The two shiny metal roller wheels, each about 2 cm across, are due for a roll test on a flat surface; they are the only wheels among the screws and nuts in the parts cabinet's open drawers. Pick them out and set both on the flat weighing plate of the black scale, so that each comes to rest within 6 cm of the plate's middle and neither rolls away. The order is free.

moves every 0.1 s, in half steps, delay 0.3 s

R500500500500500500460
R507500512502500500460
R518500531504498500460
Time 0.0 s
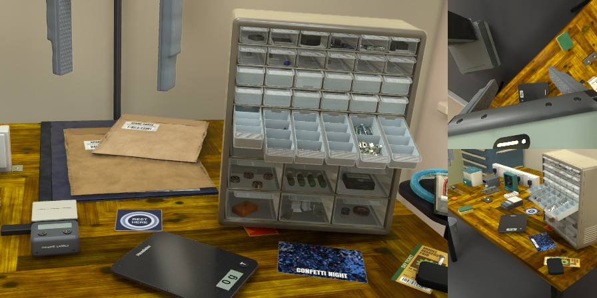C521 R474542402500600500405500530110e497475391

R533500554506494500500
R544500576508492498500
R551498590510492497460
R551498592512492497460
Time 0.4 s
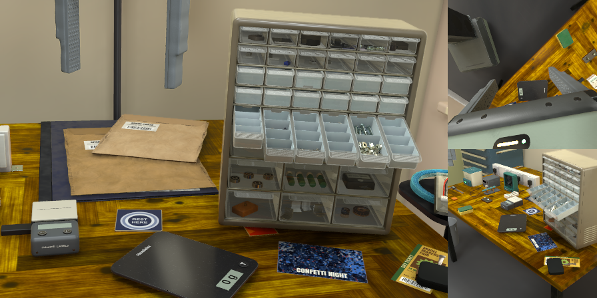C521 R479542410500600503404499528071e500475395

R553498591512492497479
R553496591512492497500
R553496591512492497500
R551496592512492497500
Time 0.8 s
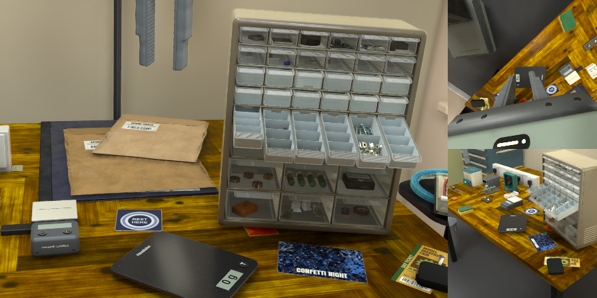C521 R488541427501600509403499523022e508475406

R551496592512492497500
R551494590512492497500
R553494589512494497500
R553494591512494497500
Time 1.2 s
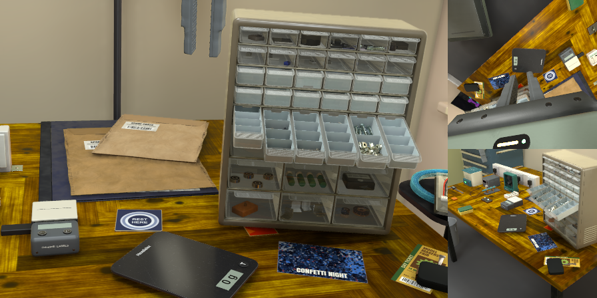C521 R499541447501599517401498517022e517475419

R551494592512492497500
R551492592512492497500
R551492590512492497500
R551492592512492499500
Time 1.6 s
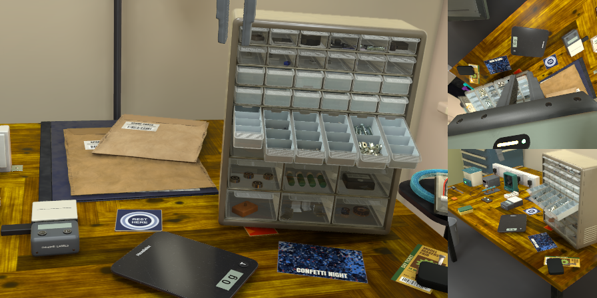C521 R512540469501597525401499510022e526475431

R551492592512492499500
R553490591512492497500
R544490578510494497500
R533492560508496498500
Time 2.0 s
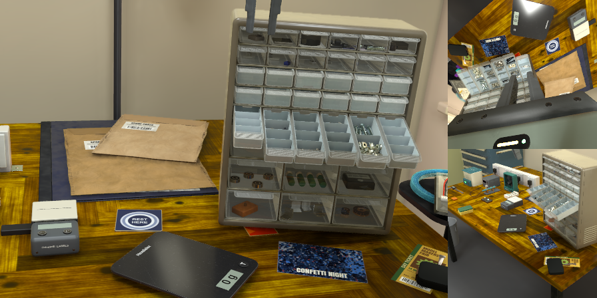C521 R521538486500595532400499505022e535475443

R520496537506496498500
R509498516
R502498502502500500500
R500498498
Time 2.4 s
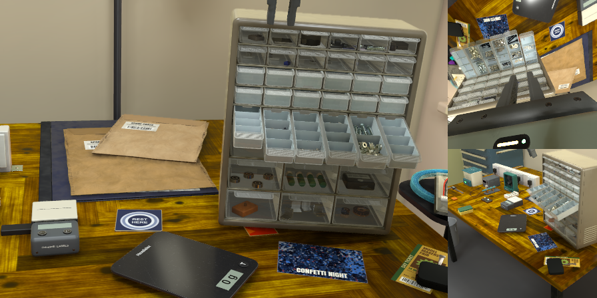C521 R529537500500593537400500501022e541475453

hold
hold
hold
hold
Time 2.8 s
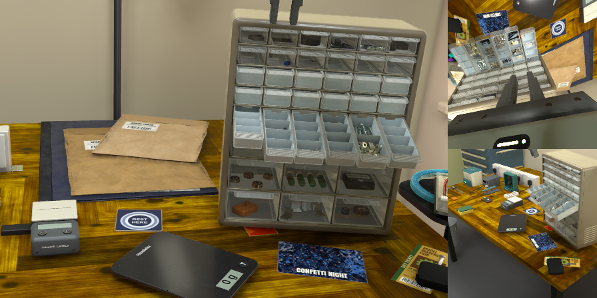C521 R529537499500593538400500501022e541475452

hold
R498500498
R498506498e500506500
R500518500e500520500
R500534500e500534500
R500546500e500542502
R500556500e500546508
R500558500e500546508
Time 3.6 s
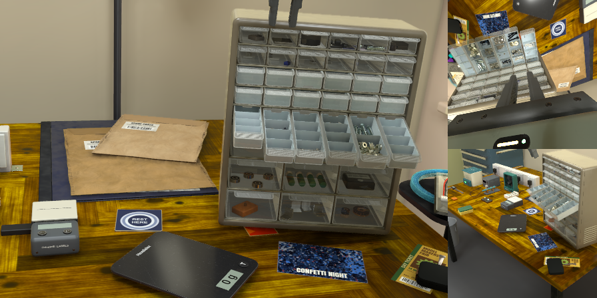C521 R529539499500593538400500501022e541478452

R500556500e500544506
R500556500e500544504
R500554500e500544502
R500554502e500544502
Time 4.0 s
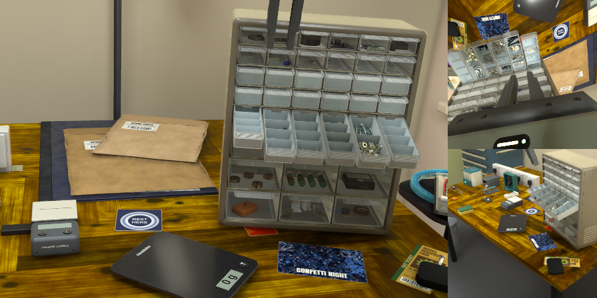C521 R529550499500593536400500501022e541489453

R500556500e500544502
R500556500e500544502
R500552500e500544500
R500554500e502544500
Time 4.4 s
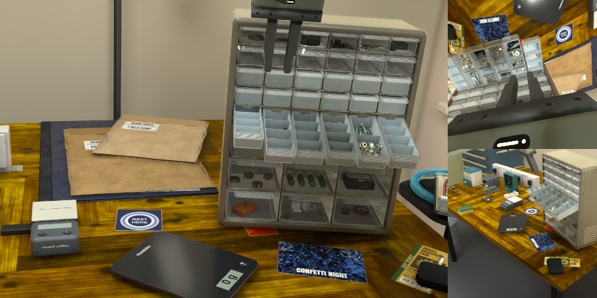C521 R529560499500593536400500501022e541499453

R500552500e500544500
R500546500e502544496
R500534500e502538492
R500518500e502520496
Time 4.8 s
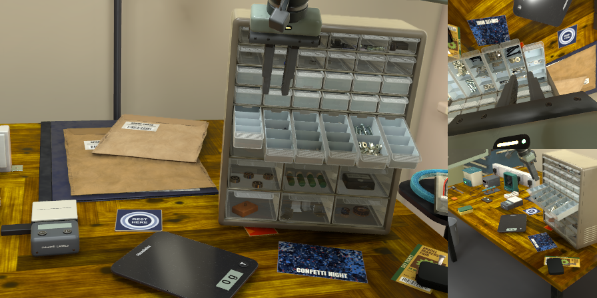C521 R529570499500593536400500501022e541509453

hold
hold
R510498505500500500496
R519500511500498500500
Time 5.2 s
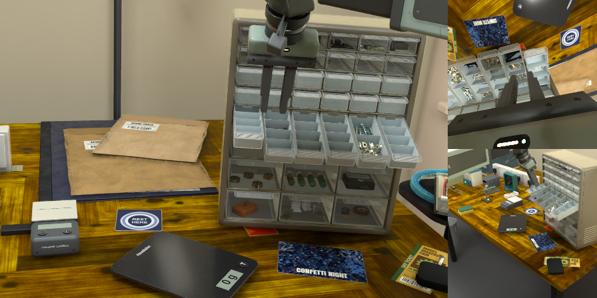C521 R529576499500593538400500501022e541514452

R523500515
R521500515500498500500
hold
hold
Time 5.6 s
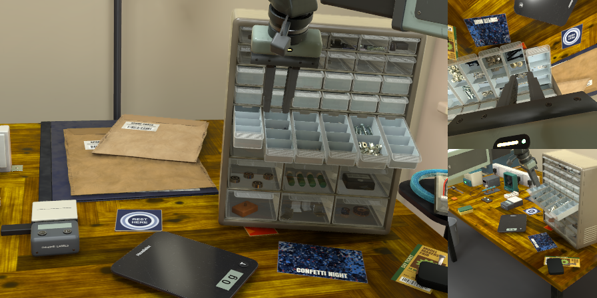C521 R532576501500593538400500500018e544514454

hold
hold
hold
hold
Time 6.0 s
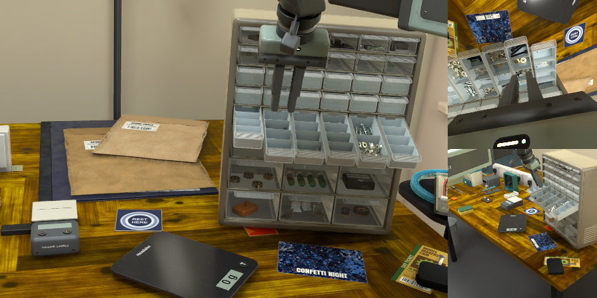C521 R533576502500593538400500499018e545514455

R502500502
hold
R502500502
hold
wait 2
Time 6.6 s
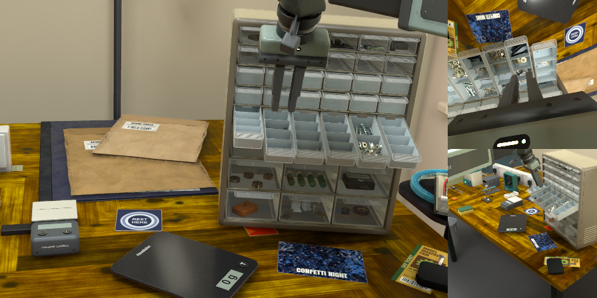C521 R533576503500593538400500499018e545514455

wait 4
R500504500
R500518500e500516504
R500534502e500534504
R500548502e500542506
R500554500e498546508
R500552498500500500500e500546504
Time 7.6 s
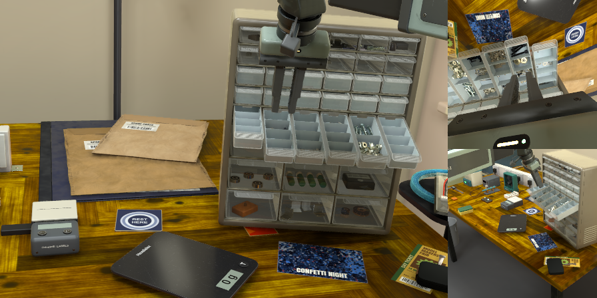C521 R533578503500593538400500499018e545517455

R500542500e500544498
R500526500e500528498
hold
hold
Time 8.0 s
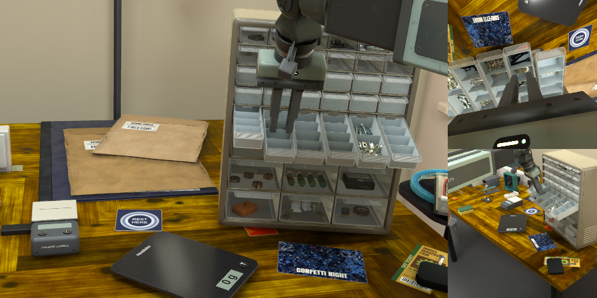C521 R533589503500593537400500499018e545527456

hold
hold
hold
R500500500498504492500
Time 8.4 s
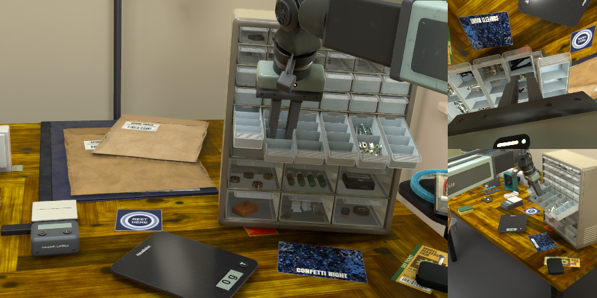C521 R533590503500593537400500499018e545528455

R502500500497506486500
R500500502495506482500
R502500500493506482500
R500502502491506486500
R500502500492504490500
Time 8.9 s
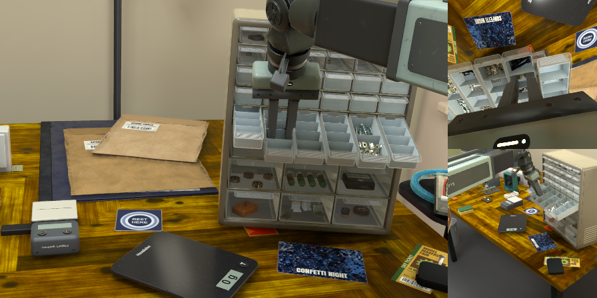C521 R534591503509593536400508503018e540528457

R500502500494502494500
R500502500496500498500
R500502500496500500500
R500502500496500500500
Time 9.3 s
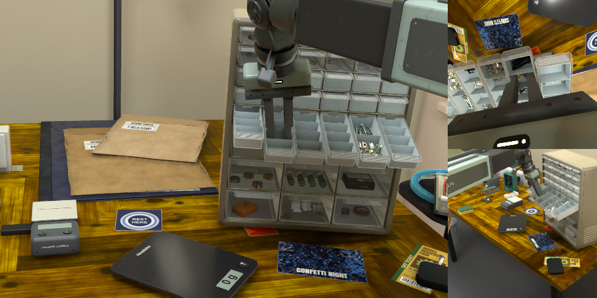C521 R534591503517594530401517505018e535528461

hold
hold
hold
R500500502498500500500
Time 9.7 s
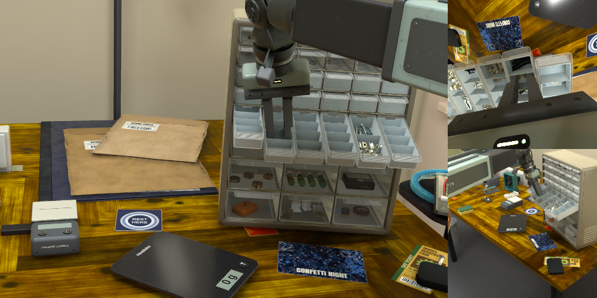C521 R534592503517594528401517504018e535528463

R500502502
R500502502496500500500
hold
R502502502498500500500
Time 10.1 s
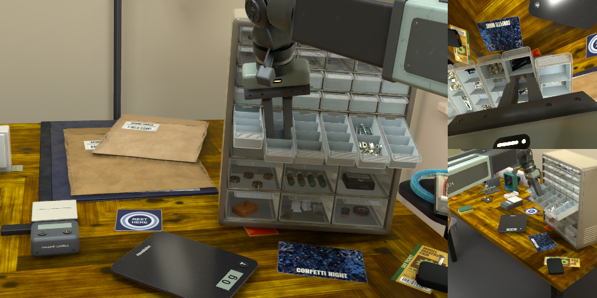C521 R534592503517595527401516504018e535528463

hold
hold
hold
hold
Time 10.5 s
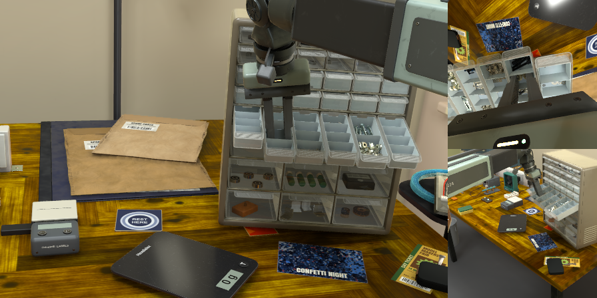C521 R534592503516595527401516504018e535528464

hold
hold
hold
R500502502496500498497
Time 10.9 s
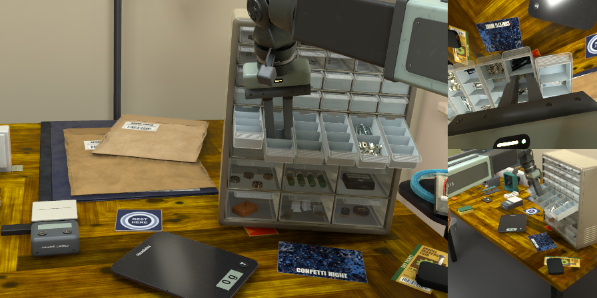C521 R534592503516595527401515504018e535528464

hold
hold
R500504502496500498496
hold
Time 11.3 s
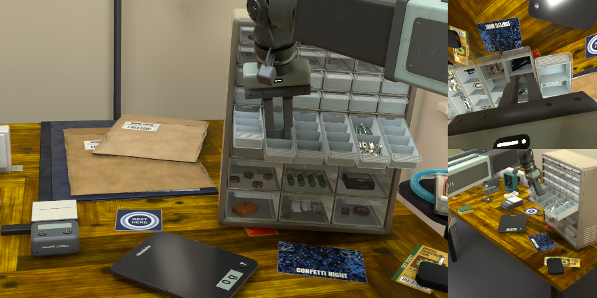C521 R534592503516595526401516504018e535528464

R502504504498500500500
hold
hold
R502504504498500500496
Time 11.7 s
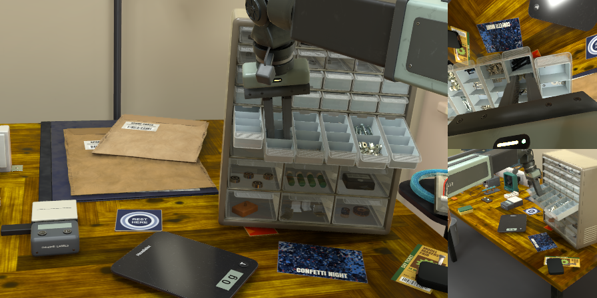C521 R534592503516595526401516504016e535528464

hold
R500504504
hold
hold
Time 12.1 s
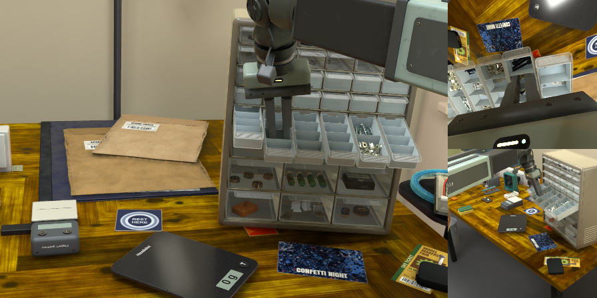C521 R534592503516595526401516504013e535528464

R500502504498500496500
R500500504498502494500
R498500504
R498500504
R496500504500500498500
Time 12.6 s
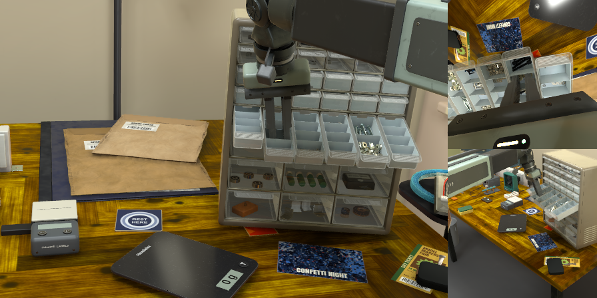C521 R534592503518595526402517504013e534528464

R494500504
R494500502498500498500
R494500502
hold
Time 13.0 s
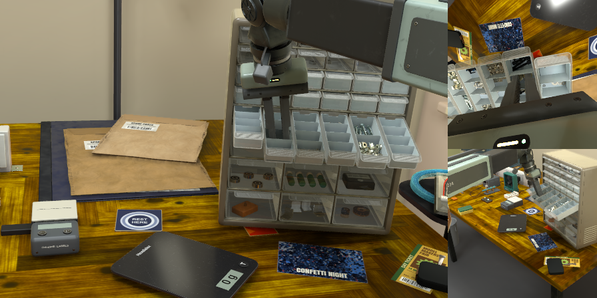C521 R533592503520595525402520505012e532528464

hold
hold
R496500502506498508500
R496500500511496513500
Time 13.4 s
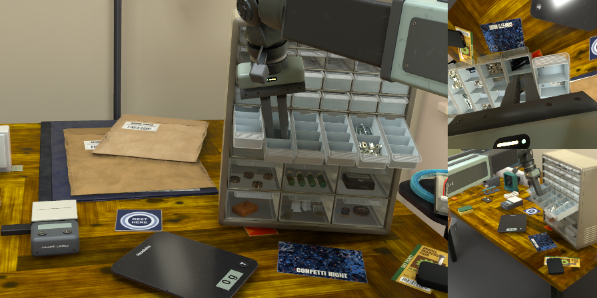C521 R533592503521595524402520505012e532528465

R498500500511496515500
R496498500509496516500
R496498500507496516500
R498498500505494514500
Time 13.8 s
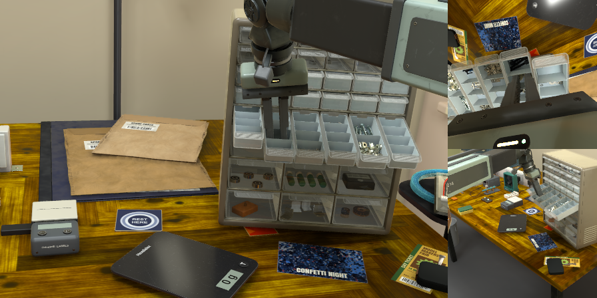C521 R532591503513594530401513504012e536528461

R498500500502496508500
hold
hold
R500500500502500500506
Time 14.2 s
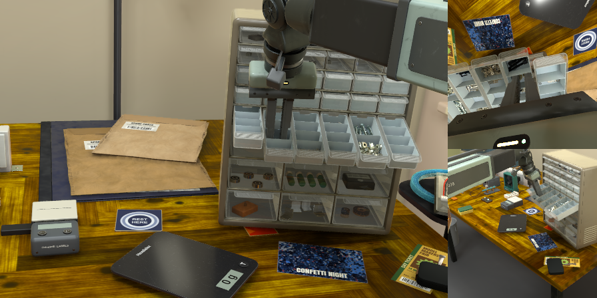C521 R532591503504594534400504501012e542528458

hold
hold
R500500502500500502511
R502500502
R500500500500498504500
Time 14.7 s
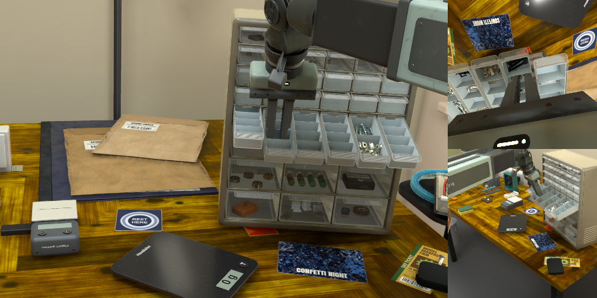C521 R532591503504594535400504501012e542528458

R502500500500498504500
R502500500500498504500
R502498500
R502498500500500502500
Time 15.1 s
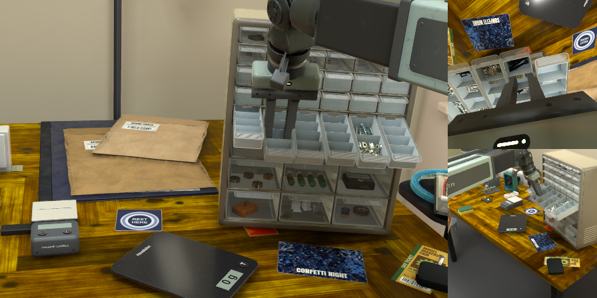C521 R533591503501594535400501500023e544528458

hold
hold
hold
R500490500e500490500
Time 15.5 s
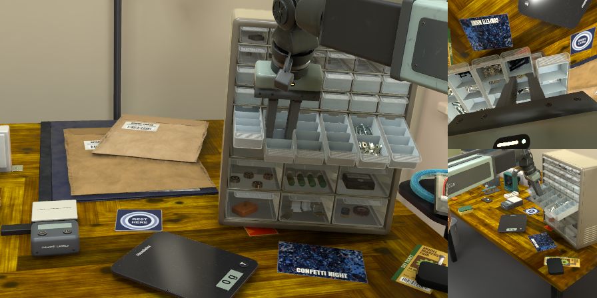C521 R533591503500594535400500500023e545528457

R500474500e500474500
R500458500e500462500
R500456500e500456500
R500464500e500466500
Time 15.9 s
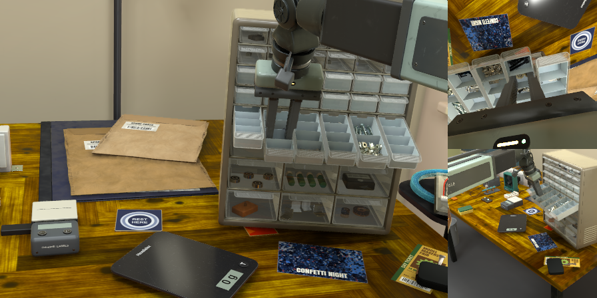C521 R533589503500594535400500500023e545526457

R500482500e500482500
hold
hold
hold
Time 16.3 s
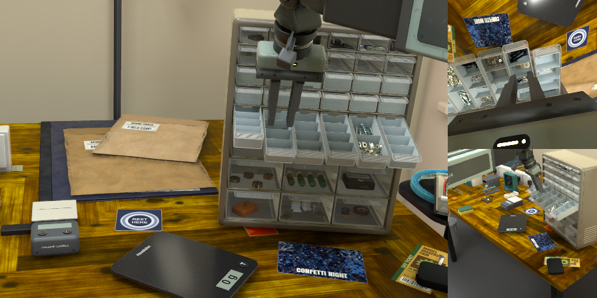C521 R533582503500594535400500500023e545519457

hold
R500498498502492498540
R500496496504484498540
R500494494506476496540
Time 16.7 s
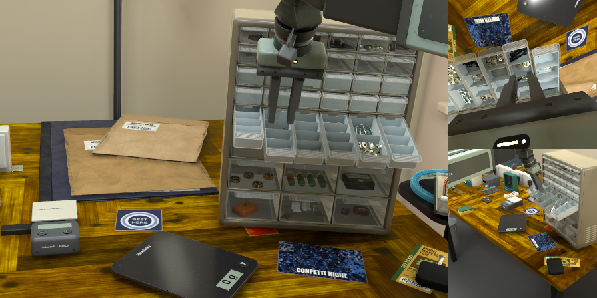C521 R533582503500594535400500500023e545519457

R500494494508470494540
R498494494508466494535
R500494494508464494500
R500492494508464494500
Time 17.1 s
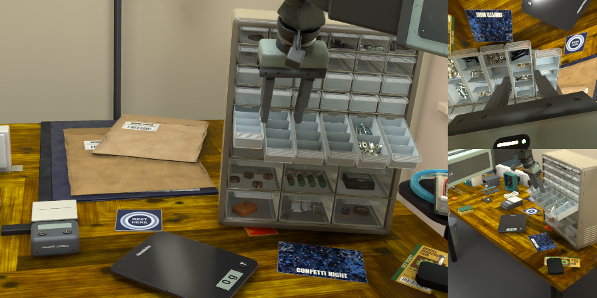C521 R533581502497592538401503483063e547519454

R498492492508466496500
R498492492508466496500
R498494492508466494500
R498494492508466494500
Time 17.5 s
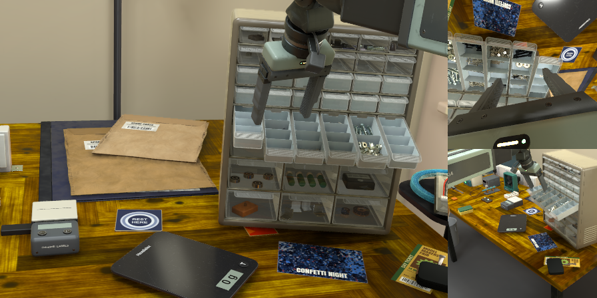C521 R532579500489590542411510456085e551519450

R498494492508464494500
R498494492510464494500
R497494490508466494500
R497494490508466496500
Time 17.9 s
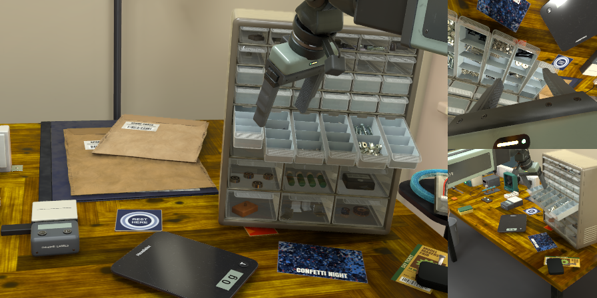C521 R532578499482588544426517435085e554519447

R500494492508466496500
R500494492508466494500
R497496490510464494500
R497496490508464494500
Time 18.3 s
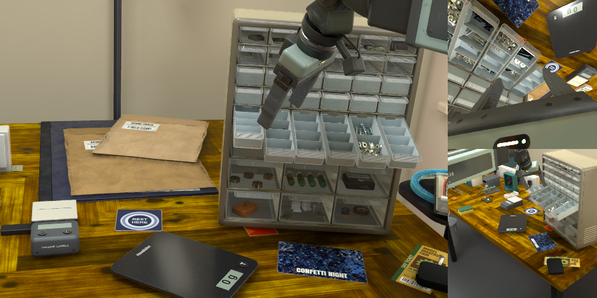C521 R532577497475587544443523421085e559519445

R497496490508466494500
R497496490508466496500
R497496490508466496500
R497496490508464494500
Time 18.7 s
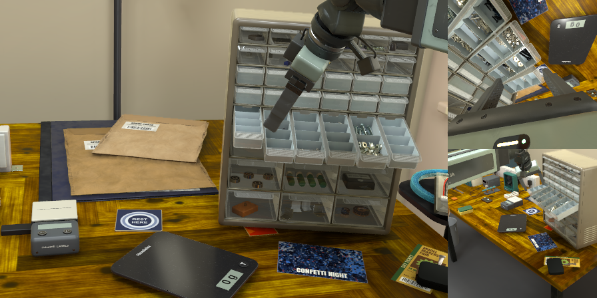C521 R531576495468585542466531411085e562519444

R497498490508466494500
R500498492506472496500
R500500494504480498500
R500498498502490498500
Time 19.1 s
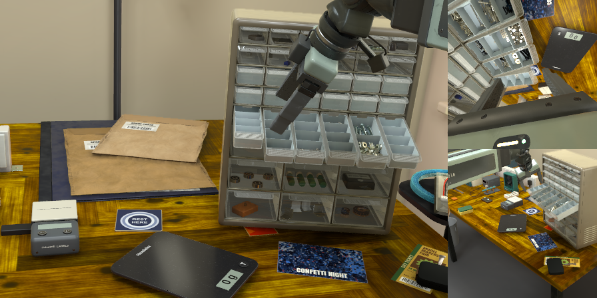C521 R530575493461584537493538408085e566519444

hold
hold
R500500500
R500508500e500508500
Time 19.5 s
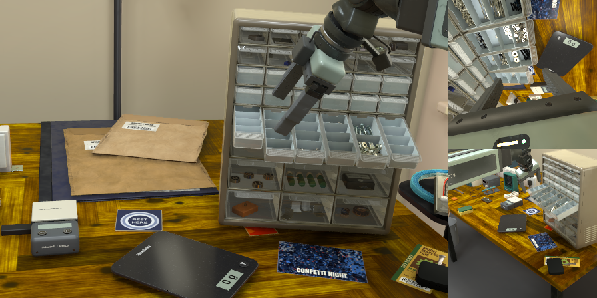C521 R531575492459584536500540408085e567519445

R500524500e500524500
R500542500e498538500
R500554500e496546504
R500556500e494546504
R500556500e496546504
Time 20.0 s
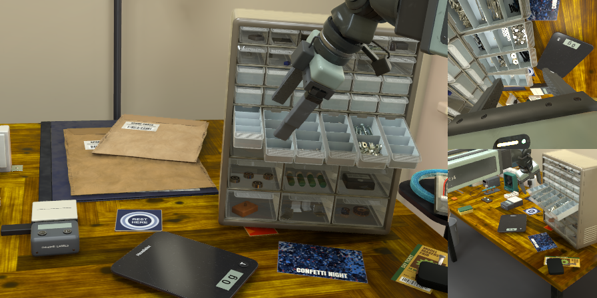C521 R531580492460584536500539408085e567523445

R500552500e498544502
R500546500e502544498
R500532500e506538494
hold
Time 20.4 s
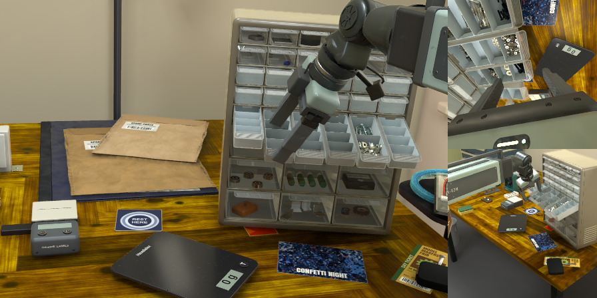C521 R531592492460585535500538408085e566534445

hold
hold
hold
hold
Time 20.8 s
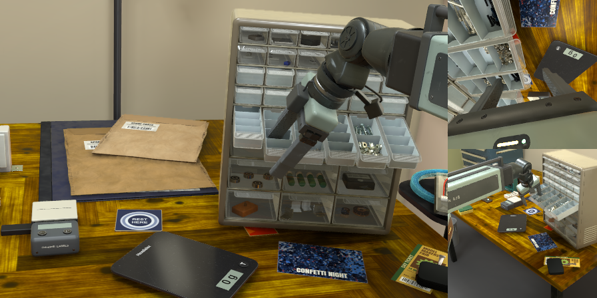C521 R530595492459584536500539408085e567538445

R498500502
R498500506
R496500508
R498500508
R498500506
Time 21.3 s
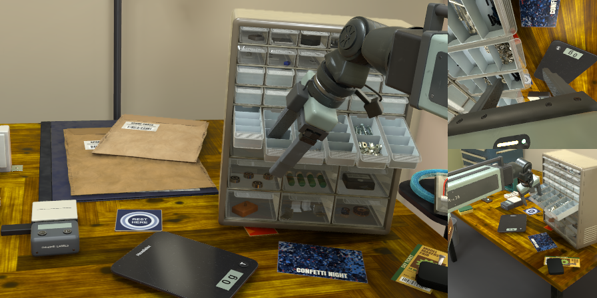C521 R530595493459584536500539408085e567538445

R500502502498500500500
R500504500496500500500
R500504502496500500500
R502502500496500500500
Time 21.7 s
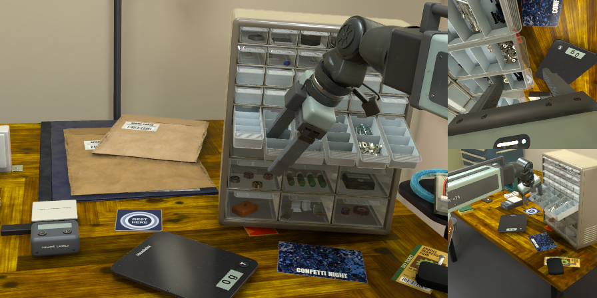C521 R530595494460584535500538408085e566538447

hold
R504502498
R506502496498500500500
R506502496
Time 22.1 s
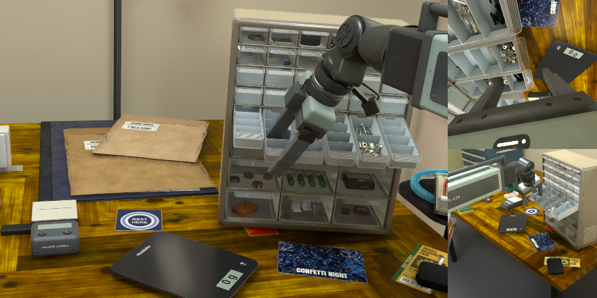C521 R530595494459585533500536407085e566538448

R506502498498500500500
R506502498
R508502498
hold
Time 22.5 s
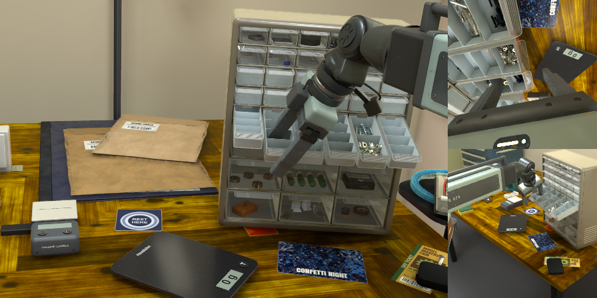C521 R531595494459585533501536407086e567538448

hold
R502502496498500500500
hold
hold
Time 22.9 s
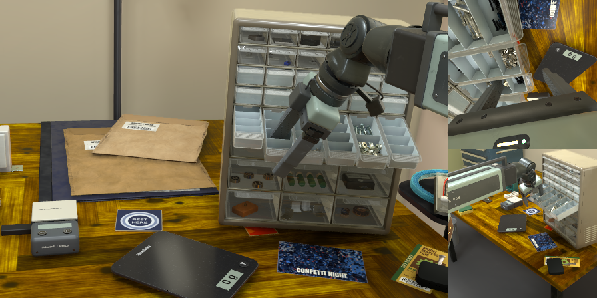C521 R532596494459585532501536407086e568538449

R502502500
R502502502
R504502502
R504502500498502500500
hold
R504502498498500500500
hold
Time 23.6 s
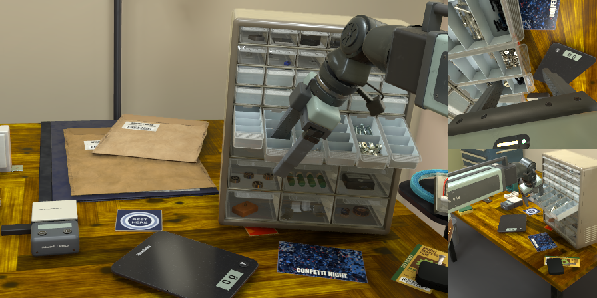C521 R532596494459586532501535406085e568538449

R502502496
R502500496
R502500496502502500500
R502498494504502500500
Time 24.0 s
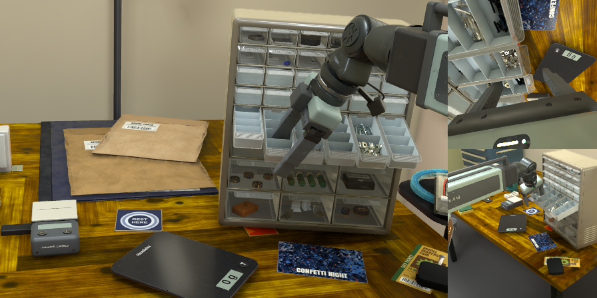C521 R532596494459586531501535406086e568538449

R502496494
R502496494502500500500
R502496494504500500500
R502498494
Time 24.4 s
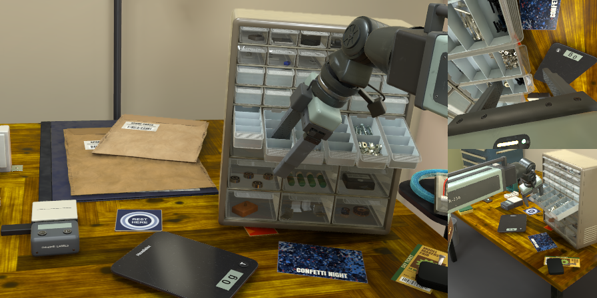C521 R532595494459585534500537407086e568538448

R500498498502502500500
R500498498502500500500
R500498498504500500500
R502498498
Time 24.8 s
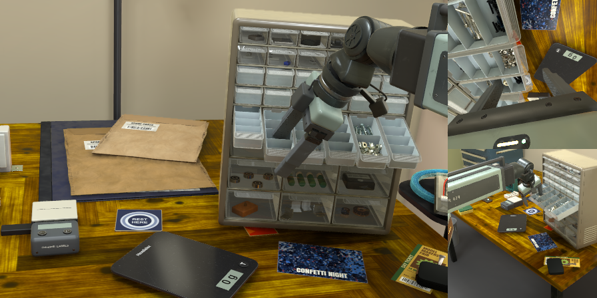C521 R533595493459584536500539408085e569538446

R502498498
R500498498502500500500
R500498496
hold
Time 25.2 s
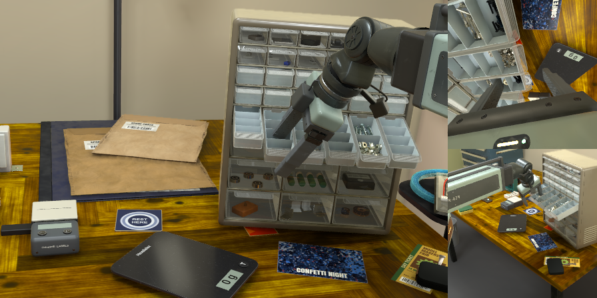C521 R533594493459584537500541409085e569538444

R500500498
R500500498
R500498496502500500500
R500498496
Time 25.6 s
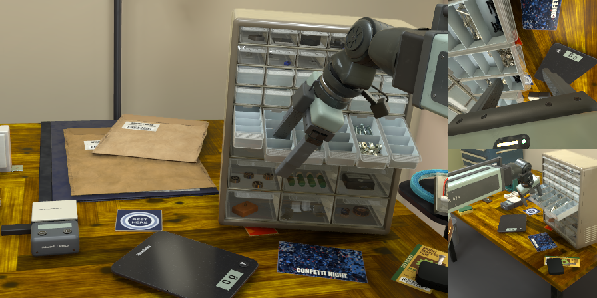C521 R533594492460583538500541409085e569538443

R500500496
hold
R500500498
R500500496
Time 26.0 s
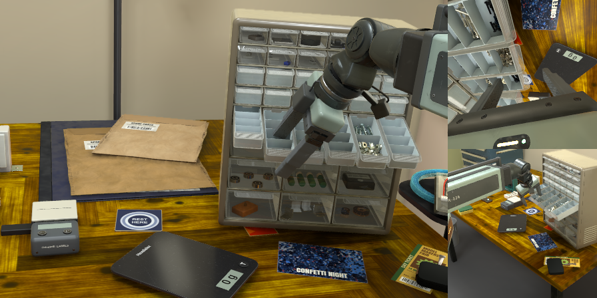C521 R533594491460583538500542409085e569538442

hold
hold
hold
R498500506
R497502512498500502500
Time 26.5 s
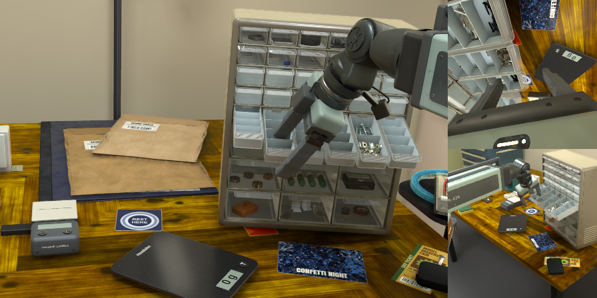C521 R533594491460583538500542409085e569538441

R495502516
R495502514498500500500
R497502510496500498500
R500504504494500498500
R500504502494500500500
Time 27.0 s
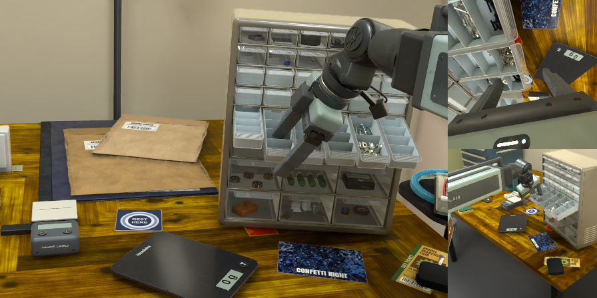C521 R532594493459583537500541409085e568539445

R500504502494500500500
R502504500
R504502498
R504500498
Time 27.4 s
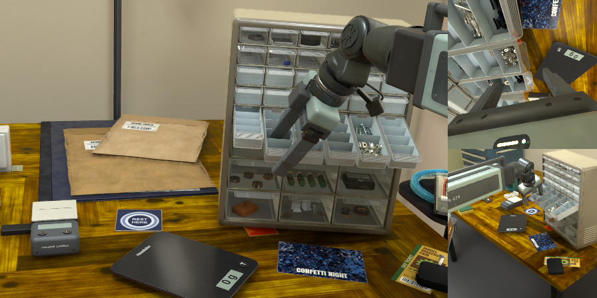C521 R532595494459585534500537407085e567538448

R504500500
R506500500
hold
R504502498
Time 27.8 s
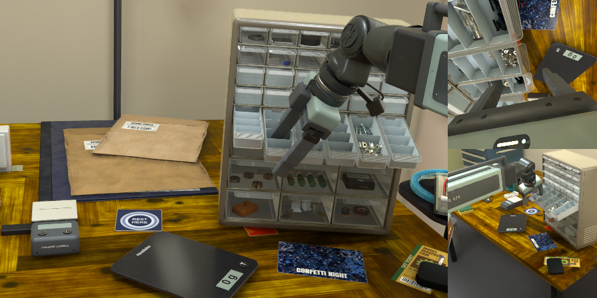C521 R532595494460585533501536407085e568538448

hold
hold
hold
hold
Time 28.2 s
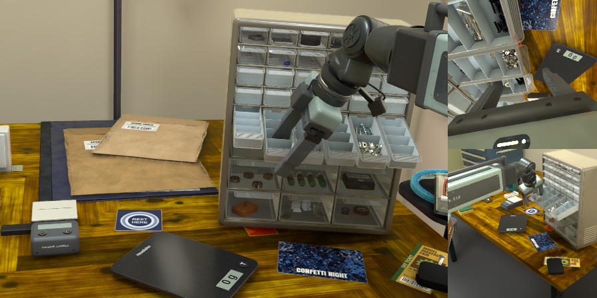C521 R533595494459585533501537407086e569538448

R502500498
R502498498500502500500
R502498496
R502498496502500500500
R502498496
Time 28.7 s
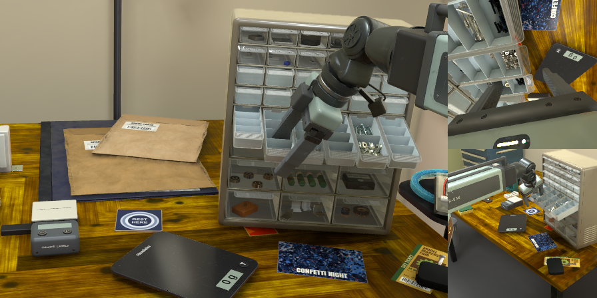C521 R533595494459585534500538407085e569538448

R502496496502500500500
R500498498502502500500
R500498498502500500500
R500496498502500500500
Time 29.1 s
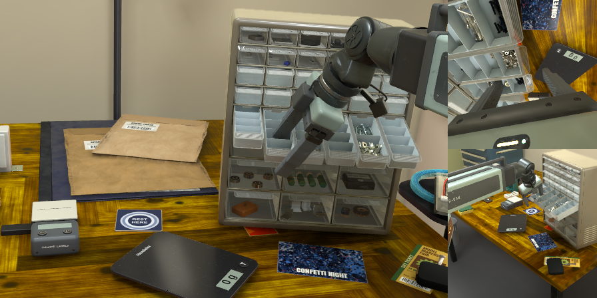C521 R533595494459584535500539408085e569538446

R500496500502500500500
hold
hold
hold
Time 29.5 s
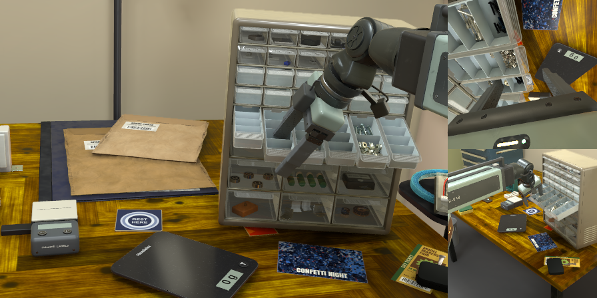C521 R533594493459583537500541409085e569538445

R496500502
R492500502
R492502502498500498500
R498504502496500500500
R500504502494500500500
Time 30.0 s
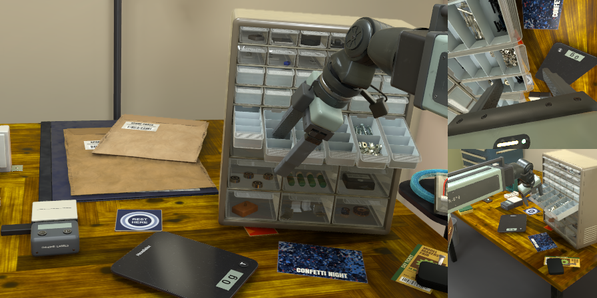C521 R532594494459583537500540409085e568538445

R500504502494500500500
hold
R500502502496500500500
R502502500496500500500
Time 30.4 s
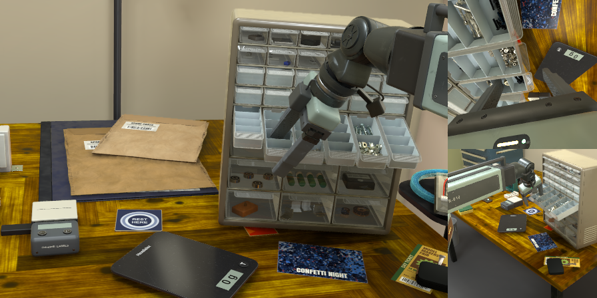C521 R532595494459585534500537407085e568538448

R504502498
hold
R504500496
R504500496498500500500
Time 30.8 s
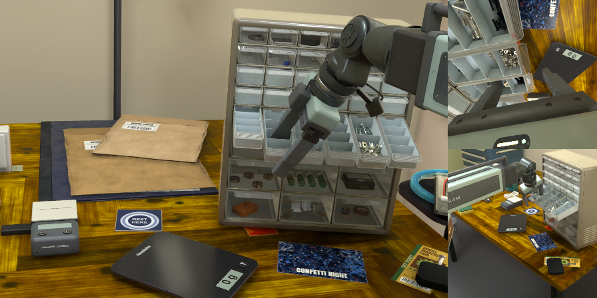C521 R532596494459585532500535406085e568538449

R506500496
hold
hold
R504502496498502498500
hold
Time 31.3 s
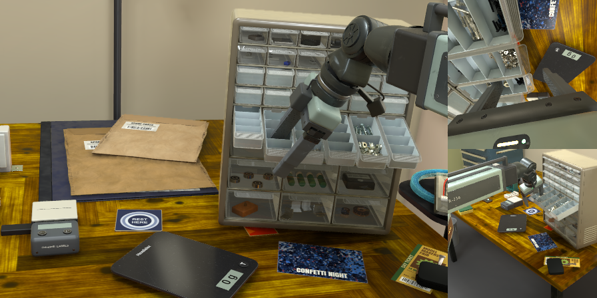C521 R532596494458585532501535406086e569538449

hold
R504500496
R504500496498500500500
R504498496498500502500
hold
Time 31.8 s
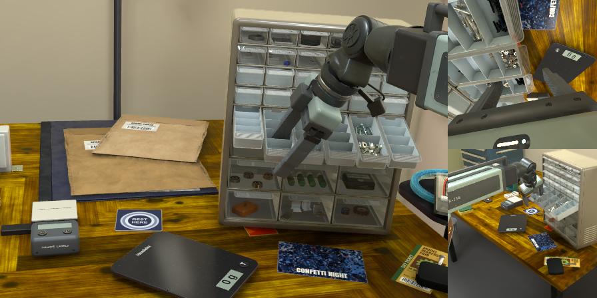C521 R532596494459585532501535406086e569538449

R502500496498502502500
R502498496498500502500
R502498494498500502500
R502498496500500502500
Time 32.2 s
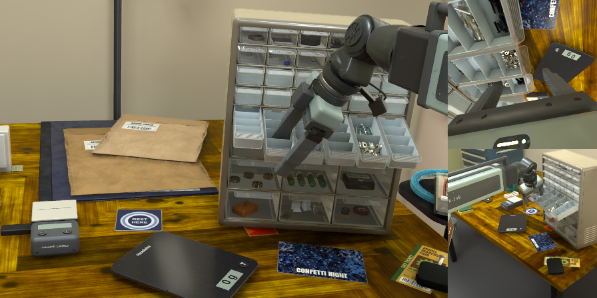C521 R533595494458585531501535406086e569538449

R502498496500500502500
R502498496498500502500
R502500496498500502500
R500500498498500502500
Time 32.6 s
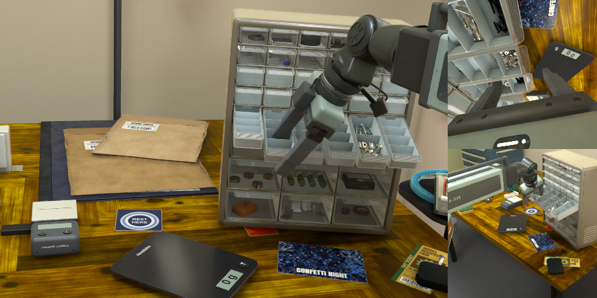C521 R533595494456584531501535406086e570538449

R500498500500500504500
R500498500
R500498498500500502500
R500496498500498502500
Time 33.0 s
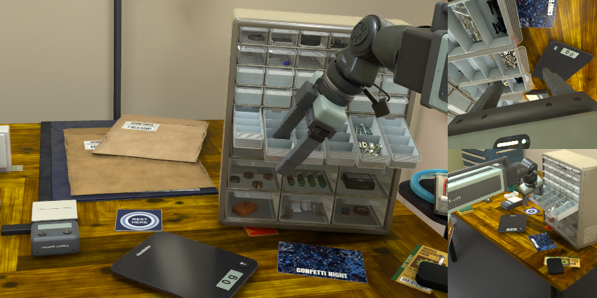C521 R533594493455584530500534406085e571538449

R500496498500498502500
R500496498500498502500
R500496498500500502500
R500496498498500502500
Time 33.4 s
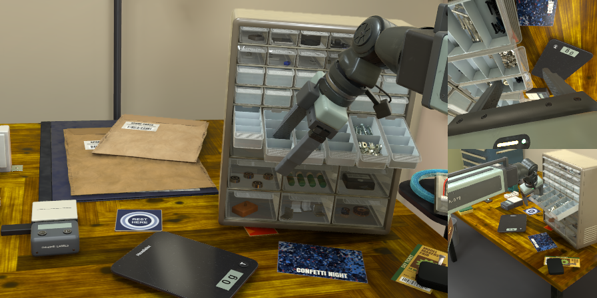C521 R533594493452583530500535406085e572538449

R500496498498500502500
R500498500500498502500
hold
R500500500
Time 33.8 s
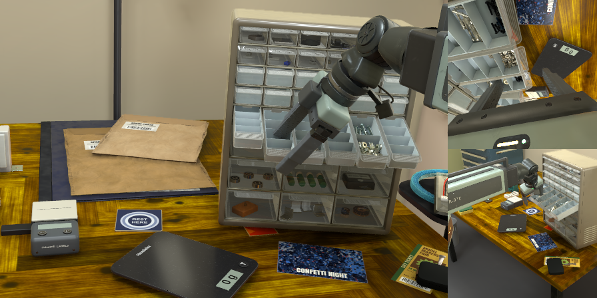C521 R533593493451582530500534406085e573538449

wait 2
R500496500
R500486500e500488498
R500478500e500480498
R500480500e500482498
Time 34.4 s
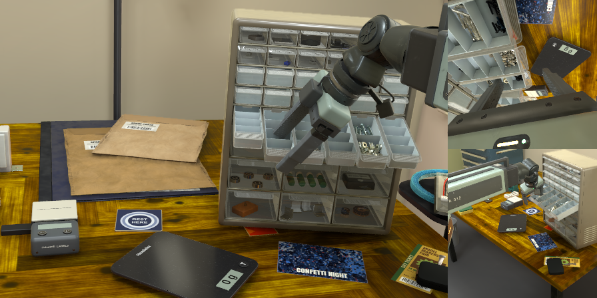C521 R533593493450582529501534406085e574538449

hold
hold
hold
hold
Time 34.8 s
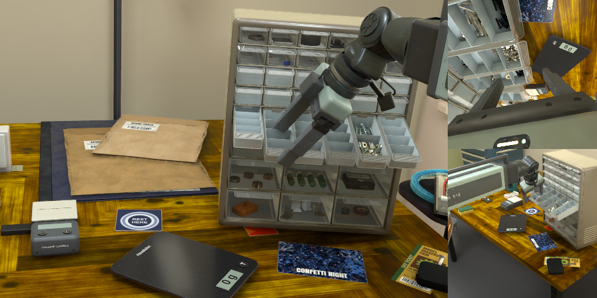C521 R533589493450582530501534406085e574535449

R504504500502490496500
R508508500504480492500
R510510499505474490500
R510510499505474488500
R510508501505474488500
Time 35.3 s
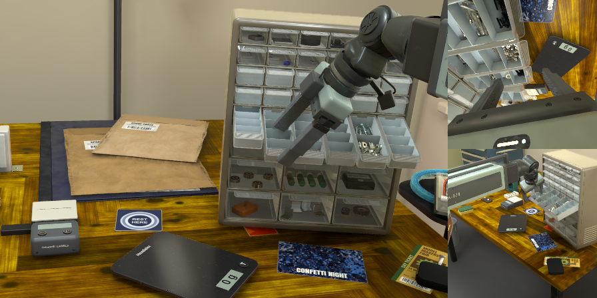C521 R533590492451582528506535407085e574535450

R508508502505476488500
R508508502507476490500
R508508502505476490500
R508508504505482490500
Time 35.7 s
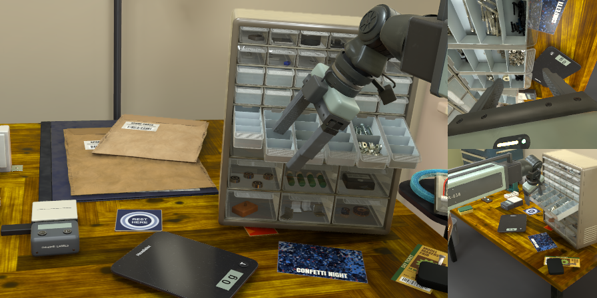C521 R536592493453586522529538412085e574535454

R504508506506490492500
R502506504504494492500
R502506504504494492500
R502504504506494492500
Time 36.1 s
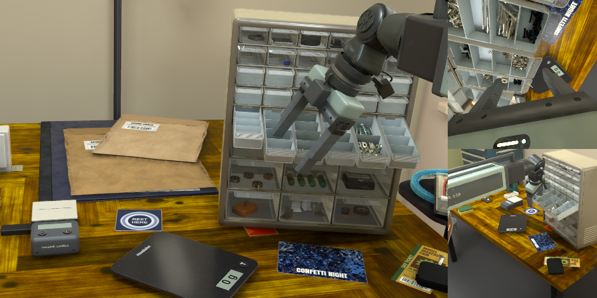C521 R537594493457588520543539419085e573535456

R502504504506494492500
R502504504504496494500
hold
hold
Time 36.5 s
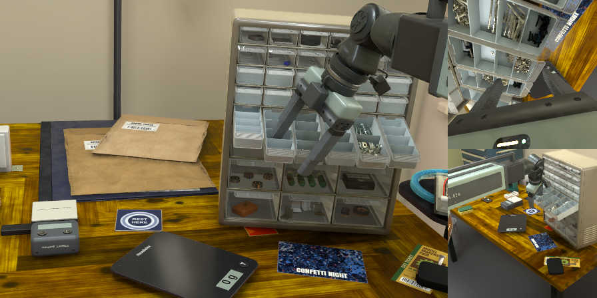C521 R537595494461590521549539422085e571535456

hold
R500502498
R500506498
R500508500
R500506502
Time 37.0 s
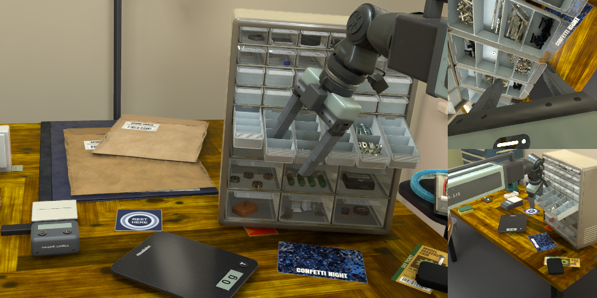C521 R537596494462590521550539423085e570535456

R500502500
hold
hold
hold
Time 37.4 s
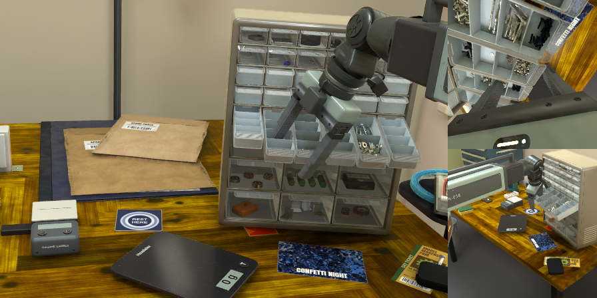C521 R537596494462590521550539423085e570536456

R502502502
R504502502
R506500502
hold
R504498498
R502500496
R502500496
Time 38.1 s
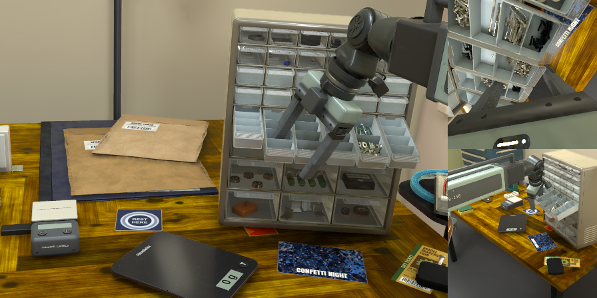C521 R538597495462590521550539423085e571536456

R502500496
hold
hold
R502498496
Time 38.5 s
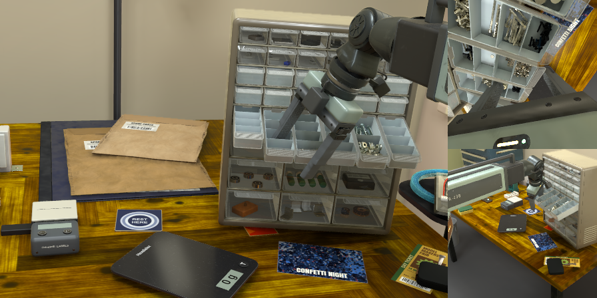C521 R538597495462590522550540423086e571536456

R502496496
R502494496
hold
hold
hold
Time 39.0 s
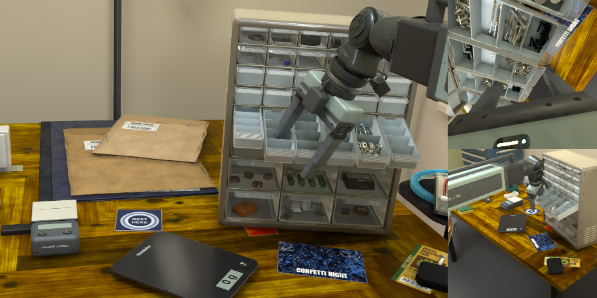C521 R538596495462590521550539423086e571535456

hold
R502500496
hold
hold
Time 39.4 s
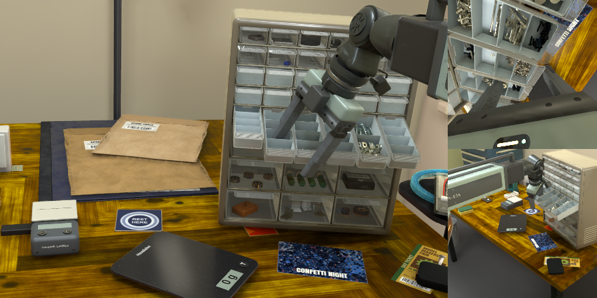C521 R538596494462590521550539423086e571535456

hold
R502498496
R502496496
hold
hold
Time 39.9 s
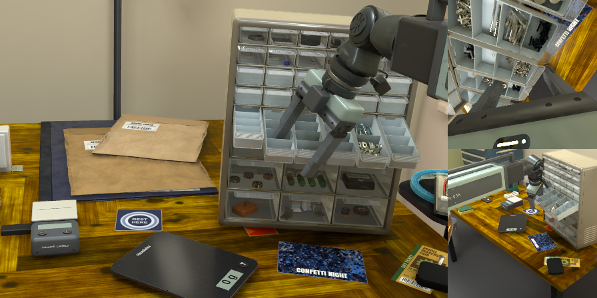C521 R538596494462590522550539423086e571535456

hold
R498494498496500508500
R496488498495498514500
R496484498495496516500
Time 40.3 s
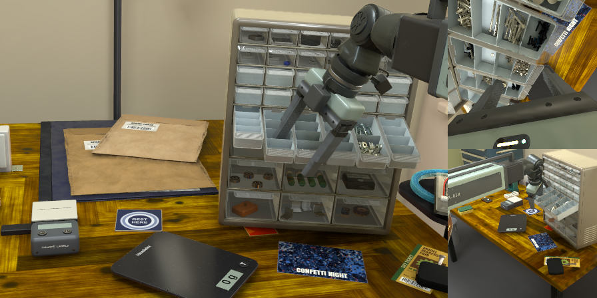C521 R539595494462590521550539423085e572535456

R496484498495496516500
R496484498497498514500
R496486498497500512500
hold
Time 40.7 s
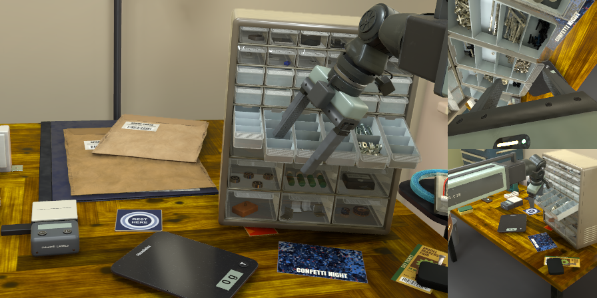C521 R538593493452586517547542422085e576535458

hold
hold
R500502500
R500514500e502516500
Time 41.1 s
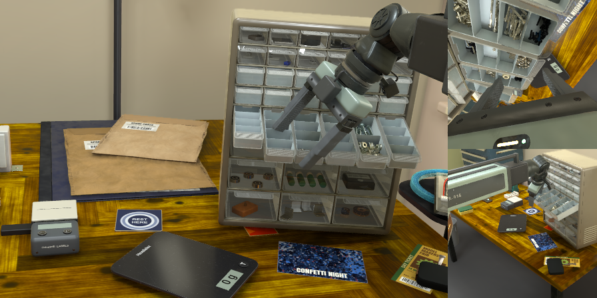C521 R537591493447584516545543422085e579535458

R500526500e502528500
R500528500e502528500
Re502516500
hold
hold
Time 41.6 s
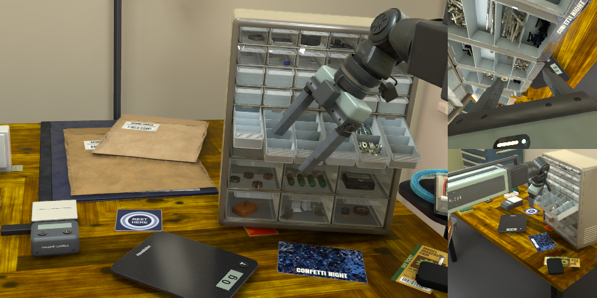C521 R537594493447584516545543422085e579539458

hold
R500500504500498502500
R500500508
R500502506500502498500
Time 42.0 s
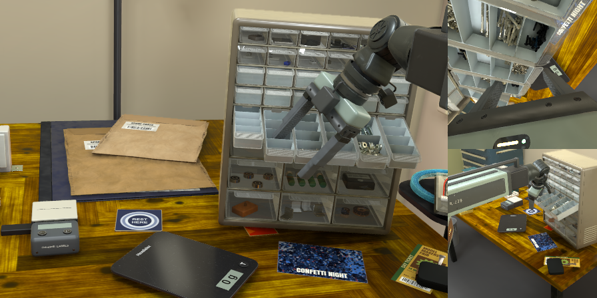C521 R537595493447583516545543422085e579539458

R500504504502504496500
R498504502504504494500
R500504502504502494500
R502504502504502494500
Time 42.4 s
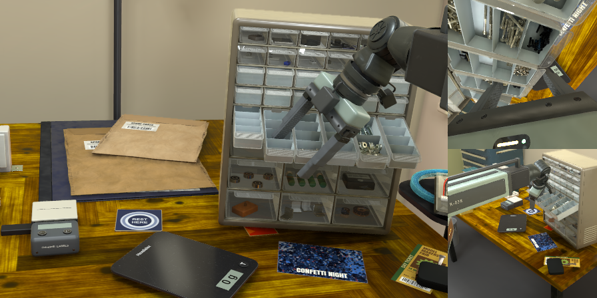C521 R537596494448584517544543421085e578540459

hold
R502500502
R504500502500502498500
R504502502502502496500
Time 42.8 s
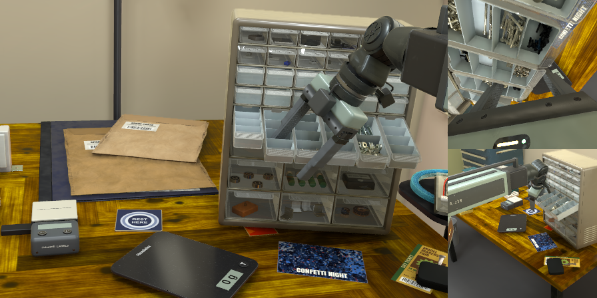C521 R537597495451585519545543422085e577540457

R504502502502502496500
R502504502502502496500
R502504502502502496500
hold
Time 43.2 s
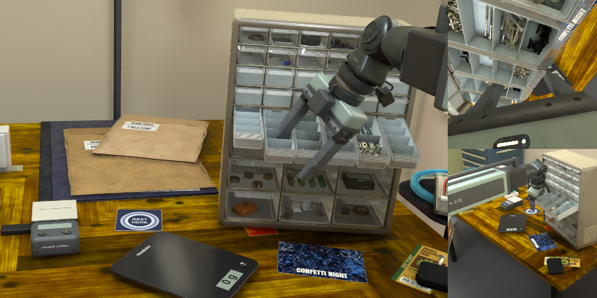C521 R538597495453586521545543422085e576540457

R502502500
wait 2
R502502498
hold
R502502496
hold
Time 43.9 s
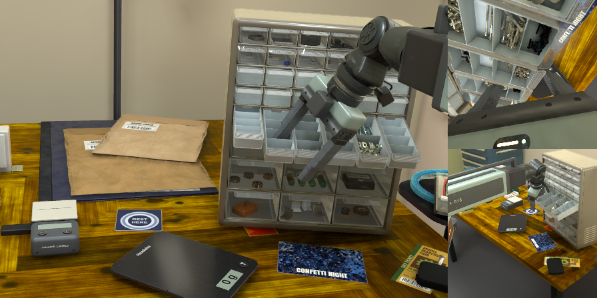C521 R538597495455586522545544422086e575540456

hold
R502500496
R502496496
R502494496
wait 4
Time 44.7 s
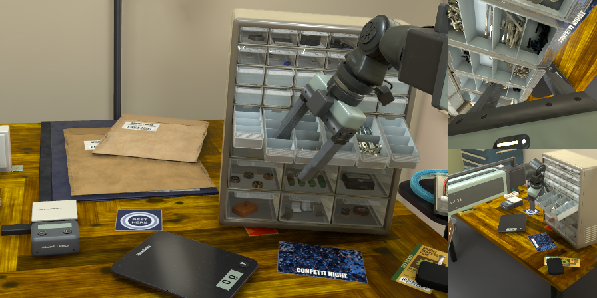C521 R538597495455586522545543422085e575539456

R502500496
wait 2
R502498496
R502496496
R502494496
hold
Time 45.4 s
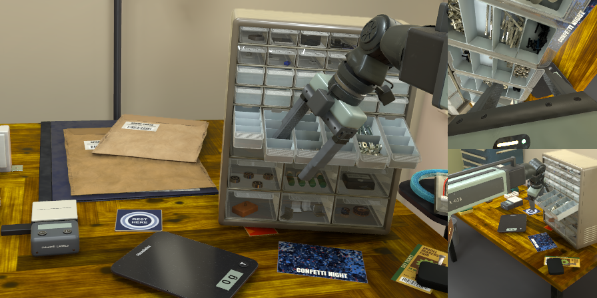C521 R538597495455586522545543422086e575539456

R500500498
hold
hold
R500500496
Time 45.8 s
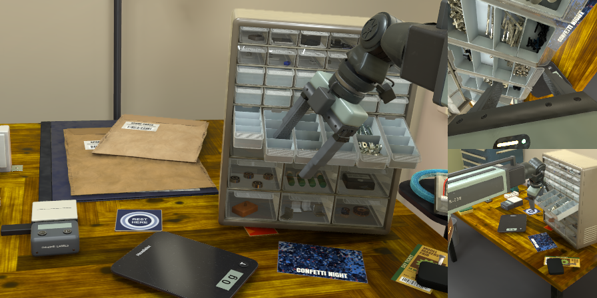C521 R538596494455586522545543422085e575538455

R502500494
hold
R504502494
hold
hold
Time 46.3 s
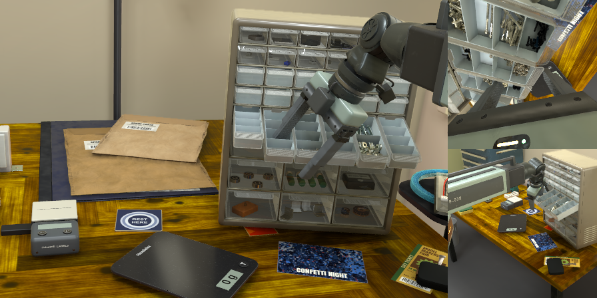C521 R538596494455586522545543422085e576538455

hold
hold
hold
R500502500
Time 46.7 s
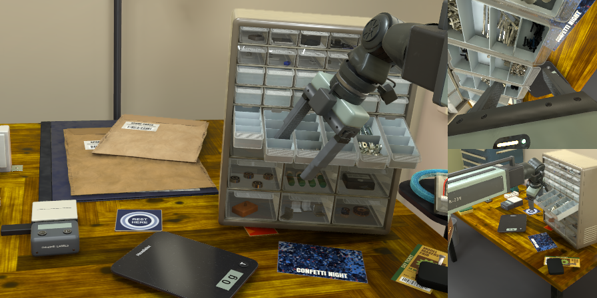C521 R539596493455587522545543422085e576538454

hold
hold
hold
R500502500
R500502498
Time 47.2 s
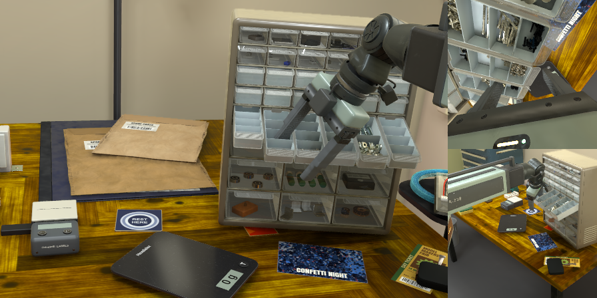C521 R539596493455586522545543422085e576538454

R502502496
R502502496
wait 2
R500498498
R500486498e500486500
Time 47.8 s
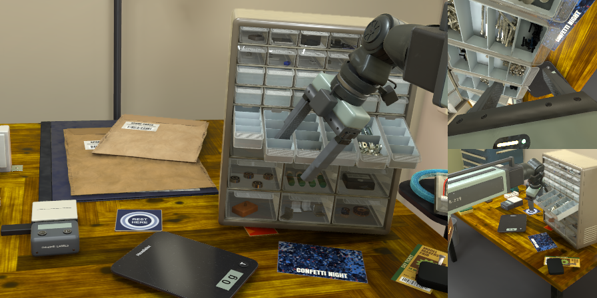C521 R539596493455586522545543422085e576538454

R500476498e500476500
R500476500e500476500
hold
hold
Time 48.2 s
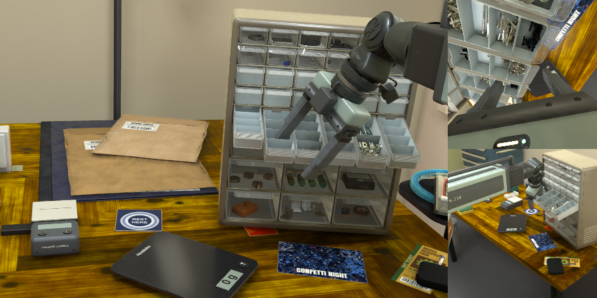C521 R539594492455586522545543422085e576536454

R500500500
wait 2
R496502500498504498500
R492504502498508496500
R488506503496510494500
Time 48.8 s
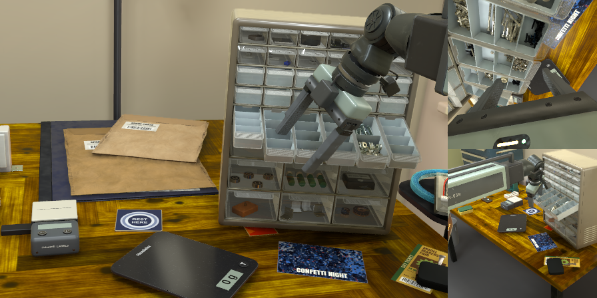C521 R539592492455587522545543422085e576534454

R490506503496510494500
R494506502500508494500
R496504502502504494500
R498504502504504492500
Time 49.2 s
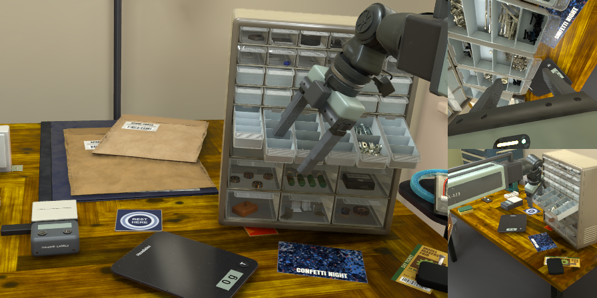C521 R537594493459589522541539418085e572534454

R500504504504504492500
R500504504504504492500
R500502504506504492500
R498502502504502494500
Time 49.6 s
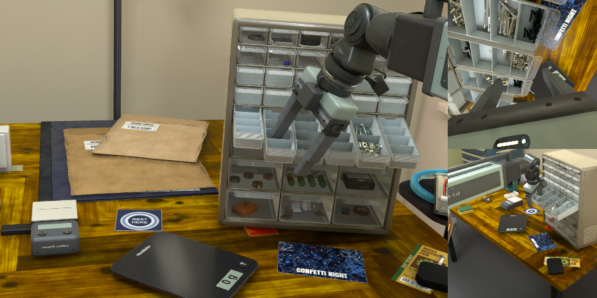C521 R536595494465590526541539417085e568534453

R500500500
hold
hold
hold
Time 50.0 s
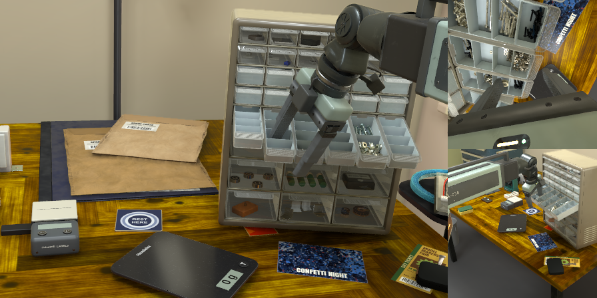C521 R536595494469591528541539418085e566534452

R500504500
R500508500
R500508500
hold
hold
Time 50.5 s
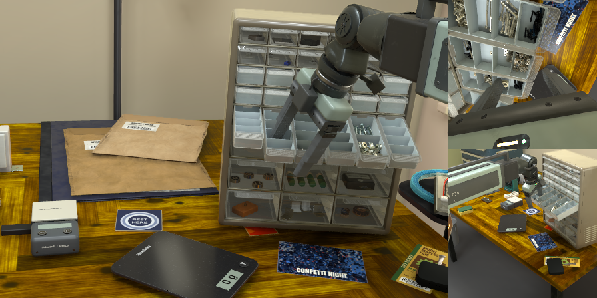C521 R536596494469591528541539418085e566535452

hold
R502500502
R504500502
R506500502
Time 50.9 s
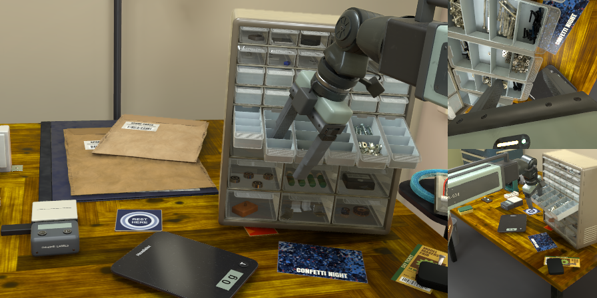C521 R536597494469591528541539418085e566536452

R506500502
R506500500
hold
R500500494
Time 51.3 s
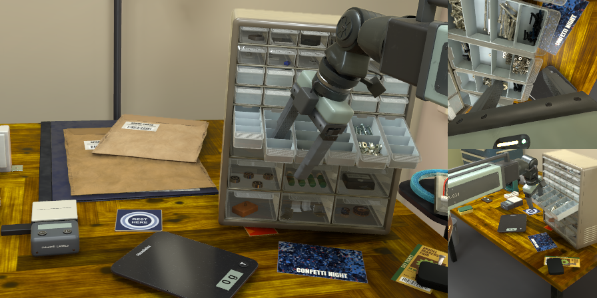C521 R537597494469591528541539418085e567536452

hold
R498500494
hold
hold
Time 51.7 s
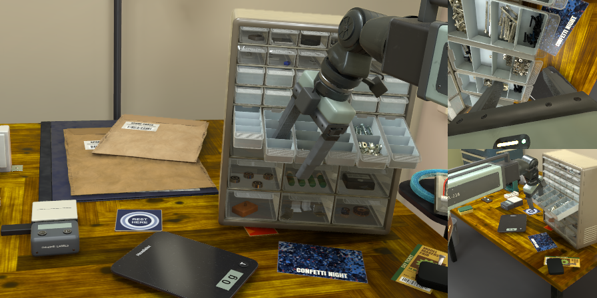C521 R538596494469591528541539418086e567536452

hold
R502498496
R502496496
hold
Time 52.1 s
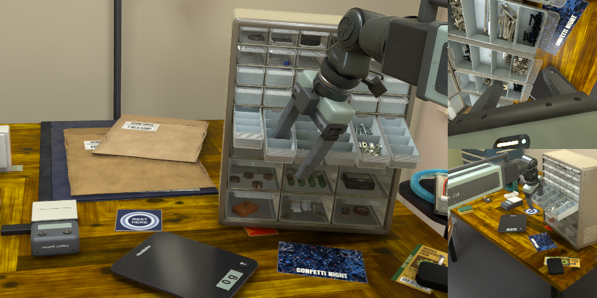C521 R537596494469591528541540418086e567536452

hold
hold
R500500496
hold
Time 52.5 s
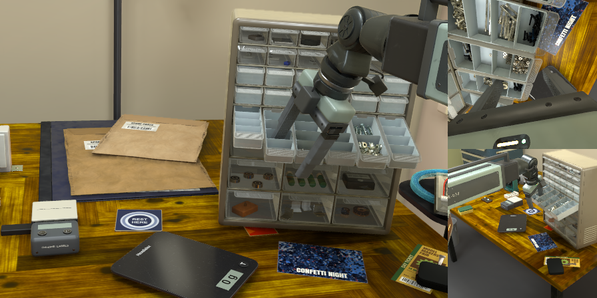C521 R537596494469591528541540418086e567535452

hold
R500498496
hold
R502496496
hold
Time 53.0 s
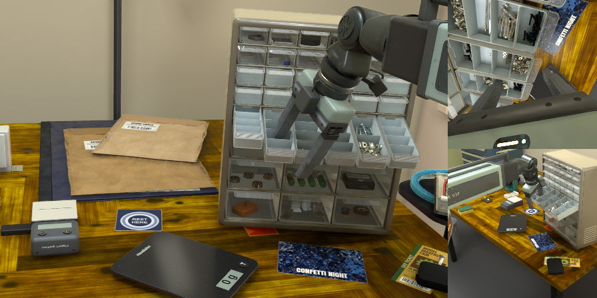C521 R537596494469591528541540418086e567535451

hold
hold
R500502496
R500500494
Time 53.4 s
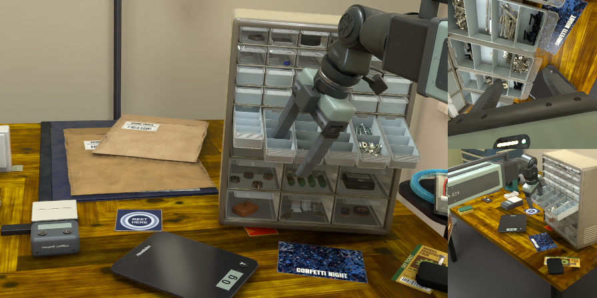C521 R537595494469591528541540418086e567534451

hold
hold
hold
hold
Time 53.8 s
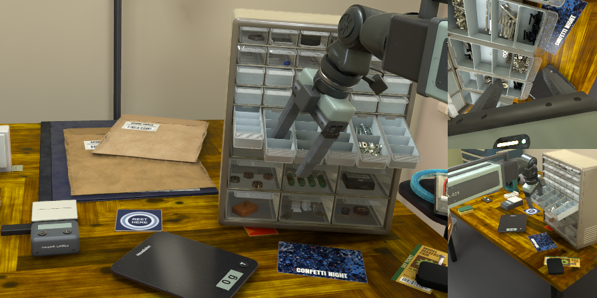C521 R537595494469591528541540418086e567534451

hold
R500498500
R500496500
hold
hold
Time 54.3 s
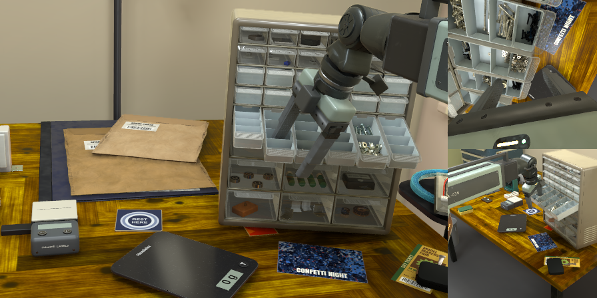C521 R537595493469591528541539418085e567534451

hold
R498500502
R498500504
R498500506
R500500506
hold
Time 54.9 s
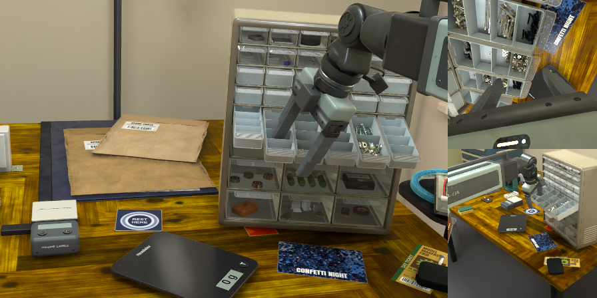C521 R537595494469591528541539418085e567534451

hold
hold
hold
R500502500
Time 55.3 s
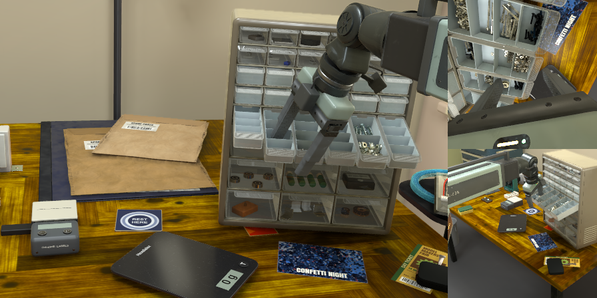C521 R537595494469591528541539418085e567534452

R500510500e498510498
R500514500e498514498
R500510500e498510498
hold
hold
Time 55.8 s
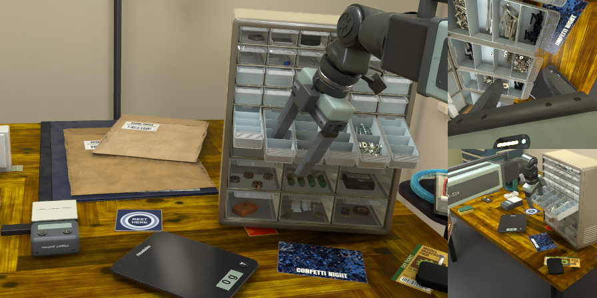C521 R537596494469591528541539418085e566536452

R502500500
R504500500
hold
R504500496
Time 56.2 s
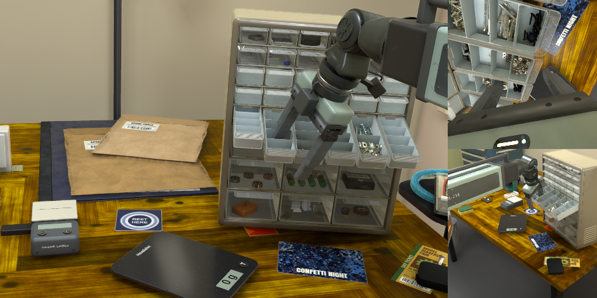C521 R537597494469591528541540418085e567536452

hold
R502500496
hold
hold
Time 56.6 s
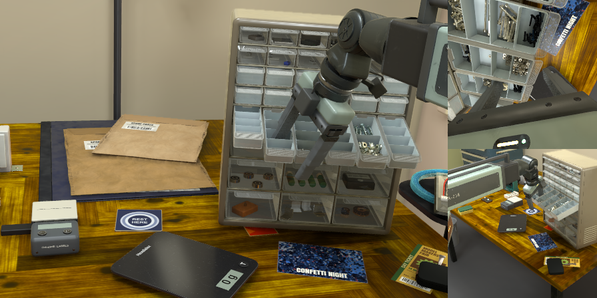C521 R537597495469591528541540418086e567536452

hold
hold
hold
hold
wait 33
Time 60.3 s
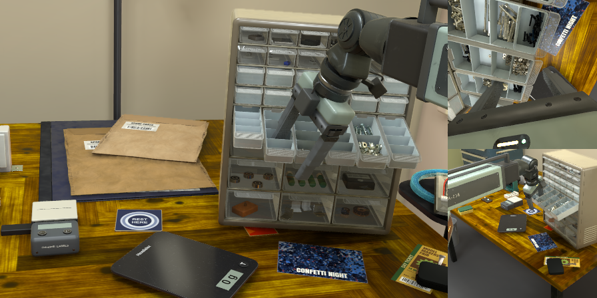C521 R537597495469591528541540418086e567536452

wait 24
R502500498
hold
hold
hold
R502498498496498504500
R502494496495496510500
R502492496493494512500
R502492494493494512500
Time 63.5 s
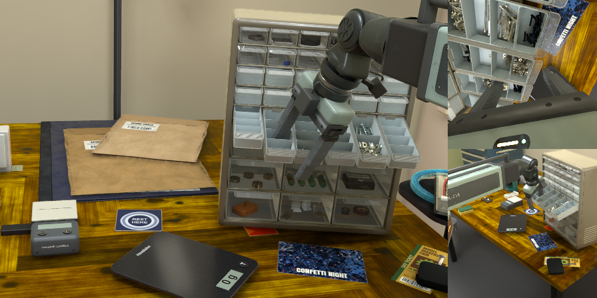C521 R537597495467591527541539418086e568536452

R502492494493496512500
R500492494495496512500
R502494494495496510500
R502494492494496508500
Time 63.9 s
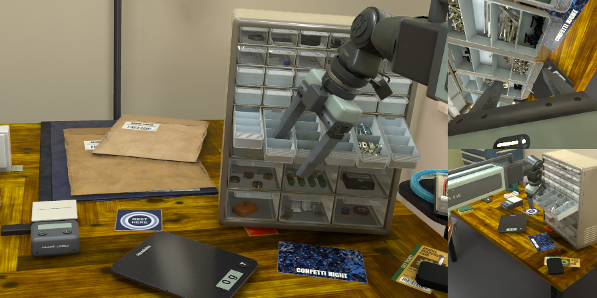C521 R537595494457588521540539417086e573536455

R502496492
R501496490498498502500
R500498492498498502500
R502498494
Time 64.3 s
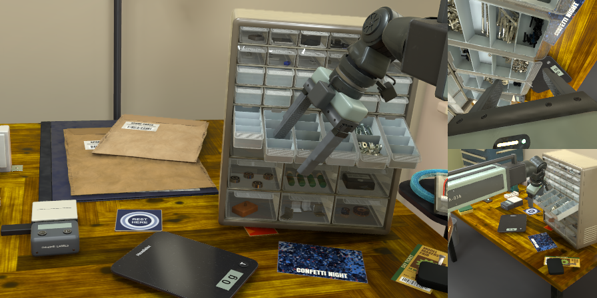C521 R538594492452586518541539418085e576536456

R502498494
R502500494
hold
hold
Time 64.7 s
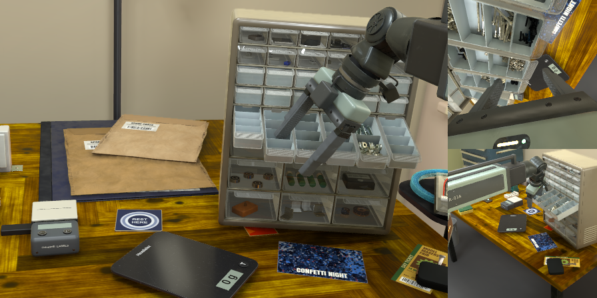C521 R538593491451586517541539418085e577536455

hold
hold
R498502506502502498500
R497504512502502496500
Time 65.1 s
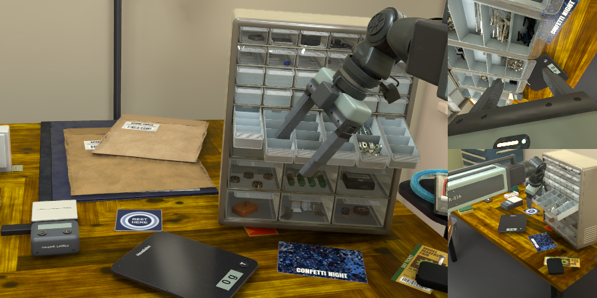C521 R538594491451586517541539418085e577536455

R495504514504504494500
R495504514504504494500
R497506510504504492500
R498506506503504490500
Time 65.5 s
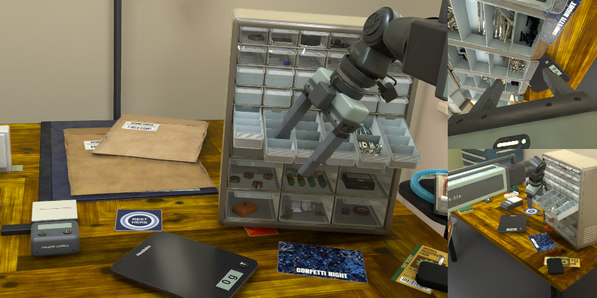C521 R537594493455587519540539417085e575536456

R500506502505504490500
R500506502507506490500
R500506502506506492500
R502504502504504492500
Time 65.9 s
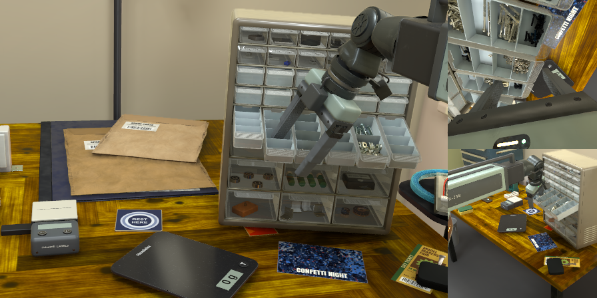C521 R537595494461589523541539417085e571536455

R504502502502502494500
R502502500502502496500
hold
R500502500502500498500
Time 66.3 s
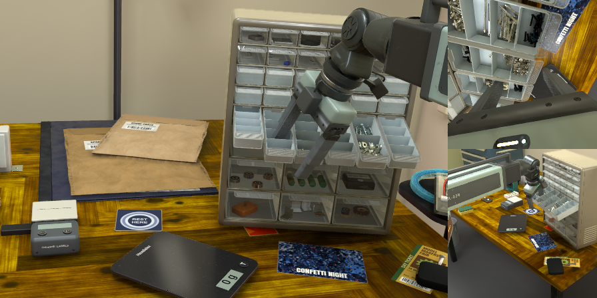C521 R537596495467590526540539417085e568536453

hold
hold
hold
R502500496
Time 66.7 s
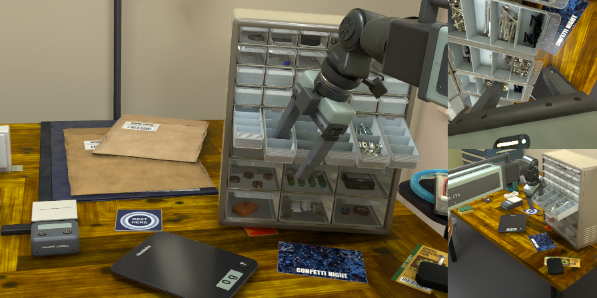C521 R537597495468591528541540418085e567536452

R502500494
R503500490
R503500488498500500500
hold
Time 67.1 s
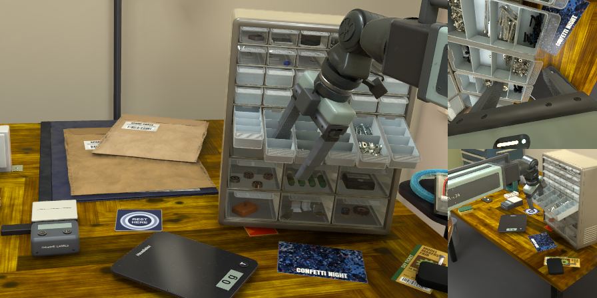C521 R538597495468591528541540418086e567536452

hold
R503496490
R503488490e500488496
R503482490e500482496
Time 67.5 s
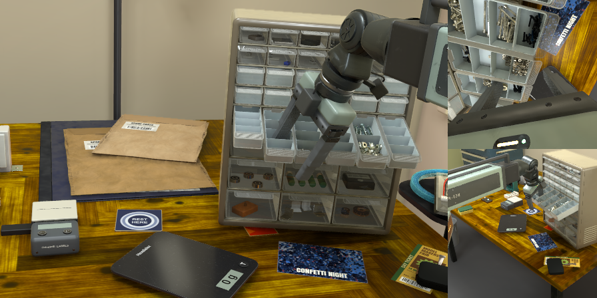C521 R538597494468590528540540418087e568536451

R504486492e500486498
hold
hold
hold
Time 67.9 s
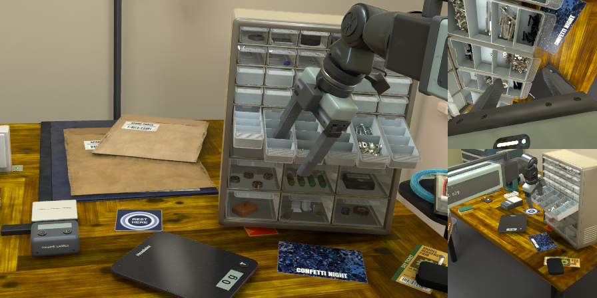C521 R538594493468591528541539418085e568533451

hold
R498494500496494508500
R498490498495488516500
R500486498493486518500
R498486498495486516500
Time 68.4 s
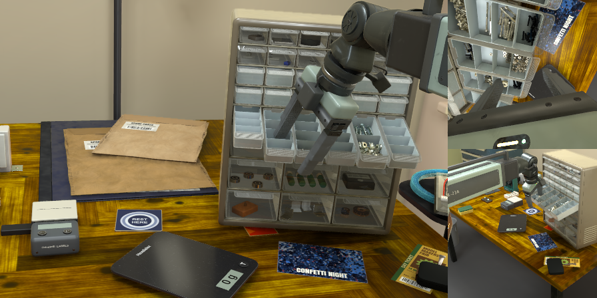C521 R538594493467591527541539417085e569533452

R498486500495488514500
R498488500497490512500
R500492500498494508500
R500496500
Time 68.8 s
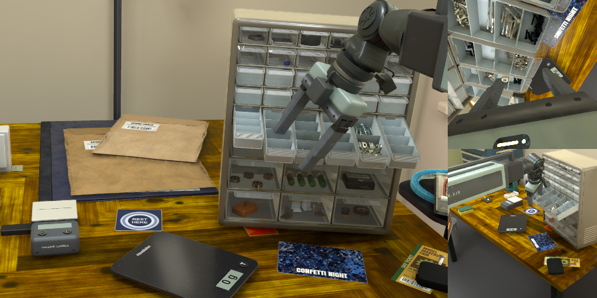C521 R537591493453586518544541420085e576533456

hold
hold
R500504500
R500516500e500516502
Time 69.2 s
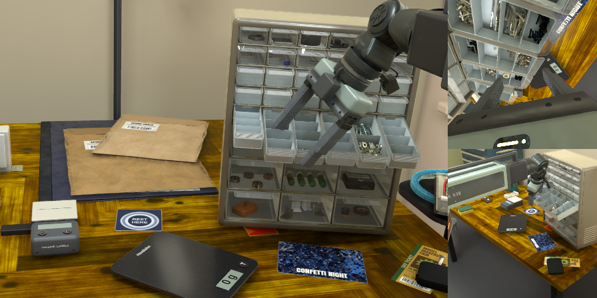C521 R537590493449585517545542421085e578533457

R500528500e500528502
R500530500e500530502
R500520500e500520502
hold
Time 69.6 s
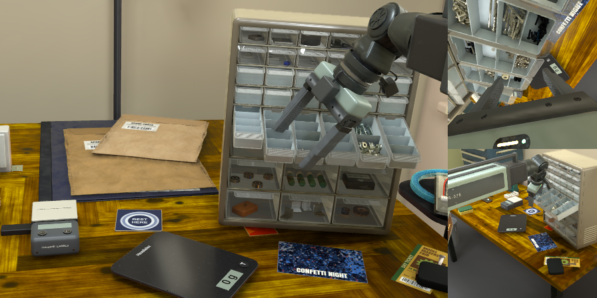C521 R537593493449585517545542421085e578536457

hold
R500496506498498500500
R501496510498498502500
R500500508500500500500
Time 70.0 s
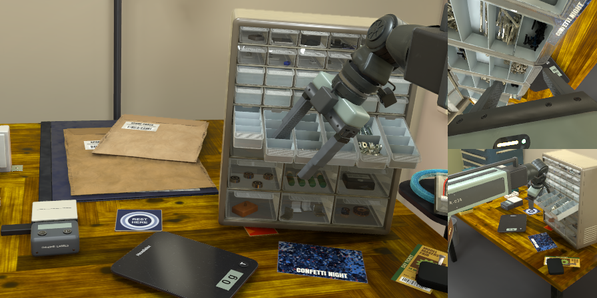C521 R537595493449585516545542421085e578539457

R500506504504502496500
R498508502504504494500
R500506502504504494500
R502504504504504494500
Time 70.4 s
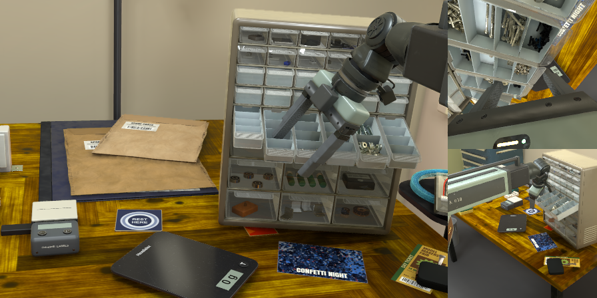C521 R537596494450585517545542421085e577539459

R504504504504504494500
R504504502
R504502500502502496500
R502502502502502496500
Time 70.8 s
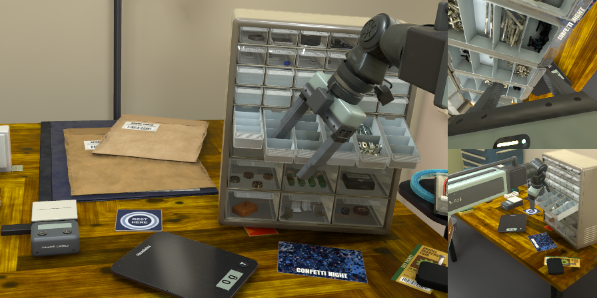C521 R538597495455587521545542421085e575539457

R502502502502502496500
hold
hold
R502500496
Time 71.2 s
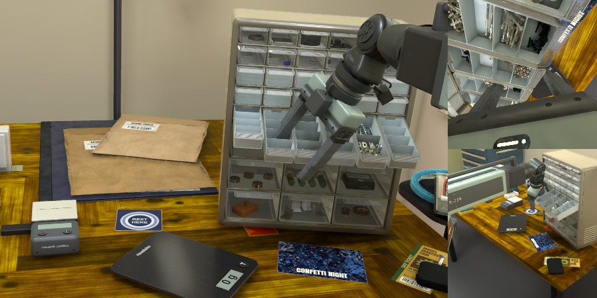C521 R538597495457587523545543421085e574539456

R504500494
R504500492
R503500488
hold
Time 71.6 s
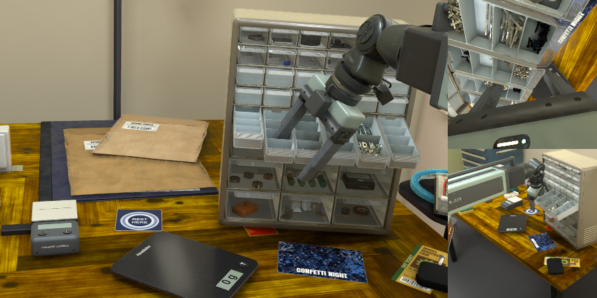C521 R538597495457587523545543421086e574539455

hold
hold
R503494490e500492498
R503486490e500484498
R503484490e500484498
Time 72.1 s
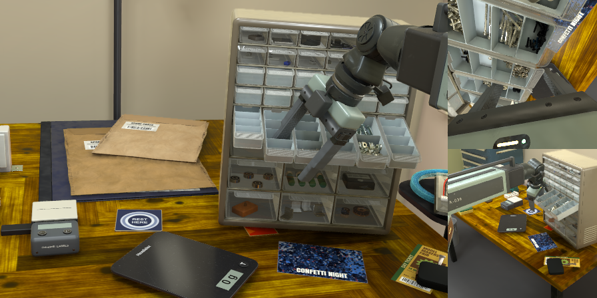C521 R538597495457587523544543421087e574539455

hold
hold
hold
hold
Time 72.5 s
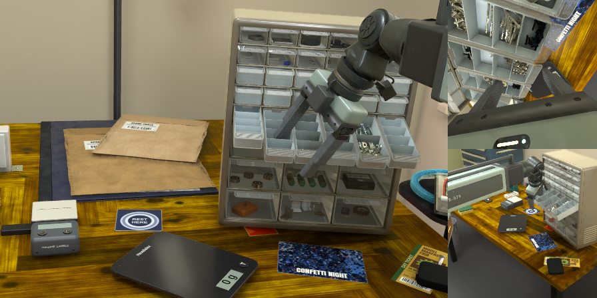C521 R538595493457587523545542421085e574536454

R500500498500500498500
hold
R500500496502502498500
R502502496502502496500
R500502496
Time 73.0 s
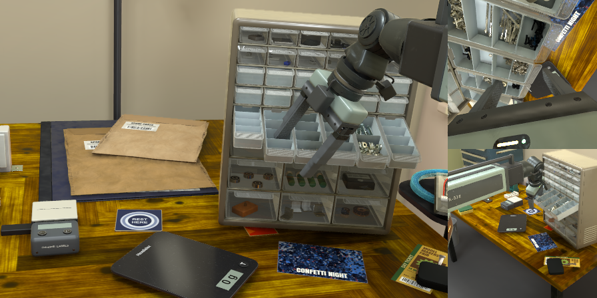C521 R538595493457588522545542421085e574536454

R500500496502502498500
R500500496502502498500
R500500496
R500500496500500498500
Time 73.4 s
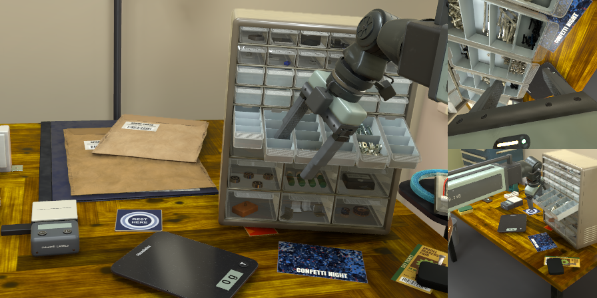C521 R538595492460588524545542421085e573536452

hold
hold
R496500496498510500500
R492498496496522502500
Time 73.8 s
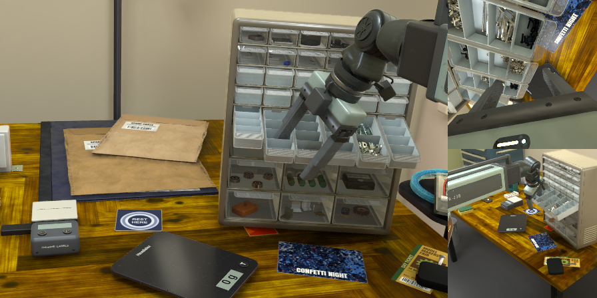C521 R539596492461588526544543421086e573536451

R490498497496526504500
R492498498496526506500
R494498498494524506500
R492498496494522506500
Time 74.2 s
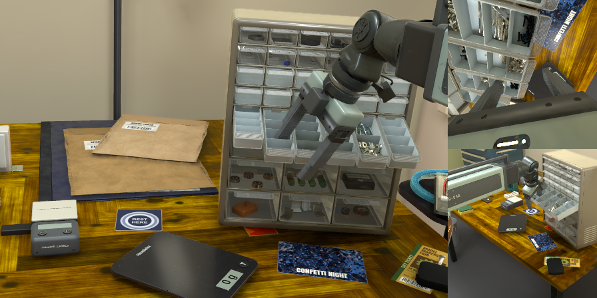C521 R537595492463588529533542415085e570536449

R492498498494520506500
R492498498496518506500
R494498498496520506500
R494498498496518504500
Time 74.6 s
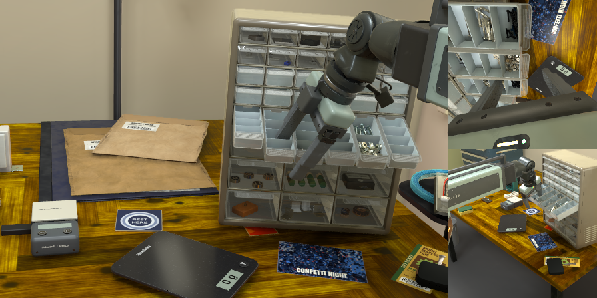C521 R536595491464588531518540410085e569536446

R496500498496510502500
R498500500498504502500
hold
hold
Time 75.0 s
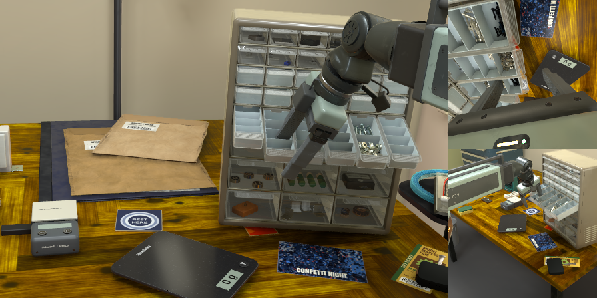C521 R534595491465587533504537407085e567536445

R500498500
R500490500e500490498
R500478500e498478500
R500472500e498472500
R500478500e498478498
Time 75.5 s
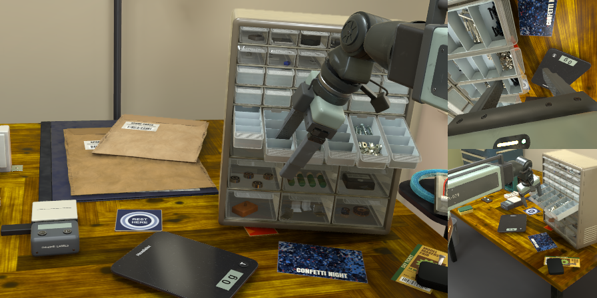C521 R534594491464587533503537407085e567536445

hold
hold
hold
R502504502500488496500
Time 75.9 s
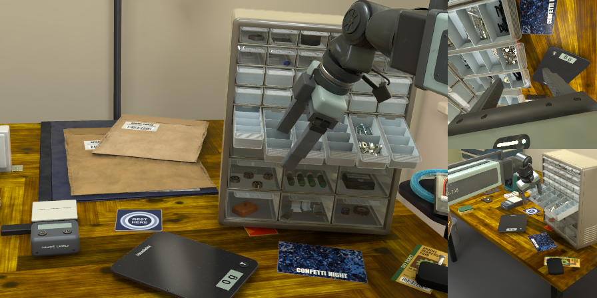C521 R534590491464587533503537407085e567531445

R506508504499478490500
R506510506497474488500
R506510506497474490500
R508510508497474490500
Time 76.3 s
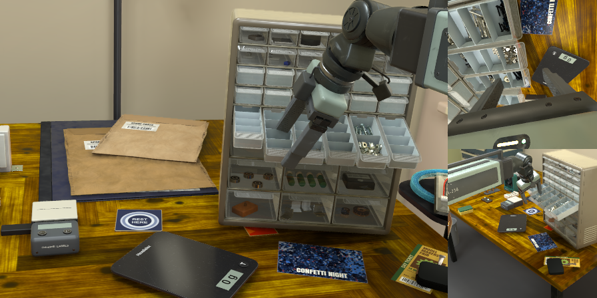C521 R535591491465589530512536408085e567531447

R508510508499476488500
R502508506501486488500
R498506504503498490500
R498504504503504490500
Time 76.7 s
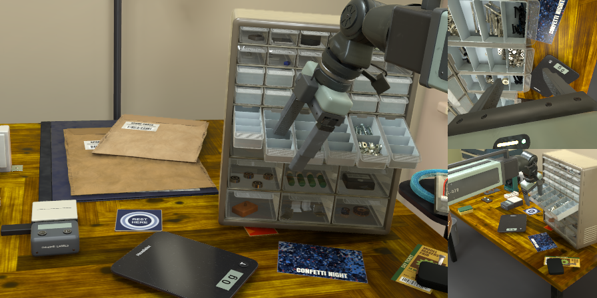C521 R536593493466591523530534411085e567531454

R500504506505506488500
hold
hold
hold
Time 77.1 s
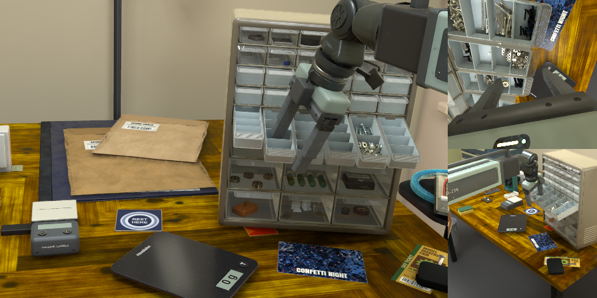C521 R536594494474593525534533412085e562531453

hold
R500500500
R500506500
R500512500
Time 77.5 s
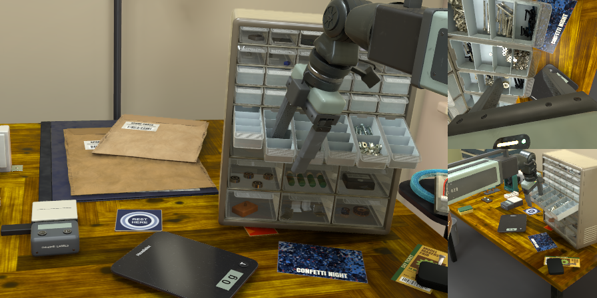C521 R536594494476594526534533412085e562531453

R500514500
R500506500
hold
hold
R502500500
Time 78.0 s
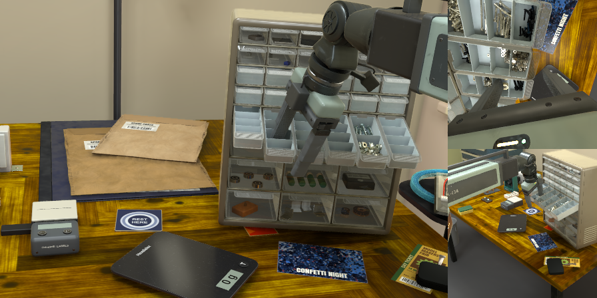C521 R536596494476593527534534412085e562534453

R504500502
R506500502
R506500502
hold
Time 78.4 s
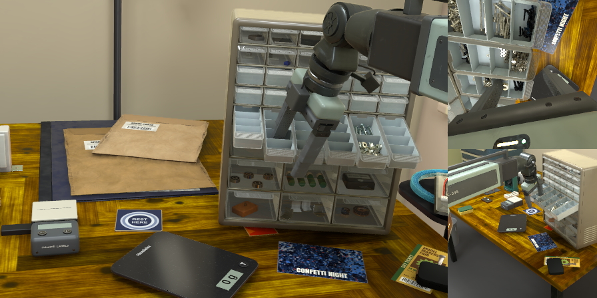C521 R536596494476593527534534412085e562534453

hold
hold
hold
hold
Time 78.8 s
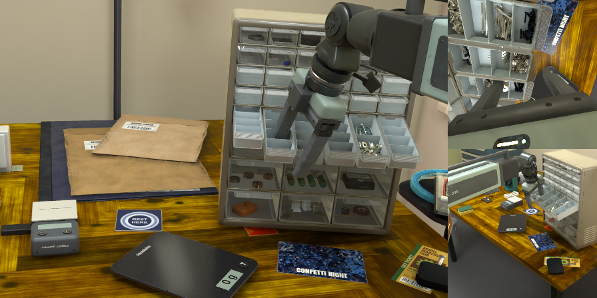C521 R537596494475593527535534413085e563534453

R502498500
hold
hold
hold
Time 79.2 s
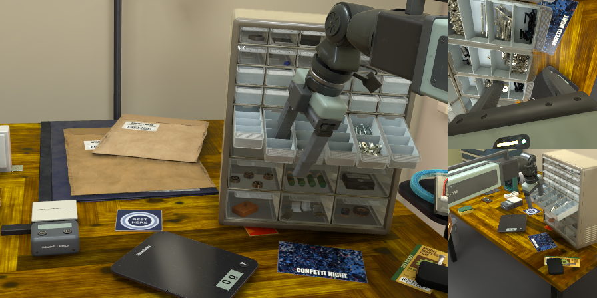C521 R537596494476593526535533412085e563533453

R502498498
R502498496
R502500494
R504500492
hold
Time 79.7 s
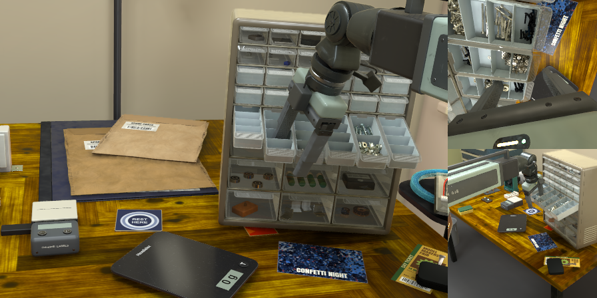C521 R537596494476593526535533412086e563533453

hold
hold
R504494492e498492498
R504488492e498486498
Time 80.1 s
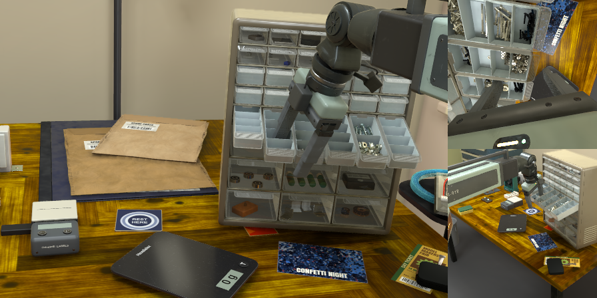C521 R537596494476593527534534413086e563533452

R504486492e498486498
hold
R498500502
hold
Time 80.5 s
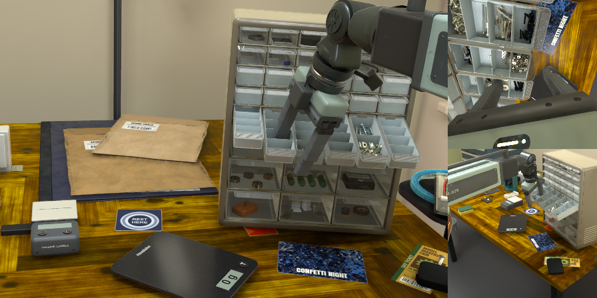C521 R538594493476593526534534412085e563531452

hold
hold
hold
R500504500
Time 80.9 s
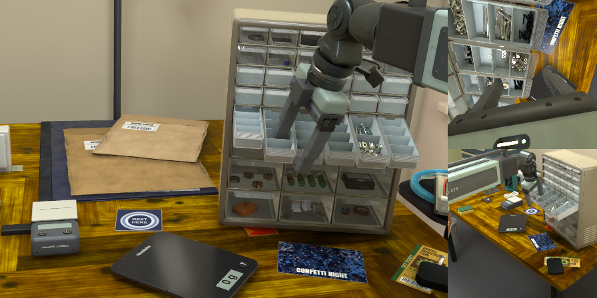C521 R537594493476594526534533412085e563531452

R500508500
hold
hold
hold
R498500504
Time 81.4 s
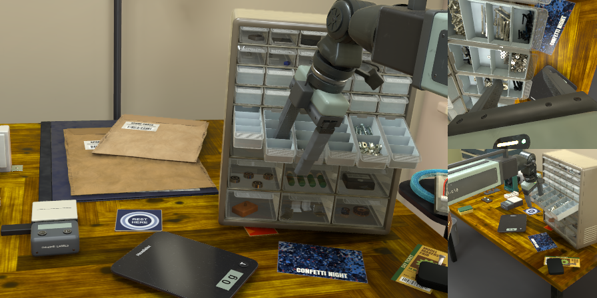C521 R537595493476594526534533412085e563532452

R496500506
hold
R500500502
hold
hold
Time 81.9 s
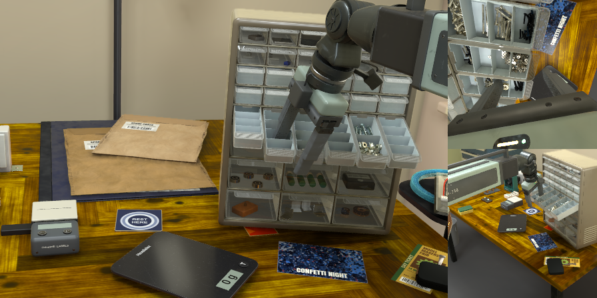C521 R537595494476594526534533412085e562532453

hold
R500504500
R500508500
hold
hold
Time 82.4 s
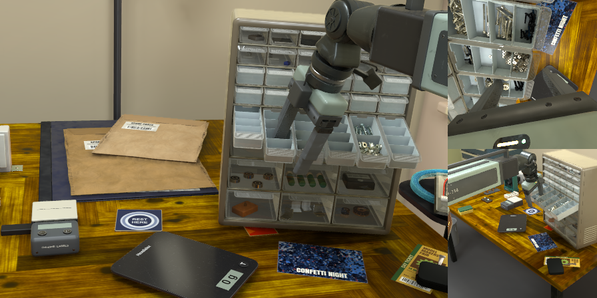C521 R537595494476593526534533412085e562532453

hold
hold
hold
hold
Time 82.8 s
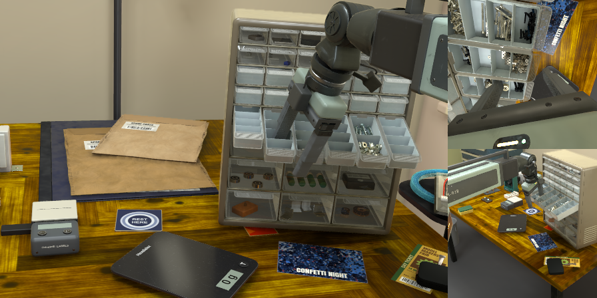C521 R537596494476593526534534412085e562533453

hold
R502500496
R502500494
R502500494
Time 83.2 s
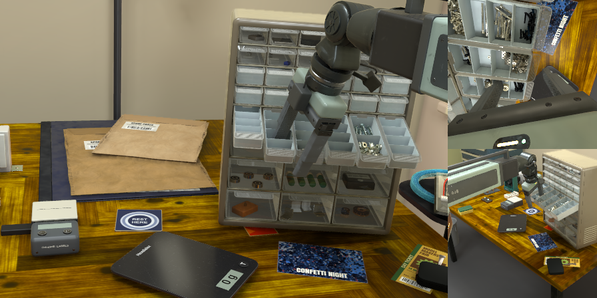C521 R537596494476593526534534412085e562533453

hold
hold
R502498494
R502494494
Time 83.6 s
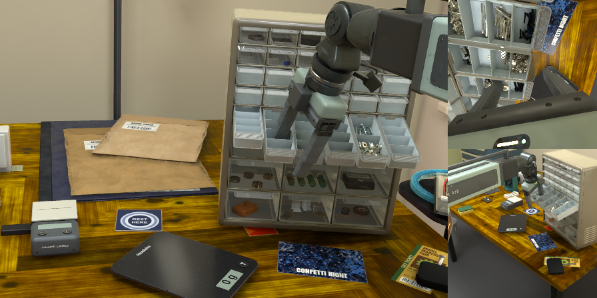C521 R537596494476593527534534412086e563533453

R502494494
hold
R502498496
hold
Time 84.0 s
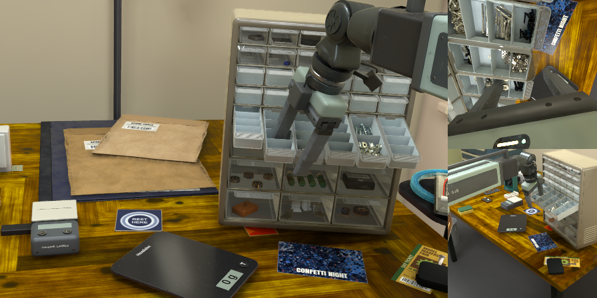C521 R537595494476593527534534412086e563532453

hold
hold
hold
R500494500e498494500
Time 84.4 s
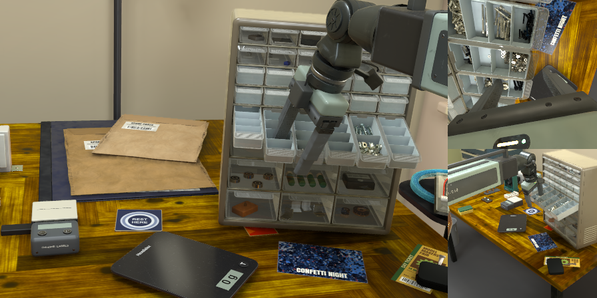C521 R537595493476593526534533412085e563532452

R500488500e498488500
R500490500e498488500
Re498496500
hold
hold
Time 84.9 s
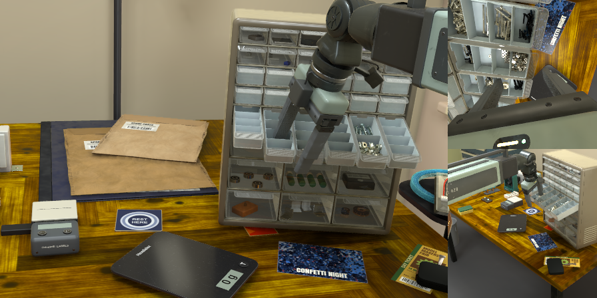C521 R537593493476594526534533412085e563530452

R500498500500502498500
R496500500500510498500
R490502501500518496500
R488502501500522496500
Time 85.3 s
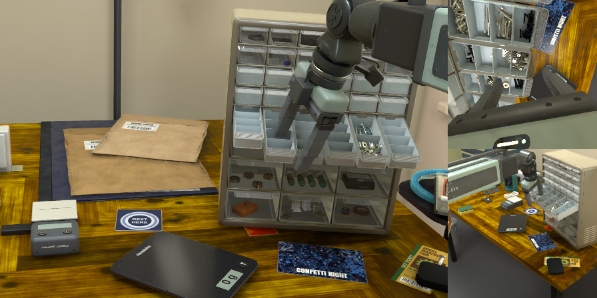C521 R537593493477594526534533412085e562530452

R488502501500522494500
R488502503500522494500
R486502503500522494500
R486502503498522496500
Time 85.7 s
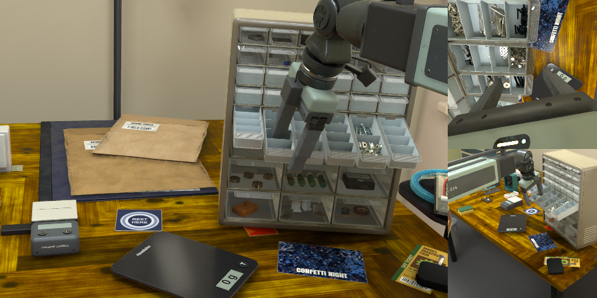C521 R535594493484594529522532408085e556530451

R488502503498522496500
R488502503498522496500
R488502503498520496500
R494502502498512496500
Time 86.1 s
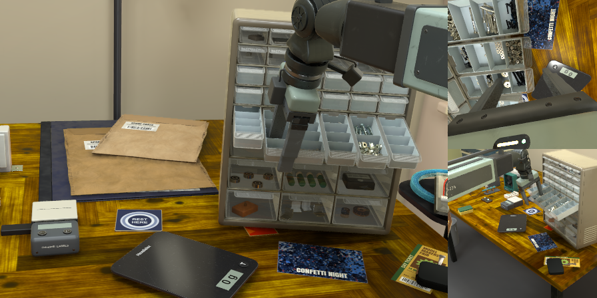C521 R532594494492595530507530405085e549530452

R498500500
hold
hold
hold
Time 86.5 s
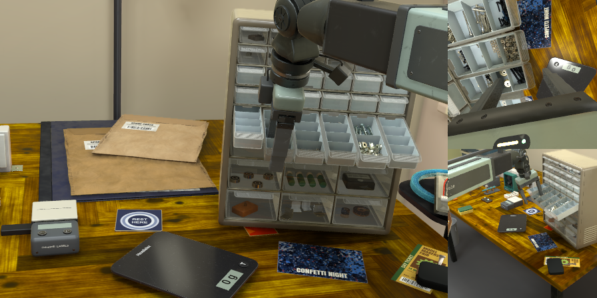C521 R531595494497596529499529404085e545530453

hold
hold
R498500502
hold
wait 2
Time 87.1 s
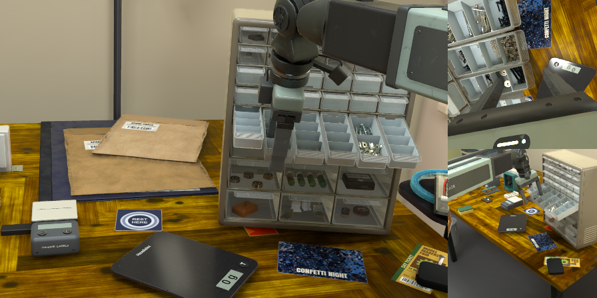C521 R531594494497596529499529404085e545530453

hold
R500504500
R500508500
hold
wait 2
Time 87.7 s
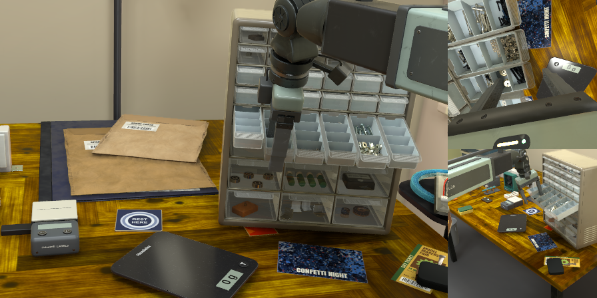C521 R531595494497596529499529404085e545531453

hold
R500502504
hold
R500502504
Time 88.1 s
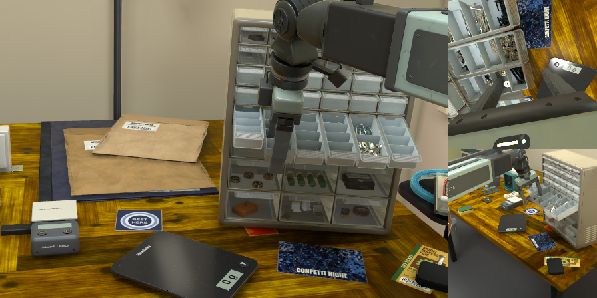C521 R531595494497595530499530405085e545531452

R500502504
hold
hold
R502502502
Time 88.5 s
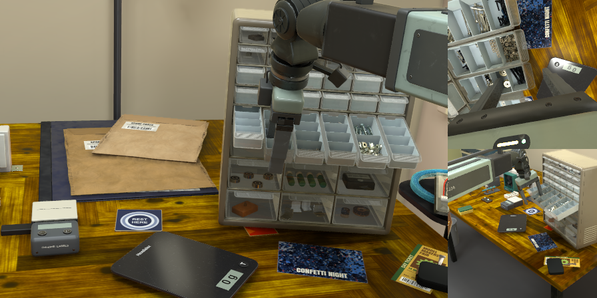C521 R531595494497595530499530405085e545531452

R504502502
R508502502
R508502502
hold
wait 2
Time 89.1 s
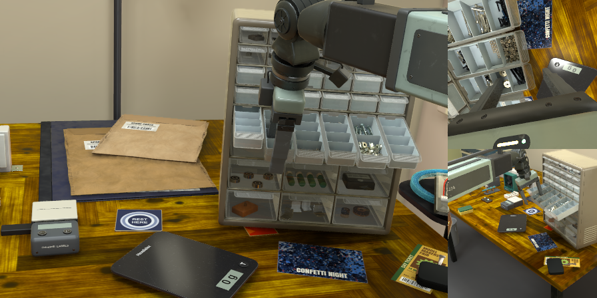C521 R532595494497595530499530405085e546531452

hold
hold
hold
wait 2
R502500502
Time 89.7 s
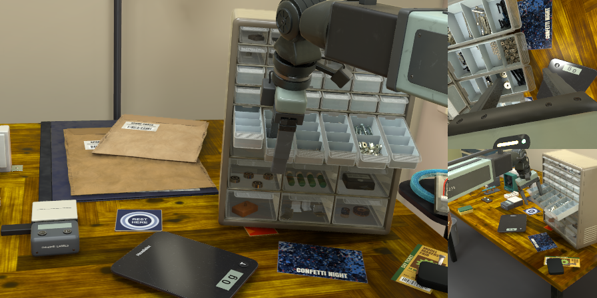C521 R532595494497595530499530405085e546531452

R502498502
R500496502
hold
R500498500
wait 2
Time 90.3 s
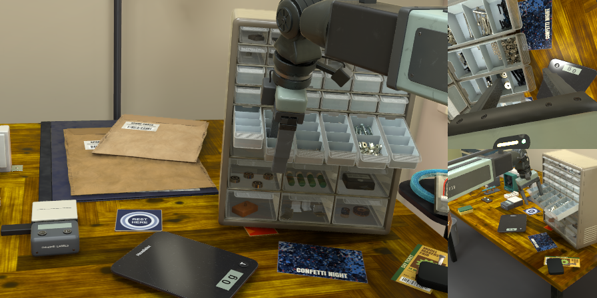C521 R532595495497596529499529404085e546531453

R498500498
R496500496
R496498494
R496498494
R496500496
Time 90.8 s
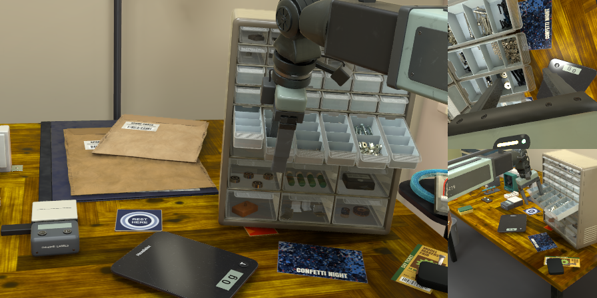C521 R531595494497596529499529404085e545531453

hold
R500500500
hold
hold
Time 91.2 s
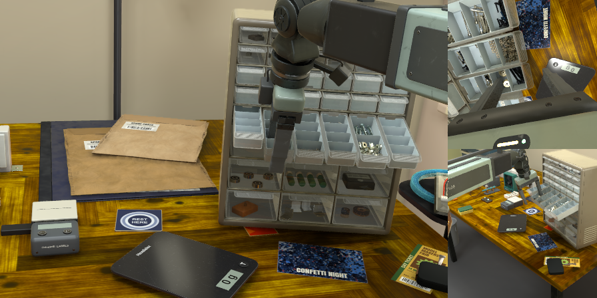C521 R531595493497596529499529404085e545531452

R502502500
R502504500
R500504500
hold
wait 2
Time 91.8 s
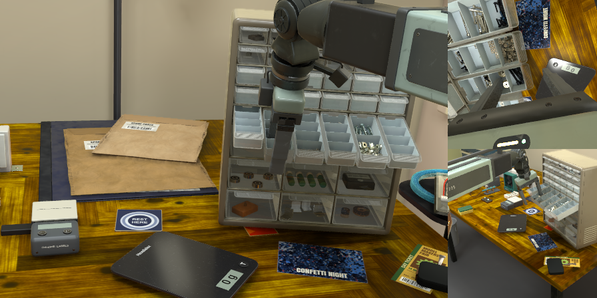C521 R531595493497596529499529404085e545531452

R500504500
hold
hold
hold
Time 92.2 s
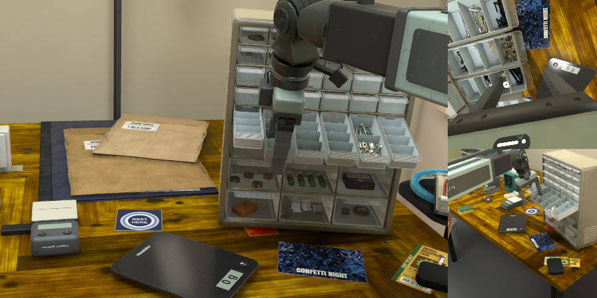C521 R531595493497596529499529404085e545531452

R498502504
R498502506
hold
hold
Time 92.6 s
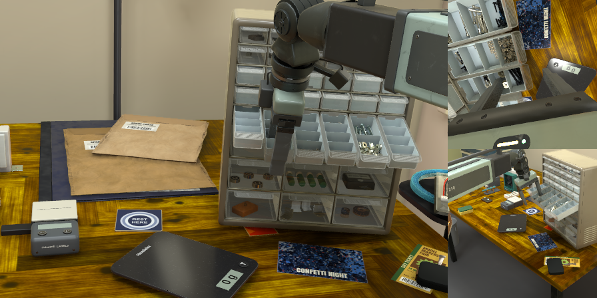C521 R531596493497595530499530405085e545532451

hold
hold
R498502506
hold
hold
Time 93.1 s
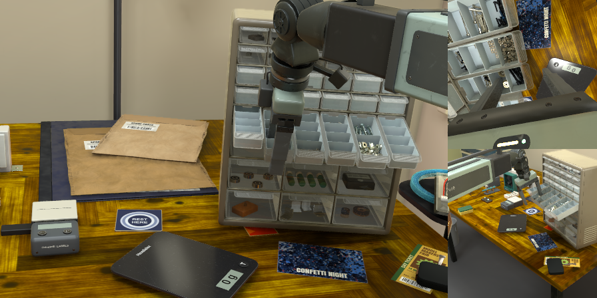C521 R531596494497595530499530405085e545532452

hold
R500504506
hold
R500504506
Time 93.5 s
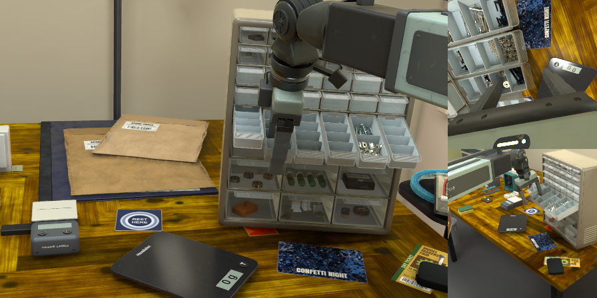C521 R531596494497595530499530405085e545532452

hold
hold
R502502504500502494500
R504500502503504486500
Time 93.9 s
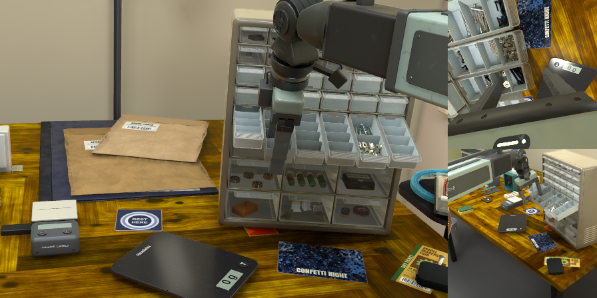C521 R531595494497595530499530405085e545532452

R506496500505506482500
R506492496505506482500
R506488496507506480500
R508484496509508478500
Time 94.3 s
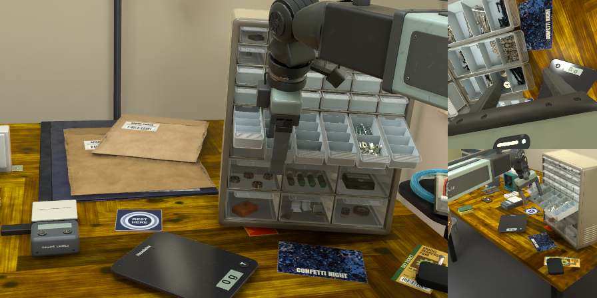C521 R531595494503595532499532405085e541532450

R506480496511510475500
R506478496511508477500
R504486498505506486500
R502494500502502494500
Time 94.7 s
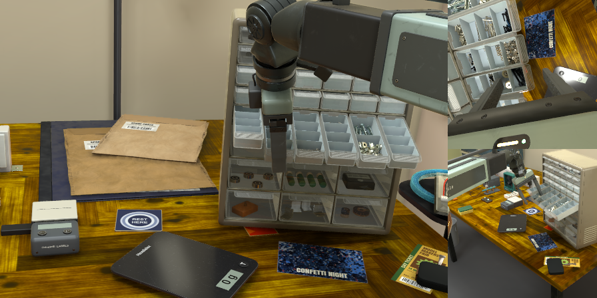C521 R533592493522590538500539408085e532532447

hold
hold
hold
R500510500e500510500
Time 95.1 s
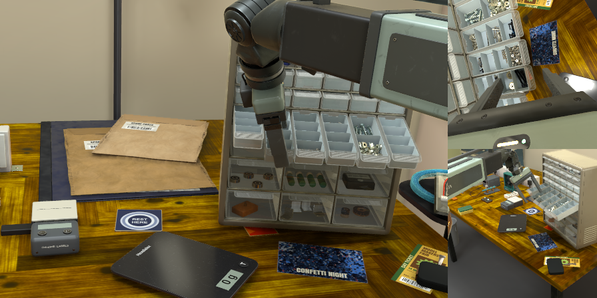C521 R533590493529587540500541409085e529532446

R500522500e500524500
R500530500e500530500
R500524500e500524500
hold
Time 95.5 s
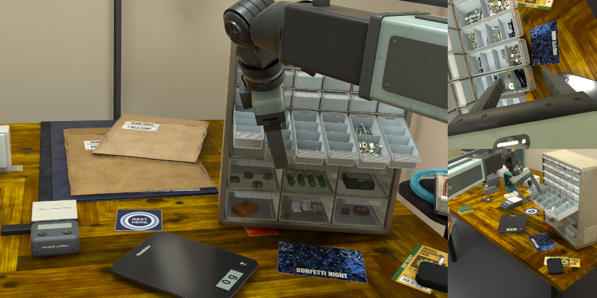C521 R533593493529587540500541409085e529534446

hold
hold
hold
hold
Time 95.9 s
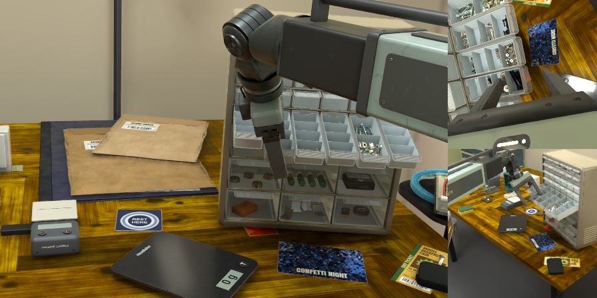C521 R533595493529587540500541409085e529537446

R502500502
hold
R500500502
hold
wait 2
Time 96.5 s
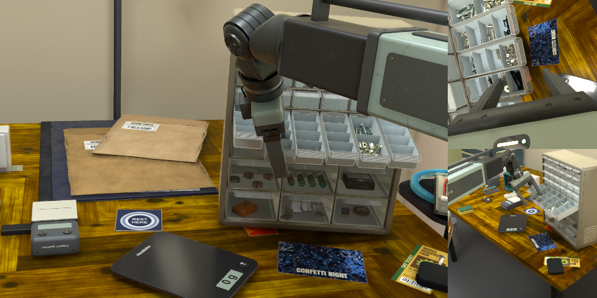C521 R533595493529587540500541409085e529537446

R500504500
R500508500
R500508500
hold
hold
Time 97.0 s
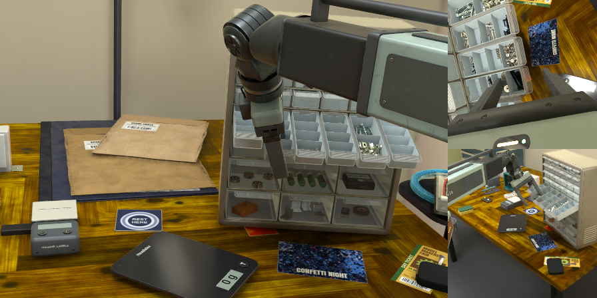C521 R533596493529587540500541409085e529538446

hold
R500502502
R502502504
hold
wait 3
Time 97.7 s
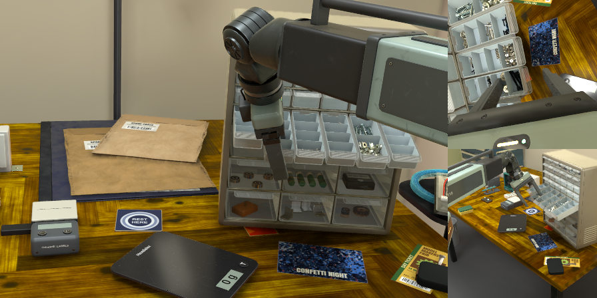C521 R533596493529587541501542409085e529538446

R502502504
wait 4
R502504504
hold
hold
R502502504
hold
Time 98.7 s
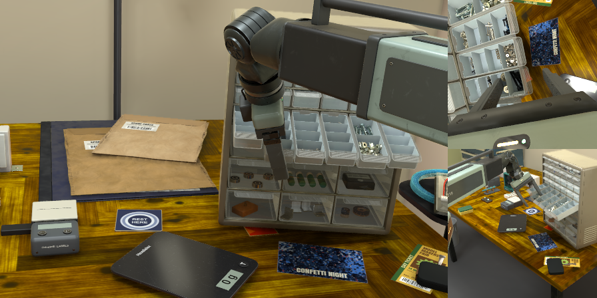C521 R534596494528587541501542409085e529538446

hold
hold
hold
R502502504
hold
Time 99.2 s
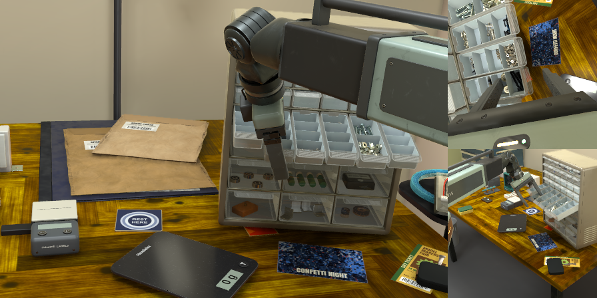C521 R534596494529587541501542409085e529538446

hold
R502502504
hold
hold
hold
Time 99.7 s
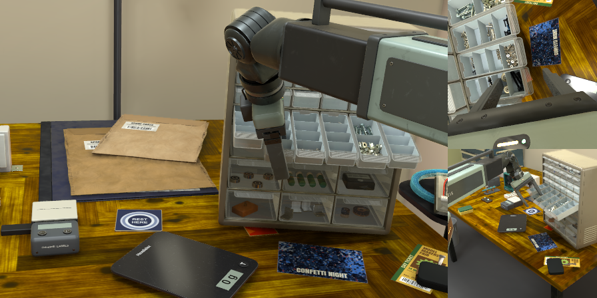C521 R534596494529587541501542409085e529538446

hold
hold
hold
hold
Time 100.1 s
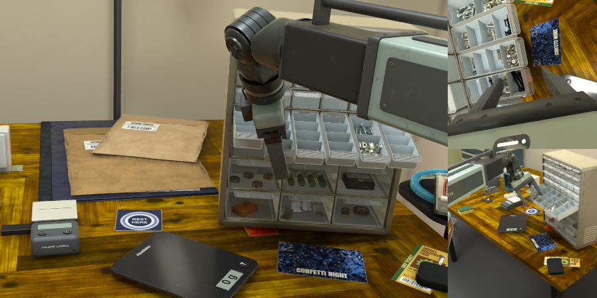C521 R534596494529587541501543410085e529538446

hold
R500502502
hold
hold
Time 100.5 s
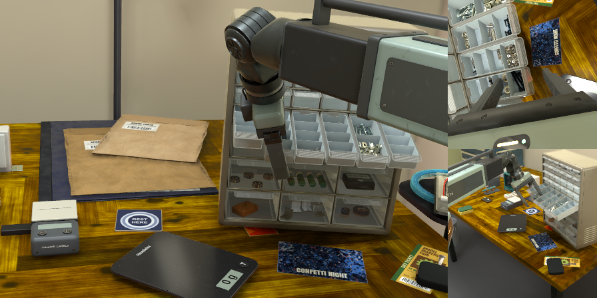C521 R534596494529587541501543410085e529538446

hold
hold
hold
hold
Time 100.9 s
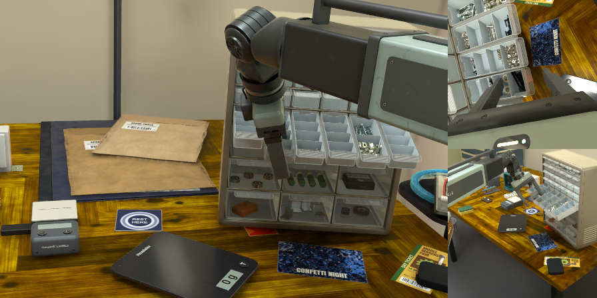C521 R534596494529587541500542409085e529538447

hold
R500504502
hold
hold
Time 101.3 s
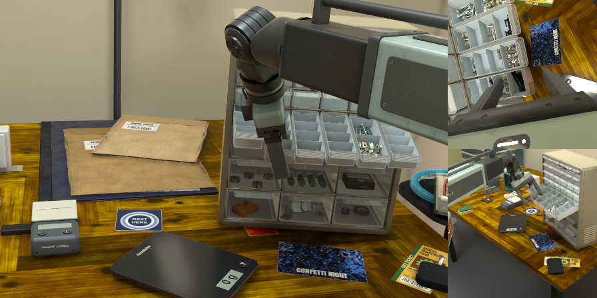C521 R534596494529587540500542409085e529538447

hold
R502500500
hold
hold
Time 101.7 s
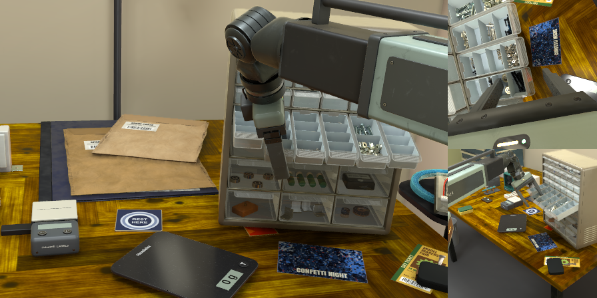C521 R534597495529587540500541409085e530538447

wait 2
R500496500
R500494500
hold
R500498500
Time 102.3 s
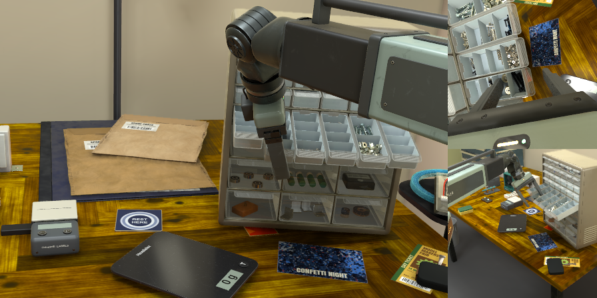C521 R534596495529587540500541409085e530538447

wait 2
R496498496
R494498494
R494500494
R498500498
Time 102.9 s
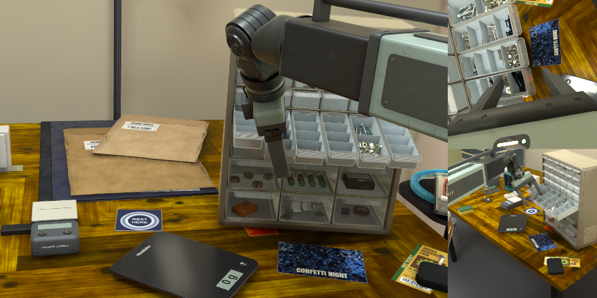C521 R534596495529587540500541409085e529537447

hold
hold
R500500500
R500504500
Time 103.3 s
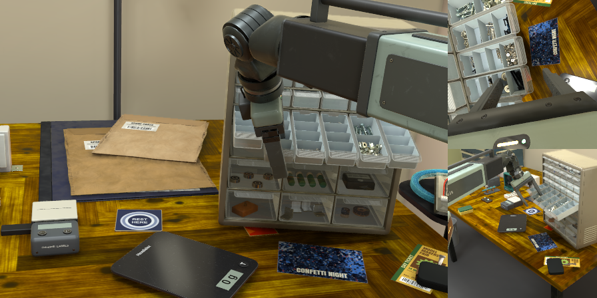C521 R533596494529587540500541409085e529537447

R500506500
hold
R500504500
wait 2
R502504502
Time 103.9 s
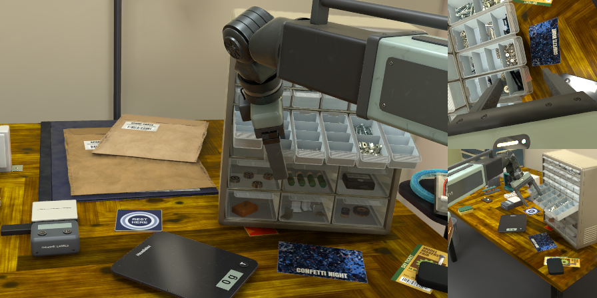C521 R533596494529587540500542409085e529538446

R502504504
R502504506
R504504508
hold
hold
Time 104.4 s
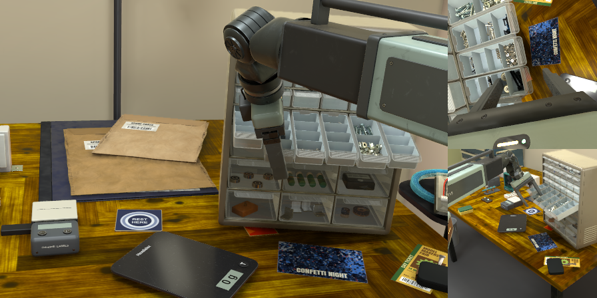C521 R533596494528587540500542409085e529538446

hold
hold
hold
hold
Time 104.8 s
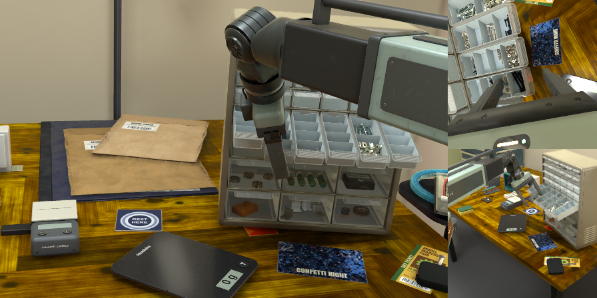C521 R534596494529587541500542409085e529538447

hold
hold
hold
hold
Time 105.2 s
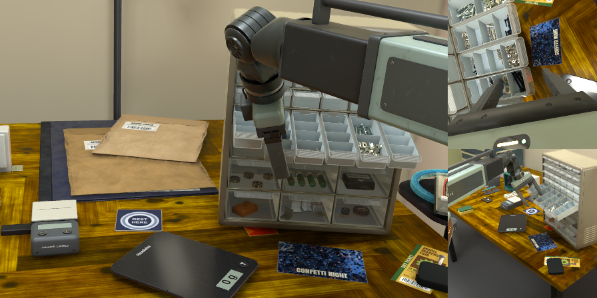C521 R534596494529587541500542409085e529538447

hold
hold
hold
hold
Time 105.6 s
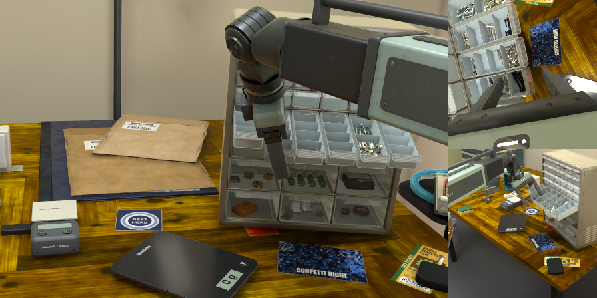C521 R534596494529587541500542409085e529538447

hold
hold
hold
hold
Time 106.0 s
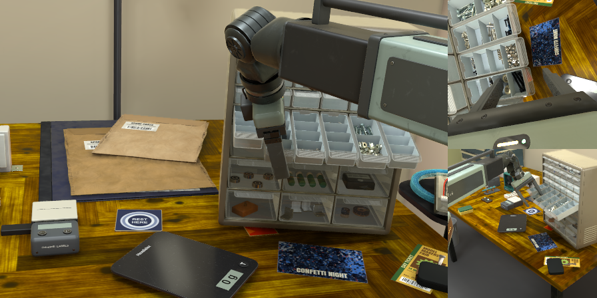C521 R534596494529587541500542409085e529538447

hold
hold
hold
hold
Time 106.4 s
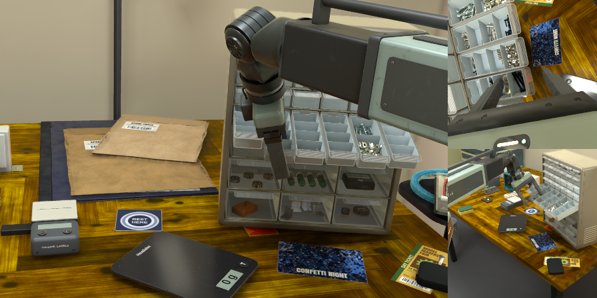C521 R534596494529587540500542409085e529538447

hold
R498500500
R496500498
R494500498
hold
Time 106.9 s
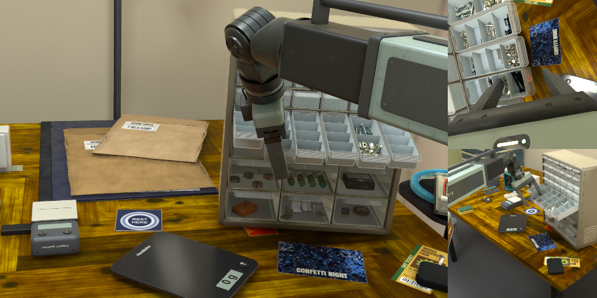C521 R534597495529587540500541409085e529538448

hold
hold
R496502498
R496504498
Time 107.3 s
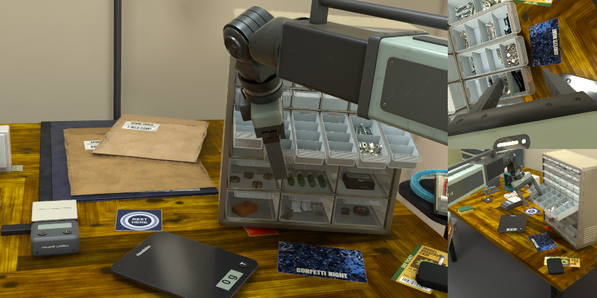C521 R534597495529587539500541409085e529538448

hold
hold
hold
hold
R496504498
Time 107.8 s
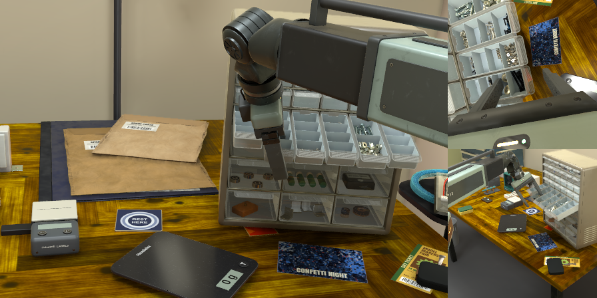C521 R534597495529587540500542409086e529539447

R496506498
hold
hold
hold
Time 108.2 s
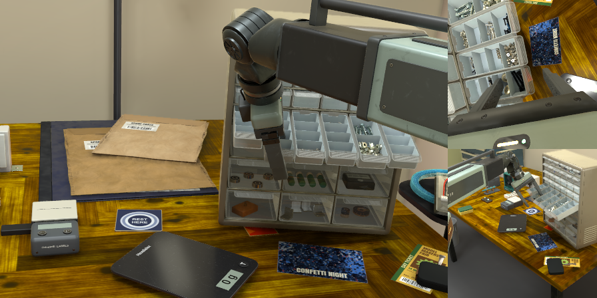C521 R534597495529587540500542409086e529539447

hold
R496504496
R496504494
hold
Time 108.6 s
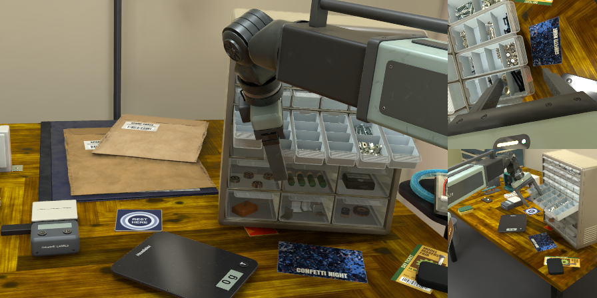C521 R534597495529587541500542409086e529539447

hold
hold
hold
R496502494
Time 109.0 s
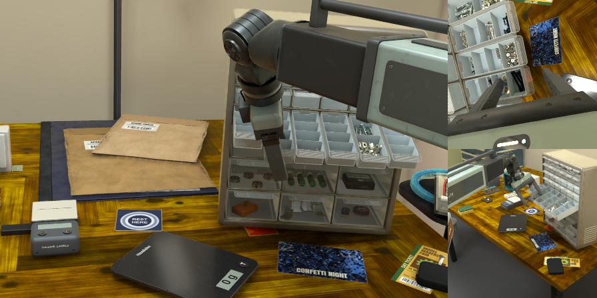C521 R534597495529587541500543410086e529539447

R496498494
R496494494
hold
hold
hold
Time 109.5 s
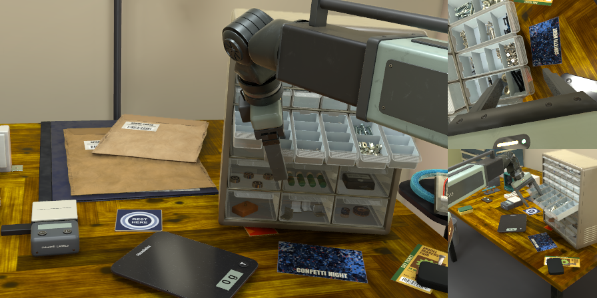C521 R533596494529587540500542409086e529538447

hold
hold
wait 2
R500504500
R500506500
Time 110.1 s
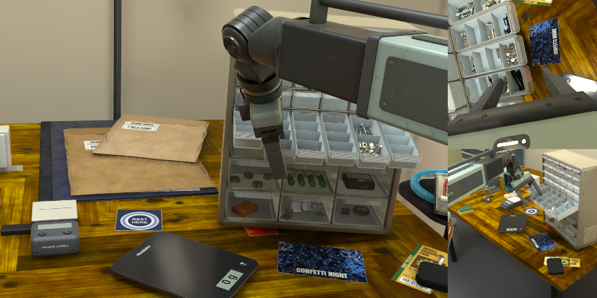C521 R533596494529587540500542409085e529538447

hold
hold
hold
hold
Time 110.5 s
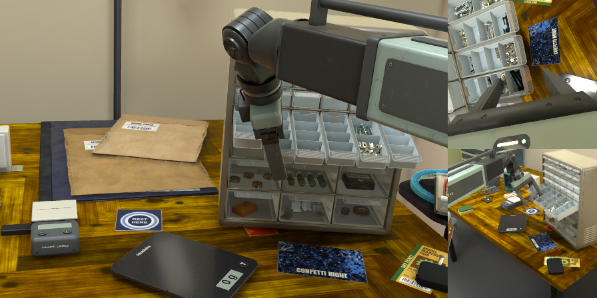C521 R533597494529587540500541409085e529539447

hold
R500498500502500500500
R500494498504500500500
R500494496506500500500
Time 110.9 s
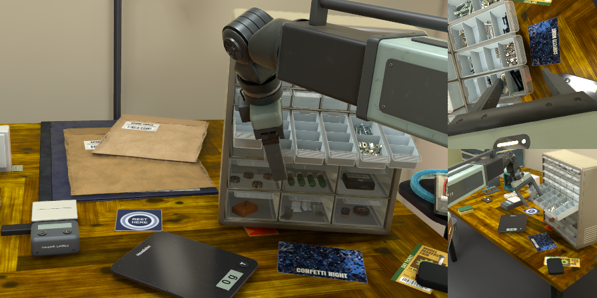C521 R533597494529587540500541409085e529539447

R502494496506500500500
R502496498
hold
hold
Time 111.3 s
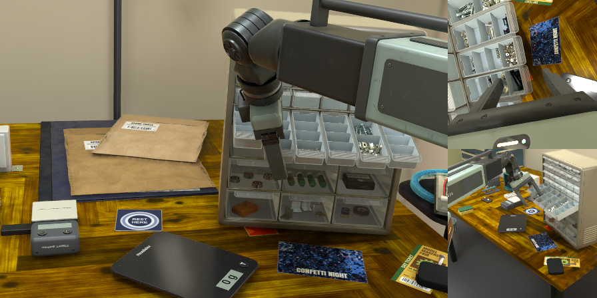C521 R533596493529586543500544410085e529539444

R500496500
R500486500e498488500
R500480500e498480500
R500482500e500484500
hold
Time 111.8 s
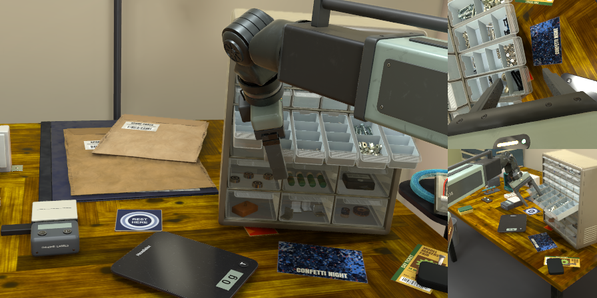C521 R533595493529585543500545411085e529537444

hold
hold
R498500494
R493500488
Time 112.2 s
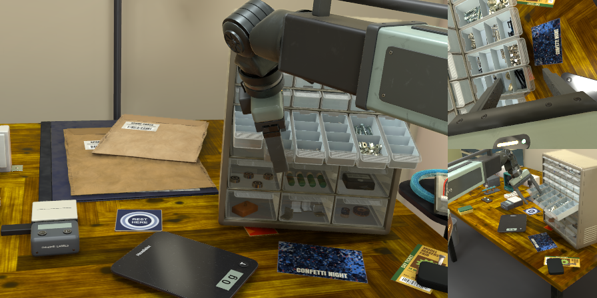C521 R533593493529585543500545411085e529535444

R491500486
R493500488
R496500492
hold
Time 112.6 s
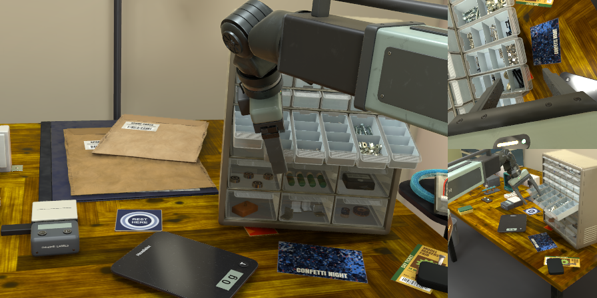C521 R532593491529585543500545411085e528535442

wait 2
R500502500
R500508500e498510500
R500512500e498512500
Re498510500
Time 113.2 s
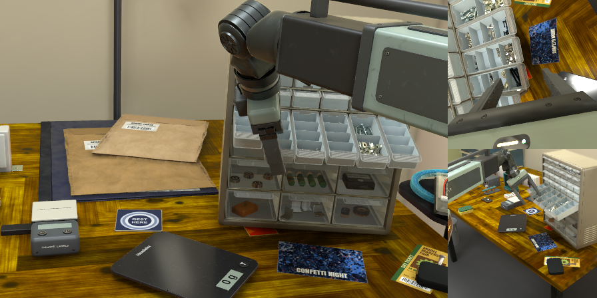C521 R532593490529585543500545411085e528535442

hold
hold
R500500500
R500502500
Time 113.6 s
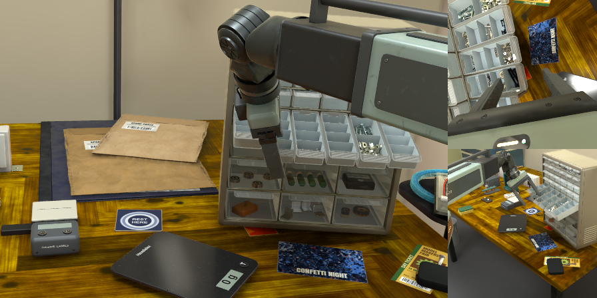C521 R532594490529585543500545411085e528537442

hold
hold
hold
hold
R502500502
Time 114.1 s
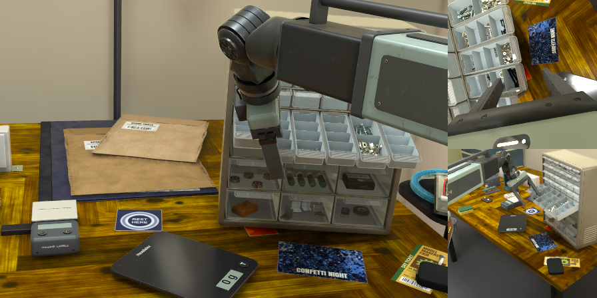C521 R532595490529585543500545411085e528537441

R502500504
hold
hold
hold
R502500502
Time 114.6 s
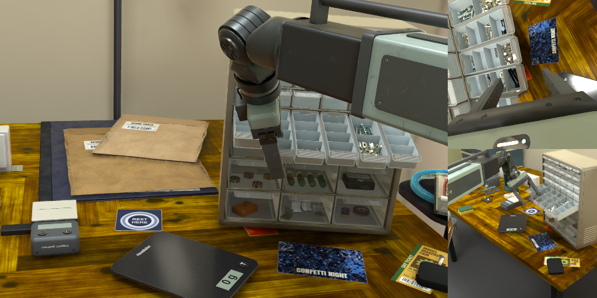C521 R532594491529585543500545411085e528537442

R504500502
hold
hold
hold
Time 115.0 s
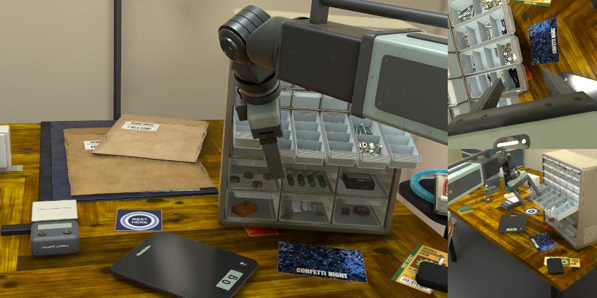C521 R532594491529585543500545411085e528537442

R502500502500498500500
R502500502500494500500
R504502502500490500500
R504502502500488500500
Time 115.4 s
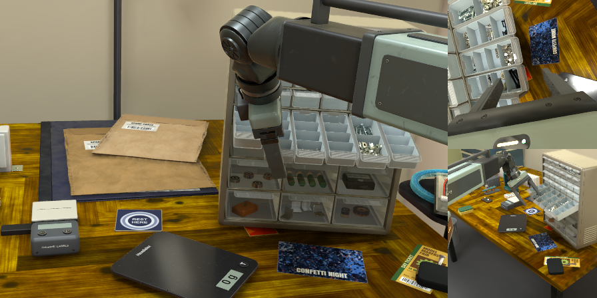C521 R532594491529585544501545411085e528537442

R506500502498486500500
R506500504498486500500
R506500504500486500500
R504502502500486500500
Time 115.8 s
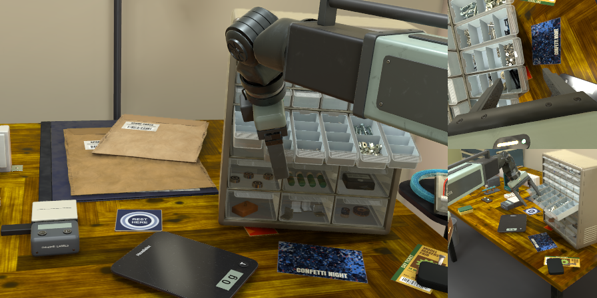C521 R533595491525585546507546411085e532537440

R504502502500490498500
R502502502500492498500
hold
hold
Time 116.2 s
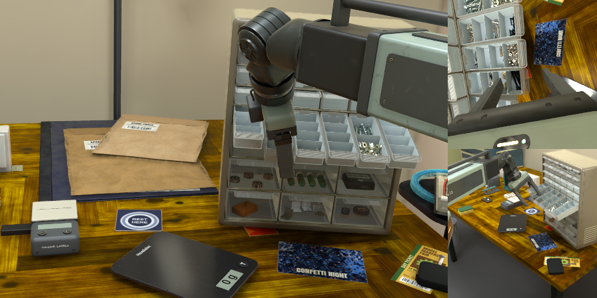C521 R534594492520585548517545413085e535537439

hold
R502500500
R504502500
hold
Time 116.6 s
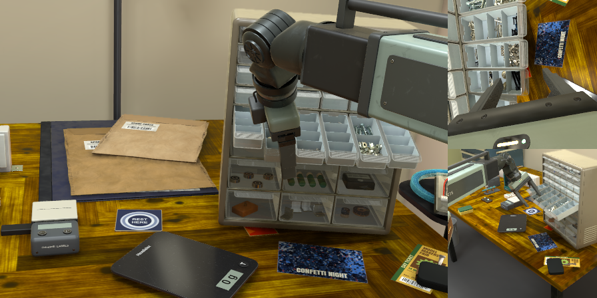C521 R534594492520585549519546413085e536538439

R502502500498500500500
R502502500
R504502500
hold
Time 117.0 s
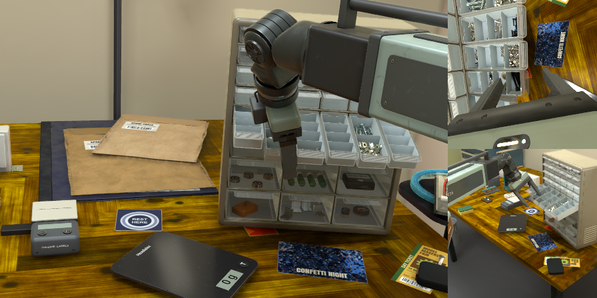C521 R535594492520585549519546413085e536538438

hold
hold
R498502500498508500500
R496502498498514500500
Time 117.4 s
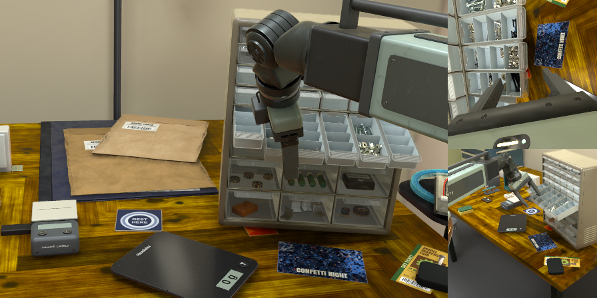C521 R535595492519585549519546413085e537538438

R492502498498518500500
R492500496498522500500
R492500498498526500500
R492500498498526500500
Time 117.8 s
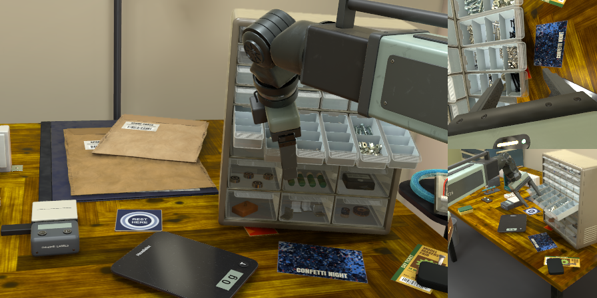C521 R535595491523585547512546412085e534538439

R490502499498524500500
R490502499498524500500
R490502499500522500500
R490500501500518500500
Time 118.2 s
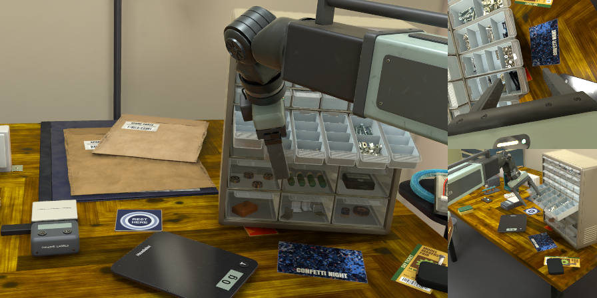C521 R533595491530585542497545411085e527537443

R492500502498518500500
R494500502498516500500
R496500502500510500500
hold
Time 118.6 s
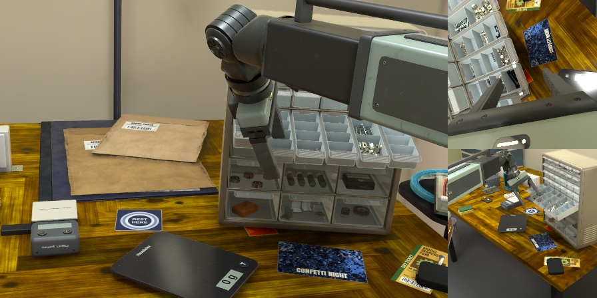C521 R531594491537585537482545413085e521537446

R500500500
hold
hold
hold
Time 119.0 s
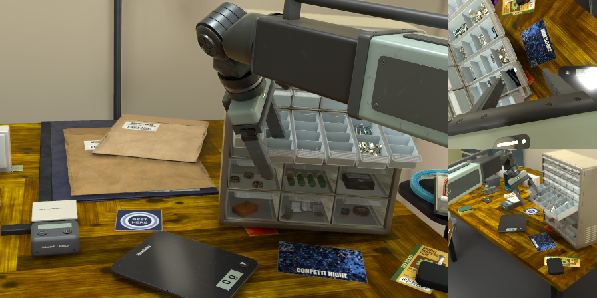C521 R530594491539585535478545414085e520537448

R498500502498506500500
R494500502500512500500
R492500502500514500500
R492500502500514500500
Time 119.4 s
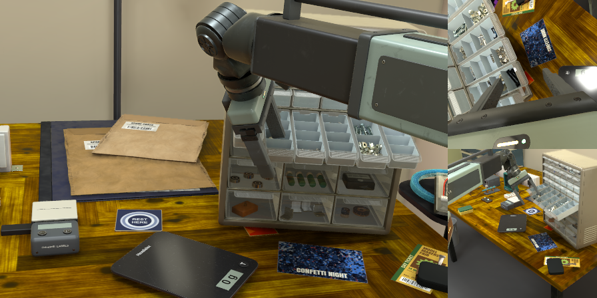C521 R530594491539585534477545414085e519537448

R494500504500512500500
R494500504500510500500
R496502502498510500500
R496502502498510500500
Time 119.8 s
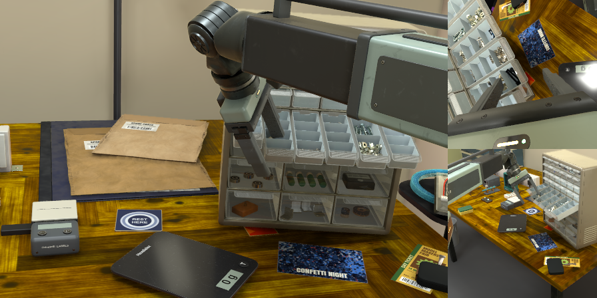C521 R529594491543585531469546416085e515537451

hold
R498502502500502500500
hold
hold
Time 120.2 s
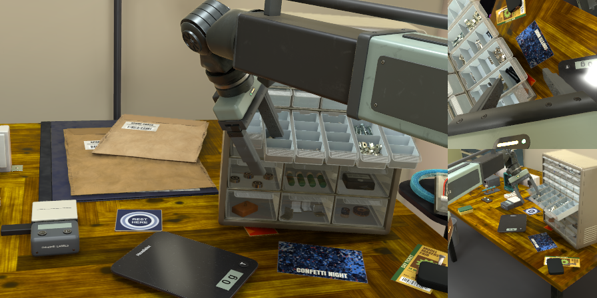C521 R528594492545585528464546419085e513537454

hold
R504502500498492500500
R506502500498482500500
R510502499500474500500
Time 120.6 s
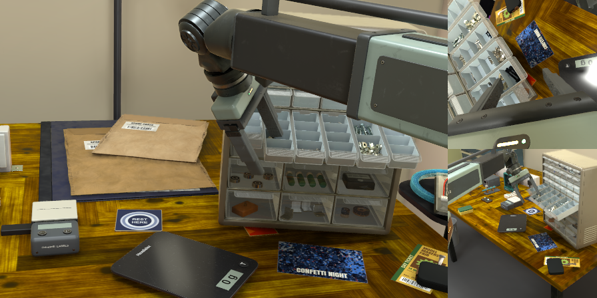C521 R528594492545585528464546419085e513537454

R512502499500468500500
R512502499498466500500
R512500501498466500500
R512500503498466500500
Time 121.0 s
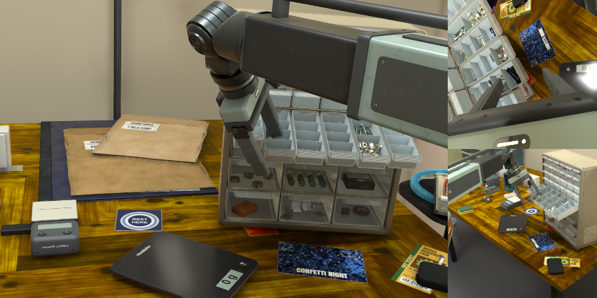C521 R529594492540585535478546414085e518538448

R512502503498466500500
R512502503498466500500
R510502503500466500500
R510502505498466500500
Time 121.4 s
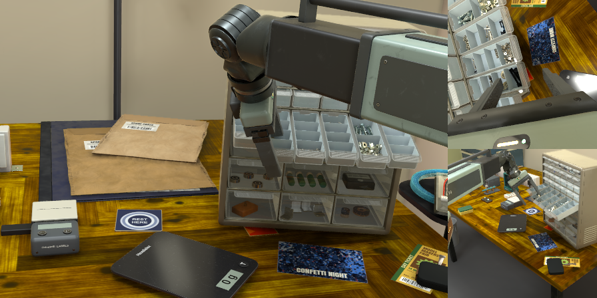C521 R532594492530585543499546411085e527537443

R512502505498466500500
R510502505498470500500
R508502506498478500500
R506502504498488500500
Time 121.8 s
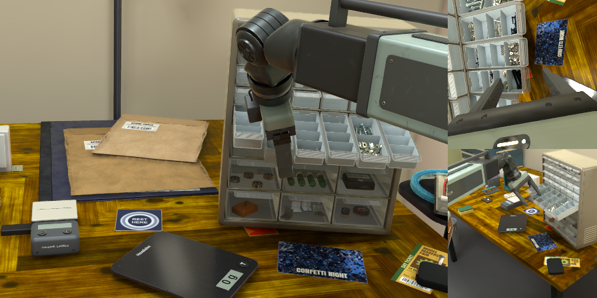C521 R534594493519585549521546414085e536538439

R506502502
hold
R504502500
hold
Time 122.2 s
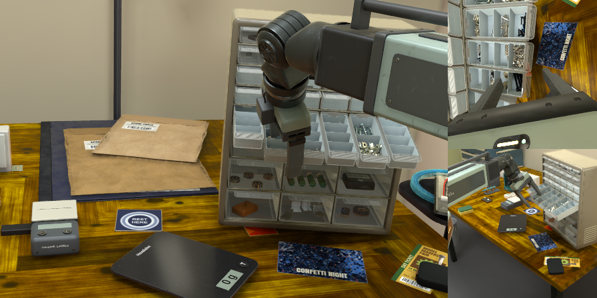C521 R536594493513585551530546416085e541538438

hold
hold
R502502502
R504502502498498500500
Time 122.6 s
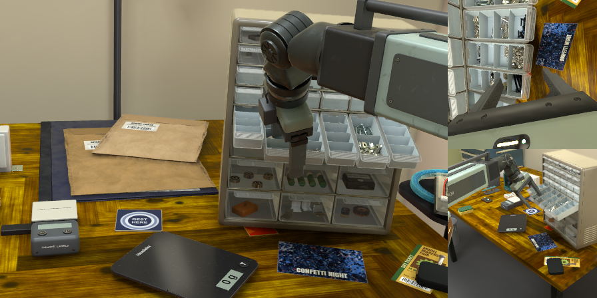C521 R536594493513585551530546416085e541538438

R504502502
R504502500
R500502498498506498500
R496502496498516498500
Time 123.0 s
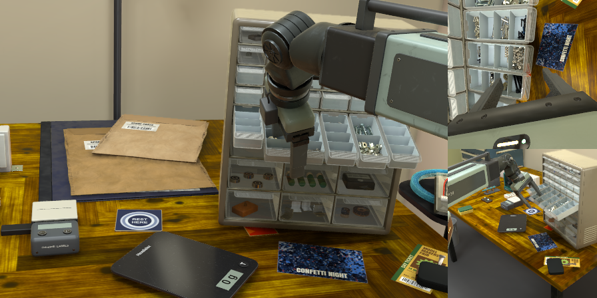C521 R537594493512585551530546417085e542538438

R492502496498524500500
R492502496498528500500
R492502496498528500500
R490500497498530500500
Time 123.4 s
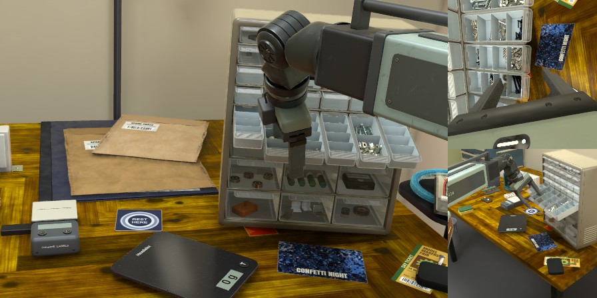C521 R536595492518585550522546414085e539538438

R488500497498530500500
R488502499498530500500
R490502499498530500500
R490502499498528500500
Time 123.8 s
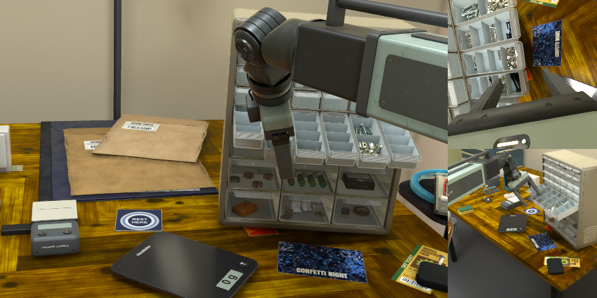C521 R534594491528585544503545411085e531537441

R490502499500524500500
R490502501500522500500
R492502500500520500500
R492500502498518500500
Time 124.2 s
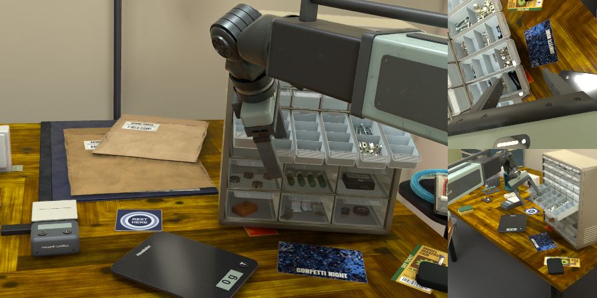C521 R532595491536585538485545412085e523537446

R496500502498512500500
hold
hold
hold
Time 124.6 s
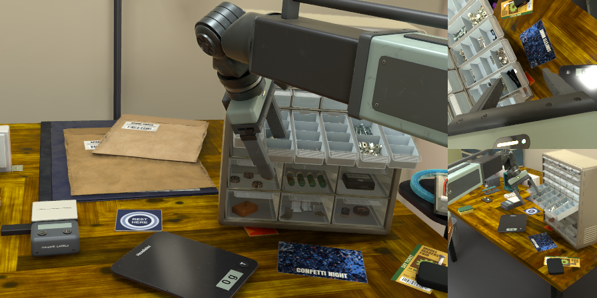C521 R530594491541585532473545415085e519537449

hold
R502502500500498500500
R502502500500496500500
R502500500500496500500
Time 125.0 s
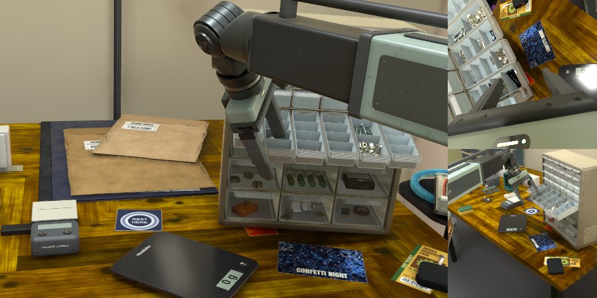C521 R530594491541585532473545415085e519537449

R502500500500494500500
R506500498498490500500
R510502497498484500500
R510502499498482500500
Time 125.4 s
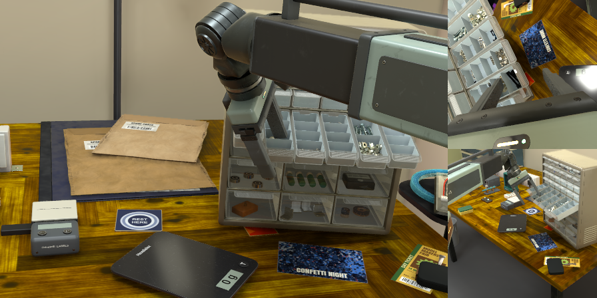C521 R531595491540585534476545414085e520537448

R510500499498482500500
R508500500500482500500
R508500500500482500500
R510500499498482500500
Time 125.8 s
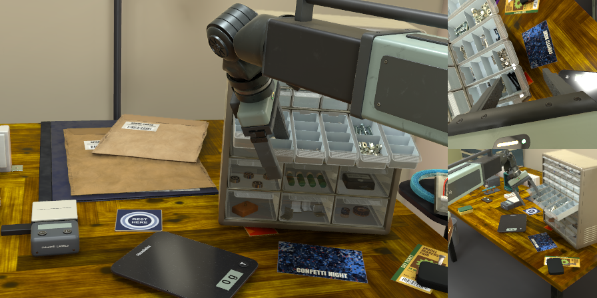C521 R533595490535586538488544411085e525537445

R510502497498484500500
R506500500500490500500
R502500500500496500500
hold
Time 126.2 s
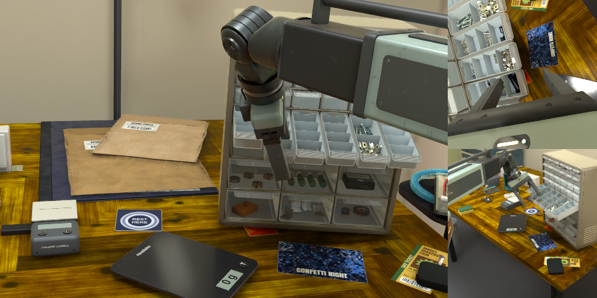C521 R535595490530586542499544410085e530537442

hold
hold
R500498500502498500500
R502496500502496498500
R502494500502496498500
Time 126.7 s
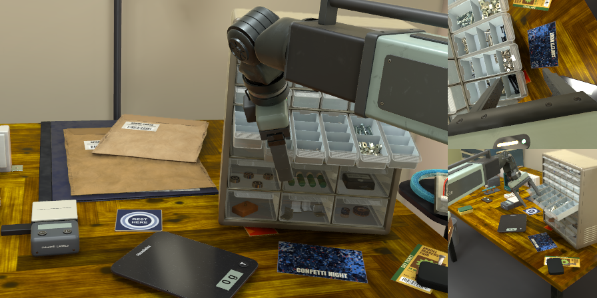C521 R535595490529586542500544410085e531537442

R502496502502496498500
R504496502502488498500
R506498504502478498500
R508498506502474498500
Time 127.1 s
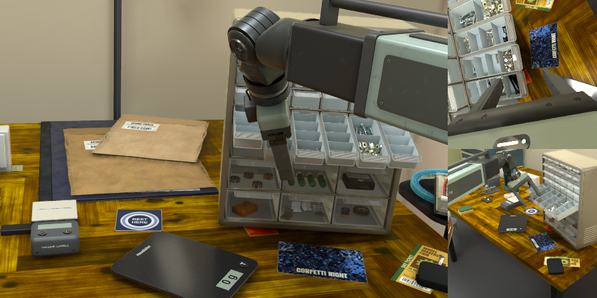C521 R535594490529585544503545411085e531537440

R506500508500474498500
R506500506500474498500
R506498506502474498500
R506498508502472498500
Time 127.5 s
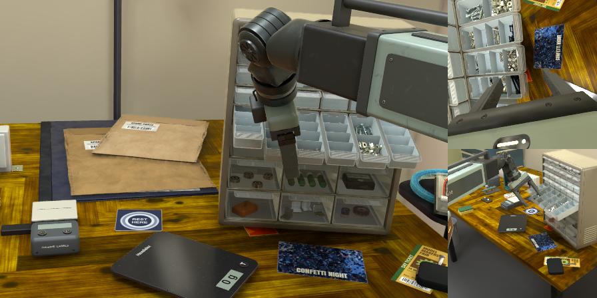C521 R537594491522584549519545413085e537537438

R504500508502474498500
R502500506502484500500
hold
hold
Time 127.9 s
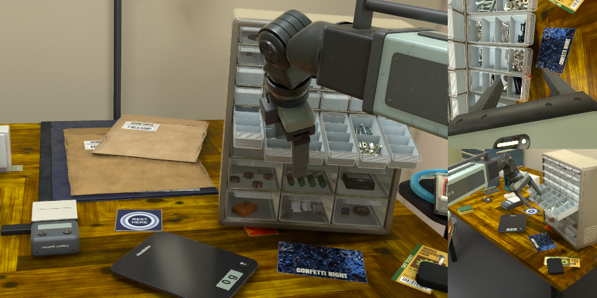C521 R538593493514584553535545418085e543537436

hold
R498500496498512502500
R494502492498522504500
R492502492498526504500
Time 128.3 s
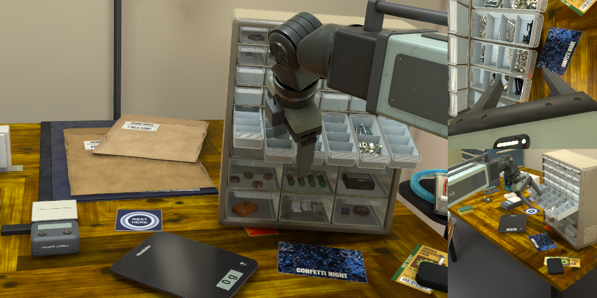C521 R538594493512583554539546420085e544538436

R492504492498526502500
R494504496498516502500
hold
R502502500498500500500
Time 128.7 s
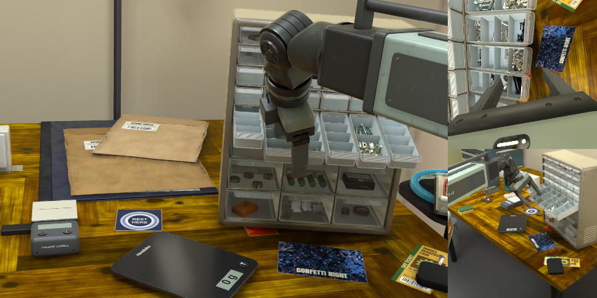C521 R537594492518585551525546415085e539537438

R500504500498500500500
hold
hold
hold
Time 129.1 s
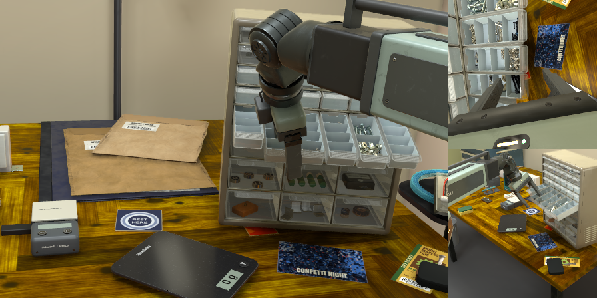C521 R536594492519585549520545413085e538537438

R496500500498502500500
R494500500498506500500
R490500501500512500500
R488502501500516500500
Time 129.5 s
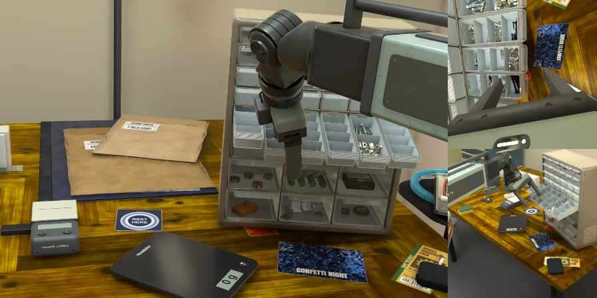C521 R536595491520585548520545413085e538537438

R488502501500520500500
R488502501500522500500
R490500501500522500500
R492500500498518500500
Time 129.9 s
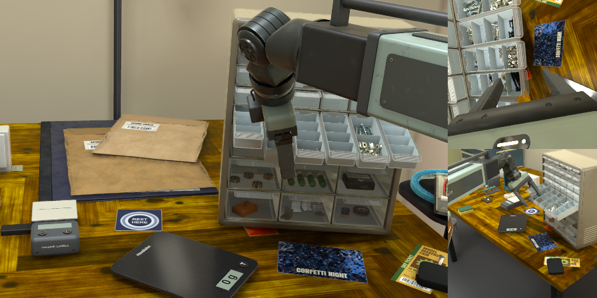C521 R534594491526585546508546411085e532537440

R494500500498516500500
R494500500498512500500
R498502502500500500500
R504502502500486500500
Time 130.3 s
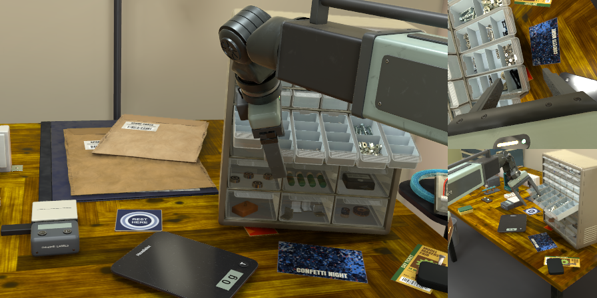C521 R532594491531585542497545411085e527537443

R508502502498474500500
R510502503498466500500
R512502505498464500500
R512502507498462500500
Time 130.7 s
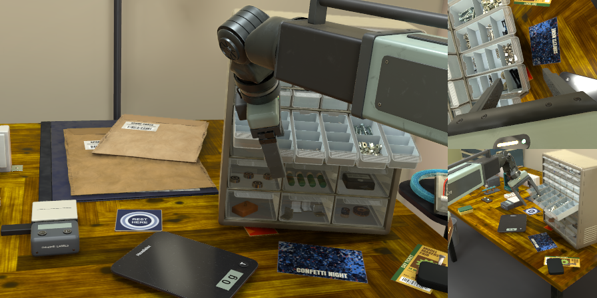C521 R533594492528585545504546411085e529537442

R510502507498462500500
R510502507498464498500
R510502507498468498500
R508502508498474500500
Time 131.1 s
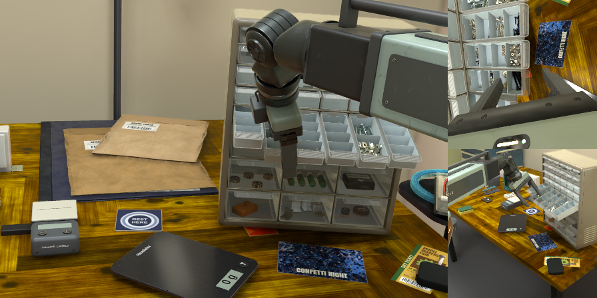C521 R535594493515585550527546415085e539537438

R508502506498484500500
R506502502
R506502500
R506502500
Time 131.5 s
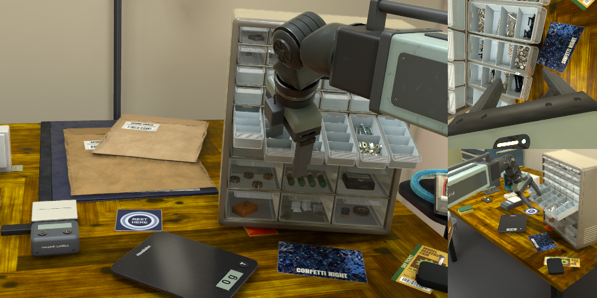C521 R537594494505585553542546422085e546537437

hold
hold
R502502502
hold
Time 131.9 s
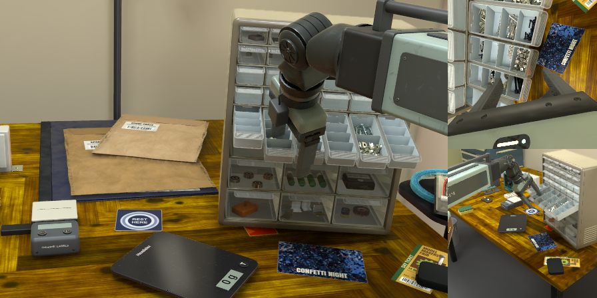C521 R537594493505585553542546422085e547537437

hold
hold
hold
R502502502
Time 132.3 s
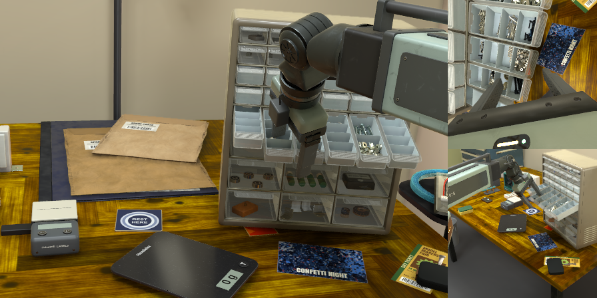C521 R538594494505585553542546422085e547537437

R504502502
R504502500
R500502500498506498500
R498502498498514498500
R494502496498522500500
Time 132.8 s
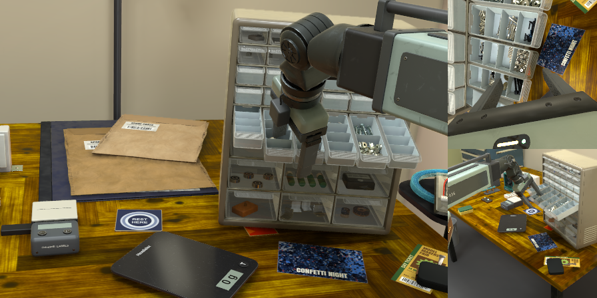C521 R538594493506585552542546422085e548537437

R492502494498528500500
R492502494498530498500
R492502496498530498500
R490502497498530500500
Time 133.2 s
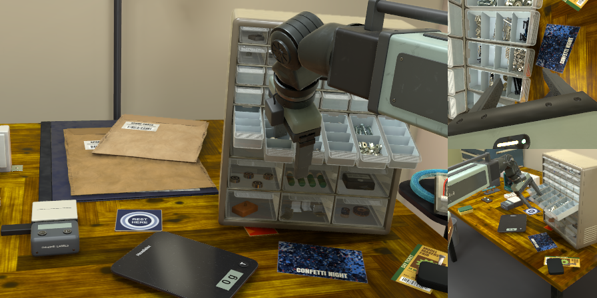C521 R537594492513585551530546416085e542538437

R490502497498530500500
R490502497498528500500
R490502497498528500500
R492500498498524500500
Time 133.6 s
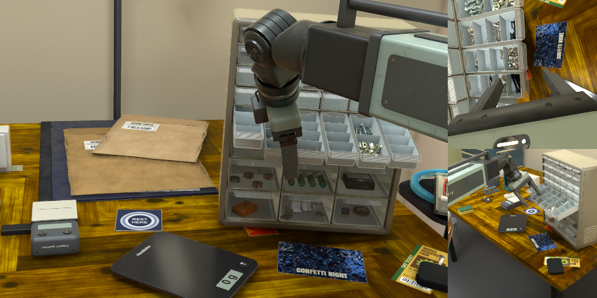C521 R535595491524585547511546412085e534537440

R492500500498520500500
R492500500498518500500
R492502500500518500500
R492502500500518500500
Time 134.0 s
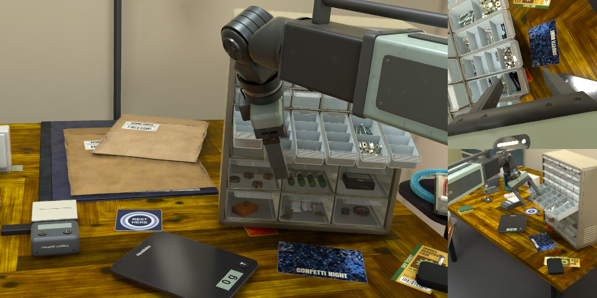C521 R533594491532585541493545411085e527537443

R492500500498518500500
R492500500498518500500
R492500502500518500500
R492502502500520500500
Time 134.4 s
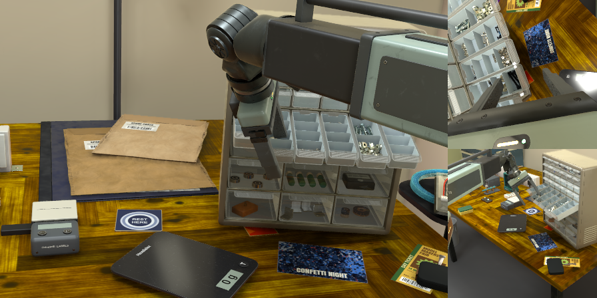C521 R532594491537585537483545412085e522537446

R494502502500518500500
R496502502500512500500
hold
hold
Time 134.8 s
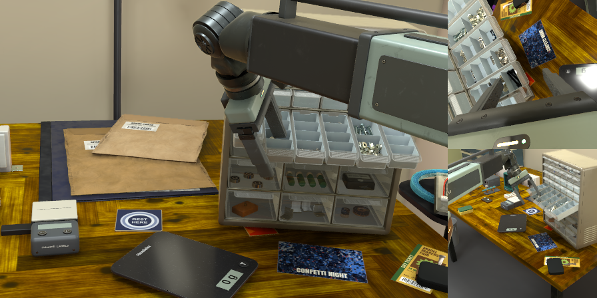C521 R530594491542585531470546416085e517537450

hold
hold
R498500502498502498500
R498500502496504498500
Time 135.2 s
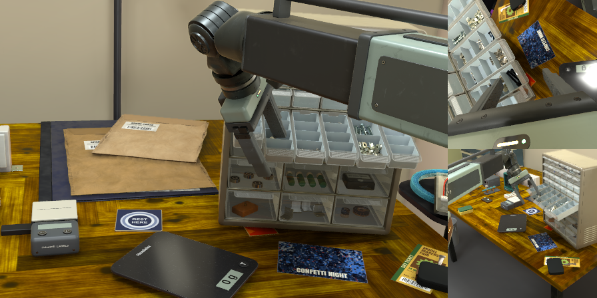C521 R530594491543585531469546417085e517537451

R496500502496506498500
R496500502498508498500
R494500502498512498500
R494500502496518498500
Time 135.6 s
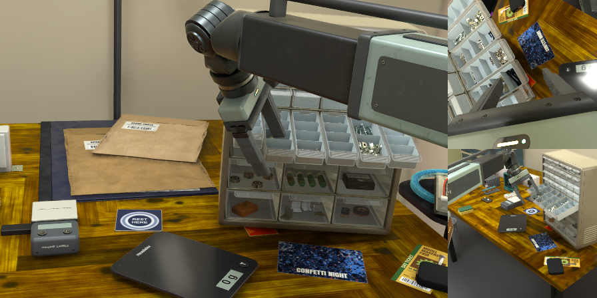C521 R529594491545585528467545417085e515537453

R492500502496520498500
R492500502496522498500
R494500502496520498500
hold
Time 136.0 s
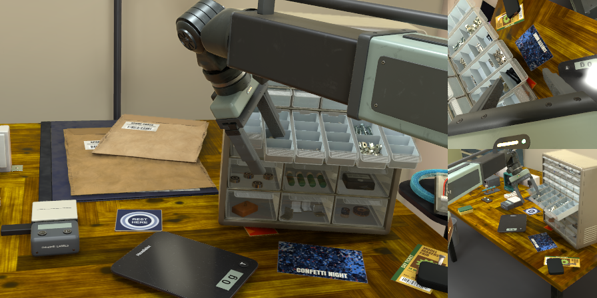C521 R528594492549584521458544421085e511537458

R500500500498504500500
hold
hold
R502502500500496502500
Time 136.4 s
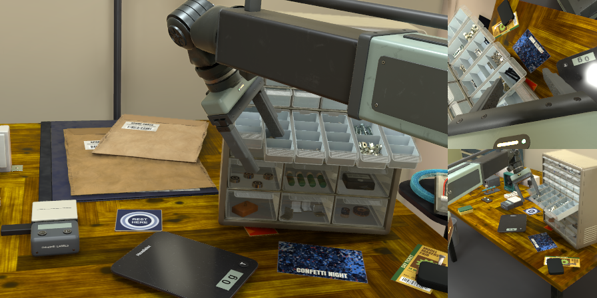C521 R527594492552584515452543424085e508537462

R504502498500494502500
R504502498498494500500
R504500498498494500500
hold
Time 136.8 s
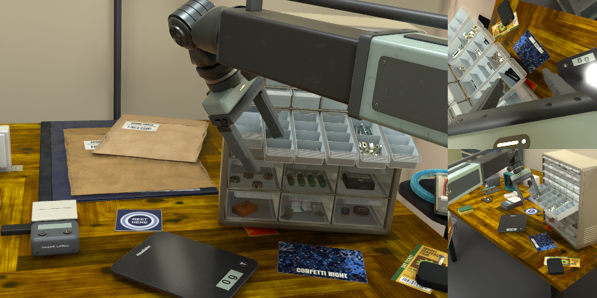C521 R528594491551585517453543423085e509537461

R502500498500498500500
R502500500500498500500
R502498500500496500500
R504496498502490498500
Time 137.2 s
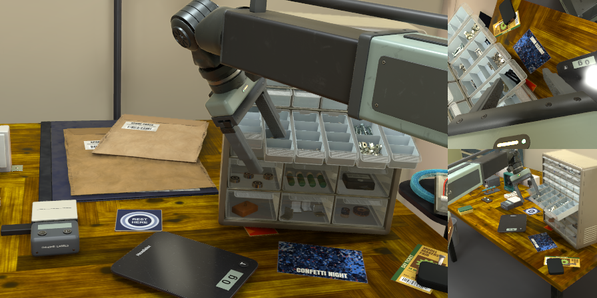C521 R528594491551584518455543422085e510537460

R506496498504486498500
R504496498502490498500
hold
hold
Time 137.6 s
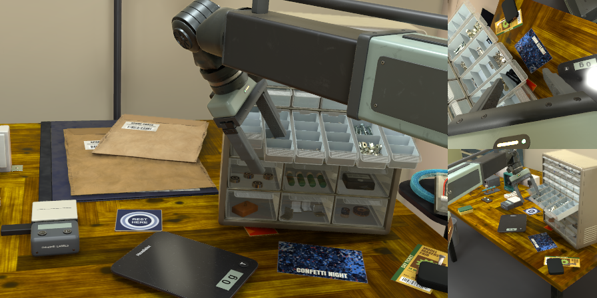C521 R529593491550584522461545420085e511537456

hold
R506500498502490502500
R510500497502480502500
R512500497502474502500
R512500499500468502500
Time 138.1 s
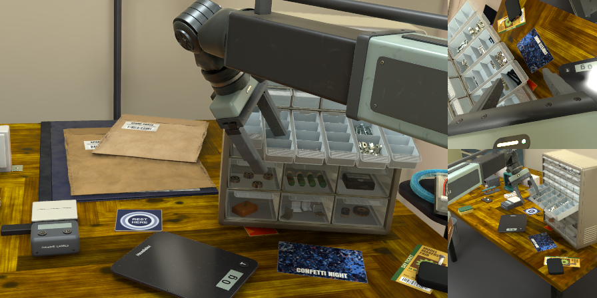C521 R529593491550583523463545419085e512537455

R514500499500464500500
R514498499500464500500
R514500501502466502500
R514500503500466502500
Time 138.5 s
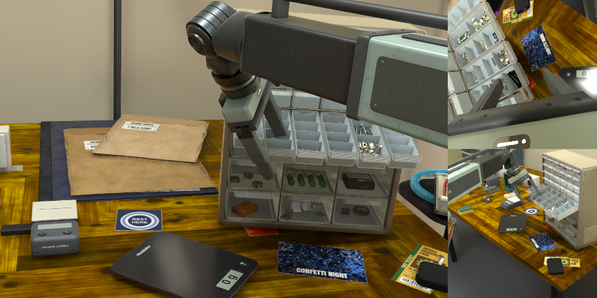C521 R532594490542584535483545412085e520537447

R514500503500466500500
R510500503500464500500
R510500503500464502500
R512500503500466502500
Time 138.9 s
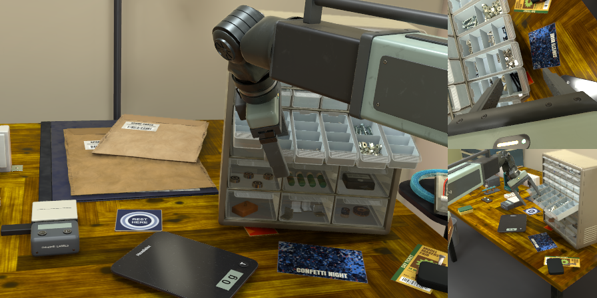C521 R535594491531584545506546411085e529537441

R512500505500466502500
R512500505500466502500
R510500505500468500500
R508500506500474500500
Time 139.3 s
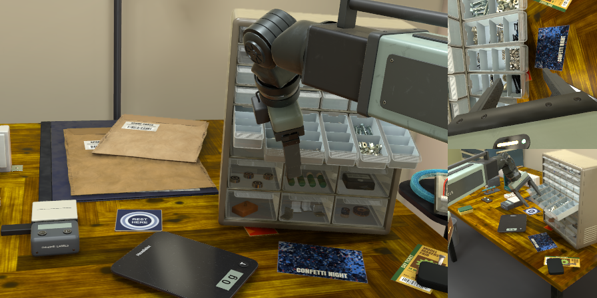C521 R537594492517584551528546416085e540537437

R504500504500484500500
hold
hold
hold
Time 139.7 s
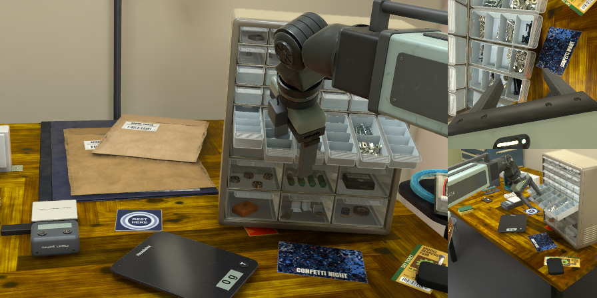C521 R539594493508584554542546422085e548537436

hold
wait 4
R498502500498500500500
hold
R500502500498500500500
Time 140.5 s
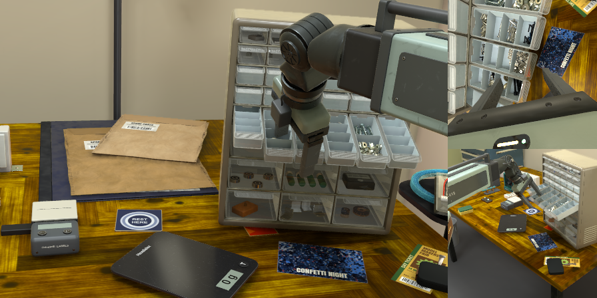C521 R539594493507584554543546422085e548537435

R502502500498500500500
R500502502498500500500
R500502502
hold
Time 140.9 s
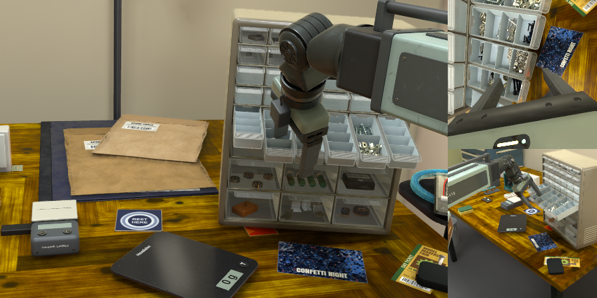C521 R539594493507585552543545422085e547537436

hold
hold
R496500500500502500500
R494500500500504500500
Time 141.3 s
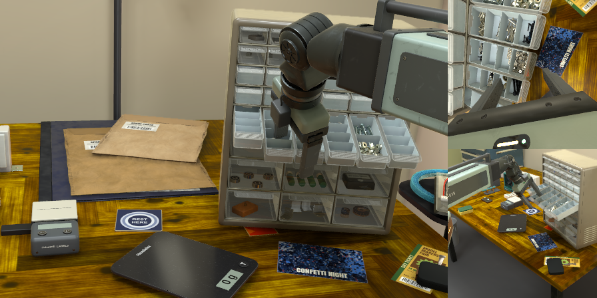C521 R539594493507585552543544422085e547537437

R492500498500510500500
R490500497500516500500
R488500497500522500500
R490500499500524500500
R488500499500526500500
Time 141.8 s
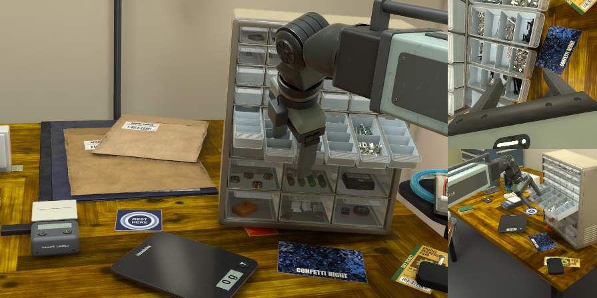C521 R537594493510585552538545419085e544537437

R488500499500528500500
R488500499500530500500
R490500499500530500500
R490500499500524500500
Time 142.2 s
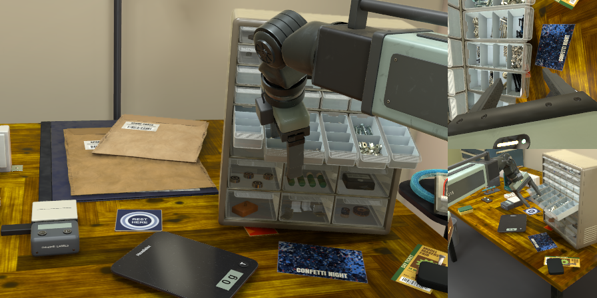C521 R535594492520585549521545413085e536537439

R494500500498516500500
R498500500498508500500
hold
hold
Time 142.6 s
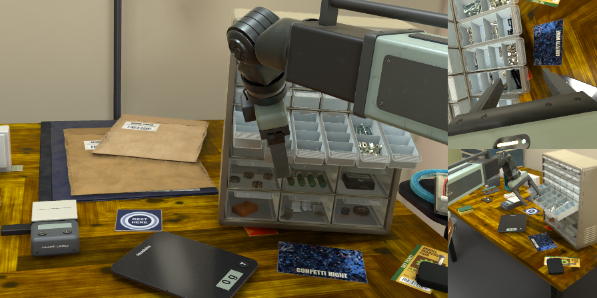C521 R533594492528585545507545411085e529537442

R500500500500506500500
R498500500500512500500
R496500500500514500500
R496500500500512500500
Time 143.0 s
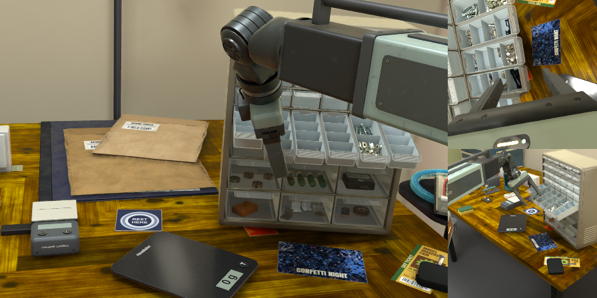C521 R533594492529585544503545411085e528537442

R498500500500508500500
hold
R500498500
R500498500502498500500
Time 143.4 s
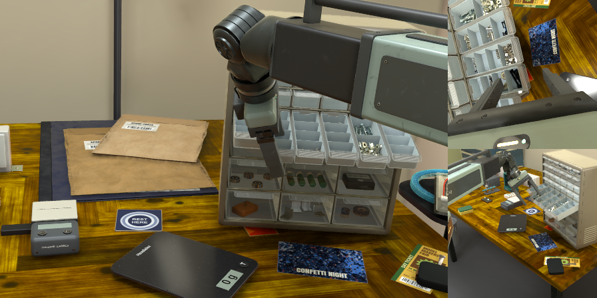C521 R532594492533585542496546411085e525537444

R504496500502490500500
R510496497502480500500
R514498499500472500500
R512498501500466498500
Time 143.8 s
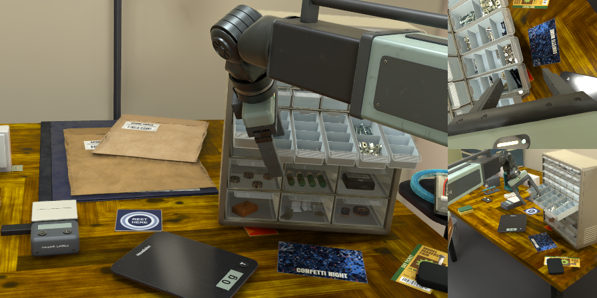C521 R532594492532584543498546411085e526537443

R512500503500466498500
R514500503500466500500
R514500503500466500500
R512500503500466500500
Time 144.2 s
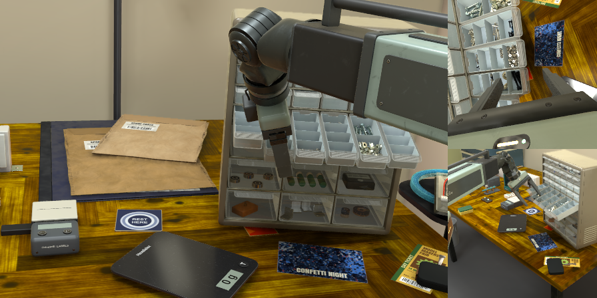C521 R535594492522584550519546413085e535537438

R508500504500470500500
R506500504500478500500
R504500502500488500500
hold
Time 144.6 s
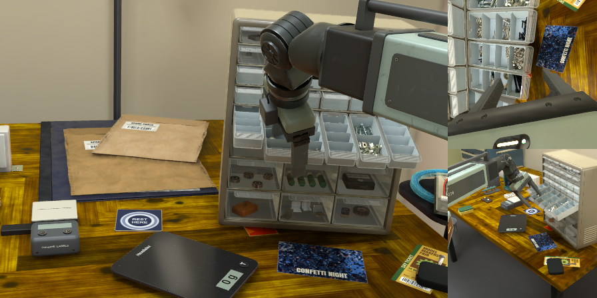C521 R537594493511584553537546419085e545537436

hold
hold
R496500500498510498500
R494500498498518496500
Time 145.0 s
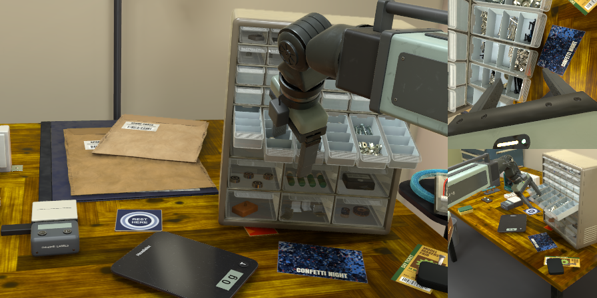C521 R538594493507584554543546423085e547537435

R492500498498520496500
R496500496498520496500
hold
R498500500498504498500
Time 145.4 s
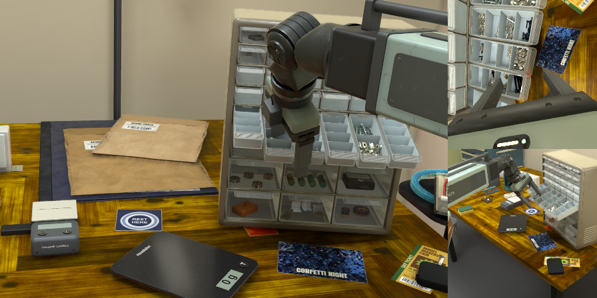C521 R537594493514584552536545418085e542537437

R500502502
R500502502498500500500
hold
hold
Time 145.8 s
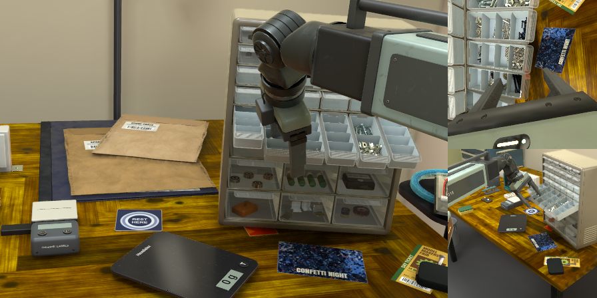C521 R536594492518585550532543416085e539537438

R496502502498502500500
R494500502500504500500
R490500503500510500500
R490500501500518498500
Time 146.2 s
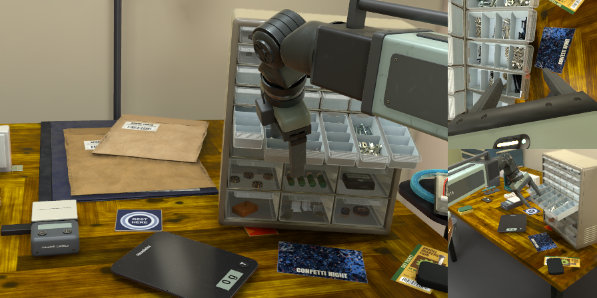C521 R536594492518585550532543416085e539537438

R490500499498524498500
R490502499498528500500
R490502499498530500500
R488502501500530500500
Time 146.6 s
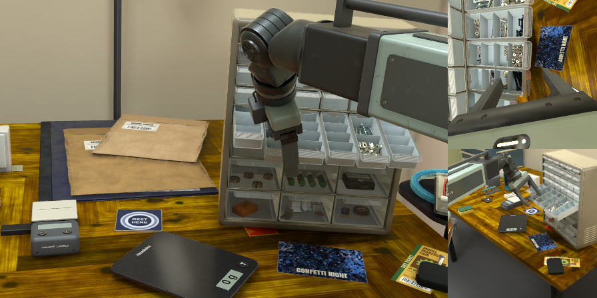C521 R534594492524584548522544413085e533537440

R488500501500530500500
R490500499498530500500
R488500499498532500500
R488500501500532500500
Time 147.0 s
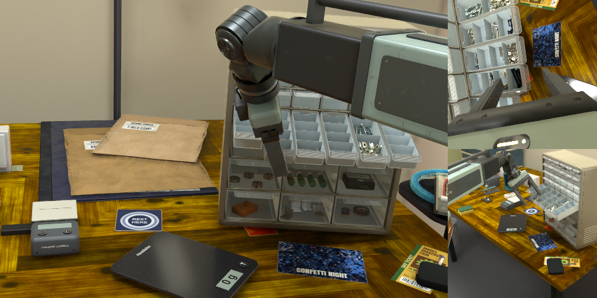C521 R532594492534584542502544410085e525537444

R488502501500530500500
R490502501500530500500
R492500502500524500500
R494498504500518498500
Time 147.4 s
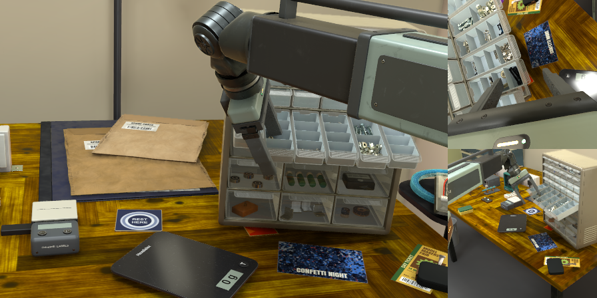C521 R529594492543584532479544413085e517537450

R496498504500514500500
R496500502500514500500
R498500502
hold
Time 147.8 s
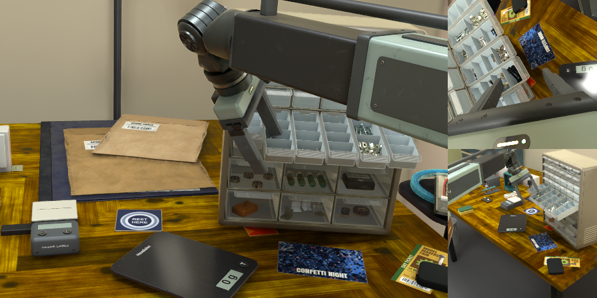C521 R528594493547584527469544416085e512537455

R500500500
hold
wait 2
R500498500
R500496498502502498500
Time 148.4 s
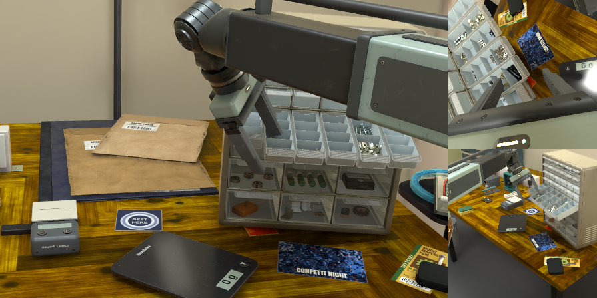C521 R528594493548584525466544417085e511537456

R500496498
R500496498502502498500
R500498496
R502500492500502500500
R502502492498502502500
R502502492498502502500
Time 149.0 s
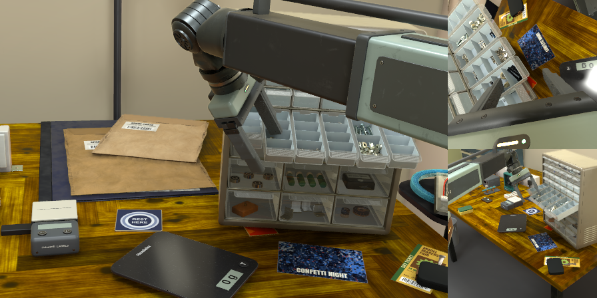C521 R528593492550583525465546418085e510537456

hold
R500502498498500502500
R500504500496500502500
hold
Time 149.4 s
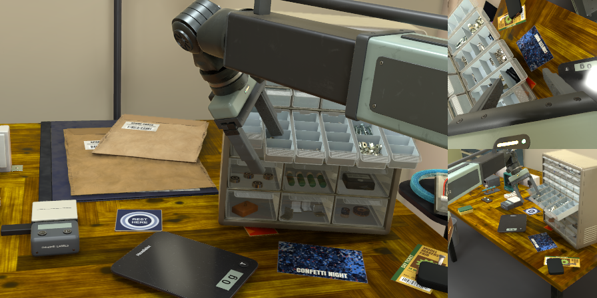C521 R528594491549584524464545418085e511537455

hold
hold
hold
R498500504
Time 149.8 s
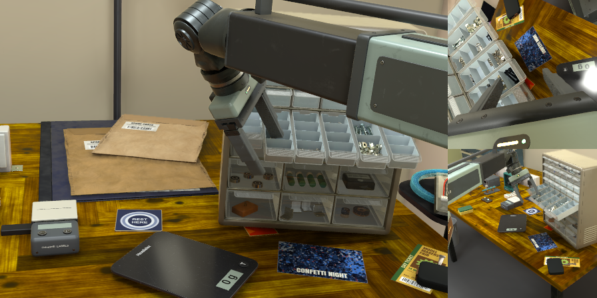C521 R528594491548585523463543418085e511537456

R498498508
R498498508500500498500
R498500506
R498500504
R500500504500498500500
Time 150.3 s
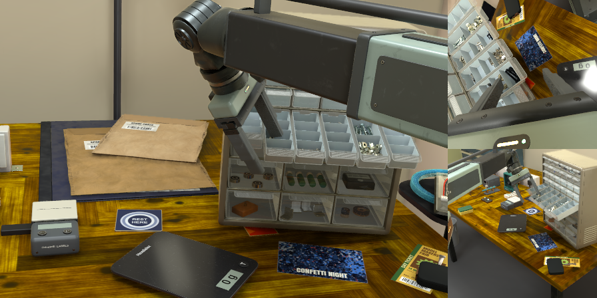C521 R528594492549584523464543418085e510537457

R504500502500488500500
R508500500500476500500
R512500499500466502500
R514502501498462500500
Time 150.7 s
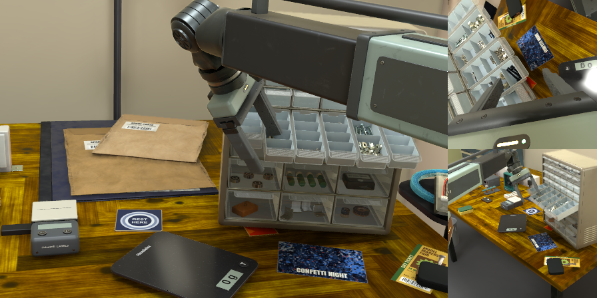C521 R528594492548584526469544416085e511537456

R514500501498462500500
R512502503500460500500
R514502503500460500500
R516502503498460500500
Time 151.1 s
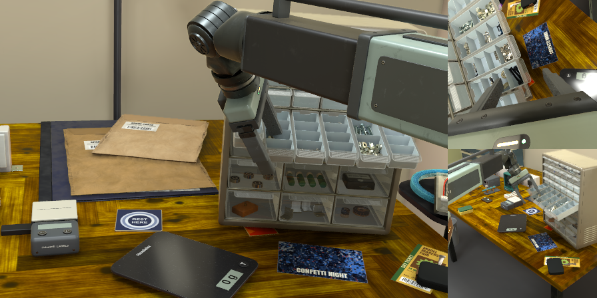C521 R530594492541584536489544411085e519537448

R514502503498462500500
R514502503498462500500
R514502505498462500500
R514502505498466500500
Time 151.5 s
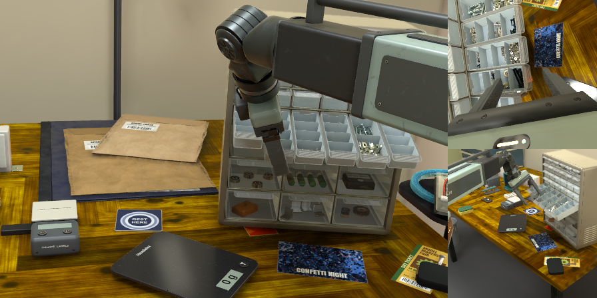C521 R533594493527584547519544412085e529537442

R512502503498478500500
R508502500498490500500
R504502500
hold
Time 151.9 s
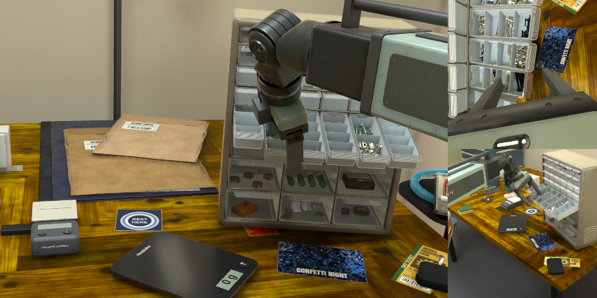C521 R536594494516584552536543418085e539537438

R500502502498500500500
hold
hold
R500502500
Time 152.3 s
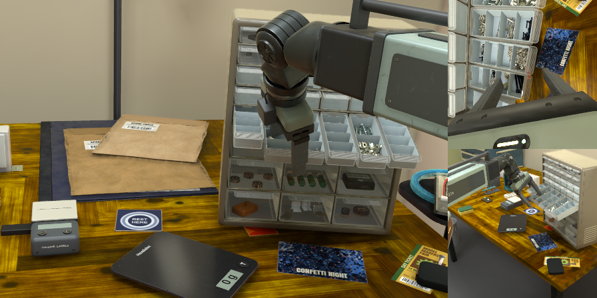C521 R537594493516584551537543418085e540537438

hold
hold
R500504500496502500500
R498504498496506500500
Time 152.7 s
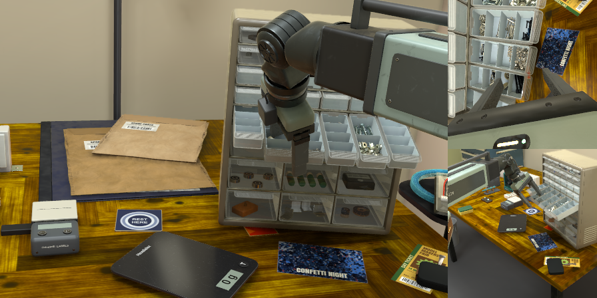C521 R537594493516584551537543418085e540537438

R496504498498512500500
R494502498498518500500
R494502498498520498500
R494502498498520498500
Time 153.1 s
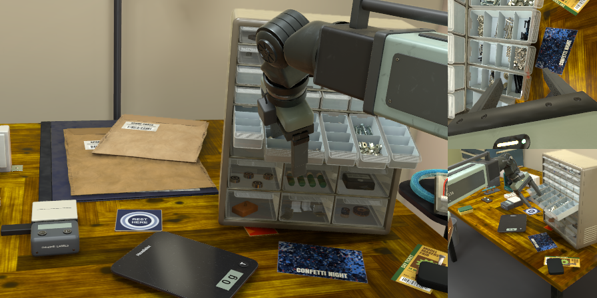C521 R536594493517585550534543416085e539537438

R494502498498520500500
R494502498498522500500
R494502498498522500500
R492502498498520500500
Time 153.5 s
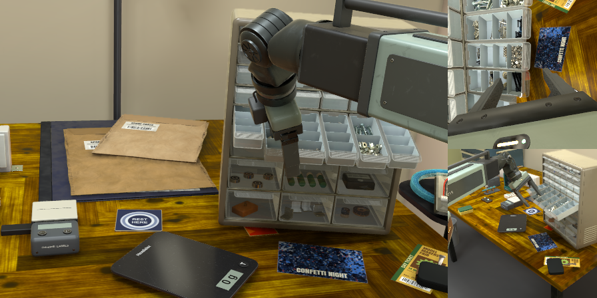C521 R535594492524585548522543412085e534537440

R492502498498520500500
R492502498498522498500
R494502500498522498500
R494502500498520500500
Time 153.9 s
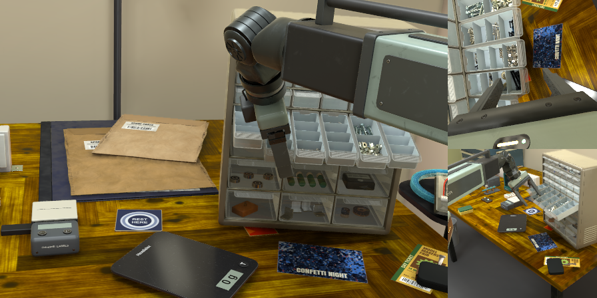C521 R533594491531585543507543410085e528537442

R494502500498518500500
R494502500498512500500
R498502500498506500500
hold
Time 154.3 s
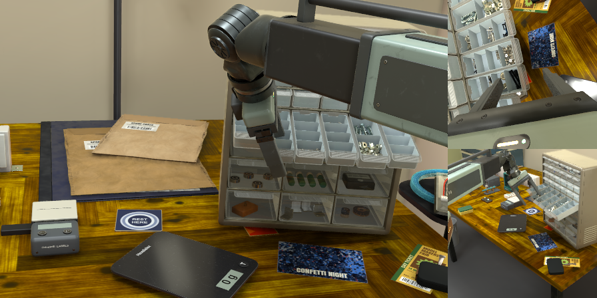C521 R532594491537585539496543410085e523537445

hold
hold
R498502502498508500500
R494502502498514500500
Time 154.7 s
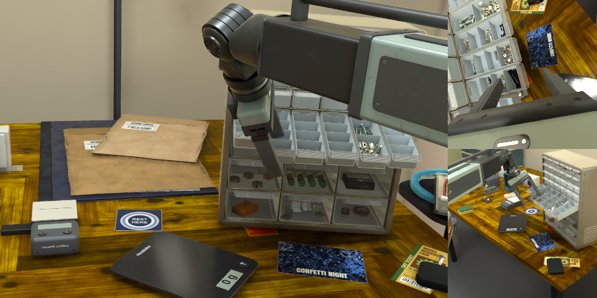C521 R532594491538585538494543410085e522537446

R492502504498518500500
R492502504500518500500
R492502504500520500500
R492502502498520500500
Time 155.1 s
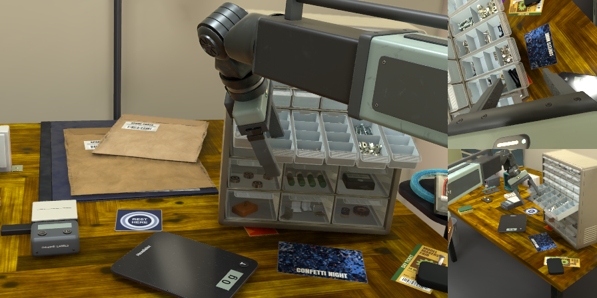C521 R531594491541585535487543411085e519537448

R492502502498522500500
R492502504498522500500
R490502505498522500500
R492502504498522500500
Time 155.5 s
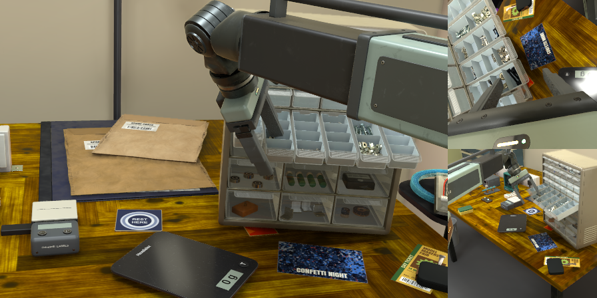C521 R529594491545584529474543414085e514537452

R494502504500518502500
R496502506500512502500
R500502504498498500500
R506502502498482500500
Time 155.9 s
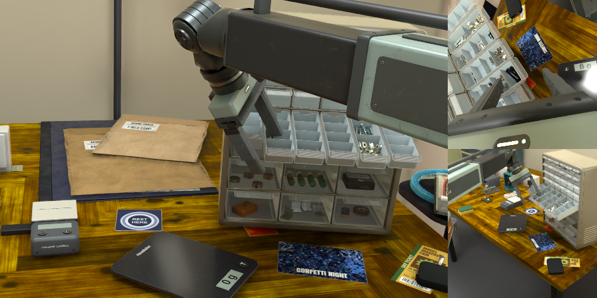C521 R527594492549584522461544419085e510537457

R510502499498472500500
R512502497498468500500
R512502499498466500500
R514502501498466502500
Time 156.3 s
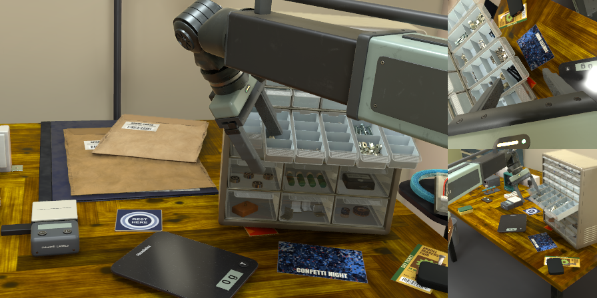C521 R528594492547584527470544415085e513537455

R514502503498466502500
R512502503498466500500
R512502503498466500500
R512504505498466500500
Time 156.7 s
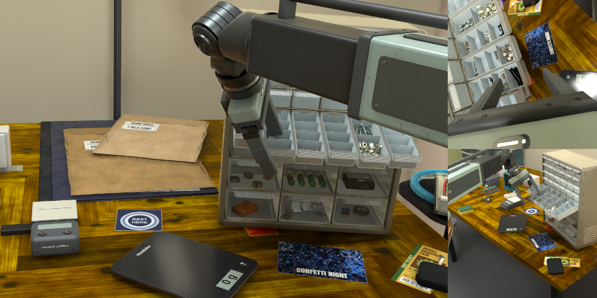C521 R531594492538584539495544410085e521537447

R514504505496464500500
R514504503496464500500
R514504505498468500500
R512504505498472500500
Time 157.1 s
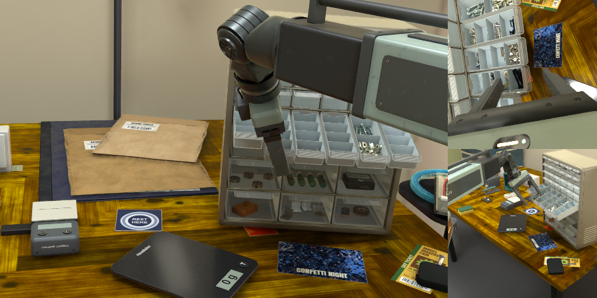C521 R533594493528584546515543411085e530537442

R510504505496476500500
R508504504496482500500
R506504504
R504504502
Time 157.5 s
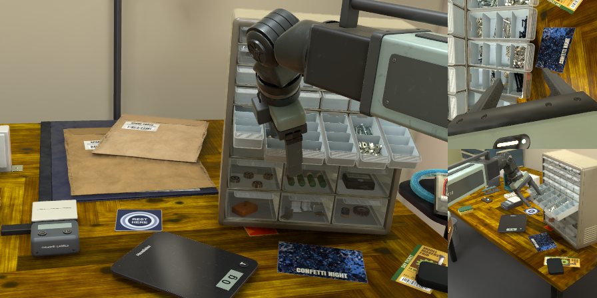C521 R536594493517585551534543416085e539537439

hold
R502502502
hold
hold
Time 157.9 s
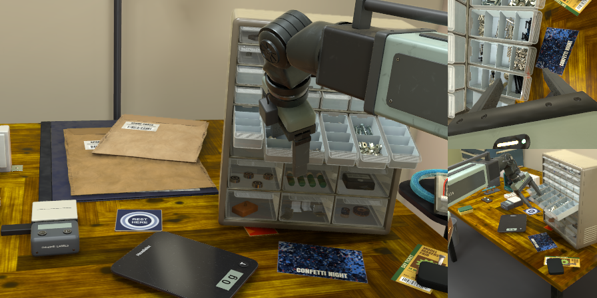C521 R537594493515585551537543418085e541537438

R500502500498504498500
R498502498498510498500
R496502498496516500500
R494502498496520500500
R494502498498522498500
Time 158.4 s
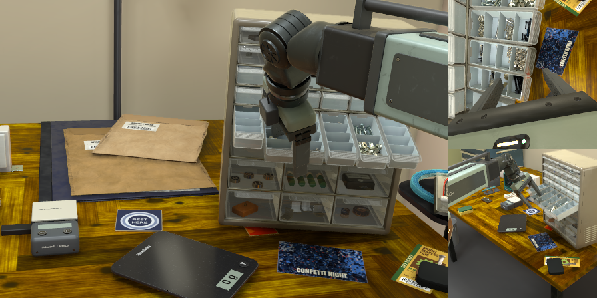C521 R537594493516584551536543417085e540537438

R494504498500522498500
R494504498498524500500
R492502498498524500500
R490502499498522500500
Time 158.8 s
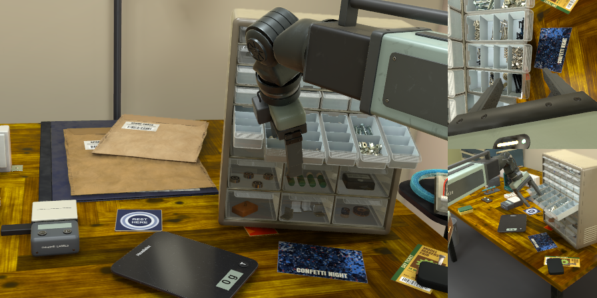C521 R536594492524585548522543412085e534537440

R492502498498522500500
R494502498498524498500
R492502498498524498500
R492502498498522500500
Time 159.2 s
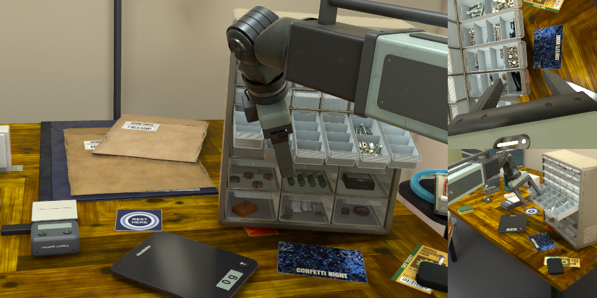C521 R534594491531585543508543410085e528537442

R492502500498522500500
R492502500498522500500
R490502501498522500500
R492502500498522500500
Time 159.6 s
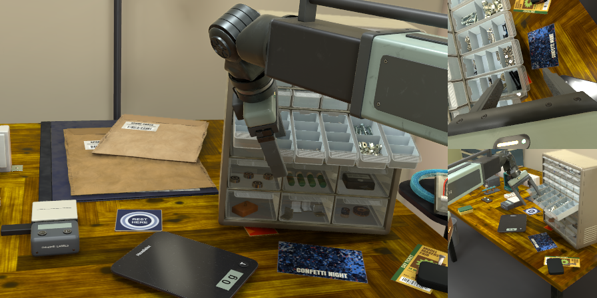C521 R533594491537585538495543410085e523537446

R492502500498524500500
R492502500498524500500
R492502502498522500500
R492502502500522500500
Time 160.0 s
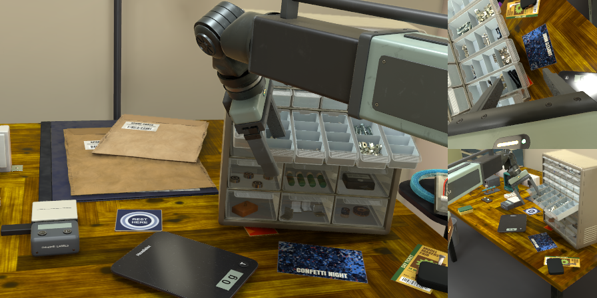C521 R531594491543585531479543412085e517537450

R492502502500522500500
R492502502498520502500
R494502502498516502500
hold
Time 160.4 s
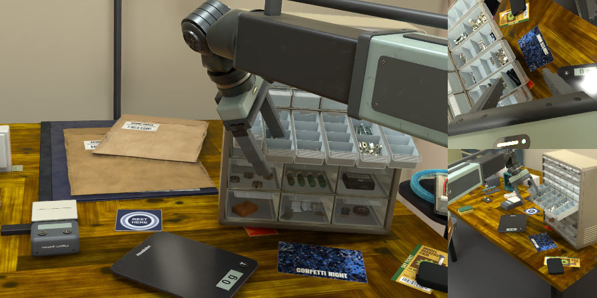C521 R529594491548584525467543416085e512538455

hold
R500502502498502500500
R500502502
hold
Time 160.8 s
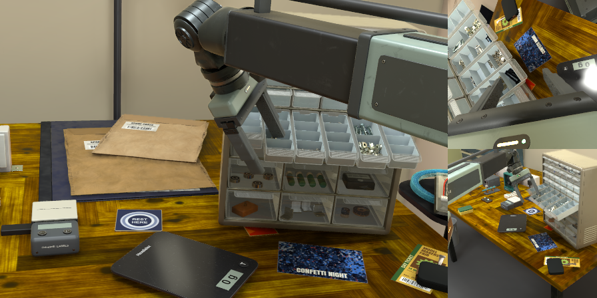C521 R528594491549585520459543419085e511537458

hold
hold
hold
R502502500
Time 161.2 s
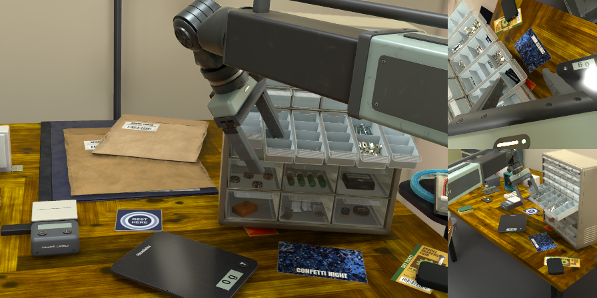C521 R528594491549585520459543419085e511537458

hold
R502502502
R502500502500500500500
hold
R500500500500502498500
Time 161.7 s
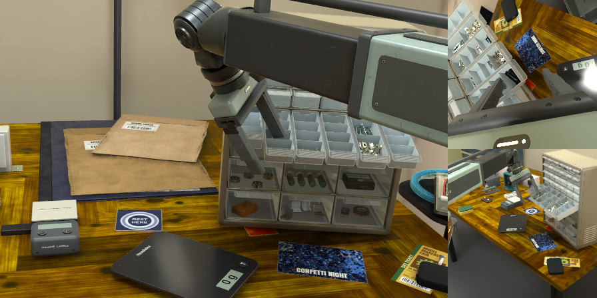C521 R528594491549585520459542419085e511537458

R500498500502502498500
R502496500502498498500
R502496498502496500500
R500496498502498500500
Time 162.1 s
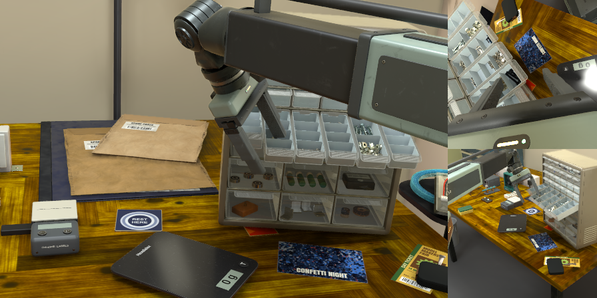C521 R528594491550584520459543420085e510538458

R500498500
hold
hold
hold
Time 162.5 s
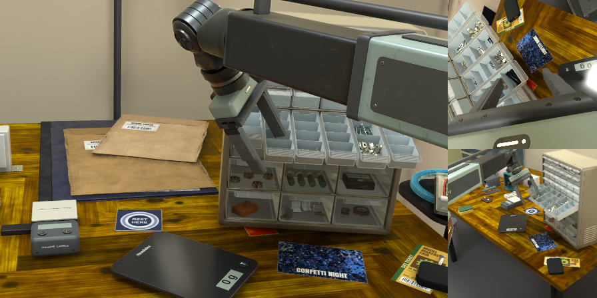C521 R529593491551583522461545420085e511537457

hold
R500496500
R500482500e500484498
R500466500e500466498
R500450498e496458496
R500444498e494454496
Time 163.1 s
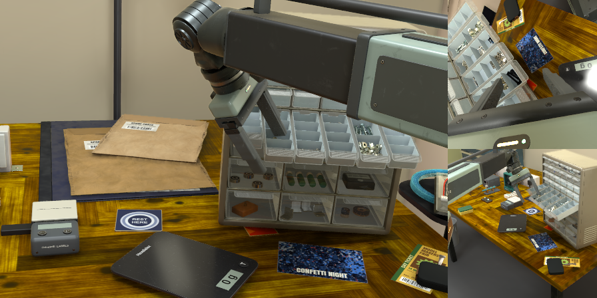C521 R529592491551583522461545420085e511536457

R500442500e494454496
R500446502e498456498
R500456500e504456502
R500474500e508470502
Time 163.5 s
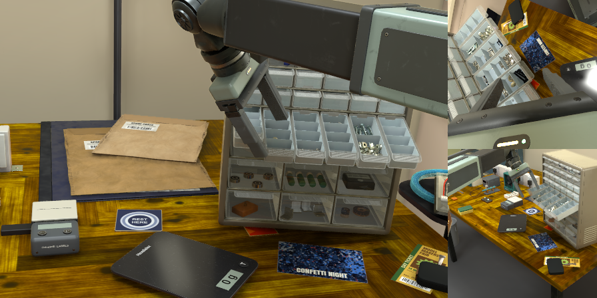C521 R529583491552583522461546420085e510526456

hold
hold
hold
hold
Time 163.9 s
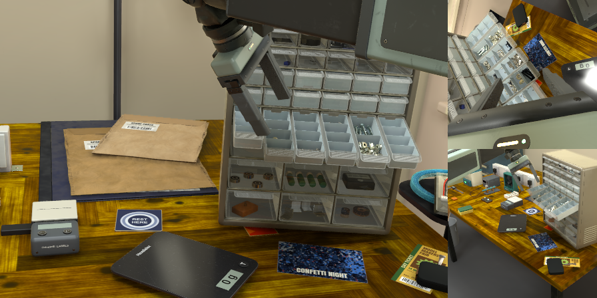C521 R529576491550584522460545420085e511520457

R502504502502504504460
R502508504505510510460
R502512506509516516460
R502516508511520519500
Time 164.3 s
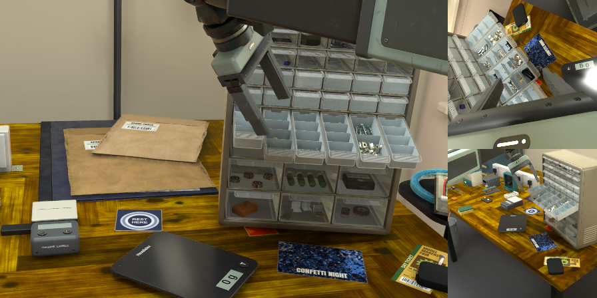C521 R529576491550584522459545421085e511520457

R503516510511522521500
R503516510509524522460
R503514510509524522470
R505512510511522521500
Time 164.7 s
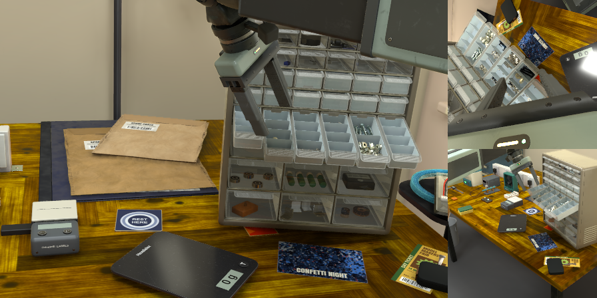C521 R529580493540589521441543432045e516520458

R503510510511522521500
R503510510511522521500
R503508512511522521500
R503506510511524521500
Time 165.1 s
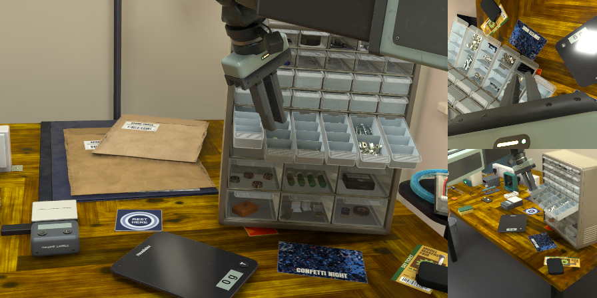C521 R530582495530593522424537447015e523520459

R503504510511524521500
R503504512511522521500
R503502512511522521500
R503500512511522521500
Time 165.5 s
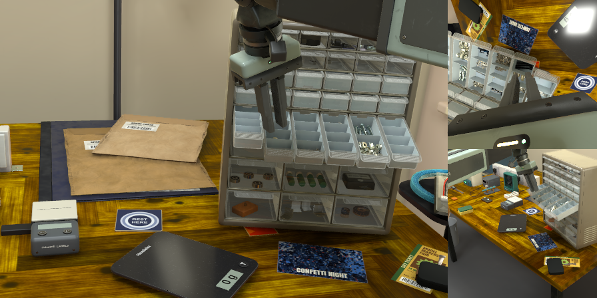C521 R530583497520595525412529462015e530520459

R505498512511522521500
R505496512511522521500
R503496512511524521500
R503494510511522521500
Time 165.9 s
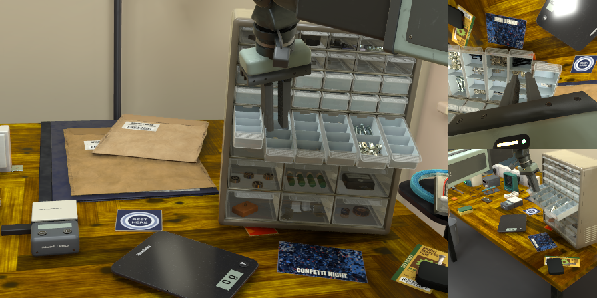C521 R531583500509595531403515482015e537520458

R503494510509518518500
R502494506507514514500
R500496504
hold
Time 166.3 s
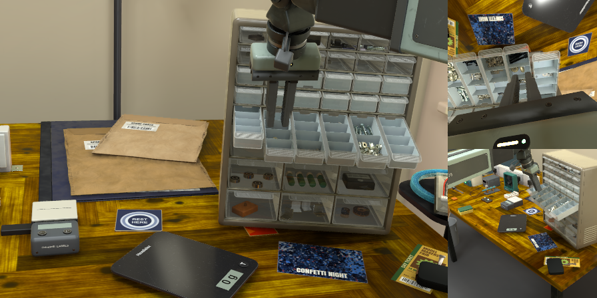C521 R532582502501593536400503496015e543520456

hold
R500500500
R500510500e500510500
R500526500e500526500
R500538500e500538498
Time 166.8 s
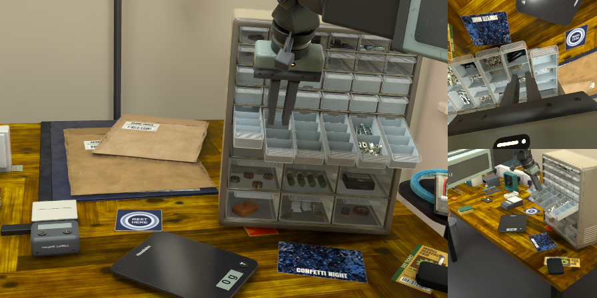C521 R532582503500593537400500499015e544520455

R500538500e500540498
R500528500e500530498
Re500514500
R500502500
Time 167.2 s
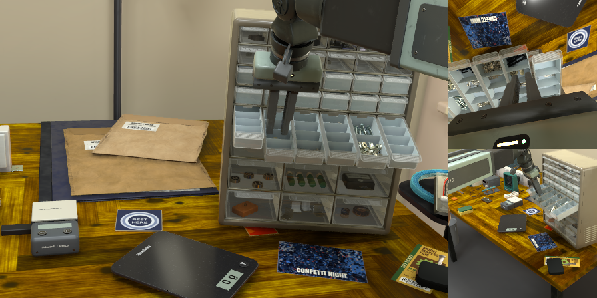C521 R532590503500593537400500499015e544527455

hold
hold
hold
hold
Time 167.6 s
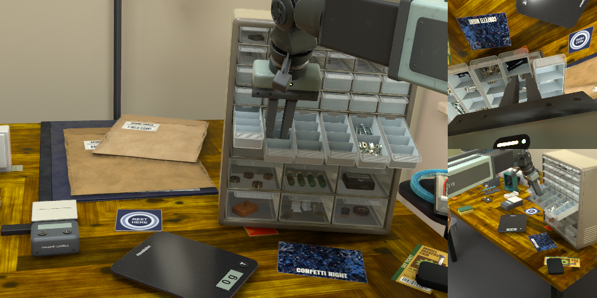C521 R532590503500593537400500499015e544528455

R500502500498500500500
R500504502496500500500
R500506502494500500500
R500506502494500500485
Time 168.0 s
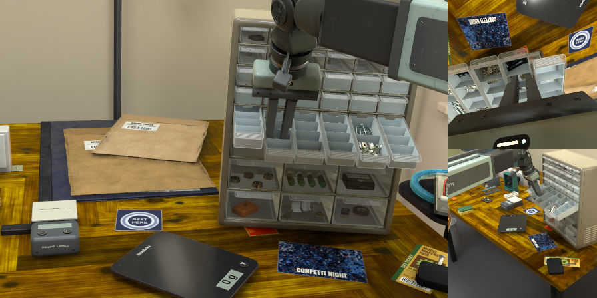C521 R532590503500593537400500499015e544528456

R500504502496500500500
hold
R500500500
hold
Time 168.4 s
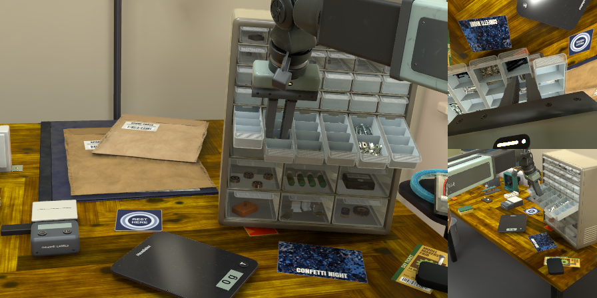C521 R532592503499594533400500499015e544528458

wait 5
R500496500
R500482500e496482502
R500464500e496466500
R500450500e498456498
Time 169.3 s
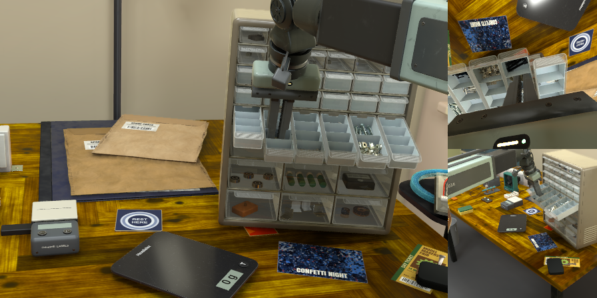C521 R532591503499594533400500499007e544528459

R500446500e498454496
R500450500e498454498
R500458500e498456504
R500474500e498474506
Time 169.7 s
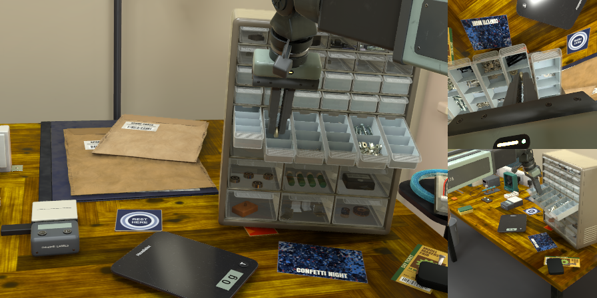C521 R532583503500594534400500499007e544519458

hold
hold
hold
hold
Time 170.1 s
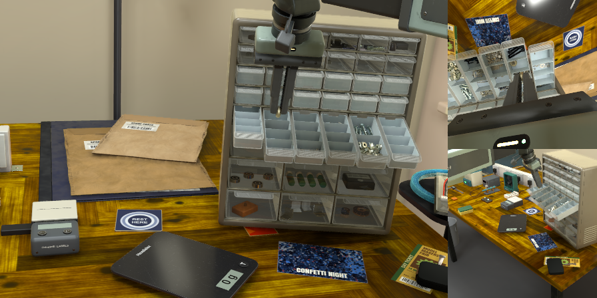C521 R531577503499594533400500499007e544513459

R483502489498500492500
R463504478493498484500
R438502465491494476500
R424500454488492471500
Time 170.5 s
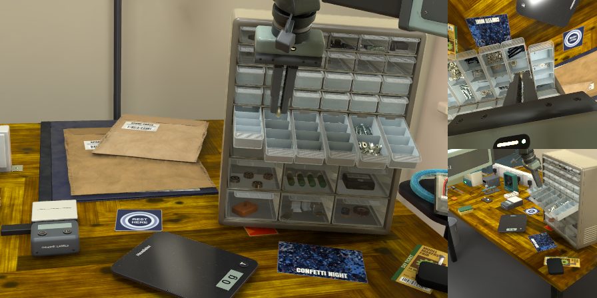C521 R531577502501595532400502499007e542514458

R417496448486492467500
R415492448484492467500
R415488450484492469500
R415482450486492469500
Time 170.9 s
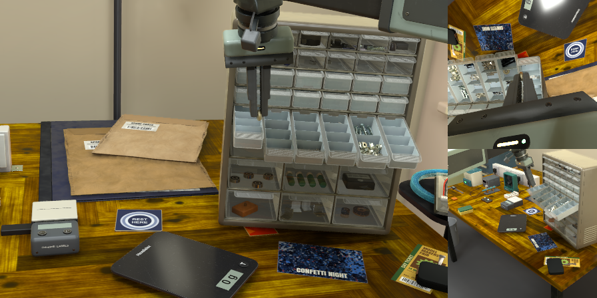C521 R518577494517595527402519494007e518514456

R415478448486492469500
R419474450486492469500
R434476461489494475500
R453482472491496482500
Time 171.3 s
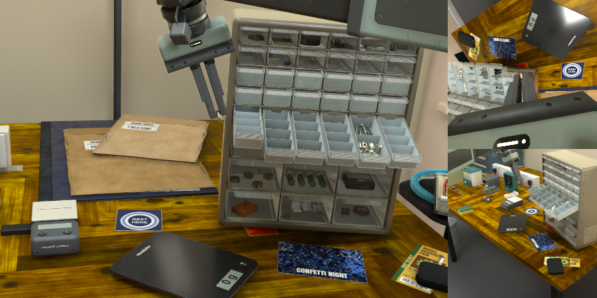C521 R500574484538591519410541485007e488514452

R475490485495498490500
hold
hold
hold
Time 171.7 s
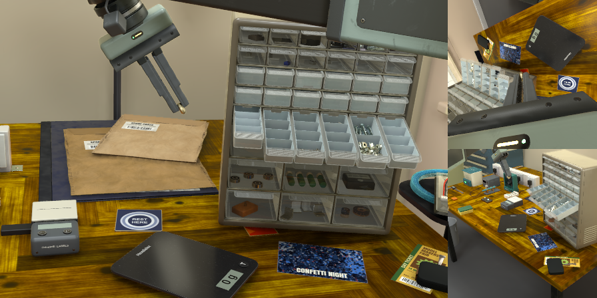C521 R487570476552584514419554478007e471514450

R500500500
hold
R500502500
R500508500
R500516500e500516500
R500526500e500526500
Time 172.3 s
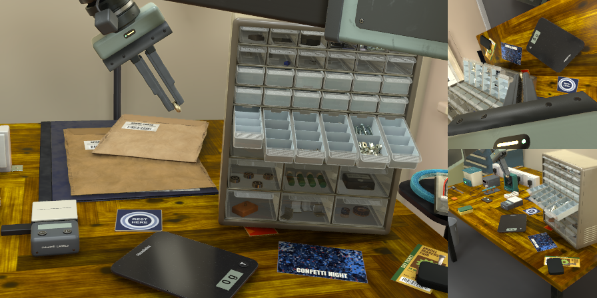C521 R487570476553584514419555478007e471514450

R500534500e500534500
R500544500e502540500
R500550500e504544500
R500558500e508546502
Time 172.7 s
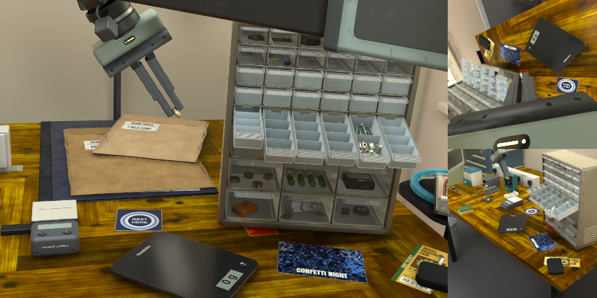C521 R487574476553584514419555478007e471519450

R500556500e506544502
R500554500e504544500
R500554500e504544500
R500554500e502544500
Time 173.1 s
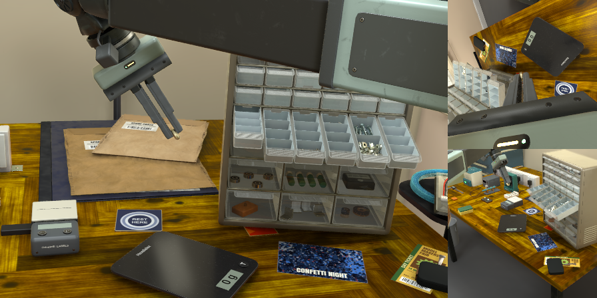C521 R487586476551585514418553478007e471529450

R500552500e502544500
R500552500e500544500
R500552500e500544500
R500552500e502544500
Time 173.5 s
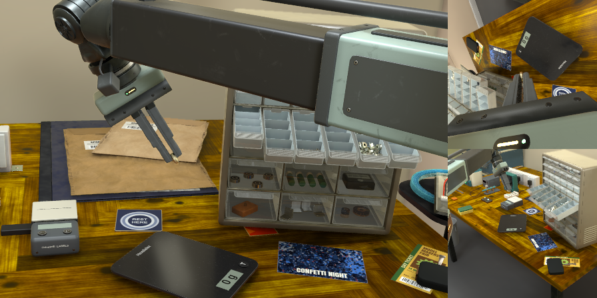C521 R487596476551585514418553478007e472539450

R500552500e502544500
R500552500e502544500
R500552500e502544500
R500554500e502544500
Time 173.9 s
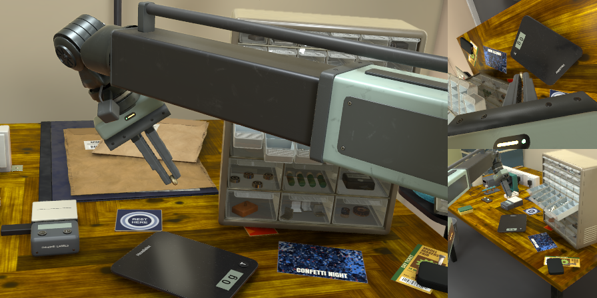C521 R487606476551585514418553478007e472549450

R500554500e502544500
R500554500e502544500
R500552500e500544500
R500550500e500544500
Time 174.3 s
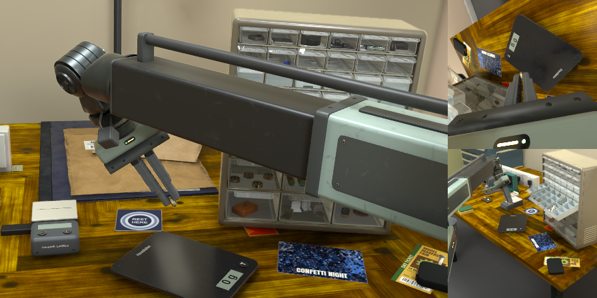C521 R487614476551585514418553478007e472559450

R500552500e500544500
R500552500e502544500
R500554500e502544500
R500552500e502544500
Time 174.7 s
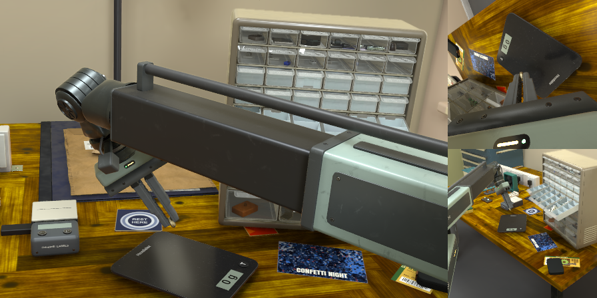C521 R487624476551585514418553478007e471569450

R500546500e498544498
R500538500e492542498
R500526500e496530498
R500514500e498514498
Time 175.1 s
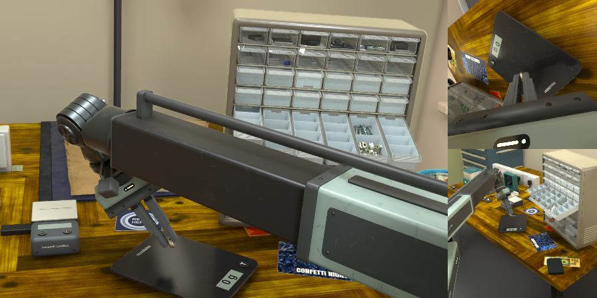C521 R487635476552584514418554478007e471579450

Re500502500
hold
hold
hold
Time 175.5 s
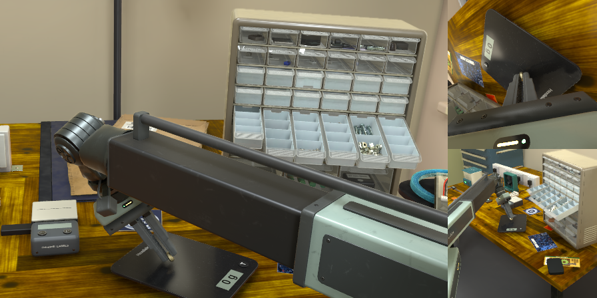C521 R487639476553584515419555478007e471583450

R500498500500500500510
R500498500500500500506
R500496498500500498500
R498496498
R494498498
R490498499
R484498495
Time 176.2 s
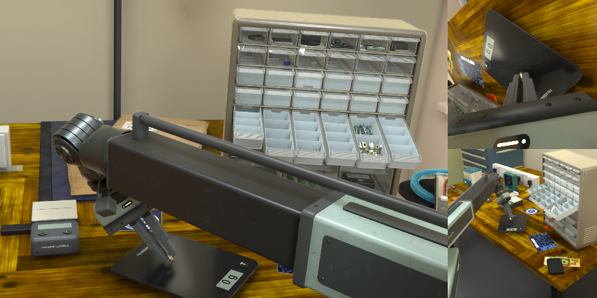C521 R487639476554583515420555478013e470583449

R480500493
R478500495
R480500495
R488500497
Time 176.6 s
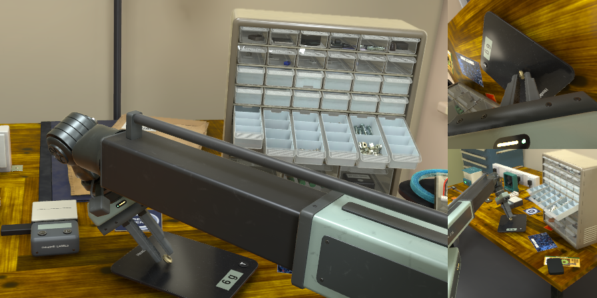C521 R483639474553583514420555478013e467583449

hold
hold
hold
R498494500
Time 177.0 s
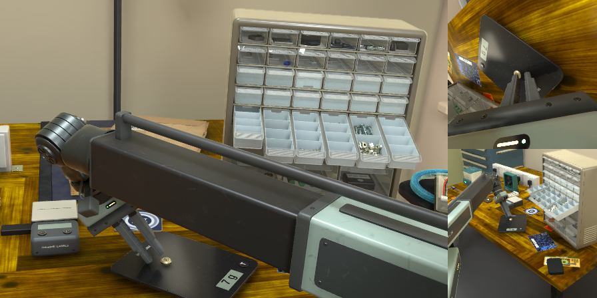C521 R481639474553583514420555478013e464583448

R498486500
R500478500e498480498
R502470500e500472498
R500460500e500462498
R500452500e498456498
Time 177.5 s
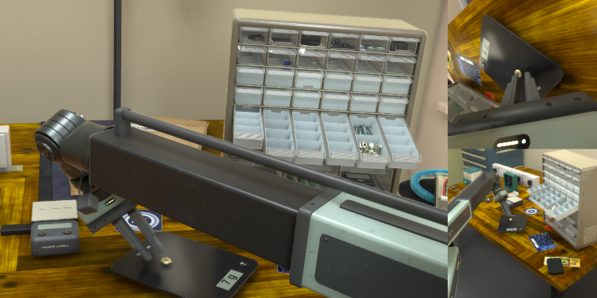C521 R480635474553583514420555478013e464580448

R500446500e494454498
R500442500e492454496
R500444500e494456498
R500444500e496456498
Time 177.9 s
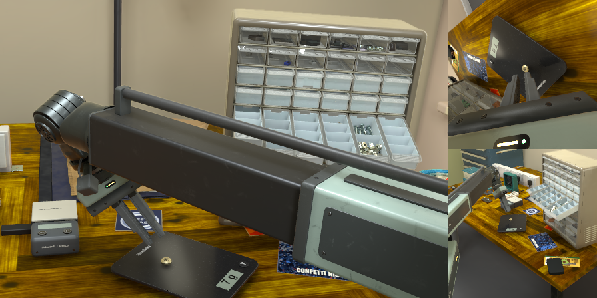C521 R480627474554583515420556478013e464571448

R500446500e498456498
R500444500e498456498
R500446500e498456498
R500446500e498456498
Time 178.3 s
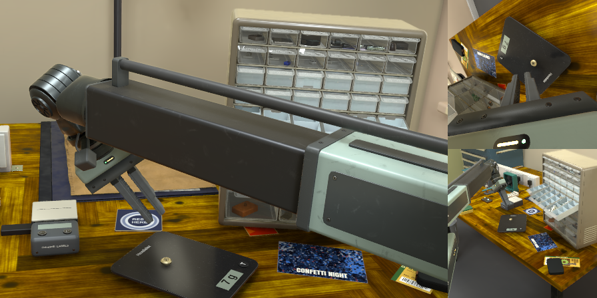C521 R480616474555582515421557478013e463561448

R500446500e500456498
R502446500e500456498
R502446500e500456498
R500446500e498456498
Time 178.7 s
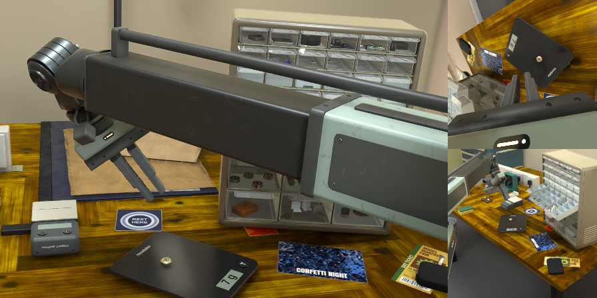C521 R480606474555582515421557478013e463551448

R500446500e498456498
R500448500e500456498
R500446500e498456498
R500448500e498456500
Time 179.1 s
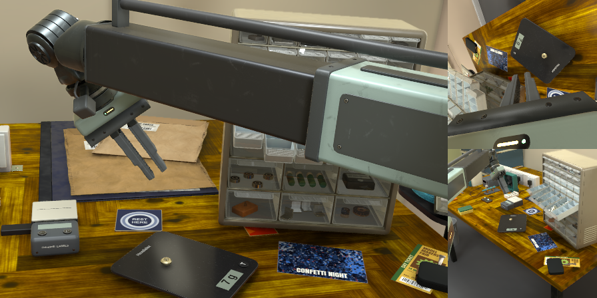C521 R480596474555582515421557478013e463541448

R500448500e500456498
R500446500e498456498
R500446500e498456498
R500446500e498456498
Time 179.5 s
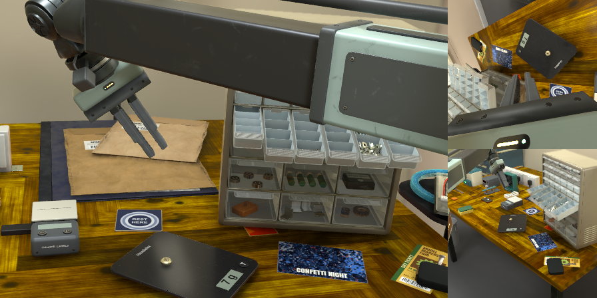C521 R480586474555582515421557478013e463531448

R500448500e500456500
R500452500e502456500
R500458500e508456500
R502468500e506466500
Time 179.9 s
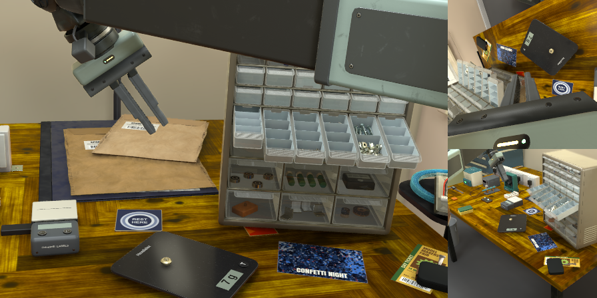C521 R480576474555582515421557478013e463521448

R502482502e502482500
R500494502
hold
hold
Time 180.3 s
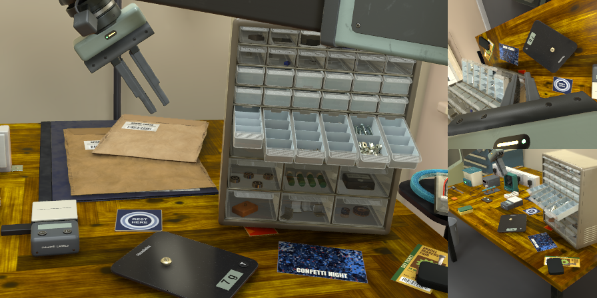C521 R481570474553583514420555478013e464514448

hold
R516504509504500506503
R537512520507502512500
R562518531509504520500
R576522540511506525500
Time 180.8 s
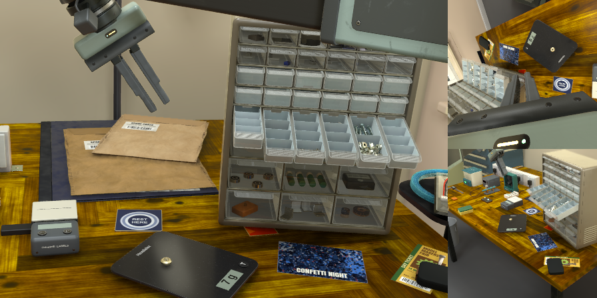C521 R483570475551584516418554479013e466514448

R584522542513506527495
R584518544513506527500
R582514544513506527500
R582510544513506527500
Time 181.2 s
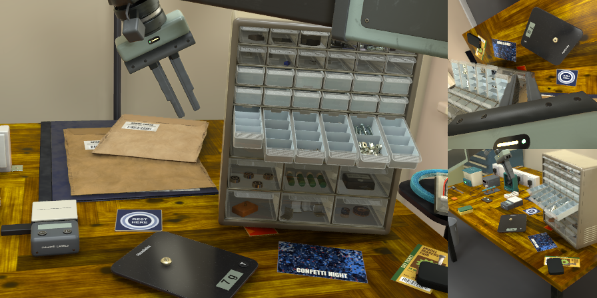C521 R497574483538590520410541486016e489514451

R584508544513506527500
R584504544514506529500
R584500546514506529500
R580496544513506527500
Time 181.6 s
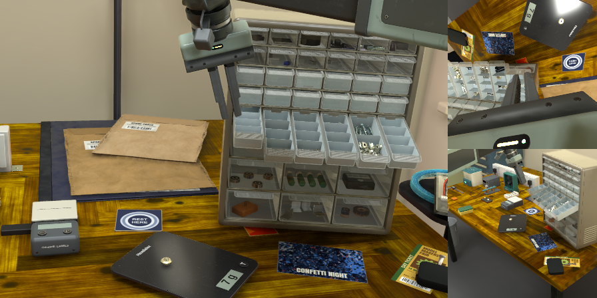C521 R514577492520594528403523493011e516514454

R566494535511504521500
R547494524509502514500
R525496513506502508500
hold
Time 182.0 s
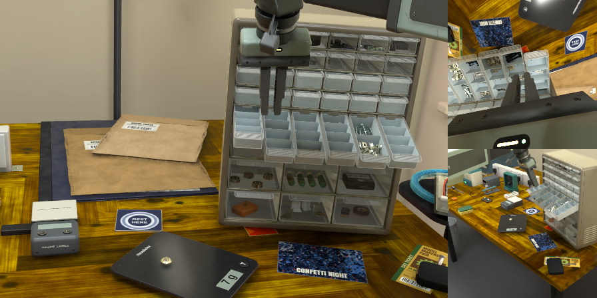C521 R531576501503593536400504499011e541514455

hold
hold
R500498500
hold
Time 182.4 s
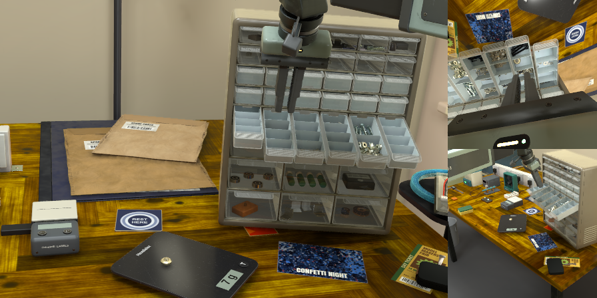C521 R534576503500592538400500500011e546514455

R500504500
R500516500e500516502
R500534500e500532502
R500548500e500544504
R500554500e498546506
R500550500e500546504
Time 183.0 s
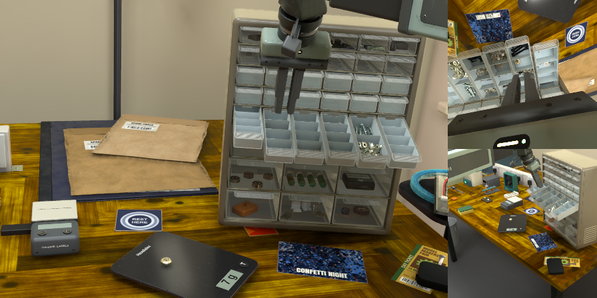C521 R534578503500592538400500500011e546517455

R500540500e500540498
R500522500e500524498
hold
hold
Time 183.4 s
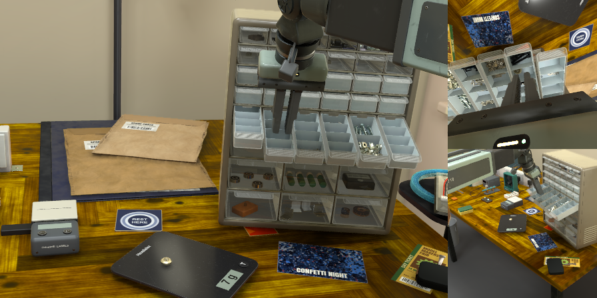C521 R534589503500593538400500500011e546527455

hold
hold
R502504502496500496500
R502506502492502494500
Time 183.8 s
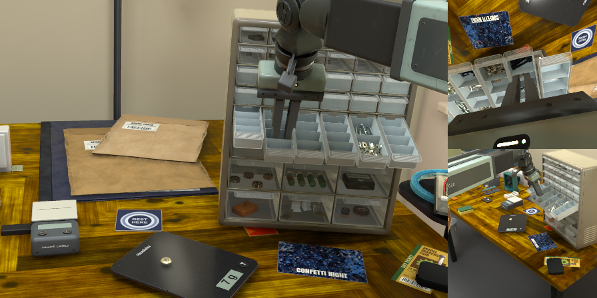C521 R534590503500592538400500500011e546528455

R500508502490504493500
R500506502490502493500
R500506502488502493500
R502506502488502493500
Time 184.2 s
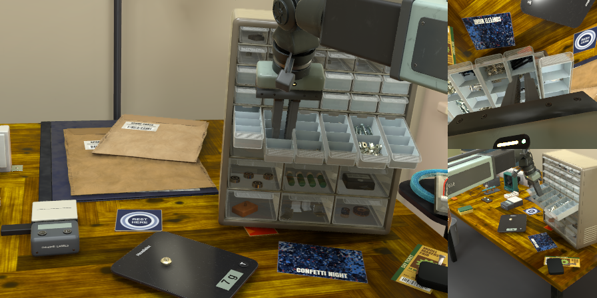C521 R534591503505594533400504501011e543528458

R498504502
R494502500
R490500499
R490500501
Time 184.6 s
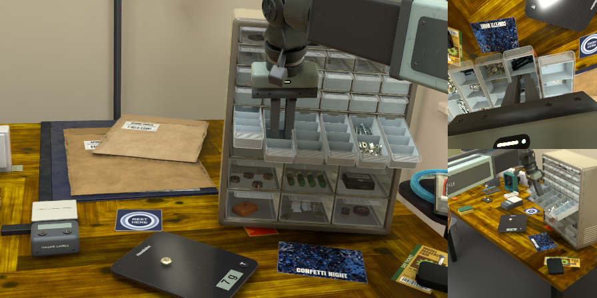C521 R534592504509596527400509501011e540528463

R490500501
R490500501
hold
hold
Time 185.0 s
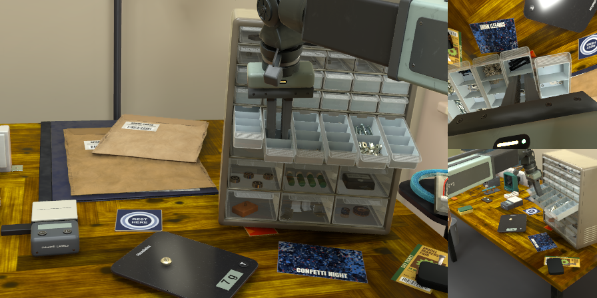C521 R532592504509596527400509501011e539528463

hold
hold
R502496498504502498500
R504492498510502495500
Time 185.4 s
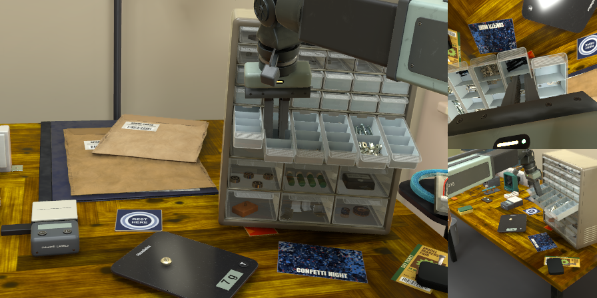C521 R532593504509596527400509501011e538528463

R508494498
R510498499502502496500
R512500501498502494500
R510500499
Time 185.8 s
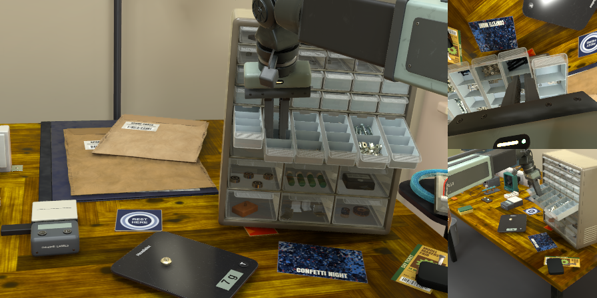C521 R533592503511595531401511503011e538528461

R506502500496500496500
R502504502492500498500
R500508504488500501500
R502506502488500501500
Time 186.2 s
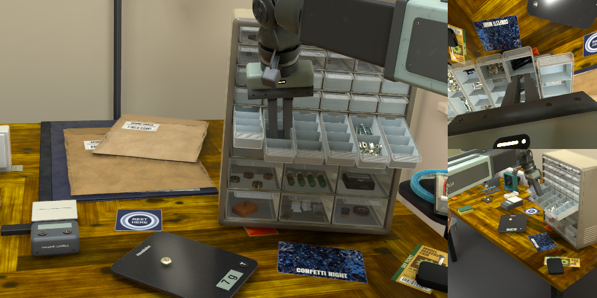C521 R534592503514595529401514503011e537528462

R500504500
R498502502496500500500
R498502502
hold
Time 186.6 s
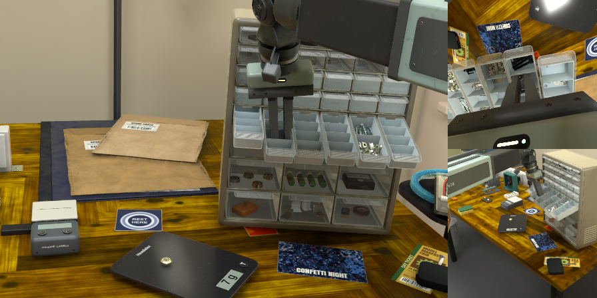C521 R534593503514597522401514502011e537528467

R500502502500500500500
hold
R498502502
R496502500
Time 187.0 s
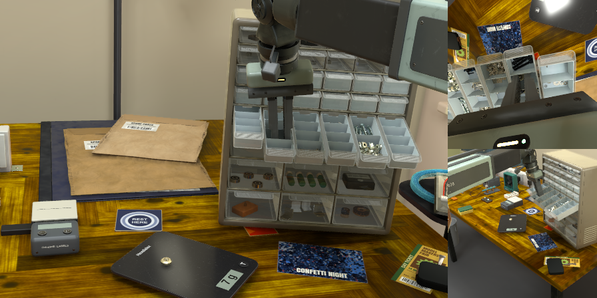C521 R534593503514597521401514502011e537528467

R494502500
R492502502
R492502502
R492502502
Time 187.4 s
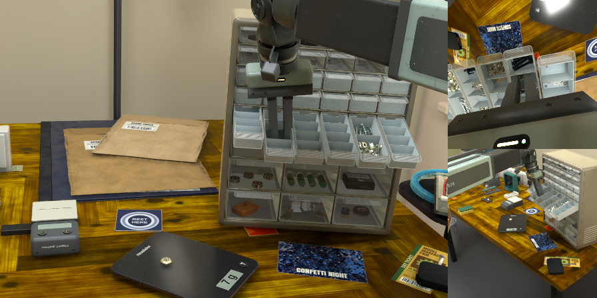C521 R534593503514597521401514502011e536528467

hold
hold
hold
hold
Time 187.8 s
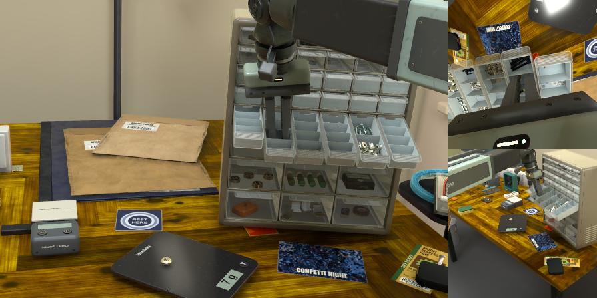C521 R533593503515597521401514502011e536528467

R496502502
R494502502
R492502502
hold
R494502500
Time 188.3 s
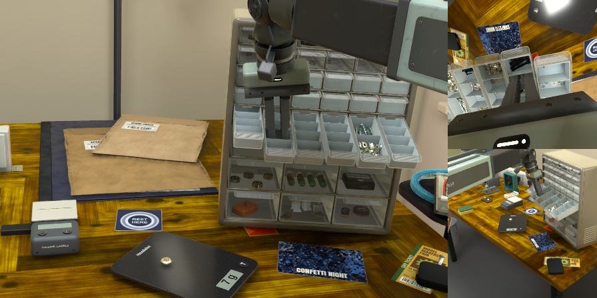C521 R533593503514597521401514502011e535528467

hold
R496502502
hold
hold
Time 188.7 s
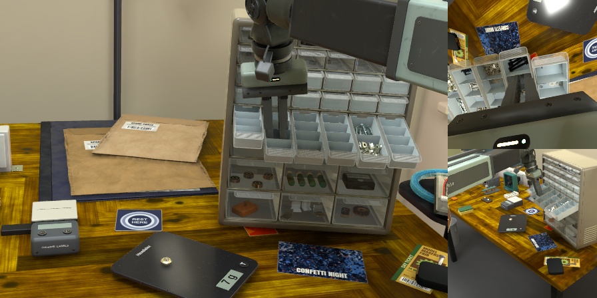C521 R532593503514597521401514502011e534528467

R500496500510500501500
R502492500518500501500
R506492498
R510496499
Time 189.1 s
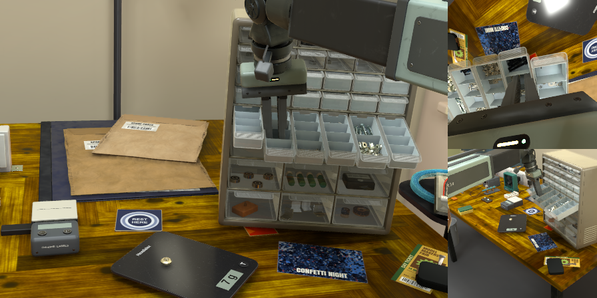C521 R532592504514596525401514503011e535528466

R510500501
R510500499
R506502500498500500500
R502506502492500500500
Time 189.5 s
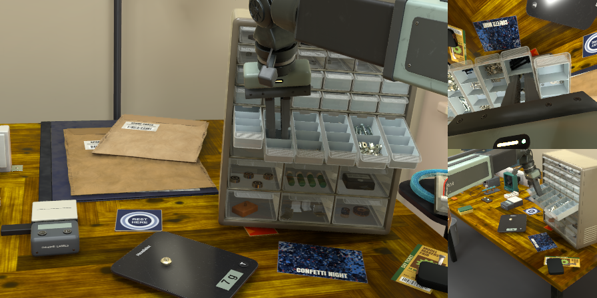C521 R534592503514595529401514503011e537528462

R500506502490500499500
R500506502490500499500
R500504500492500500500
hold
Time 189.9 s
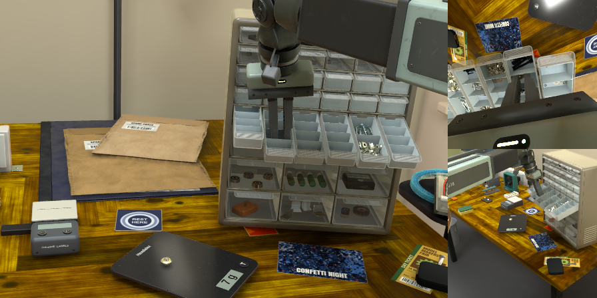C521 R534593504514596524401514503011e537528465

hold
hold
R498502502
R496502502
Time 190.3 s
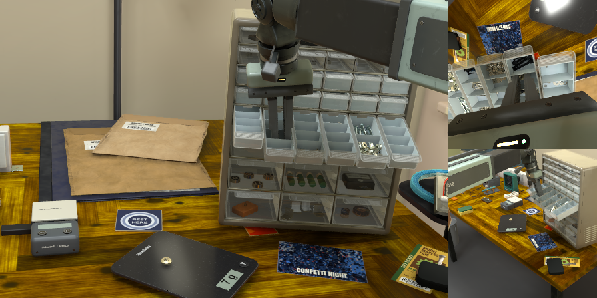C521 R534593503514597522401514502011e537528467

R494502502
R492502502
hold
R494502502
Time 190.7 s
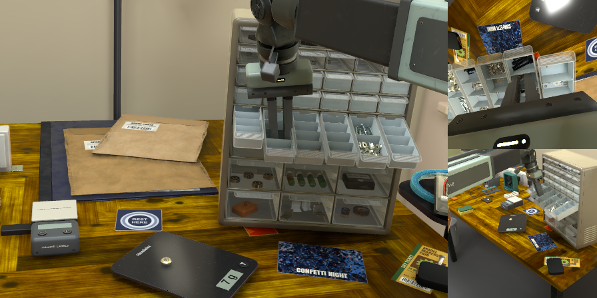C521 R534593503515596522401515502011e536528467

hold
hold
hold
R494502502
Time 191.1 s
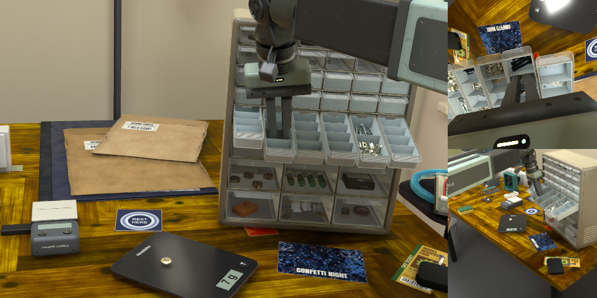C521 R534593503515597522401515503011e536528467

R492502502
R492502502
R492502502
hold
hold
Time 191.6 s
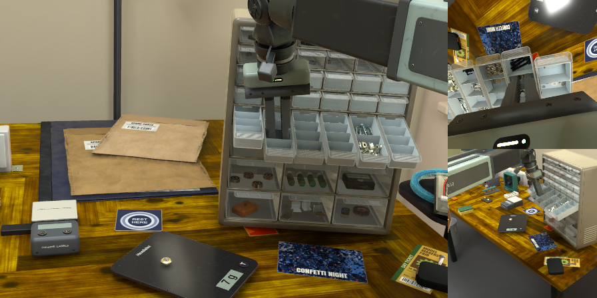C521 R533593503515597522401515502011e535528467

hold
hold
R500496502512498509500
R502490500525496517500
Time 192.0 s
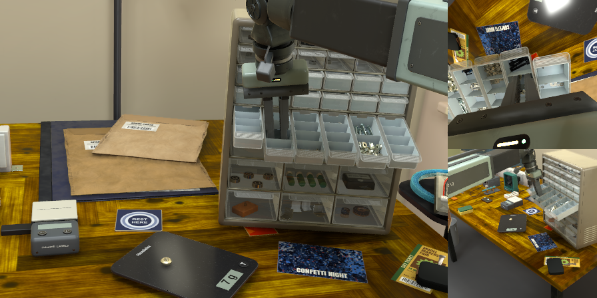C521 R533593503515597521401515502011e535528467

R504490498521494521500
R504494498509492524500
R504498500501490526500
R504498500499490524500
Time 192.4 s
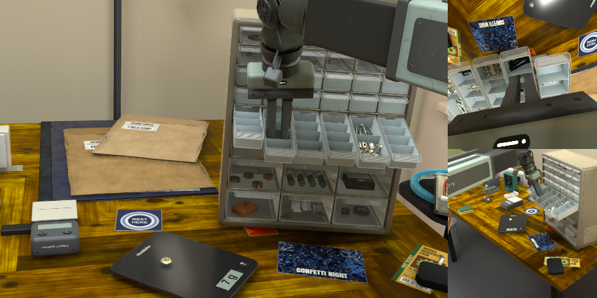C521 R533591503503594534400503500011e542528459

R502500500497494514500
R502502502494498506500
R500504502
R500500500498500500500
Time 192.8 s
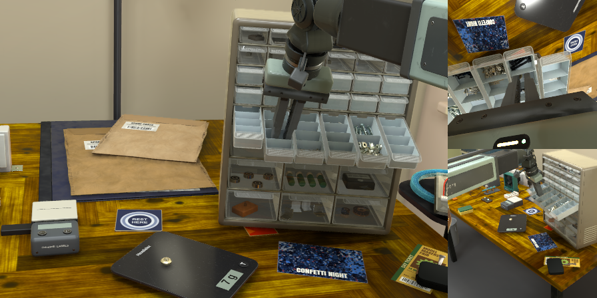C521 R534591503488594533401489495011e552528459

R500500500
hold
hold
R500504500
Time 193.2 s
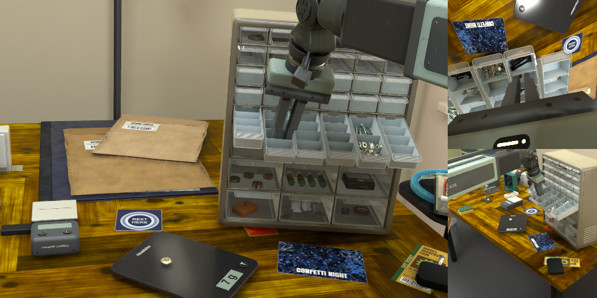C521 R534591503488594531401489495011e553528460

R500506500
hold
R500504500
hold
hold
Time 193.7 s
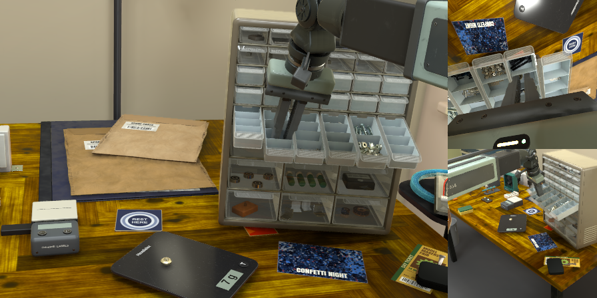C521 R534592503488594531401489495010e552529460

R498504500498500502500
R498504500498500504500
R496502500496498504500
R494502500496498506500
R494502500496498508500
R492502500495498510500
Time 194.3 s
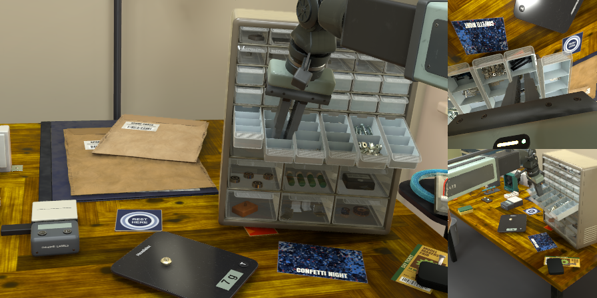C521 R534592503487594531401488495010e553529460

R490502503493498512500
R490502503493498510500
hold
hold
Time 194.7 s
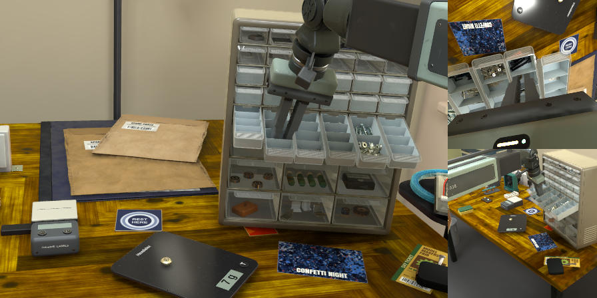C521 R534592503481594528402482494011e556529461

R492502502498500504500
hold
hold
hold
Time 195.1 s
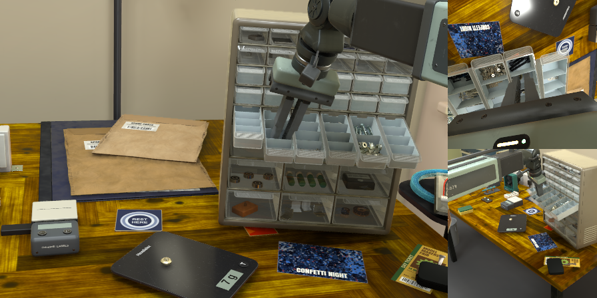C521 R533592503479594527402480493011e557529462

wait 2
R494502502
R492502502496498504500
R490502503
R490502503498500504500
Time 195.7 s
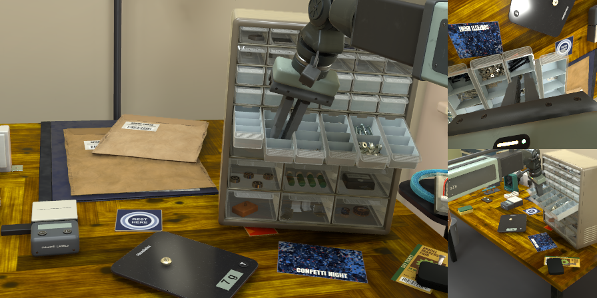C521 R533592503479594527402480493010e557529462

R490502503498500504500
hold
hold
hold
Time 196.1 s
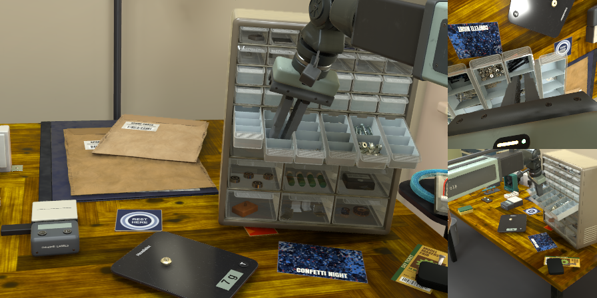C521 R533591503477594527403479493011e557529462

hold
R494502502
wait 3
R494502502
R492502502
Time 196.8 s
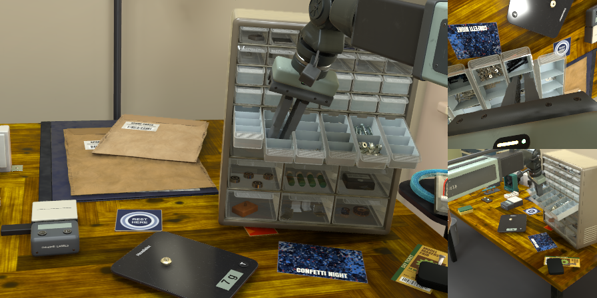C521 R532591503477594527403478493010e557529462

R490502503
R488502503
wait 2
R494500502500500502500
R498500502502500502500
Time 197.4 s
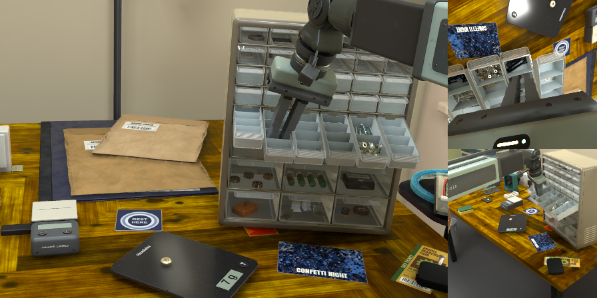C521 R532591503477594527403478493011e556529462

R500498500510502494500
R502496500515506485500
R502496500513508479500
R506498500509508480500
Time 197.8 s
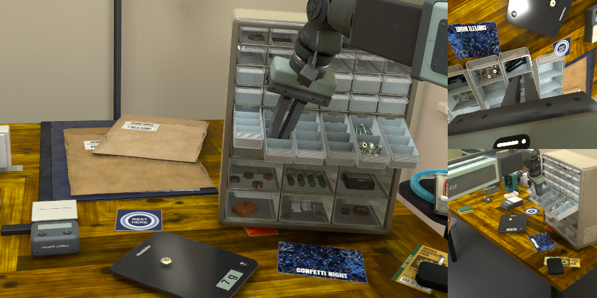C521 R532591503479593530402480493011e555529460

R504500502503508480500
R504500502501508482500
hold
hold
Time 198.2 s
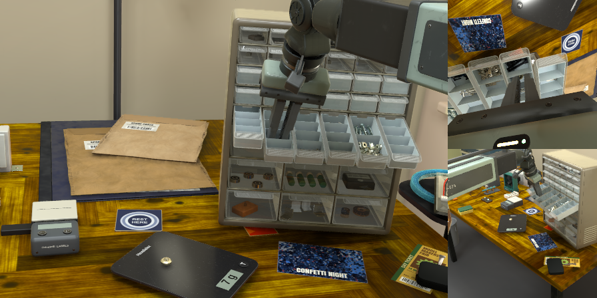C521 R532591503495593537400495497011e547529456

hold
R500500500500500498513
hold
R500500500500500500500
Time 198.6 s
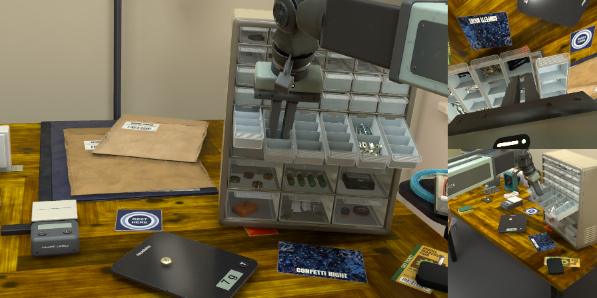C521 R533591503500593537400500499011e545529456

hold
hold
hold
hold
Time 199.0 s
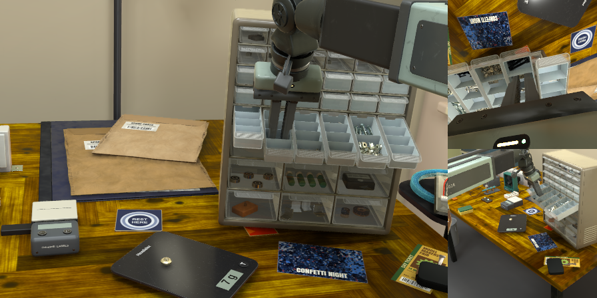C521 R533591503500593537400500499024e544529456

hold
R502502498498502496500
R504504498496502494500
R502506500494502496500
R500506502492502498500
R500506502492500498500
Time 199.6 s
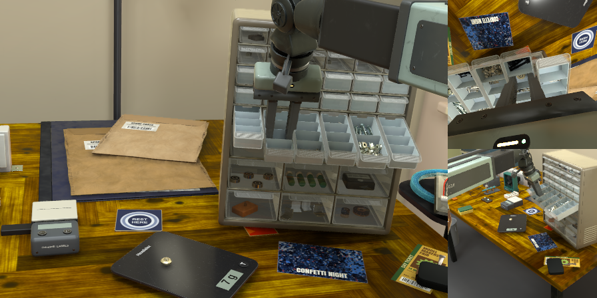C521 R533592503503593536400503500023e543529457

R500506502492500500500
hold
R502502502498500500500
hold
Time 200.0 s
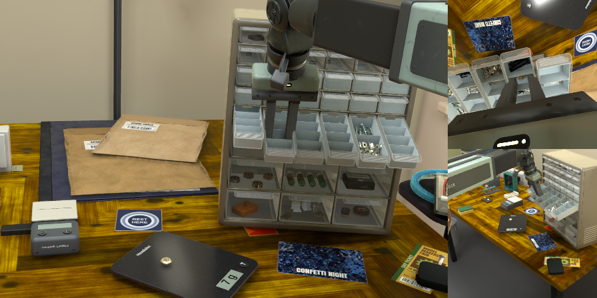C521 R533593503503595530400503501023e542529461

hold
R500502500498500504500
R500502500496498506490
R500502502496498504500
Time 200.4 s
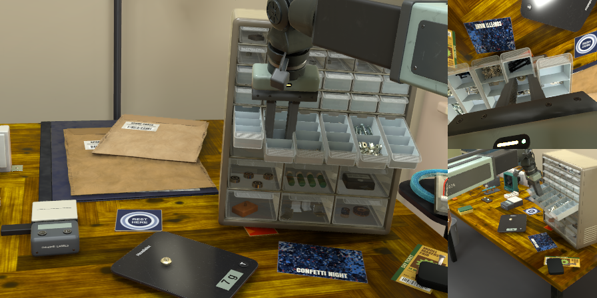C521 R533593503503596529400503501024e543529461

hold
R500500500
hold
R500500500500500500493
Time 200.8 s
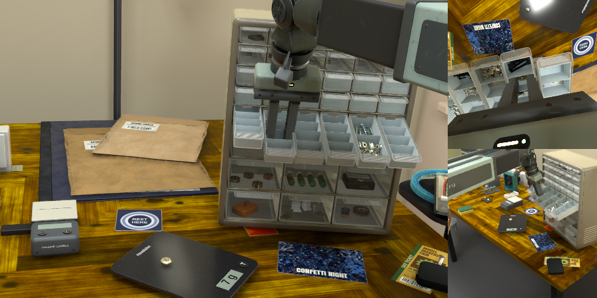C521 R533593503500596527400500500018e544529463

R500500500500500500504
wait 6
R500496500506500500500
R500492498512500499500
R498488496514500501500
R498488498514500501500
hold
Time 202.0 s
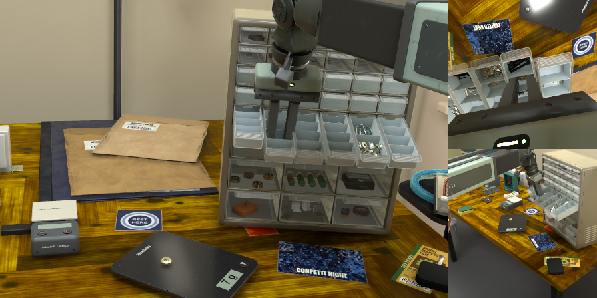C521 R533593503500595531400500500018e544529460

hold
hold
R500498498
R500490498e500490498
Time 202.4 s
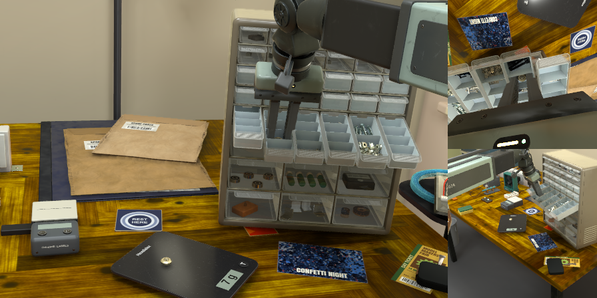C521 R533591503500593537400500500018e545529456

R500474500e500476498
R500458500e500462496
R500446500e500454492
R500442500e501454490
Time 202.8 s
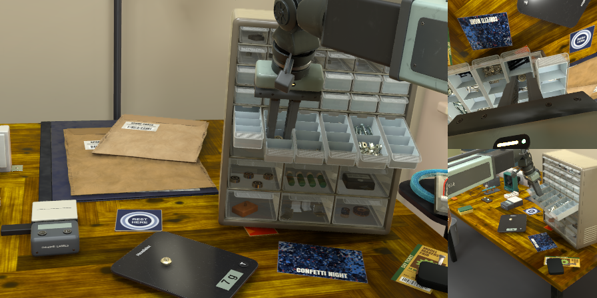C521 R533589503500593537400500500018e545527456

R500442500e502454492
R500448500e500456498
R500462500e500460506
R500480500
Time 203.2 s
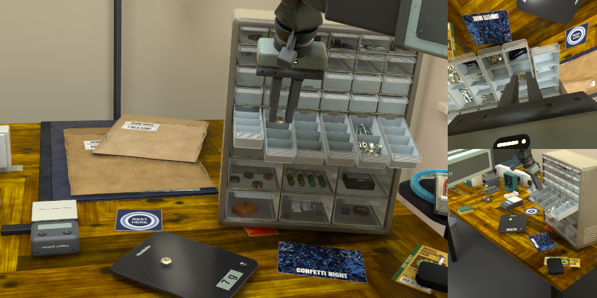C521 R533578503500592539400500500018e545516455

R500496500500500500500
hold
hold
hold
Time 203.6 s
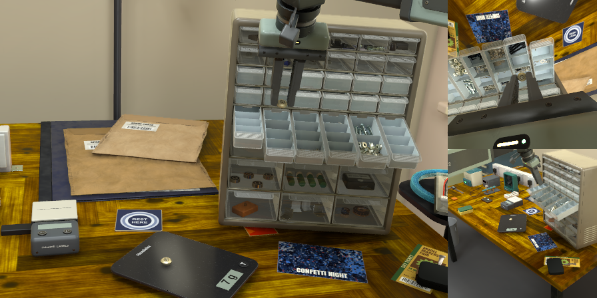C521 R533573503500593537400500500018e545511456

R486502491496506500500
R467506482490512503500
R444510471486520503500
R430514463482524505500
R420514458480526505500
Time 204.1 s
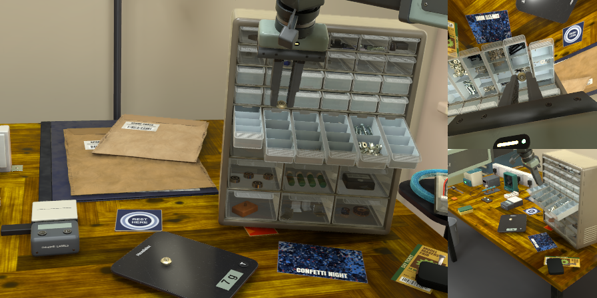C521 R529574501501594535400499504018e541511456

R420512456478528507500
R422510458478528507500
R422508458478528507500
R420506458480528505500
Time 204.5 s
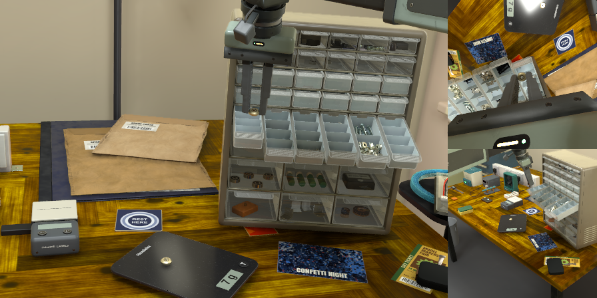C521 R514577492503598521403498523018e526511457

R422504458480526505500
R436502465484522505500
R455500476488516505500
R477500487
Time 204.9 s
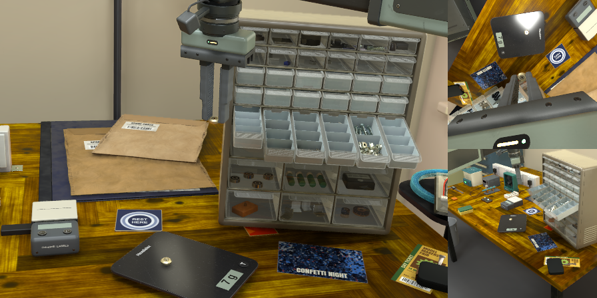C521 R499578484502600508409499541018e511511459

R492498496498502502500
R500498500
hold
hold
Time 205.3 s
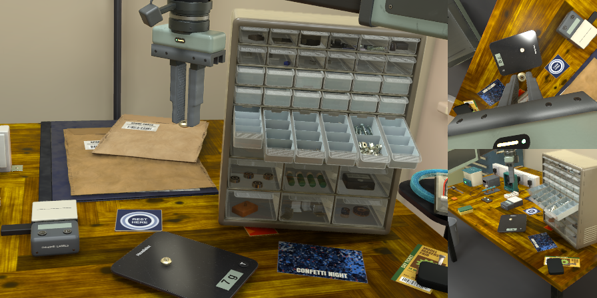C521 R491578480501600501413500549018e506511460

hold
R500502500
R500510500e498510502
R500518500e500518502
R500528500e500528502
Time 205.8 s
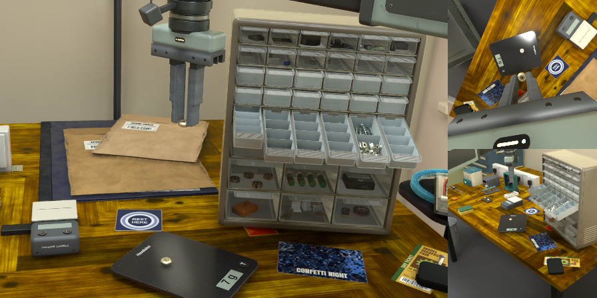C521 R491579480500600501413500550018e506511460

R500536500e500536502
R500546500e500542502
R500554500e500544502
R500560500e500546502
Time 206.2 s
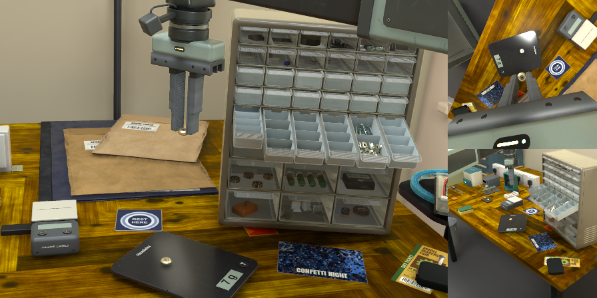C521 R491585480500600501413500549018e506517460

R500558500e500544502
R500556500e500544502
R500558500e500544502
R500558500e500544502
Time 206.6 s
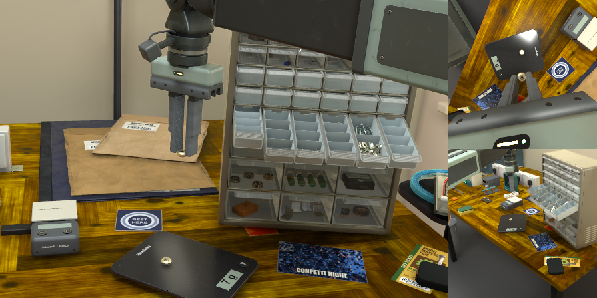C521 R491595480500600501413500549018e506527460

R500558500e500544502
R500558500e500544502
R500558500e500544502
R500558500e500544502
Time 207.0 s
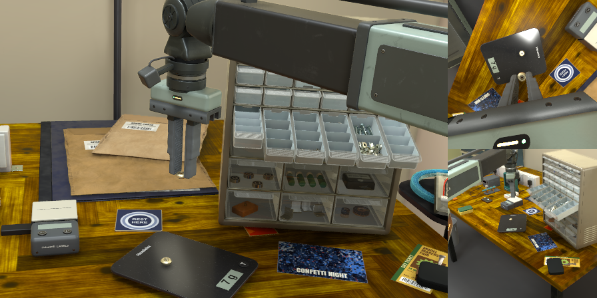C521 R491605480500600501413500549018e506537460

R500556500e500544502
R500560500e500544502
R500558500e500544502
R500558500e500544502
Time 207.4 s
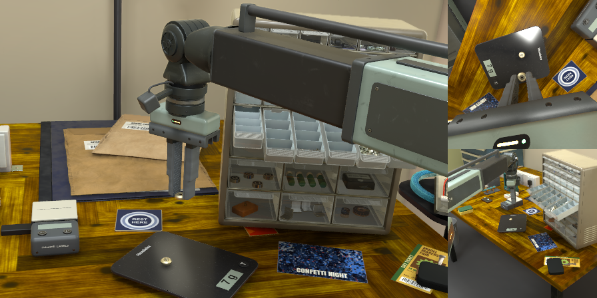C521 R491614480500600501413500549018e506547460

R500556500e500544500
R500558500e500544500
R500558500e500544500
R500558500e500544500
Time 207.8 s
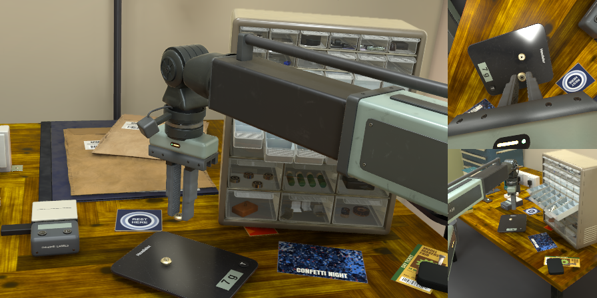C521 R491625480500600501413500549018e506557460

R500558500e500544502
R500554500e500544500
R500546500e500544500
R500534500e500536500
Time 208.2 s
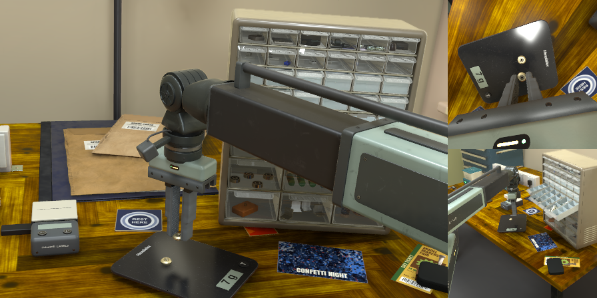C521 R491635480500600501413500549018e506567460

R500520498e500520500
hold
hold
R500500500
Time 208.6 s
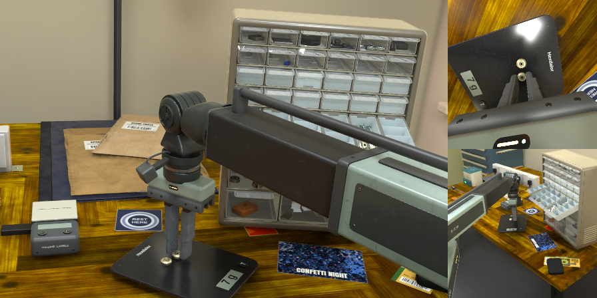C521 R491641480500600501413500549018e506574460

hold
hold
R500500500500500500510
hold
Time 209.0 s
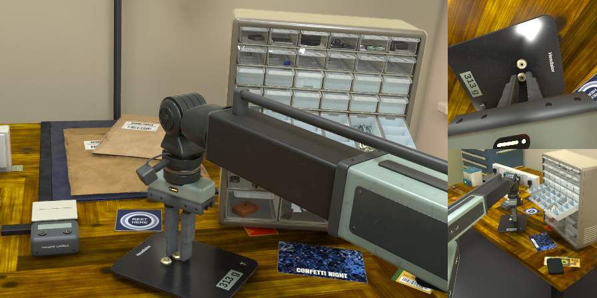C521 R491641480500600501413500549018e506574460

hold
hold
hold
hold
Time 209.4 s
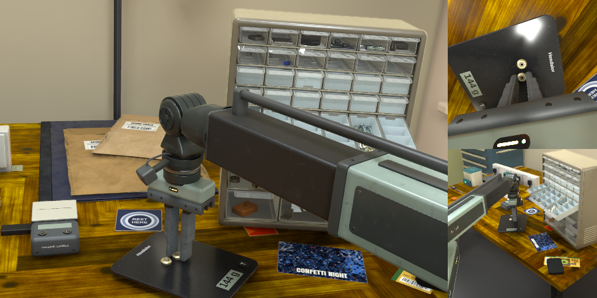C521 R491641480500600501413500549018e506574460

hold
hold
hold
hold
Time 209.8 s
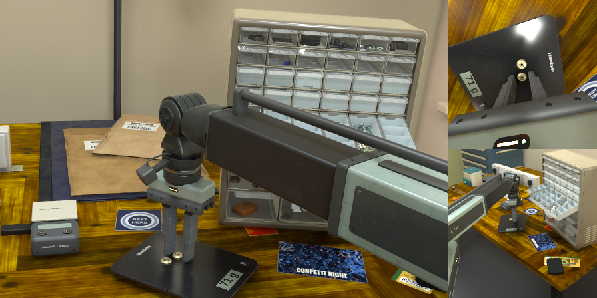C521 R491641480500600501413500549028e506574460

R500496500
R500486500e500486502
R500470500e500472502
R500456500e500460502
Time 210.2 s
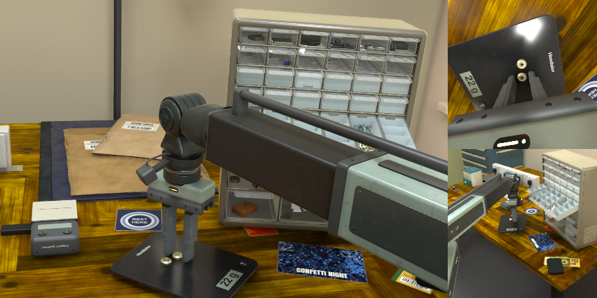C521 R491641480500600501413500549028e506574460

R500446500e498454502
R500440500e498454502
R500440500e498456502
R500440500e500456502
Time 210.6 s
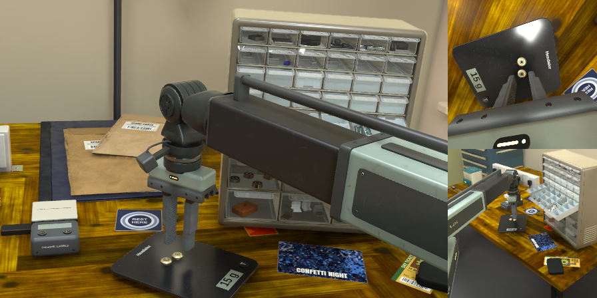C521 R491632480500600501413500549028e506566460

R500442500e500456502
R500440500e500456502
R500442500e500456502
R500444500e500456502
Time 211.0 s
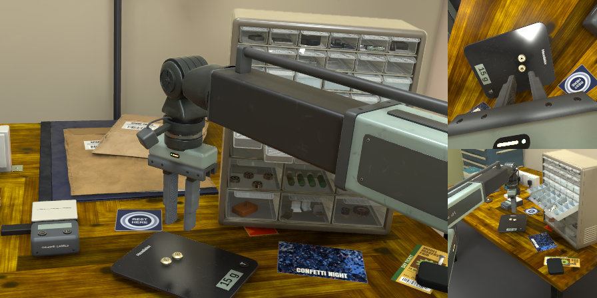C521 R491623480500600501413500549028e506556460

R500450500e500456502
R500464500e500464502
hold
hold
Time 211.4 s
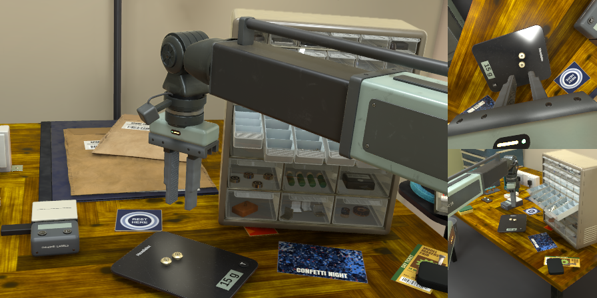C521 R491612480500600501413500549028e506546460

hold
hold
hold
hold
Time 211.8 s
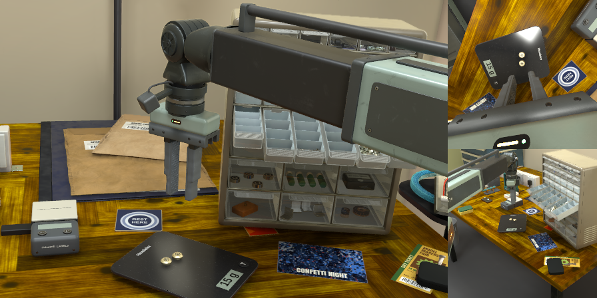C521 R491611480500600501413500549028e506544460

hold
hold
hold
hold
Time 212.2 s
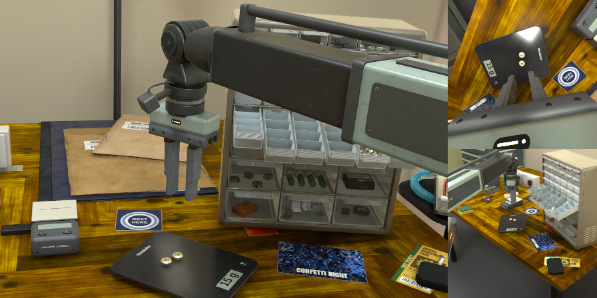C521 R491611480500600501413500549028e506544460

hold
hold
hold
hold
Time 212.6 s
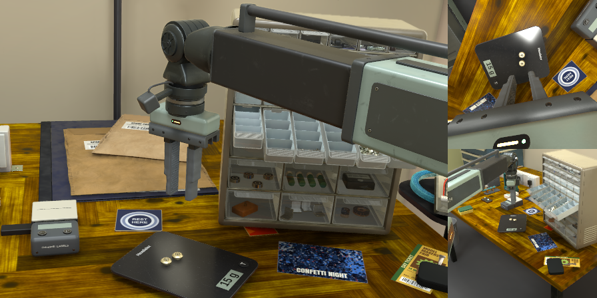C521 R491611480500600501413500549028e506544460

done
